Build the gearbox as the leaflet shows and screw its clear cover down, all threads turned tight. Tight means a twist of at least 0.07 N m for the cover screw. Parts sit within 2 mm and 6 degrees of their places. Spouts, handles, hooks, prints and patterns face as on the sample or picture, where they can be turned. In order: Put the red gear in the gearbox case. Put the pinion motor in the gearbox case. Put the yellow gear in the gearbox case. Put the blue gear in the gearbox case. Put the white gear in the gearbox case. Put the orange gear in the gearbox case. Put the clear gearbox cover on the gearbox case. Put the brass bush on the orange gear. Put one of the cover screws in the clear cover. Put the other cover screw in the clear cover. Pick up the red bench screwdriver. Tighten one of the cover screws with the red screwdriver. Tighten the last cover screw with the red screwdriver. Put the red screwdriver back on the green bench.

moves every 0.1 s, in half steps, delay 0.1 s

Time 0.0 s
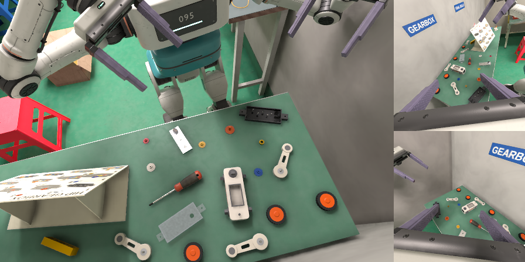C565 R471599335567562460445505416128e372606340 L562611353446554435431516571128e601644425

hold
R500496500 L500496500
R500482500e500484500 L500484500e500484500
R500466500e500466500 L500468500e500466500
R500454500e502456499 L500454500e500454500
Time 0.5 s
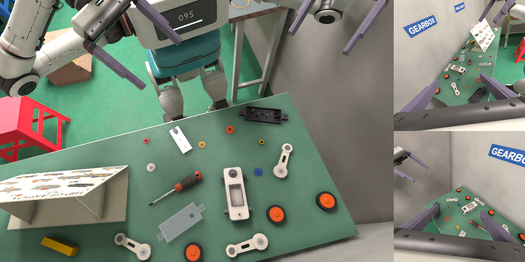C565 R471596335567562460445505416128e373604340 L562608353446554435431516571128e601642425

R500450500e504454498 L500448500e501450497
R500454500e502456499 L500452500e501454497
R500458500e500458500 L500458500e500458500
R500460500e498458501 L500460500e500460500
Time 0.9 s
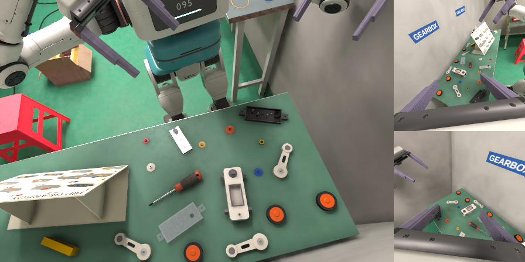C565 R471586335567562460445505417128e373594340 L562597353446554435431516571128e601632424

R500460500e498460501 L500460500e500462500
R500462500e500462500 L500462500e500462500
R500468500e498466501 L500468500e499468503
R500482500e494476501 L500482500e498480505
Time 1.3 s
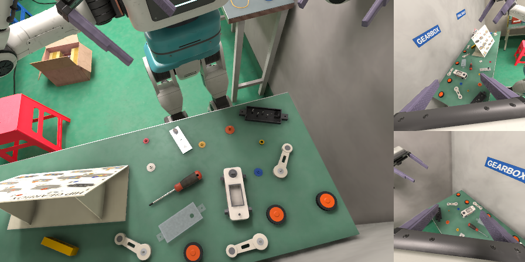C565 R471578335567562460445505417128e373585340 L562590353446554435431516571128e601623424

hold
hold
hold
hold
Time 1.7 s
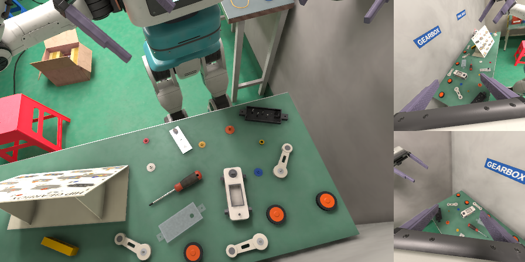C565 R471576335567562460445505417128e372583340 L562588353446554435431516571128e601621425

R500502500500500500460
R496512500500498500460
R488528498501496502460
R479550496501494502460
R472570495501492502460
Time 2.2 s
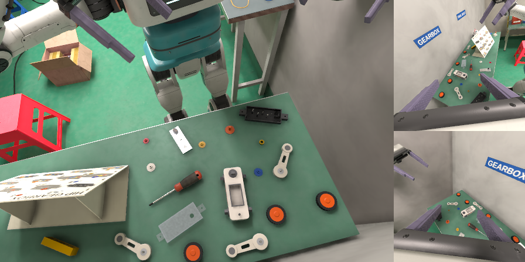C565 R470579335568562461446505416100e370585341 L562587353446554435431516571128e601621425

R465582495499492503460
R460586493500490504460
R451582493502490504461
R441576490502490504500
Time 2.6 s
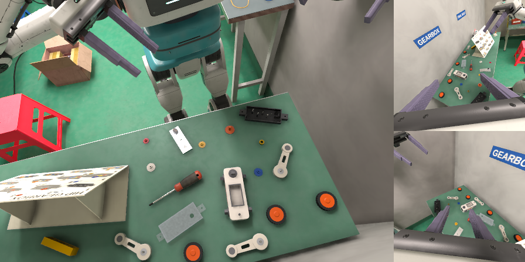C565 R463596333569563465452504412049e355596354 L562587353446554435431516571128e601621425

R436570488500490504500
R435568486500490504500e452474631
R443574489500490504500e473478605
R457582490499490503500e488482575
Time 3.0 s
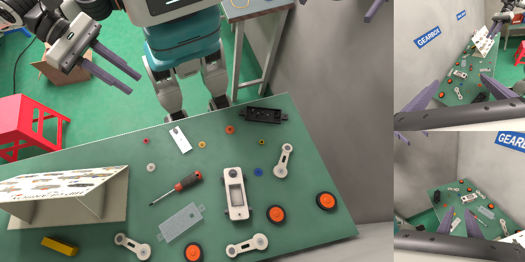C565 R450612331570565471459503409032e340594383 L562587353446554435431516571128e601621425

R470590495500490504500e494488546
R480596498500490504500
R484598498498490505500
R484598498498490505500
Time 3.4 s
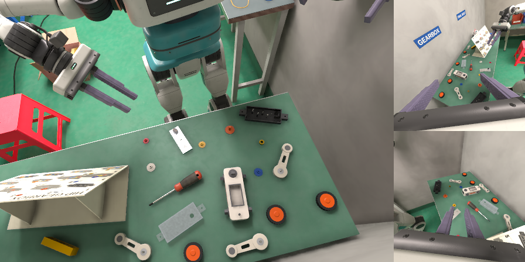C565 R443632330571567476466503406032e338591395 L562587353446554435431516571128e601621425

R484598498500490504500
R482598499500490504500
R482598499500490504500
R485596500500490504500
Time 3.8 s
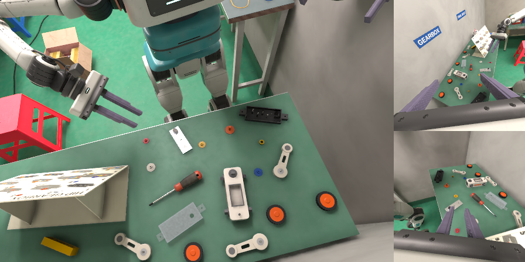C565 R439653329571568481473501404032e338591393 L562587353446554435431516571128e601621425

R487592499500490504500
R487584499500492504500
R488562498499494503500
R491538499499496503500
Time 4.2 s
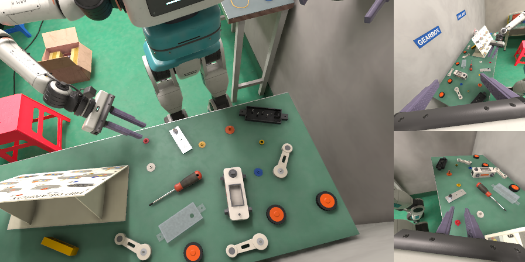C565 R436674329570570486481501402032e339594386 L562587353446554435431516571128e601621425

R496518500
hold
hold
hold
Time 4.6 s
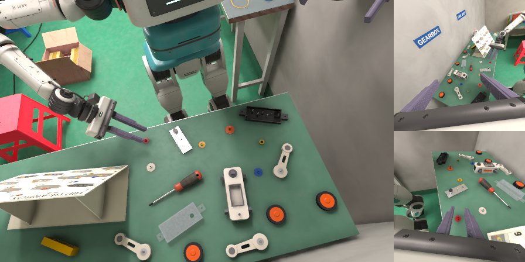C565 R435679329570571487482500402032e340596383 L562587353446554435431516571128e601621425

hold
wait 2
R500506500500500500492
R500516500
R500526500
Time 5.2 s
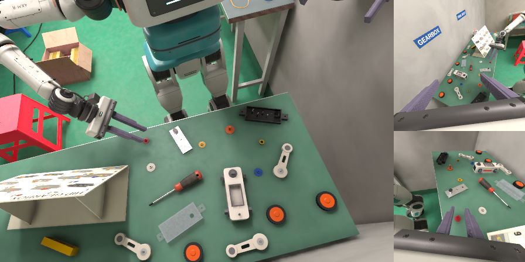C565 R435679329570571487482500402032e340596383 L562587353446554435431516571128e601621425

R500532500
R500532500
R500528500
R500518500
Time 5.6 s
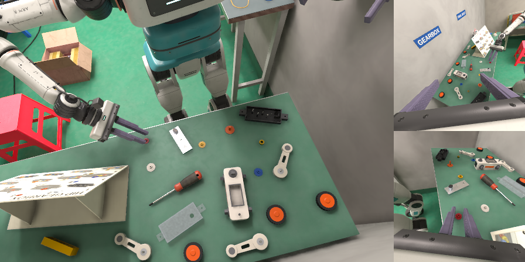C565 R435685329570571488482500402024e341598380 L562587353446554435431516571128e601621425

R500510500
R499504498
hold
R500500500
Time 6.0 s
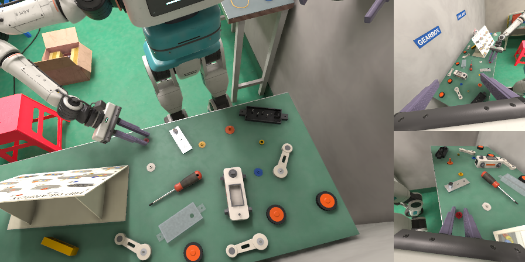C565 R435689329570571487482500402024e341599379 L562587353446554435431516571128e601621425

R500500500500500500476
hold
hold
hold
hold
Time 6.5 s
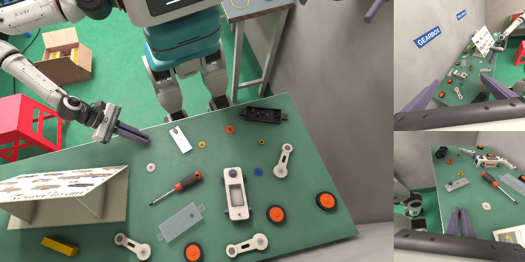C565 R435689329570571487482500402008e341599379 L562587353446554435431516571128e601621425

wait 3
R500496500
R500490500
R502480499
R505470502
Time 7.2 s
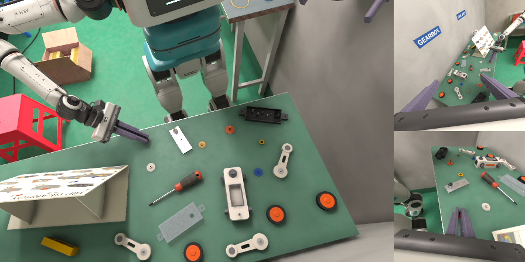C565 R435687329570571487482500402007e341598379 L562587353446554435431516571128e601621425

R522464506
R544462507500498500500
R571466513500496500500
R590472518499496498500
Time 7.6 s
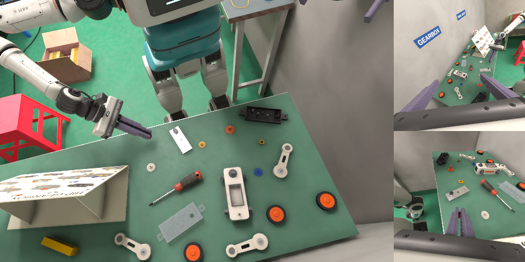C565 R442679330569571488483500401007e341597380 L562587353446554435431516571128e601621425

R599476519499496498500
R601478518502496499500
R603482517500496500500e546542419
R603488517500496500500e560544416
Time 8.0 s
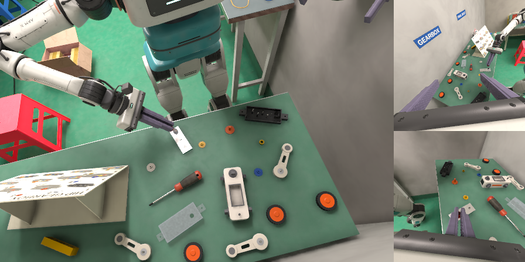C565 R464674334570571491487500401007e346606367 L562587353446554435431516571128e601621425

R603492517e571546417
R602496520502498499500
R604496519499496498500
R604498519500496500500
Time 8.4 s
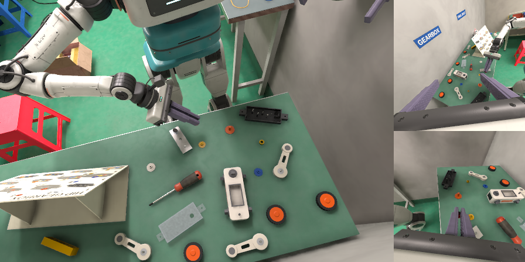C565 R486673338570571493490500401007e362616349 L562587353446554435431516571128e601620425

R604498519500496500500
R604496519499496498500e607530455
R602498520499496498500
R602502520500496500500
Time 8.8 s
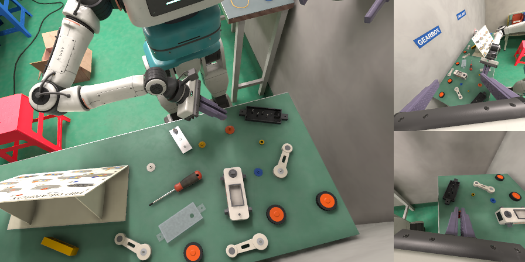C565 R510672342571571495493500400007e384625336 L562587353446554435431516571128e601620425

R602506520500496500500
R601508518499496498500e605516490
R601514518499496498500e603512497
R599516519500496500500
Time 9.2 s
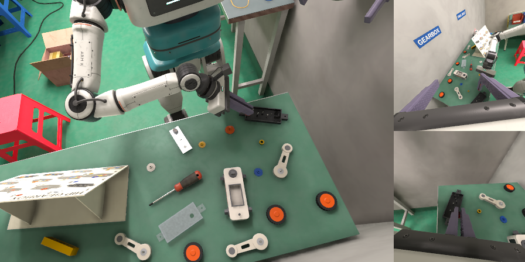C565 R532674346571571497496500400007e408630331 L562587353446554435431516571128e601621425

R590518516500496500500
R573520512
R545518509499498498500
R521512504
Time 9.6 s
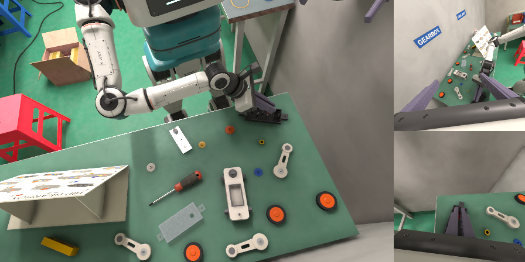C565 R550678349570571499499500400007e428632333 L562587353446554435431516571128e601621425

R507506501
hold
hold
hold
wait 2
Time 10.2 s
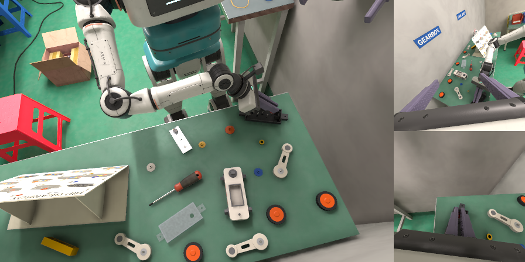C565 R552679350571571499499500400007e431633334 L562587353446554435431516571128e601621425

hold
R500510500
R500522500
R502526499
R502524499
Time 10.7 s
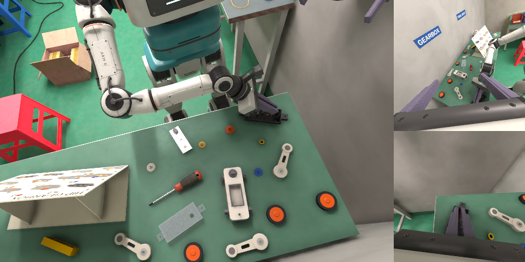C565 R552682350571571499499500400007e430634335 L562587353446554435431516571128e601621425

R501518502
R501510502
R500504500
hold
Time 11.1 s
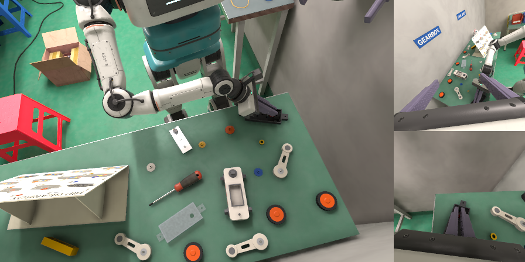C565 R552685350571571499499500400007e431636336 L562587353446554435431516571128e601621425

hold
R500506500
R500512500
R500512500
R500508500500500500510
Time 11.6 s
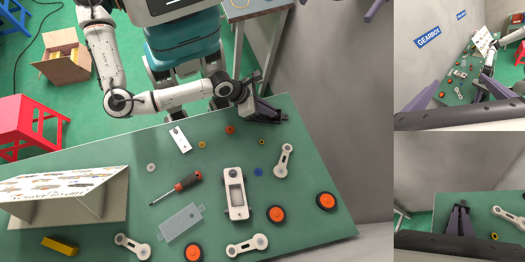C565 R552687350571571499499500400007e430637336 L562587353446554435431516571128e601621425

R500504500500500500507
hold
hold
hold
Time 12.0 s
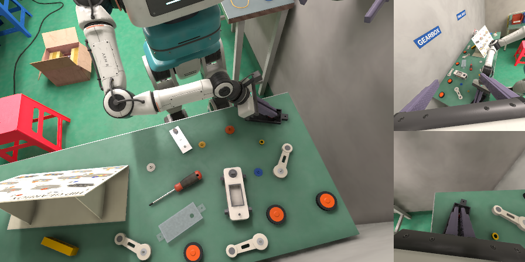C565 R552687350571570499499500400011e430638336 L562587353446554435431516571128e601621425

R500500500
hold
hold
hold
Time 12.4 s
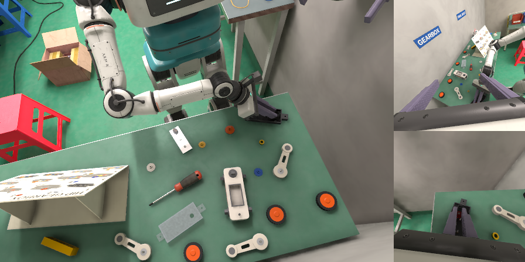C565 R552688350571571499499500400014e430638336 L562587353446554435431516571128e601621425

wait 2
R500496500
R500492500
R500482500
R499472498 L498502501500500500460
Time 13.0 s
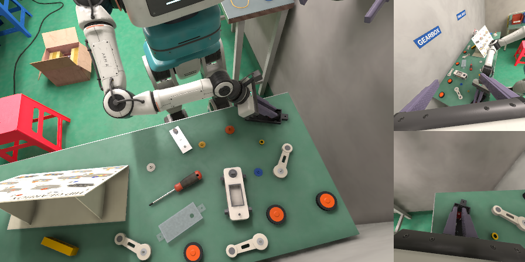C565 R552686350571571499499500400014e430637336 L562587353446554435431516571128e601621425

R491458493e494474485 L488508498500504500460e503498512
R480448484500502500500e481468480 L473516494502508499460e507494521
R464444472 L450530491502514499460e505496522
R447444462499504498500 L432540488503522501460e497506499
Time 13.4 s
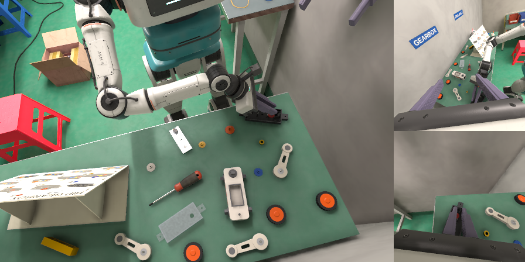C565 R549677347571570499498500400014e428632333 L558590353444555438434516574089e602620427

R437442455 L420548486504526500460
R434444452501504497500 L415552484504526500474
R432444448501504497500 L415554484504526500500
R431448449501504497500 L418556485504528500500
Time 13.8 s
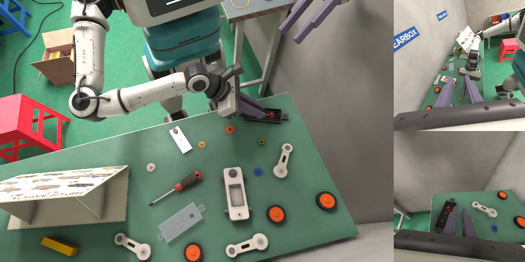C565 R537665339572569496496500400014e414626329 L542599350434556450447513584035e600624424

R430450447499504498500 L420560486504528498500
R429454446500504500500 L423562487504526498500
R428456444500504500500 L424564489504526498500
R426458444501504497500e424468515 L425564486504526498500
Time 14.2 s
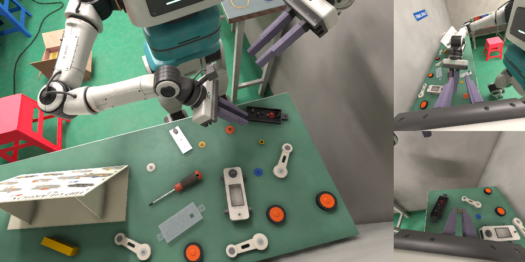C565 R519653326573568494492500400014e397619330 L522614347425558469469511594035e594631414

R424458445501504497500 L425564486504526498500
R426458444499504498500 L425564488504526498500
R426460444499504498500 L427564488504526498500e451528456
R426460444499504498500 L427564488503526497500e448526455
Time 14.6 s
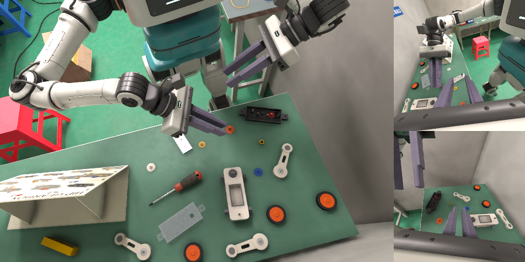C565 R502644314574567491489500401014e382613334 L505629344421560486489508599035e585637405

R424462443499504498500 L427564488503526497500
R424464443501504497500 L429564487503526497500
R423470442501504497500 L430566489503526497500
R421476442500504500500 L432568488503526497500
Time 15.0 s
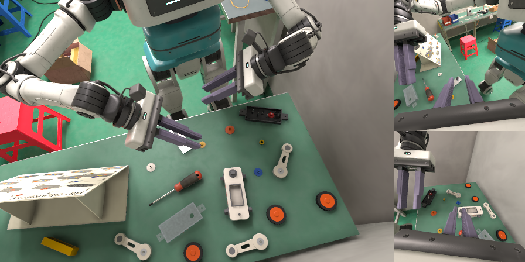C565 R486635301575565489486500401014e370610340 L489643342422562504510505599035e573642396

R424478445500504500500 L434570489503526497500
R432480448499504498500 L436572488502526495500
R449484461 L436572488500526496500
R467490475500502500500 L438572487500524496500
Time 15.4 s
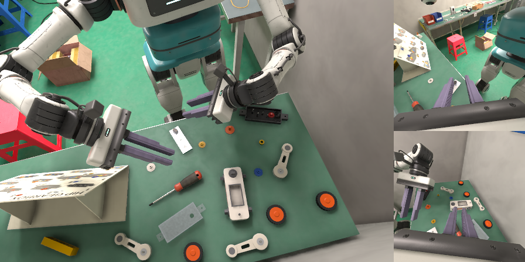C565 R471631291575564487483500401014e364608345 L476657340425563520528503596035e560643387

R486496488 L443568489501524497500
R497500497 L448562490501522497500
L459546491500516496500
L476528495498508496500
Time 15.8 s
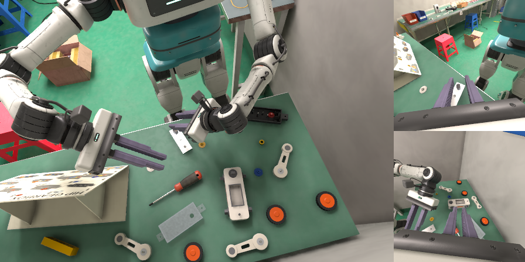C565 R467630288575564487483500402014e363608346 L463672338432564535546501589035e544641380

L490514498499504498500
L497504499500500500500
hold
hold
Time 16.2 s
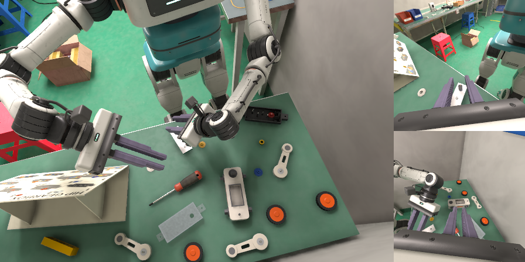C565 R467630288575564486482500402014e363608346 L460676337434565538550500587035e539640378

hold
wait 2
L500508500500502500492
L499516498
L497524499500502500500
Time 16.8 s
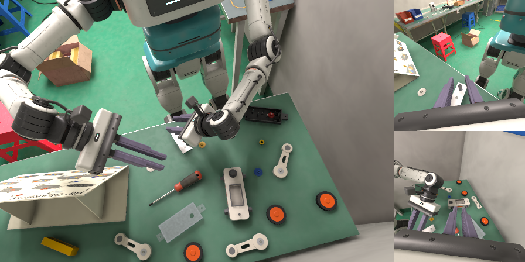C565 R467630288575564486482500402014e363608346 L460676337434565537550500587035e539640378

L498530501500504500500
L500530500
L499526498500502500500
L500518500
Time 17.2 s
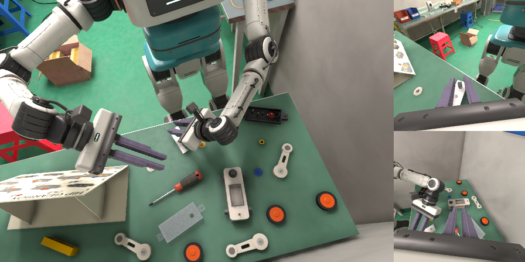C565 R467630288575564486482500402014e363608346 L460682337435565539552500586027e537641378

L500510500
hold
L500502500
L500500500500500500473
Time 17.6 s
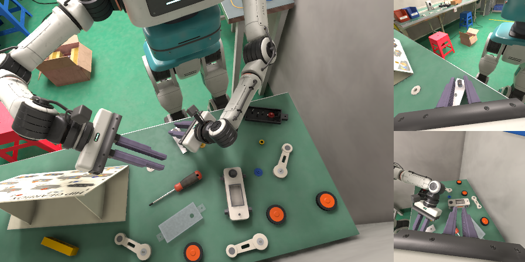C565 R467630288575564486482500402014e363608346 L460685337435565539552500585027e536641378

hold
hold
hold
hold
hold
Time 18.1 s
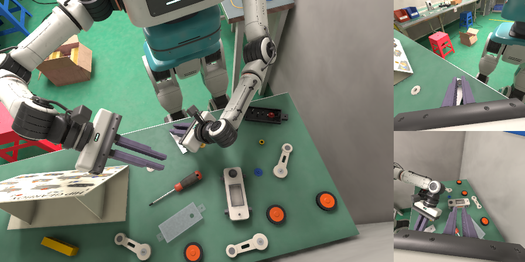C565 R467630288575564486482500402014e363608346 L460685337435565540552500585013e536641378

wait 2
L500496500
L500490500
L500480500
L504470500
L521462504500498500500
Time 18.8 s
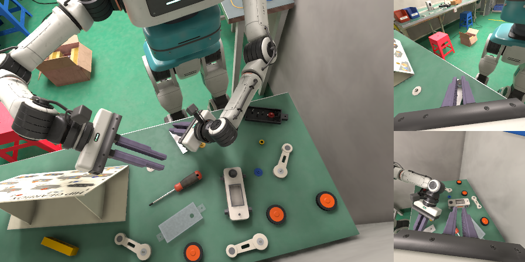C565 R467630288575564486482500402014e363608346 L460683337435565539552500585013e536641378

L542460506500494500500
L567464510501492502500
L586470513501492502500
L596476516502490499500e580506534
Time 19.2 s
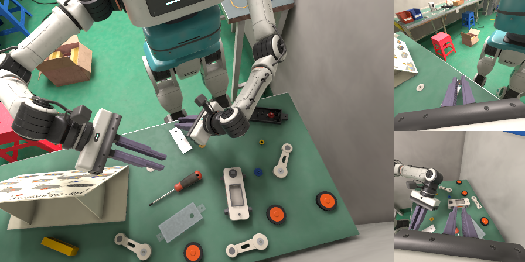C565 R467630288575564487482500402014e363608346 L469674338434566536549501587013e546642380

L598480517502490499500e579502538
L600486516501490502500
L600494516501490502500
L602496515502490499500
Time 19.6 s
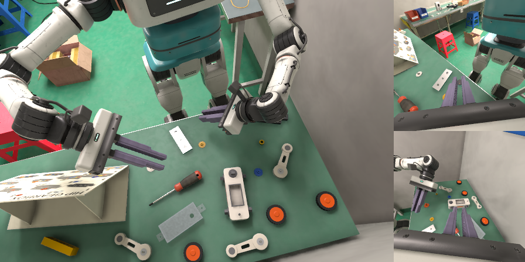C565 R467630288575564487482500402014e363608346 L490670341431565531541501591013e563643389

L602496515502490499500e570480546
L602498515500490500500e568476547
L602500515500488500500e555484548
L600504516502488499500e544490547
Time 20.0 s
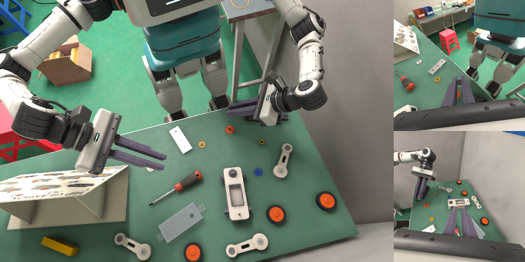C565 R467630288575564487482500402014e363608346 L513669344428565525533501594013e578640399

L600508514502490499500e538488543
L600514514500490500500
L598520515500490500500e534482540
L588524513500490500500e531476532
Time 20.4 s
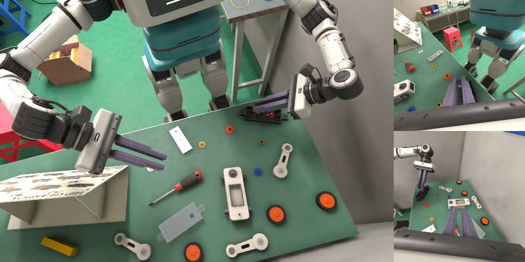C565 R467630288575564487482500402014e363608346 L535671347426565519525500597013e587638409

L572522511500492500500e521482524
L546518506499494498500
L523514503
L509508501
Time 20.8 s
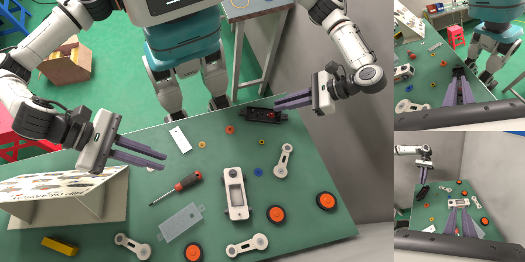C565 R467630288575564486482500402014e363608346 L551675349425565514518501598013e592635414

L503502501502500499500
hold
hold
hold
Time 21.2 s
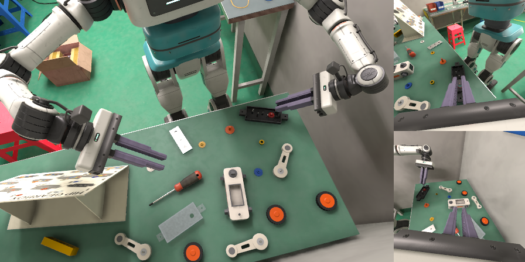C565 R467630288575564486482500402014e363608346 L552676349426565514518500598013e592635414

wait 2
L498504496498500494500
L498508494496500486500
L497516497498500486500
L497522499497500488500
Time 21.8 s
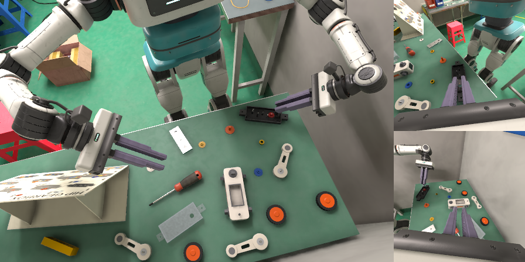C565 R467630288575564486482500402014e363608346 L552677349429569513518500598013e592634415

L498522501499500492500
L501518502499500494500
L498512501
L500504500
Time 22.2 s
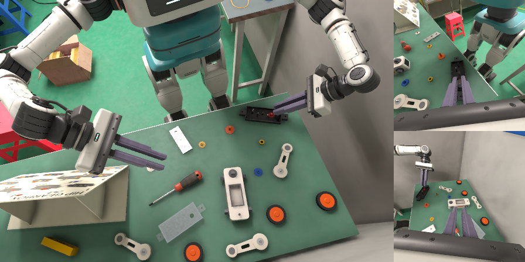C565 R467630288575564486482500402014e363608346 L551681349434574512518500598013e592635416

L500500500
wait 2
L500502500
L500506500
L500510500
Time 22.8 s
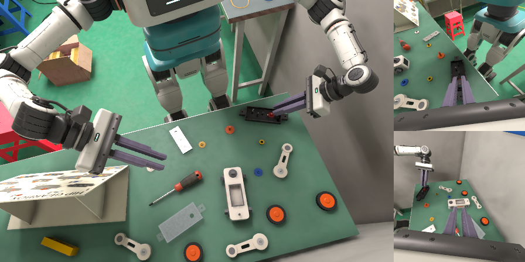C565 R467630288575564486482500402014e363608346 L551682349434574512518500598013e592635416

L500510500
L500512500
L500514500
L500514500
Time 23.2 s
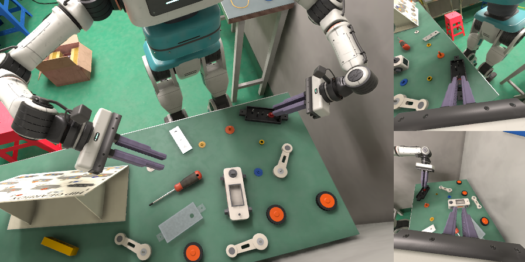C565 R467630288575564486482500402014e363607346 L551683349434574512518501598013e591636415

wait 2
L500510500
L500504500
L500500500
L500496500
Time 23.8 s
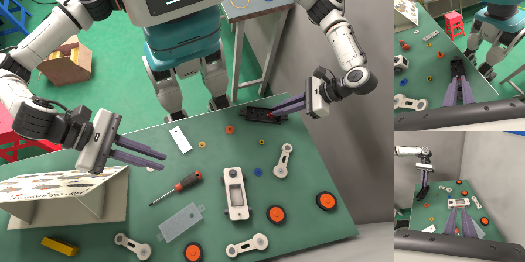C565 R467630288575564486482500402014e363608346 L551683349434574512519500598013e591636415

L500494500
L499496498
L499504498
L500510500
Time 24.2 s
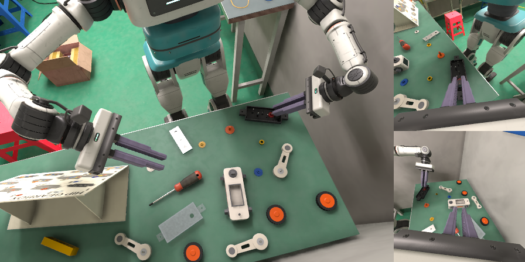C565 R467630288575564486482500402014e363608346 L551683349434574512518500598013e592635415

L498512501
L500514500
hold
hold
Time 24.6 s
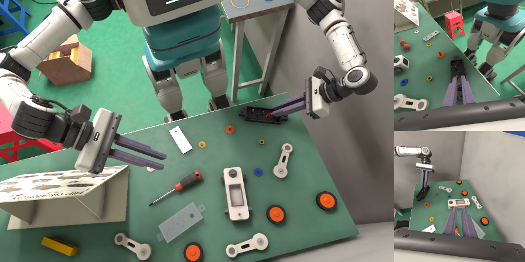C565 R467630288575564486482500402014e363607346 L551683349434574512518501598013e591636415

L499510503
L499506503
L500500500
L500494500
L499494503
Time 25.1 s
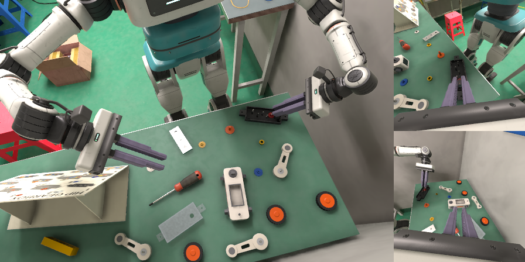C565 R467630288575564487482500402014e363608346 L551683349434574512518500598013e591636415

L500498504
L501506502
L500510500
L500512500
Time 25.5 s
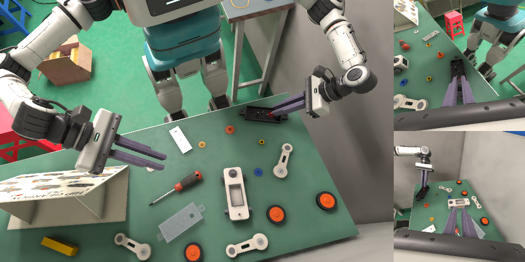C565 R467630288575564486482500402014e363608346 L551683349434574512518500598013e592636416

L500514500
L500516500
hold
hold
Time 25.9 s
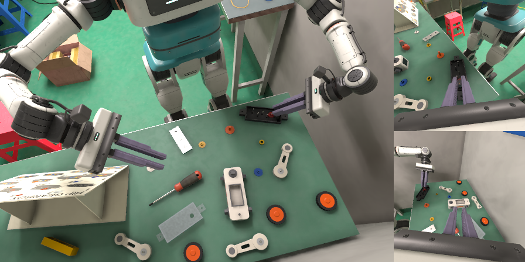C565 R467630288575564486482500402014e363607346 L551683349433574512518501598013e591636416

L500518500
L502522499
L504524500
L508526499502498499500
L510528498502498504500
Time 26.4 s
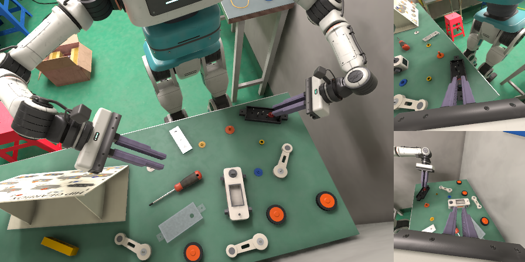C565 R466630288575564486482500402014e363608346 L551684349433573512519501598013e591636415

L512528497502498506500
L514528496502498506500
L514526498502498506500
hold
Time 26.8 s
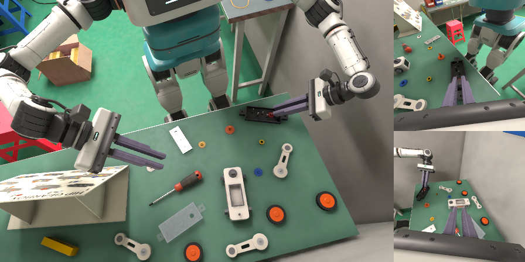C565 R466630288575564486482500402014e363608346 L552684349427567514519501598013e590637413

hold
hold
L508526499500498485500
L506524499500498478500
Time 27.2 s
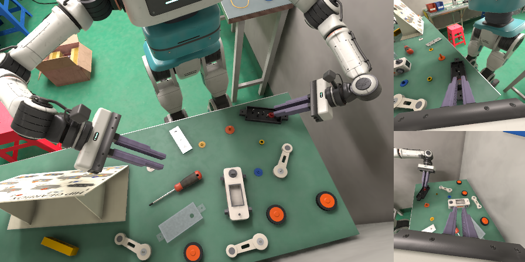C565 R466630288575564486482500402014e363608346 L552684349425564514519501598013e589637413

L506522499498498475500
L504520500496498476500
L504520500
L504522500500500496500
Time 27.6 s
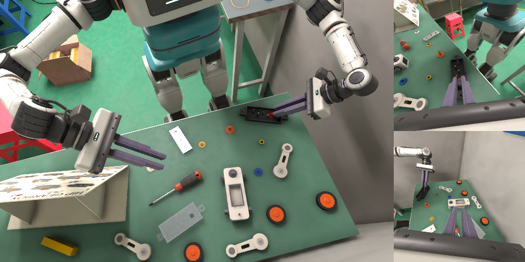C565 R466630288575564486482500402014e363608346 L552684349434574512518501598013e591636416

L506520499503500507500
L506518499504500516500
L506518499504498509500
L504518500
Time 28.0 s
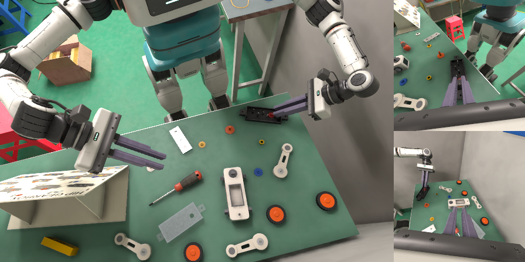C565 R466630288575564486482500402014e363608346 L552684349429569513519501598013e590637414

hold
hold
L503516501498498486500
L503518501496498476500
L503520501498500479500
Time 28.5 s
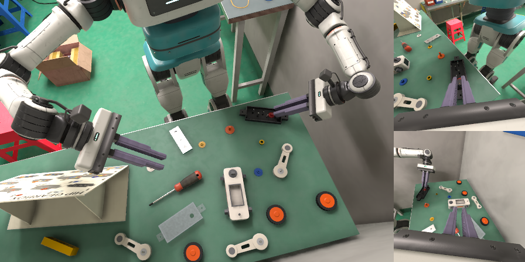C565 R467630288575564486482500402014e363608346 L552684349430570513518501598013e590637415

L503524501501500487500
L503528501502500495500
L503530501503498501500
L503528501504498509500
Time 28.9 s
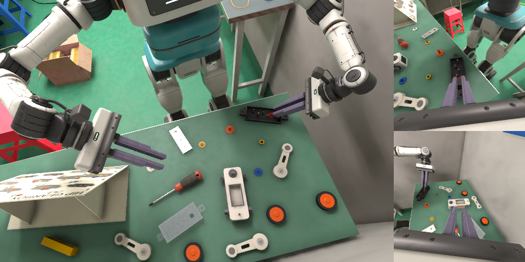C565 R466630288575564486482500402014e363607346 L552685349436576512519501598013e591636415

L504526500504500516500
L503526501502500510500
hold
hold
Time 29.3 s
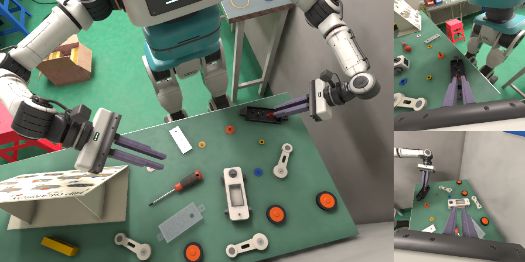C565 R466630288575564486482500402014e363608346 L553685349428568513519501598013e590637414

L500514500504498498500
L500502500502500499510
L500500500502500499506
hold
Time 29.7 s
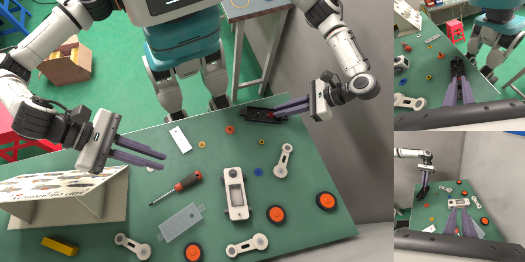C565 R467630288575564486482500402014e363608346 L553685349428568514519500598013e590637414

hold
L500500500
hold
hold
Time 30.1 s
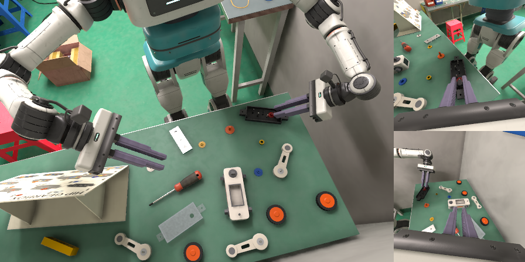C565 R467630288575564486482500402014e363608346 L553685349428568514519500598019e590637414

L500494500
L500488500
L499484498
L499486498
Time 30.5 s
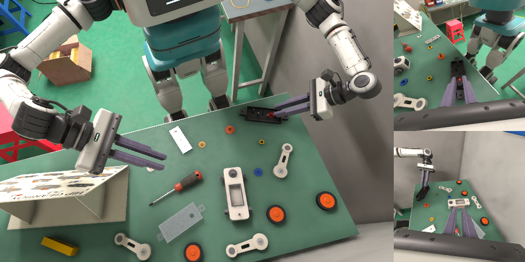C565 R467630288575564486482500402014e363608346 L552683349428568514519500598019e590637414

L500492500
hold
hold
L500502500500500500488
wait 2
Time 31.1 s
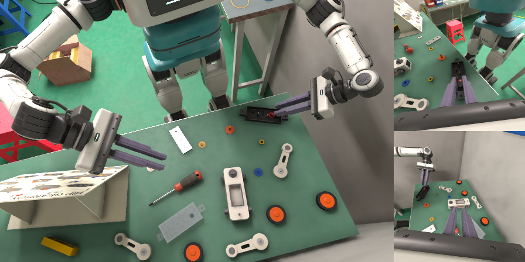C565 R467630288575564487482500402014e363608346 L552681348428568514519500598019e590636414

hold
hold
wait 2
L500506500
L502510499
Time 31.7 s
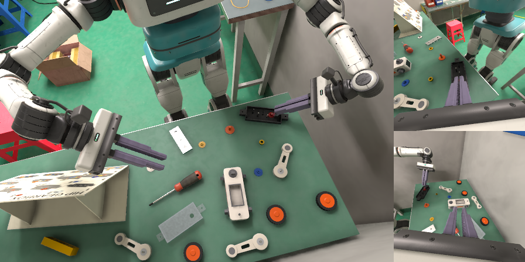C565 R467630288575564486482500402014e363608346 L552682348428568514519500598004e590636414

L502516499e502498499
L502518499
L502522499
L503526501
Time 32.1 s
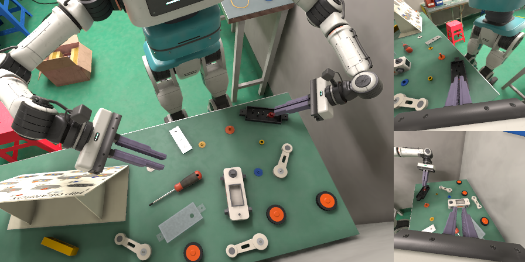C565 R467630288575564486482500402014e363608346 L553683348427567514519500598004e590636413

hold
L503528501
hold
hold
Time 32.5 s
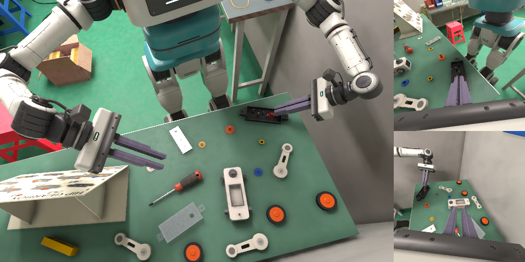C565 R466630288575564486482500402014e363608346 L553683348426566514519501598004e590636413

L502520499
L502512499
L500502500
L500492500500500496531
L500484500499500498500
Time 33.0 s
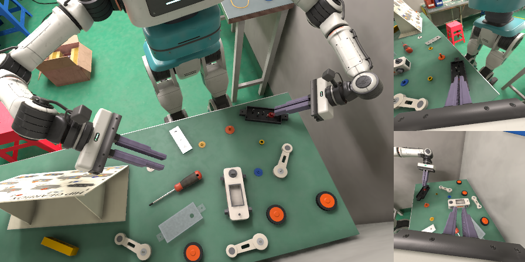C565 R467630288575564486482500402014e363608346 L553683348427567514519500598004e590636413

L500482500
L500490500
hold
hold
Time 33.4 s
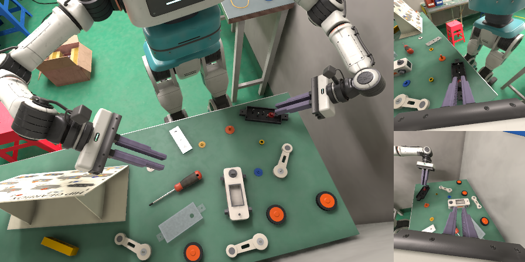C565 R467630288575564486482500402014e363608346 L553680348428568514519500598023e591635414

hold
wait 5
L500506500501500502490
L498512501502500504500
L498518501500498504500
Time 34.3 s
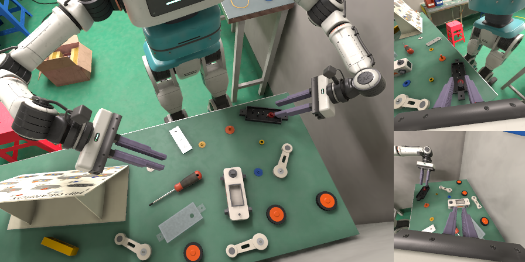C565 R467630288575564486482500402014e363608346 L553680348428568514519500598035e591635413

L498520501500498504500
L501516502
L500510500
L500506500
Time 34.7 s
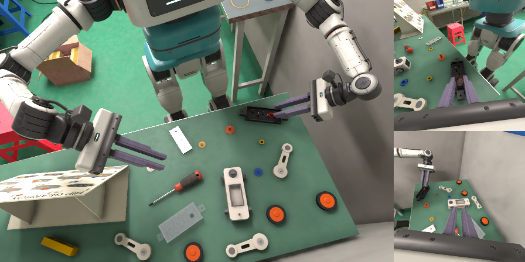C565 R467630288575564486482500402014e363608346 L552684349425565514518500598025e590637414

hold
hold
L500500500500500500476
hold
hold
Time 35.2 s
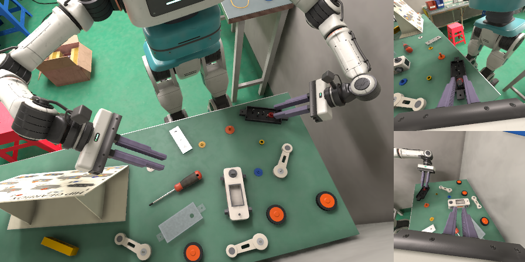C565 R467630288575564486482500402014e363608346 L552685349426565514518500598025e590637414

hold
hold
hold
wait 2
L498500501497500488500
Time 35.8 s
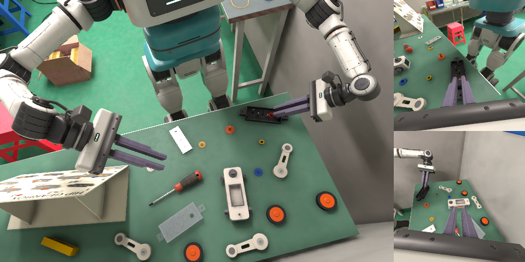C565 R467630288575564486482500402014e363608346 L552685349425565514518500598013e590637414

L497502499497500477500
L498506501496500476500
L498510501496500480500
L500514500497500488500
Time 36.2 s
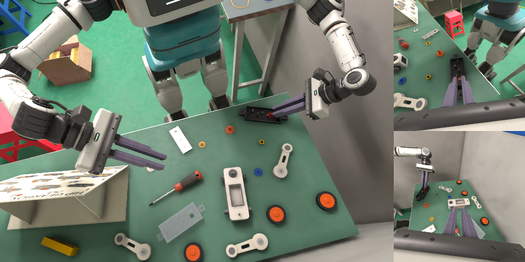C565 R467630288575564486482500402014e363608346 L552685349434574512518500598013e591636416

L502518499
L503524501501500497500
L503528501
hold
hold
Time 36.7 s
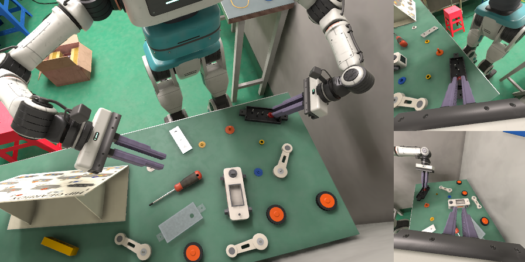C565 R466630288575564486482500402014e363608346 L552685349437577511518501598013e592636416

R514506507500500500534 L503526501
R529510518 L502524499
R550518535 L502520499
R567524550 L502516499
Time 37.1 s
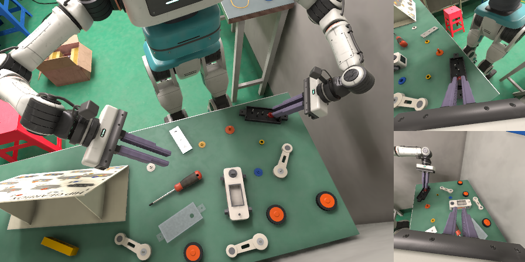C565 R470631291575564486482499402014e363608346 L552685349437577511518501598013e592636416

R577528558e516504487 L502512499
R579530562501500497500e524502481 L502508499
R577534563e530508479 L500504500
R576540561e540522476
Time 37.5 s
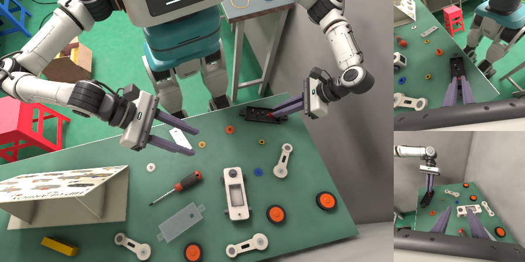C565 R487638304576564486482500402048e367609342 L552685349438577511518500598013e592636416

R575542559499500498500e542522476
R573546560e548526475
R573548560
R573548560
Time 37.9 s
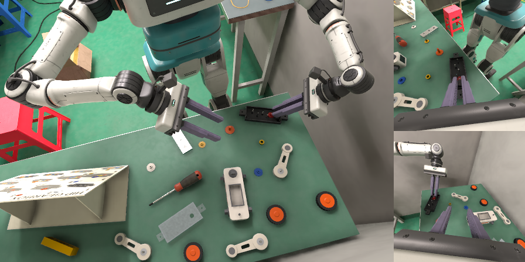C565 R504647317576563486482500402048e377614337 L552685349438578511518500598013e592636416

R572550561
R571550559499500498500
R572550556
R569554555e574550501
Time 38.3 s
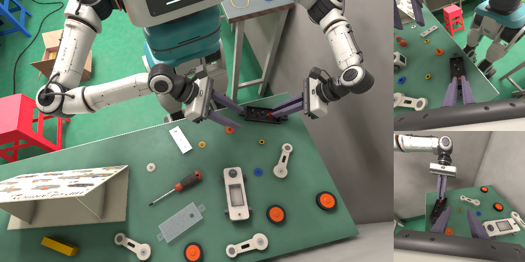C565 R520658331577563486482500402048e392624333 L552685349438578511518500598013e592635416

R567558556e573552508
R564562553499500498500e570556516
R563560551e566554522
R559554547e561548526
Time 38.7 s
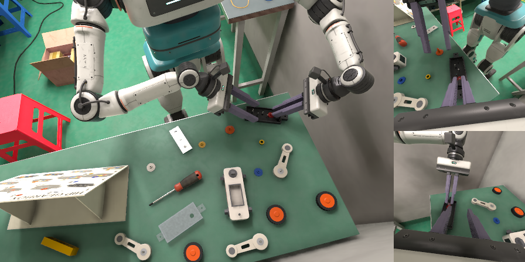C565 R533669341577562486482500402048e408635334 L552685349438578511518500598013e592635416

R544542536e544536522
R527528523e526522515
R513514510e512510508
R503504503e503504501
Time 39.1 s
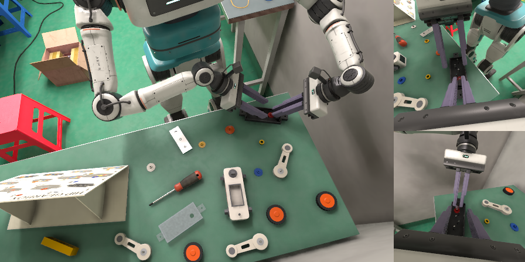C565 R543679350577562486482500402048e419643338 L552685349438578511518500598013e592635416

Re497500499
hold
hold
hold
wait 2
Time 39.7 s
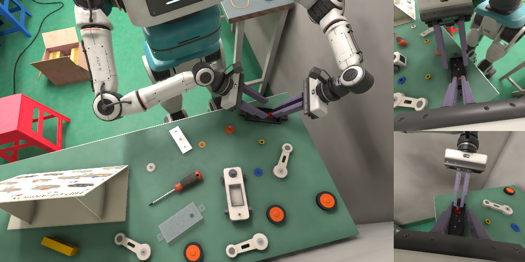C565 R543679350577562486482500402048e419644339 L552685349438578511518500598013e592635416

R506508499
R514518498
R520526500
R520528500
R513526499
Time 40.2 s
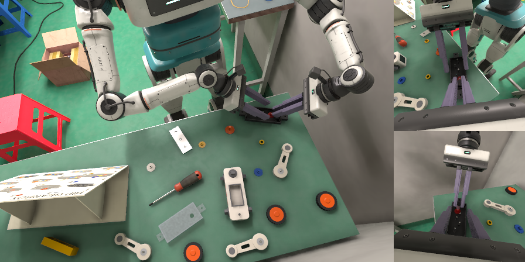C565 R546682350577562486482500402048e421645340 L552685349438578511518500598013e592635416

R506524498
R502522499
R500522500
R497528499
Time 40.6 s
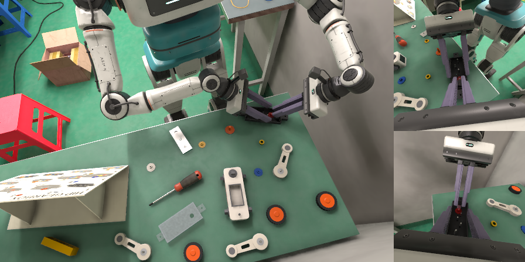C565 R548686349578561486483500402048e422647342 L552685349438578511518500598013e592635416

R495534498502502504500
hold
hold
L500500500
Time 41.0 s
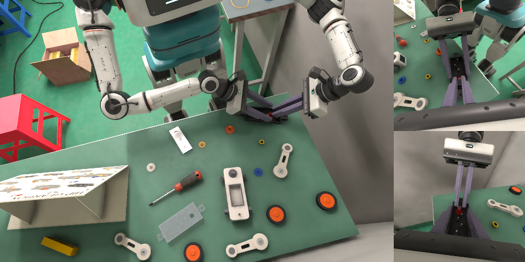C565 R549687350580559486483501402048e421649343 L552685349439578511518500598013e592635416

L500496500
L498492501
L498486501
L496480502
L496476500
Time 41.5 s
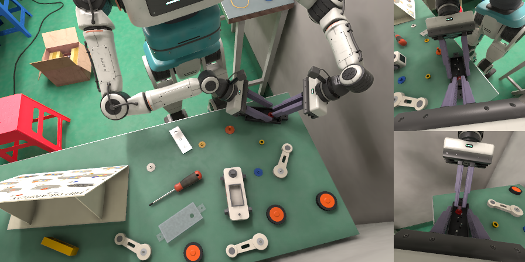C565 R549687350580558487483501402048e421649343 L552685349439579511517500598013e592635417

L495474498
L495472498
hold
L496478495
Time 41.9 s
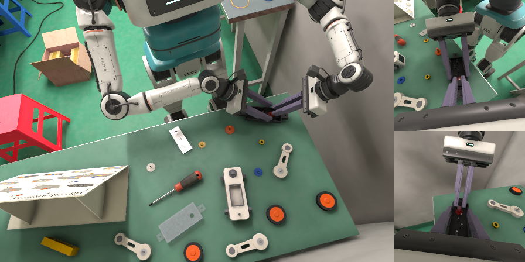C565 R549686350580558487483501401048e421649343 L552684349440579511518499598013e593635417

R492534492 L498488496
hold
hold
hold
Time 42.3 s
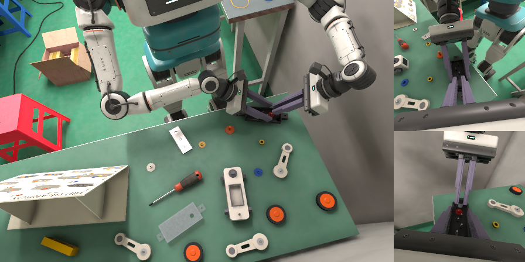C565 R549687350580558487483501401048e421649343 L551681349438578511518500598013e593634416

L503502497
L503504497
hold
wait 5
L502502499499498494500
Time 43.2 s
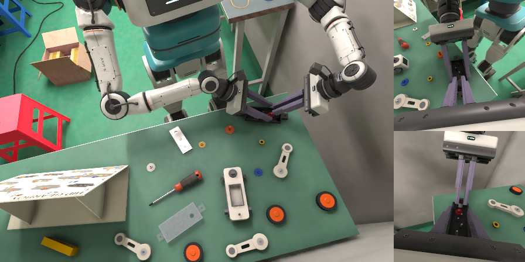C565 R549687350580558487483501401048e421649343 L551681349438578511518500598013e592634416

L502504499497498488500
L502506499496500480500
L502508499497500473500
L502508499496498471500
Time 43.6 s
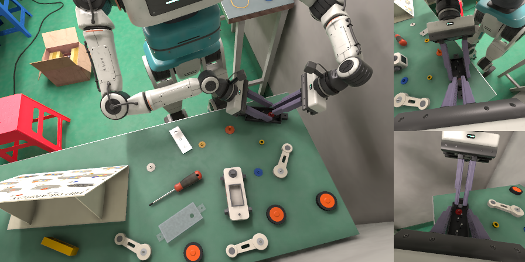C565 R549687350580558487483501401048e421649343 L551682349446583509517501598013e593634417

L504508498495498474500
L504506498495498478500
L502504499497500484500
hold
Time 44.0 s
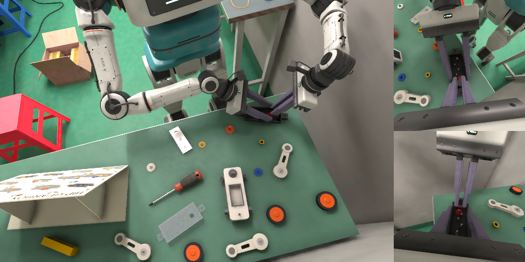C565 R549687350580558487483501401048e421649343 L551683349464593505516501599013e594632417

hold
hold
hold
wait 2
L502506499
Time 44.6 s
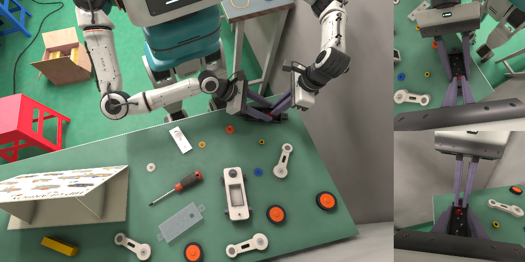C565 R549687350580558487483501401048e421649343 L551683349467594505516501599013e594632417

L502510499502498499500
L500512500
L499512498
L500518500
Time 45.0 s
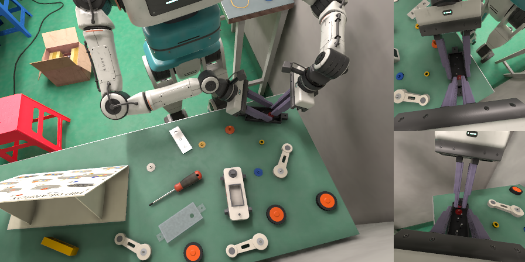C565 R549687350580558487483501401048e421649343 L551684349467594505515500599013e594632417

L500522500
L500524500
L500528500
L500532500
L500534500
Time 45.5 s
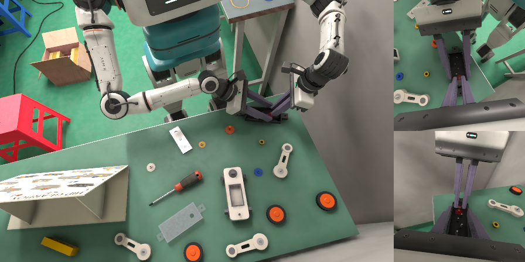C565 R549687350580558487483501401048e421649343 L551685349467594505516500599013e594632417

L502534499
hold
hold
L502528499
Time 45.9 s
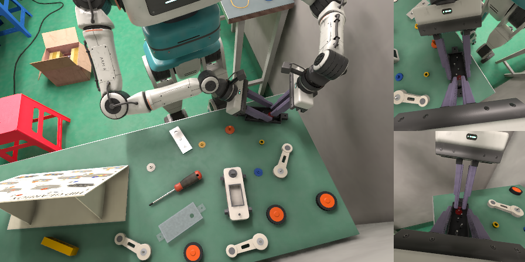C565 R549687350580558487483501401048e421649343 L551685349467594505516500599013e594633417

L502522499
L502514499
L502506499
L502496499
L502490499
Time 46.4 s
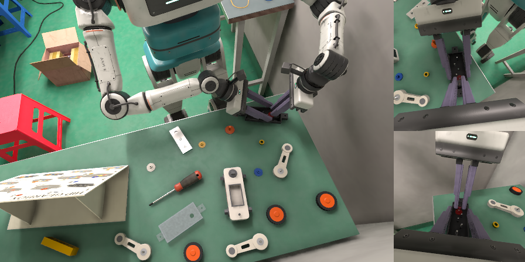C565 R549687350580558487483501401048e421649343 L551685349467594505516500599013e594633417

L499486498499500503500
L499484498500500504500
hold
L502498499501502502500
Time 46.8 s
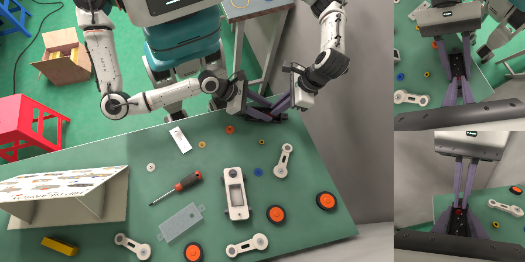C565 R549687350580558487483501401048e421649343 L551683349465594505515500599013e594632417

hold
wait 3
L501504497
hold
L502504499
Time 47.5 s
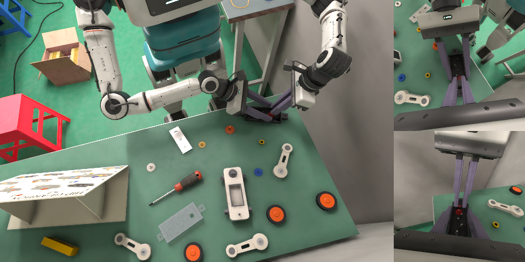C565 R549687350580558487483501401048e421649343 L551683349465593506516500599013e594632417

hold
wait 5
L501504497503498507500
L501508497503498512500
L501512497502500510500
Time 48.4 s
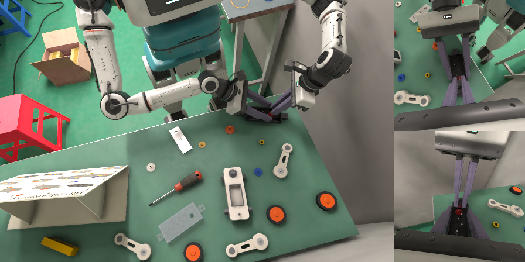C565 R549687350580558487483501401048e421649343 L551683349463593506516500599013e594632417

L502514499
L500514500
L501520502
L503524501e502500504
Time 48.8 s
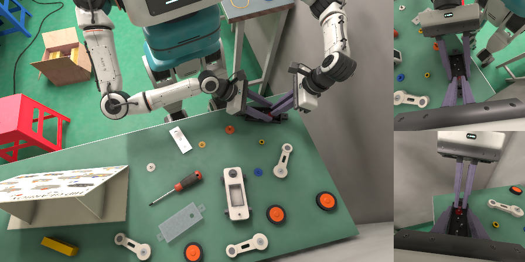C565 R549687350580558487483501401048e421649343 L551684349459591506516500599013e594633418

L503528501
L503530501
L503532503
hold
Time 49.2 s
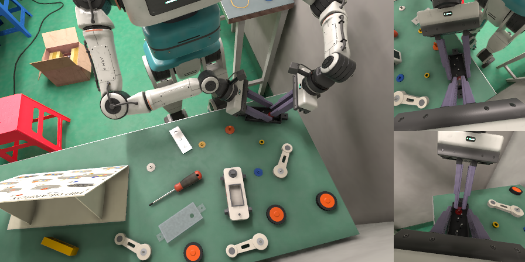C565 R549687350580558487483501401048e421649343 L551685349458591506516500599013e594633418

hold
L503532503
L503536503
L503536503502500499500
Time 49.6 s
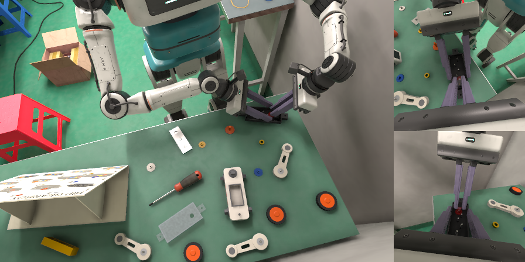C565 R549687350580558487483501401048e421649343 L551686349459591506516501599013e594633418

L503538503
L503540503
L503542503504500498500
hold
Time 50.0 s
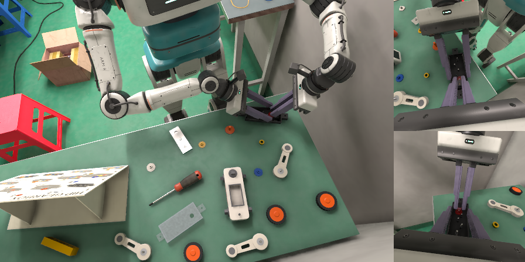C565 R549687350580558487483501401048e421649343 L551686349458590506516501599013e594633418

hold
hold
L506540504502500499500
L508540503503500503500
L510540502503498503500
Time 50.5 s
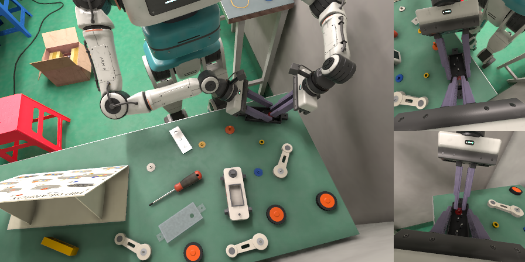C565 R549687350580558487483501401048e421649343 L551686349457590506516501599013e594633418

L512540502503498503500
L512542503503498503500
L514542503503498503500
L516542502505500502500
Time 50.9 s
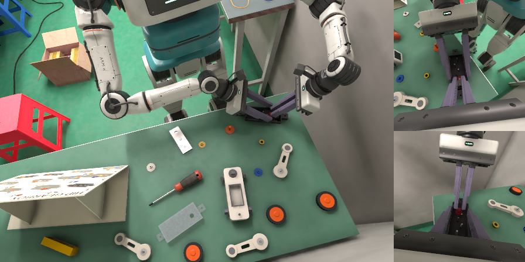C565 R549687350580558487483501401048e421649343 L551686349451587507516501599013e594634418

L516542502504500500500
hold
hold
L518542501502498490500
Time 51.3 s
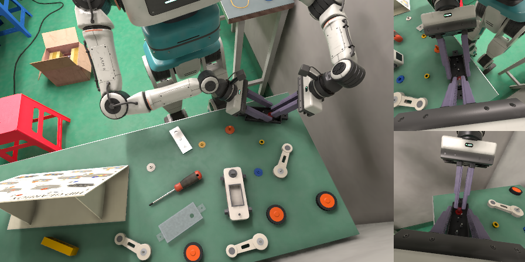C565 R549687350580558487483501401048e421649343 L551686349447585508517501599013e593634418

L520540502502498488500
L524538501500498485500
L526536500500498485500
L526536500501498487500
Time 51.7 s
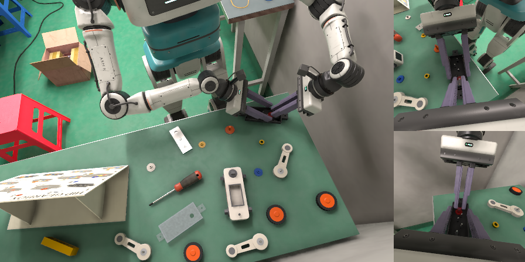C565 R549687350580558487483501401048e421649343 L551686349448585508517501599013e593634418

hold
hold
L526534500502498490500
L526530500501498493500
L526528500503496497500
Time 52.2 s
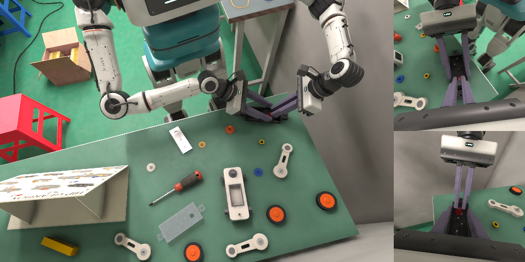C565 R549687350580558487483501401048e421649343 L551686349449585508517501599013e593634418

L525524498502496499500
L525522498502498499500
L523520499502498499500
L523518499504496498500
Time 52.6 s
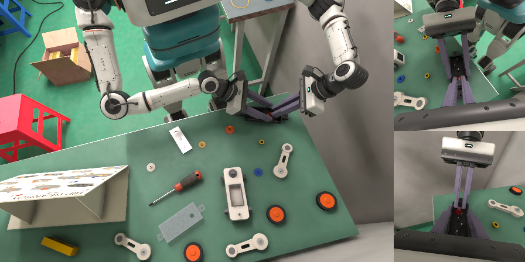C565 R549687350580558487483501401048e422649343 L552686349444582509517501599013e593635418

L522516500503496497500
L522516500
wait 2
L515512500500498496500
L511510500501498497500
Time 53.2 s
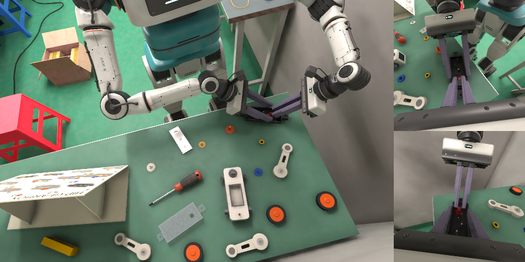C565 R549687350580558487483501401048e422649343 L552686349442581509516500599013e593635418

L506506499501500497500
L502504499502500499510
L502504499502500499504
hold
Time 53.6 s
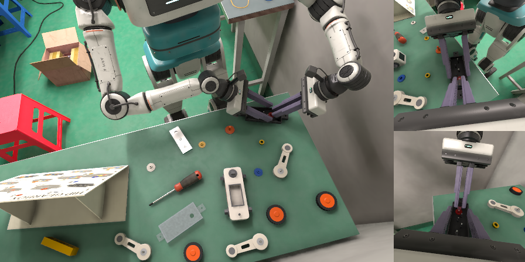C565 R549687350580558487483501401048e421649343 L552686349441580509515500599013e593635418

hold
hold
hold
L499502498
L499496498502500506500
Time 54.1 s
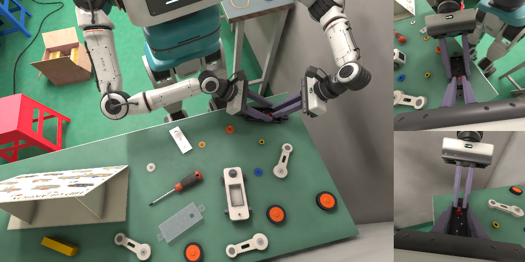C565 R549687350580558487483501401048e421649343 L552686349442581509515500599017e593635418

L499490498503500512500
L502486499501500513500
L502484499501500513500
L502492499501500508500
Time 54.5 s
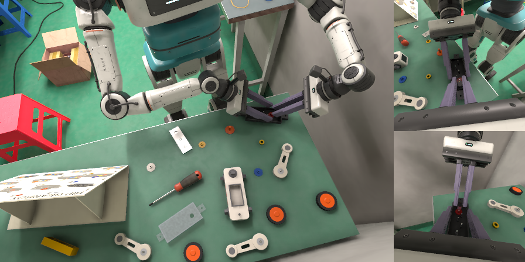C565 R549687350580558487483501401048e421649343 L552684349437577510515499599017e593635417

L501498497
hold
L501502497500500500490
hold
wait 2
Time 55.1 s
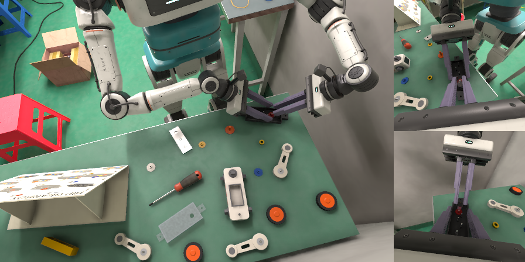C565 R549687350580558487483501401048e421649343 L552682349434574511516500599017e592635417

hold
hold
L502504499
L502508499
L504514500
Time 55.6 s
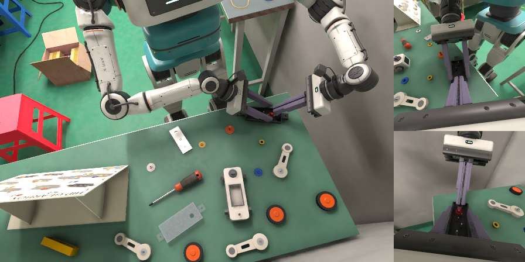C565 R549687350580558487483501401048e421649343 L552682349434574510516500599004e592635417

L504518500
L504522500
L505532502
L508540503
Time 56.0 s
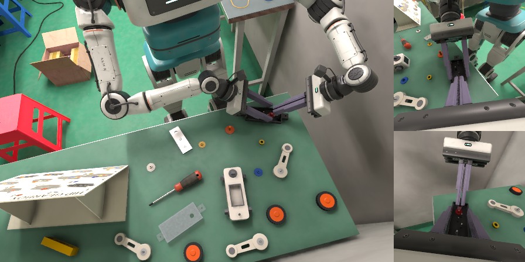C565 R549687350580558487483501401048e421649343 L552683349433574510516501599004e592635417

L508546503
L510550502
L510550502
hold
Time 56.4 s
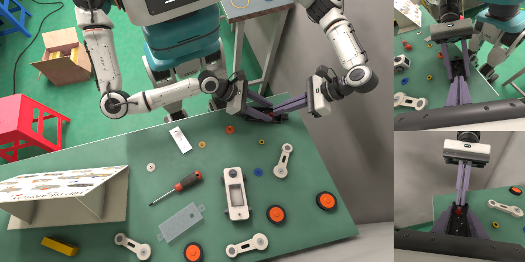C565 R549687350580558487483501401048e422649343 L552683349431572510516502599004e592636417

hold
R493524494
R493512494e507488491
R493490494 L508542503
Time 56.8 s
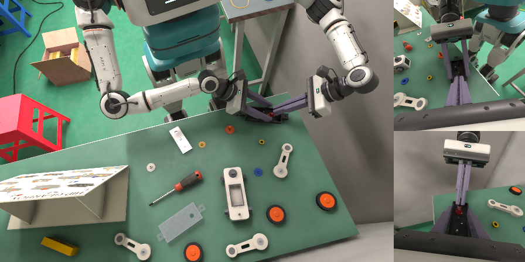C565 R548687350580559486483501402048e422649343 L552683349431571510516502599004e592636416

R492468492 L507532501
R478452485500500504500 L506514499
R456456478500500504487 L505494496501496493500
R433466465500500504500 L504474490500490496500
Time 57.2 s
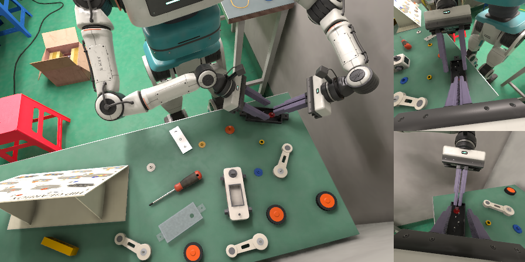C565 R544679348577562486482500402048e420644339 L552683349432573511516500599004e592636416

R416478462502500506500e419458478 L502458480500484500500
R408488459502500506500e409456485 L508462468500476504500
R406496458501500506500e404458493 L511472460499470507500
R405500456501500506500 L512480458499468507500
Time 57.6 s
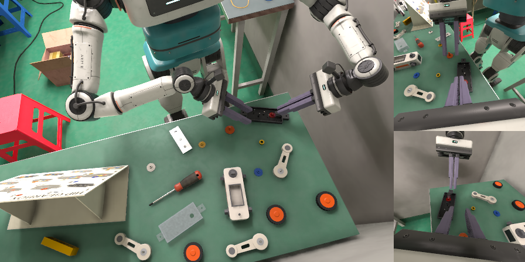C565 R525675339575565486482500402035e404636335 L554676344430572501501500600004e593634417

R405504456502500506500 L513482455499468507500
R408508457502500506500 L515486452499468507500
R408512457501500506500 L515488452499468507500
R411518460e424458526 L515492454499470507500e502498510
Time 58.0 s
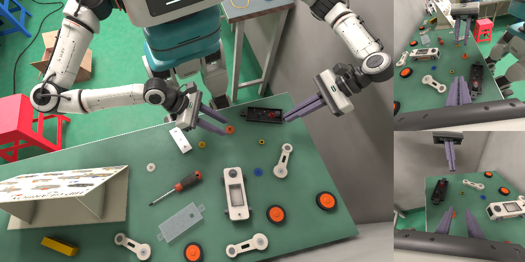C565 R507675331572568487482500402035e383628338 L556672335429568485480500598004e594634419

R419522463500500504500 L515494459497472508500
R440520471 L511498469498478505500
R462514483502500504500 L507500482499486503500
R482508493 L502502490
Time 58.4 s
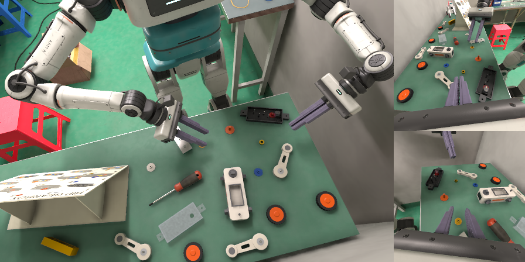C565 R489679323570570487482500402035e369620344 L559670326430564469459499591004e594634420

hold
hold
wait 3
L501498502
L499498503
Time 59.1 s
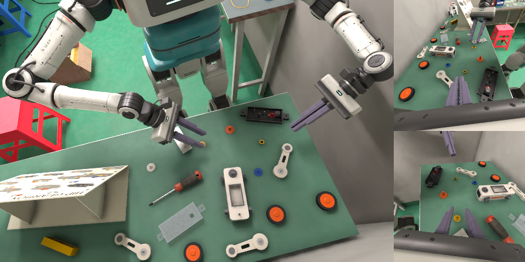C565 R488680323570571487482500402035e367619344 L559671325430564468458499591004e594634420

hold
hold
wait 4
R500508500500500500489
R500516500
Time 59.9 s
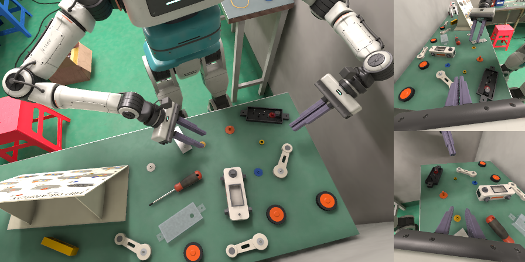C565 R488680323570571487482500402035e367619344 L559670325430564468458499591004e594634420

R501524502500498500500
R501530502
R501530502
R501526502
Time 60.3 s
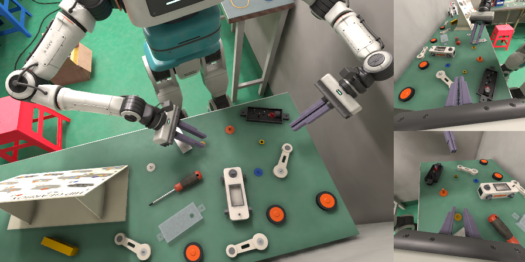C565 R488684323570571488483500402024e368621345 L559670325430564468458499591004e594634420

R498518501
R498512501
hold
hold
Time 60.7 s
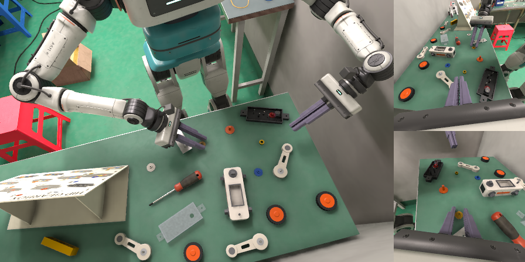C565 R488689323570571488483500402024e369623345 L559670325430564468458499591004e594634420

R500500500500500500476
hold
hold
hold
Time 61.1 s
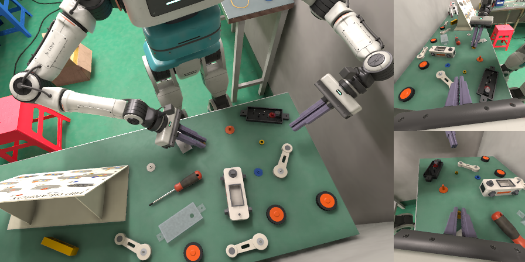C565 R488689323570571488483500402008e369623345 L559670325430564468458499591004e594634420

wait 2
R500496500
R502490499
R502482499
R503472501
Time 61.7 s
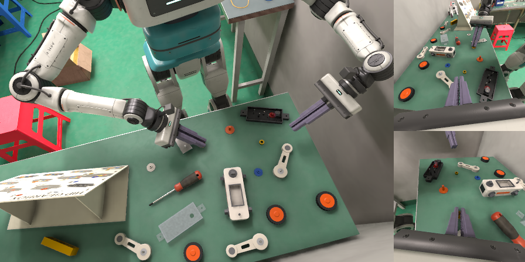C565 R488688323570571488483500402007e369623345 L559670325430564468458499591004e594634420

R514464507
R531462513500502500500
R555464522e545506472
R573468530500502500500e565514464
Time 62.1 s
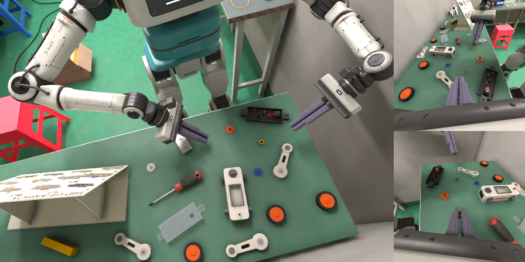C565 R491681325570571487482500402007e370622343 L559670325430564468458499591004e594634420

R585476536500502500500e581528465
R590482538500504500500e589532469
R590490538e596530474
R590494538499504498500e599528482
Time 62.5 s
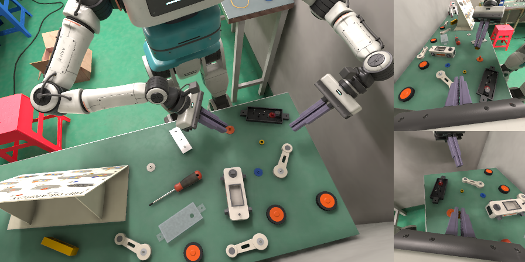C565 R509675332569571486480500402007e387627335 L559670325430564468458499591004e594634420

R590496538
R591500540500502500500
R591506540500502500500
R587512537500504500500
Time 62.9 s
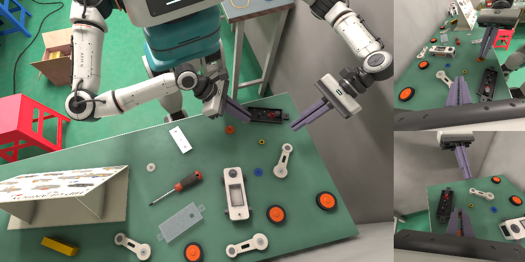C565 R529675340569571485478500402007e410633332 L559670325430564468458499591004e594634420

R574516531
R561518526e564512516
R538518517e538506512
R518512507e517506508
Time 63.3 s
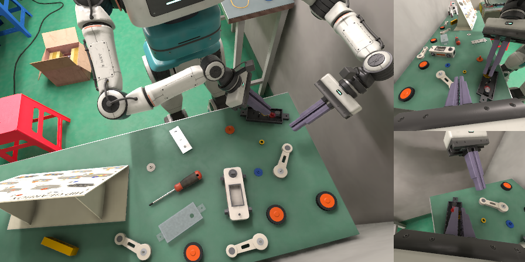C565 R546678347568571484476500403007e428637336 L559670325430564468458499591004e594634420

R505506502e503504503
hold
R500500500500502500500
hold
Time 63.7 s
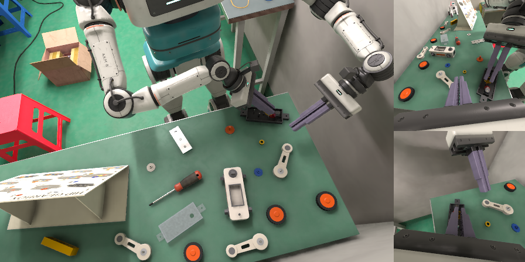C565 R549680348569571483476500403007e430638337 L559671325430564468458499591004e594634420

hold
hold
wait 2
R502504499
R504508498
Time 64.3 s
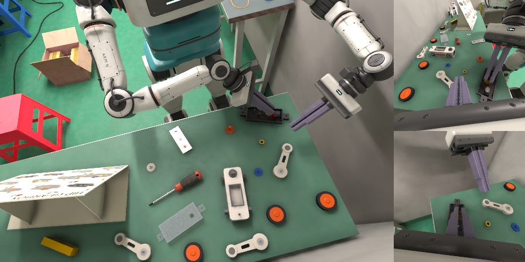C565 R549680348569571483476500403007e431638337 L559670325430564468458499591004e594634420

R504518498
R502524499
R500520500
R500512500
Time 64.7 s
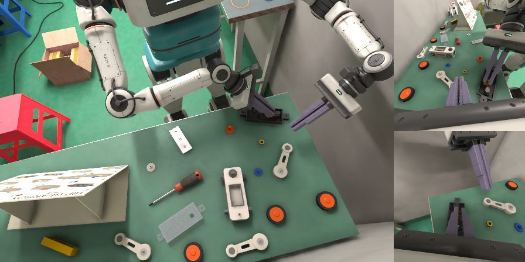C565 R549684348568571483476500403007e431639338 L559670325430564468458499591004e594634420

R500506500
hold
hold
R500506500
R500512500
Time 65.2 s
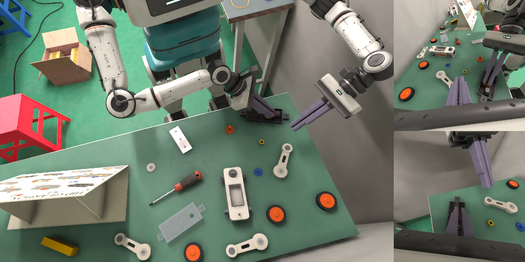C565 R549685348568571483476500403007e431640338 L559670325430564468458499591004e594634420

R500512500
R500508500500500500510
R500506500500500500507
hold
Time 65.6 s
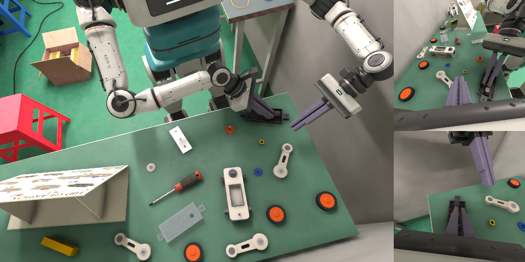C565 R549687348569571483476500403007e430641339 L559670325430564468458499591004e594634420

hold
hold
hold
hold
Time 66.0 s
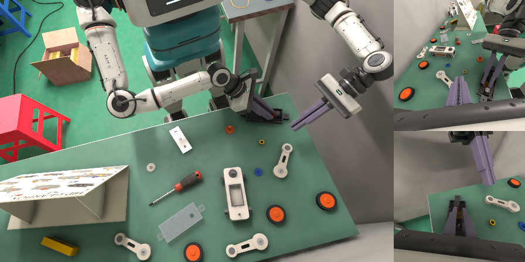C565 R549687348569571483476500403014e430642339 L559670325430564468458499591004e594634420

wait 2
R500496500
R500490500 L499500498500498500535
R500482500 L495498493499494498500
R499474498 L487498486501490497500
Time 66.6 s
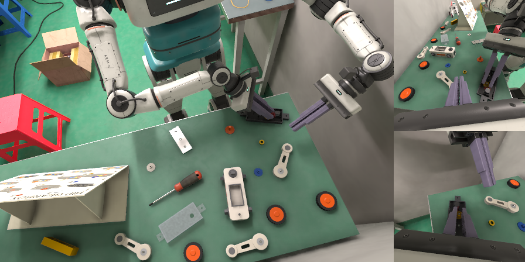C565 R549686348569571483476500403014e431641339 L559670325431564467457499590004e594634421

R492466491 L476498473503480497500
R481460480499498498500 L466498462503472497500
R462458462e456468473 L462500457504468494500
R449460448499498498500e438464472 L461504456504466494500
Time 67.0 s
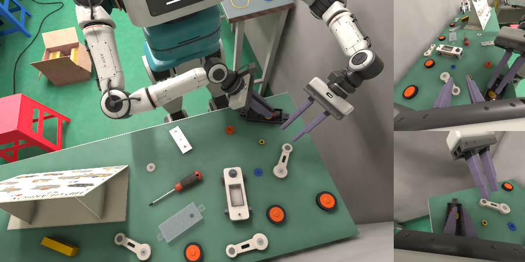C565 R546678345569570483476500403014e428638336 L553670318439567458443499582039e594635421

R442466440498496496500e425468478 L461508454504464494500
R438474435e419472484 L461512456505464496500
R434480432500498496500e415472490 L461514456505464496500
R435484434500498496500 L462514457505464496500
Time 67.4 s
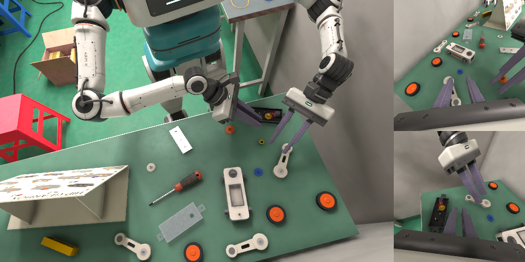C565 R533671331571568484478500402014e413631331 L544672309455571446423499564039e592636418

R443490444499498498500 L465512465503470497500e460538467
R453492451499498498500 L471512469501474497500e418588470
R456494453499498498500 L477516473504476498500e383608470
R446496445499498498500 L479522472506472498500e360598466
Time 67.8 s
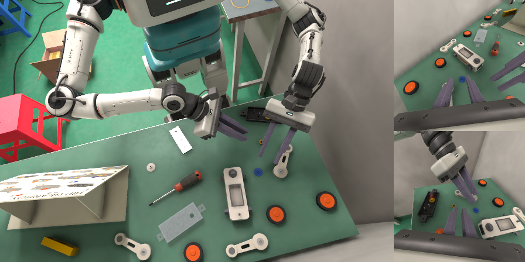C565 R521669319573567485480500402014e397626331 L537675301469573440411500546039e582646411

R438500437500496496500 L479526470506470498500e355574466
R436506436 L482524477506474498500e385544475
R442508440499498498500 L487518486506482498500e426522484
R457508455499498498500 L495510493e464510492
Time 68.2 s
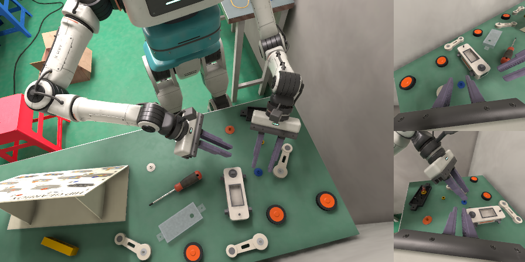C565 R507669306575565486482500402014e385621334 L532679295481576438404499528039e554662404

R472506471
R486504487
R496500495
hold
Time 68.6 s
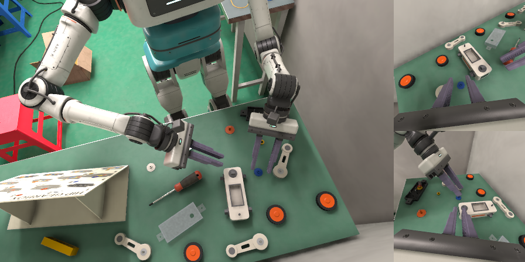C565 R502670300576564487482500402014e381621336 L532680295483577438404499526039e549663403

hold
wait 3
L499506498500498500486
L499514498e481508506
L497524497e468512507
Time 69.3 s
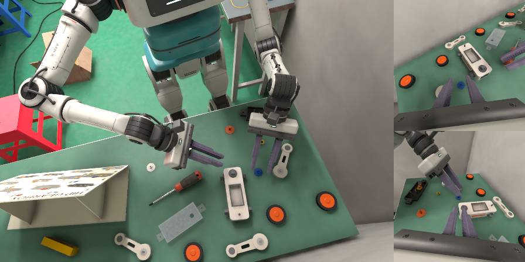C565 R502670300575564487482500402014e381621336 L532681295483577438403499526039e549663403

L498532496499500498500e465514509
L498532496e469512509
L499524498e476510506
L500518500e482506503
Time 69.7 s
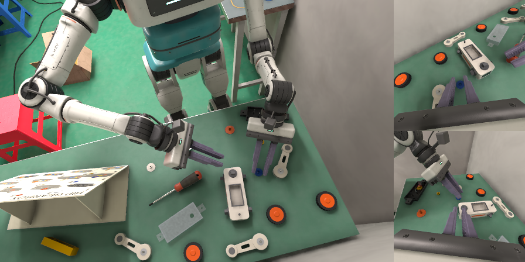C565 R502670300575564487482500402014e381620336 L531687294484577438403500526025e542666405

L500510500e484504503
R500500500 L500504500e490502502
hold
hold
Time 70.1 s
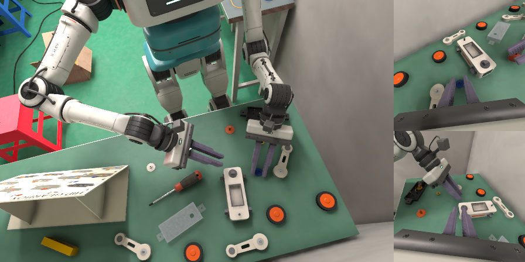C565 R502670300575564487482500402014e381620336 L531689294484577438403500526025e539667405

L500500500500500500476
hold
hold
hold
hold
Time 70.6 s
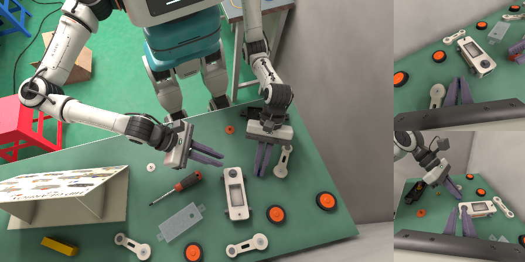C565 R502670300575564487482500402014e381621336 L531689294484577438403500526008e539667405

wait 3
L500496500e492500497
L500492500e485500496
L498482501e476498491
L501472502500502500500e473496488
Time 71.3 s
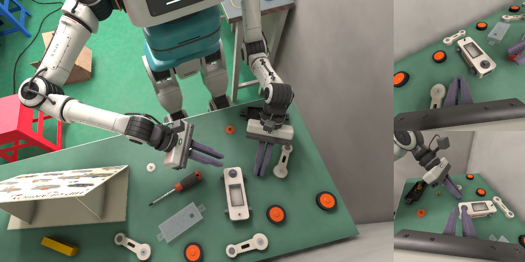C565 R502670300575564487482500402014e381621336 L532688294484577438403500526007e537667405

L502466510500506500500e477494488
L504464520500512500500e497496493
L508468534500520500500
L513474547500528500500
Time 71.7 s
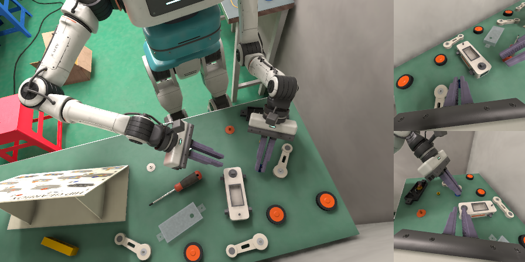C565 R502670300575564487482500402014e381621336 L532681296481576438405500530007e533666403

L515480555500532500500
L514484559502534499500
L515490561503536501500e554498518
L515494561503536501500e557496521
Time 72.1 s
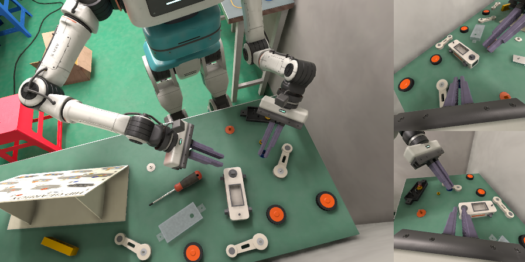C565 R502670300575564487482500402014e381621336 L535676308468576444414501551007e541667406

L516496563501536502500
L516496563500536500500e551496524
L518498562500536500500e568490532
L518502562502536499500e577484539
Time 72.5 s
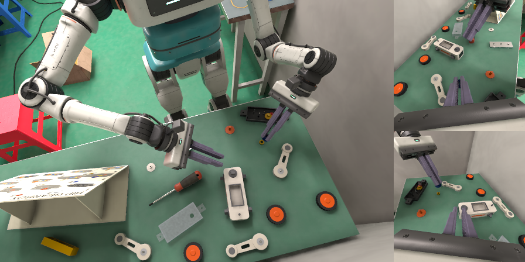C565 R502670300575564487482500402014e381621336 L539675321454576455431501572007e553666411

L517508565503534501500e575480542
L518510562501534502500e569476545
L514514553501530502500e556476539
L512516543501524502500e544480531
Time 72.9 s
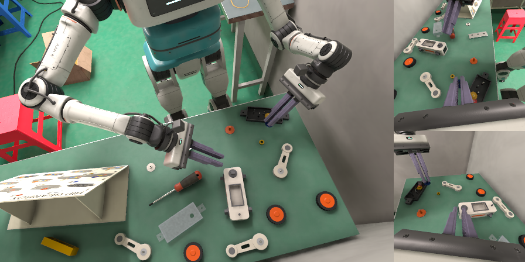C565 R502670300575564487482500402014e381621336 L543676335444577469452500588007e569662420

L507516527500514500500e529486522
L504512514500508500500e517490514
Le509494505
hold
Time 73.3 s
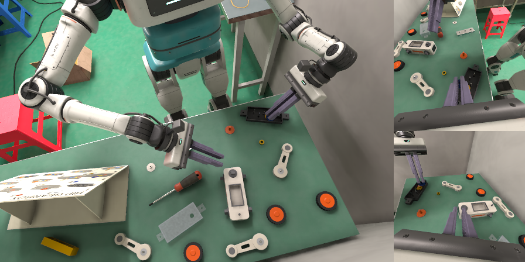C565 R502670300575564487482500402014e381620336 L545679342440576477464500593007e576659425

hold
hold
hold
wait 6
L493500514e510496518
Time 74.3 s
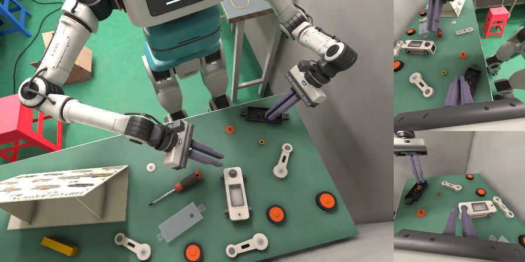C565 R502670300575564487482500402014e381621336 L545680342440576477464500593007e576659426

L487500530e519494535
L483500538e515498539
L484504535
L490508522
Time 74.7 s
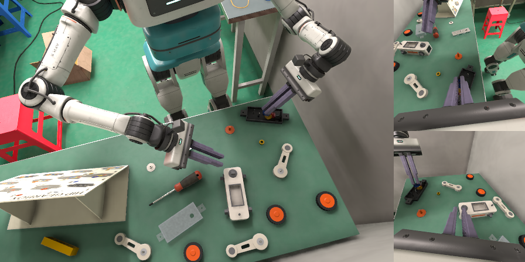C565 R502670300575564487482500402014e381621336 L542680348440576476464500593007e579658432

L497510508
L502508499
L501508497
hold
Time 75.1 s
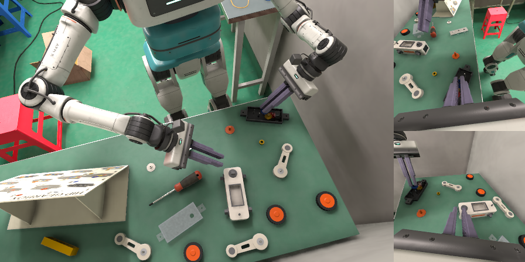C565 R502670300575564487482500402014e381621336 L541682350440576477464500593007e578659435

hold
hold
L501504502
L501508502
L501508502
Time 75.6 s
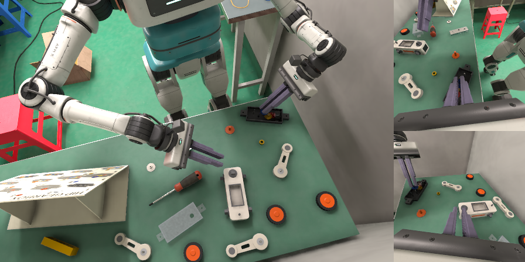C565 R502670300575564487482500402014e381621336 L541682350440576477464500593007e578659435

L500508500
L500506500501502497500
hold
L500500500500500500500
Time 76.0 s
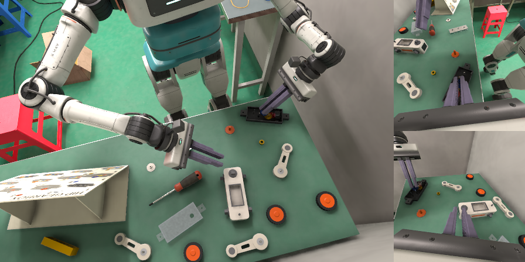C565 R502670300575564487482500402014e381621336 L541684350440577477465500594007e578659435

hold
hold
L498506501
L498510501
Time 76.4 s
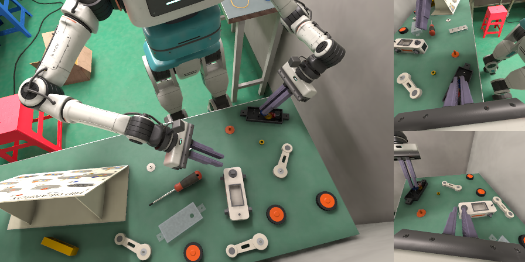C565 R502670300575564487482500402014e381621336 L541684350440577477464500593007e578659435

L500512500
L500510500500500500510
L500504500500500500507
hold
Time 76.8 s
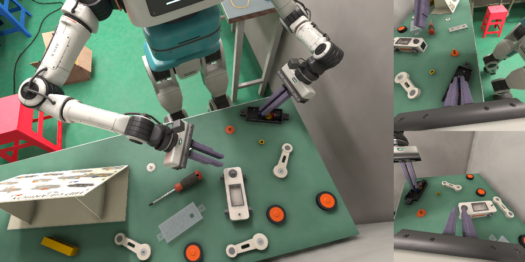C565 R502670300575564487482500402014e381621336 L541686350440577477464500593007e578660436

hold
hold
hold
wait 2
Re500512504
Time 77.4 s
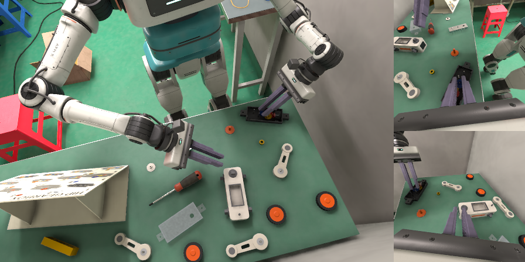C565 R502670300575564487482500402014e381621336 L541686350440577477464500593014e578660436

Re502532510
Re504548516
Re505550517
R500500500e510550518
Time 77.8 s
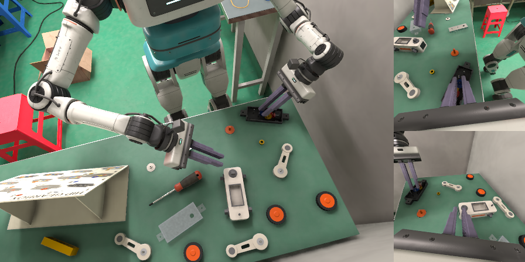C565 R502670300575564487482500402014e381627338 L541686350440577477464500593014e578660436

Re513552521
Re516554523
Re521552524
Re524552525
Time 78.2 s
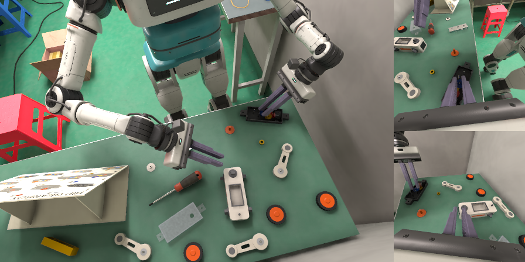C565 R502670300575564487483500402014e384638342 L541686350440577477465500593014e578660436

Re528552525
Re533552527
Re527540523
hold
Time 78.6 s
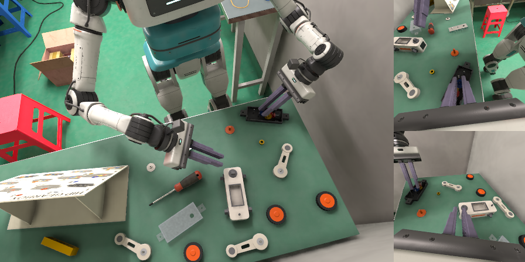C565 R502670300576564487482501402014e390649348 L541686350440577477464500593014e578660436

hold
R498500501498500501528
R486498502498502501500 L500498500
R468498503500506500500 L500492500
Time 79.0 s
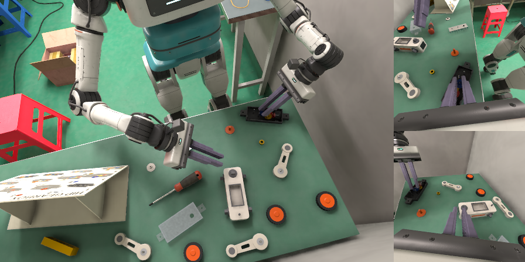C565 R501670300575564486482500402014e392651349 L541686350440577477464500593014e578660436

R442496501500512500500 L500484500
R420494501500516500500 L500478500
R408498502500520500500 L500476500500498500500
R401504503500520500500e414484554 L500474496500496500500
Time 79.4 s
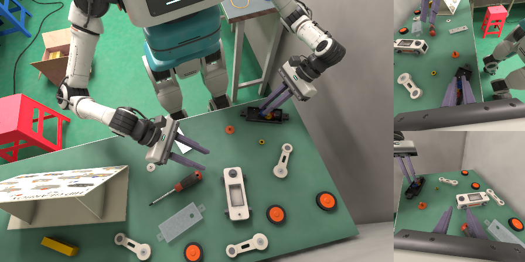C565 R487669301574564478472499404042e381650354 L541682350440577477464500593014e578659435

R399510502500520500500 L501470478499490503500
R399516502502520499500 L502468460496484506500
R399522504502520499500 L505470441495476509500
R401526503500520500500 L506470428495468509500
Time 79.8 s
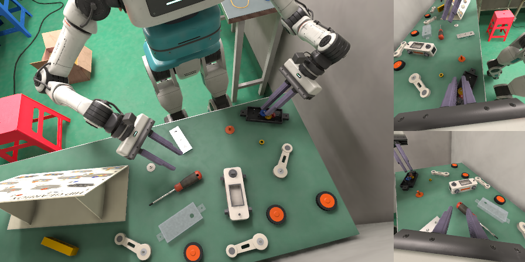C565 R465672302569564467457500410042e362644367 L542676344440575470456500590014e578659432

R409530502501520502500 L508474421493466509500
R418532502501518502500e456458556 L507480419491466510500
R438528503500514500500 L508486421493466509500
R460520502500508500500 L508492427492470508500
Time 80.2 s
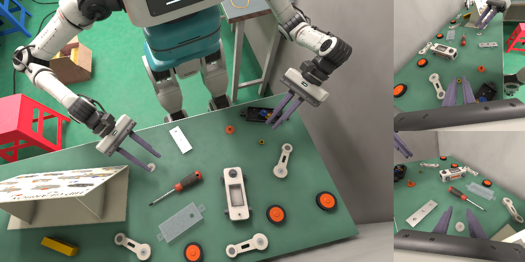C565 R446678302564564458445500416042e348633381 L543671326445568452434500576014e575660425

R480510500501504502500 L507496445493478505500
L506500467494484502500
L503500486
L500500496
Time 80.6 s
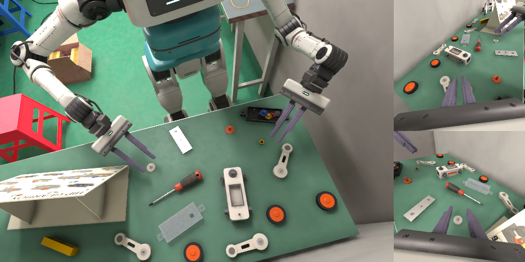C565 R442680302563565456443500418042e346631385 L544670316450565442424500565014e571661421

L499500498500500500500
L500500500
hold
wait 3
R498506501500500500482
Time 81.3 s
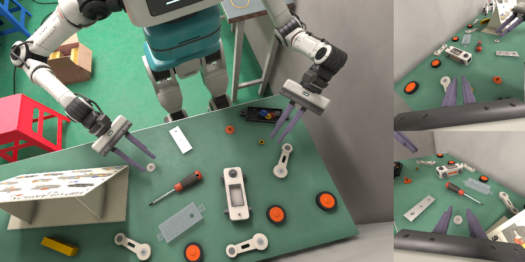C565 R442680303562565456443500418042e346631385 L544670316451564442424500565014e571661421

R498514501
R497526499
R497532499
R497530499
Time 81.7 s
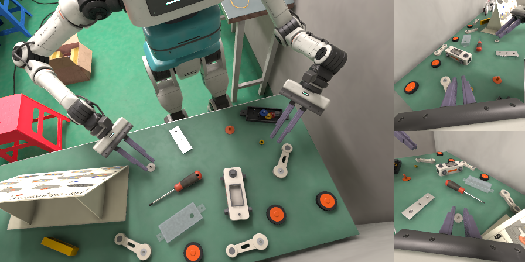C565 R441683303562565456443500418024e347633385 L544670316451565442424500565014e571661421

R498524501
R500516500
R500512500
hold
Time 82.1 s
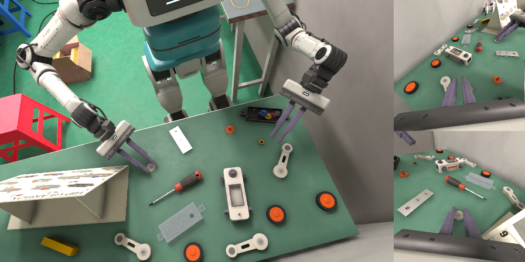C565 R441688303563565456443500418024e348635386 L544670316451565442424500565014e571661421

hold
R500500500500500500476
hold
hold
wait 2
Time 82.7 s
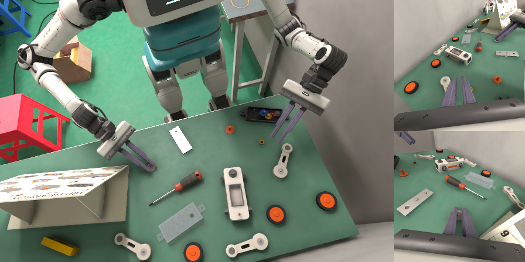C565 R441689302563565456443500418008e348636386 L544670316451565442424500565014e571661421

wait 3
R500496500
R500490500
R500480500
R503472503
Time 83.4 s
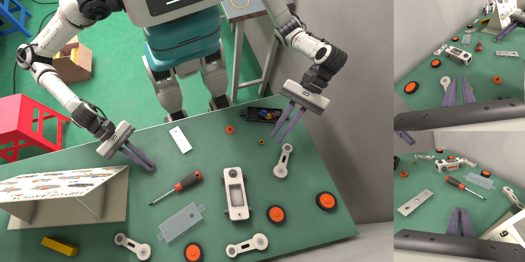C565 R441688302563565456443500418007e348635386 L544670316451565442424500565014e571661421

R518464507500498500500
R538460512500496500500
R562464523500492500500
R581470531499488498500
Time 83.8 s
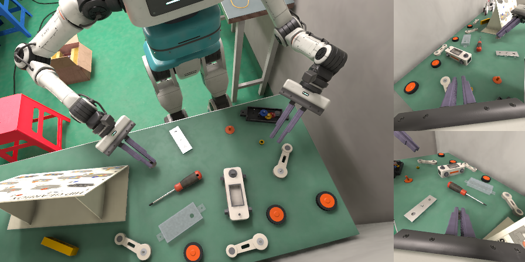C565 R444682304563565457444500417007e348634384 L544670316451565442424500565014e571661421

R591474535499488498500
R594478538500486500500
R594484538500486500500
R596488537502486499500
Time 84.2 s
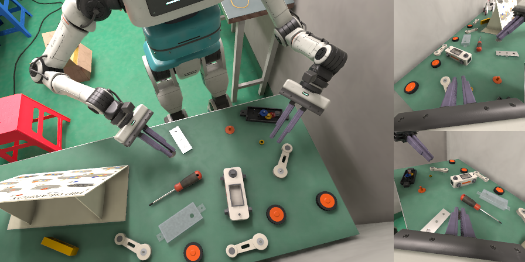C565 R465675311567565463452499412007e357645376 L544670316451565442424500565014e571661421

R597494539502488499500
R597496539500488500500
R594496538499486498500
R594496538499486498500
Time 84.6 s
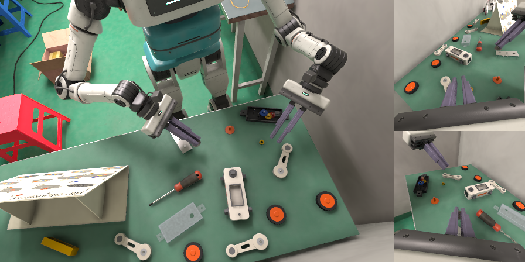C565 R486673319570565469460500408007e374656368 L544670316451565442424500565014e571661421

R596498537500488500500
R596500537500488500500
R594504538500486500500
R594510538500486500500
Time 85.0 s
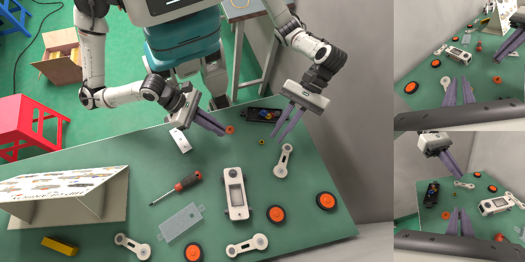C565 R507673327573565476470499405007e394663362 L544670316451565442424500565014e571661421

R594514538502488499500
R592518537501488497500
R581520533499488498500
R566518526500490500500
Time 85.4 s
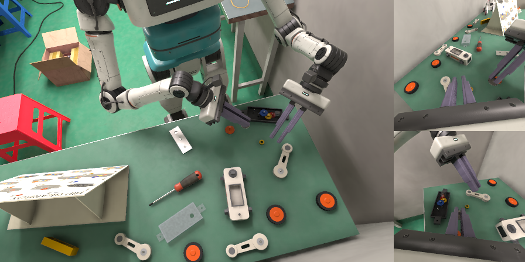C565 R528676336575565484479500402007e412665360 L544670316451565442424500565014e571661421

R540516518
R519512509
hold
R502502499
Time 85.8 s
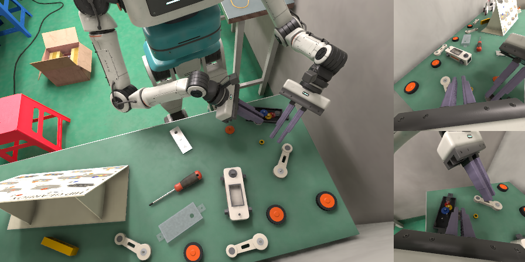C565 R538679340575565487484500401007e420665361 L544670316451565442424500565014e571661421

hold
R500500500500498500500
hold
hold
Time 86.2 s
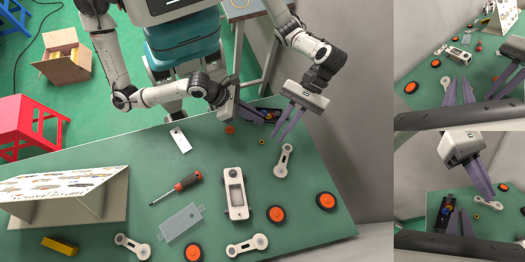C565 R539679340575565488484500401007e420665361 L544670316451565442424500565014e571661421

hold
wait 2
R503500516
R506502534
R510502544
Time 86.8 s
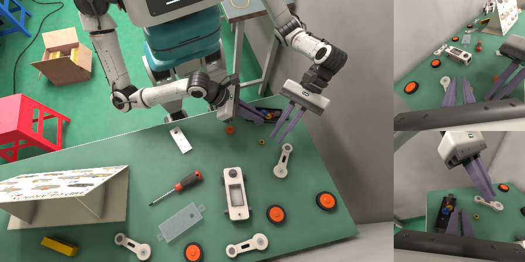C565 R539679341575565488485500401007e420665361 L544670316451565442424500565014e571661421

R508502540
R506502524
R501504508
R500506500
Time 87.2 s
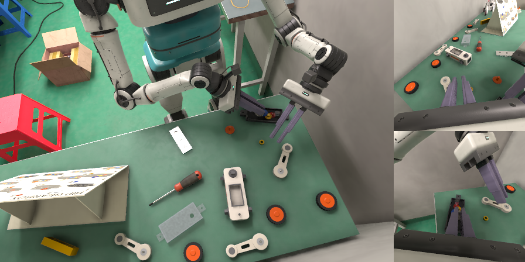C565 R541680349575564488484500401007e422667364 L544670316451565442424500565014e571661421

R500506500
hold
hold
hold
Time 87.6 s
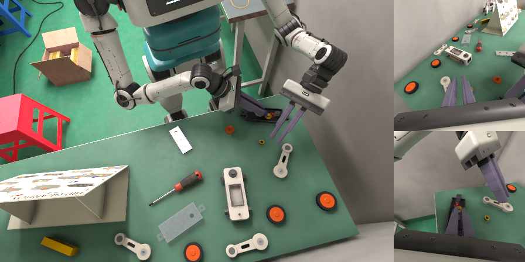C565 R541681349575565488484500401007e421667365 L544670316451565442424500565014e571661421

R499504498
R499508498
R500510500
R500508500
hold
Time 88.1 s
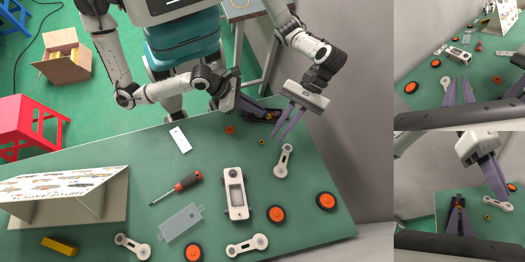C565 R541682349575565488484500401007e421668365 L544670316451565442424500565014e571661421

hold
hold
R500506500
R500512500
R500512500
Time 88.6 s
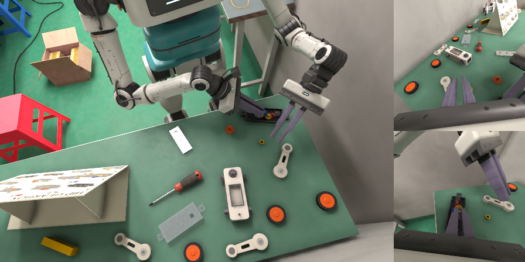C565 R541683349575565488484500401007e420668365 L544670316451565442424500565014e571661421

R500508500499502498510
R500504500500502500507
hold
hold
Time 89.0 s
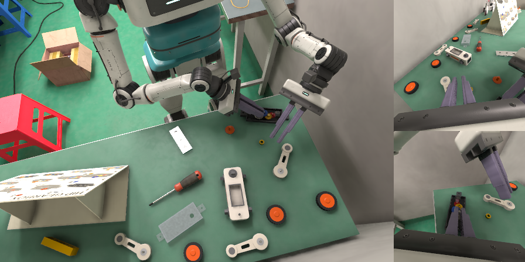C565 R541685349576564487484500401007e420668366 L544670316451565442424500565014e571661421

hold
hold
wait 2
R500498500
R500492500
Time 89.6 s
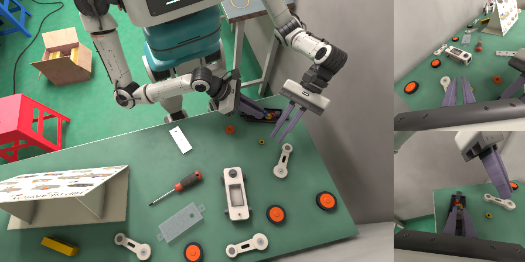C565 R541685349575565487484500401014e420668366 L544670316451565442424500565014e571661421

R500486500
R500482500
R497478497
R489474494
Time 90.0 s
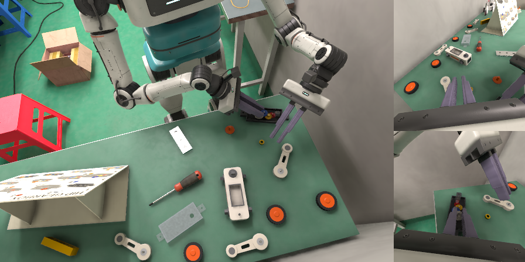C565 R540682349575565487484500401014e421668366 L544670316451565442424500565014e571661421

R472474486
R454478478499500498531
R434484472
R422490466500502500500
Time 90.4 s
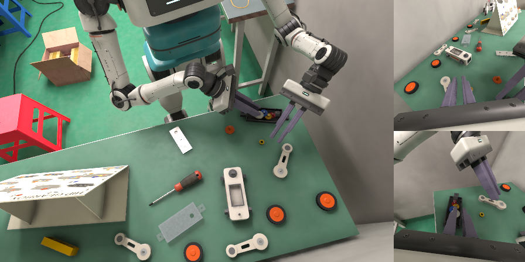C565 R534677346576564487483500401014e416667363 L544670316451564442424500565014e571661421

R422496464e426492499
R429502467
R449506476
R467506484500502500500
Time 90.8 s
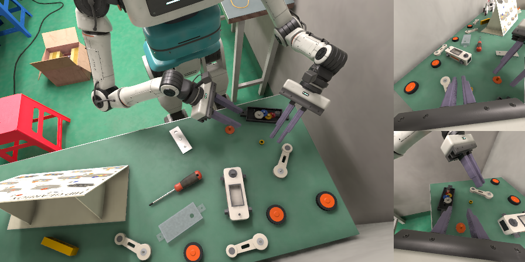C565 R518676339576564486483500402045e400665362 L544670316451564442424500565014e571661421

R486504493
R495502498500500500500
hold
hold
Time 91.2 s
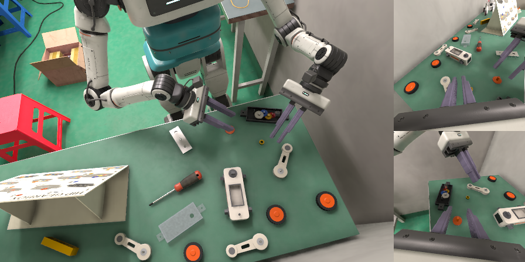C565 R513677337576564486482500402045e395664363 L544670316451565442424500565014e571661421

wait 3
R502506499500500500479
R502514499
R500524500
R500530500
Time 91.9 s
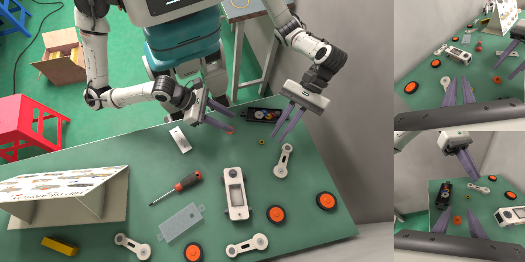C565 R513678337576564486482500402045e395664363 L544670316451565442424500565014e571661421

R500530500
R500526500
R500518500
R500512500
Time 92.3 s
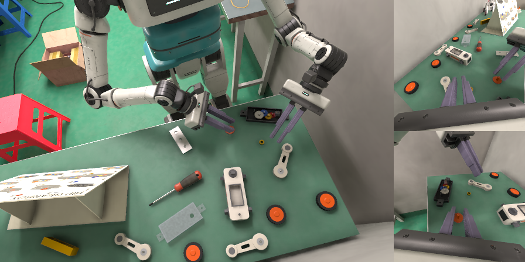C565 R514684336576564486482500402024e394665366 L544670316451565442424500565014e571661421

hold
hold
R500498500500500500476
hold
hold
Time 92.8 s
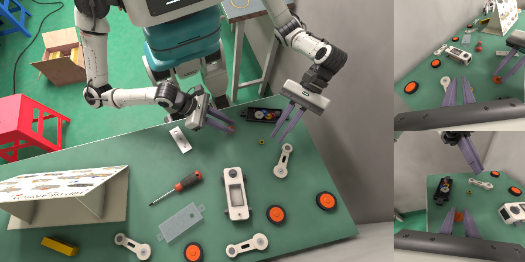C565 R514686336576564486482500402024e393665366 L544670316451565442424500565014e571661421

hold
hold
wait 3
R500498500
R500492500
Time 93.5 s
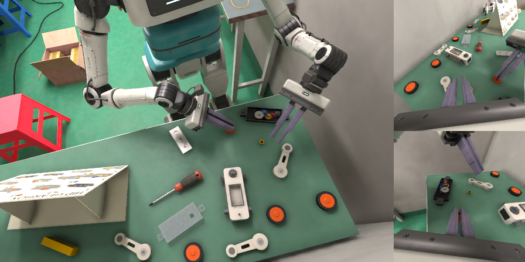C565 R514686336576564486482500402007e394665366 L544670316451565442424500565014e571661421

R500480500
R503472501
R518464506500498500500
R535460511500494500500
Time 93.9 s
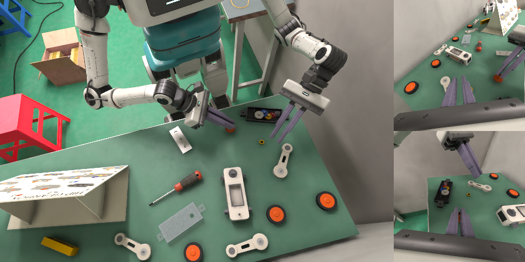C565 R514682337576564486482500402007e394665365 L544670316451565442424500565014e571661421

R560466518500492500500
R577476524500490500500
R577490524500490500500
R565502520500490500500
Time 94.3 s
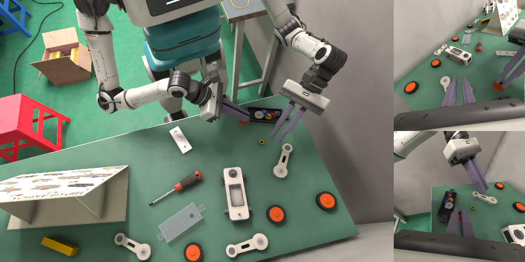C565 R526675340576564490488500401007e408664360 L544670316451565442424500565014e571661421

R540508513
R519508505499498498500
R507506501
hold
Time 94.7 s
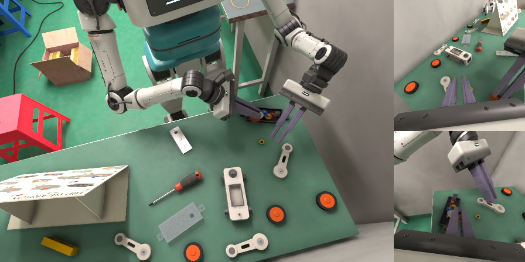C565 R536676343577564494492500400007e416664359 L544670316451565442424500565014e571661421

hold
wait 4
R501500517
R500502537502498499500
R502502545
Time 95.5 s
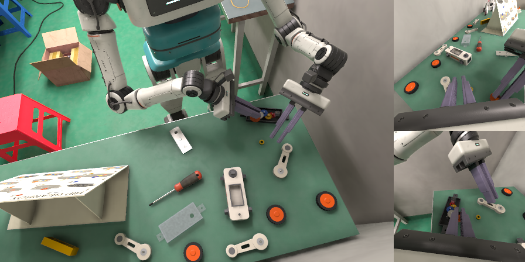C565 R536676344577564494493500400007e416664359 L544670316451565442424500565014e571661421

R503500538
R501500523
R501502508501500502500
hold
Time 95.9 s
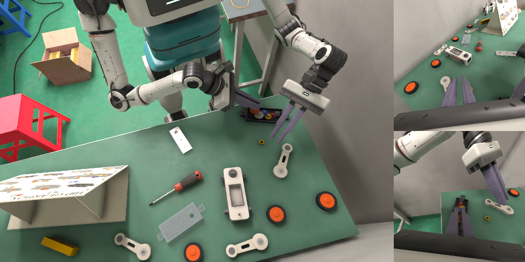C565 R536676352577563495493500400007e417666362 L544670316451565442424500565014e571661421

hold
hold
R497504499
R497506499
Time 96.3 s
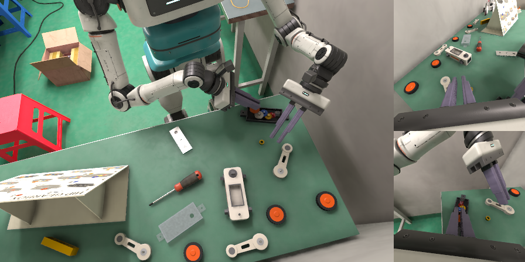C565 R537677352577564495493501400007e417666362 L544670316451565442424500565014e571661421

R500508500498498501500
R500508500
R500506500
hold
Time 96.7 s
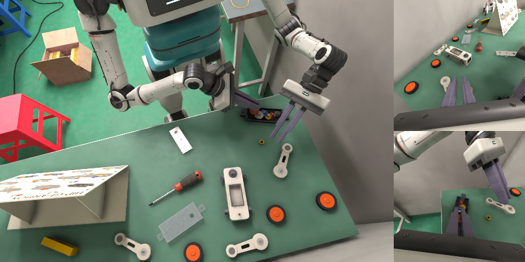C565 R536678352577564495494500400007e417666362 L544670316451565442424500565014e571661421

hold
hold
R500504500
R500510500
R500512500
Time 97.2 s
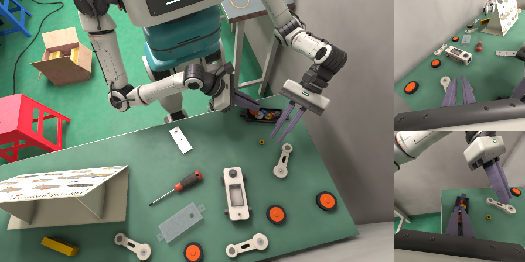C565 R536679352577564495494500400007e416666363 L544670316451565442424500565014e571661421

R500510500500500500510
R498506501500500500507
hold
R500502500
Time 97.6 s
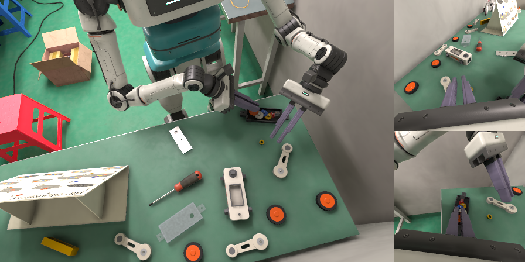C565 R536681352577564495494500400013e416667363 L544670316451565442424500565014e571661421

hold
hold
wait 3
R500496500
R500492500
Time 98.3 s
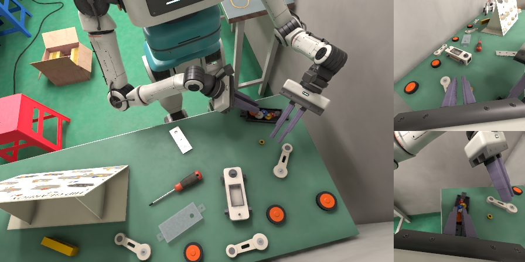C565 R536681352577564495494500400014e416667363 L544670316451565442424500565014e571661421

R500486500
R499480498
R492474491500498500500
R482470479500492500500
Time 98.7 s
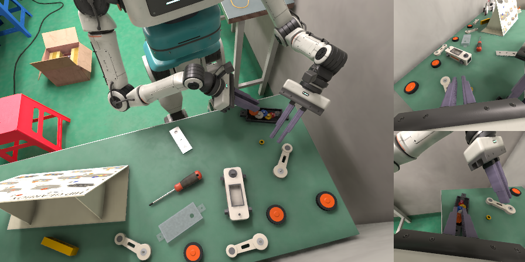C565 R536678352577564495494500400014e416666362 L544670316451565442424500565014e571661421

R466472460500486500500
R454474443500480500500
R446478434500476500500e456464458
R442484431500476500500
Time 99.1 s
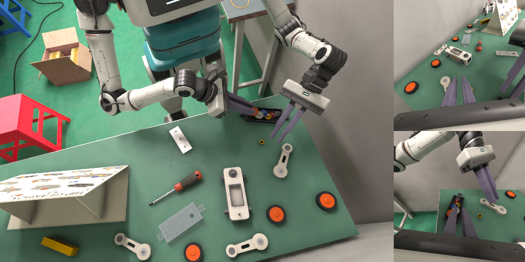C565 R529672344577564503504499400014e410661354 L544670316451564442424500565014e571661421

R442492436500478500500
R446498440500480500500
R461502454501484502500
R477504471501490502500
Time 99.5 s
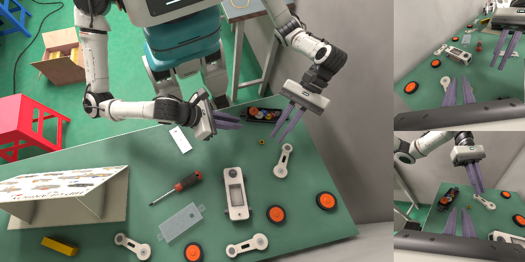C565 R517670330575564515521499402014e402654348 L544670316451564442424500565014e571661421

R488502488500494500500
hold
hold
hold
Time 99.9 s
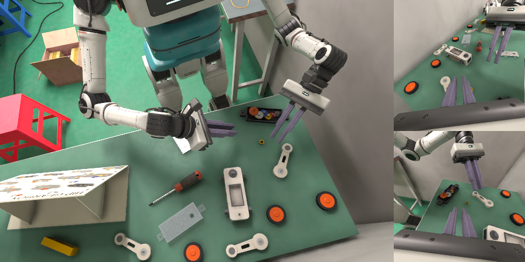C565 R513670326574564520526500403014e401652347 L544670316451565442424500565014e571661421

hold
B500500501
B500500510
B500500527
R503500501 L503500501 B500500545
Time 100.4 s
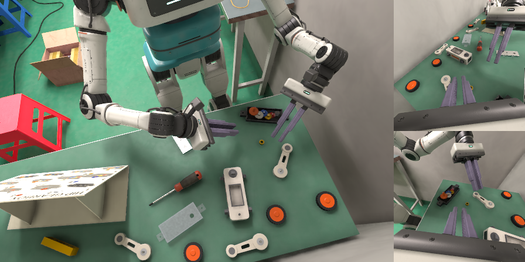C565 R515670327574564521528500404014e402652346 L547670317452565441422500563014e571661422

B500500555
B500500558
B500500553
B500500541
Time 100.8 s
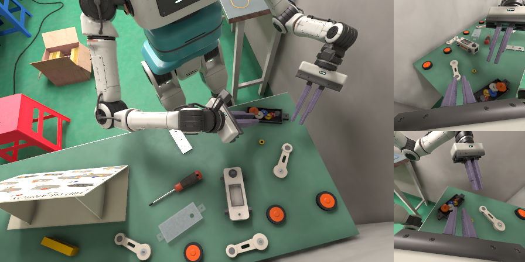C565 R531670335570564532542500409014e417652337 L563670330461565434414500551014e572661439

B500500522
R499500498
L497500497
R499500498
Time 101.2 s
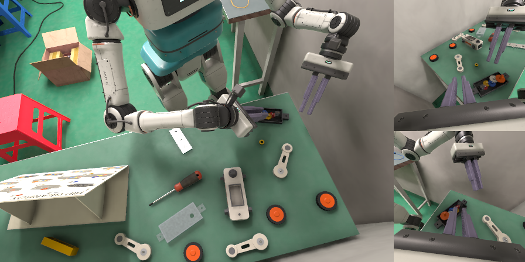C565 R539670340567564537549500413014e425652333 L571670338466564431410500544014e571661447

L500500500
hold
hold
R498498494500506500540
R495498487500512500540
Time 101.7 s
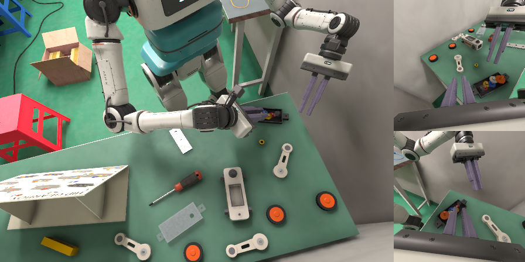C565 R538670340567564537548500413014e424652333 L571670338466565432410500544014e571661446

R488496477501522502540
R483494470501530502540
R481492465499534503536
R479494461499536503500
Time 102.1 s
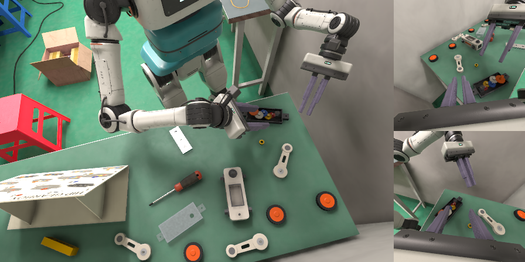C565 R536669336572565526534500406067e419652334 L571670338466564432410500544014e571661447

R481494460499538503500
R479494461501538502500
R477492462501536502500
R477494462499536503500
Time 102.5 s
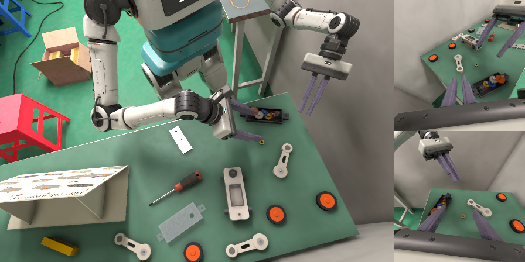C565 R531668327575566505506500400084e413653335 L571670338466564432410500544014e571661447

R477494462499538503500
R476494460499538503500
R475496461501536502500
R475498463501536502500
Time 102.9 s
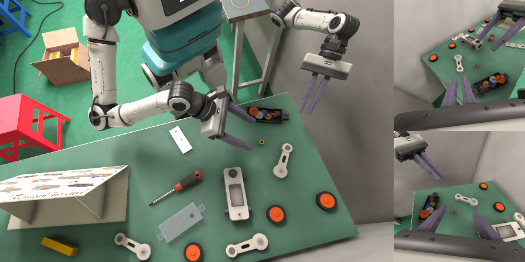C565 R526666318572567484478500402084e410654337 L571670338466565432410500544014e571661447

R475500463501538502500e511516515
R475500463501538502500
R473504462501538502500
R473504462501536502500
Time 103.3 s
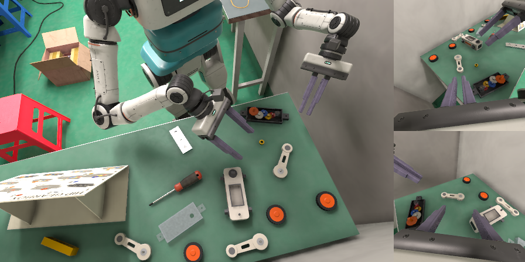C565 R521666311565568467455501411084e412657339 L571670338466565432410500544014e571661447

R473504462501536502500
R471502462501538502500
R472502464502538504500e514488483
R472504466502536504500e502458454
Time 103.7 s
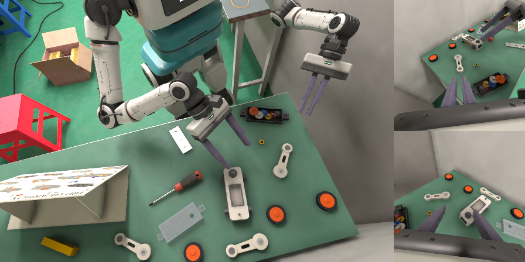C565 R515667303553569451432501427084e415659341 L571670338466565432410500544014e571661447

R471504462501538502500e496444445
R469502463501538502500e501446452
R470502465503538501500e510456463
R471504467503536501500e514466472
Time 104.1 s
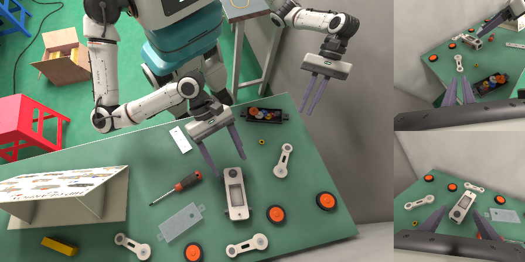C565 R508667295536570439414500449084e416649331 L571670338466565432410500544014e571661447

R471504467503536501500e517474480
R469502468503538501500e521478482
R470502469502538499500e523474482
R471504469502536499500e520468481
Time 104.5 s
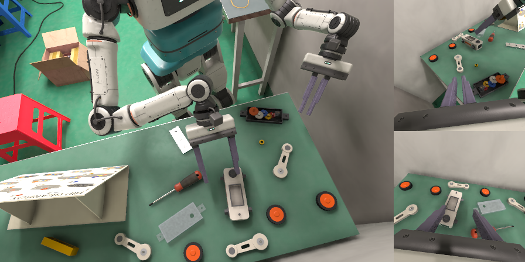C565 R501668287514572432402500479084e420642326 L571670338466565432410500544014e571661447

R471504469503536501500e519464479
R470504469503538501500e522462480
R470506471502538499500e521464482
R470508471502536499500e520466485
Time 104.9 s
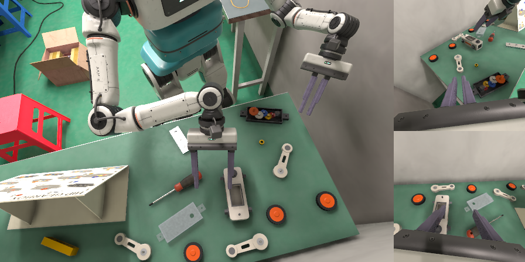C565 R494669280494573432400500508084e424635321 L571670338466565432410500544014e571661446

R471510473504536498500e521466487
R471510473504536498500e521464487
R471512473502536499500e521468489
R472512475502536499500e525470492
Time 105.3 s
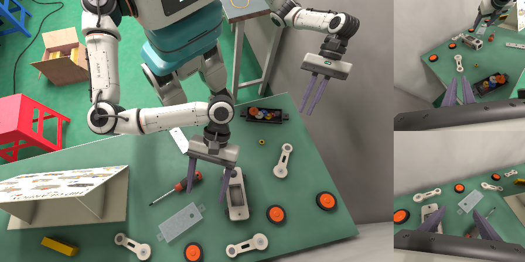C565 R488671274476574437407500536084e428627318 L571670338466565431410500544014e571661447

R474512474502538499500e525468493
R474512474502538499500e526468495
R473512477501536497500e526470495
R475512476501536497500e525470498
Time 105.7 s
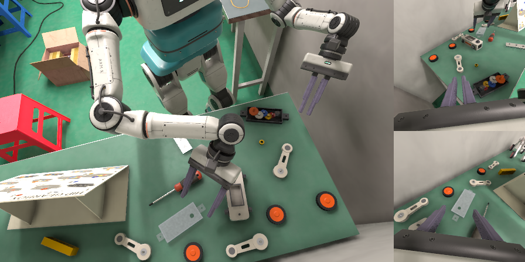C565 R481674268460575448421500561084e434620317 L571670338466565432410500544014e571661447

R475512476502534499500e529476501
R478510479502532499500
R485506485501524497500
R490506491501514497500
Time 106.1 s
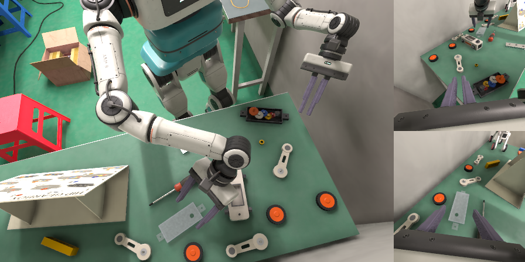C565 R476676263448576461440500580084e441616317 L571670338466565432410500544014e571662446

R494502496500506500500
hold
R500500500
hold
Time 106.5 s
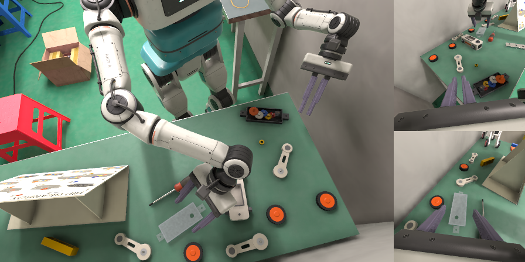C565 R474677262446577465445500584084e443616317 L571670338466565432410500544014e571661446

hold
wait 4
R497504497500500500492
R491510493
R481520486
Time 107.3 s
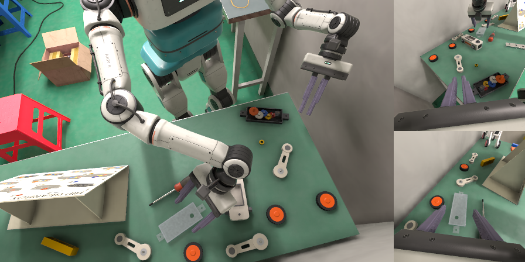C565 R474677262446576465445500584084e443616317 L571670338466565432410500544014e571661446

R476526484
R475530482
R476530484
R482528488
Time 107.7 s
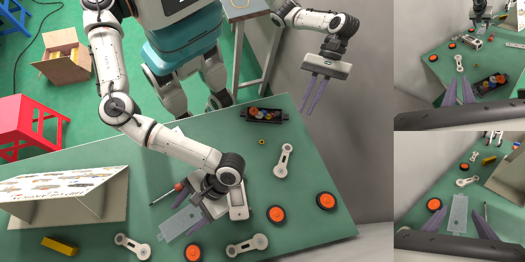C565 R469683258446576465445500584076e440618317 L571670338466565432410500544014e571661446

R491522493
R497516497
R500512500
hold
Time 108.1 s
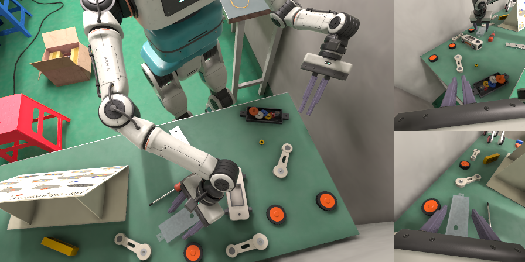C565 R467688257446576465445500584076e439620318 L571670338466565432410500544014e571661446

hold
R500498500500502500478
hold
R502500499
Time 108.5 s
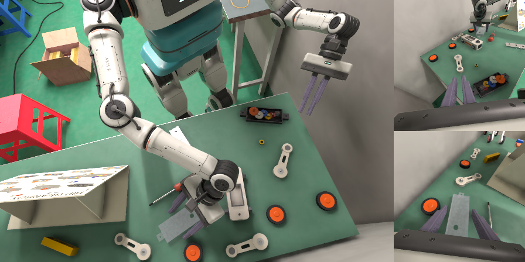C565 R467688257446576465446500584076e440620318 L571670338466565432410500544014e571661446

hold
R500500500
hold
hold
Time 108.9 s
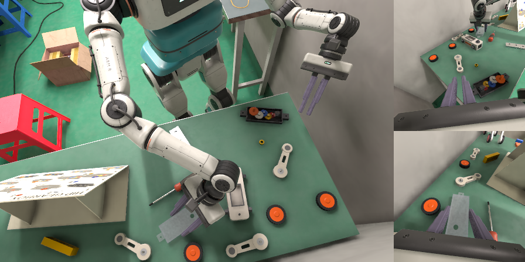C565 R467688257446576465446500584057e440620318 L571670338466565432410500544014e571661446

R498500501500500500496
hold
R500500500
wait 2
R500496500
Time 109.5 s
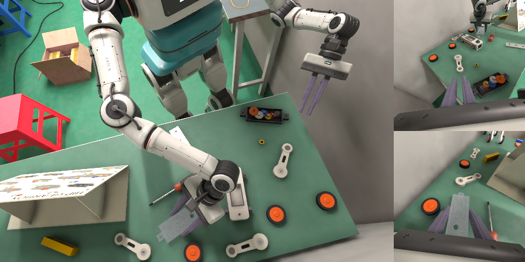C565 R467688257446576465446500584057e440620318 L571670338466565432410500544014e571661446

R500490500
R500480500
R503470501500498500500
R507462506500492500500
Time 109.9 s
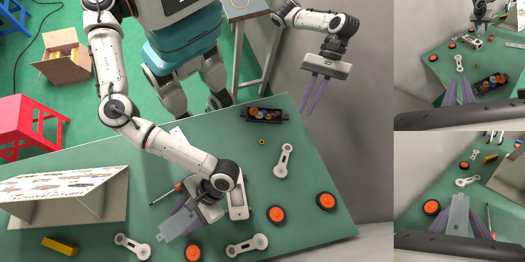C565 R467685257446576465446500584057e439619317 L571670338466565432410500544014e571661446

R514458512500486500500
R522460517500476500500
R529464522502470499500
R533466527502466499500
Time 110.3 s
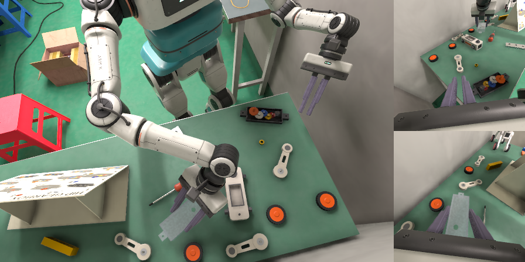C565 R471677260452577457434500575057e434616316 L571670338466564432410500544014e571661446

R536468528501464502500
R535468526501464502500
R536466528500464500500
R536468528500464500500
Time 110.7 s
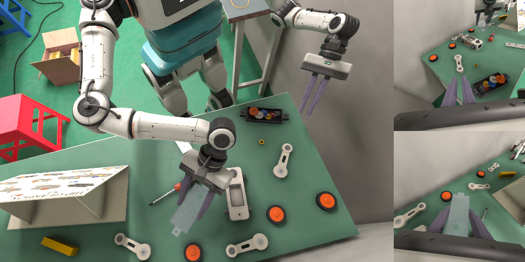C565 R478669265465577446416500554057e429612314 L571670338466564432410500544014e571661446

R536470528500464500500
R539472529500464500500
R540476533502464499500
R541484535502466499500
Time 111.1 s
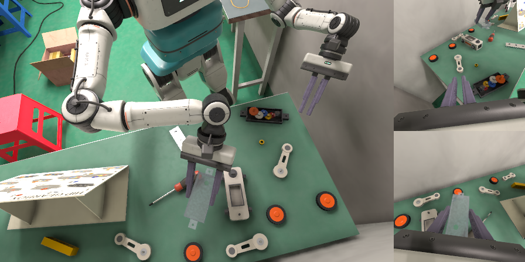C565 R487663272482576438404500529057e424609314 L571670338466564432410500544014e571661446

R544492536500464500500
R542498537500464500500
R542500538500464500500
R545500539500464500500
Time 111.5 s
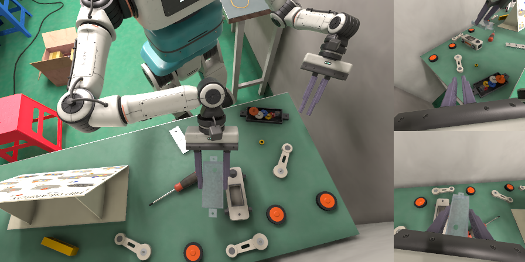C565 R496661280499577436400500502057e422608314 L571670338466565432410500544014e571661446

R545500539500464500500
R544500542500464500500
R544500542500464500500e497490499
R544500542502462499500e496492500
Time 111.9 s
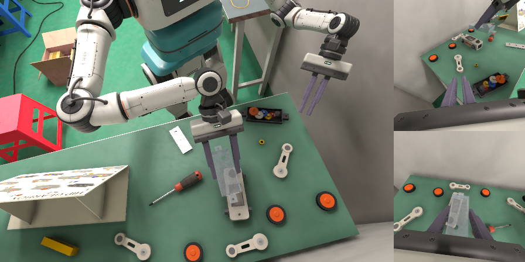C565 R506661289516576438403500474057e422608314 L571670338466565432410500544014e571661446

R544500542502462499500e498498501
R544500542500464500500
R544500542500464500500
R542500543500464500500
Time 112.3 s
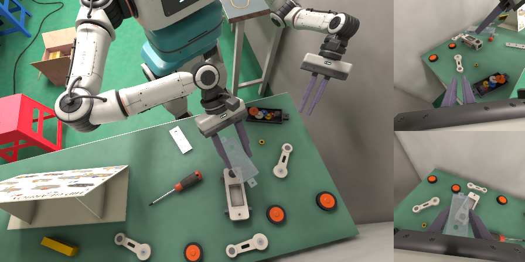C565 R516661298533577445414500448057e421607314 L571670338466565432410500544014e571662446

R542502543500464500500
R542510543502462499500
R540516544502462499500
R537518541500464500500e504500500
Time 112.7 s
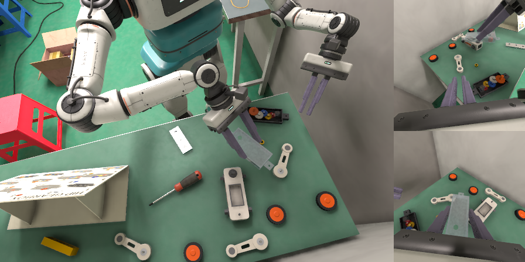C565 R525663308547577457432500426057e422608314 L571670338466565432410500544014e571662446

R537520541500464500500
R537522541500464500500
R536524543500464500500
R538522543499464498500
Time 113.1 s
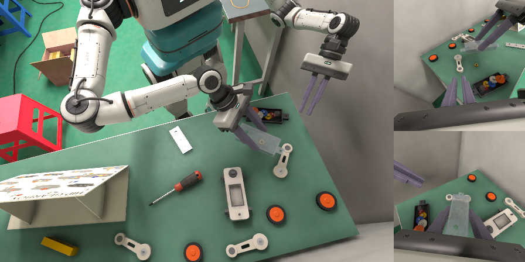C565 R533667316556577469452500412057e423609314 L571670338466565432410500544014e571662446

R535522542502464499500
R531522537502468499500
R526522530500474500500
R515518520500484500500
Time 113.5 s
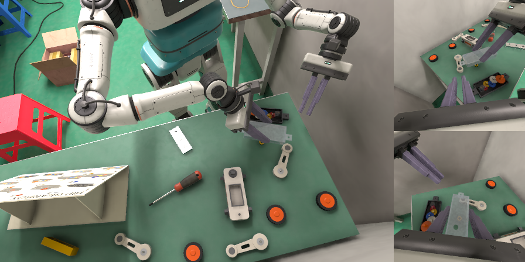C565 R541673325563577487479500402057e426611314 L571670338466565432410500544014e571662446

R506512508500492500500e504498500
R502506504
hold
R500500500
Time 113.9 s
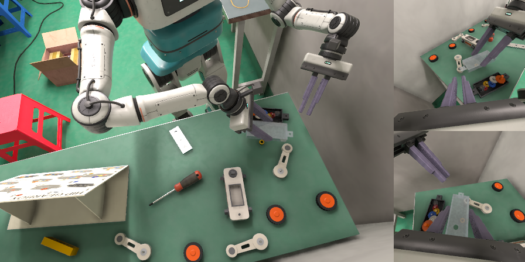C565 R543675327563577490485500401057e428612314 L571670338466565432410500544014e571661447

hold
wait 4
R502500514
R505500533
R506500550
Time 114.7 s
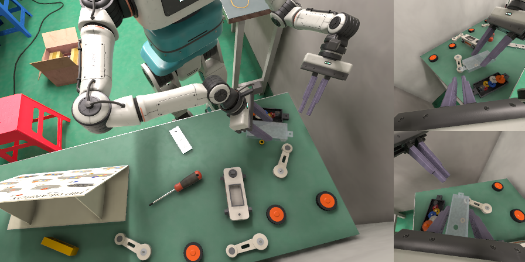C565 R543675328563577490485500401057e429612314 L571670338466565432410500544014e571661447

R508500560
R509500566499498498500
R510500563
R508500553e531506506
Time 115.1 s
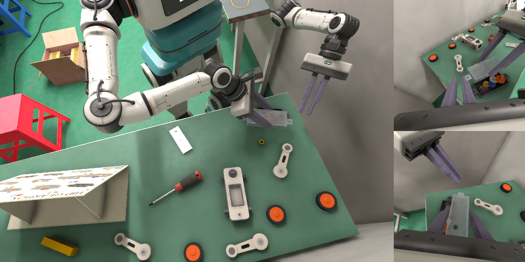C565 R545675341563577490485500401057e434615315 L571670338466565432410500544014e571661447

R506502539
R502510521
R499522507
R500530500
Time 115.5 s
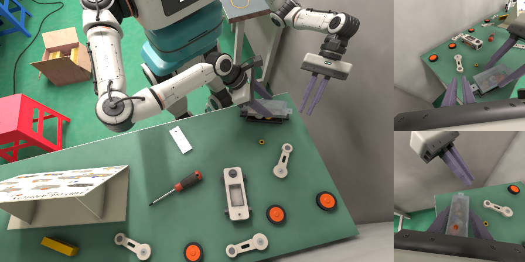C565 R546676349564576490485499401057e439617317 L571670338466565432410500544014e571661447

R500532500
R500524500
R500514500
R500506500
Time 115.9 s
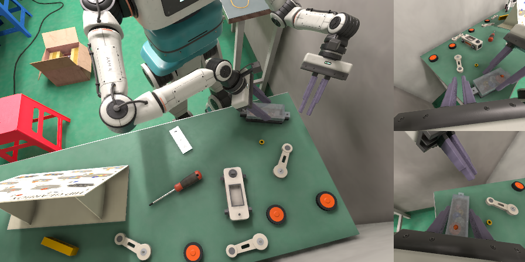C565 R546682349564576490485500401057e439621318 L571670338466565432410500544014e571661447

hold
hold
R500502500
R500508500
R500510500503500501500
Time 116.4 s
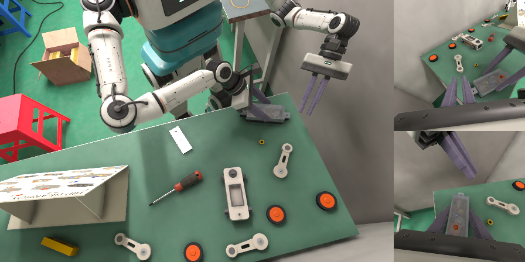C565 R546683349564576490485500401057e439621318 L571670338466565432410500544014e571661447

R500508500
R500506500
hold
R498504501
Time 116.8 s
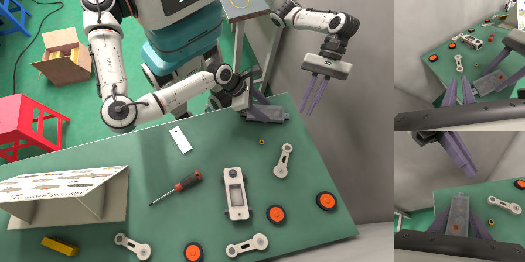C565 R546685349564577491485501401058e439622318 L571670338466565432410500544014e571661447

hold
R498504501500500500513
hold
hold
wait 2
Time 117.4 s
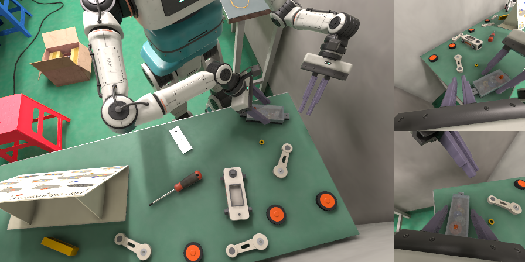C565 R546685349564577491486500401070e439623318 L571670338466565432410500544014e571661447

hold
R500496500
R500490500
R500480500
R499472498e504474494
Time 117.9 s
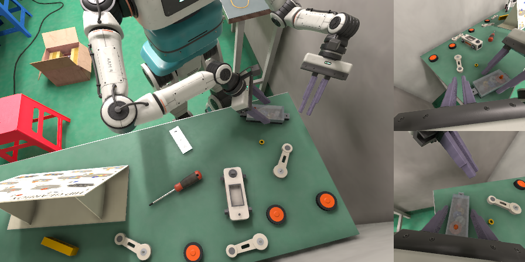C565 R546684349564577491485500401070e438622318 L571670338466565432410500544014e571661447

R499458494e498466490
R496446486499498498469 L497500499500500500524
R490438467500494496500 L486500493
R483436451501490493500 L471500484
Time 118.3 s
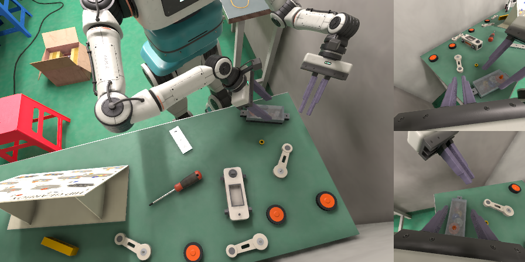C565 R545675348564576491486500401070e437616316 L571670338466565432410500544014e571662446

R479438435501488491500 L449504472
R478440427498488490500 L428510463500498500500
R475444421500486489500 L417518457
R474450418500486489500 L414524456498498501500
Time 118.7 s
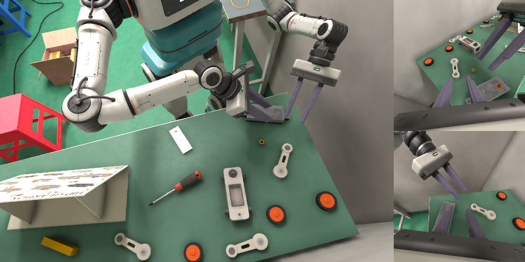C565 R541662335569572496494500400039e423608314 L560671332466565431410500544038e567664442

R474456420500488489500 L418530457
R476464428501488491500e455486506 L427532462500498500500
R481476445499490494500e467492505 L447526473
R487486464499494494500 L467518484
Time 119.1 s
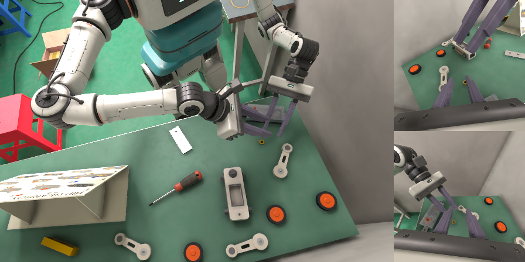C565 R536653319574567502503501400039e409603315 L544676324467564431410500543038e557668437

R495494483 L484510494
hold
hold
hold
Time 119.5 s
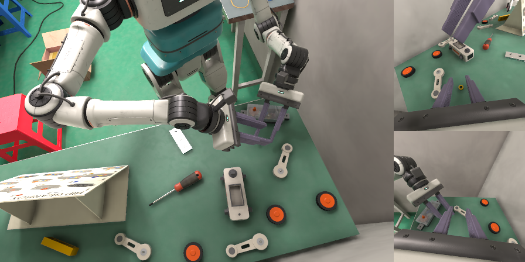C565 R533650312577564505507500400039e407604315 L537680321468564431409500542038e554669435

hold
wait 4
L500506500500500500492
L500514500
L500526500
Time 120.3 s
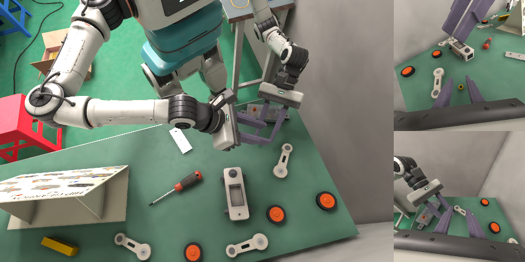C565 R533650313577564505507500400039e407604315 L537681321467564431409500542038e554669436

L500532500
L499530498
L498526501
L498518501
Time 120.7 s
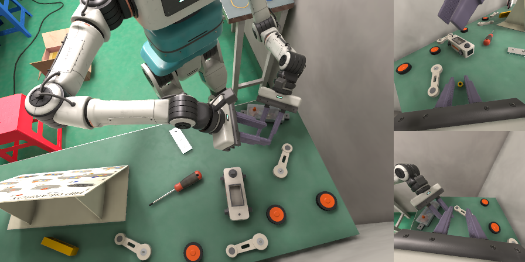C565 R533650313577564505507500400039e407604315 L537686321467564431410500543030e552670437

L500510500
hold
hold
L500500500500500500470
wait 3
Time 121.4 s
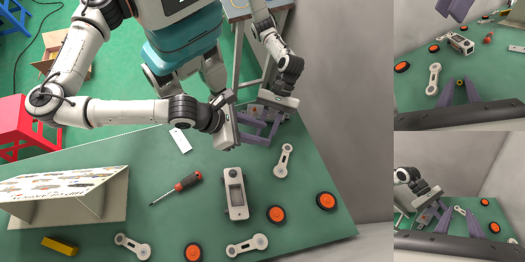C565 R533650313577564505507500400039e407604315 L537689321467564431410500543030e552670438

hold
hold
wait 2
L500496500
L500492500
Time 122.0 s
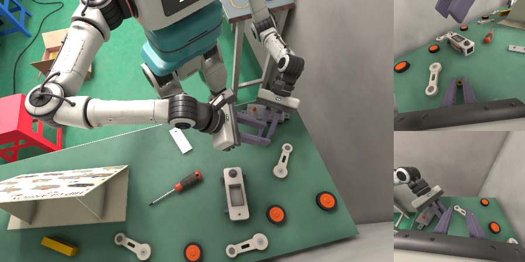C565 R533650313577564505507500400039e407604315 L537689321467564431410500543016e552670438

L500484500
L501476502
L498466510500504500500e515492500
L494460522500508500500e522492506
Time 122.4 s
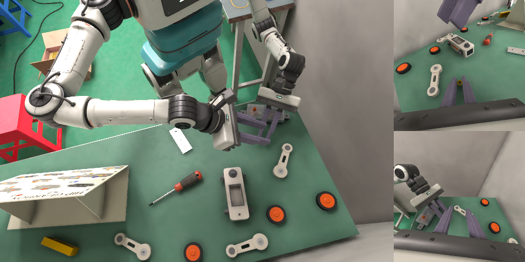C565 R533650313577564505507500400039e407604315 L537686321467564431409500542016e552670437

L488460542500516500500
L483464562501522502500
L479472578501526502500
L478480586500528500500
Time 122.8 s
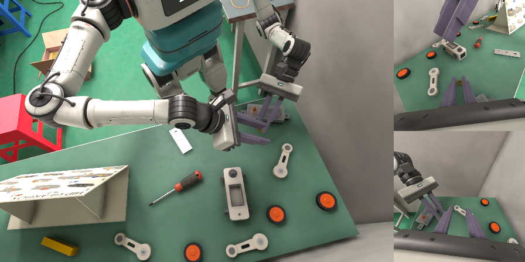C565 R533650313577564505507500400039e407604315 L535678328462564433413500550016e557668441

L480492576500526500500
L484502559501522502500
L490506537501514502500
L496508517500506500500
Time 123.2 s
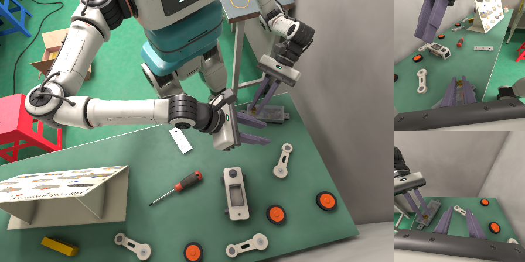C565 R533650313577564505507500400039e407604315 L531675346449564442425500567016e561668450

L498506505
hold
L500500500
hold
hold
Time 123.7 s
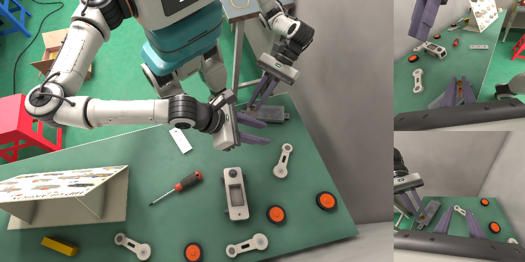C565 R533650313577564505507500400039e407603315 L530676348447564444427500568016e561668452

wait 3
L504500505
L510502509
L513502510
L510502509502500499500
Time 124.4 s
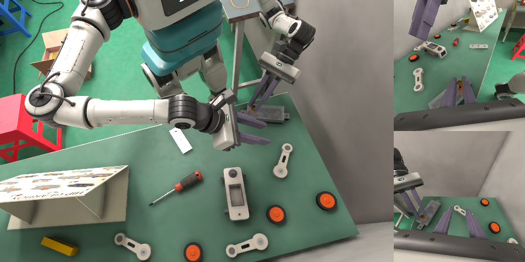C565 R533650313577564505507500400039e407603315 L532676349447564444427500568016e562668453

L507506506
L503508501
L500510500
L500508500
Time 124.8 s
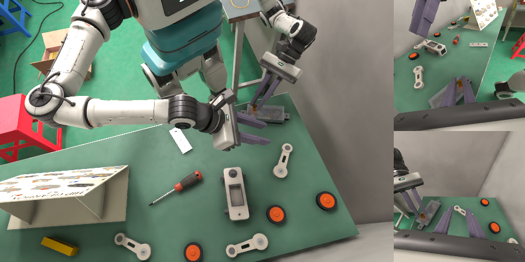C565 R533650313577564505507500400039e407603315 L533677350448564444427500568016e562668454

L500504500
hold
hold
L498508501
L498516501498500501500
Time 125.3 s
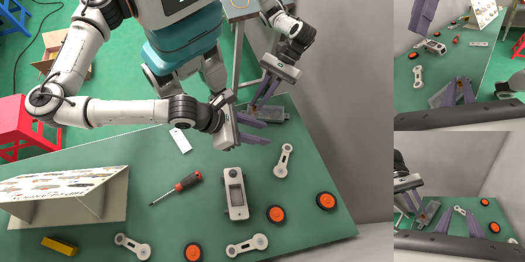C565 R533650313577564505507500400039e407603315 L533678350448564444427500568016e562668455

L500518500
L500514500
L500516500
L500520500
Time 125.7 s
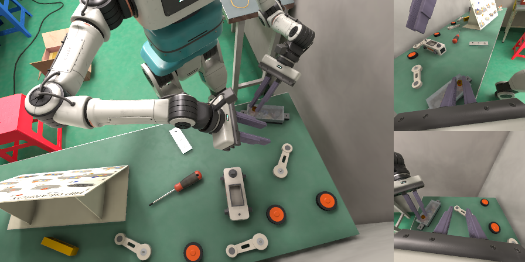C565 R533650313577564505507500400039e407603315 L533680350447563443427501569016e561669457

hold
hold
L500510500
L500502500
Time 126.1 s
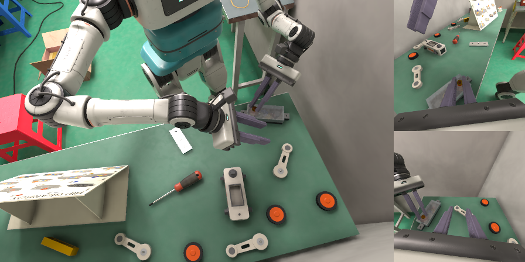C565 R533650313577564505507500400039e407603315 L533680351447562443427501568016e560669457

L500500500504500498500
L499500498
L499504498
L499510498
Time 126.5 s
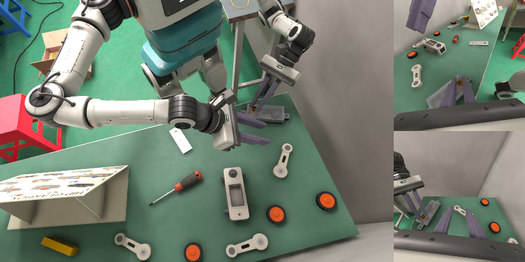C565 R533650313577564505507500400039e407604315 L533680350447564444427500568016e561669456

L500514500
L500520500
hold
hold
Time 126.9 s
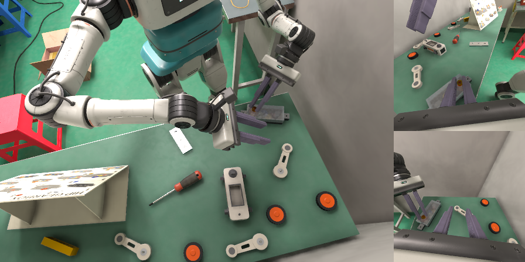C565 R533650313577564505507500400039e407603315 L533680350447562443427500568016e561669457

L500510500
L500502500
L500500500
L503500501
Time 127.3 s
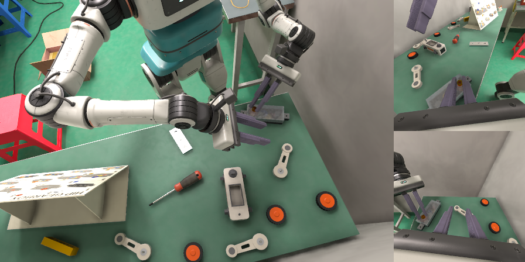C565 R533650313577564505507500400039e407604315 L533680350447563444427500568016e561669456

L503504501
L502510499
L500514500
L500518500
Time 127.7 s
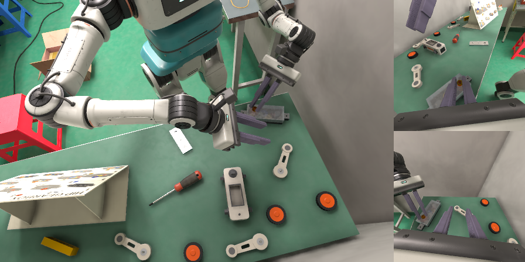C565 R533650313577564505507500400039e407603315 L533681350447563444427500569016e561669456

hold
hold
hold
L501520502
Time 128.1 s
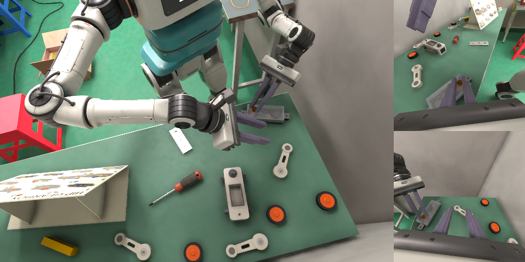C565 R533650313577564505507500400039e407603315 L533681350447563443427500568016e561669457

L501524502
L501526502
L501530502
hold
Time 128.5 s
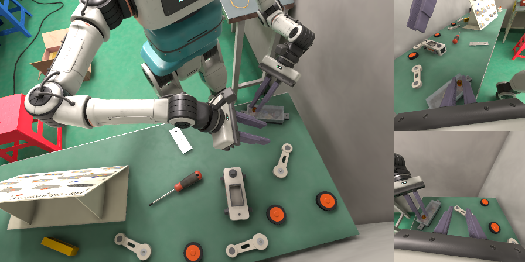C565 R533650313577564505507500400039e407603315 L533681350446562442427501569016e560669457

hold
L501518502
L501508502507500497510
L501504502506500498507
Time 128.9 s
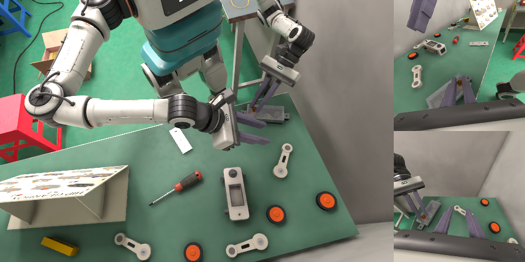C565 R533650313577564505507500400039e407604315 L533681350447562443427501569016e560669457

hold
hold
hold
hold
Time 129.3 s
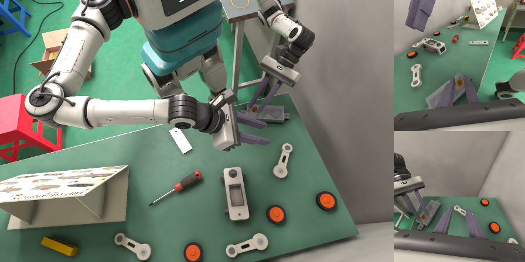C565 R533650313577564505507500400039e407604315 L533681350447563444427500569023e561669457

hold
hold
Re500508500
Re501532502 Le503498501
Re504552505
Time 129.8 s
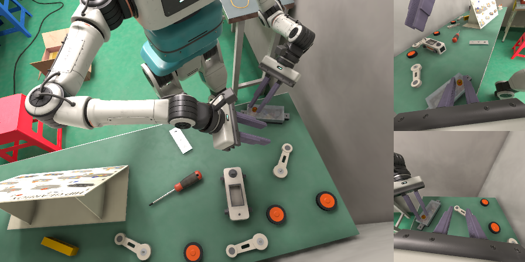C565 R533650313577564505507500400039e407604315 L533681351447564444427500569023e561669456

Re505556507
Re506556508
Re509558511
Re512556512
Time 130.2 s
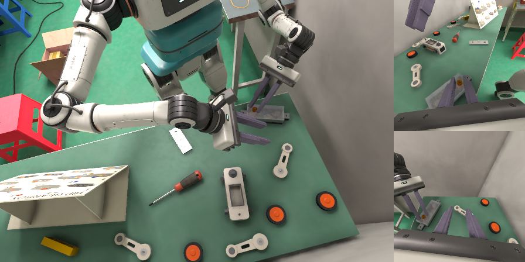C565 R533650313576564505507501400039e407616317 L533681351447564444427500569023e561669457

Re514554513
Re518556516
Re524560520
Re529560522
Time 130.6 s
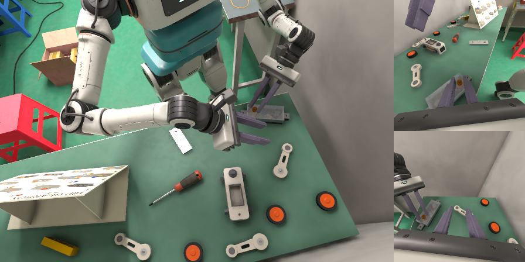C565 R533650313577564505507501400039e410628320 L533681351447564444427500569023e561669457

Re533558525
R500500500498500501500e545574535
R501500502e563598551
Re554572544
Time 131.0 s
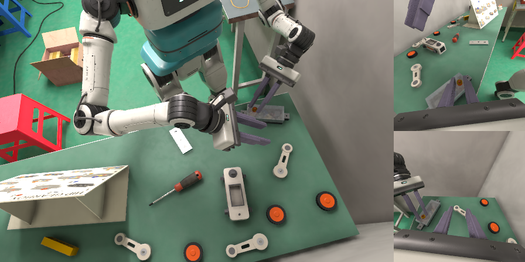C565 R534649313577564505507500400039e416639324 L533681351447564444427500569023e561669457

Re535538526
R500502500
hold
hold
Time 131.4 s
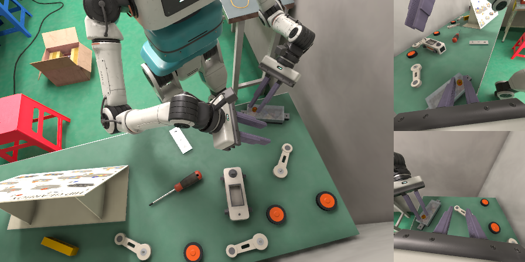C565 R533650313576564505507500400039e424649331 L533681351447564444427500569023e561669457

hold
R486504504501498502490 L500498500
R468506507502496504500 L500492500
R443510514501494506500 L500486500
R422516520499492509500 L500480500
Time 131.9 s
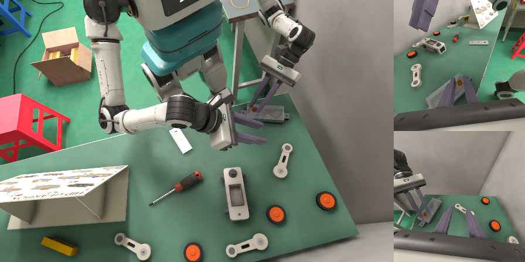C565 R530651313575565506508501400035e421649331 L533681351447564444427500569023e561669456

R410524523498490510500e428502515 L502472499
R406530525498488512500e425500519 L507466497500498500500
R404536526499488513500e421496523 L517452493500494500500
R405540523498488512500 L527436491500492500500
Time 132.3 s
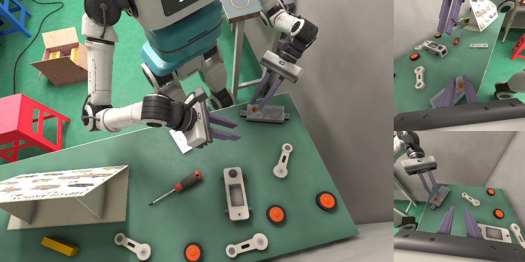C565 R511655318570571510515500401029e406649334 L534675350447564444427500568023e563667454

R405542523498488512500 L535424490502492499500
R407544522498490512500 L542418486500490500500
R409548521498490512500 L545416483500490500500
R414550522497488512500e428480541 L546416485500490500500
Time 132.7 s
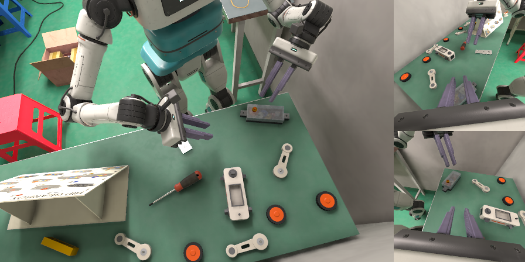C565 R491664323563576514522500403029e387646341 L541659348452564440422500563023e569662447

R419552519497488512500 L548416484500488500500
R427550518498490512500 L549416483500488500500
R445538513499494509500 L549416483500490500500
R465526509500496504500 L548418484500490500500
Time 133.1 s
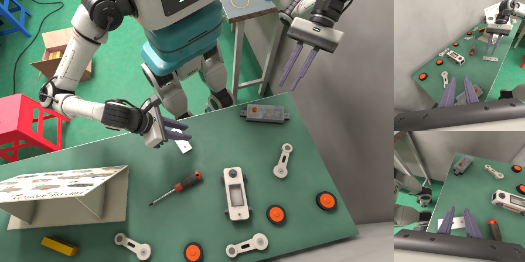C565 R473676328555582517530500405029e372641351 L552640344457564437417500556023e577653437

R484512504 L549418483500488500500
R496504502 L551420483500488500500
R500500500499500503500 L549424483500490500500
L546432485497490499500
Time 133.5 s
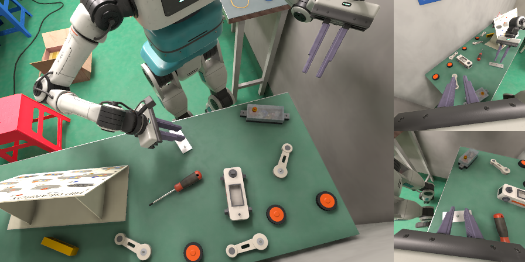C565 R468679329554583518532500405029e369640354 L563622340462564434413499549023e584640428

L535450490497492499500
L523470492500494500500
L511486495
hold
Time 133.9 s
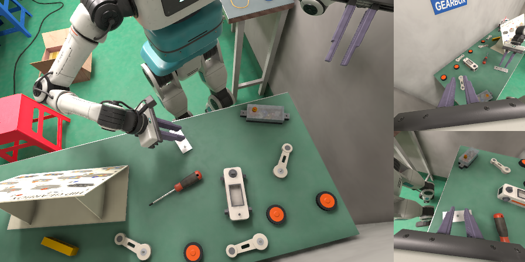C565 R468679329553583518532500405029e369640353 L570611338466564431410500544023e587631424

hold
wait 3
R500508500500500500491
R500516500
R498524501
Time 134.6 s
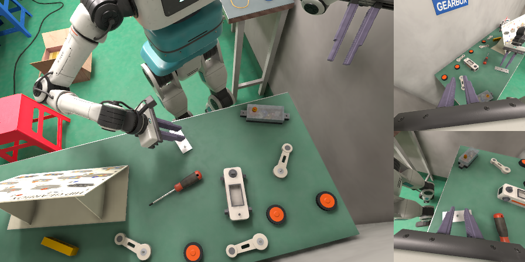C565 R468679329553583518532500405029e369640354 L571610338466564431410500544023e587631423

R499530503
R501530502
R500526500500500500500
R500518500
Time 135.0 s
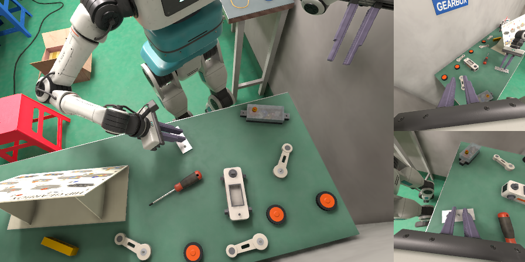C565 R468685329553583518532500405020e369642356 L571610338466564431410500544023e587631423

R500510500
hold
R500502500
R500500500500500500480
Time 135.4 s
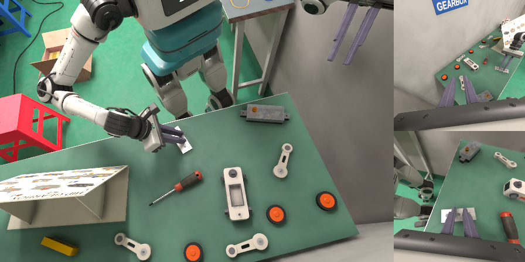C565 R468688329553583518532500405020e369643356 L571610338466564431410500544023e587631423

hold
hold
hold
hold
hold
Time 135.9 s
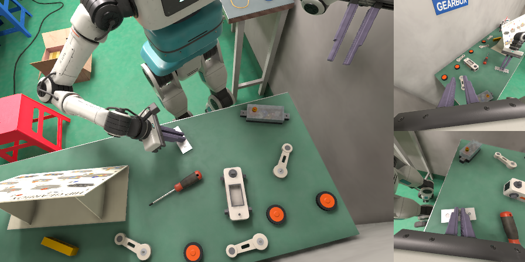C565 R468688329553583518532500405008e369643356 L571610338466564431410500544023e587631423

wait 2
R500498500
R500492500
R500482500
R503472501
R515466504502502499500
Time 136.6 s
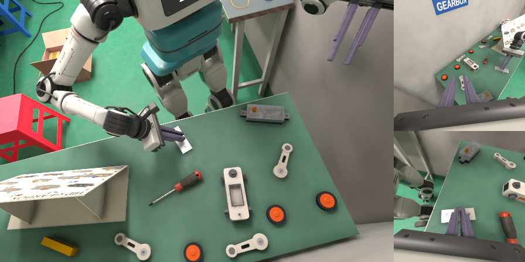C565 R468686329553583518532500405007e369642356 L571610338466564431410500544023e587631423

R532462508500504500500e521508478
R556462513500508500500e539520470
R577466517499512498500e558530462
R587472520499514498500e574536460
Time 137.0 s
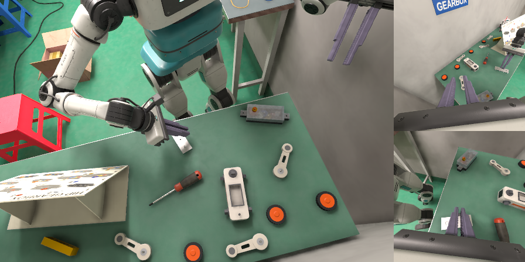C565 R475678331553583516528500404007e374643351 L571610338466564431410500544023e587631423

R592476522502516499500e588540462
R594480521501516497500e597540472
R594488521499516498500
R594494523500516500500
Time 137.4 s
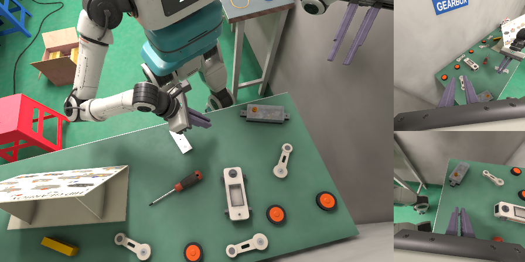C565 R495673335555583510518501402007e393652342 L571610338466564431410500544023e587631423

R596494522500516500500
R596496522499514498500
R594496523499514498500
R593500524500516500500
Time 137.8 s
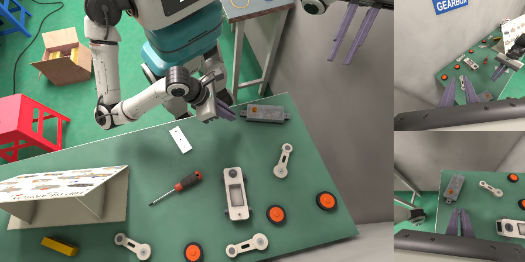C565 R516672340556583504506500400007e416657339 L571610338466564431410500544023e587631423

R593506524500516500500e595510518
R592514522499516498500e587510526
R589518521499514498500e577504528
R580520518499512498500
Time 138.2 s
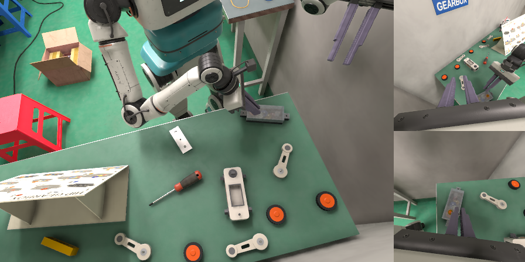C565 R537673345555583497494500400007e437659342 L571610338466564431410500544023e587631423

R563520515499510498500
R538518508501508497500
R519514503
hold
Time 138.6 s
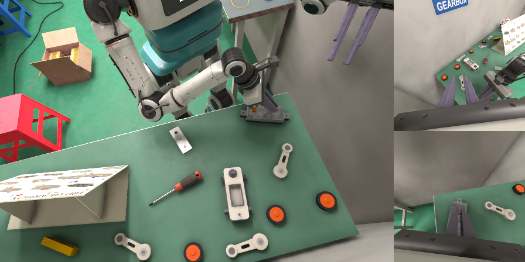C565 R551677348555583492486500401007e449658346 L571610338466564431410500544023e587631423

hold
hold
hold
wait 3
R514502498
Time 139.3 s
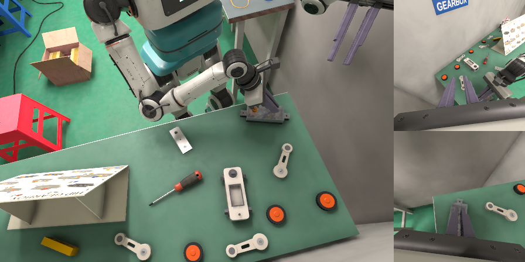C565 R552678348556583493486501401007e449659347 L571610338466564431410500544023e587631424

R531502496
R546500496
R554500494498500501500e542468486
R550500494e537468484
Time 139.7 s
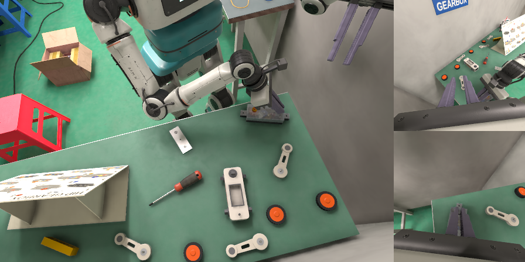C565 R558678347555583493486501401007e453657347 L571610338466564431410500544023e587631424

R537502495
R519514498
R504526500
R500528500
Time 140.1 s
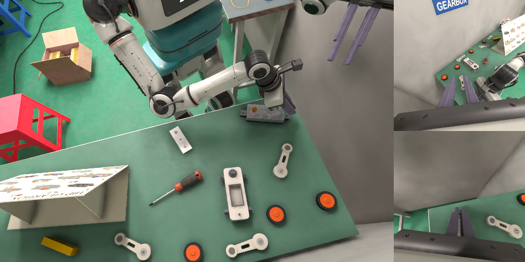C565 R566680346555583492486500401007e459652345 L571610338466564431410500544023e587631423

R500522500
hold
hold
hold
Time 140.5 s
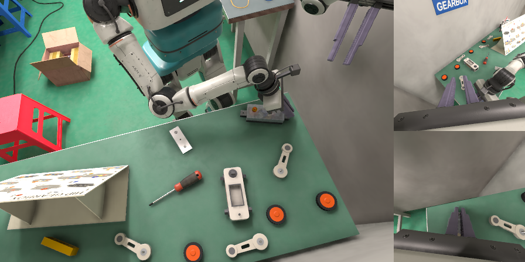C565 R566684347555583492486500401007e458654346 L571610338466564431410500544023e587631423

R499500498
hold
R499500498
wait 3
R500504500
R500508500
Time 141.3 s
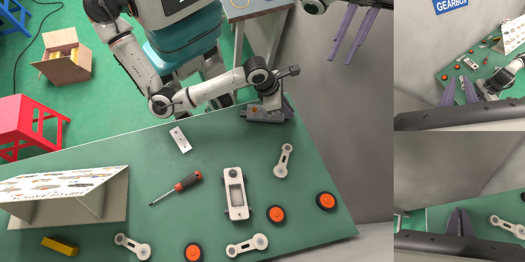C565 R566684346555583492486500401007e458654346 L571610338466564431410500544023e587631423

R500510500
R501508502
hold
R499508503
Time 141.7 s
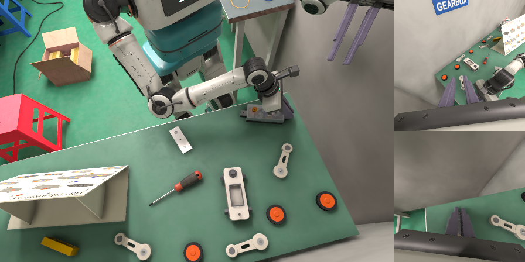C565 R566685346556583492486500401007e457654346 L571610338466564431410500544023e587631423

hold
hold
R500504500500500500510
R500504500500500500507
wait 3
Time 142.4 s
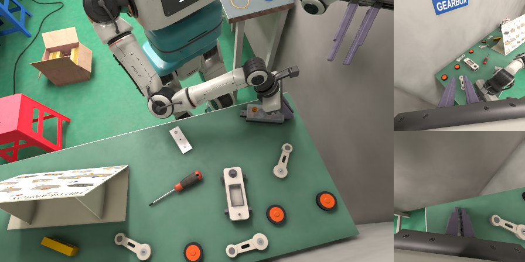C565 R566686346556583492486500401007e457655346 L571610338466564431410500544023e587631423

R500500500
hold
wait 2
R500496500
R500490500
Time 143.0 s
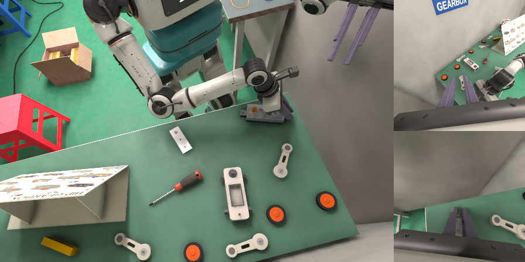C565 R566686346555583492486500401014e457655346 L571610338466564431410500544023e587631423

R500480500
R497470499
R486462488501496502500
R470460476501494506500
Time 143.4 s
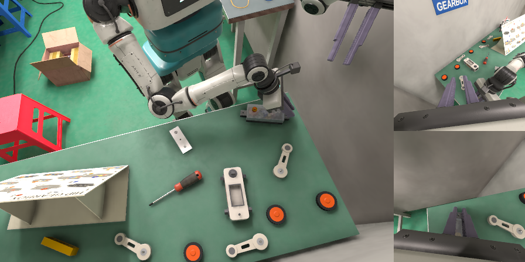C565 R565682346556583492486500401014e458653345 L571610338466564431410500544023e587631423

R449464461500490511500
R431470449501486513500e466480460 L497502499500500500507
R420474440502484514500e459480461 L486506497500502500500
R419476437502484514500 L472512495502504499500
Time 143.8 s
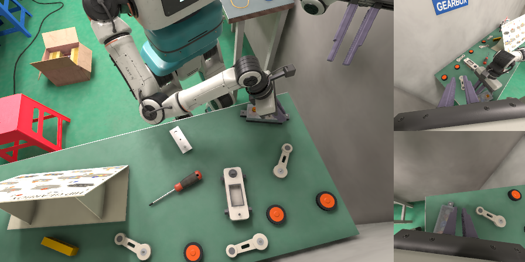C565 R553673337549587497495500400014e453649338 L570610338466564431410500544023e587631423

R417480438500484515500 L450522491504506498500
R417484438500482515500 L429532487505510496500
R416488436500482515500 L417538483505512496500
R415492434498484516500e458476472 L412540483506512498500
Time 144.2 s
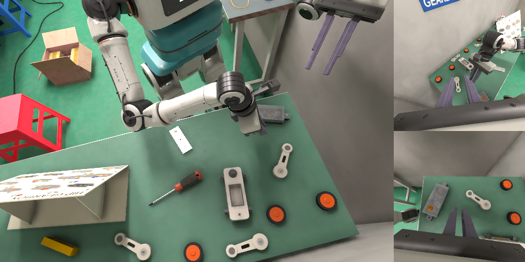C565 R534669323540592503508500400014e443644329 L558616335463567435413500550030e584633421

R413494435498484516500e453468470 L410542484506512498500
R415494434498484516500e446454464 L413544485506512498500
R415494434496484517500e441444464 L415550484506512498500
R415494434496484515500e448452474 L418554485505512496500
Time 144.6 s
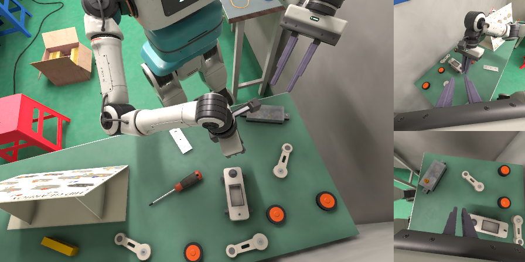C565 R515668309528596506520500402014e431636323 L538626332459570441418500557030e577638416

R415494432496484515500e448454481 L418554485505512496500
R415496434496484515500e454452483 L418554485505514496500
R415498434496484515500e457464490 L418554485506514498500
R415502432495484513500e465478495 L420554486506512498500
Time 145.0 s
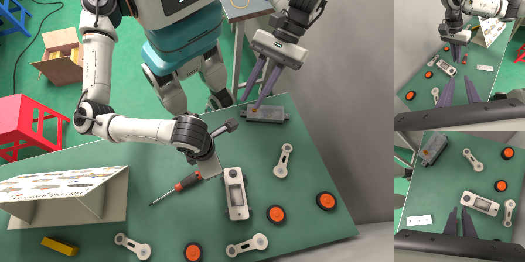C565 R496667294517598505533500405014e420625318 L520638329456574448424500565030e570643411

R415508432495484513500 L420556486505512496500
R415512434493484514500 L419554484505512496500
R418512435493484514500 L419556484503512497500
R425510441495486513500 L422558485503512497500
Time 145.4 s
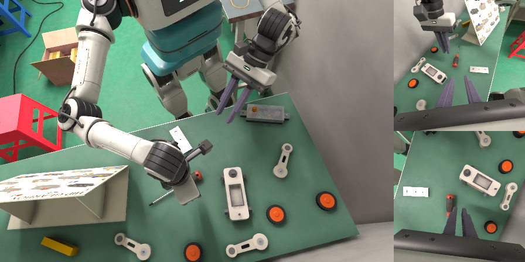C565 R477668280507600503544500410014e412621317 L502650326454577456430500572030e561646407

R444508456496490510500 L425560486505512496500
R464506472496492506500 L427562488504512494500
R483502486 L427566488502512495500
R496500495 L427564488503510497500
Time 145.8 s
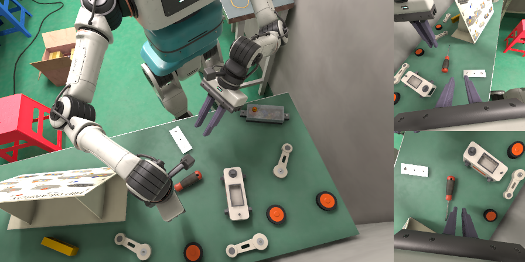C565 R466670271500600501551501414014e409618317 L485664323453580462437500578030e551649403

L432560488503510497500
L439556489503510497500
L455542491503508497500
L472526495501504497500
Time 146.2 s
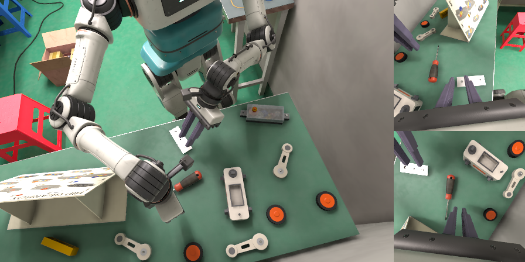C565 R466670271500600500551500414014e409618317 L471677321453582468444499583030e541650401

L488510497
hold
R500500500 L500500500
Le508496499
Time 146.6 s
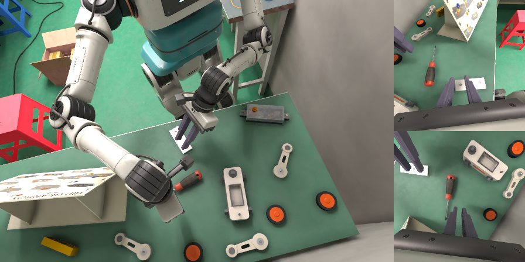C565 R466670271500600500551500414014e409618317 L468679320453583469445500583030e538650400

hold
hold
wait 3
R501500502
hold
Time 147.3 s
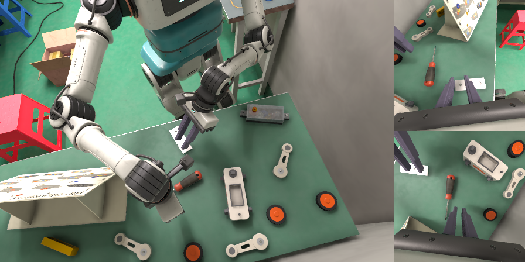C565 R466670271500600500551500414014e409618317 L468679320453583469444500583030e539649400

hold
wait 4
L500506500500502500492
L500514500
L498524501
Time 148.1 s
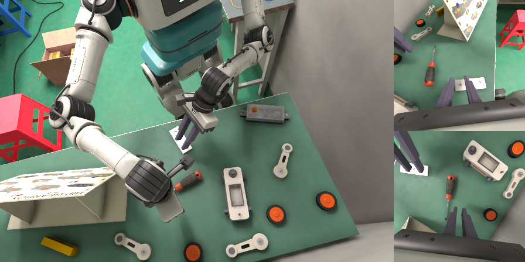C565 R466670271500600500551500414014e409618317 L468680320453583469445500584030e539649400

L498530501
L500530500
L501526497
L500518500
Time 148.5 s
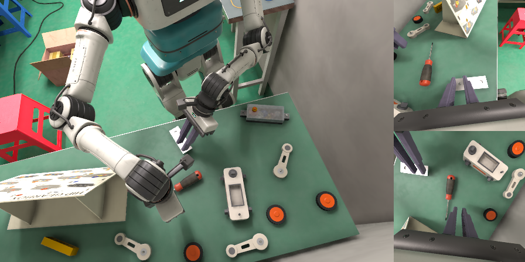C565 R466670271500600500551500414014e409618317 L468685320453583469445500584022e538652401

L500510500
hold
hold
L500500500500500500478
hold
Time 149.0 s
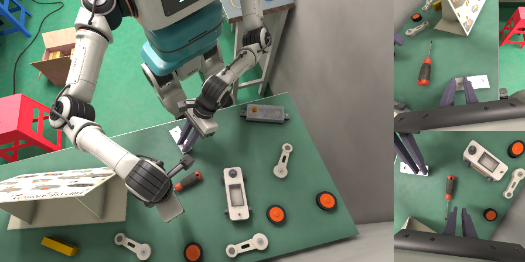C565 R466670271500600500551500414014e409618317 L468688320453583469445500584022e538652402

hold
hold
hold
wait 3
L500496500
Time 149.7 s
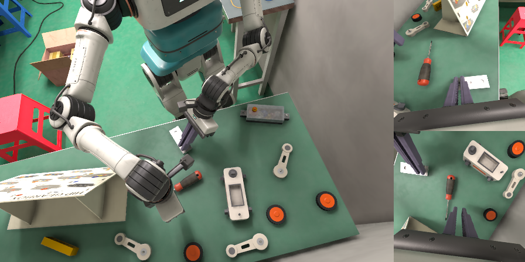C565 R466670271500600500551500414014e409618317 L468688320453583469445500584007e538652402

L500490500
L500480500
L503470501500502500500
L517462508500508500500
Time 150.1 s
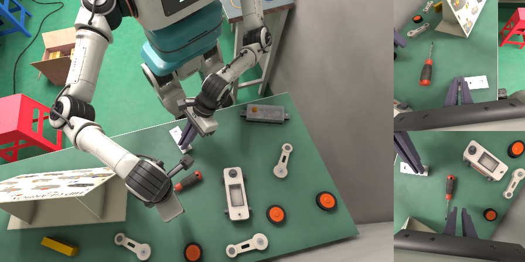C565 R466670271500600500551500414014e409618317 L468685320453583469445500584007e538652402

L536460517500514500500
L559464527502524499500
L576470535502532499500
L587480541500534500500e565484516
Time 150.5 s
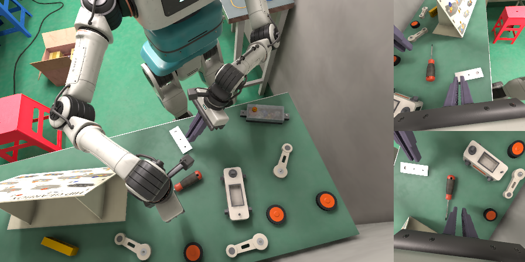C565 R466670271500600500551500414014e409618317 L478677324449583476457500590007e544649401

L592490543500536500500
L594496542502538499500
L594500542502536499500
L592506543502536499500
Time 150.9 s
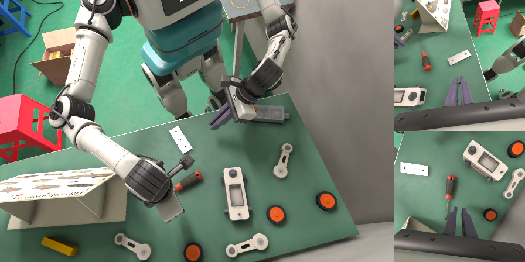C565 R466670271500600500551500414014e409618317 L498674333445583490483501599007e558646405

L592512543502536499500
L581518537502532499500
L565524531500526500500
L543520519500516500500
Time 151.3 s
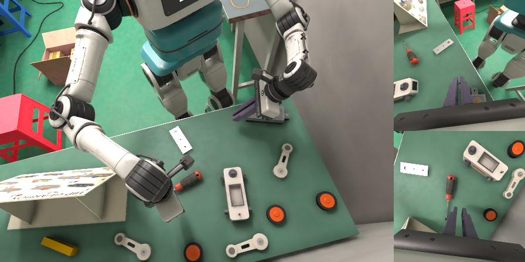C565 R466670271500600500551500414014e409618317 L517678342444583505508500600007e567643409

L521514508500508500500
hold
hold
L500500500
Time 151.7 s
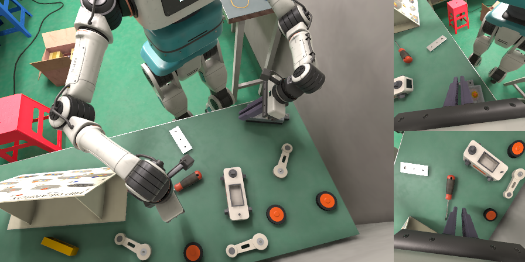C565 R466670271500600500551500414014e409618317 L521680344444583508514500599007e569643411

hold
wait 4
L501502517500502500500e516498513
L502502534e531496526
L504502540e529502531
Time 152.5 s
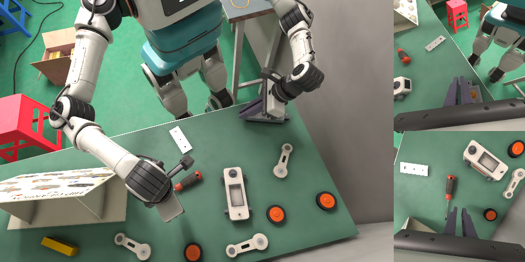C565 R466670271500600501551500414014e409618317 L521680346445583508515500599007e570643412

L503504538502502499500
L501510523
L499518509
L500518500
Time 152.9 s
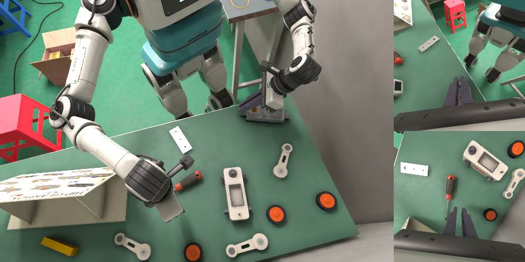C565 R466670271500600500551500414014e409618317 L522682353445583509515500599007e574644418

L501514497
hold
hold
hold
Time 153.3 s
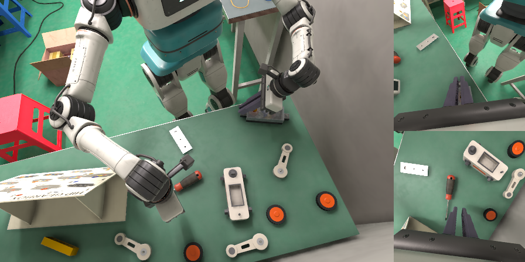C565 R466670271500600500551500414014e409618317 L522684352445583509515500599007e574645418

L499504503
L499508503498498501500
L500510500
L500508500
L500506500
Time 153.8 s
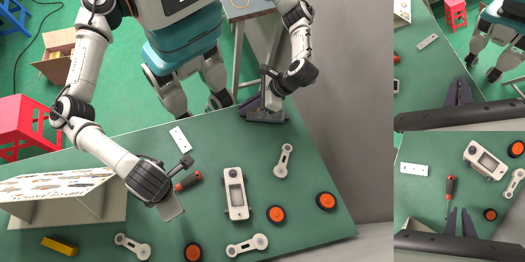C565 R466670271500600500551500414014e409618317 L522685353445583508515500599008e574646419

hold
hold
L500502500500500500510
L500502500500500500507
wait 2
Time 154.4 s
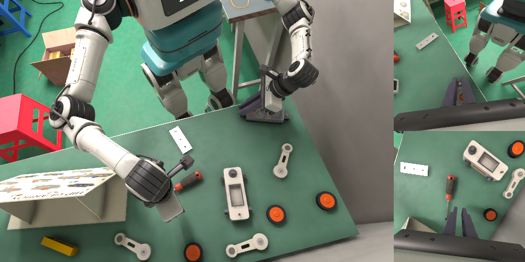C565 R466670271500600500551500414014e409618317 L522686353445583508515500599017e574646419

hold
hold
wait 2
R499504509500500500540 L500496500
R500510520500500500540 L500492500
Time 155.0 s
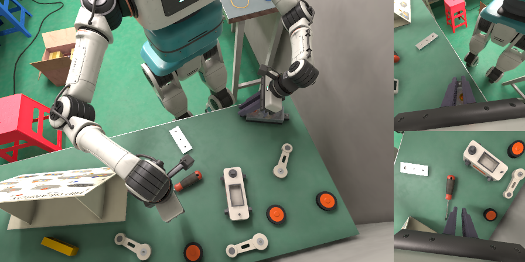C565 R466670271500600500551500414014e409618317 L522686353445583508515500599014e574646419

R499520533500500500540 L500486500
R499528544500500500540 L500480500
R499532548500500500540 L500478500
R500532546500500500529 L500478500
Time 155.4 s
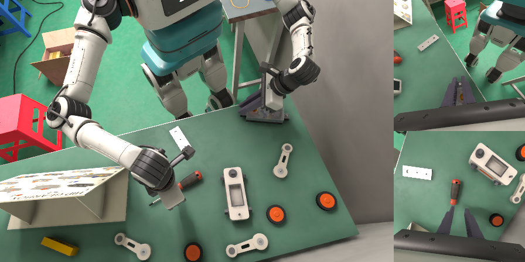C565 R466675279500600500551500414042e405621319 L522683353445583508515500599014e574645419

R500526535 L500484500
R498518520 L499490498
R499510509 L500494500
L500498500
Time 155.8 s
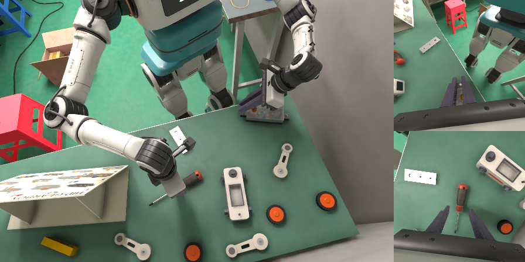C565 R466680286500600500551500414060e400623321 L522680352445583508515500599014e575644418

hold
hold
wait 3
R502504499500500500490
R502512499
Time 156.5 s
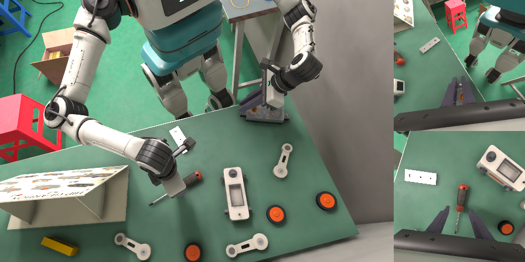C565 R466680286500600500551500414060e400624321 L522679353445583508515500599014e575644418

R500522500
R499528498
R499530498500502500500
R499530498
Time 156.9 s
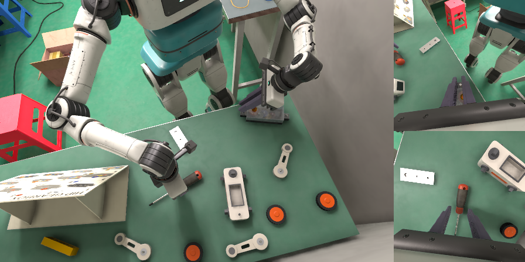C565 R466685286500600500550500414050e401625321 L522679353445583508515500599014e575644418

R500526500
R500522500
R500516500
R500508500
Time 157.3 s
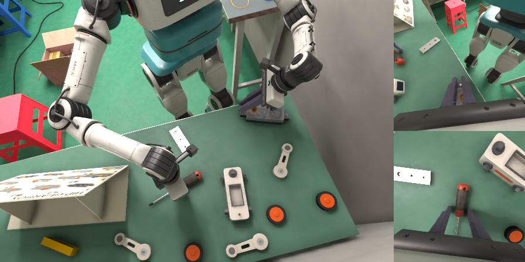C565 R466691286500600500550500413050e401627322 L522679353445583508515500599014e575644418

R500504500
hold
hold
R499498498500500500460
R500498500500500500460
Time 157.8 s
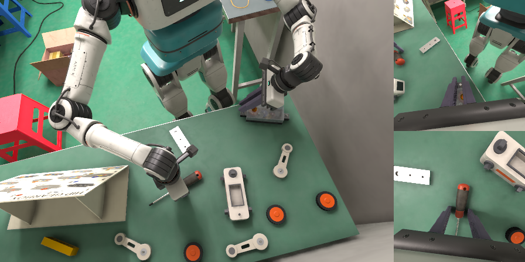C565 R466691286500600500550500413050e401627322 L522679353445583508515500599014e575644418

R500500500500500500460
R500500500
hold
R502500499500500500467
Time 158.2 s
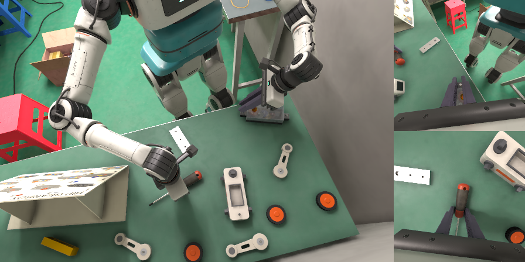C565 R466691286500600500550500413026e401627322 L522679353445583508515500599014e575644418

hold
hold
R500500500
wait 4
R500496500 L496488495499496503540
R500490500 L490474487501492506540
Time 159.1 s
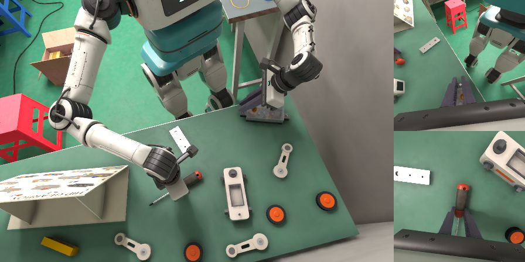C565 R466691285500600500550500413026e401627322 L522679353445583508515500599014e575644418

R500480500 L484454477501484513540
R500472500 L478438468501478517540
R503460507502500499500 L473428462500474520540
R510450518504502494500 L469422457499472522527
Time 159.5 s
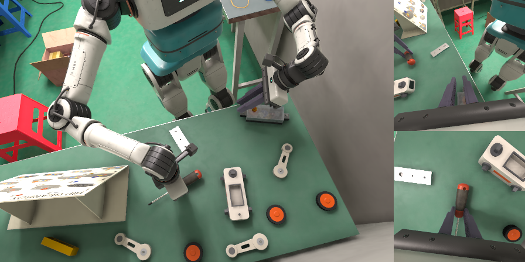C565 R466687285500600500550500413026e401626322 L519670348437578502503500600031e574643416

R519444535507506486500 L470422454497472523500
R527442554511510480500 L470424454496472521500
R534442570515510474500 L470428454496474521500
R542446578516510471500 L472436455495476519500
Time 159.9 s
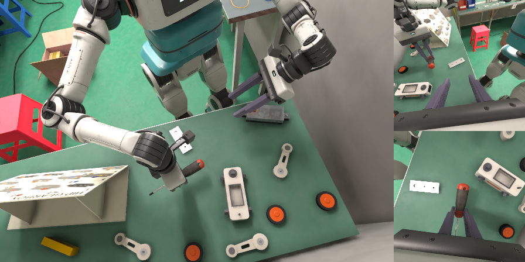C565 R470676293510599504546499411026e397623322 L512653338427567486482501598058e572642413

R545450581515512470500 L479452466496482515500
R544454583515512470500 L486470478497488508500
R543460581515512470500 L493486490497494503500
R541466576513510470500
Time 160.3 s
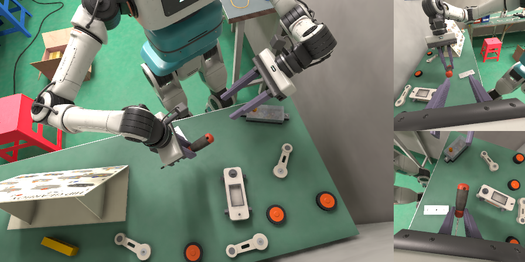C565 R480664310532594513538499408026e390623325 L507642331423558474468500595058e570642411

R532476556510506478500
R521486534507504486500e487506510
R510494518e496510506
Re499504503
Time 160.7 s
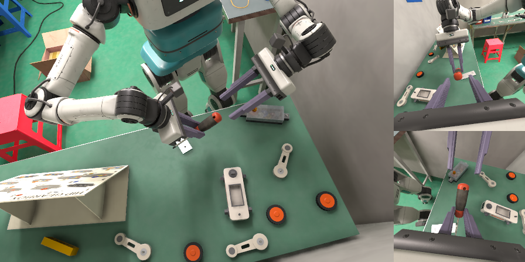C565 R487659323548586517533500405026e385623328 L507642330423557473468501595058e570643411

hold
hold
hold
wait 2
L495504498500500500492
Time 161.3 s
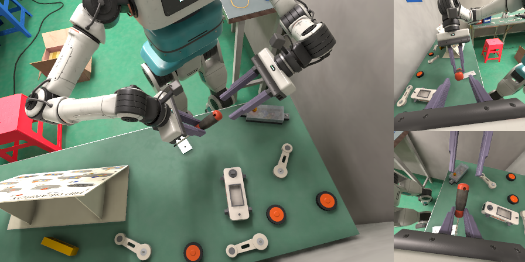C565 R487659324549586517533501405026e385624329 L507642330423557473468501595058e570643412

L487510495
L475520491
L464526487
L461530486
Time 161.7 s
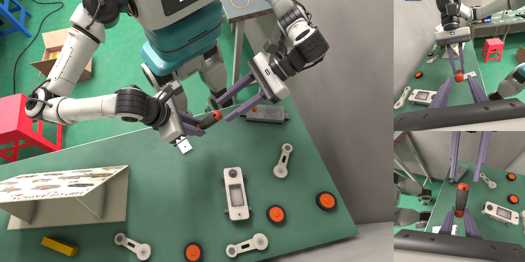C565 R487659324549586517533501405026e385624329 L503645329423557473468501595050e568644411

L464528487
L471524488
L475518491
L482512494
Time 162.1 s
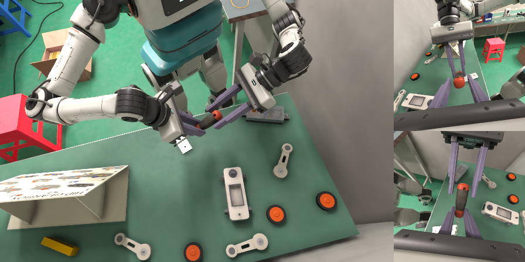C565 R487659324549586517533501405026e385624329 L496650326422557473468501595050e564646409

L490506496500498500460
L495504498501500502460
L498502501501500502460
L501500502502500499500
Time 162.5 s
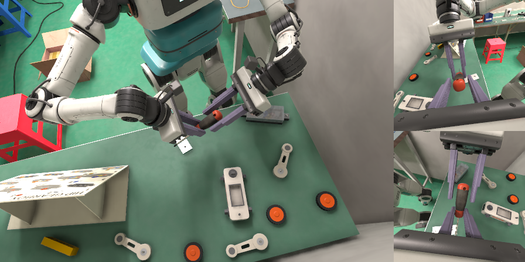C565 R487659324549586517533501405026e385624329 L493652325422557473468500595050e562647409

R500500500 L502498499500500500460
L500500500500500500490
L500500500500500500490
L501498502500500500490
hold
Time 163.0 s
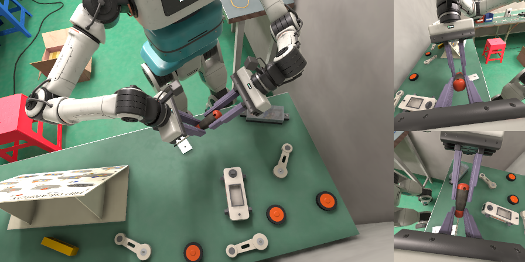C565 R487659324549586518533501406026e385624329 L493652325422557473467500594032e562647409

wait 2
R500502500500502500526
hold
R499500498
L500498500500500500500
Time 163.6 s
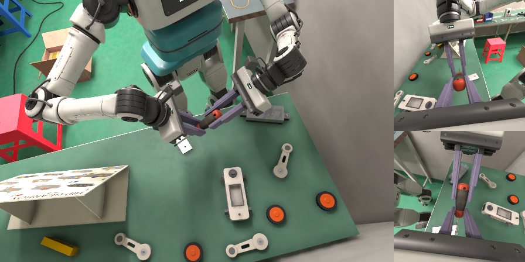C565 R487659324549585517532501405026e384624329 L493652326422557473468500595032e562647409

hold
hold
hold
hold
R497496499
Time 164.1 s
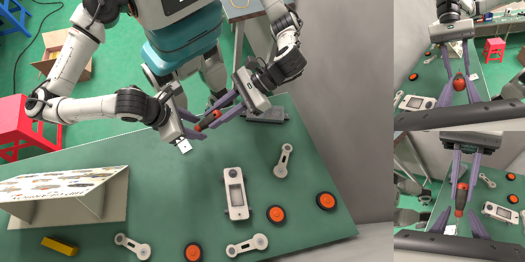C565 R487659323549586517532501405052e384624329 L493652326423557473468500595032e562647409

R493486499
R487474495
R480464493
R479462492
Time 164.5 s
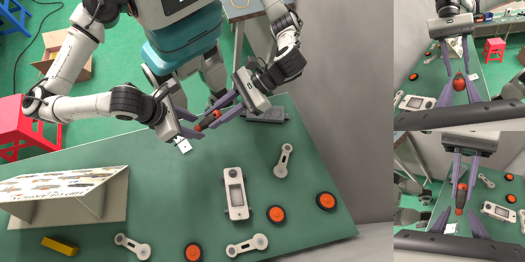C565 R485655323549586517532501405052e383622329 L493652326423557473468500595032e562647409

R482470494
R490482496
hold
hold
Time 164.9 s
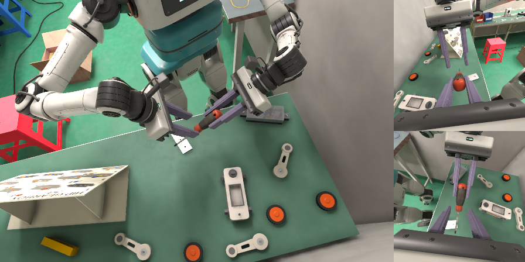C565 R482649322549586517532501405052e381619329 L493652326423557473468500595032e562647409

R500500500
hold
L505498502501500497500
L516494506502502495500
R506504499500498500500 L533488512503504488500
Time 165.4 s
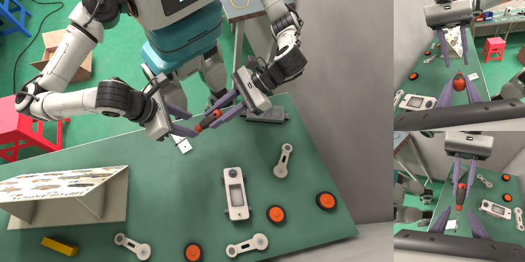C565 R482649322549586517532501405052e381619329 L494652326423559474468500595032e562646409

R519512498502496499500 L553480517506506478500
R540524496504494500464 L568476521510508472500
R561538496508492499500 L576476524511510469500
R576548496510490498500 L581478526510510467500
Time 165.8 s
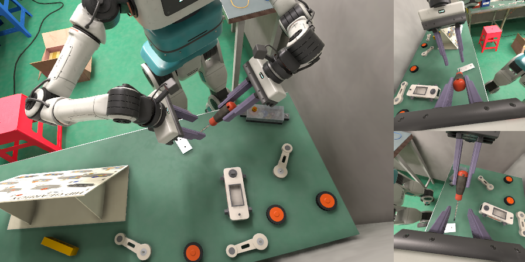C565 R486652321548585520535502406052e386622327 L504648329432570480472500596032e568638406

R584552493510490498500 L583482527508510468500e537436495
R587552495510490498500 L583486527507510466500e543428503
R587550500509488496500 L588488528507508466500e543422510
R583542512509486490500 L588488528507508466500e542418517
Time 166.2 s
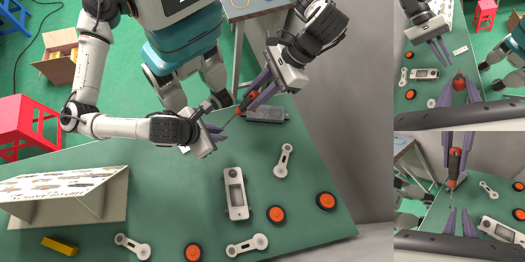C565 R506664320547582533544511411016e405632323 L525644336453588490480500598032e576623404

R581534531509484485500 L585488527506510467500e536420519
R577526548511480480500 L585492527506510467500e528430519
R576518557511478474500 L587496526506508467500e525434522
R574514562510478472500 L586500524504508468500e524438527
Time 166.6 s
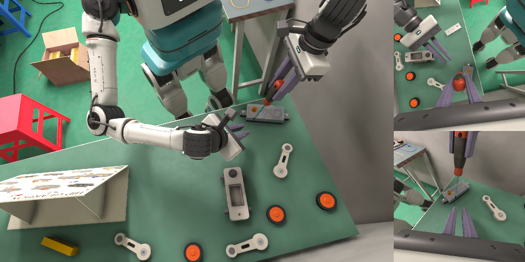C565 R524671328551573546558512419016e420638324 L544642341476597497487500599032e584606408

R573512564511478474500 L582502524504508468500e518442527
R572512561511478474500 L567504519504508474500e512448523
R567514561511478476500 L547504513504506483500e507468517
R555508548508482479500 L527498506501484491500e506484508
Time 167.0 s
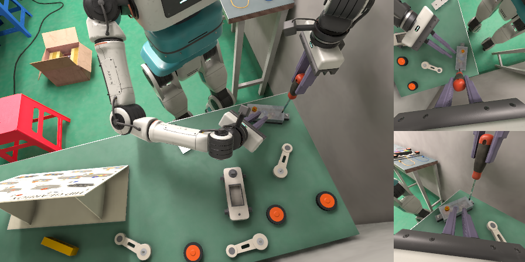C565 R540674341554557561572505431016e433646328 L560643346497600500493500600032e588594414

R537508536505488487500 L509500505500448496500e502492504
R521504519503494492500 L501502502499424498500
L499500498500416500500
R502498499 L499496498500436500500
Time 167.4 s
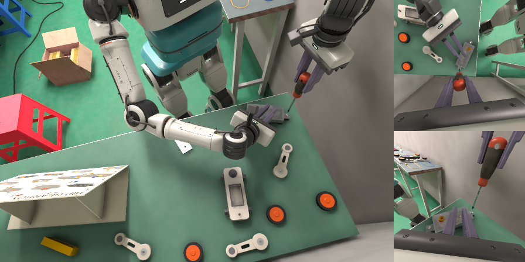C565 R548676348554550568578500438016e442649332 L563643346500600500453500589032e589592415

L498498501500470500500
hold
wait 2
L500500500
hold
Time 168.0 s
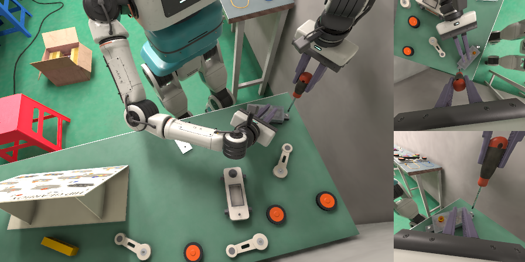C565 R548675348554550568578500437016e442649332 L562643346500600500436500577032e588591415

hold
R500504500 L500504500
R500508500 L500508500
R498516501 L499510498
R498520501 L499512498
R500520500 L498512501
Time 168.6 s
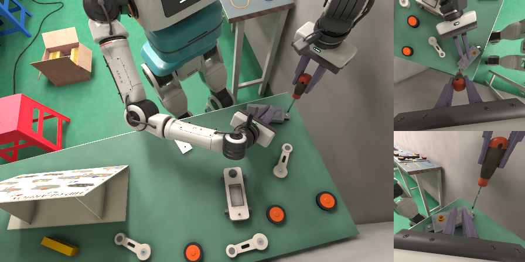C565 R547677348554550568578500437016e442649333 L562644346500600500436500577032e589592415

R500518500 L498512501498500501500
R500516500 L500512500
R500514500 L500512500
R498512501 L500510500
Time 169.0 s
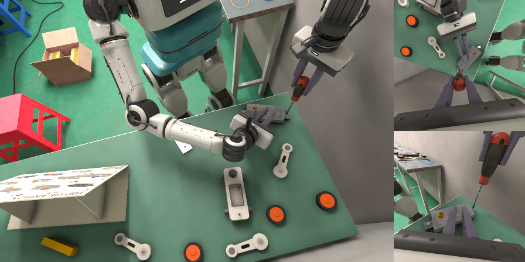C565 R547681348554550568578500437016e443650334 L562647346500600499436500577032e589594415

R497514499 L502510499
hold
hold
hold
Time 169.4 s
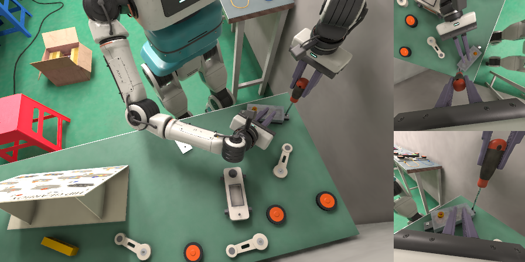C565 R548681348555549568578500437016e443650334 L562649346499600499436500577032e589595416

L500504500
L499506498501506497500
L499504498501544497500
L500502500502584499500e500498500
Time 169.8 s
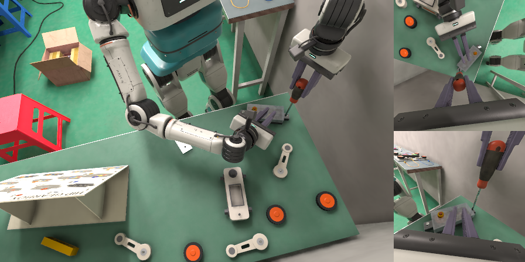C565 R548681348555548568578500437016e443650334 L562649346500600499441501581032e589595416

L502500499502600499500
L502500499502604499500
L500502500502606499500
L500502500502606499500e501500502
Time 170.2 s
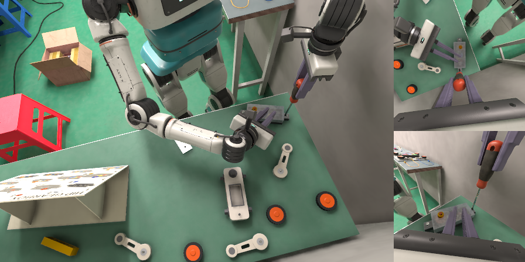C565 R548681348555548568578500437016e443649334 L562649346499600499512501599032e589596415

Re496504502 L503500501500604500500
L503500501502604499500e498494501
Re497506499 L502500499501604497500
L502498499501606497500
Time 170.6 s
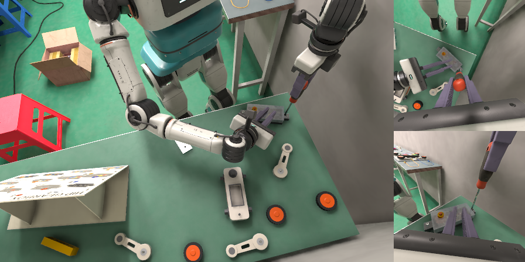C565 R548681348555548568578500437016e443651334 L562650346499600499579501561032e589596416

L502500499501606497500
L502502499501604497500
L502500499501604497500
L502500499499606498500
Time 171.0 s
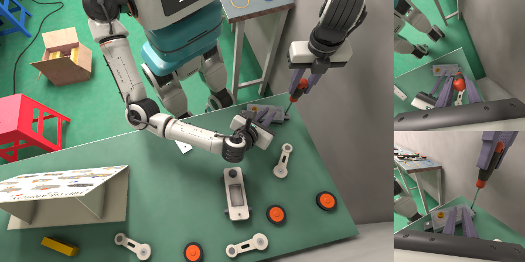C565 R548681348555548568578500437016e443650334 L562650346499600501600501496032e589596415

L504500498498606501500
L503500497498604501500
L500500496497604499500e501496502
L500500496497606499500
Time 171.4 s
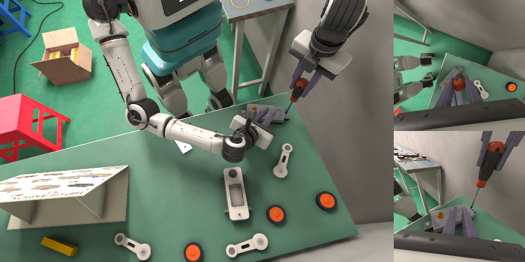C565 R548681348555549568578500437016e443650334 L562650347499600502559503419032e589597414

L500500496497606499500
L501502497497606499500
L501502497498606501500e503496507
L503502497496604502500
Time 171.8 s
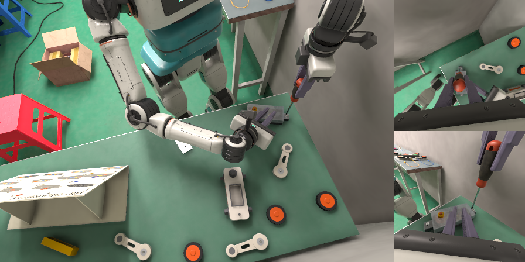C565 R548681348555549568578500437016e443650334 L562649347500600502493502400032e588597414

L502502495496604502500
L500502496496606502500
L498502496498606501500
L498502496496598502500e505498507
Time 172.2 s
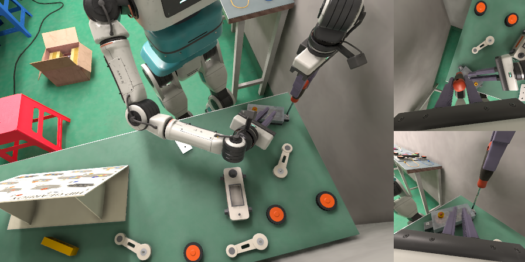C565 R548681348555549568578500437016e443650334 L562650347501600502418502443032e588597414

L500500496497560503500
L501500497499520503500
hold
L499500498498500501500
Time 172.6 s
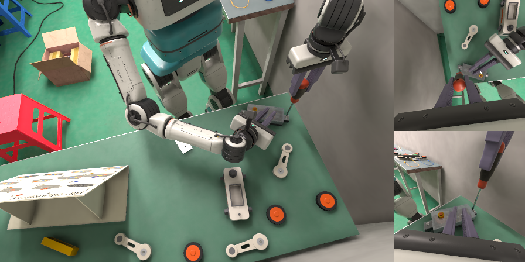C565 R548681348555549568578500437016e443650334 L562650346501600501403501477032e589596414

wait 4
L501502497
hold
hold
hold
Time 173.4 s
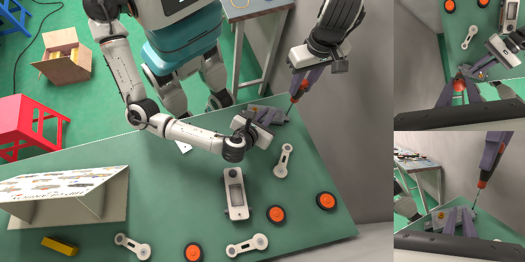C565 R548681348555548568578500437016e443650334 L562650346501600501403501477032e589596414

L501496497
L502490499500494500500
L502492499500456500500
L500498500500416500500
L500500500500398500500
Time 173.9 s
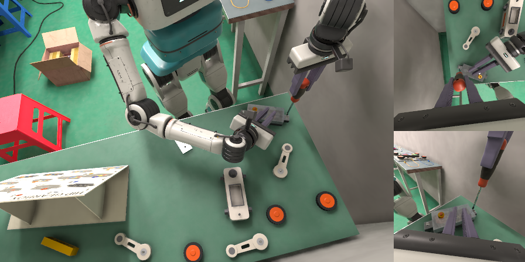C565 R548681348555548568578500437016e443650334 L562648346501600501407501463032e589596414

L500500500500394500500e501494502
L500502500500394500500
L502500499500396500500
L502500499500396500500
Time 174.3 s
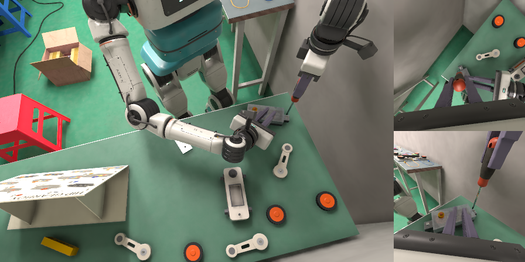C565 R548681348555549568578500437016e443649334 L562648346500600501460501408032e589596414

L500500500500394500500e501494502
L500502500500394500500
L501500497500394500500
L501500497500394500500
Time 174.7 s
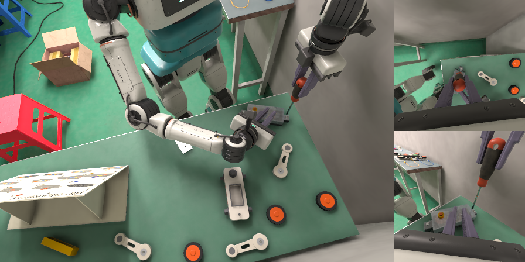C565 R548681348555548568578500437016e443650334 L562649346499600500538501407032e589595415

L500500500500394500500
L500500500500394500500e501492502
L502500499500394500500
L502500499500394500500
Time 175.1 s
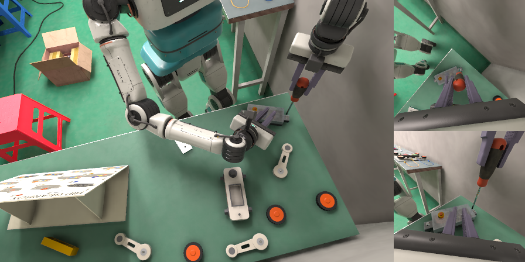C565 R548681348555548568578500437016e443650334 L562649346499600500593500463032e589595415

L500502500500394500500
L500500500500394500500
L499500498500394500500e502496504
L499500498500394500500
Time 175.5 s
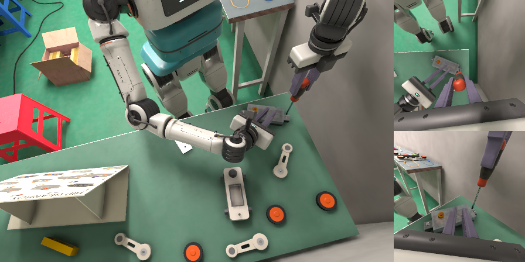C565 R548681348555548568578500437016e443650334 L562648346500600499591500542032e589595415

L502500499500394500500
L502502499498394501500e502496504
L502500499498394501500
L500498500500394500500
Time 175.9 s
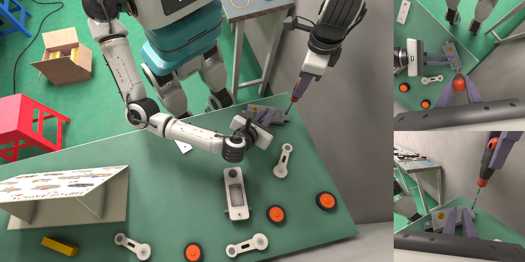C565 R548681348555548568578500437016e443649334 L562649346501600499533501594032e589594415

L500500500500402500500
L502504499500440500500
L502506499500478500500
L500510500
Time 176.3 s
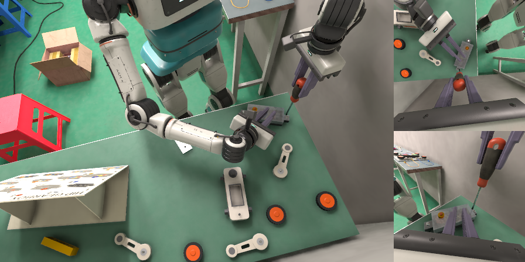C565 R548681348555548568578500437016e443650334 L562649346501600500469501595032e589594415

L500512500500508500500
L502508499500546500500e502496504
L501504497500584500500
L501504497500602500500
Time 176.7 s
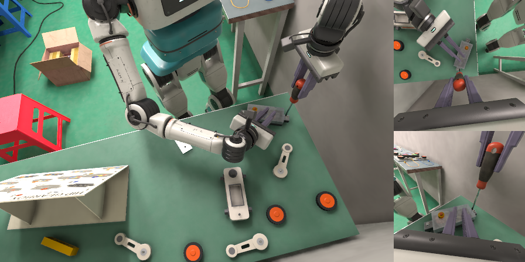C565 R548681348555548568578500437016e443650334 L562650346501600499481501598032e589595415

L502504499500606500500
L500504500500608500500
L500504500502608499500e500500500
L502504499502608499500
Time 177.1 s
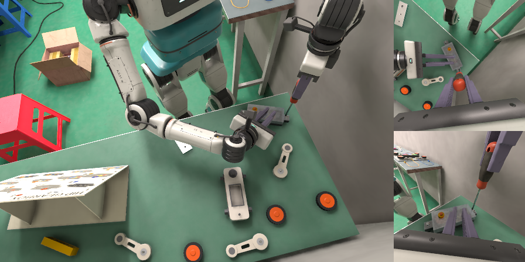C565 R548681348555548568578500437016e443650334 L562650346500600499547501588032e590596416

L502504499502606499500
L502504499502606499500
L502504499502606499500e500500500
Re496502502 L502504499502606499500
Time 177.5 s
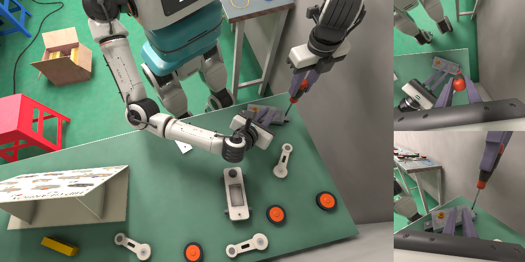C565 R548681348555549568578500437016e443650334 L562650346499600499598501517032e589596415

L503504501502606499500e497496499
Re498506501 L500504500500606500500
L503504501500606500500
L502506499500606500500
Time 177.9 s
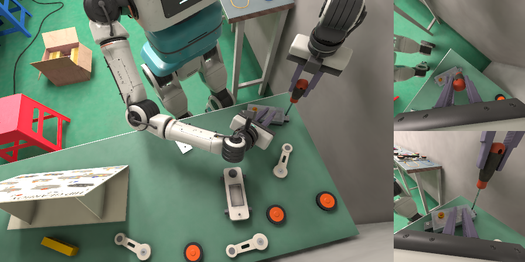C565 R548681348555548568578500437016e443650334 L562650346499600500581501441032e589595416

L500506500502606499500
L502506499502606499500
L502506499500606500500
L503506501500606500500
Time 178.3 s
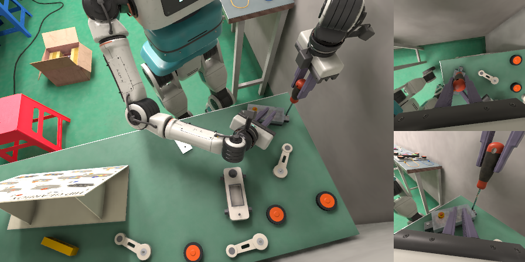C565 R548681348555548568578500437016e443650334 L562650346499600500523501403032e589596415

L502506499500606500500
L502506499500604500500e501496502
L502506499500604500500
L502506499500606500500
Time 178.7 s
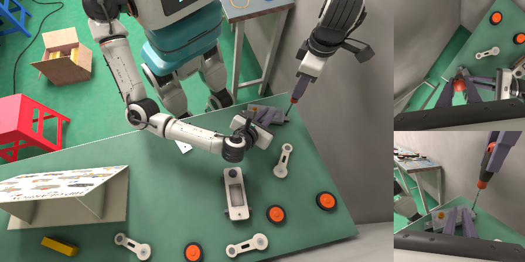C565 R548681348555549568578500437016e443650334 L562650346500600501439500421032e589596415

L502506499500600500500
L501506497500562500500
hold
L501506497500502500500
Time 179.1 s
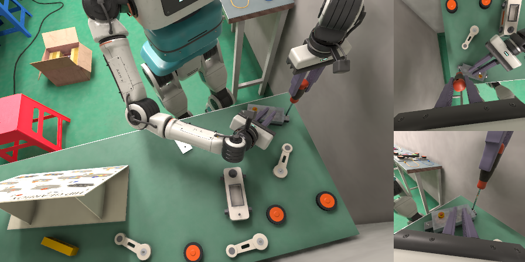C565 R548681348555549568578500437016e443650334 L562650346500600501403500476032e589597415

hold
L502504499
L502498499
L501492497500492500500
L499490498500456500500
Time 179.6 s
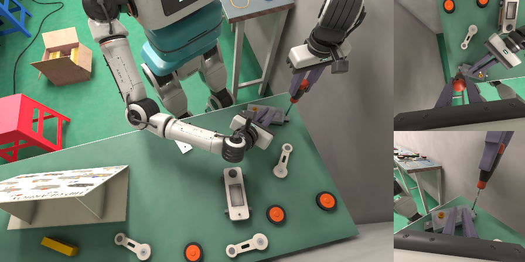C565 R548681348555548568578500437016e443650334 L562650346500600501403500477032e589597415

L499494498499416498500e501492502
Re496502500 L500500500500396500500
L500502500500394500500e502498504
L502500499500394500500
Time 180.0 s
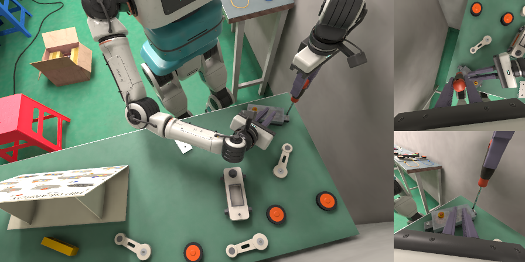C565 R548681348555548568578500437016e443649334 L562649346500600501428500431032e589596414

L501496497500394500500
L500502500500394500500e502498504
L500502500500394500500
L502500499500394500500
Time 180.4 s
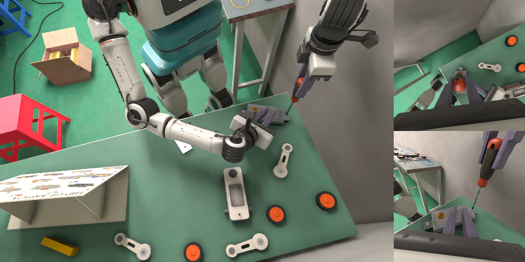C565 R548681348555548568578500437016e443649334 L562649346500600500499500400032e589596415

L501500497500396500500e502496504
L499500498500396500500
L500500500500394500500
L500500500500394500500e502498506
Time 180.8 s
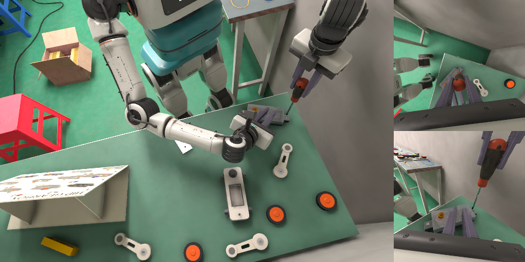C565 R548681348555549568578500437016e443649334 L562649346499600500571500430032e589595415

L502500499500394500500
L502500499501394502500
L499500498501394502500e501496502
L502500499500394500500
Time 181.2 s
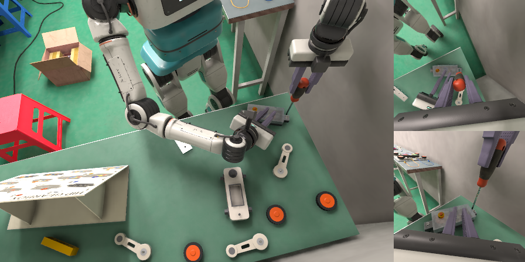C565 R548681348555548568578500437016e443649334 L562649346499600500600501502032e589595415

L502500499499394498500
L500502500500394500500e502498504
Re496510500 L500500500498394501500
L502500499498394501500e501496502
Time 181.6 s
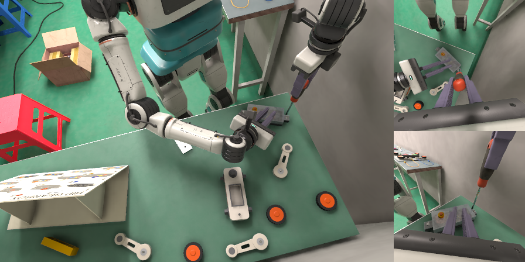C565 R548681348555548568578500437016e443649334 L562649346500600499568500574032e589594415

L502500499500394500500
L501500497500394500500
L499502498500402500500e497492499
L500504500500440500500
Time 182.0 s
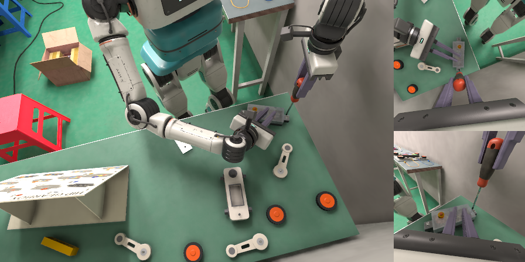C565 R548681348555549568578500437016e443649334 L562649346501600499504501600032e589594415

L502504499500478500500
L500508500
L500512500500508500500
L500510500500546500500
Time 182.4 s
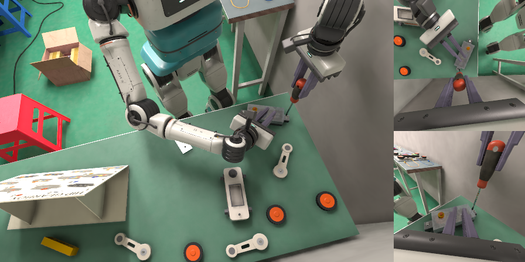C565 R548681348555548568578500437016e443650334 L562650346501600500467501594032e589593415

L502506499500584500500
L502506499501602502500
L502506499501606502500
L502506499500608500500e501500502
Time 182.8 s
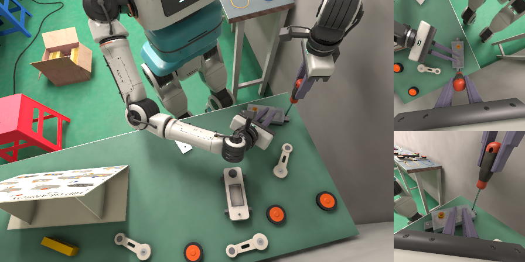C565 R548681348555549568578500437016e443650334 L562650346501600499508501600032e589594416

Re497500503 L500506500502608499500
L500506500502608499500
L500506500502608499500
L502506499502606499500
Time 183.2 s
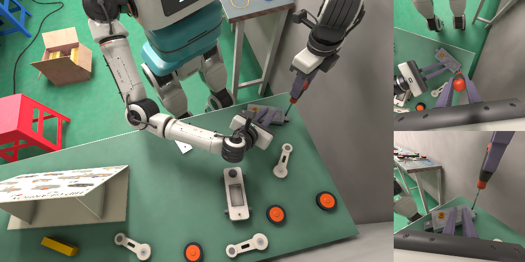C565 R548681348555549568578500437016e443650334 L562650346500600499584501555032e590594416

L502506499502606499500
L503506501502606499500
L503508501502606499500
L503508501502608499500e500502500
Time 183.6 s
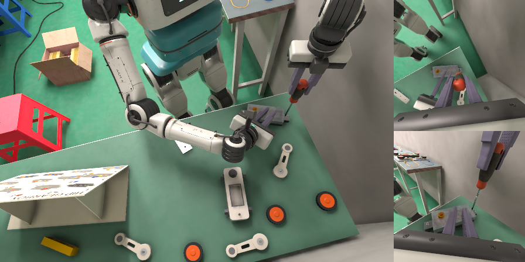C565 R548681348555548568578500437016e443650334 L562650346499600499598501478032e589596416

L503508501502608499500e499496498
L503508501502606499500
L502508499499606498500
L502508499499606498500
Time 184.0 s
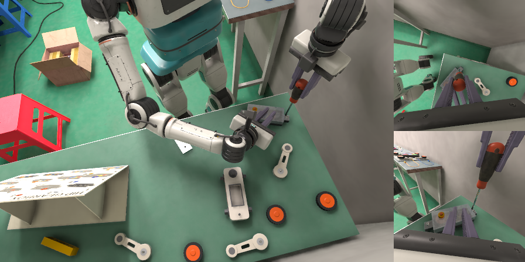C565 R547681348555549568578500437016e443649334 L562650346499600500552501414032e589595415

L504508498502606499500
L504508498502608499500
L503508501500608500500e501500502
L503508501500606500500e502498504
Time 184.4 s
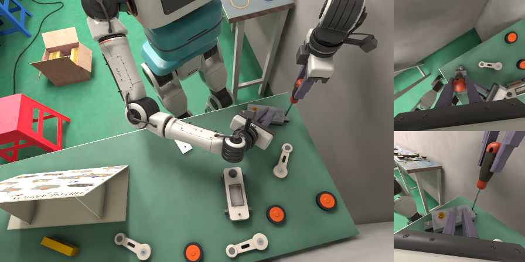C565 R547681348555548568578500437016e443649334 L562650346499600501474501403032e589597414

L502508499500606500500
L504508498502606499500
L504508498499600498500
L502508499499562498500
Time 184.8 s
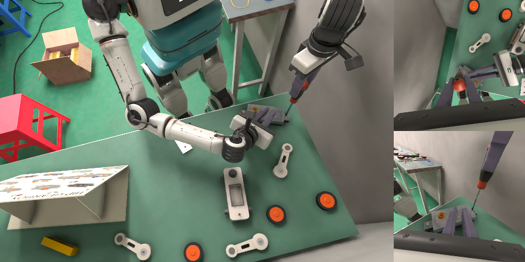C565 R548681348555548568578500437016e443650334 L562650346500600501413500451032e589596414

L502508499500522500500
hold
hold
L502498499
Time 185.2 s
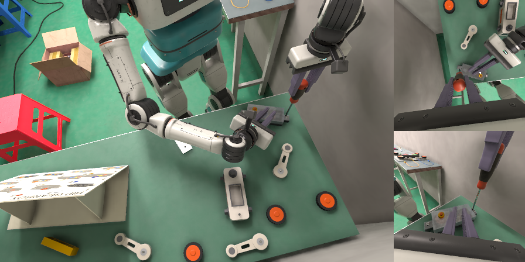C565 R548681348555549568578500437016e443650334 L562650346500600501403500477032e589597415

L502492499500492500500e499490498
L501490497500456500500e497484499
Re496504500 L499496498500416500500
L499498498500398500500
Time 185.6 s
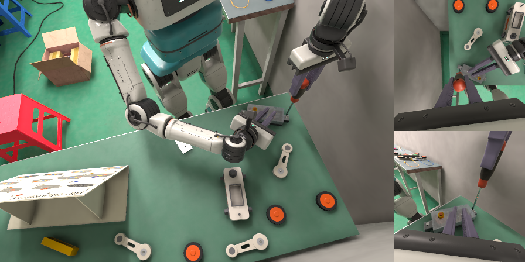C565 R548681348555548568578500437016e443650334 L562649346500600501407500463032e589595415

L502498499500394500500
L503502501500394500500
L502500499500394500500
L499500498500394500500
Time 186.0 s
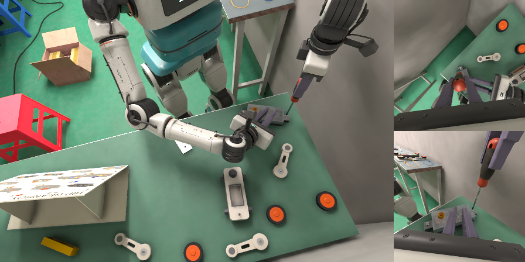C565 R548681348555549568578500437016e443650334 L562649346499600500460500408032e589594415

L499502498500394500500
L500502500500396500500
L502500499500396500500e501494502
L502500499500394500500
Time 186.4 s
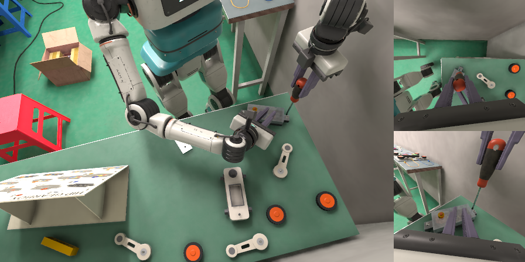C565 R548681348555549568578500437016e443650334 L562649346499600500547500412032e589595415

L500500500500394500500
L500500500501394502500e501496502
L501500497501394502500
L501500497500394500500
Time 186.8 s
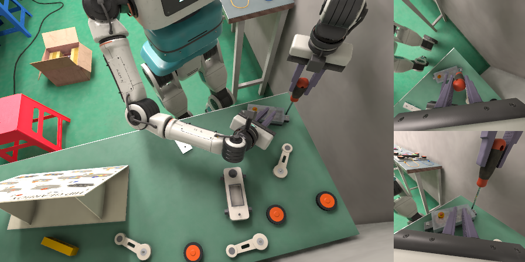C565 R548681348555549568578500437016e443649334 L562649346499600500596501473032e589594415

L500502500500394500500
L500500500500394500500e501494502
L502500499500394500500
L501500497500394500500
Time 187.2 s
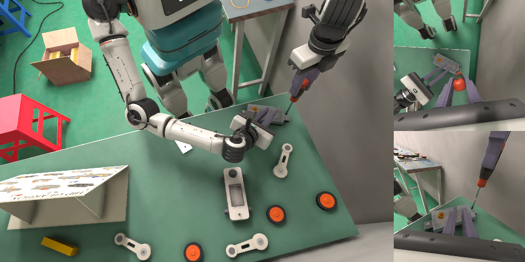C565 R548681348555549568578500437016e443649334 L562649346500600499586501550032e589594416

L500502500500394500500e500496500
L500500500500394500500
L502500499498394501500
L502500499498394501500e500496500
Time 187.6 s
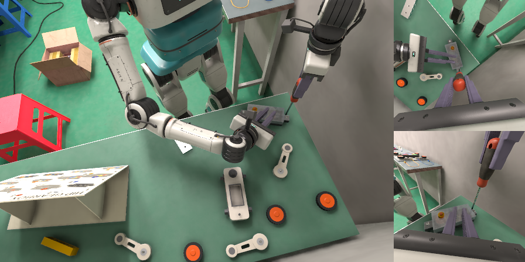C565 R548681348555549568578500437016e443649334 L562649346501600499524500597032e589593415

L502500499500402500500
L500502500500440500500
L500506500500478500500
L502510499
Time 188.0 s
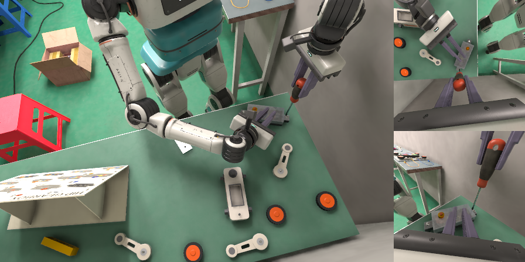C565 R548681348555548568578500437016e443649334 L562649346501600499468501595032e589593415

L502512499500508500500
L501508497500546500500
L499506498500584500500e502502504
L500506500500602500500
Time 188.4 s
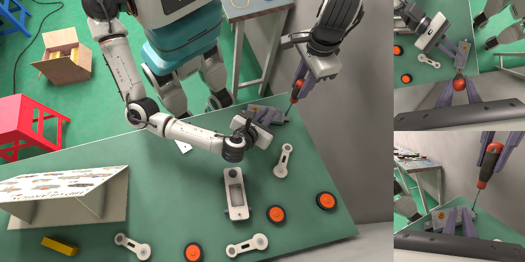C565 R548681348555549568578500437016e443649334 L562650346501600499489501599032e589593415

L500506500500608500500
L502506499503608501500e500502500
L502506499502608499500
L500506500502608499500
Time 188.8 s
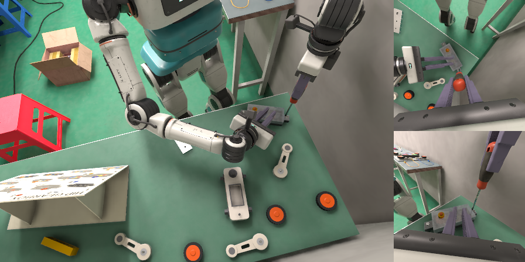C565 R548681348555549568578500437016e443649334 L562650346500600499563501577032e589594416

L500506500502608499500
L502506499502608499500e500504500
L503506501502606499500
L503506501502606499500
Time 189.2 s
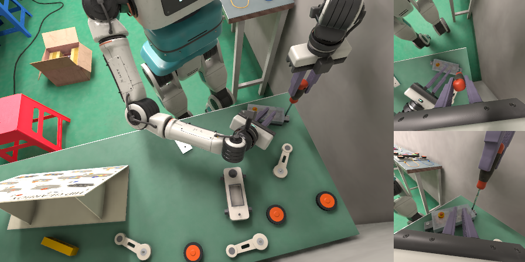C565 R548681348555549568578500437016e443649334 L562650346499600499600501508032e589595416

L503508501502608499500e499502498
L501508502502608499500e500500500
Re496508502 L501508502501608497500e499500498
L502508499501608497500e497500497
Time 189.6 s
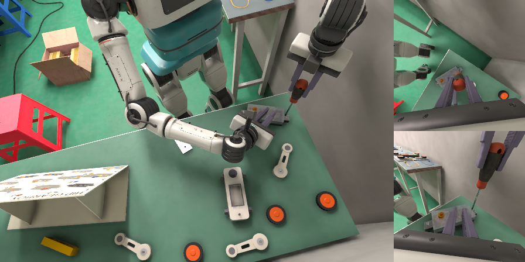C565 R548681348555549568578500437016e443649334 L562650346498600499575501434032e589595416

L502508499502608499500
L503508501502608499500
L503508501500608500500
L503508501500608500500
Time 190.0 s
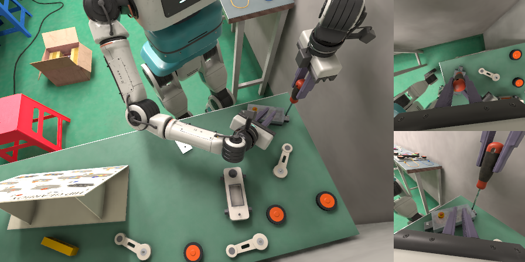C565 R548681348555549568578500437016e443650334 L562650346499600500505500400032e589595415

L502508499502608499500e498500496
L502508499502608499500e498498496
L503508501500608500500
L503508501500608500500
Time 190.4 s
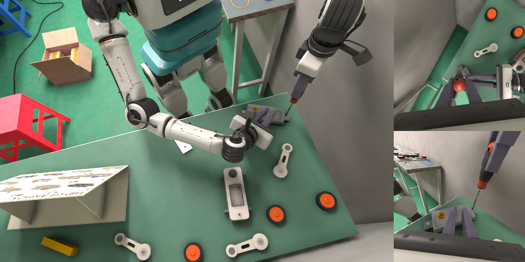C565 R547681348555549568578500437016e443649334 L562650346500600501431500427032e589595414

L502508499500600500500
L502508499502562499500
hold
L502508499500506500500
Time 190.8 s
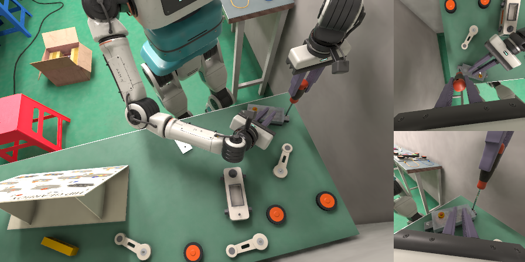C565 R548681348555548568578500437016e443649334 L562650346500600501403500476032e589596414

L502508499500502500500e501496502
hold
hold
L502498499
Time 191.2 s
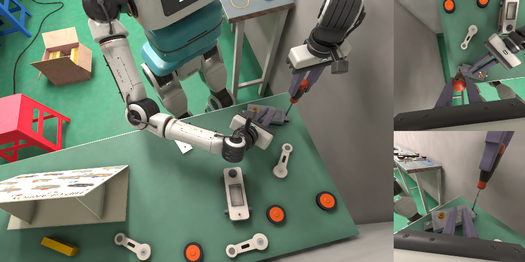C565 R548681348555548568578500437016e443650334 L562650346500600501403500477032e589596415

L502492499500494500500
L499490498500456500500
L499496498500416500500
L499500498500398500500e500496500
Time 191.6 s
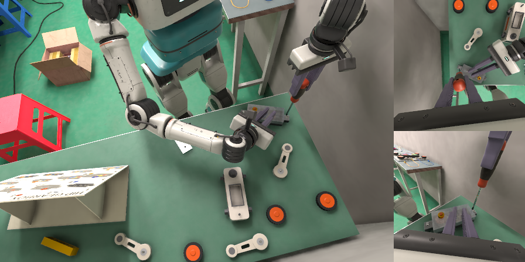C565 R548681348555548568578500437016e443650334 L562649346500600501411500455032e589595414

L500500500500394500500
L500500500500394500500
L500502500500394500500e501496502
L502500499500394500500
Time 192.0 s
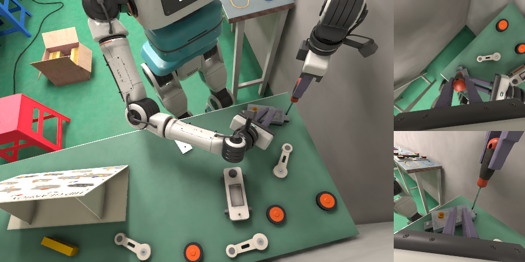C565 R548681348555549568578500437016e443649334 L562649346499600501460500408032e589595415

L502498499500396500500
L500500500500396500500
L500502500500394500500e501494502
L502502499500394500500
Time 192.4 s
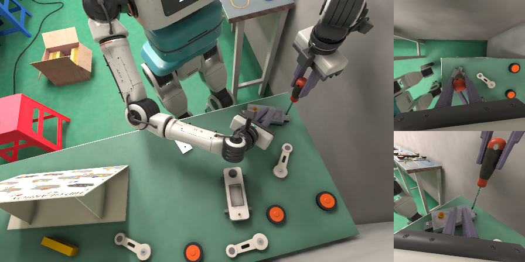C565 R548681348555548568578500437016e443650334 L561649346499600500547500412032e589595415

L501500497500394500500
L499500498501394502500
L500500500501394502500e501494502
L502500499500394500500
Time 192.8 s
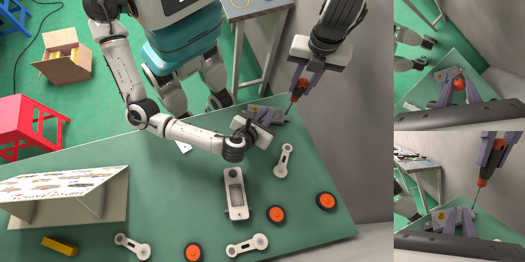C565 R548681348555548568578500437016e443650334 L562649346499600499593501463032e589594415

L502500499500394500500
L499500498500394500500
L500500500500394500500e500494500
L500500500500394500500
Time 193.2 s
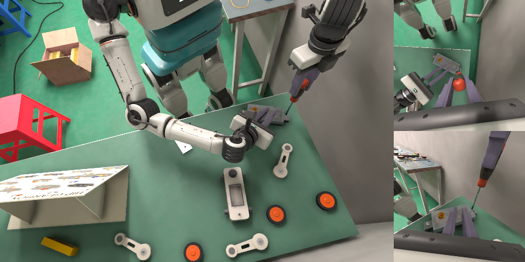C565 R548681348555548568578500437016e443650334 L562649346500600499591501542032e589593416

L502500499500394500500
L502502499500394500500e498492501
L502500499500394500500
L502500499498394501500
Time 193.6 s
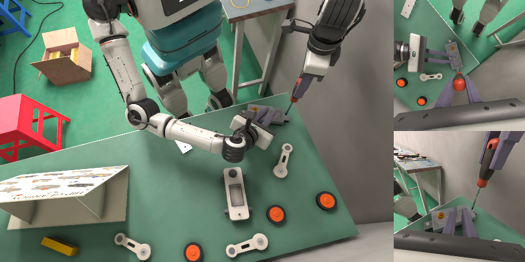C565 R548681348555548568578500437016e443650334 L562649346501600500524500597032e589592416

L499500498498402501500
L500504500500440500500
L500506500500478500500
L502510499
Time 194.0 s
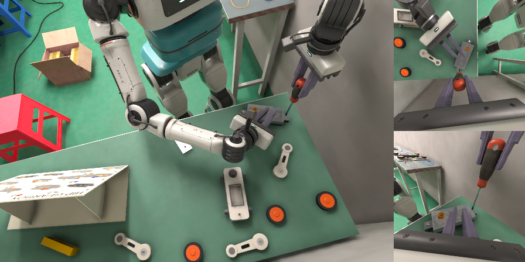C565 R548681348555548568578500437016e443650334 L562649346501600500468501595032e589592415

L502512499500508500500
L502508499500544500500e500496500
L501506497500580500500
L502506499500596500500
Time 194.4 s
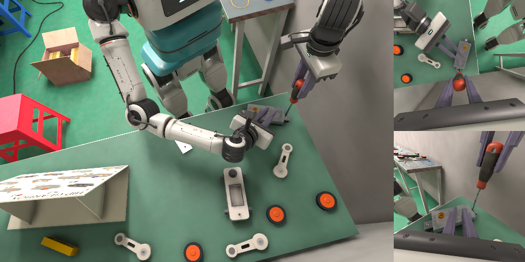C565 R548681348555549568578500437016e443650334 L562650346501600499488501599032e589592416

L500506500500602500500
L500506500502602499500
L502506499502602499500e499500498
L502506499502602499500
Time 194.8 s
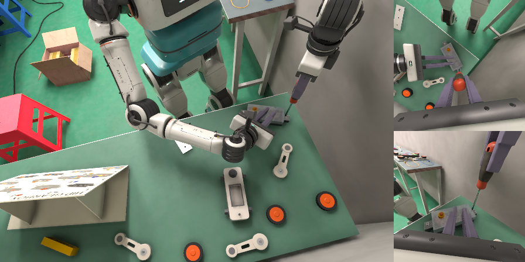C565 R548681348555549568578500437016e443650334 L562650346500600499551501586032e589593416

L502506499502602499500
L500506500502602499500
L501506502502602499500
L501506502502602499500e500500500
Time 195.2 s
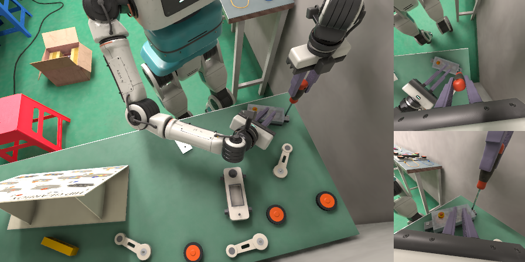C565 R548681348555549568578500437016e443650334 L562650346499600499596501527032e589594416

L503506501502602499500
L503506501502602499500
L503508501502602499500
L503508501502602499500e499502498
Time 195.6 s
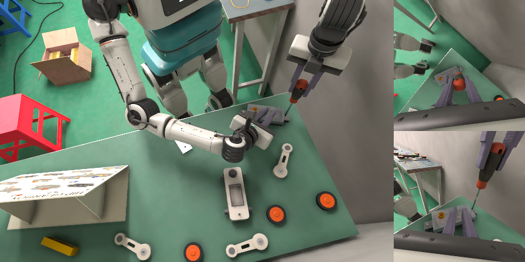C565 R548681348555549568578500437016e443650334 L561650346499600499588501453032e589594416

L503508501501602497500e500500500
L503508501499602498500e499500498
L502508499502602499500
L502508499502602499500
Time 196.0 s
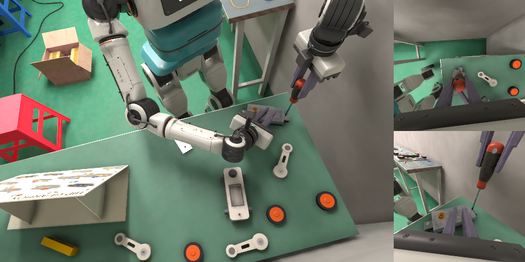C565 R548681348555548568578500437016e443650334 L561650346499600500522500402032e589594415

L502508499500602500500
L503508501500602500500
L502508499500596500500e500500500
L502508499500560500500
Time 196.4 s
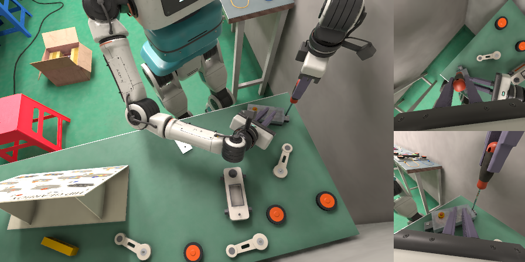C565 R548681348555549568578500437016e443650334 L562650346499600501449500414032e589596415

L502508499500522500500
hold
hold
L502506499500534500500
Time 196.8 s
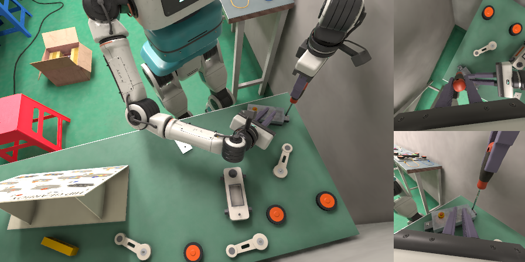C565 R548681348555549568578500437016e443650334 L562650346500600501435500424032e589595415

L502506499500570500500
L502506499500582500500
L502506499500578500500
L501506497500550500500e500496500
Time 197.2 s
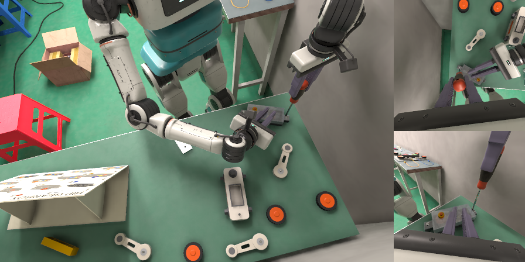C565 R548681348555549568578500437016e443650334 L562650346500600501407500463032e589596415

hold
hold
hold
L500498500
L500492500500494500500
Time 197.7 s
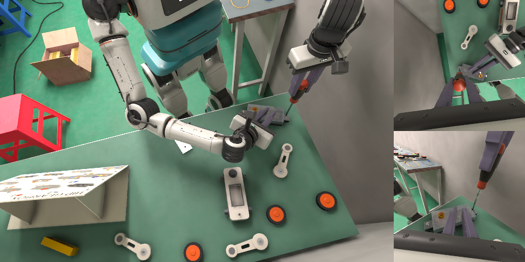C565 R548681348555549568578500437016e443650334 L562650346500600501403500476032e589595414

L502490499500456500500
L499496498500416500500
L499500498500398500500
L500500500500396500500e500494500
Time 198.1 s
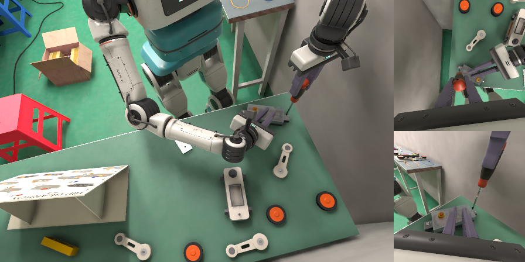C565 R548681348555548568578500437016e443650334 L562649346500600501415500447032e589595414

L502500499500394500500
L502500499500394500500
L500502500500394500500
L499500498500394500500e501496502
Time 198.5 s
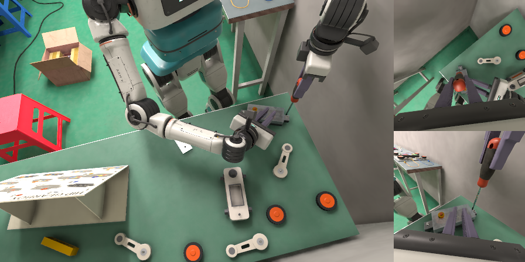C565 R548681348555548568578500437016e443650334 L562649346499600500470500405032e589594415

L501500497500394500500
L502500499500394500500e501494502
L500502500500394500500
L500500500500394500500
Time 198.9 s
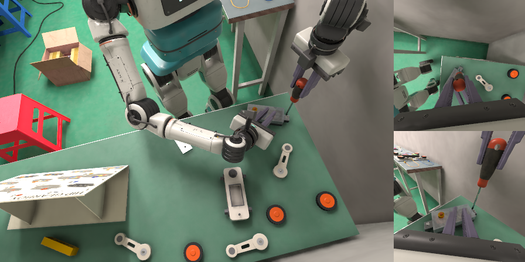C565 R548681348555548568578500437016e443649334 L562649346499600500556500417032e589594415

L502500499501396502500e501494502
L502500499501396502500
L501500497500394500500
L499500498500394500500e500496500
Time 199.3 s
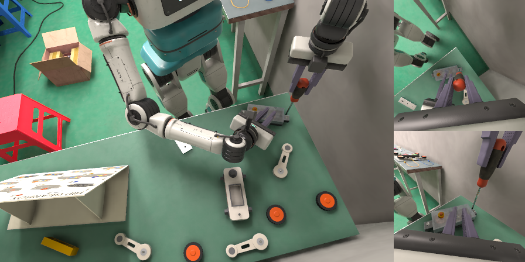C565 R548681348555549568578500437016e443649334 L562649346499600499598501482032e589593416

L500500500500394500500
L502500499500394500500e499490503
L500502500500394500500
L500500500500394500500
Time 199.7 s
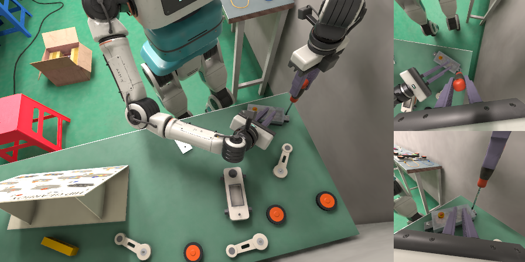C565 R548681348555548568578500437016e443650334 L562649346500600499581500559032e589592416

L500500500500394500500
L502500499500394500500
L502500499498394501500e500492500
L502502499498402501500
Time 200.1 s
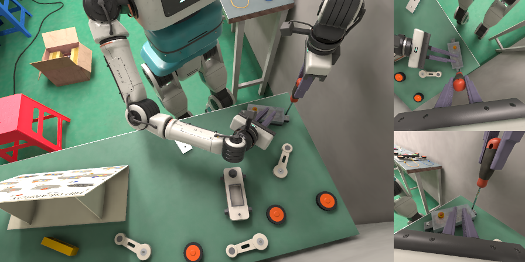C565 R548681348555549568578500437016e443650334 L562649346501600500514500599032e589591415

L500504500500438500500
L500506500
L499510498
L502512499500506500500
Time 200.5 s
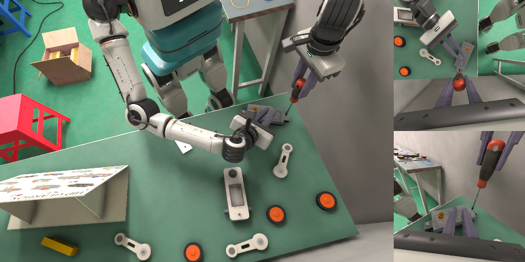C565 R548681348555548568578500437016e443650334 L562649346501600500467500594032e589591415

L502508499500534500500
L502506499500564500500
L502506499500578500500e501498502
L502506499500580500500
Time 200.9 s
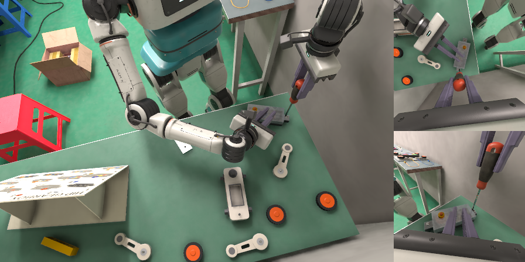C565 R548681348555549568578500437016e443650334 L562650346501600499491501600032e589592415

L502506499500580500500
L502506499500576500500
L502506499502548499500
L502506499502518499500
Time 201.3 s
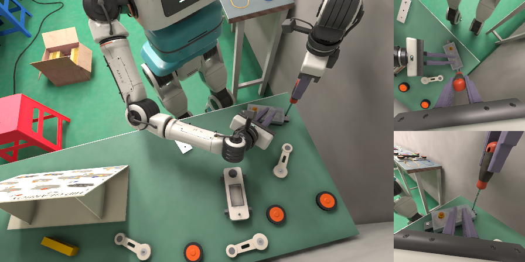C565 R548681348555548568578500437016e443650334 L562650346500600498547501588032e589592416

hold
hold
L502506499500544500500
L502506499500590500500e503504501
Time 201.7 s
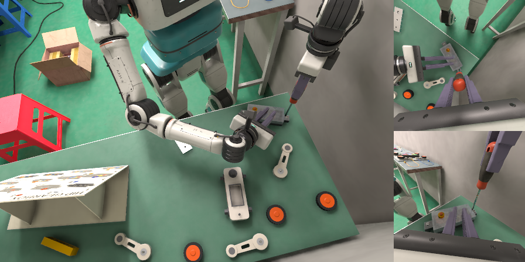C565 R548681348555549568578500437016e443650334 L562650346500600499554501584032e589592416

L502506499502606499500
L500506500502600499500
L500506500502562499500
L502506499500522500500
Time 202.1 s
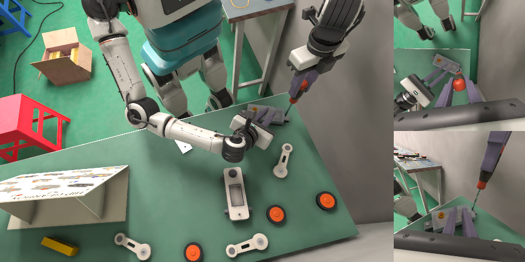C565 R548681348555548568578500437016e443649334 L561650346500600499596501529032e589593416

hold
hold
L502506499502546499500
L500506500502590499500e497498499
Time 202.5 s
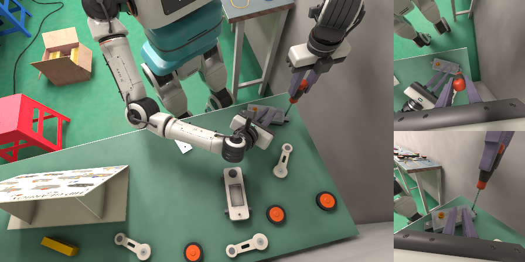C565 R548681348555548568578500437016e443649334 L561650346499600498598501520032e589593416

L500506500502606499500
L503506501502600499500
L503506501500562500500
L502506499500522500500
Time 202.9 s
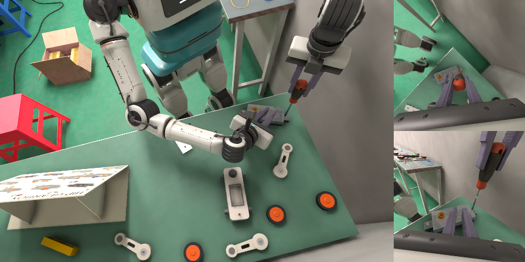C565 R548681348555548568578500437016e443651334 L561650346499600499587501451032e589594415

L502506499
hold
L502506499500508500500
L502506499500544500500
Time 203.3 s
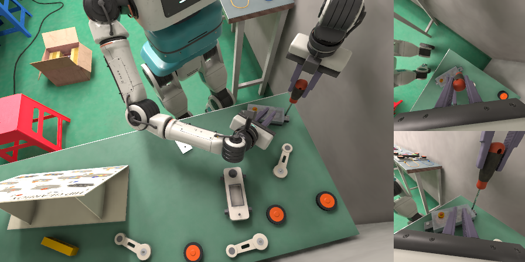C565 R548681348555549568578500437016e443650334 L561650346499600499582501443032e589594415

L502506499502584499500
L502506499502602499500
L503506501500600500500e501500502
L503506501500564500500
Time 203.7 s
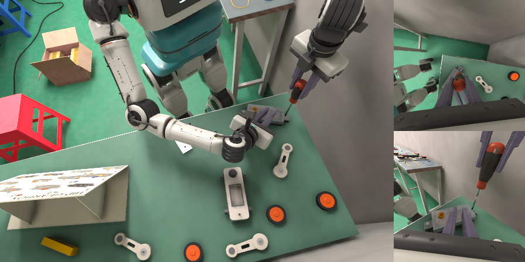C565 R548681348555548568578500437016e443650334 L561650346499600500543501410032e589595415

hold
hold
hold
L502506499500546500500
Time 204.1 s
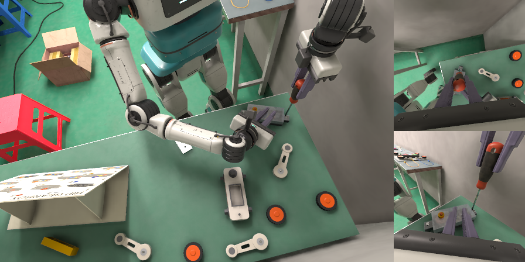C565 R548681348555548568578500437016e443651334 L561650346499600500516500401032e589595415

L502506499500590500500
L502506499502604499500
L502506499502598499500e500502500
L502506499500564500500
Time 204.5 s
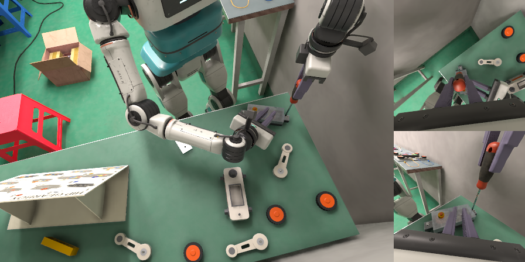C565 R548681348555549568578500437016e443651334 L561650346499600501465500406032e589596414

hold
hold
hold
L502506499500540500500
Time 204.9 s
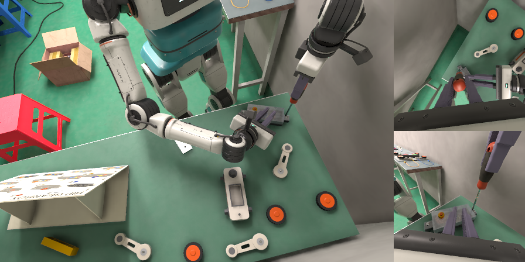C565 R548681348555549568578500437016e443650334 L561650346499600501440500420032e589595415

L502506499500578500500
L502506499500592500500
L502506499500586500500e500500500
L501506497500554500500
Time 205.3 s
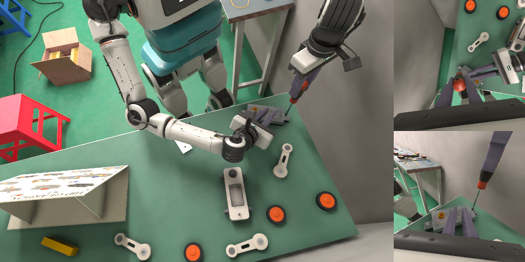C565 R548681348555549568578500437016e443650334 L561650346500600501415500447032e589596414

hold
L501506497500504500500
hold
hold
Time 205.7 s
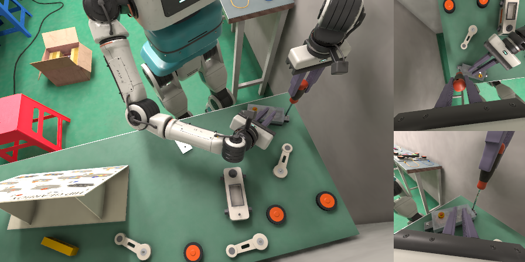C565 R548681348555549568578500437016e443650334 L562650346500600501403500477032e588596414

L500498500
L500492500500492500500
L501490497500456500500
L501494497500416500500
L500500500500398500500e500494500
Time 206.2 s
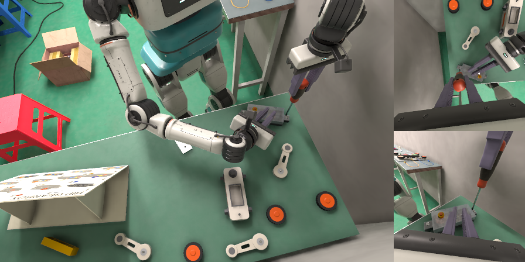C565 R548681348555548568578500437016e443650334 L562649346500600501407500463032e588595414

L500502500500394500500
L499500498500394500500
L499500498500396500500e501496502
L502500499500396500500
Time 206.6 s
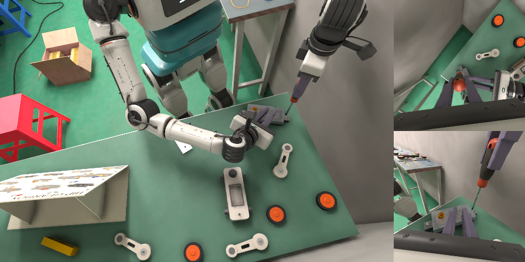C565 R548681348555548568578500437016e443650334 L561649346499600501460500408032e589595414

L502500499500394500500
L502500499500394500500e501496502
L500500500500394500500
L500500500500394500500e502494504
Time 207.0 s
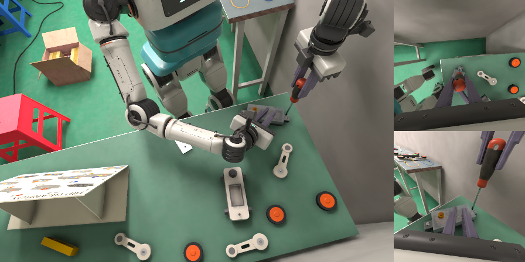C565 R548681348555549568578500437016e443650334 L561649346499600500529500404032e589594415

L501500497500394500500
L501500497501394502500
L500502500501394502500e501494502
L502502499500394500500
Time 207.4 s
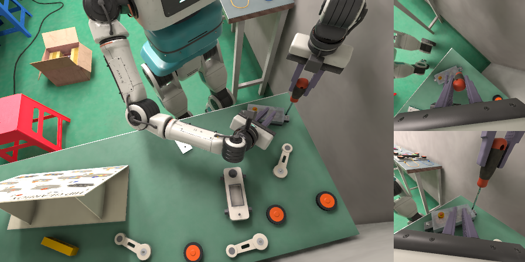C565 R548681348555549568578500437016e443650334 L561649346499600499589500454032e589593415

L502500499499394498500
L500500500500394500500e499490503
L500500500500394500500
L502498499500394500500
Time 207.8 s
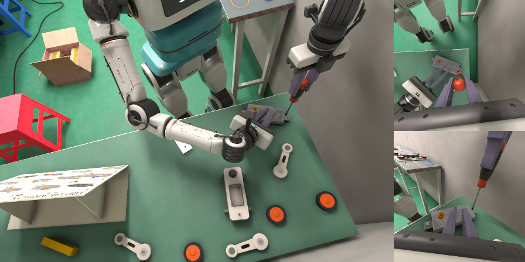C565 R548681348555548568578500437016e443650334 L561649346500600499591500541032e589592416

L502500499500394500500
L502500499498394501500
L500502500498394501500e500492500
L500500500500394500500
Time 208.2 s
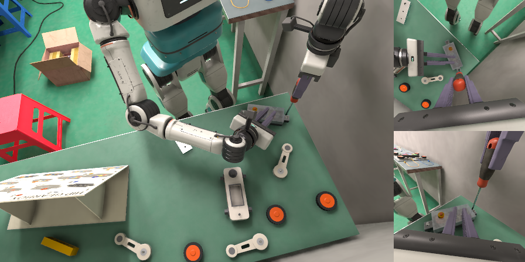C565 R548681348555548568578500437016e443651334 L562649346501600499533500594032e589591416

L502500499500402500500
L502504499500440500500
L502508499500478500500
L500510500
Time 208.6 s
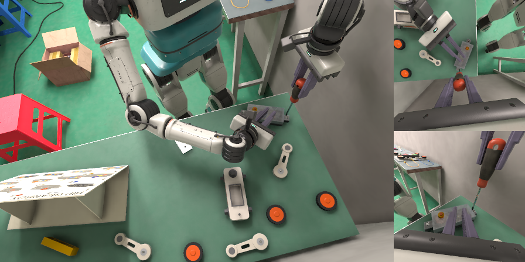C565 R548681348555548568578500437016e443650334 L562649346501600500469500595032e588590415

L499510498500506500500
L501508497500534500500
L501508497500564500500e502500504
L502508499498578501500
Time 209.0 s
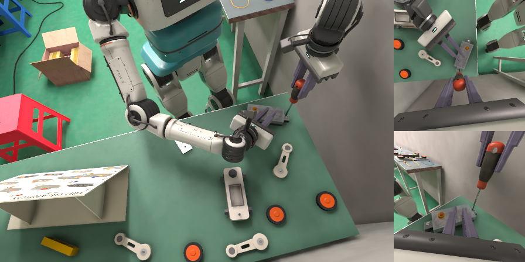C565 R548681348555549568578500437016e443650334 L562650346502600500477500597032e588591415

L502506499498580501500
L501506497500582500500
L501506497500576500500
L499506498500548500500
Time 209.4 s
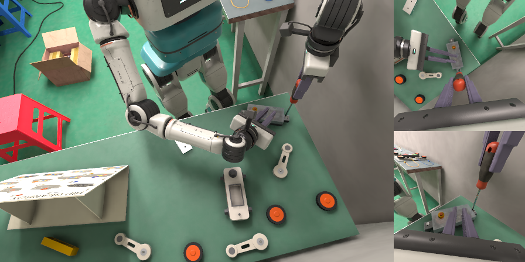C565 R548681348555549568578500437016e443651334 L562650346501600499535501594032e589592416

hold
hold
hold
L501506497501546502500e501498502
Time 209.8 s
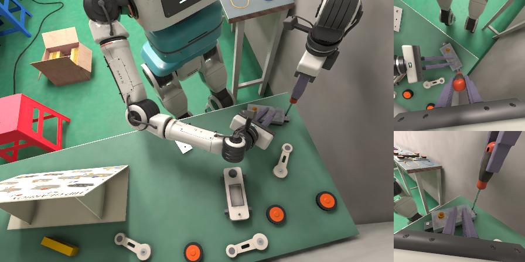C565 R548681348555549568578500437016e443651334 L561650346501600499554500584032e589592416

L501506497501590502500
L500506500500606500500
L500506500500600500500
L500506500500562500500
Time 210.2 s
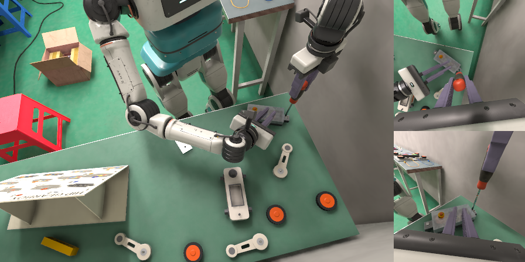C565 R548681348555549568578500437016e443651334 L561650346500600499589500546032e589592416

L502506499501522502500
hold
L500506500500502500500
hold
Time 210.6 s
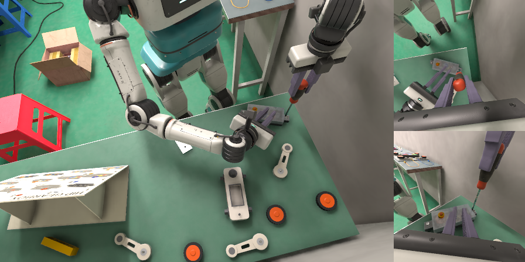C565 R548681348555549568578500437016e443651334 L562650346499600499598501520032e589593416

hold
L501506497501544502500e499498498
L501506497503590501500
L500506500500606500500
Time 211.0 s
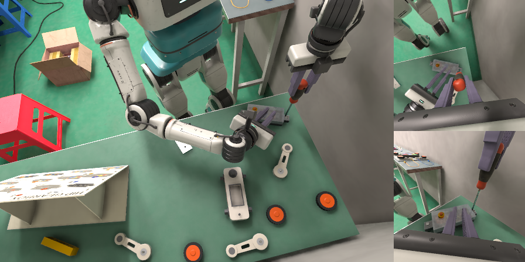C565 R548681348555549568578500437016e443650334 L562650346499600499600501507032e589593416

L500506500500600500500
L500506500500562500500
L500506500500522500500
hold
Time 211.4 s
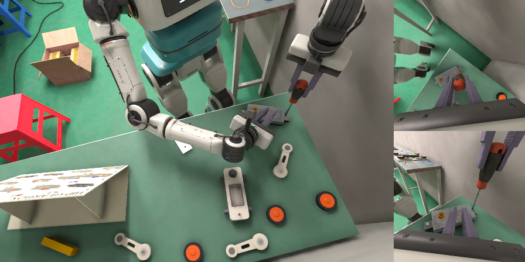C565 R548681348555549568578500437016e443650334 L561650346499600499583500445032e589594415

hold
L502506499502546499500e499500498
L502506499502590499500
L502506499500606500500
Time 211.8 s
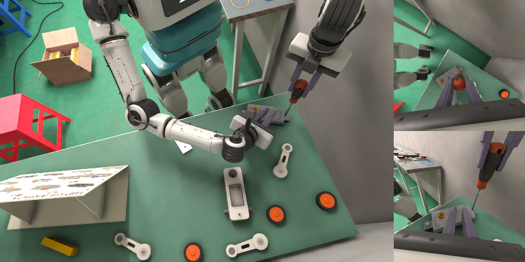C565 R548681348555549568578500437016e443650334 L561650346499600499574500433032e589594415

L500506500500600500500e499504498
L500506500500562500500
L502506499500522500500
hold
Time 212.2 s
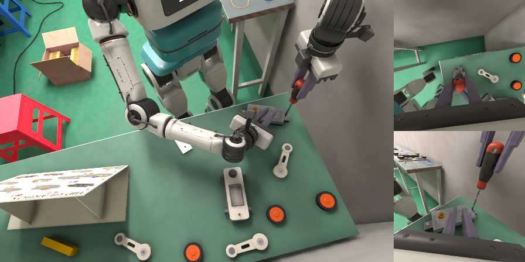C565 R548681348555548568578500437016e443650334 L561650346499600500518500402032e589595415

hold
L502506499502546499500
L502506499502584499500
L502506499500562500500
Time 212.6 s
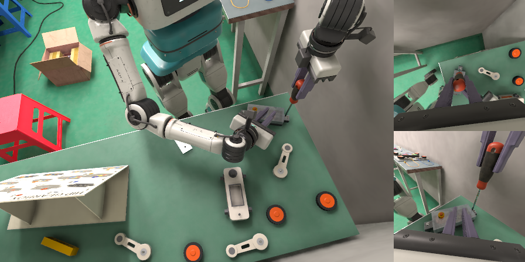C565 R548681348555549568578500437016e443650334 L561650346499600500503500400032e589595415

hold
hold
hold
L502506499500546500500e500498500
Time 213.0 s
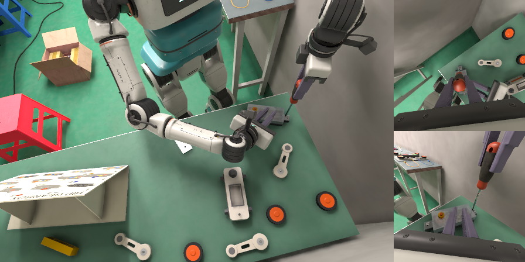C565 R548681348555549568578500437016e443650334 L561650346499600500477500403032e589595415

L502506499502590499500
L502506499502606499500
L502506499500600500500
L502506499500562500500e502500504
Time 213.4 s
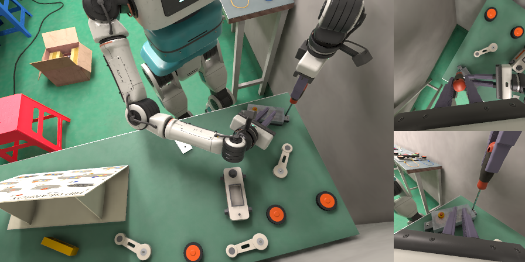C565 R548681348555548568578500437016e443650334 L561650346500600501431501428032e588595414

L500506500500522500500
hold
L502506499500502500500
L502506499
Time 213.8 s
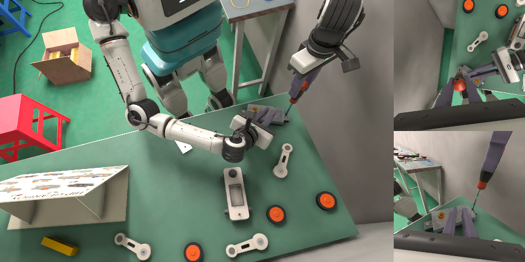C565 R548681348555548568578500437016e443650334 L561650346500600501414501449032e588595414

hold
L502498499
L500492500500494500500
L499490498500456500500
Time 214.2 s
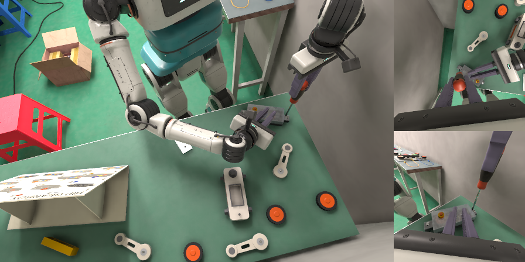C565 R548681348555548568578500437016e443650334 L562650346500600501414501449032e588595414

L499496498500416500500
L499500498500398500500e501496502
L502500499500394500500
L502500499500394500500e502494504
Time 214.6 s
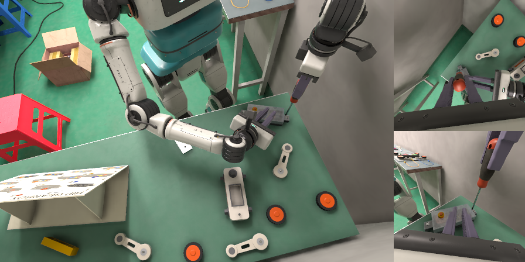C565 R548681348555549568578500437016e443650334 L561649346499600501460501408032e588594414

L500500500500394500500
L500500500500394500500
L501500497500394500500e502496504
L501502497500394500500
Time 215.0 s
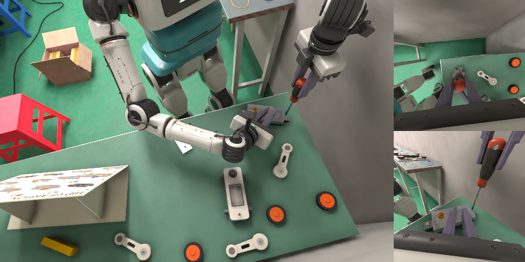C565 R548681348555548568578500437016e443650334 L561649346499600500538500408032e589594415

L501500497500394500500e500490504
L500500500500394500500
L502498499500394500500
L502500499498396501500
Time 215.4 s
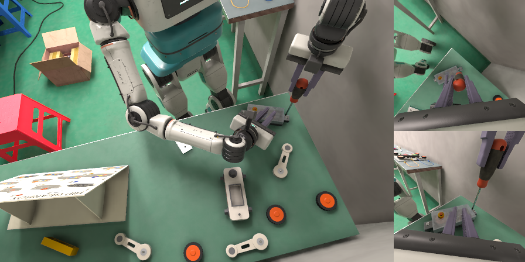C565 R548681348555548568578500437016e443651334 L561649346499600499593500463032e589592415

L502502499498394501500
L500502500501394502500e500492500
L500500500500394500500
L500500500500394500500
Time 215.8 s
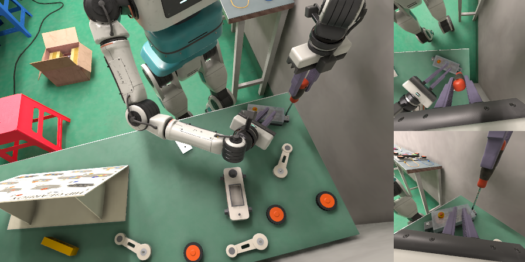C565 R548681348555549568578500437016e443651334 L562649346500600499591501541032e589592416

L502502499500394500500e497492499
L502500499500394500500
L502498499500394500500
L500500500498394501500
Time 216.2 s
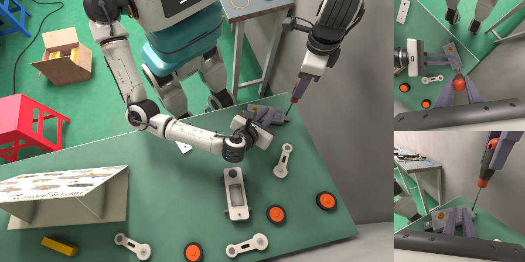C565 R548681348555548568578500437016e443651334 L562649346501600499534500594032e589590416

L500502500498394501500e499494498
L502502499500396500500
L502500499500402500500
L500504500500438500500
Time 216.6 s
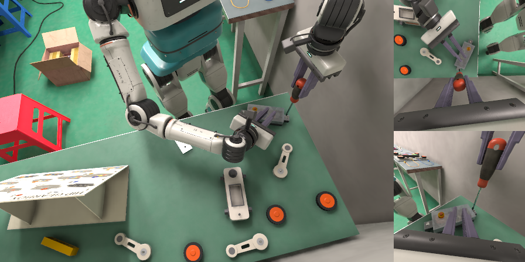C565 R548681348555549568578500437016e443650334 L562649346501600500457500590032e588589415

L500506500e500498500
L499510498e498494501
L501510497500506500500e501502502
L502508499500532500500e503508501
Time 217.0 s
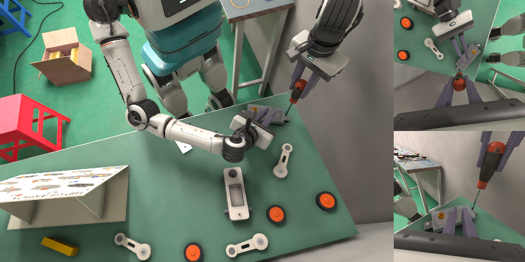C565 R548681348555548568578500437016e443651334 L561650346501600501442500581032e588588415

L502508499500562500500e503506503
L501508497500578500500e502504504
L501508497500582500500
L498508496499582503500
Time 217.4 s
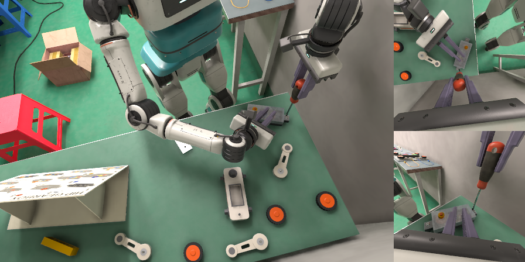C565 R548681348555548568578500437016e443651334 L562650346502600500483500599032e588589415

L498508496499576503500
L497508497499548503500
hold
L498506496497504503500
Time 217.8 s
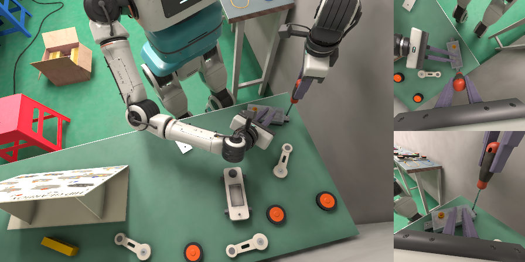C565 R548681348555549568578500437016e443651334 L562650346503600500526499597032e588590415

hold
L498506496499510503500
L498506496499546503500
L497506499499578503500e505504507
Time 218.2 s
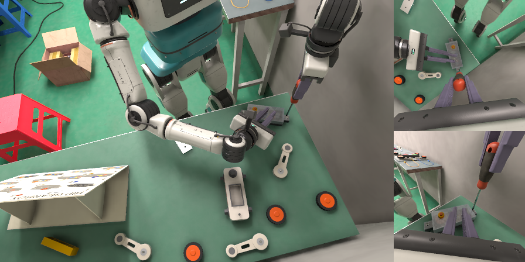C565 R548681348555549568578500437016e443651334 L562650346503600500529499596032e588590415

L499506498497558503500
L499506498499522503500
L498506496499506503500
L498506496499502503500
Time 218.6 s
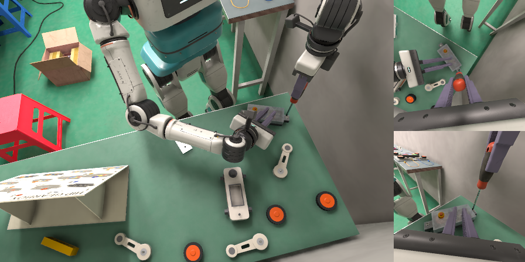C565 R548681348555549568578500437016e443651334 L562650346502600499562499578032e589591416

hold
L499506498499508503500
L499506498499546503500
L499506498499586503500
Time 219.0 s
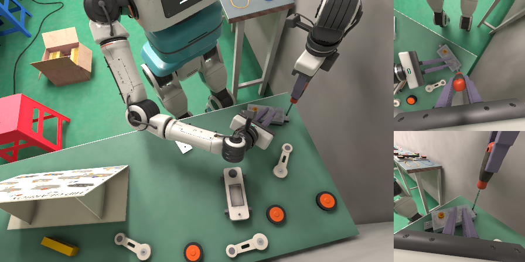C565 R548681348555549568578500437016e443651334 L562650346502600499564499577032e589591416

L499506498499602503500
L497506499499598503500e503504503
L497506499501564502500
L499506498
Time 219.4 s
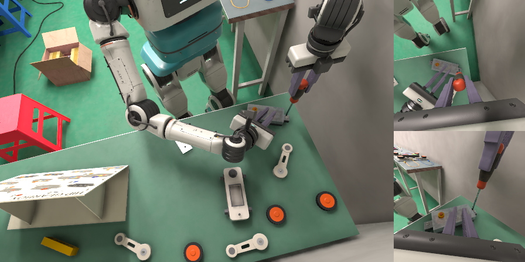C565 R548681348555549568578500437016e443651334 L562650346501600499599500514032e589592416

hold
L499506498499502503500
hold
hold
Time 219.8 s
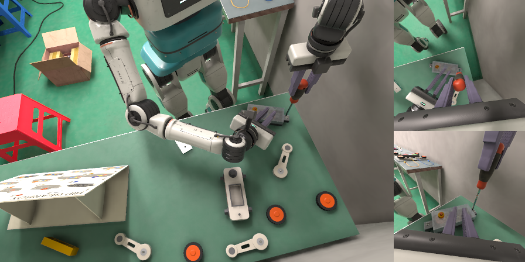C565 R548681348555549568578500437016e443651334 L562650346500600499600500509032e589592416

L499506498501544502500
L499506498501590502500
L500506500501606502500
L500506500501600502500e501502502
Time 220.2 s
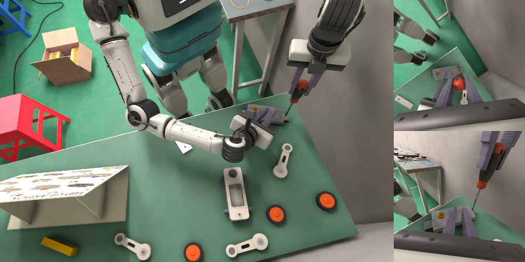C565 R548681348555549568578500437016e443651334 L562650346500600499595500468032e589593416

L500506500501564502500
hold
hold
hold
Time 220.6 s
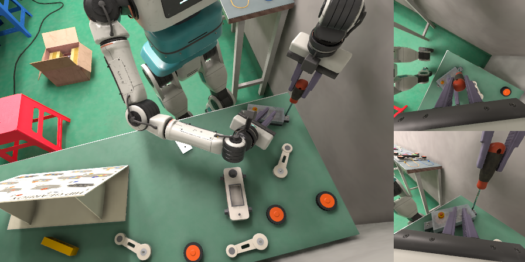C565 R548681348555548568578500437016e443651334 L562650346499600499576500435032e589593416

L500506500500546500500
L500506500501590502500
L502506499501606502500
L503506501500600500500e499502498
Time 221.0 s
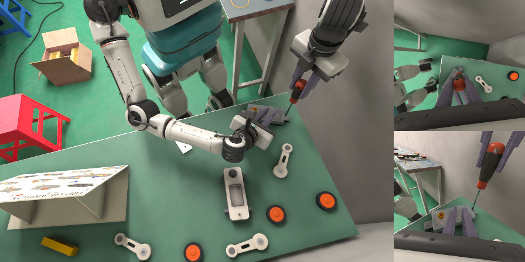C565 R548681348555548568578500437016e443651334 L561650346499600500542500409032e589594415

L501506502500562500500
L502506499500522500500
L502506499
hold
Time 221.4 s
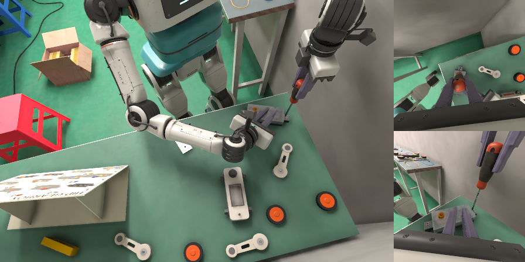C565 R548681348555548568578500437016e443651334 L561650346499600500506500400032e589594415

L502506499500508500500
L502506499500546500500
L502506499502586499500
L502506499502604499500
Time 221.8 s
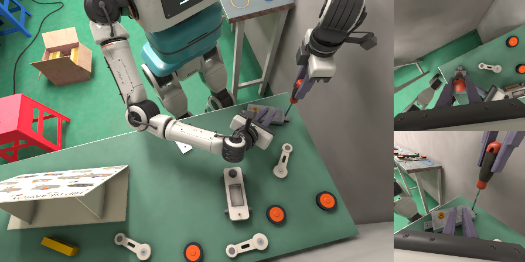C565 R548681348555549568578500437016e443651334 L561650346499600500483500401032e589594415

L503506501500600500500e499500498
L503506501500562500500
L502506499500522500500
hold
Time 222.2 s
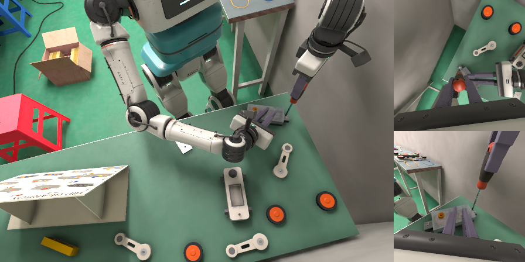C565 R548681348555548568578500437016e443652334 L562650346499600501433500426032e589594415

hold
L502506499500546500500
L502506499502584499500
L502506499502562499500
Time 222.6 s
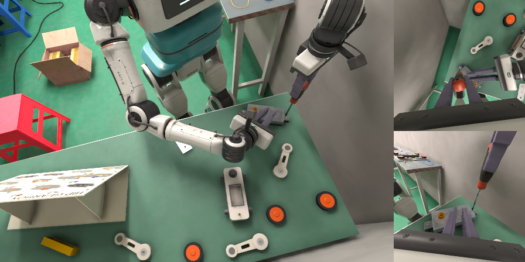C565 R548681348555549568578500437016e443652334 L562650346499600501423500436032e588595415

L502506499500522500500
hold
hold
L500498500
L500492500500494500500
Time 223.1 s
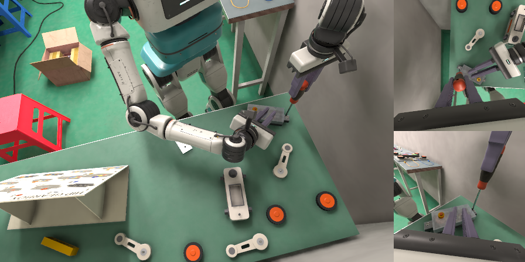C565 R548681348555549568578500437016e443652334 L562650346500600501409500458032e588595414

L502490499500456500500
L502494499500416500500e500492500
L499500498500398500500
L499502498500394500500e502494504
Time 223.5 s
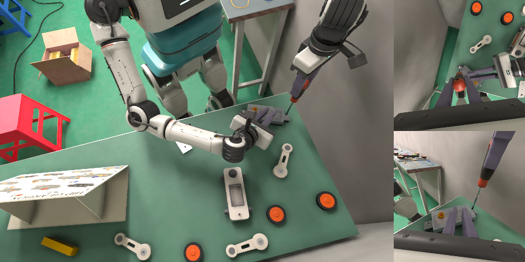C565 R548681348555548568578500437016e443651334 L562649346500600501421500439032e588594414

L500502500500394500500
L502498499500396500500
L502500499500396500500e502496504
L502500499500394500500
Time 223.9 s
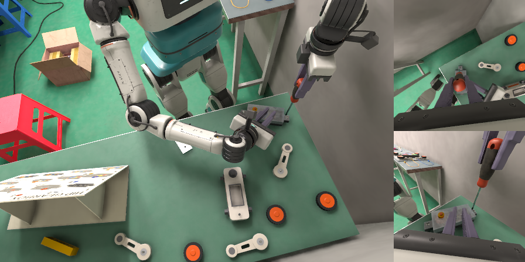C565 R548681348555548568578500437016e443651334 L562649346499600500498500400032e589594415

L499500498500394500500e502494504
L499500498500394500500
L502500499500394500500e500488504
L502502499500394500500
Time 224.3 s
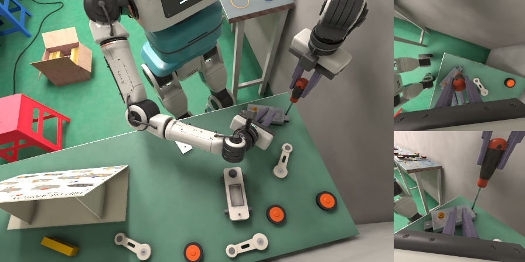C565 R548681348555549568578500437016e443651334 L561649346499600499571500429032e589593415

L502500499500394500500
L499500498501394502500
L500500500498394501500e501492502
L500500500500394500500
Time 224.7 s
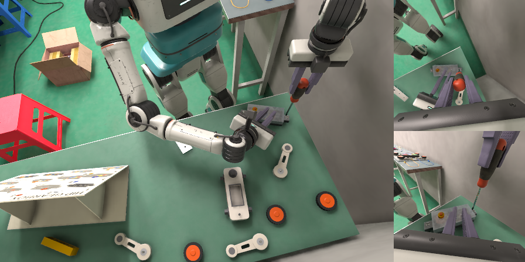C565 R548681348555548568578500437016e443652334 L562649346500600499600500492032e589591416

L502500499500394500500
L502502499500394500500e498490501
L502500499500394500500
L500498500498394501500
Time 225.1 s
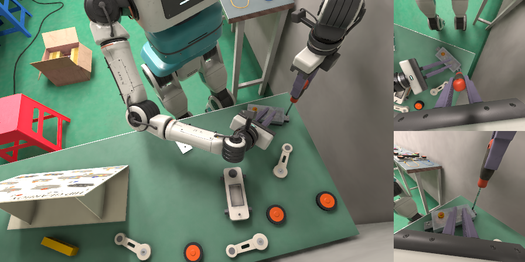C565 R548681348555548568578500437016e443651334 L562649346501600499568500573032e589589416

L500502500498394501500
L502502499500394500500e497490499
L502500499500394500500
L500500500500402500500
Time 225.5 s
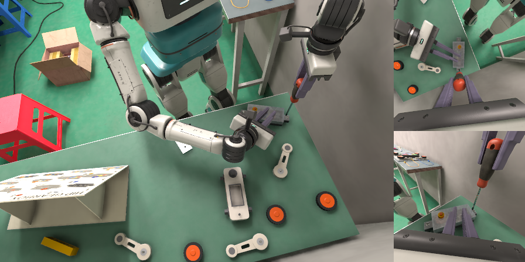C565 R548681348555549568578500437016e443651334 L562649346501600500495500600032e588588416

L500504500500440500500
L501506497500478500500
L501508497
L502510499500506500500
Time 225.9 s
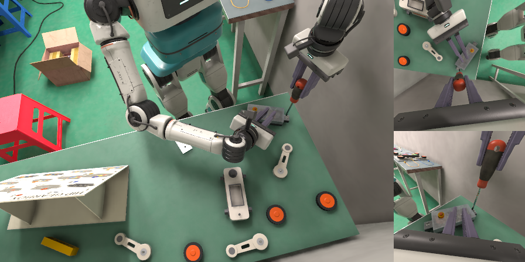C565 R548681348555548568578500437016e443651334 L562649346501600500450500586032e588588416

L500508500498534501500
L502508499500564500500e502500504
L501508497500578500500
L499508498500582500500
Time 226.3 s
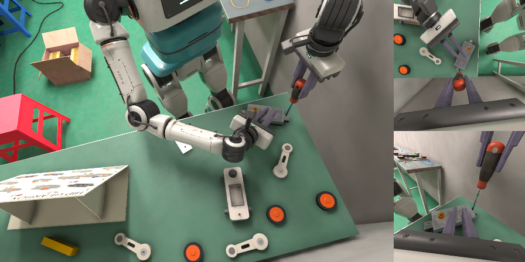C565 R548681348555549568578500437016e443651334 L562650346502600500472501596032e588588416

L499508498499582503500
L498508496499576503500
L498506496499548503500
hold
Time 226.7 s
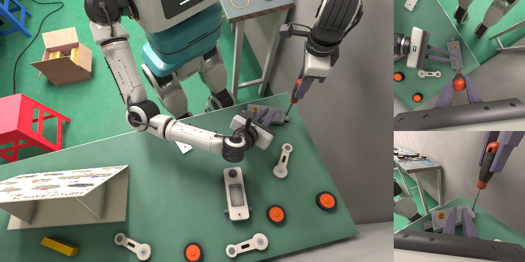C565 R548681348555549568578500437016e443652334 L562650346502600499530500595032e588589416

L499506498
hold
L499506498499508503500
L499506498499546503500e503502503
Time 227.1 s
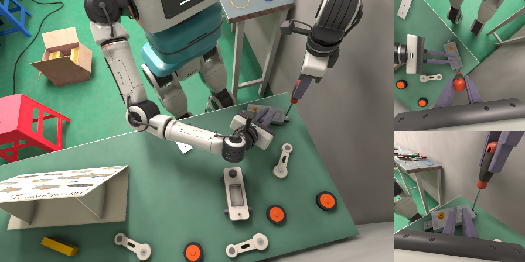C565 R548681348555549568578500437016e443652334 L562650346502600499537500593032e588590416

L499506498499586503500
L499506498499602503500
L498506496499598503500
L497506497499564503500e501500502
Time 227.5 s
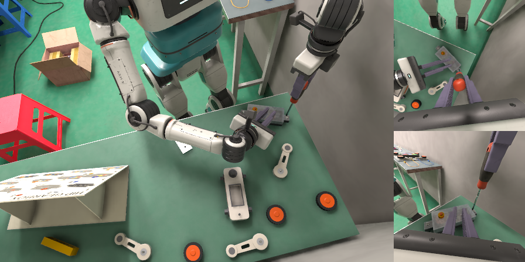C565 R548681348555549568578500437016e443651334 L562650346501600499572500569032e589591416

hold
hold
L499506498499502503500
hold
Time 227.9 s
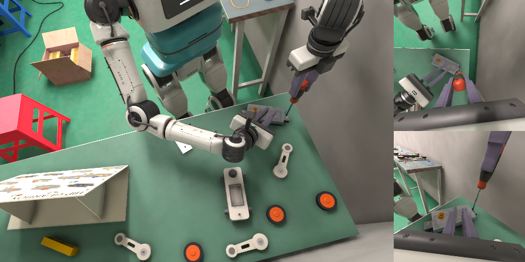C565 R548681348555548568578500437016e443652334 L562650346501600499592500539032e589590416

hold
L497506499499544503500
L497506499499590503500
L499506498499606503500
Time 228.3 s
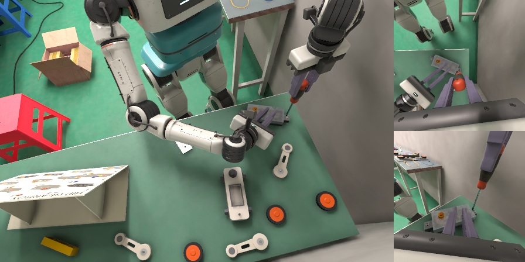C565 R548681348555549568578500437016e443652334 L562650346501600499597500526032e589591416

L499506498501600502500
L499506498500562500500
L500506500500524500500
hold
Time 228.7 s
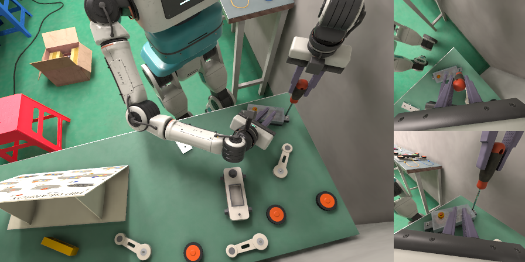C565 R548681348555548568578500437016e443652334 L562650346500600499592500462032e589593416

hold
L500498500e501494502
L500488500e498486501
L501480497
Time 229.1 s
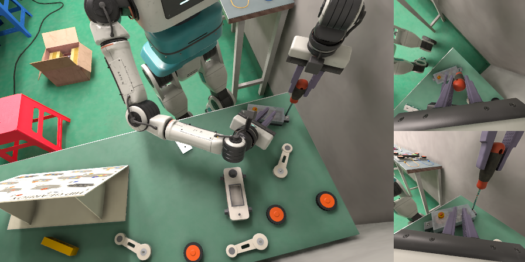C565 R548681348555549568578500437016e443651334 L562650346499600499591500460032e589592416

L502480495
L503486492
L504494490500494500500
L503498492500466500500
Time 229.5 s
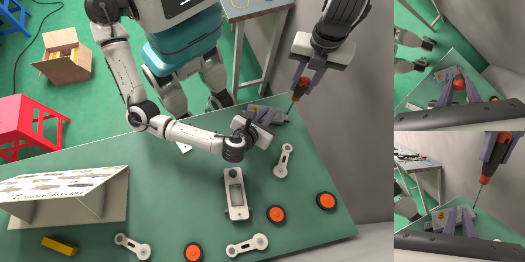C565 R548681348555548568578500437016e443652334 L562646345499600499591500460032e588590415

L503500497500438500500
L502500499500426500500
L500500500500424500500e500494500
L500500500500424500500
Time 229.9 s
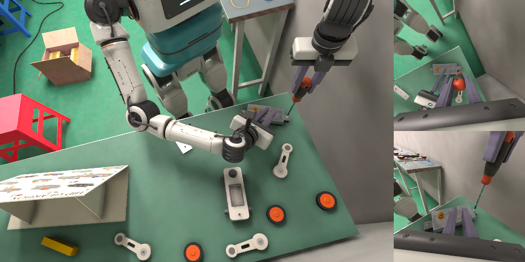C565 R548681348555548568578500437016e443652334 L562646344500600499600500498032e588590415

L500500500501430502500
L502502499501456502500
Le498492501
L499500498
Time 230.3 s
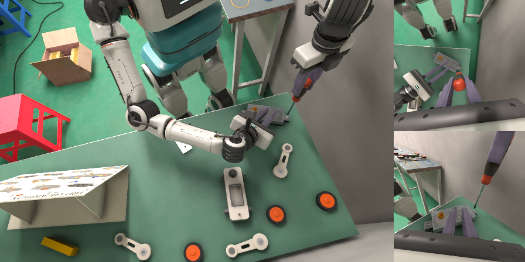C565 R548681348555548568578500437016e443651334 L562646344499600499590501544032e588589415

hold
L500500500500500500500
hold
hold
hold
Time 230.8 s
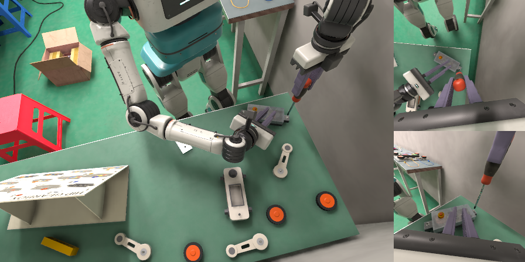C565 R548681348555548568578500437016e443651334 L562646344500600499590501544032e588588415

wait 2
L502506499
L502510499499500498500
L502514499
L500514500
L502512499
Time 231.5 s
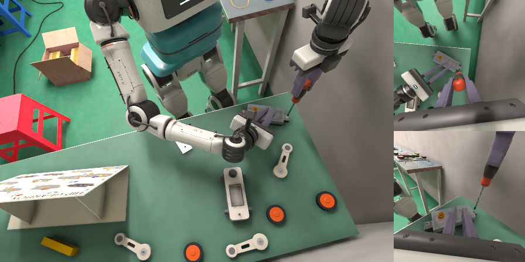C565 R548681348555548568578500437016e443651334 L562647344500600499590500544032e588589415

L501510497
hold
hold
L502506499500544500500
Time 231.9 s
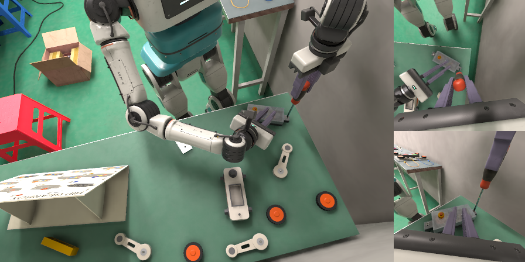C565 R548681348555549568578500437016e443651334 L562649344501600499590500545032e588590415

L502506499500590500500
L502506499501606502500
L501506497500608500500e500502500
L499506498500608500500
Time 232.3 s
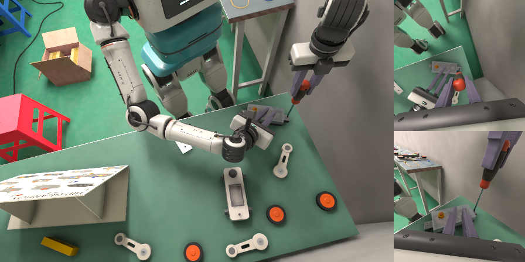C565 R548681348555549568578500437016e443651334 L562649344500600499600500504032e588592415

L500506500500608500500
L500506500500608500500
L500506500500608500500e501508497
L502506499501610502500
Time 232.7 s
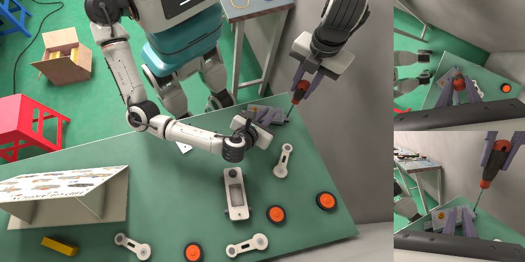C565 R548681348555548568578500437016e443652334 L562649344499600499572500430032e588592415

L502506499503610501500e498504496
L500506500502608499500
L500506500500608500500
L500506500500608500500e499504498
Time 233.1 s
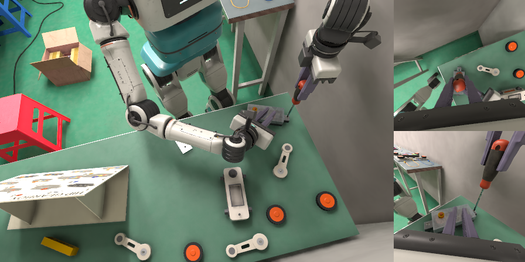C565 R548681348555549568578500437016e443651334 L562649344499600500488500401032e588593414

L500506500501608502500
L500506500502608499500
L500504500502600499500e499504498
L502504499501564502500
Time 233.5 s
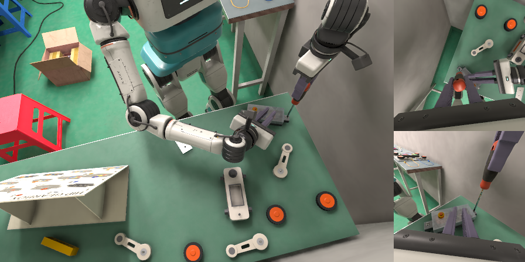C565 R548681348555548568578500437016e443651334 L562649344500600501420500440032e588594413

hold
hold
L500504500500500500500
hold
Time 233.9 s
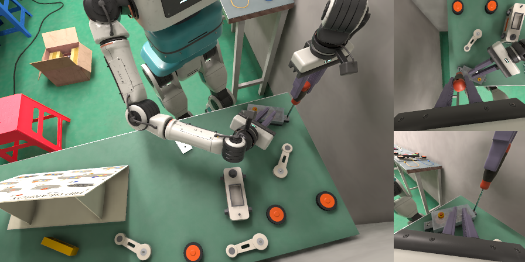C565 R548681348555549568578500437016e443651334 L562649344500600501406500465032e588594413

hold
L502498499
L502492499500492500500
L501490497500454500500
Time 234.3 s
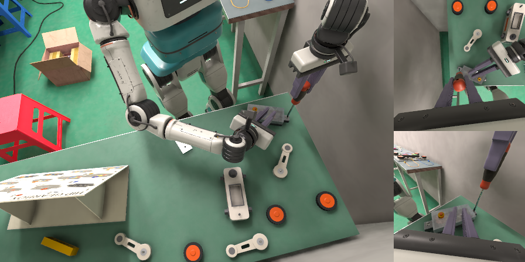C565 R548681348555548568578500437016e443651334 L562649344500600501407500464032e588594413

L499494498500416500500e498490501
L500500500500398500500
L502500499500394500500
L502500499500394500500e501494502
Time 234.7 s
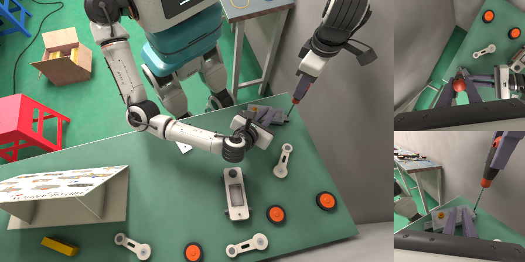C565 R548681348555548568578500437016e443651334 L562648344499600501445500416032e588593414

L502500499500396500500
L499500498500396500500
L499502498500394500500e501496502
L499502498500394500500
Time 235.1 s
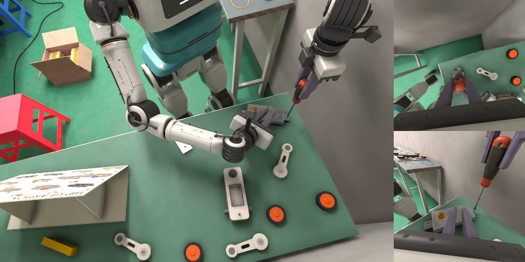C565 R548681348555549568578500437016e443651334 L562648344499600500512500401032e588592414

L500500500500394500500e500490504
L500500500500394500500
L502498499500394500500
L502500499500394500500
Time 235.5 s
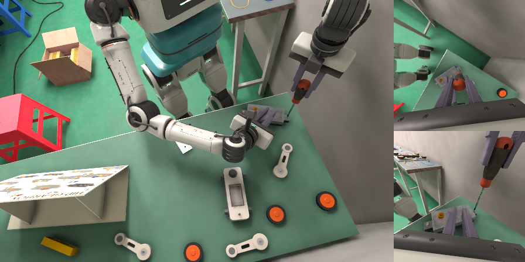C565 R548681348555548568578500437016e443652334 L562648344500600499585500448032e588591415

L502502499500394500500e501494502
L499502498500394500500
L500500500500394500500e499488503
L502500499500394500500
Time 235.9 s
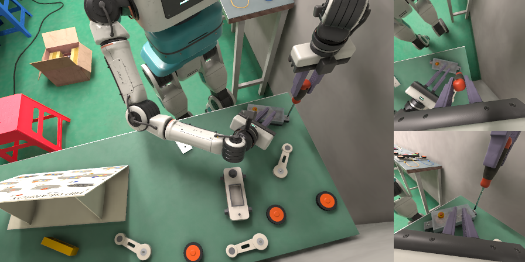C565 R548681348555549568578500437016e443651334 L562648344500600499597500525032e588590415

L502498499498394501500
L502500499498394501500
L502500499500394500500e498490501
L502500499500394500500
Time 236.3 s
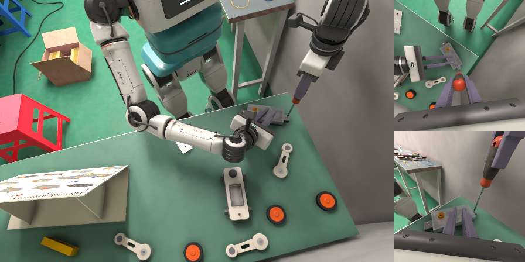C565 R548681348555548568578500437016e443651334 L563648344501600499549500587032e588589415

L499500498500396500500
L500502500500396500500e497490499
L500502500500402500500
L500502500498438501500
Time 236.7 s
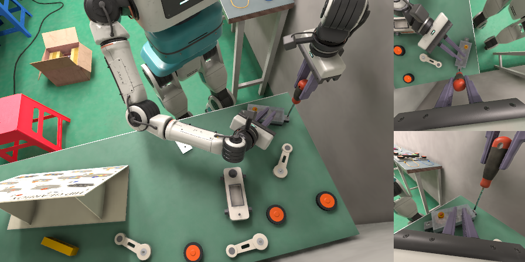C565 R548681348555549568578500437016e443651334 L563648344501600500482500598032e587586414

L500506500498478501500
L502510499500496500500
L502512499502506499500
L501508497500544500500
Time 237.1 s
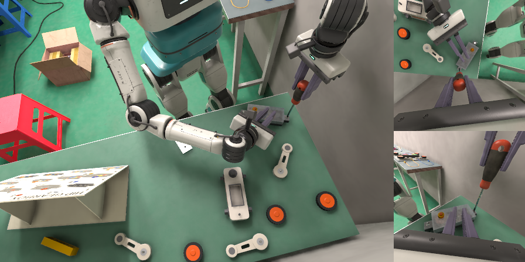C565 R548681348555549568578500437016e443651334 L562649344501600500456500590032e587586415

L502506499500586500500
L502506499500604500500e503508501
L502506499500606500500
L501506497500608500500
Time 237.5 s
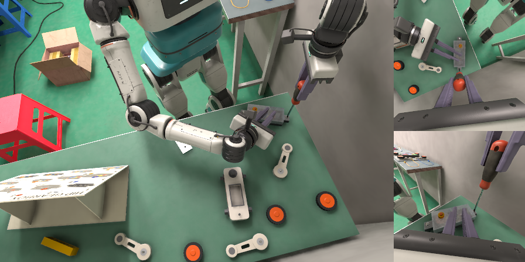C565 R548681348555548568578500437016e443651334 L562649344501600499516500599032e587588415

L501506497500608500500e502508499
L501506497500608500500
L502506499500608500500
L502506499500608500500e503508501
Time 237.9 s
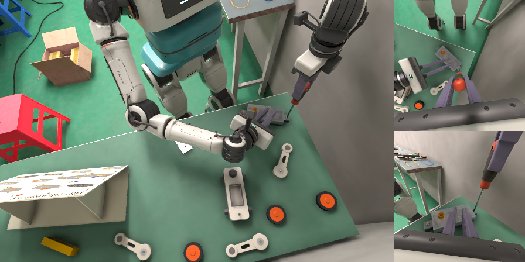C565 R548681348555549568578500437016e443651334 L562649344500600499582500557032e588589415

L502506499500608500500
L499506498500608500500e500504500
L499506498500608500500
L499506498500608500500
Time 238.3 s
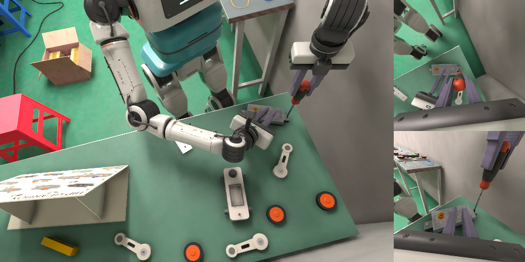C565 R548681348555548568578500437016e443651334 L562649344500600499600500491032e588591415

L502506499500608500500e502508499
L502506499500608500500
L502506499500606500500
L500506500500606500500e499504498
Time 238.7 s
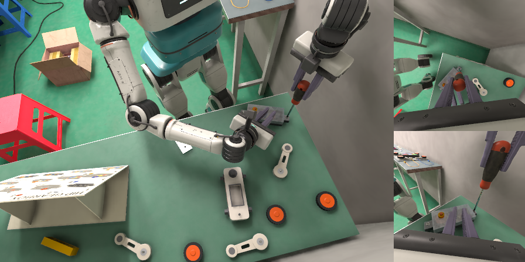C565 R548681348555549568578500437016e443651334 L562649344499600499554500416032e588592415

L500506500500608500500
L502506499500608500500
L502506499500608500500e498502496
L502506499500608500500
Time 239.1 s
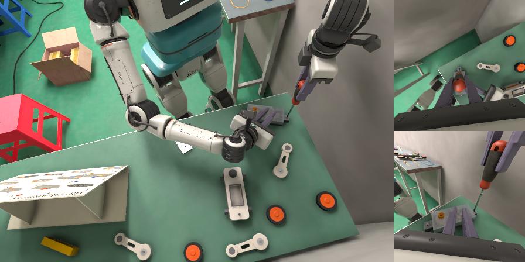C565 R548681348555548568578500437016e443651334 L562649344499600500478500402032e588593414

L500506500500608500500
L502506499500608500500
L501506497500602500500e499502498
L501506497500564500500
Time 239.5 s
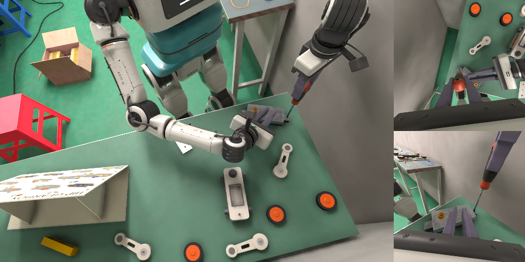C565 R548681348555549568578500437016e443652334 L562649344499600501415500448032e588594414

hold
L502506499500504500500
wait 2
L502498499
L502492499500494500500
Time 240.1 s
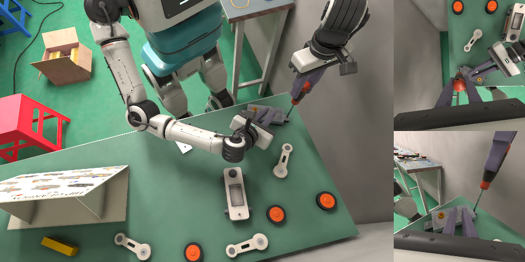C565 R548681348555549568578500437016e443651334 L562649344500600501407500464032e588594413

L500490500500456500500
L499494498500416500500
L501500497500398500500e501496502
L502502499500394500500
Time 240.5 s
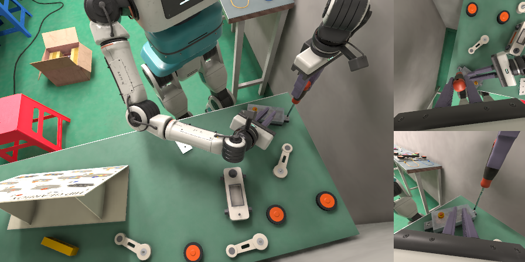C565 R548681348555548568578500437016e443651334 L562648344500600501417500444032e587593413

L500500500500392500500e502494504
L500500500500392500500
L501500497500394500500e499490503
L499500498500394500500
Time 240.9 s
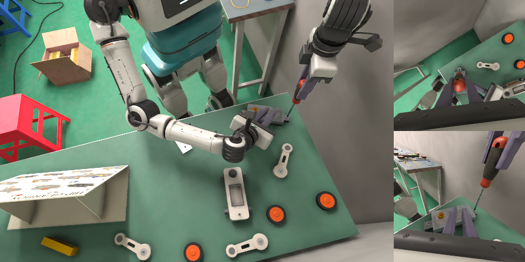C565 R548681348555548568578500437016e443651334 L562648344499600500493500400032e588592414

L500500500500392500500
L500500500500392500500
L502500499500394500500e501494502
L501500497500394500500
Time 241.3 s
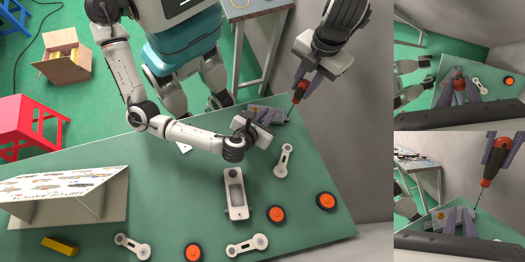C565 R548681348555548568578500437016e443652334 L562648344499600499568500427032e588591415

L499500498500394500500e499488503
L500502500500392500500
L502500499500392500500
L502500499500400500500
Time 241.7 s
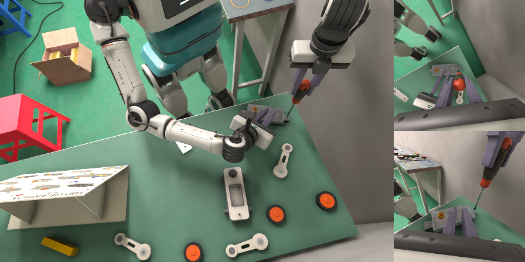C565 R548681348555548568578500437016e443651334 L562648344500600499600500498032e588589415

L502504499500438500500
L502506499
L500510500
L500512500
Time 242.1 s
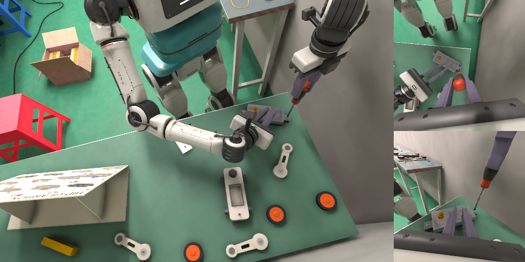C565 R548681348555548568578500437016e443651334 L562649344501600499590500544032e588589415

L502508499500506500500e502498504
L502508499500514500500e501498502
L502508499500520500500e501500502
L502508499500528500500
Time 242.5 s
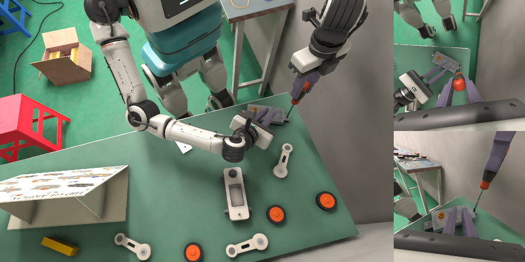C565 R548681348555549568578500437016e443651334 L562649344500600499592500540032e588589415

L502508499500554500500
L502508499500572500500
L502508499500552500500
hold
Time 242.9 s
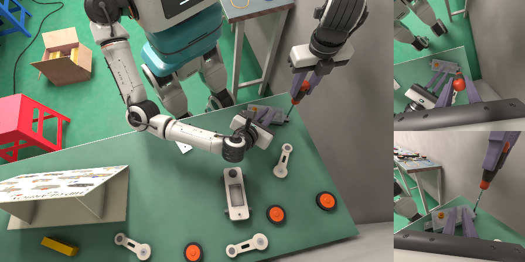C565 R548681348555548568578500437016e443652334 L562649344500600499599500512032e588590415

L501508497500504500500
hold
L502508499500508500500
L502508499500546500500
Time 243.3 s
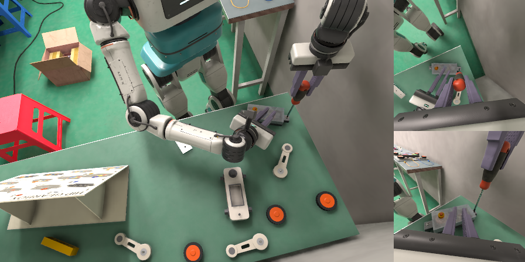C565 R548681348555549568578500437016e443652334 L562649344500600499600500496032e588591415

L502506499500578500500e501500502
L502506499500558500500
L502506499500522500500
hold
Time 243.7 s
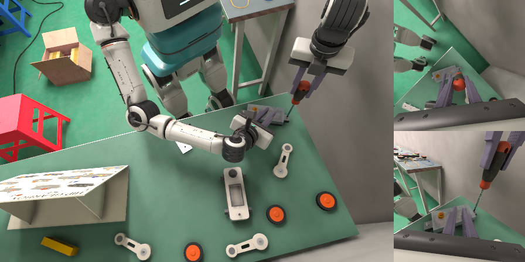C565 R548681348555548568578500437016e443652334 L562649344499600499591500459032e588590415

L499506498500502500500
L499506498500508500500
L502506499500546500500
L502506499500578500500
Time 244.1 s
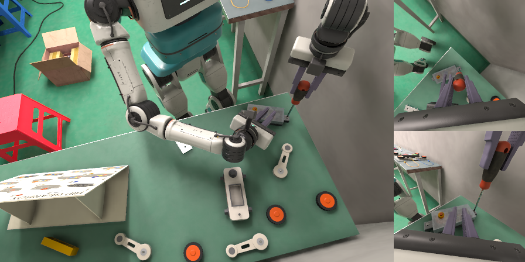C565 R548681348555549568578500437016e443652334 L562649344500600499590500456032e588590415

L502506499500558500500
L500506500500522500500
L502506499500506500500
hold
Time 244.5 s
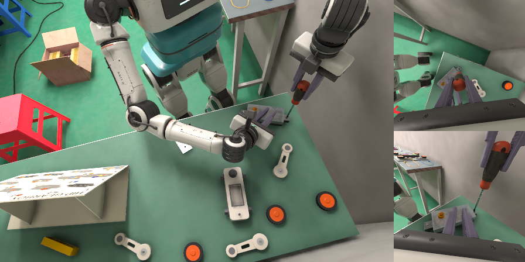C565 R548681348555549568578500437016e443652334 L562649344499600499567500426032e588592415

hold
L499506498500544500500
L500506500500582500500e499500498
L500506500500562500500
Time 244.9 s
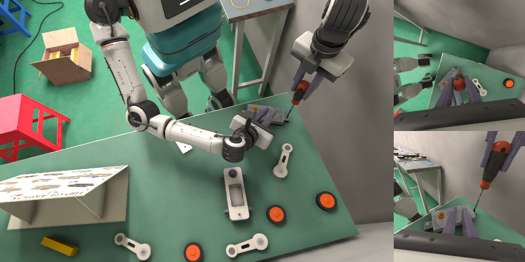C565 R548681348555549568578500437016e443652334 L562649344499600499557500418032e588592415

L502506499500524500500
hold
hold
L500506500500542500500
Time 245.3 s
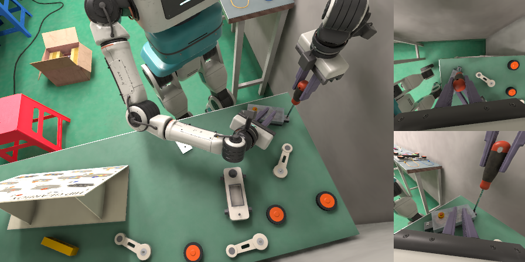C565 R548681348555548568578500437016e443652334 L562649344499600500532500405032e588592415

L500506500500586500500
L500506500500602500500
L502506499500602500500e498502496
L502506499500604500500
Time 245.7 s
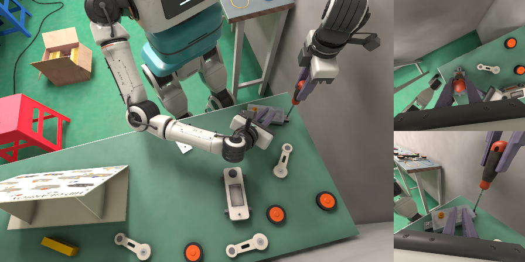C565 R548681348555549568578500437016e443652334 L562649344499600500483500401032e588593414

L502506499500604500500
L502506499500602500500
L502506499500596500500e499500498
L501506497500560500500
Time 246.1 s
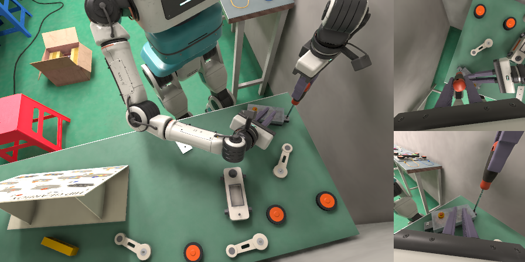C565 R548681348555548568578500437016e443652334 L562649344499600501425500434032e588594414

L501506497500522500500
hold
hold
L502498499
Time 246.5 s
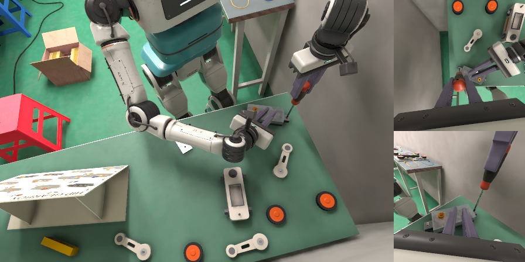C565 R548681348555549568578500437016e443652333 L562649344500600501407500464032e587593413

L500492500500494500500
L500490500500456500500
L499496498500416500500
L502500499500398500500
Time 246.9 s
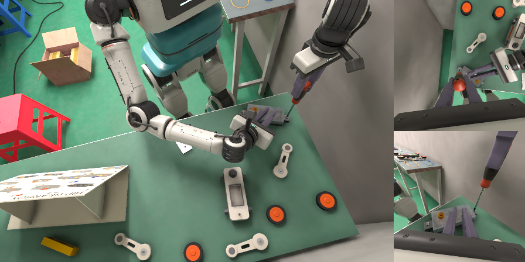C565 R548681348555548568578500437016e443652333 L562648344500600501417500444032e587593414

L502502499500396500500e502490504
L500500500500394500500
L499500498500394500500
L502502499500394500500
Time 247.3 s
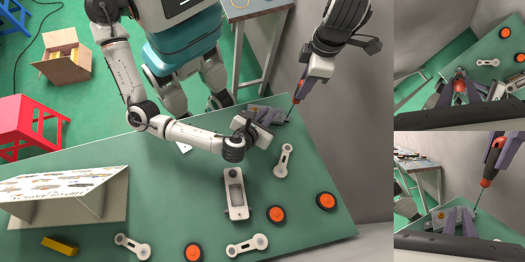C565 R548681348555549568578500437016e443651334 L562648344499600500482500402032e588592414

L502500499500394500500e501494502
L500500500500394500500
L499500498500394500500
L499500498500396500500e498490501
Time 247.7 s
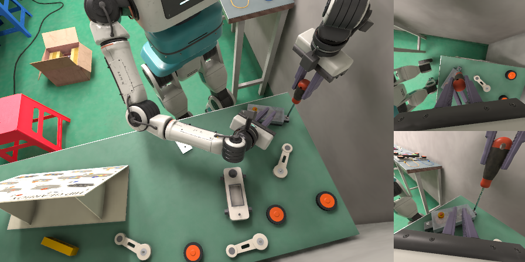C565 R548681348555549568578500437016e443651334 L562648344499600499550500413032e588591415

L501500497500396500500
L502500499500394500500
L502500499500394500500e500494500
L500500500500394500500
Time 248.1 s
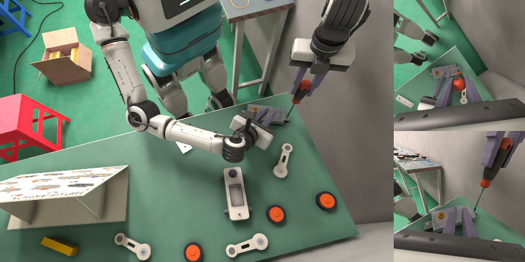C565 R548681348555548568578500437016e443652334 L562648344500600499599500485032e588590415

L500500500498394501500e500488504
L502502499498394501500
L502500499501394502500
L500500500501394502500
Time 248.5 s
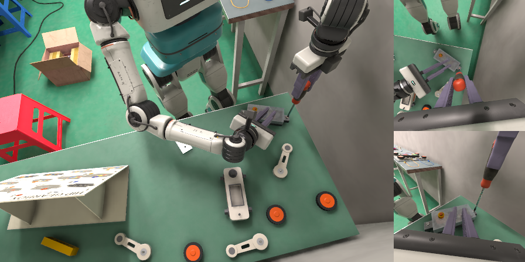C565 R548681348555548568578500437016e443652334 L563648344501600499579500561032e588588415

L500500500500394500500e497488499
L502500499500394500500
L501500497500394500500
L500502500500394500500e497492499
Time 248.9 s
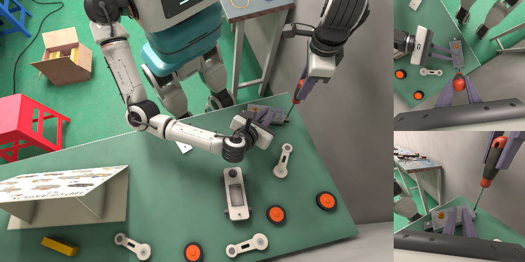C565 R548681348555549568578500437016e443651334 L563648344501600500511500599032e587586415

L500500500500402500500
L500502500498440501500
L502506499500478500500
L502510499
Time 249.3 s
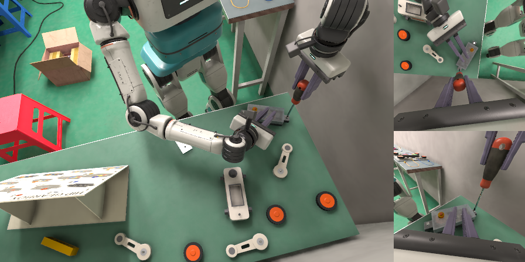C565 R548681348555548568578500437016e443651334 L562649344501600500456500590032e587585415

L502512499500506500500
L500508500500540500500
L502506499500574500500e503506501
L502506499500590500500
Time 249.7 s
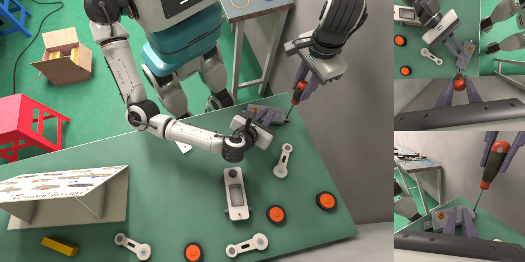C565 R548681348555549568578500437016e443651334 L562649344501600500466500594032e587586415

L502506499500594500500
L501506497500594500500e503508501
L501506497500594500500
L501506497500594500500
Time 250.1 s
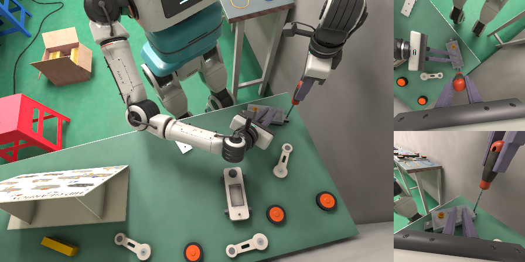C565 R548681348555549568578500437016e443651334 L562649344501600499542500591032e588587415

L502506499500594500500e503508501
L502506499500594500500
L499506498500596500500
L499506498500596500500e500504500
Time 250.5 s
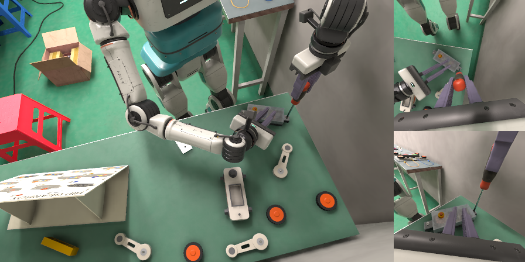C565 R548681348555549568578500437016e443651334 L562649344500600499590500543032e588589415

L501506497500594500500
L502506499500594500500
L502506499500588500500
L502506499500556500500
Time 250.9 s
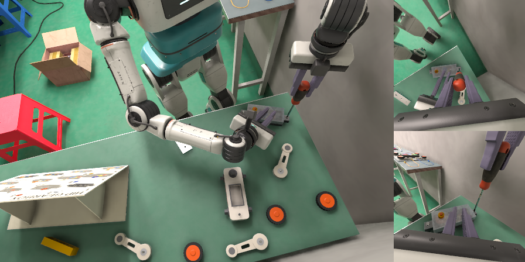C565 R548681348555548568578500437016e443652334 L562650344500600499597500474032e588590415

hold
L501506497500504500500
hold
L500506500500508500500
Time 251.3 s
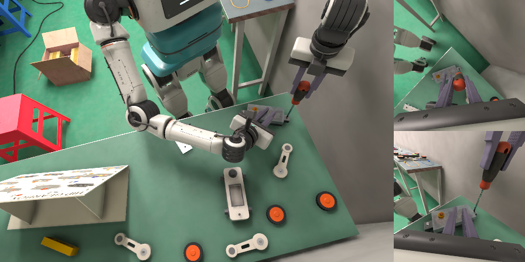C565 R548681348555549568578500437016e443651334 L562650344499600499591500459032e588591415

L500506500500544500500e501498502
L502506499500584500500
L502506499500602500500
L502506499500604500500
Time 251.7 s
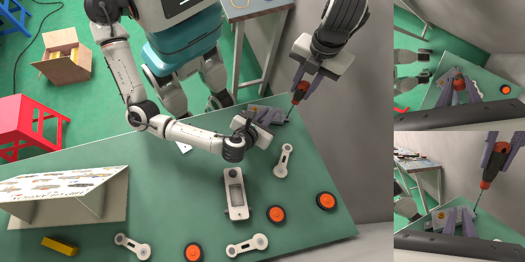C565 R548681348555549568578500437016e443651334 L562650344499600499567500426032e588591415

L499506498500604500500e499502498
L499506498500606500500
L500506500500606500500
L502506499500606500500
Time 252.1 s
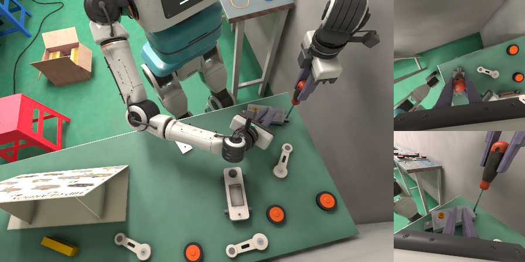C565 R548681348555549568578500437016e443651334 L562650344499600500505500400032e588592414

L502506499500606500500e500502500
L502506499500606500500
L502506499500604500500
L502506499500598500500
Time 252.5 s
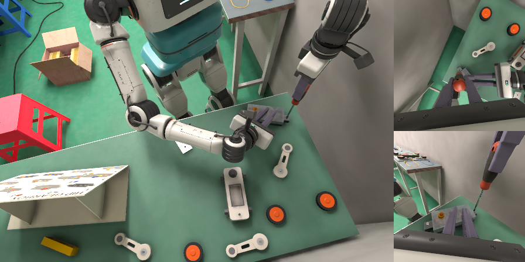C565 R548681348555548568578500437016e443651334 L562650344499600501426500433032e588593414

L502506499500562500500
hold
L501506497500504500500
hold
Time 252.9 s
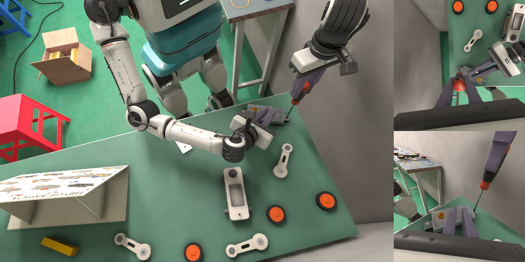C565 R548681348555549568578500437016e443651334 L562650344500600501407500464032e588594414

L500506500500502500500
L502498499
L502492499500494500500
L501490497500456500500e498486501
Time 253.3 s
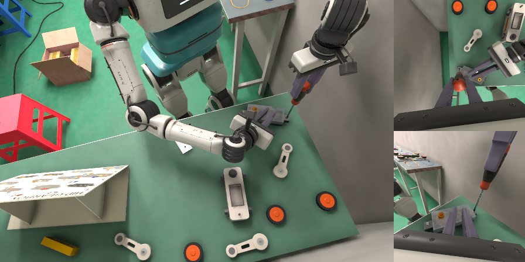C565 R548681348555548568578500437016e443651334 L562649344500600501407500464032e588594414

L499496498500416500500e498484501
L500500500500398500500
L502500499500394500500
L500500500500394500500
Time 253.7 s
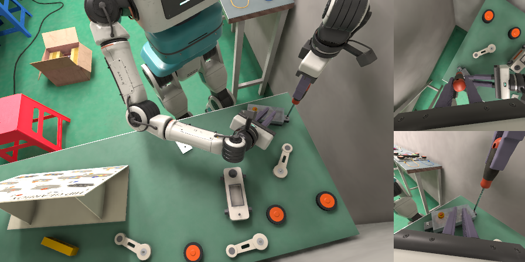C565 R548681348555548568578500437016e443652334 L562648344499600501445500417032e587592414

L500500500500394500500e501494502
L502500499500394500500
L501500497500394500500
L499502498500396500500e501494502
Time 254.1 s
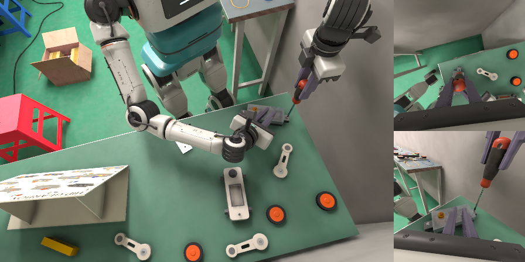C565 R548681348555549568578500437016e443651334 L563648344499600500522500402032e588591414

L499500498500396500500
L500500500500394500500
L500502500500394500500e499492503
L502500499500394500500
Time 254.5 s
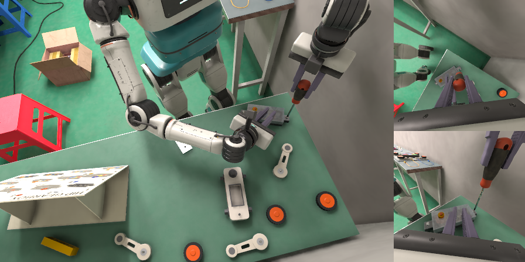C565 R548681348555548568578500437016e443651334 L562648344500600499585500448032e588590415

L502498499500394500500
L502500499500394500500e499490503
L500502500500394500500
L499500498498394501500
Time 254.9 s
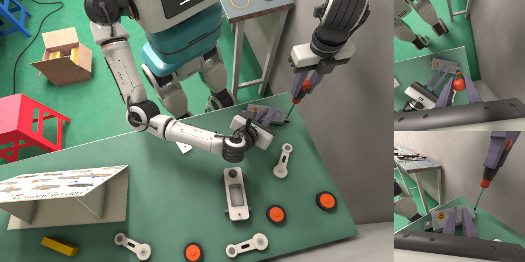C565 R548681348555548568578500437016e443651334 L563648344501600499597500525032e588588415

L501500497498394501500e498488501
L502500499500394500500
L500500500500394500500
L500502500500394500500
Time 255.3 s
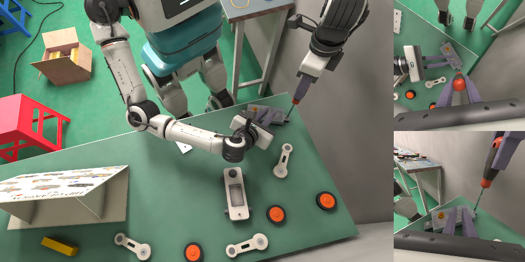C565 R548681348555549568578500437016e443651334 L562648344501600499558500582032e587586415

L502500499498394501500e498490501
L502500499498394501500
L500500500500402500500
L500504500500440500500
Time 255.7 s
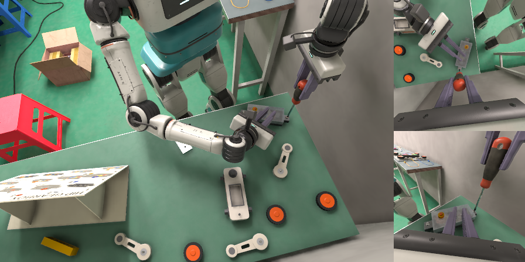C565 R548681348555548568578500437016e443651334 L562648344501600500472501596032e587585415

L502506499500478500500
L502510499
L502512499500506500500
L502508499500540500500e501498502
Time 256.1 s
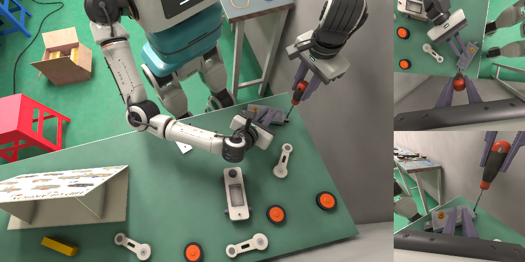C565 R548681348555549568578500437016e443651334 L562650344501600500455500590032e587585415

L502506499500574500500
L502506499500590500500
L501506497500594500500
L501506497500596500500
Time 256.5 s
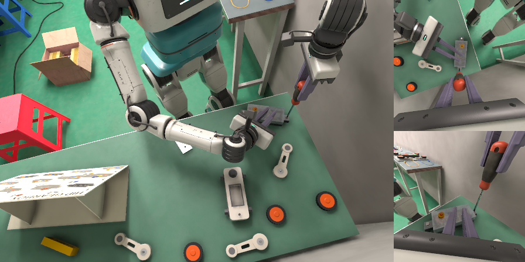C565 R548681348555549568578500437016e443651334 L562650344501600500508500600032e587586415

L501506497500594500500e503506501
L502506499500594500500
L502506499500594500500
L502506499500594500500
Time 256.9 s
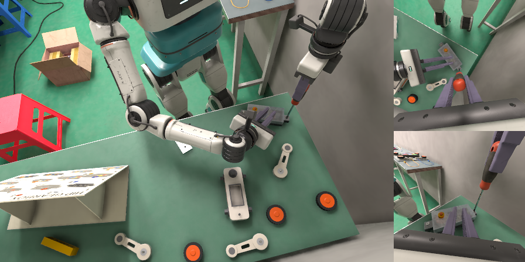C565 R548681348555549568578500437016e443651334 L562650344501600499570500571032e587587415

L501506497500594500500e501504502
L499506498500596500500
L499506498500596500500
L499506498500594500500
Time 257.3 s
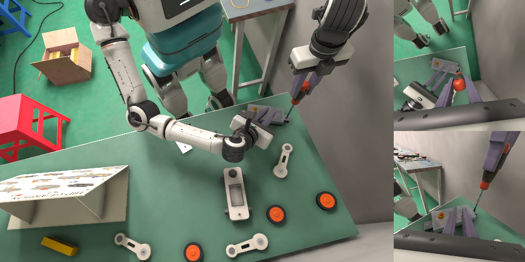C565 R548681348555548568578500437016e443652334 L562650344500600499600500508032e588589415

L500506500500588500500e503506501
L502506499500556500500
hold
L501506497500504500500
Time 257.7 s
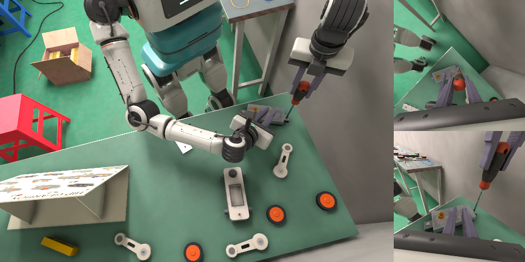C565 R548681348555549568578500437016e443651334 L562650344499600499591500459032e588590415

hold
L500506500500508500500
L502506499500544500500
L502506499500584500500
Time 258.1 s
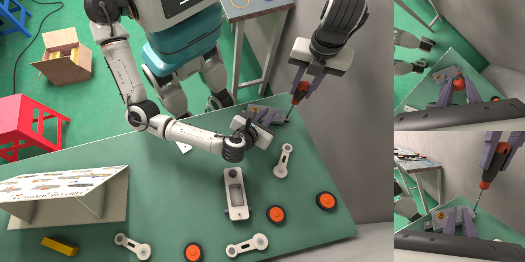C565 R548681348555548568578500437016e443651334 L562650344500600499588500453032e588590415

L502506499500602500500e500502500
L500506500500604500500
L499506498500606500500
L501506497500606500500
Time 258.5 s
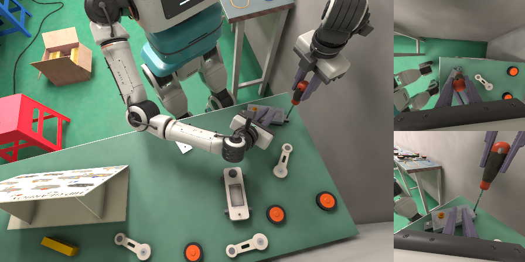C565 R548681348555548568578500437016e443652334 L562650344499600500534500406032e588591415

L502506499500606500500e500502500
L500506500500606500500
L500506500500606500500
L502506499500606500500
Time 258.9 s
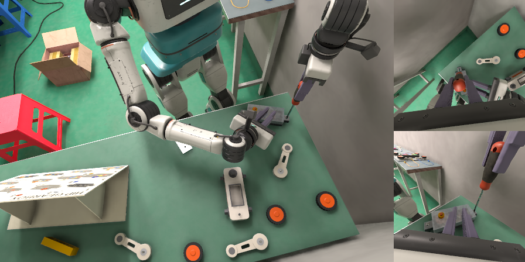C565 R548681348555548568578500437016e443652334 L562650344499600500457500410032e588592414

L502506499500606500500e501506497
L502506499500598500500
L502506499500562500500
hold
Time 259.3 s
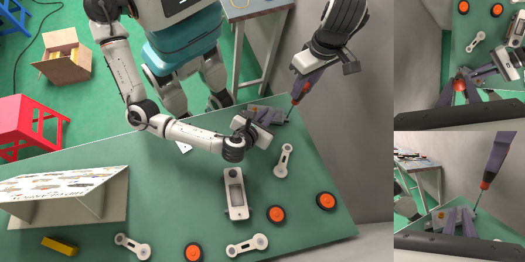C565 R548681348555549568578500437016e443651334 L562650344500600501408500461032e588593414

hold
hold
L499498498
L499492498500494500500
L502490499500456500500
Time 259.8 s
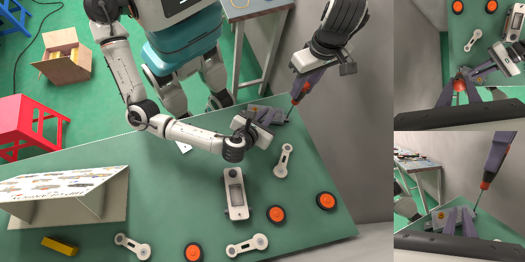C565 R548681348555548568578500437016e443651334 L562649344500600501407500464032e588594414

L502496499500416500500e499488503
L502500499500398500500
L499500498500394500500
L500500500500394500500
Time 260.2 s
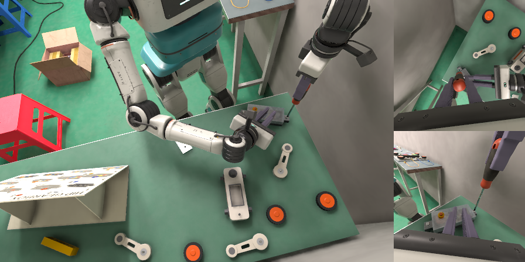C565 R548681348555548568578500437016e443652334 L562648344499600500445500416032e588592414

L500500500500396500500e501492502
L502500499500394500500
L501500497500394500500
L499502498500394500500e499490503
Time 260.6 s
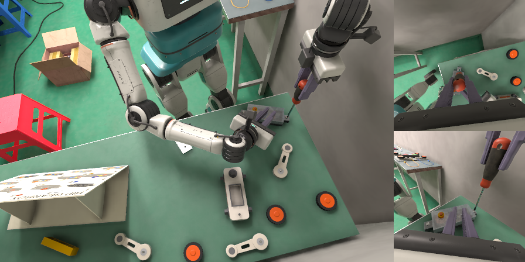C565 R548681348555549568578500437016e443651334 L563648344499600500522500402032e588591414

L499500498500394500500
L500500500500394500500
L502500499500394500500
L502500499500394500500e501494502
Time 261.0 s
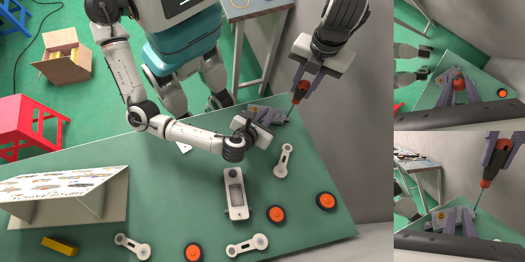C565 R548681348555548568578500437016e443652334 L562649344500600499585500448032e588590415

L502500499500396500500
L500500500500396500500e499490503
L500502500500394500500
L499500498498394501500e498488501
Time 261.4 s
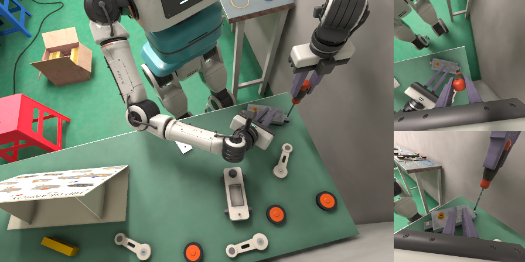C565 R548681348555548568578500437016e443651334 L562648344501600499597500525032e588588415

L502500499498394501500
L502500499500394500500
L502500499501394502500e496488500
L502500499500394500500
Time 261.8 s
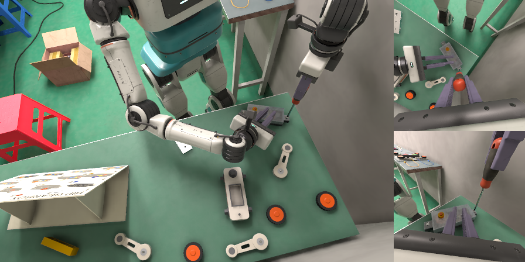C565 R548681348555548568578500437016e443651334 L562649344501600500549500587032e587586415

L500500500500394500500
L500500500500394500500
L500500500498402501500
L500504500498438501500e501494502
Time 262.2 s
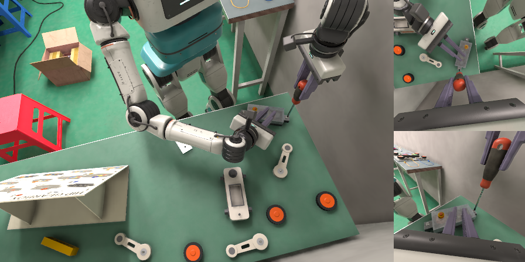C565 R548681348555548568578500437016e443651334 L563648344501600500472500596032e586584415

L502508499500478500500
L502510499
L500510500500506500500
L502508499500540500500
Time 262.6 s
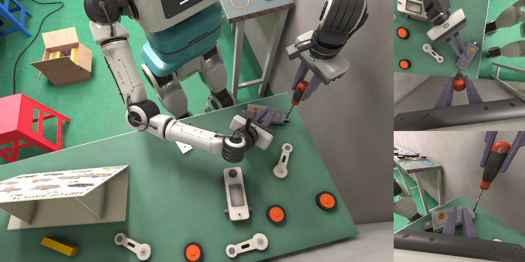C565 R548681348555549568578500437016e443651334 L562650344501600500455500589032e587584415

L501506497500574500500
L501506497500590500500e503508501
L502506499500594500500
L502506499500594500500
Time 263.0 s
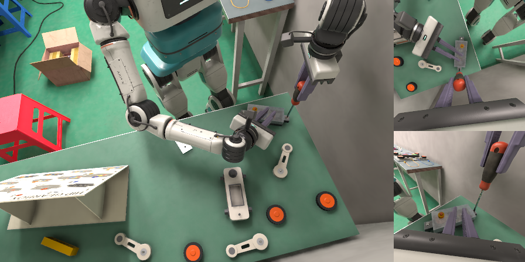C565 R548681348555548568578500437016e443651334 L562650344501600500508500600032e587585415

L501506497500594500500e503508501
L501506497500594500500
L501506497500594500500
L502506499500596500500e503508501
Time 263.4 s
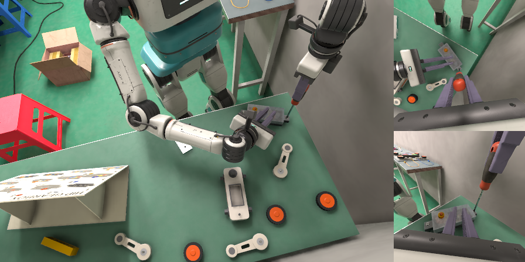C565 R548681348555548568578500437016e443651334 L562650344501600499564500577032e587587415

L502506499500596500500
L501506497500594500500
L501506497500594500500e502508499
L501506497500594500500
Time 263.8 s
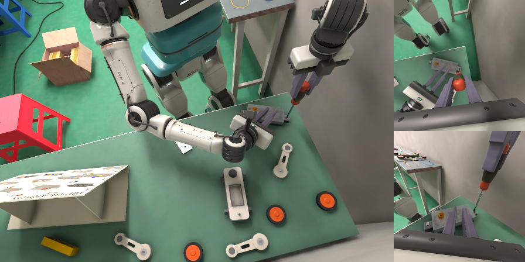C565 R548681348555548568578500437016e443651334 L562650344500600499599500517032e588589415

L500506500500588500500
L500506500500556500500
hold
hold
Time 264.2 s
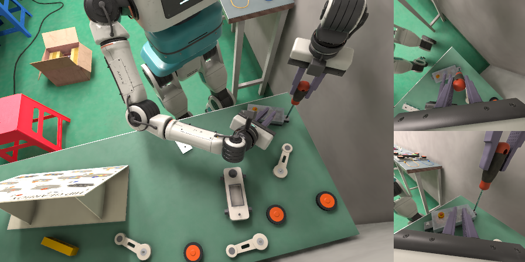C565 R548681348555549568578500437016e443651334 L562650344500600499591500459032e588590415

hold
L502506499500544500500e500500500
L502506499500588500500
L502506499501604502500
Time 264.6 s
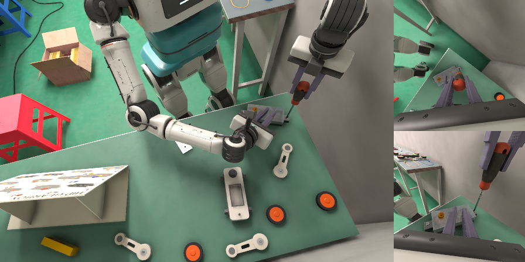C565 R548681348555548568578500437016e443651334 L562650344500600499580500440032e588590415

L502506499500606500500e501508497
L499506498500606500500
L499506498500606500500
L502506499500606500500e499504498
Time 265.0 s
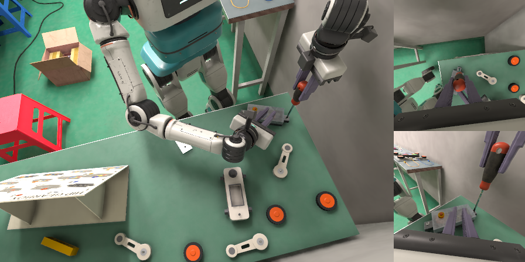C565 R548681348555549568578500437016e443651334 L562650344499600500515500401032e588592414

L502506499500606500500
L502506499500606500500
L502506499500606500500e499502498
L502506499500606500500
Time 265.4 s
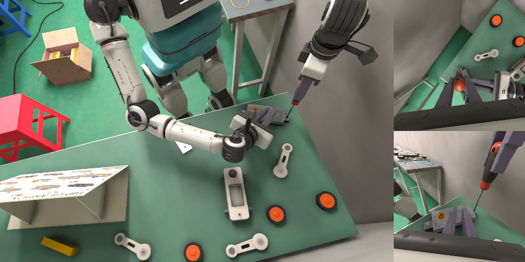C565 R548681348555548568578500437016e443651334 L562650344499600501441500420032e588593414

L502506499500600500500
L502506499500564500500
L502506499500524500500
hold
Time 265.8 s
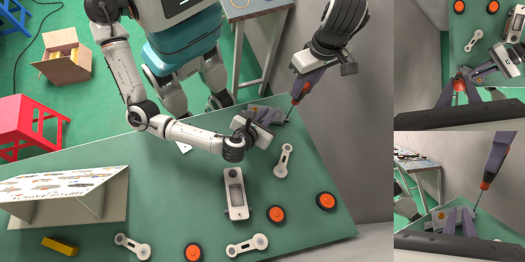C565 R548681348555548568578500437016e443651334 L562650344500600501407500463032e588593414

hold
L500502500500492500500
L500498500500482500500
L502488499500484500500
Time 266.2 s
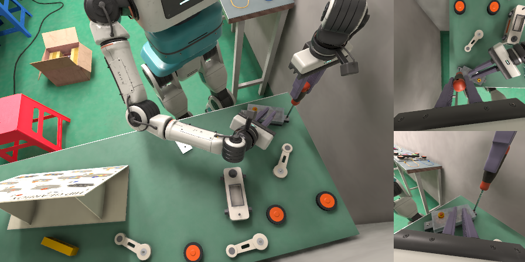C565 R548681348555548568578500437016e443651334 L562650344500600501408500461032e588593414

L498474501
L488456507
L475444517e497468503
L455448528e495464504
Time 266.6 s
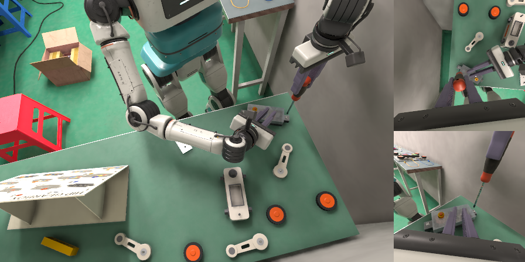C565 R548681348555548568578500437016e443651334 L561643346500600501411500455032e587591414

L438460533
L424478530
L414490523
L411504512
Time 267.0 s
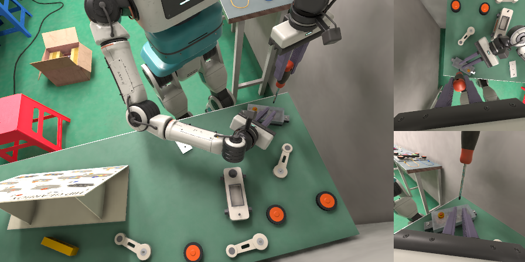C565 R548681348555548568578500437016e443652334 L546635352500600500411500455032e586585414

L413514500
L423526492
L437534490e473506468
L464532492
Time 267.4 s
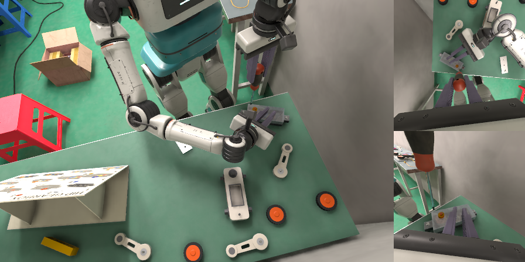C565 R548681348555549568578500437016e443651334 L528639353500600501411500455032e580585406

L487524495500494500500
L497514497500458500500
L499504498500418500500
L502500499498402501500e503486507
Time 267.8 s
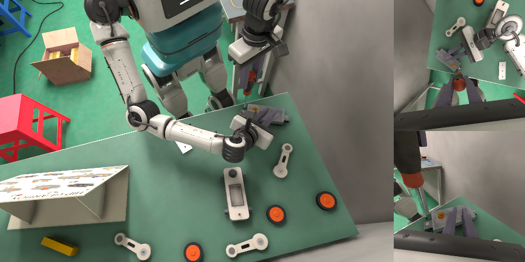C565 R548681348555549568578500437016e443651334 L525643352500600501417501443032e577586403

L502500499498398501500
L502498499500398500500e501482506
L500500500500398500500
L500500500500398500500
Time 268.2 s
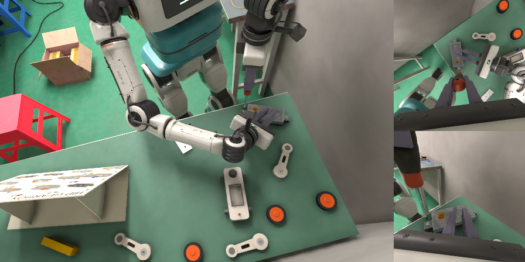C565 R548681348555549568578500437016e443651334 L525643352499600500479500402032e578583405

L500500500501400502500e498482505
L501500497501400502500
L501500497500398500500
L502500499500398500500e495480504
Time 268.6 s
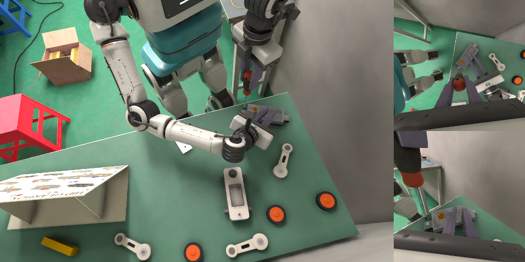C565 R548681348555548568578500437016e443651334 L524643352499600500553500415032e578580406

L502500499500398500500
L502500499500398500500
L500500500500398500500e493478505
L500500500500398500500
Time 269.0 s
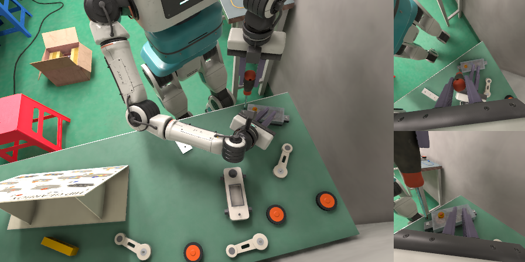C565 R548681348555548568578500437016e443651334 L525643352500600499599500486032e577576407

L502500499500398500500e492476506
L501500497500398500500
L500500500500398500500
L502500499498400501500e490474507
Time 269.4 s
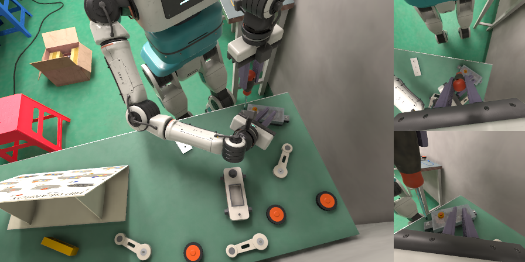C565 R548681348555548568578500437016e443651334 L525643352501600499581500559032e575571408

L502500499498400501500
L502498499500398500500
L500500500500398500500e484474504
L500500500498398501500
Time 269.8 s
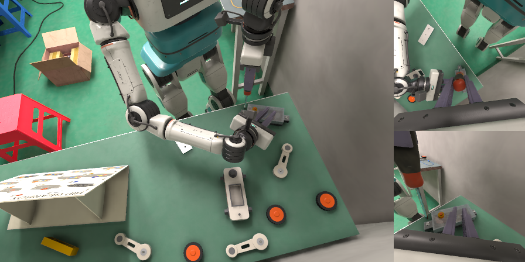C565 R548681348555548568578500437016e443651334 L525643352501600500517500599032e572566409

L500500500498406501500
L502500499500442500500
L502500499500478500500
hold
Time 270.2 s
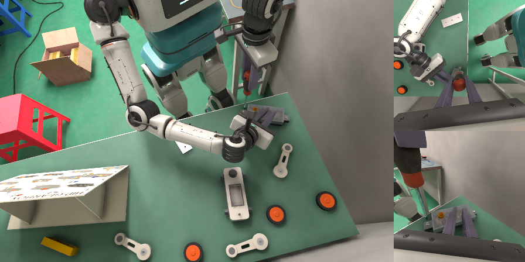C565 R548681348555548568578500437016e443651334 L525643352501600500463501593032e570562410

hold
L500508500
L498516501
L499518503e497502497
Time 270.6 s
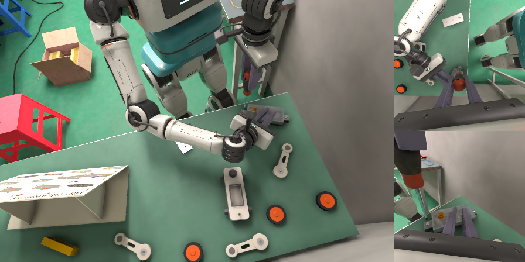C565 R548681348555548568578500437016e443651334 L525644352501600500462501593032e570562410

L501518502e497502497
L500516500e500504496
L500514500e499506494
L502512499e500504496
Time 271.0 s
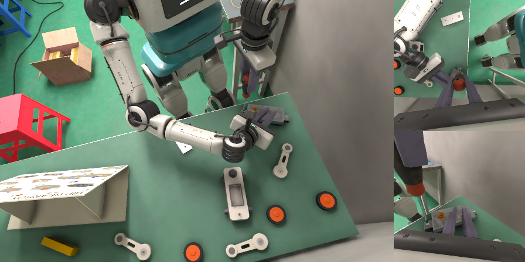C565 R548681348555549568578500437016e443651334 L524648352501600500462501593032e570562409

L502510499e498504496
hold
hold
hold
L502506499502544499500
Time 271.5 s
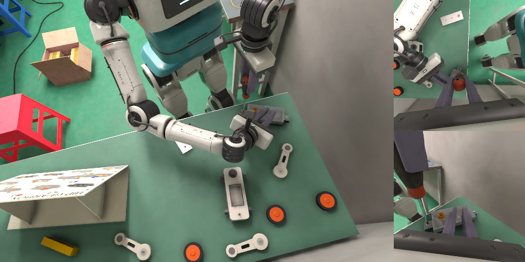C565 R548681348555548568578500437016e443651334 L524649352501600500462501593032e570563409

L501506497502588499500
L502506499500604500500e516526496
L502506499501606502500
L502506499501606502500
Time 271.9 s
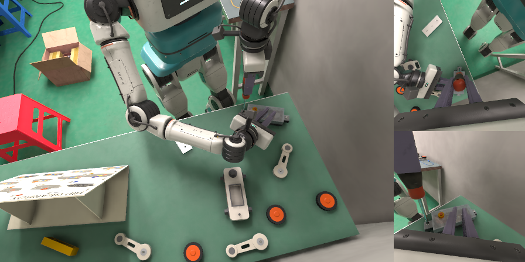C565 R548681348555548568578500437016e443651334 L524649352502600500503500600032e572567408

L501506497500606500500e512522497
L501506497500606500500
L501506497500606500500
L502506499500606500500e513524499
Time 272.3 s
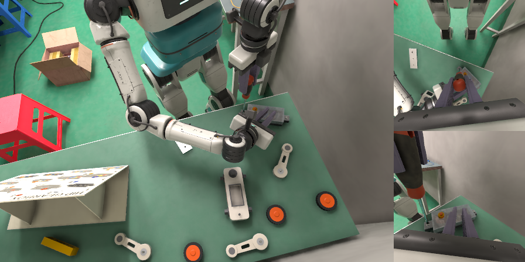C565 R548681348555549568578500437016e443651334 L524649352501600499580500560032e575572407

L502506499500606500500
L501506497500606500500
L501506497500606500500e507522497
L501506497501606502500
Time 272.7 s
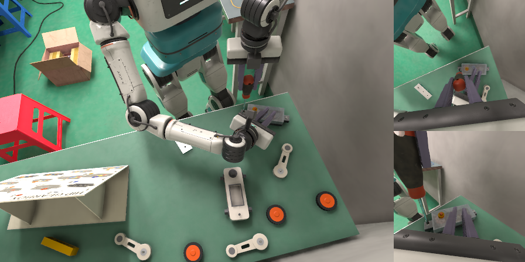C565 R548681348555549568578500437016e443651334 L524649352500600499599500485032e577577406

L502506499500606500500
L502506499500606500500e506518498
L502506499500606500500
L502506499500606500500
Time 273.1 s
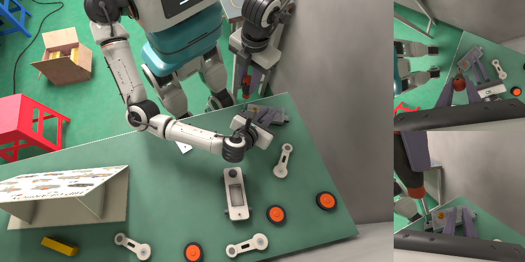C565 R548681348555549568578500437016e443651334 L524649352499600499559500419032e578581406

L502506499500606500500e504516498
L502506499501606502500
L502506499500606500500
L500506500500606500500e500514496
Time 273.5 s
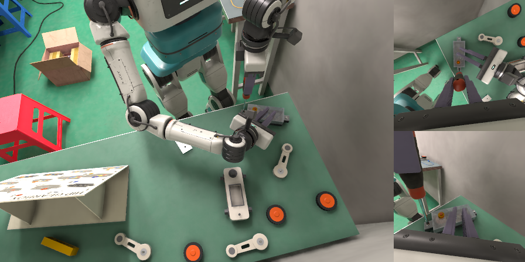C565 R548681348555548568578500437016e443651334 L524649352499600500483500401032e579585405

L502506499500606500500
L502506499500606500500
L502506499502606499500e498512494
L501506497502606499500
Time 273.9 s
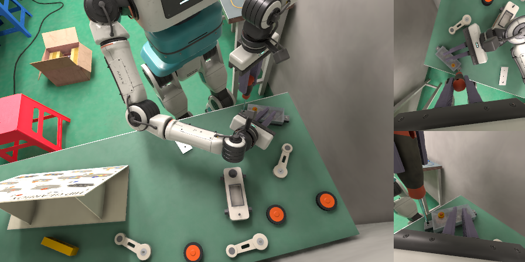C565 R548681348555549568578500437016e443651334 L524649352500600500418500443032e579588404

L502506499500600500500
L502506499501562502500
L502506499501522502500
hold
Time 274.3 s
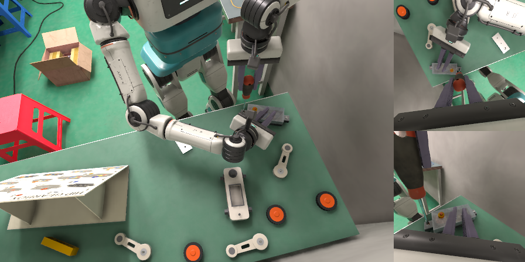C565 R548681348555549568578500437016e443651334 L524649352500600501400500505032e578590403

hold
L502498499
L502492499500494500500
L500490500500456500500e499484503
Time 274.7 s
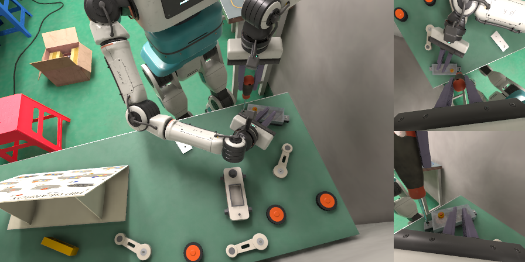C565 R548681348555548568578500437016e443651334 L524649352500600501400500506032e578590403

L499496498500416500500e500482504
L501500497500398500500
L502500499500394500500
L500500500500394500500e500484504
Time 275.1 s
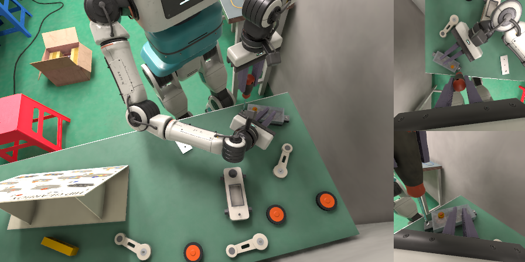C565 R548681348555548568578500437016e443651334 L524648352499600501415500447032e578587404

L500500500500396500500
L500500500500394500500
L502500499500394500500e500486504
L501500497500394500500
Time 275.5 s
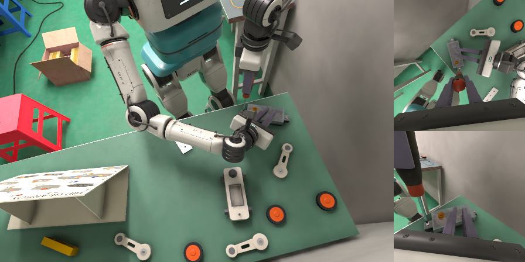C565 R548681348555548568578500437016e443651334 L524648352499600500480500402032e578585405

L499500498500394500500e498480505
L500500500500394500500
L502500499500394500500
L502500499500394500500e496478506
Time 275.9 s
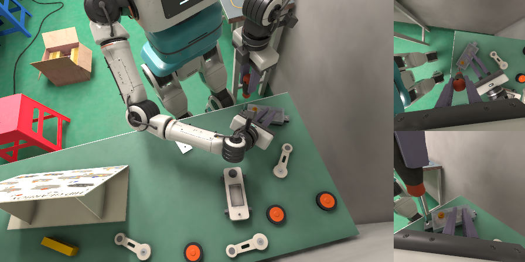C565 R548681348555549568578500437016e443651334 L524648352499600499556500417032e578581406

L502500499500396500500
L499500498500396500500
L500500500500394500500e493478503
L502500499500394500500
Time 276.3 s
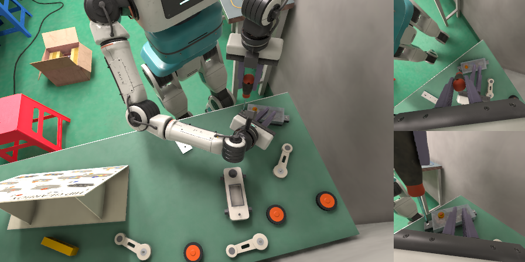C565 R548681348555548568578500437016e443651334 L524648352500600499596500473032e577577407

L500500500498394501500e492476506
L500500500500394500500
L502500499500394500500e488476503
L502500499500394500500
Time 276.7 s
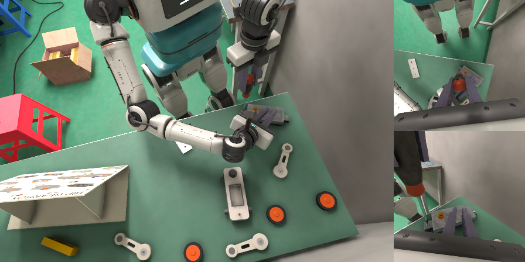C565 R548681348555548568578500437016e443651334 L524648352501600499581500559032e575571407

L502500499498394501500e487474505
L502500499498394501500
L500500500500402500500
L499502498500440500500
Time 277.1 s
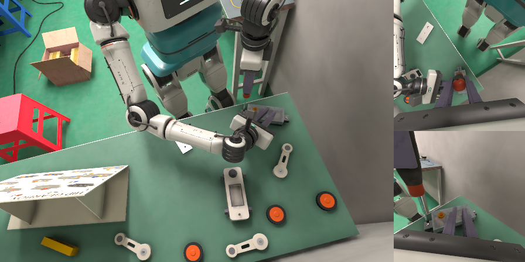C565 R548681348555548568578500437016e443651334 L525648352501600499523500597032e572566409

L499506498500478500500
L502510499e498498501
L502510499500508500500
L502508499500546500500
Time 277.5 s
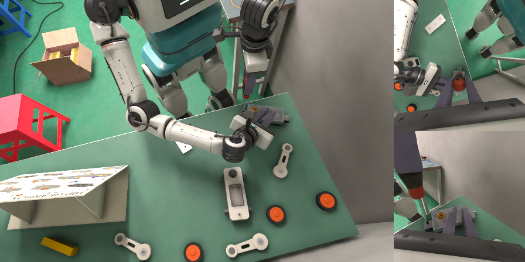C565 R548681348555548568578500437016e443651334 L524649352501600500497500600032e571565408

L502506499500584500500
L502506499500604500500e516524497
L502506499500608500500
L501506497500608500500
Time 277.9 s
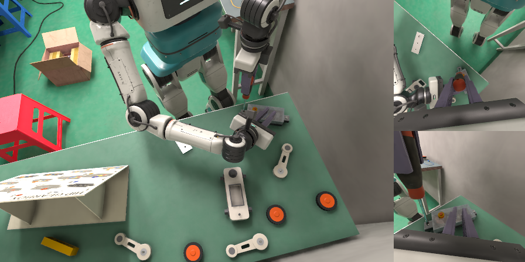C565 R548681348555549568578500437016e443651334 L524649352501600499555500583032e573568408

L501506497500608500500e511526495
L501506497500606500500
L502506499500606500500e510522498
L502506499500608500500
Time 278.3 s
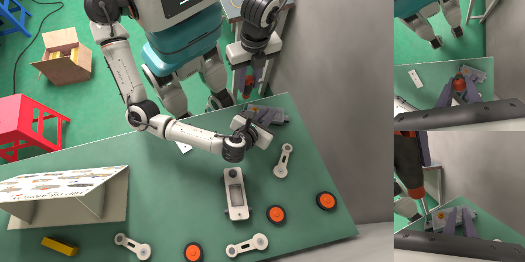C565 R548681348555549568578500437016e443651334 L524649352500600499598500519032e576574407

L502506499500608500500
L501506497500608500500e507522497
L501506497500608500500
L500506500500608500500
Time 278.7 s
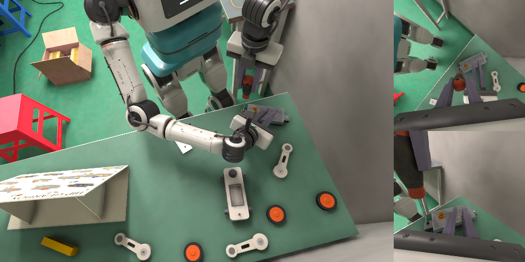C565 R548681348555549568578500437016e443651334 L524649352499600499581500442032e577578406

L500506500500608500500e505522496
L502506499500608500500
L502506499501608502500e503516497
L502506499501606502500
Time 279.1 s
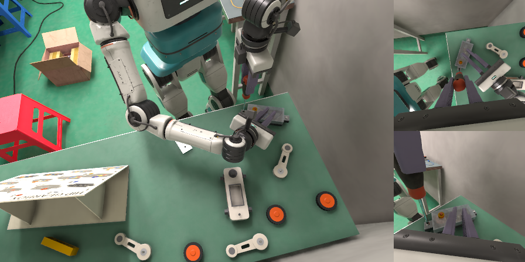C565 R548681348555549568578500437016e443651334 L524649352499600500514500401032e578582405

L500506500500606500500
L500506500500608500500e500516496
L502506499500608500500
L502506499500608500500
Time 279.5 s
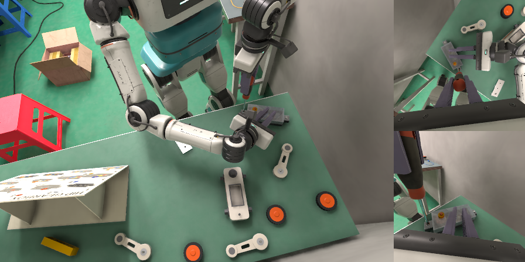C565 R548681348555548568578500437016e443651334 L524649352499600501439500421032e578585405

L502506499500608500500e500516496
L502506499500608500500
L502506499500600500500
L501506497500564500500
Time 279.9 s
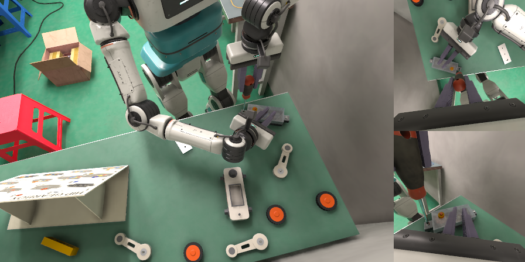C565 R548681348555549568578500437016e443651334 L524649352500600501401500488032e579588404

Le500500500
hold
hold
L500498500
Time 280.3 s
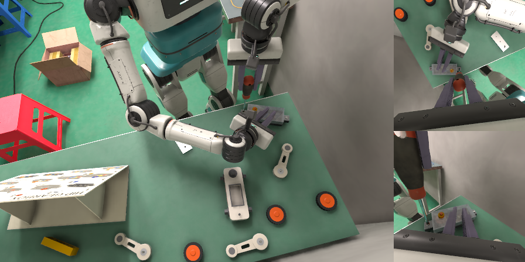C565 R548681348555549568578500437016e443651334 L524649352500600501400500506032e578589404

L500492500500494500500
L501490497500456500500
L501496497500416500500
L500500500500398500500e500484504
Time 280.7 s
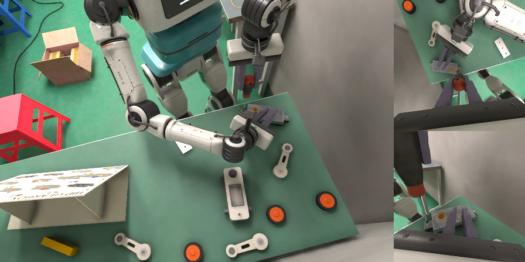C565 R548681348555548568578500437016e443651334 L524648352500600501401500483032e578588404

L500500500500396500500
L502500499500394500500
L501500497500394500500e500484504
L500500500500394500500
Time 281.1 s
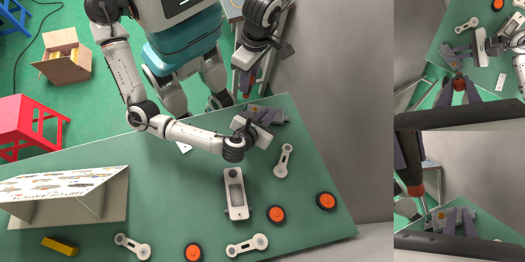C565 R548681348555548568578500437016e443651334 L524648352499600501443500418032e578586405

L500500500500394500500
L502500499500394500500e498482505
L501500497500394500500
L499500498500396500500e498482505
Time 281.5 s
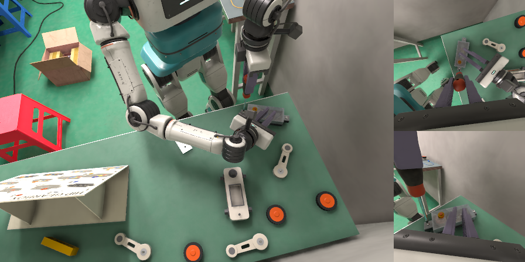C565 R548681348555548568578500437016e443651334 L524648352499600500520500402032e578582406

L500500500500396500500
L500500500500394500500e496478506
L502500499500394500500
L502500499500394500500e493478505
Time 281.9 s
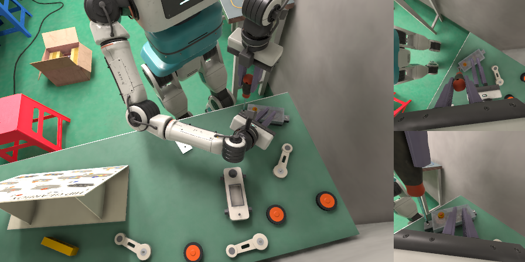C565 R548681348555548568578500437016e443651334 L524648352500600499584500446032e577578406

L502500499500394500500
L499500498500394500500e491476504
L500500500500394500500
L502500499498394501500
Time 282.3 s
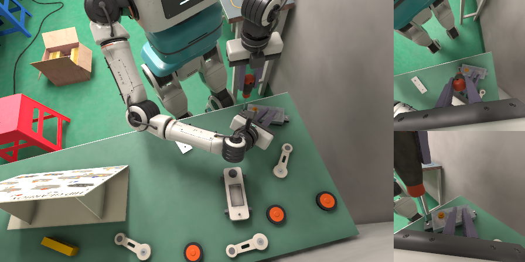C565 R548681348555548568578500437016e443651334 L524648352500600499597500523032e575573407

L502500499498394501500e489474505
L502500499500394500500
L500500500500394500500
L500500500500394500500e484474504
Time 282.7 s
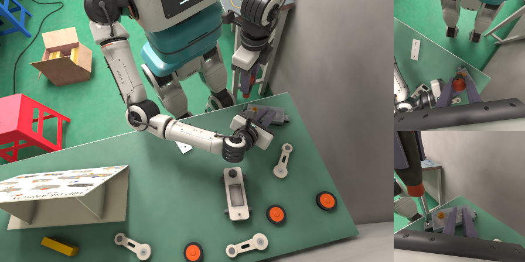C565 R548681348555549568578500437016e443651334 L524648352501600500551500586032e573568408

L502500499500402500500
L500502500498440501500
L500506500498480501500
L502510499500496500500
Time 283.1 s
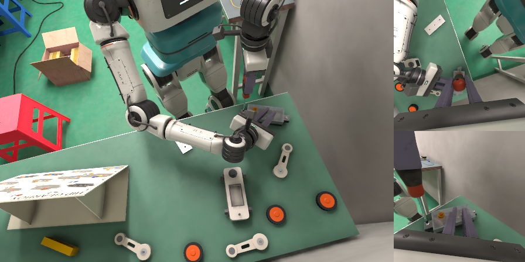C565 R548681348555548568578500437016e443651334 L524648352501600499497501600032e570563409

L502512499503506501500
L501508497500546500500e505512496
L500506500500586500500e510518498
L500506500500604500500
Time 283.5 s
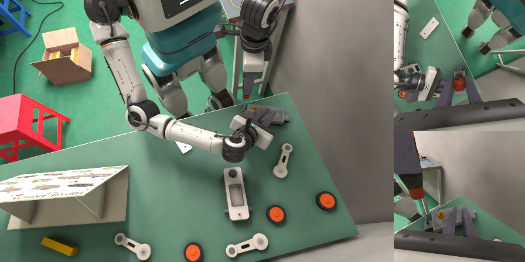C565 R548681348555549568578500437016e443651334 L524649352501600500519500598032e571565408

L502506499501606502500
L502506499501608502500e516528496
L501506497500608500500
L499506498500608500500
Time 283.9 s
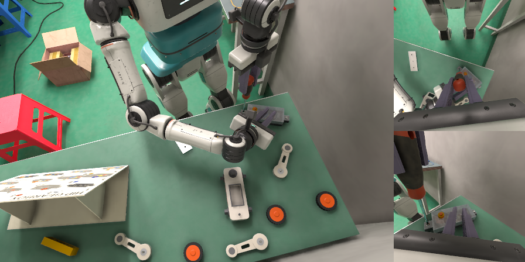C565 R548681348555549568578500437016e443651334 L524649352500600499583500555032e574570408

L499506498500608500500e509524496
L502506499501608502500
L502506499501608502500
L500506500500608500500e507520497
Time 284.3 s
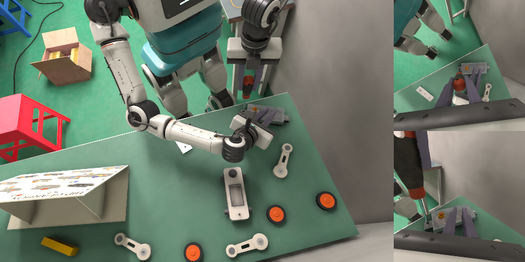C565 R548681348555548568578500437016e443651334 L524649352500600499598500478032e576575407

L500506500500608500500
L500506500500608500500
L502506499500608500500e505522496
L502506499503606501500
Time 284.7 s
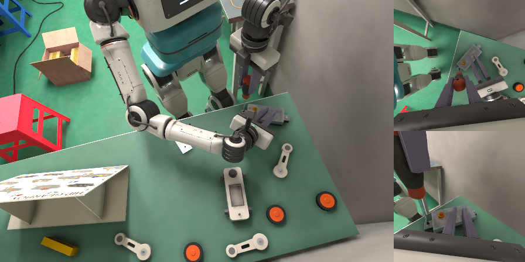C565 R548681348555549568578500437016e443651334 L524649352499600499552500415032e578580406

L501506497502606499500e502518495
L500506500500608500500
L502506499500608500500
L502506499501608502500e504516498
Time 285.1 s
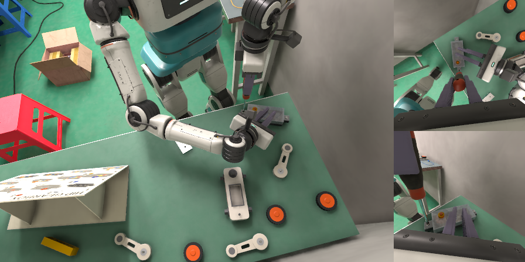C565 R548681348555549568578500437016e443651334 L524649352499600500475500403032e578583405

L502506499501608502500
L500506500500608500500
L500506500500608500500e500514496
L502506499500608500500
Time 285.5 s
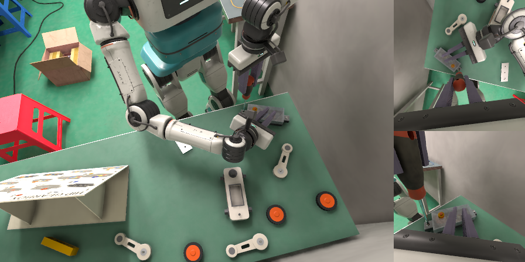C565 R548681348555549568578500437016e443651334 L524650352500600501413500450032e578587404

L502506499500602500500
L502506499500564500500
L501506497500524500500
hold
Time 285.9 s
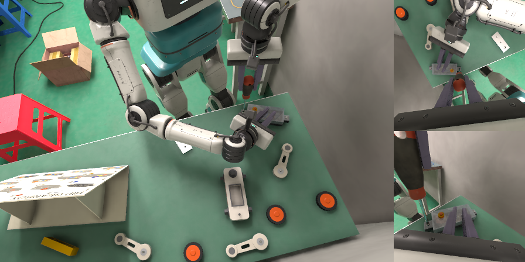C565 R548681348555549568578500437016e443651334 L524650352500600501400500506032e578589404

hold
L500498500
L500492500500494500500
L502490499500456500500e500484504
L501496497500416500500e501480506
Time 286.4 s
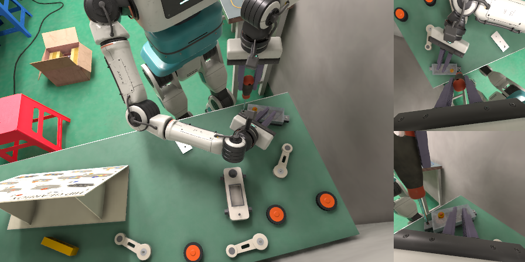C565 R548681348555548568578500437016e443651334 L524649352500600501400500505032e578589403

L501498497500398500500
L500500500500394500500
L500500500500394500500e500486504
L500500500500394500500
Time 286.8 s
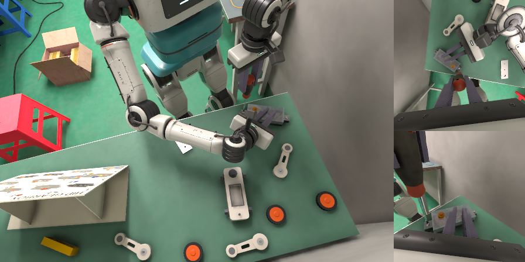C565 R548681348555548568578500437016e443651334 L524648352500600501421500439032e578586404

L501500497500394500500e501484506
L502500499500394500500
L500500500500394500500e498480505
L500500500500396500500
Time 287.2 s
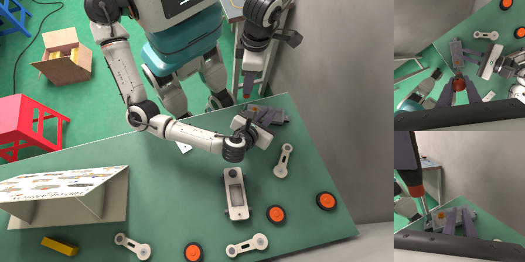C565 R548681348555548568578500437016e443651334 L524648352499600500490500401032e578582405

L501500497500396500500
L502502499500394500500e495480504
L502500499500394500500
L500500500500394500500
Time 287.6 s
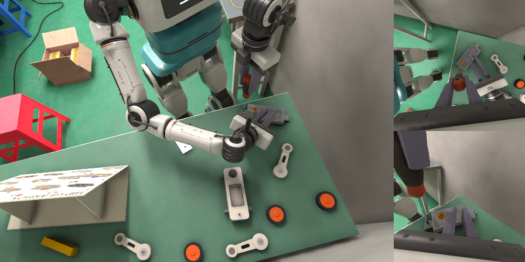C565 R548681348555548568578500437016e443651334 L524648352499600500564500423032e577578406

L500500500500394500500e491476504
L500500500500394500500
L500498500500394500500
L501500497500394500500e489474505
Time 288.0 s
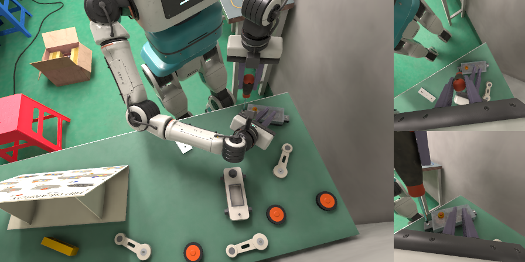C565 R548681348555548568578500437016e443651334 L524648352500600499600500493032e576573407

L502500499500394500500
L502500499498394501500
L502500499498394501500e487474505
L502500499500394500500
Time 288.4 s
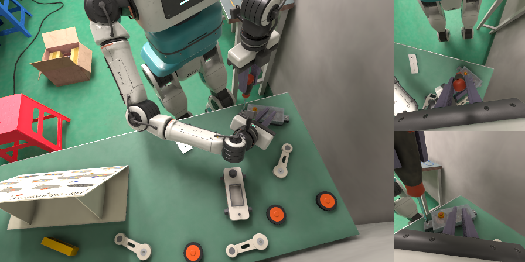C565 R548681348555548568578500437016e443651334 L524648352501600499574500567032e573568408

L499500498500396500500
L500502500500402500500e484476503
L502502499500438500500
L502504499
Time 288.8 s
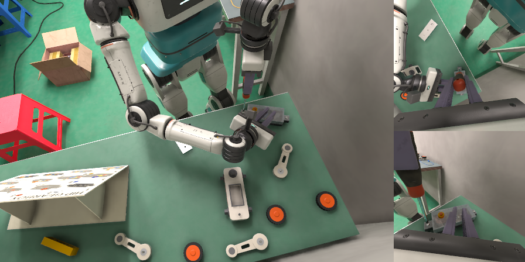C565 R548681348555548568578500437016e443651334 L524648352501600500515500599032e570563409

L500510500
L500512500500508500500
L500508500500544500500
L502506499500584500500e514522498
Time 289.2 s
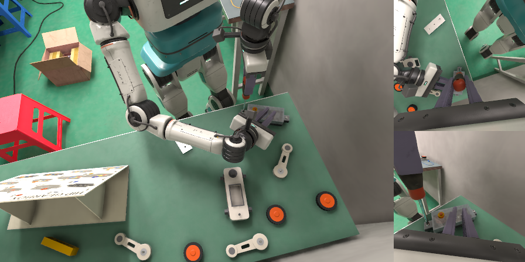C565 R548681348555549568578500437016e443651334 L524650352501600500499500600032e569563409

L502506499501604502500
L502506499501608502500
L501506497500606500500e516526496
L501506497500606500500
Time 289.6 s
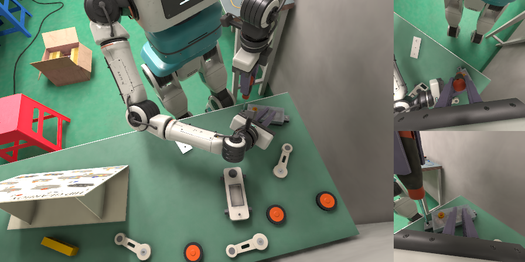C565 R548681348555548568578500437016e443651334 L524650352501600499555500583032e573568408

L501506497500608500500e511526495
L502506499501608502500
L502506499501608502500e510522498
L500506500500608500500
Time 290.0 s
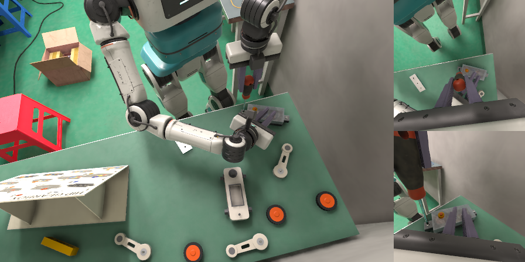C565 R548681348555548568578500437016e443651334 L524650352500600499600500508032e575573407

L500506500500608500500
L502506499500608500500
L502506499503608501500e507522497
L501506497502608499500
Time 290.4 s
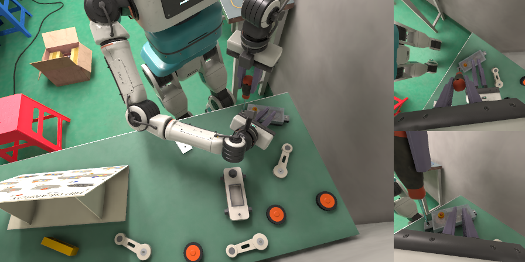C565 R548681348555548568578500437016e443651334 L524650352500600499575500434032e577578406

L500506500500608500500
L502506499500608500500e506520498
L502506499501608502500
L502506499500606500500
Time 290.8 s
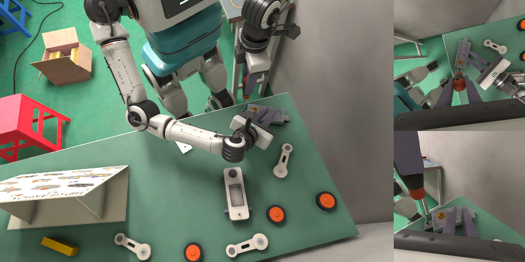C565 R548681348555549568578500437016e443651334 L524650352499600500504500400032e578582405

L502506499500606500500e500514496
L502506499500608500500
L502506499500608500500
L502506499500608500500e501512497
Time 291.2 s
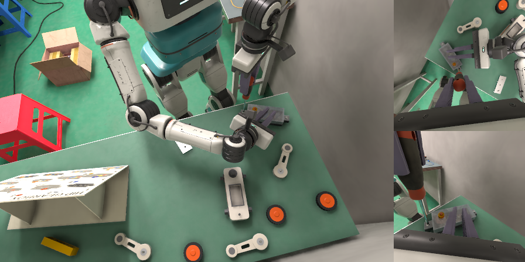C565 R548681348555549568578500437016e443651334 L524650352499600501439500420032e578585405

L502506499500608500500
L502506499500600500500
L501506497500564500500
hold
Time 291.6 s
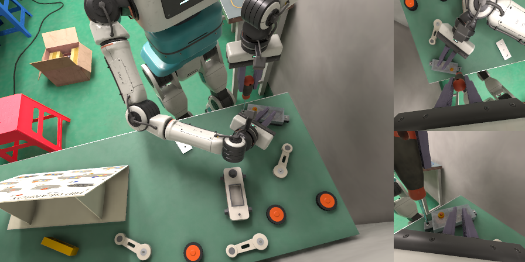C565 R548681348555549568578500437016e443651334 L524650352500600501400500496032e578588404

hold
L502506499500502500500
hold
hold
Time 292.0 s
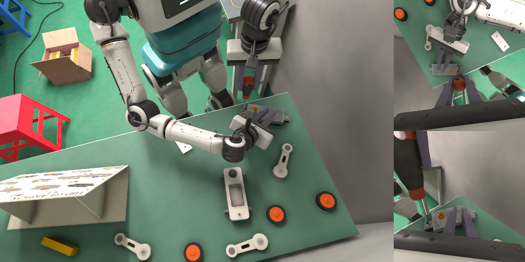C565 R548681348555549568578500437016e443651334 L524650352500600501400500507032e578588404

L502498499
L502492499500492500500
L502490499500456500500e499486503
L500494500500416500500e500482504
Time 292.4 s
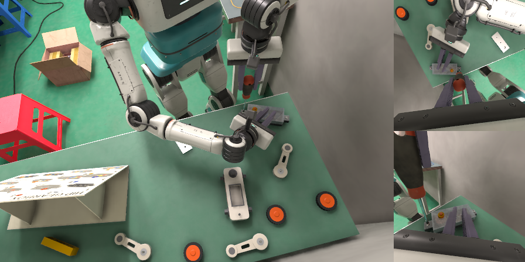C565 R548681348555548568578500437016e443651334 L524649352500600501400500500032e578588404

L499500498500398500500
L501502497500396500500
L502500499500394500500e501484506
L502498499498394501500
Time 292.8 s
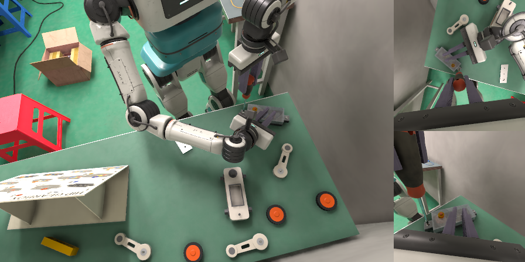C565 R548681348555548568578500437016e443651334 L524649352500600501427500431032e578585404

L499500498498394501500
L500500500500394500500e497482503
L500500500502394499500
L502500499500394500500e495478504
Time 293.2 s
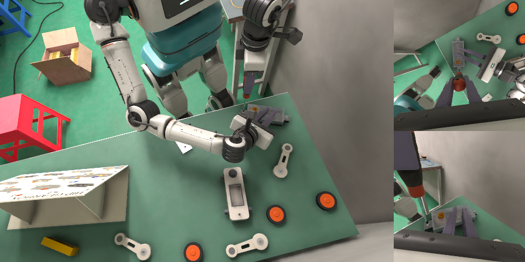C565 R548681348555549568578500437016e443651334 L524648352499600500499500400032e578582406

L502502499500394500500
L502500499500396500500
L499500498500396500500e493478505
L499500498500394500500
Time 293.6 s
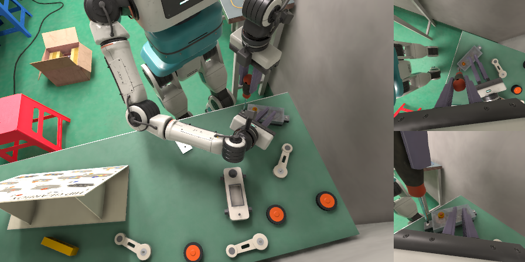C565 R548681348555548568578500437016e443651334 L524648352500600499571500430032e577578406

L500500500500394500500
L502500499500394500500e493478505
L502500499500394500500
L501500497498394501500e490472507
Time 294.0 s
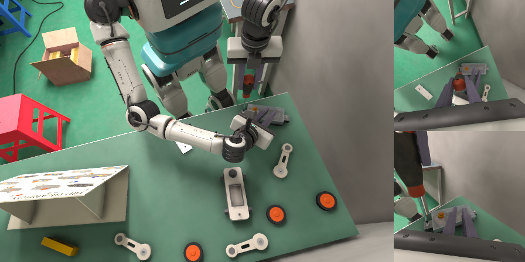C565 R548681348555549568578500437016e443651334 L524648352500600499600500503032e575573407

L500500500498394501500
L501500502500394500500
L502500499500394500500e484474504
L501500497500394500500
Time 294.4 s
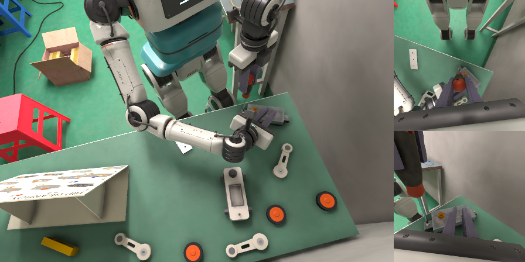C565 R548681348555548568578500437016e443651334 L524648352501600499567500574032e573568408

L500498500500394500500e483472505
L500500500498402501500
L502504499498440501500
L502508499500480500500
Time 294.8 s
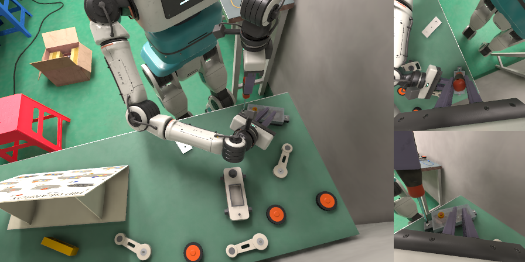C565 R548681348555549568578500437016e443651334 L524648352501600500500500600032e569562409

L502508499
L500510500500506500500
L500508500500544500500e506510498
L500506500500586500500e514520496
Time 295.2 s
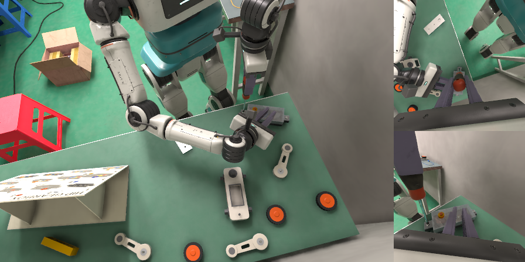C565 R548681348555549568578500437016e443651334 L524650352501600500502500600032e569562409

L501506497501604502500
L501506497503606501500e517530495
L502506499501606502500
L500506500500608500500
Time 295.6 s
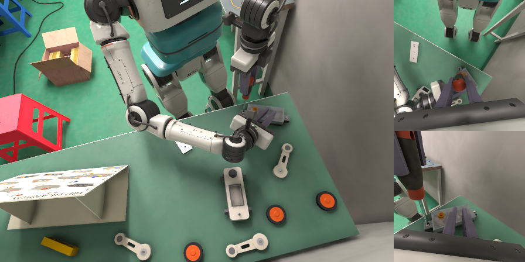C565 R548681348555548568578500437016e443651334 L524650352501600499571500571032e572567408

L500506500500608500500e514526496
L502506499501608502500
L502506499501608502500e508524494
L502506499500608500500
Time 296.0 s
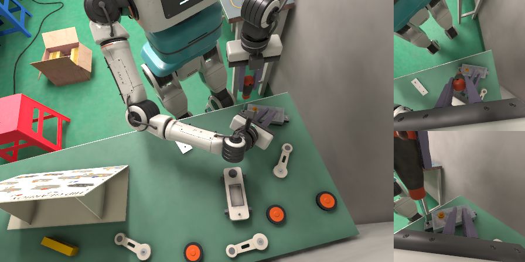C565 R548681348555549568578500437016e443651334 L524650352500600499600500498032e575572407

L500506500500608500500
L501506497502608499500e507524495
L501506497502608499500
L500506500500606500500
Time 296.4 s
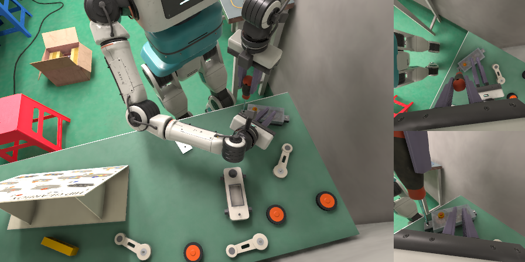C565 R548681348555548568578500437016e443651334 L524650352499600500568500427032e577577406

L502506499500606500500e506518498
L502506499500608500500
L502506499500608500500
L502506499500608500500e502518495
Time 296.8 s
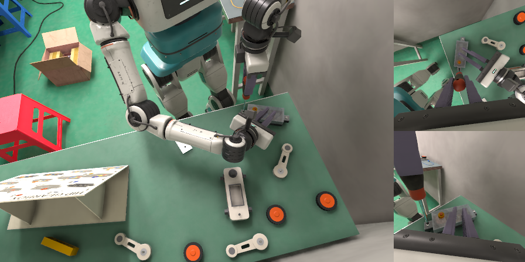C565 R548681348555548568578500437016e443651334 L524650352499600500495500400032e578581406

L502506499500608500500
L502506499500608500500
L502506499500608500500e501512497
L502506499500608500500
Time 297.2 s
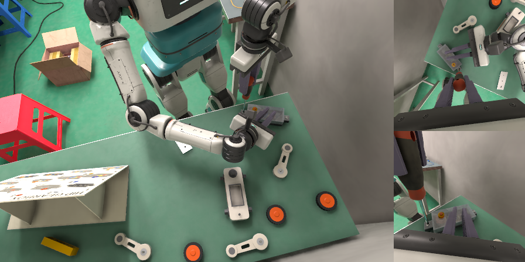C565 R548681348555549568578500437016e443651334 L524650352500600501425500434032e578585405

L502506499500608500500
L501506497500600500500
L501506497500564500500e499504498
hold
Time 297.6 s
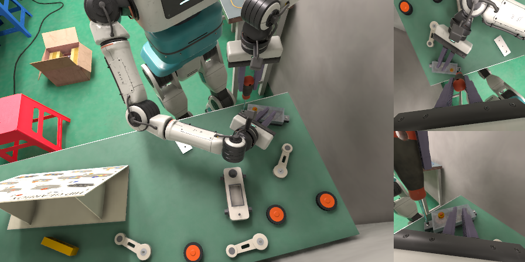C565 R548681348555549568578500437016e443651334 L524650352500600501400500501032e578588404

L502506499500506500500
hold
hold
L500498500
L500492500500494500500
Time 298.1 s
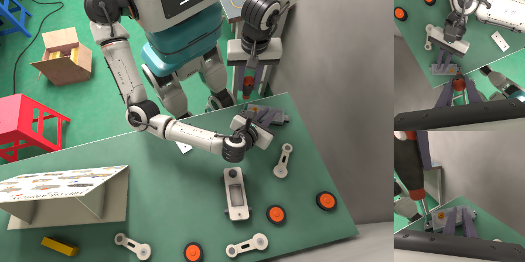C565 R548681348555549568578500437016e443651334 L524650352500600501400500506032e578587404

L502490499500456500500
L501494497500416500500
L501500497500398500500e500486504
L500500500500394500500
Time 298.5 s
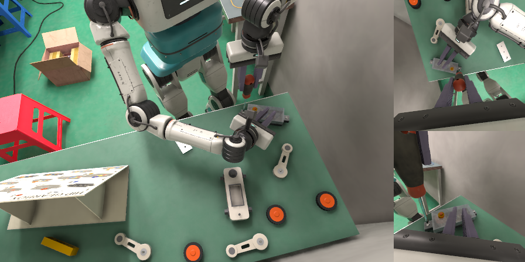C565 R548681348555549568578500437016e443651334 L524648352500600501404500474032e578586404

L500500500500392500500
L499500498500392500500e501482506
L502500499500394500500
L502500499500394500500
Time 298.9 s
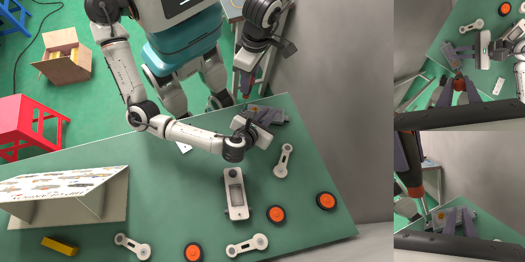C565 R548681348555549568578500437016e443651334 L524649352499600501453500412032e578583405

L500500500500394500500e499480507
L500500500500394500500
L499500498500392500500
L501500497500392500500e493478505
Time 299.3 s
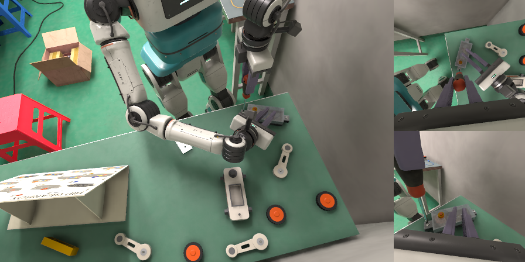C565 R548681348555549568578500437016e443651334 L524648352499600500521500402032e577579406

L502500499500394500500
L500500500500394500500
L500500500500392500500e491476504
L502502499500400500500
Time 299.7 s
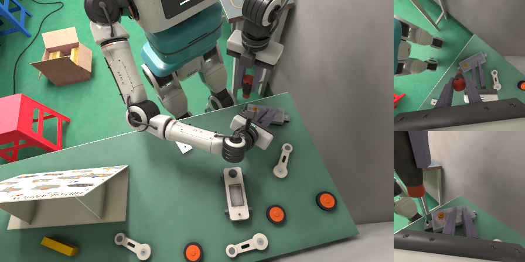C565 R548681348555548568578500437016e443651334 L524648352500600499590500457032e576575407

L502502499500438500500
L500506500
L501508497
L501510497
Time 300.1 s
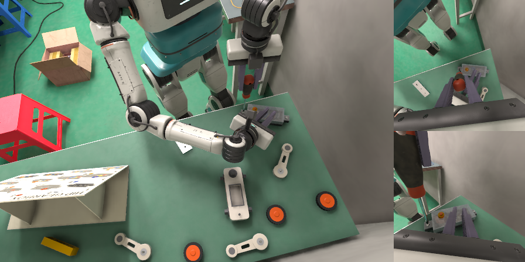C565 R548681348555548568578500437016e443651334 L524649352500600499600500503032e575572407

L502508499500506500500
L500508500500514500500
L500508500500520500500
L502508499500528500500e504506500
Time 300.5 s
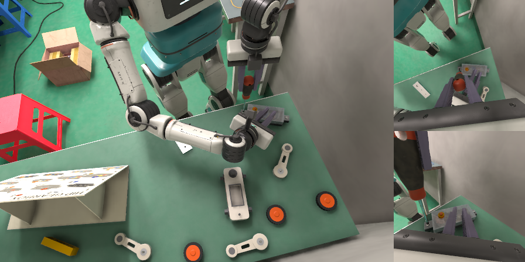C565 R548681348555549568578500437016e443651334 L524650352500600499600500499032e575573407

L502508499501554502500e504508498
L502508499501574502500
L500508500500554500500
hold
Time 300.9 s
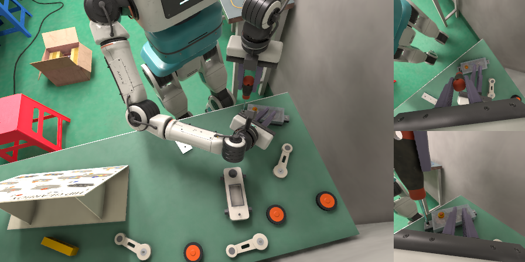C565 R548681348555549568578500437016e443651334 L524650352500600499593500463032e576574407

hold
hold
R497510499 L502504499500492500500
R497502499 L502498499500482500500
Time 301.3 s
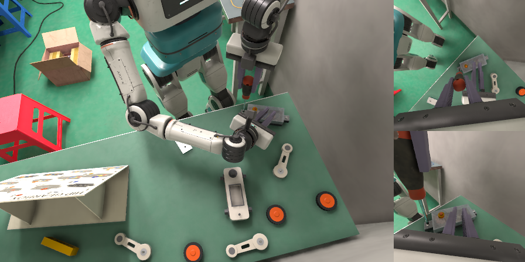C565 R548681348555549568578500437016e443651334 L524650352500600499590500456032e576575407

R493488494 L500480500500486500500
R488472488498500501540 L500460500500494500500
R482462477498502501540 L500452500
R476462469500500500540 L500456500500494500500
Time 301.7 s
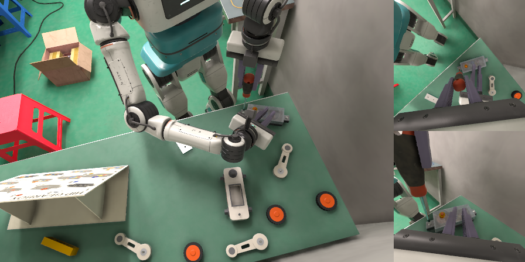C565 R546678346554550568578500437016e441650332 L524646352500600499593500465032e576573408

R476470469500500500540 L500474500500458500500e491474508
R482482477500500500531 L500492500500422500500e488470507
R491492489 L500498500500406500500e490474507
R498498496 L500500500500402500500
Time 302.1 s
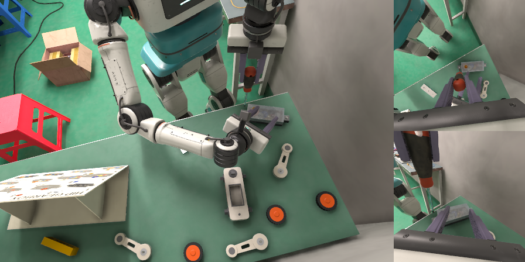C565 R542672341555550567578500437059e438647329 L524640352500600499599500486032e574568409

L500500500500400500500
L500500500500402500500e485474506
L500500500500402500500
L500500500498402501500
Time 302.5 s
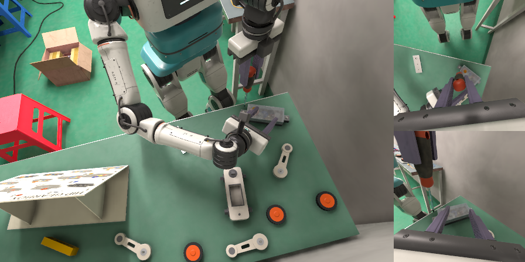C565 R541672340555550567578500437060e438647329 L524640352500600500577500564032e571562410

R500500500 L502500499500400500500e480472509
L501500502500400500500
L500498500499402498500
L500500500499410498500e478474505
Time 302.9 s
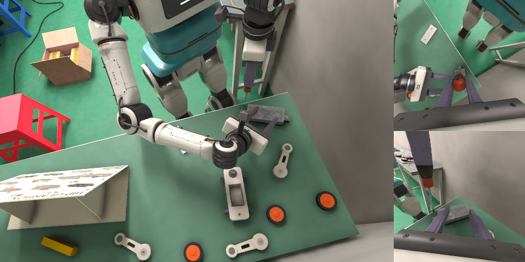C565 R541672340555550567578500437060e438647329 L525640352501600500512500599032e567557412

L500500500498442501500
hold
hold
hold
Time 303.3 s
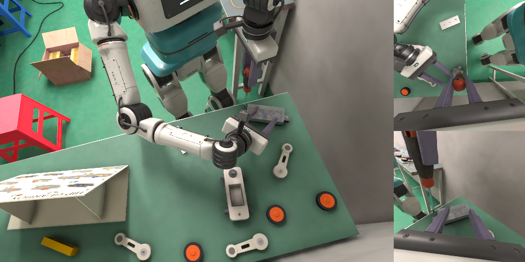C565 R541671340555550567578500437060e438647329 L525640352501600500469501595032e564553413

L500500500502500499500
hold
R494496496500502500500
R485486491500506500500
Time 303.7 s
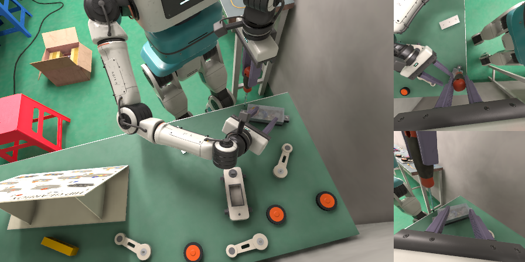C565 R541672340555550567578500437060e438647329 L525640352501600501469500595032e564553413

R470472480500514500500
R449458467502524499500
R434450458502530499500 L497498493499500503500
R427448455502530499500 L492500482496500506500
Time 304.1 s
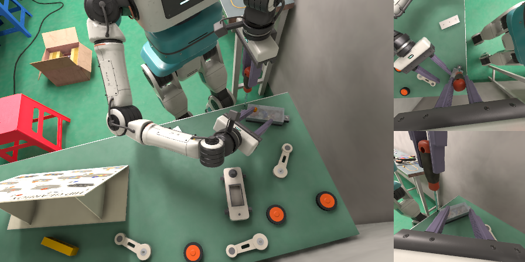C565 R534666336562550561570500429060e427647328 L525640352501600501469500595032e564553413

R423452452501532497500 L488504462495500513500
R420458449501532497500 L483508440494500522500
R420464449502530499500 L479512424490500528500
R421472451502528499500 L477520416487500531500e513552469
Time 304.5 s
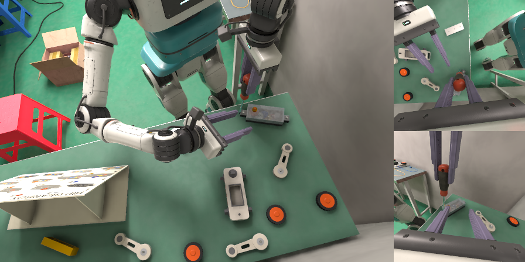C565 R517655325575549544550499414060e403644329 L522640344491600498469499595032e566558409

R433480459502524499500 L477524416487498531500
R453488472502516499500e448484520 L478526422488498529500
R475494482500510500500e473494514 L482524438491500524500
R491498493 L488518457492500517500
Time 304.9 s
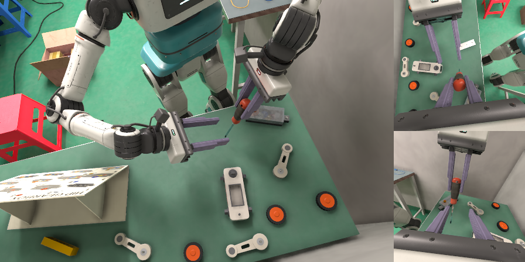C565 R503650317582548530534500406060e385639335 L517645326468594490468499595032e568571402

L492510475495498509500
hold
hold
hold
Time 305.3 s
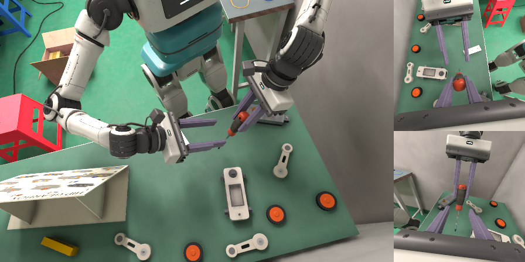C565 R501650316583548528532500405060e384638335 L515648320461591486468500595032e568577399

hold
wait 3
L499498503
hold
hold
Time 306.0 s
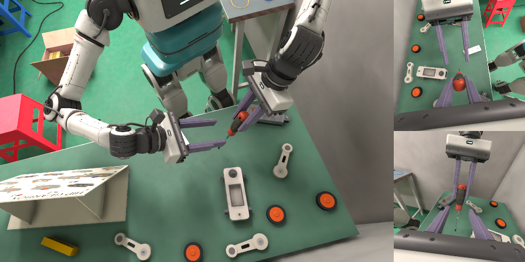C565 R501650316583548528532500405060e384638335 L515648320461591486468500595032e568577399

hold
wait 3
R508504503500500500490
R518510506
R530516509
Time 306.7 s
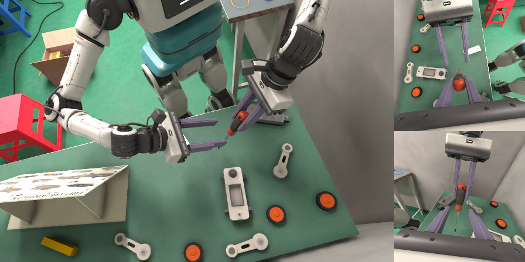C565 R503651316583548528532500405060e385639335 L515648320461591486468500595032e568577399

R538522512
R537522515
R531518513
R523512508
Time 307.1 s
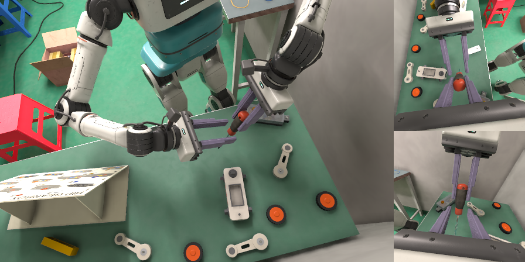C565 R510655319583548528532500405050e390642334 L515648320461591486468500595032e568577399

R512508503500500500460
R505504502500500500460
R501502502500500500460
R500500500500500500461
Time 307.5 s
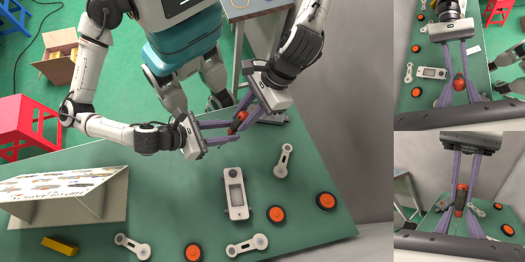C565 R513657320583548528532500405029e392644334 L515648320461591486468500595032e568577399

L500500500
hold
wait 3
L501500502501500502520
hold
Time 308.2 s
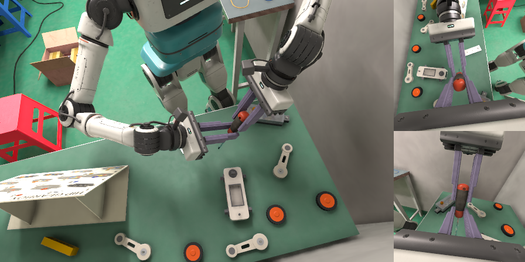C565 R513657320583549528533500405026e393644334 L515648320461591486468500595032e568577399

hold
hold
hold
hold
L503492501
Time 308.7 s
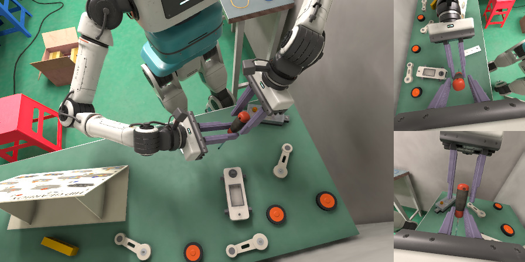C565 R513657320583548528532500405026e392644334 L515648320460591486468500595052e569577399

L508480503
L515464504
L521450508
L521448508
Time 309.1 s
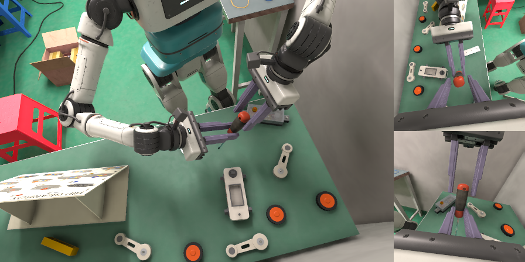C565 R513657320583548528532500405026e392644334 L517642321460591486468500595052e569575401

L518458506
L512474503
L505488502
hold
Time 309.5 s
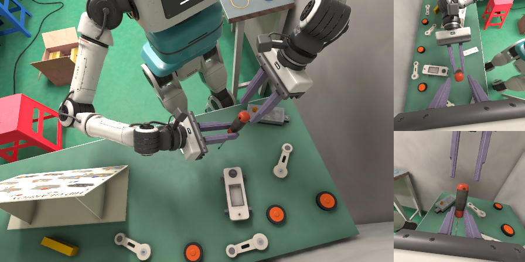C565 R513657320583548528532500405026e392644334 L521634322460591486468500595052e571572403

hold
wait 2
R491502495499500503500
R484506487498498510500
R471510478493496518500
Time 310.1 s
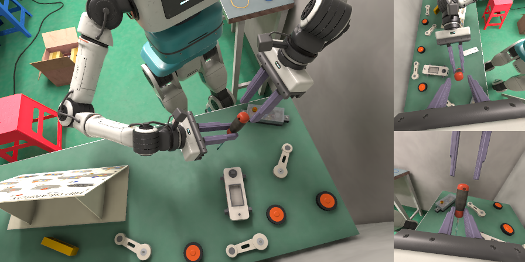C565 R512657319582550528532500405026e392644334 L521634322460591486468500595052e571572403

R458514468489494524500
R449518463488494529500
R447520462489494531500
R446524460488494533500
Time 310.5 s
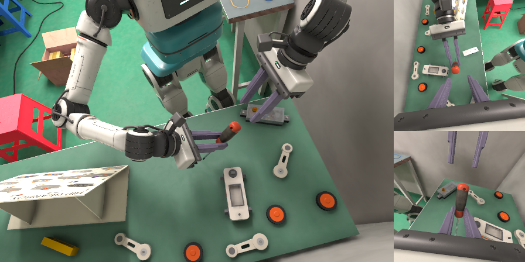C565 R502661312569567527537500407026e392638330 L521634322460591486468500595052e571572403

R449528461485494532500
R449530461485494532500
R446530460485494532500
R449530461485494532500
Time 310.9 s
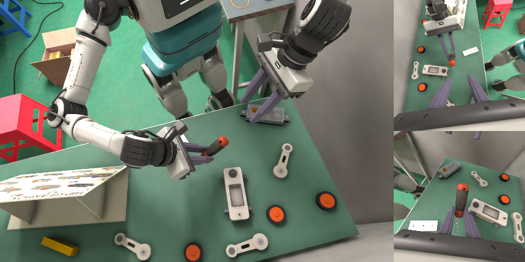C565 R490667303549584522541500409026e395632326 L521634322460591486468500595052e571572403

R449530461485494530500
R449530461483494531500
R449532461483494531500
R451534462483494531500
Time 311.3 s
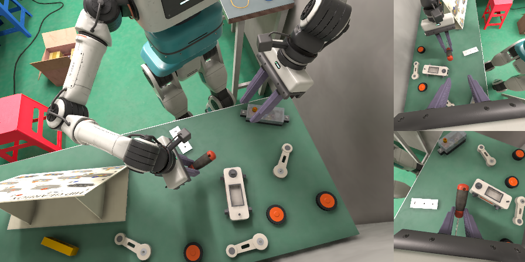C565 R479674295527595514545500411026e398629323 L521634322460591486468500595052e571572403

R452536464484494529500
R457538466485494526500
R464540472488496523500
R477540482491498515500
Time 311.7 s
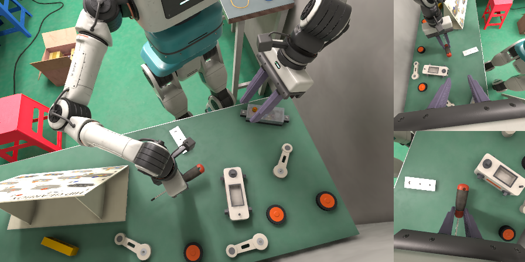C565 R469682287506600503549500413026e400628322 L521634322460591486468500595052e571572403

R487538490495498509500
R494534496
R499526498498500501500
R501516502
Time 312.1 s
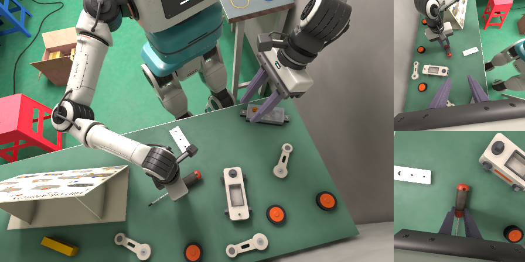C565 R466690285500600500550500413026e401629322 L521634322460591486468500595052e571572403

R501508502
hold
hold
R501506502502500499526
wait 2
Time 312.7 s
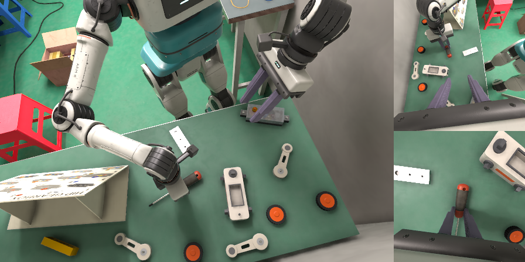C565 R466691285500600499550500413026e401630322 L521634323460591486468500595052e571572403

hold
hold
hold
hold
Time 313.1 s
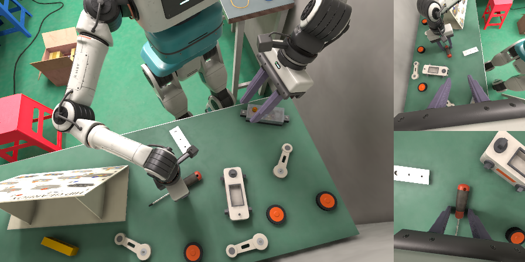C565 R466692285500600500550500413052e401630322 L521634322460591486468500595052e571572403

hold
R500494500
R497488499
R494472496
R488456492
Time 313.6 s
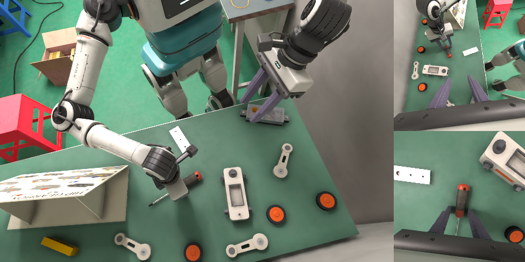C565 R466690285500600500550500413052e401630322 L521634322460591486468500595052e571572403

R477436486
R471424484500500500538
R477416488
R486418493e497456488
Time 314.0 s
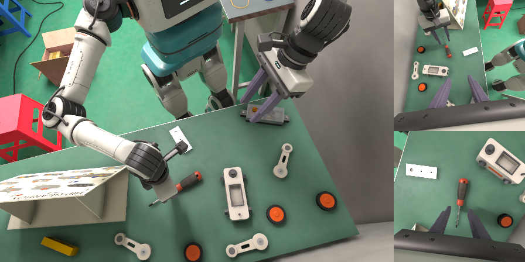C565 R461675282500600500550500413052e398624321 L521634322460591486468500595052e571572403

R494438496e498456490
R497460497e498468494
R500482500e502480495
Re501492497
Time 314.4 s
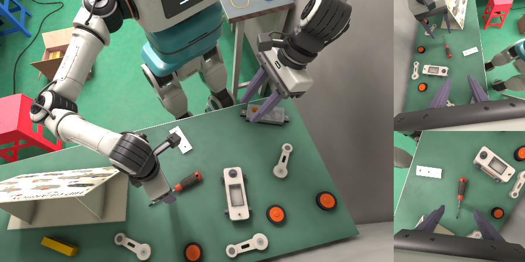C565 R460663282500600500550500413090e398616319 L521634322460591486468500595052e571572403

R500500500
hold
hold
hold
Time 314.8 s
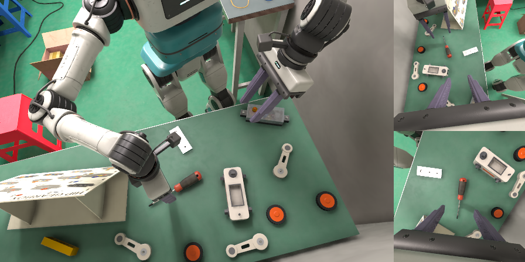C565 R460663282500600500550500413090e398615319 L521634322460591486468500595052e571572403

hold
hold
hold
hold
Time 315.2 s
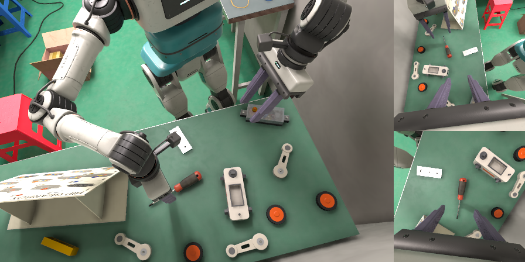C565 R460663282500600500550500413090e397615319 L521634322460591486468500595052e571572403

done
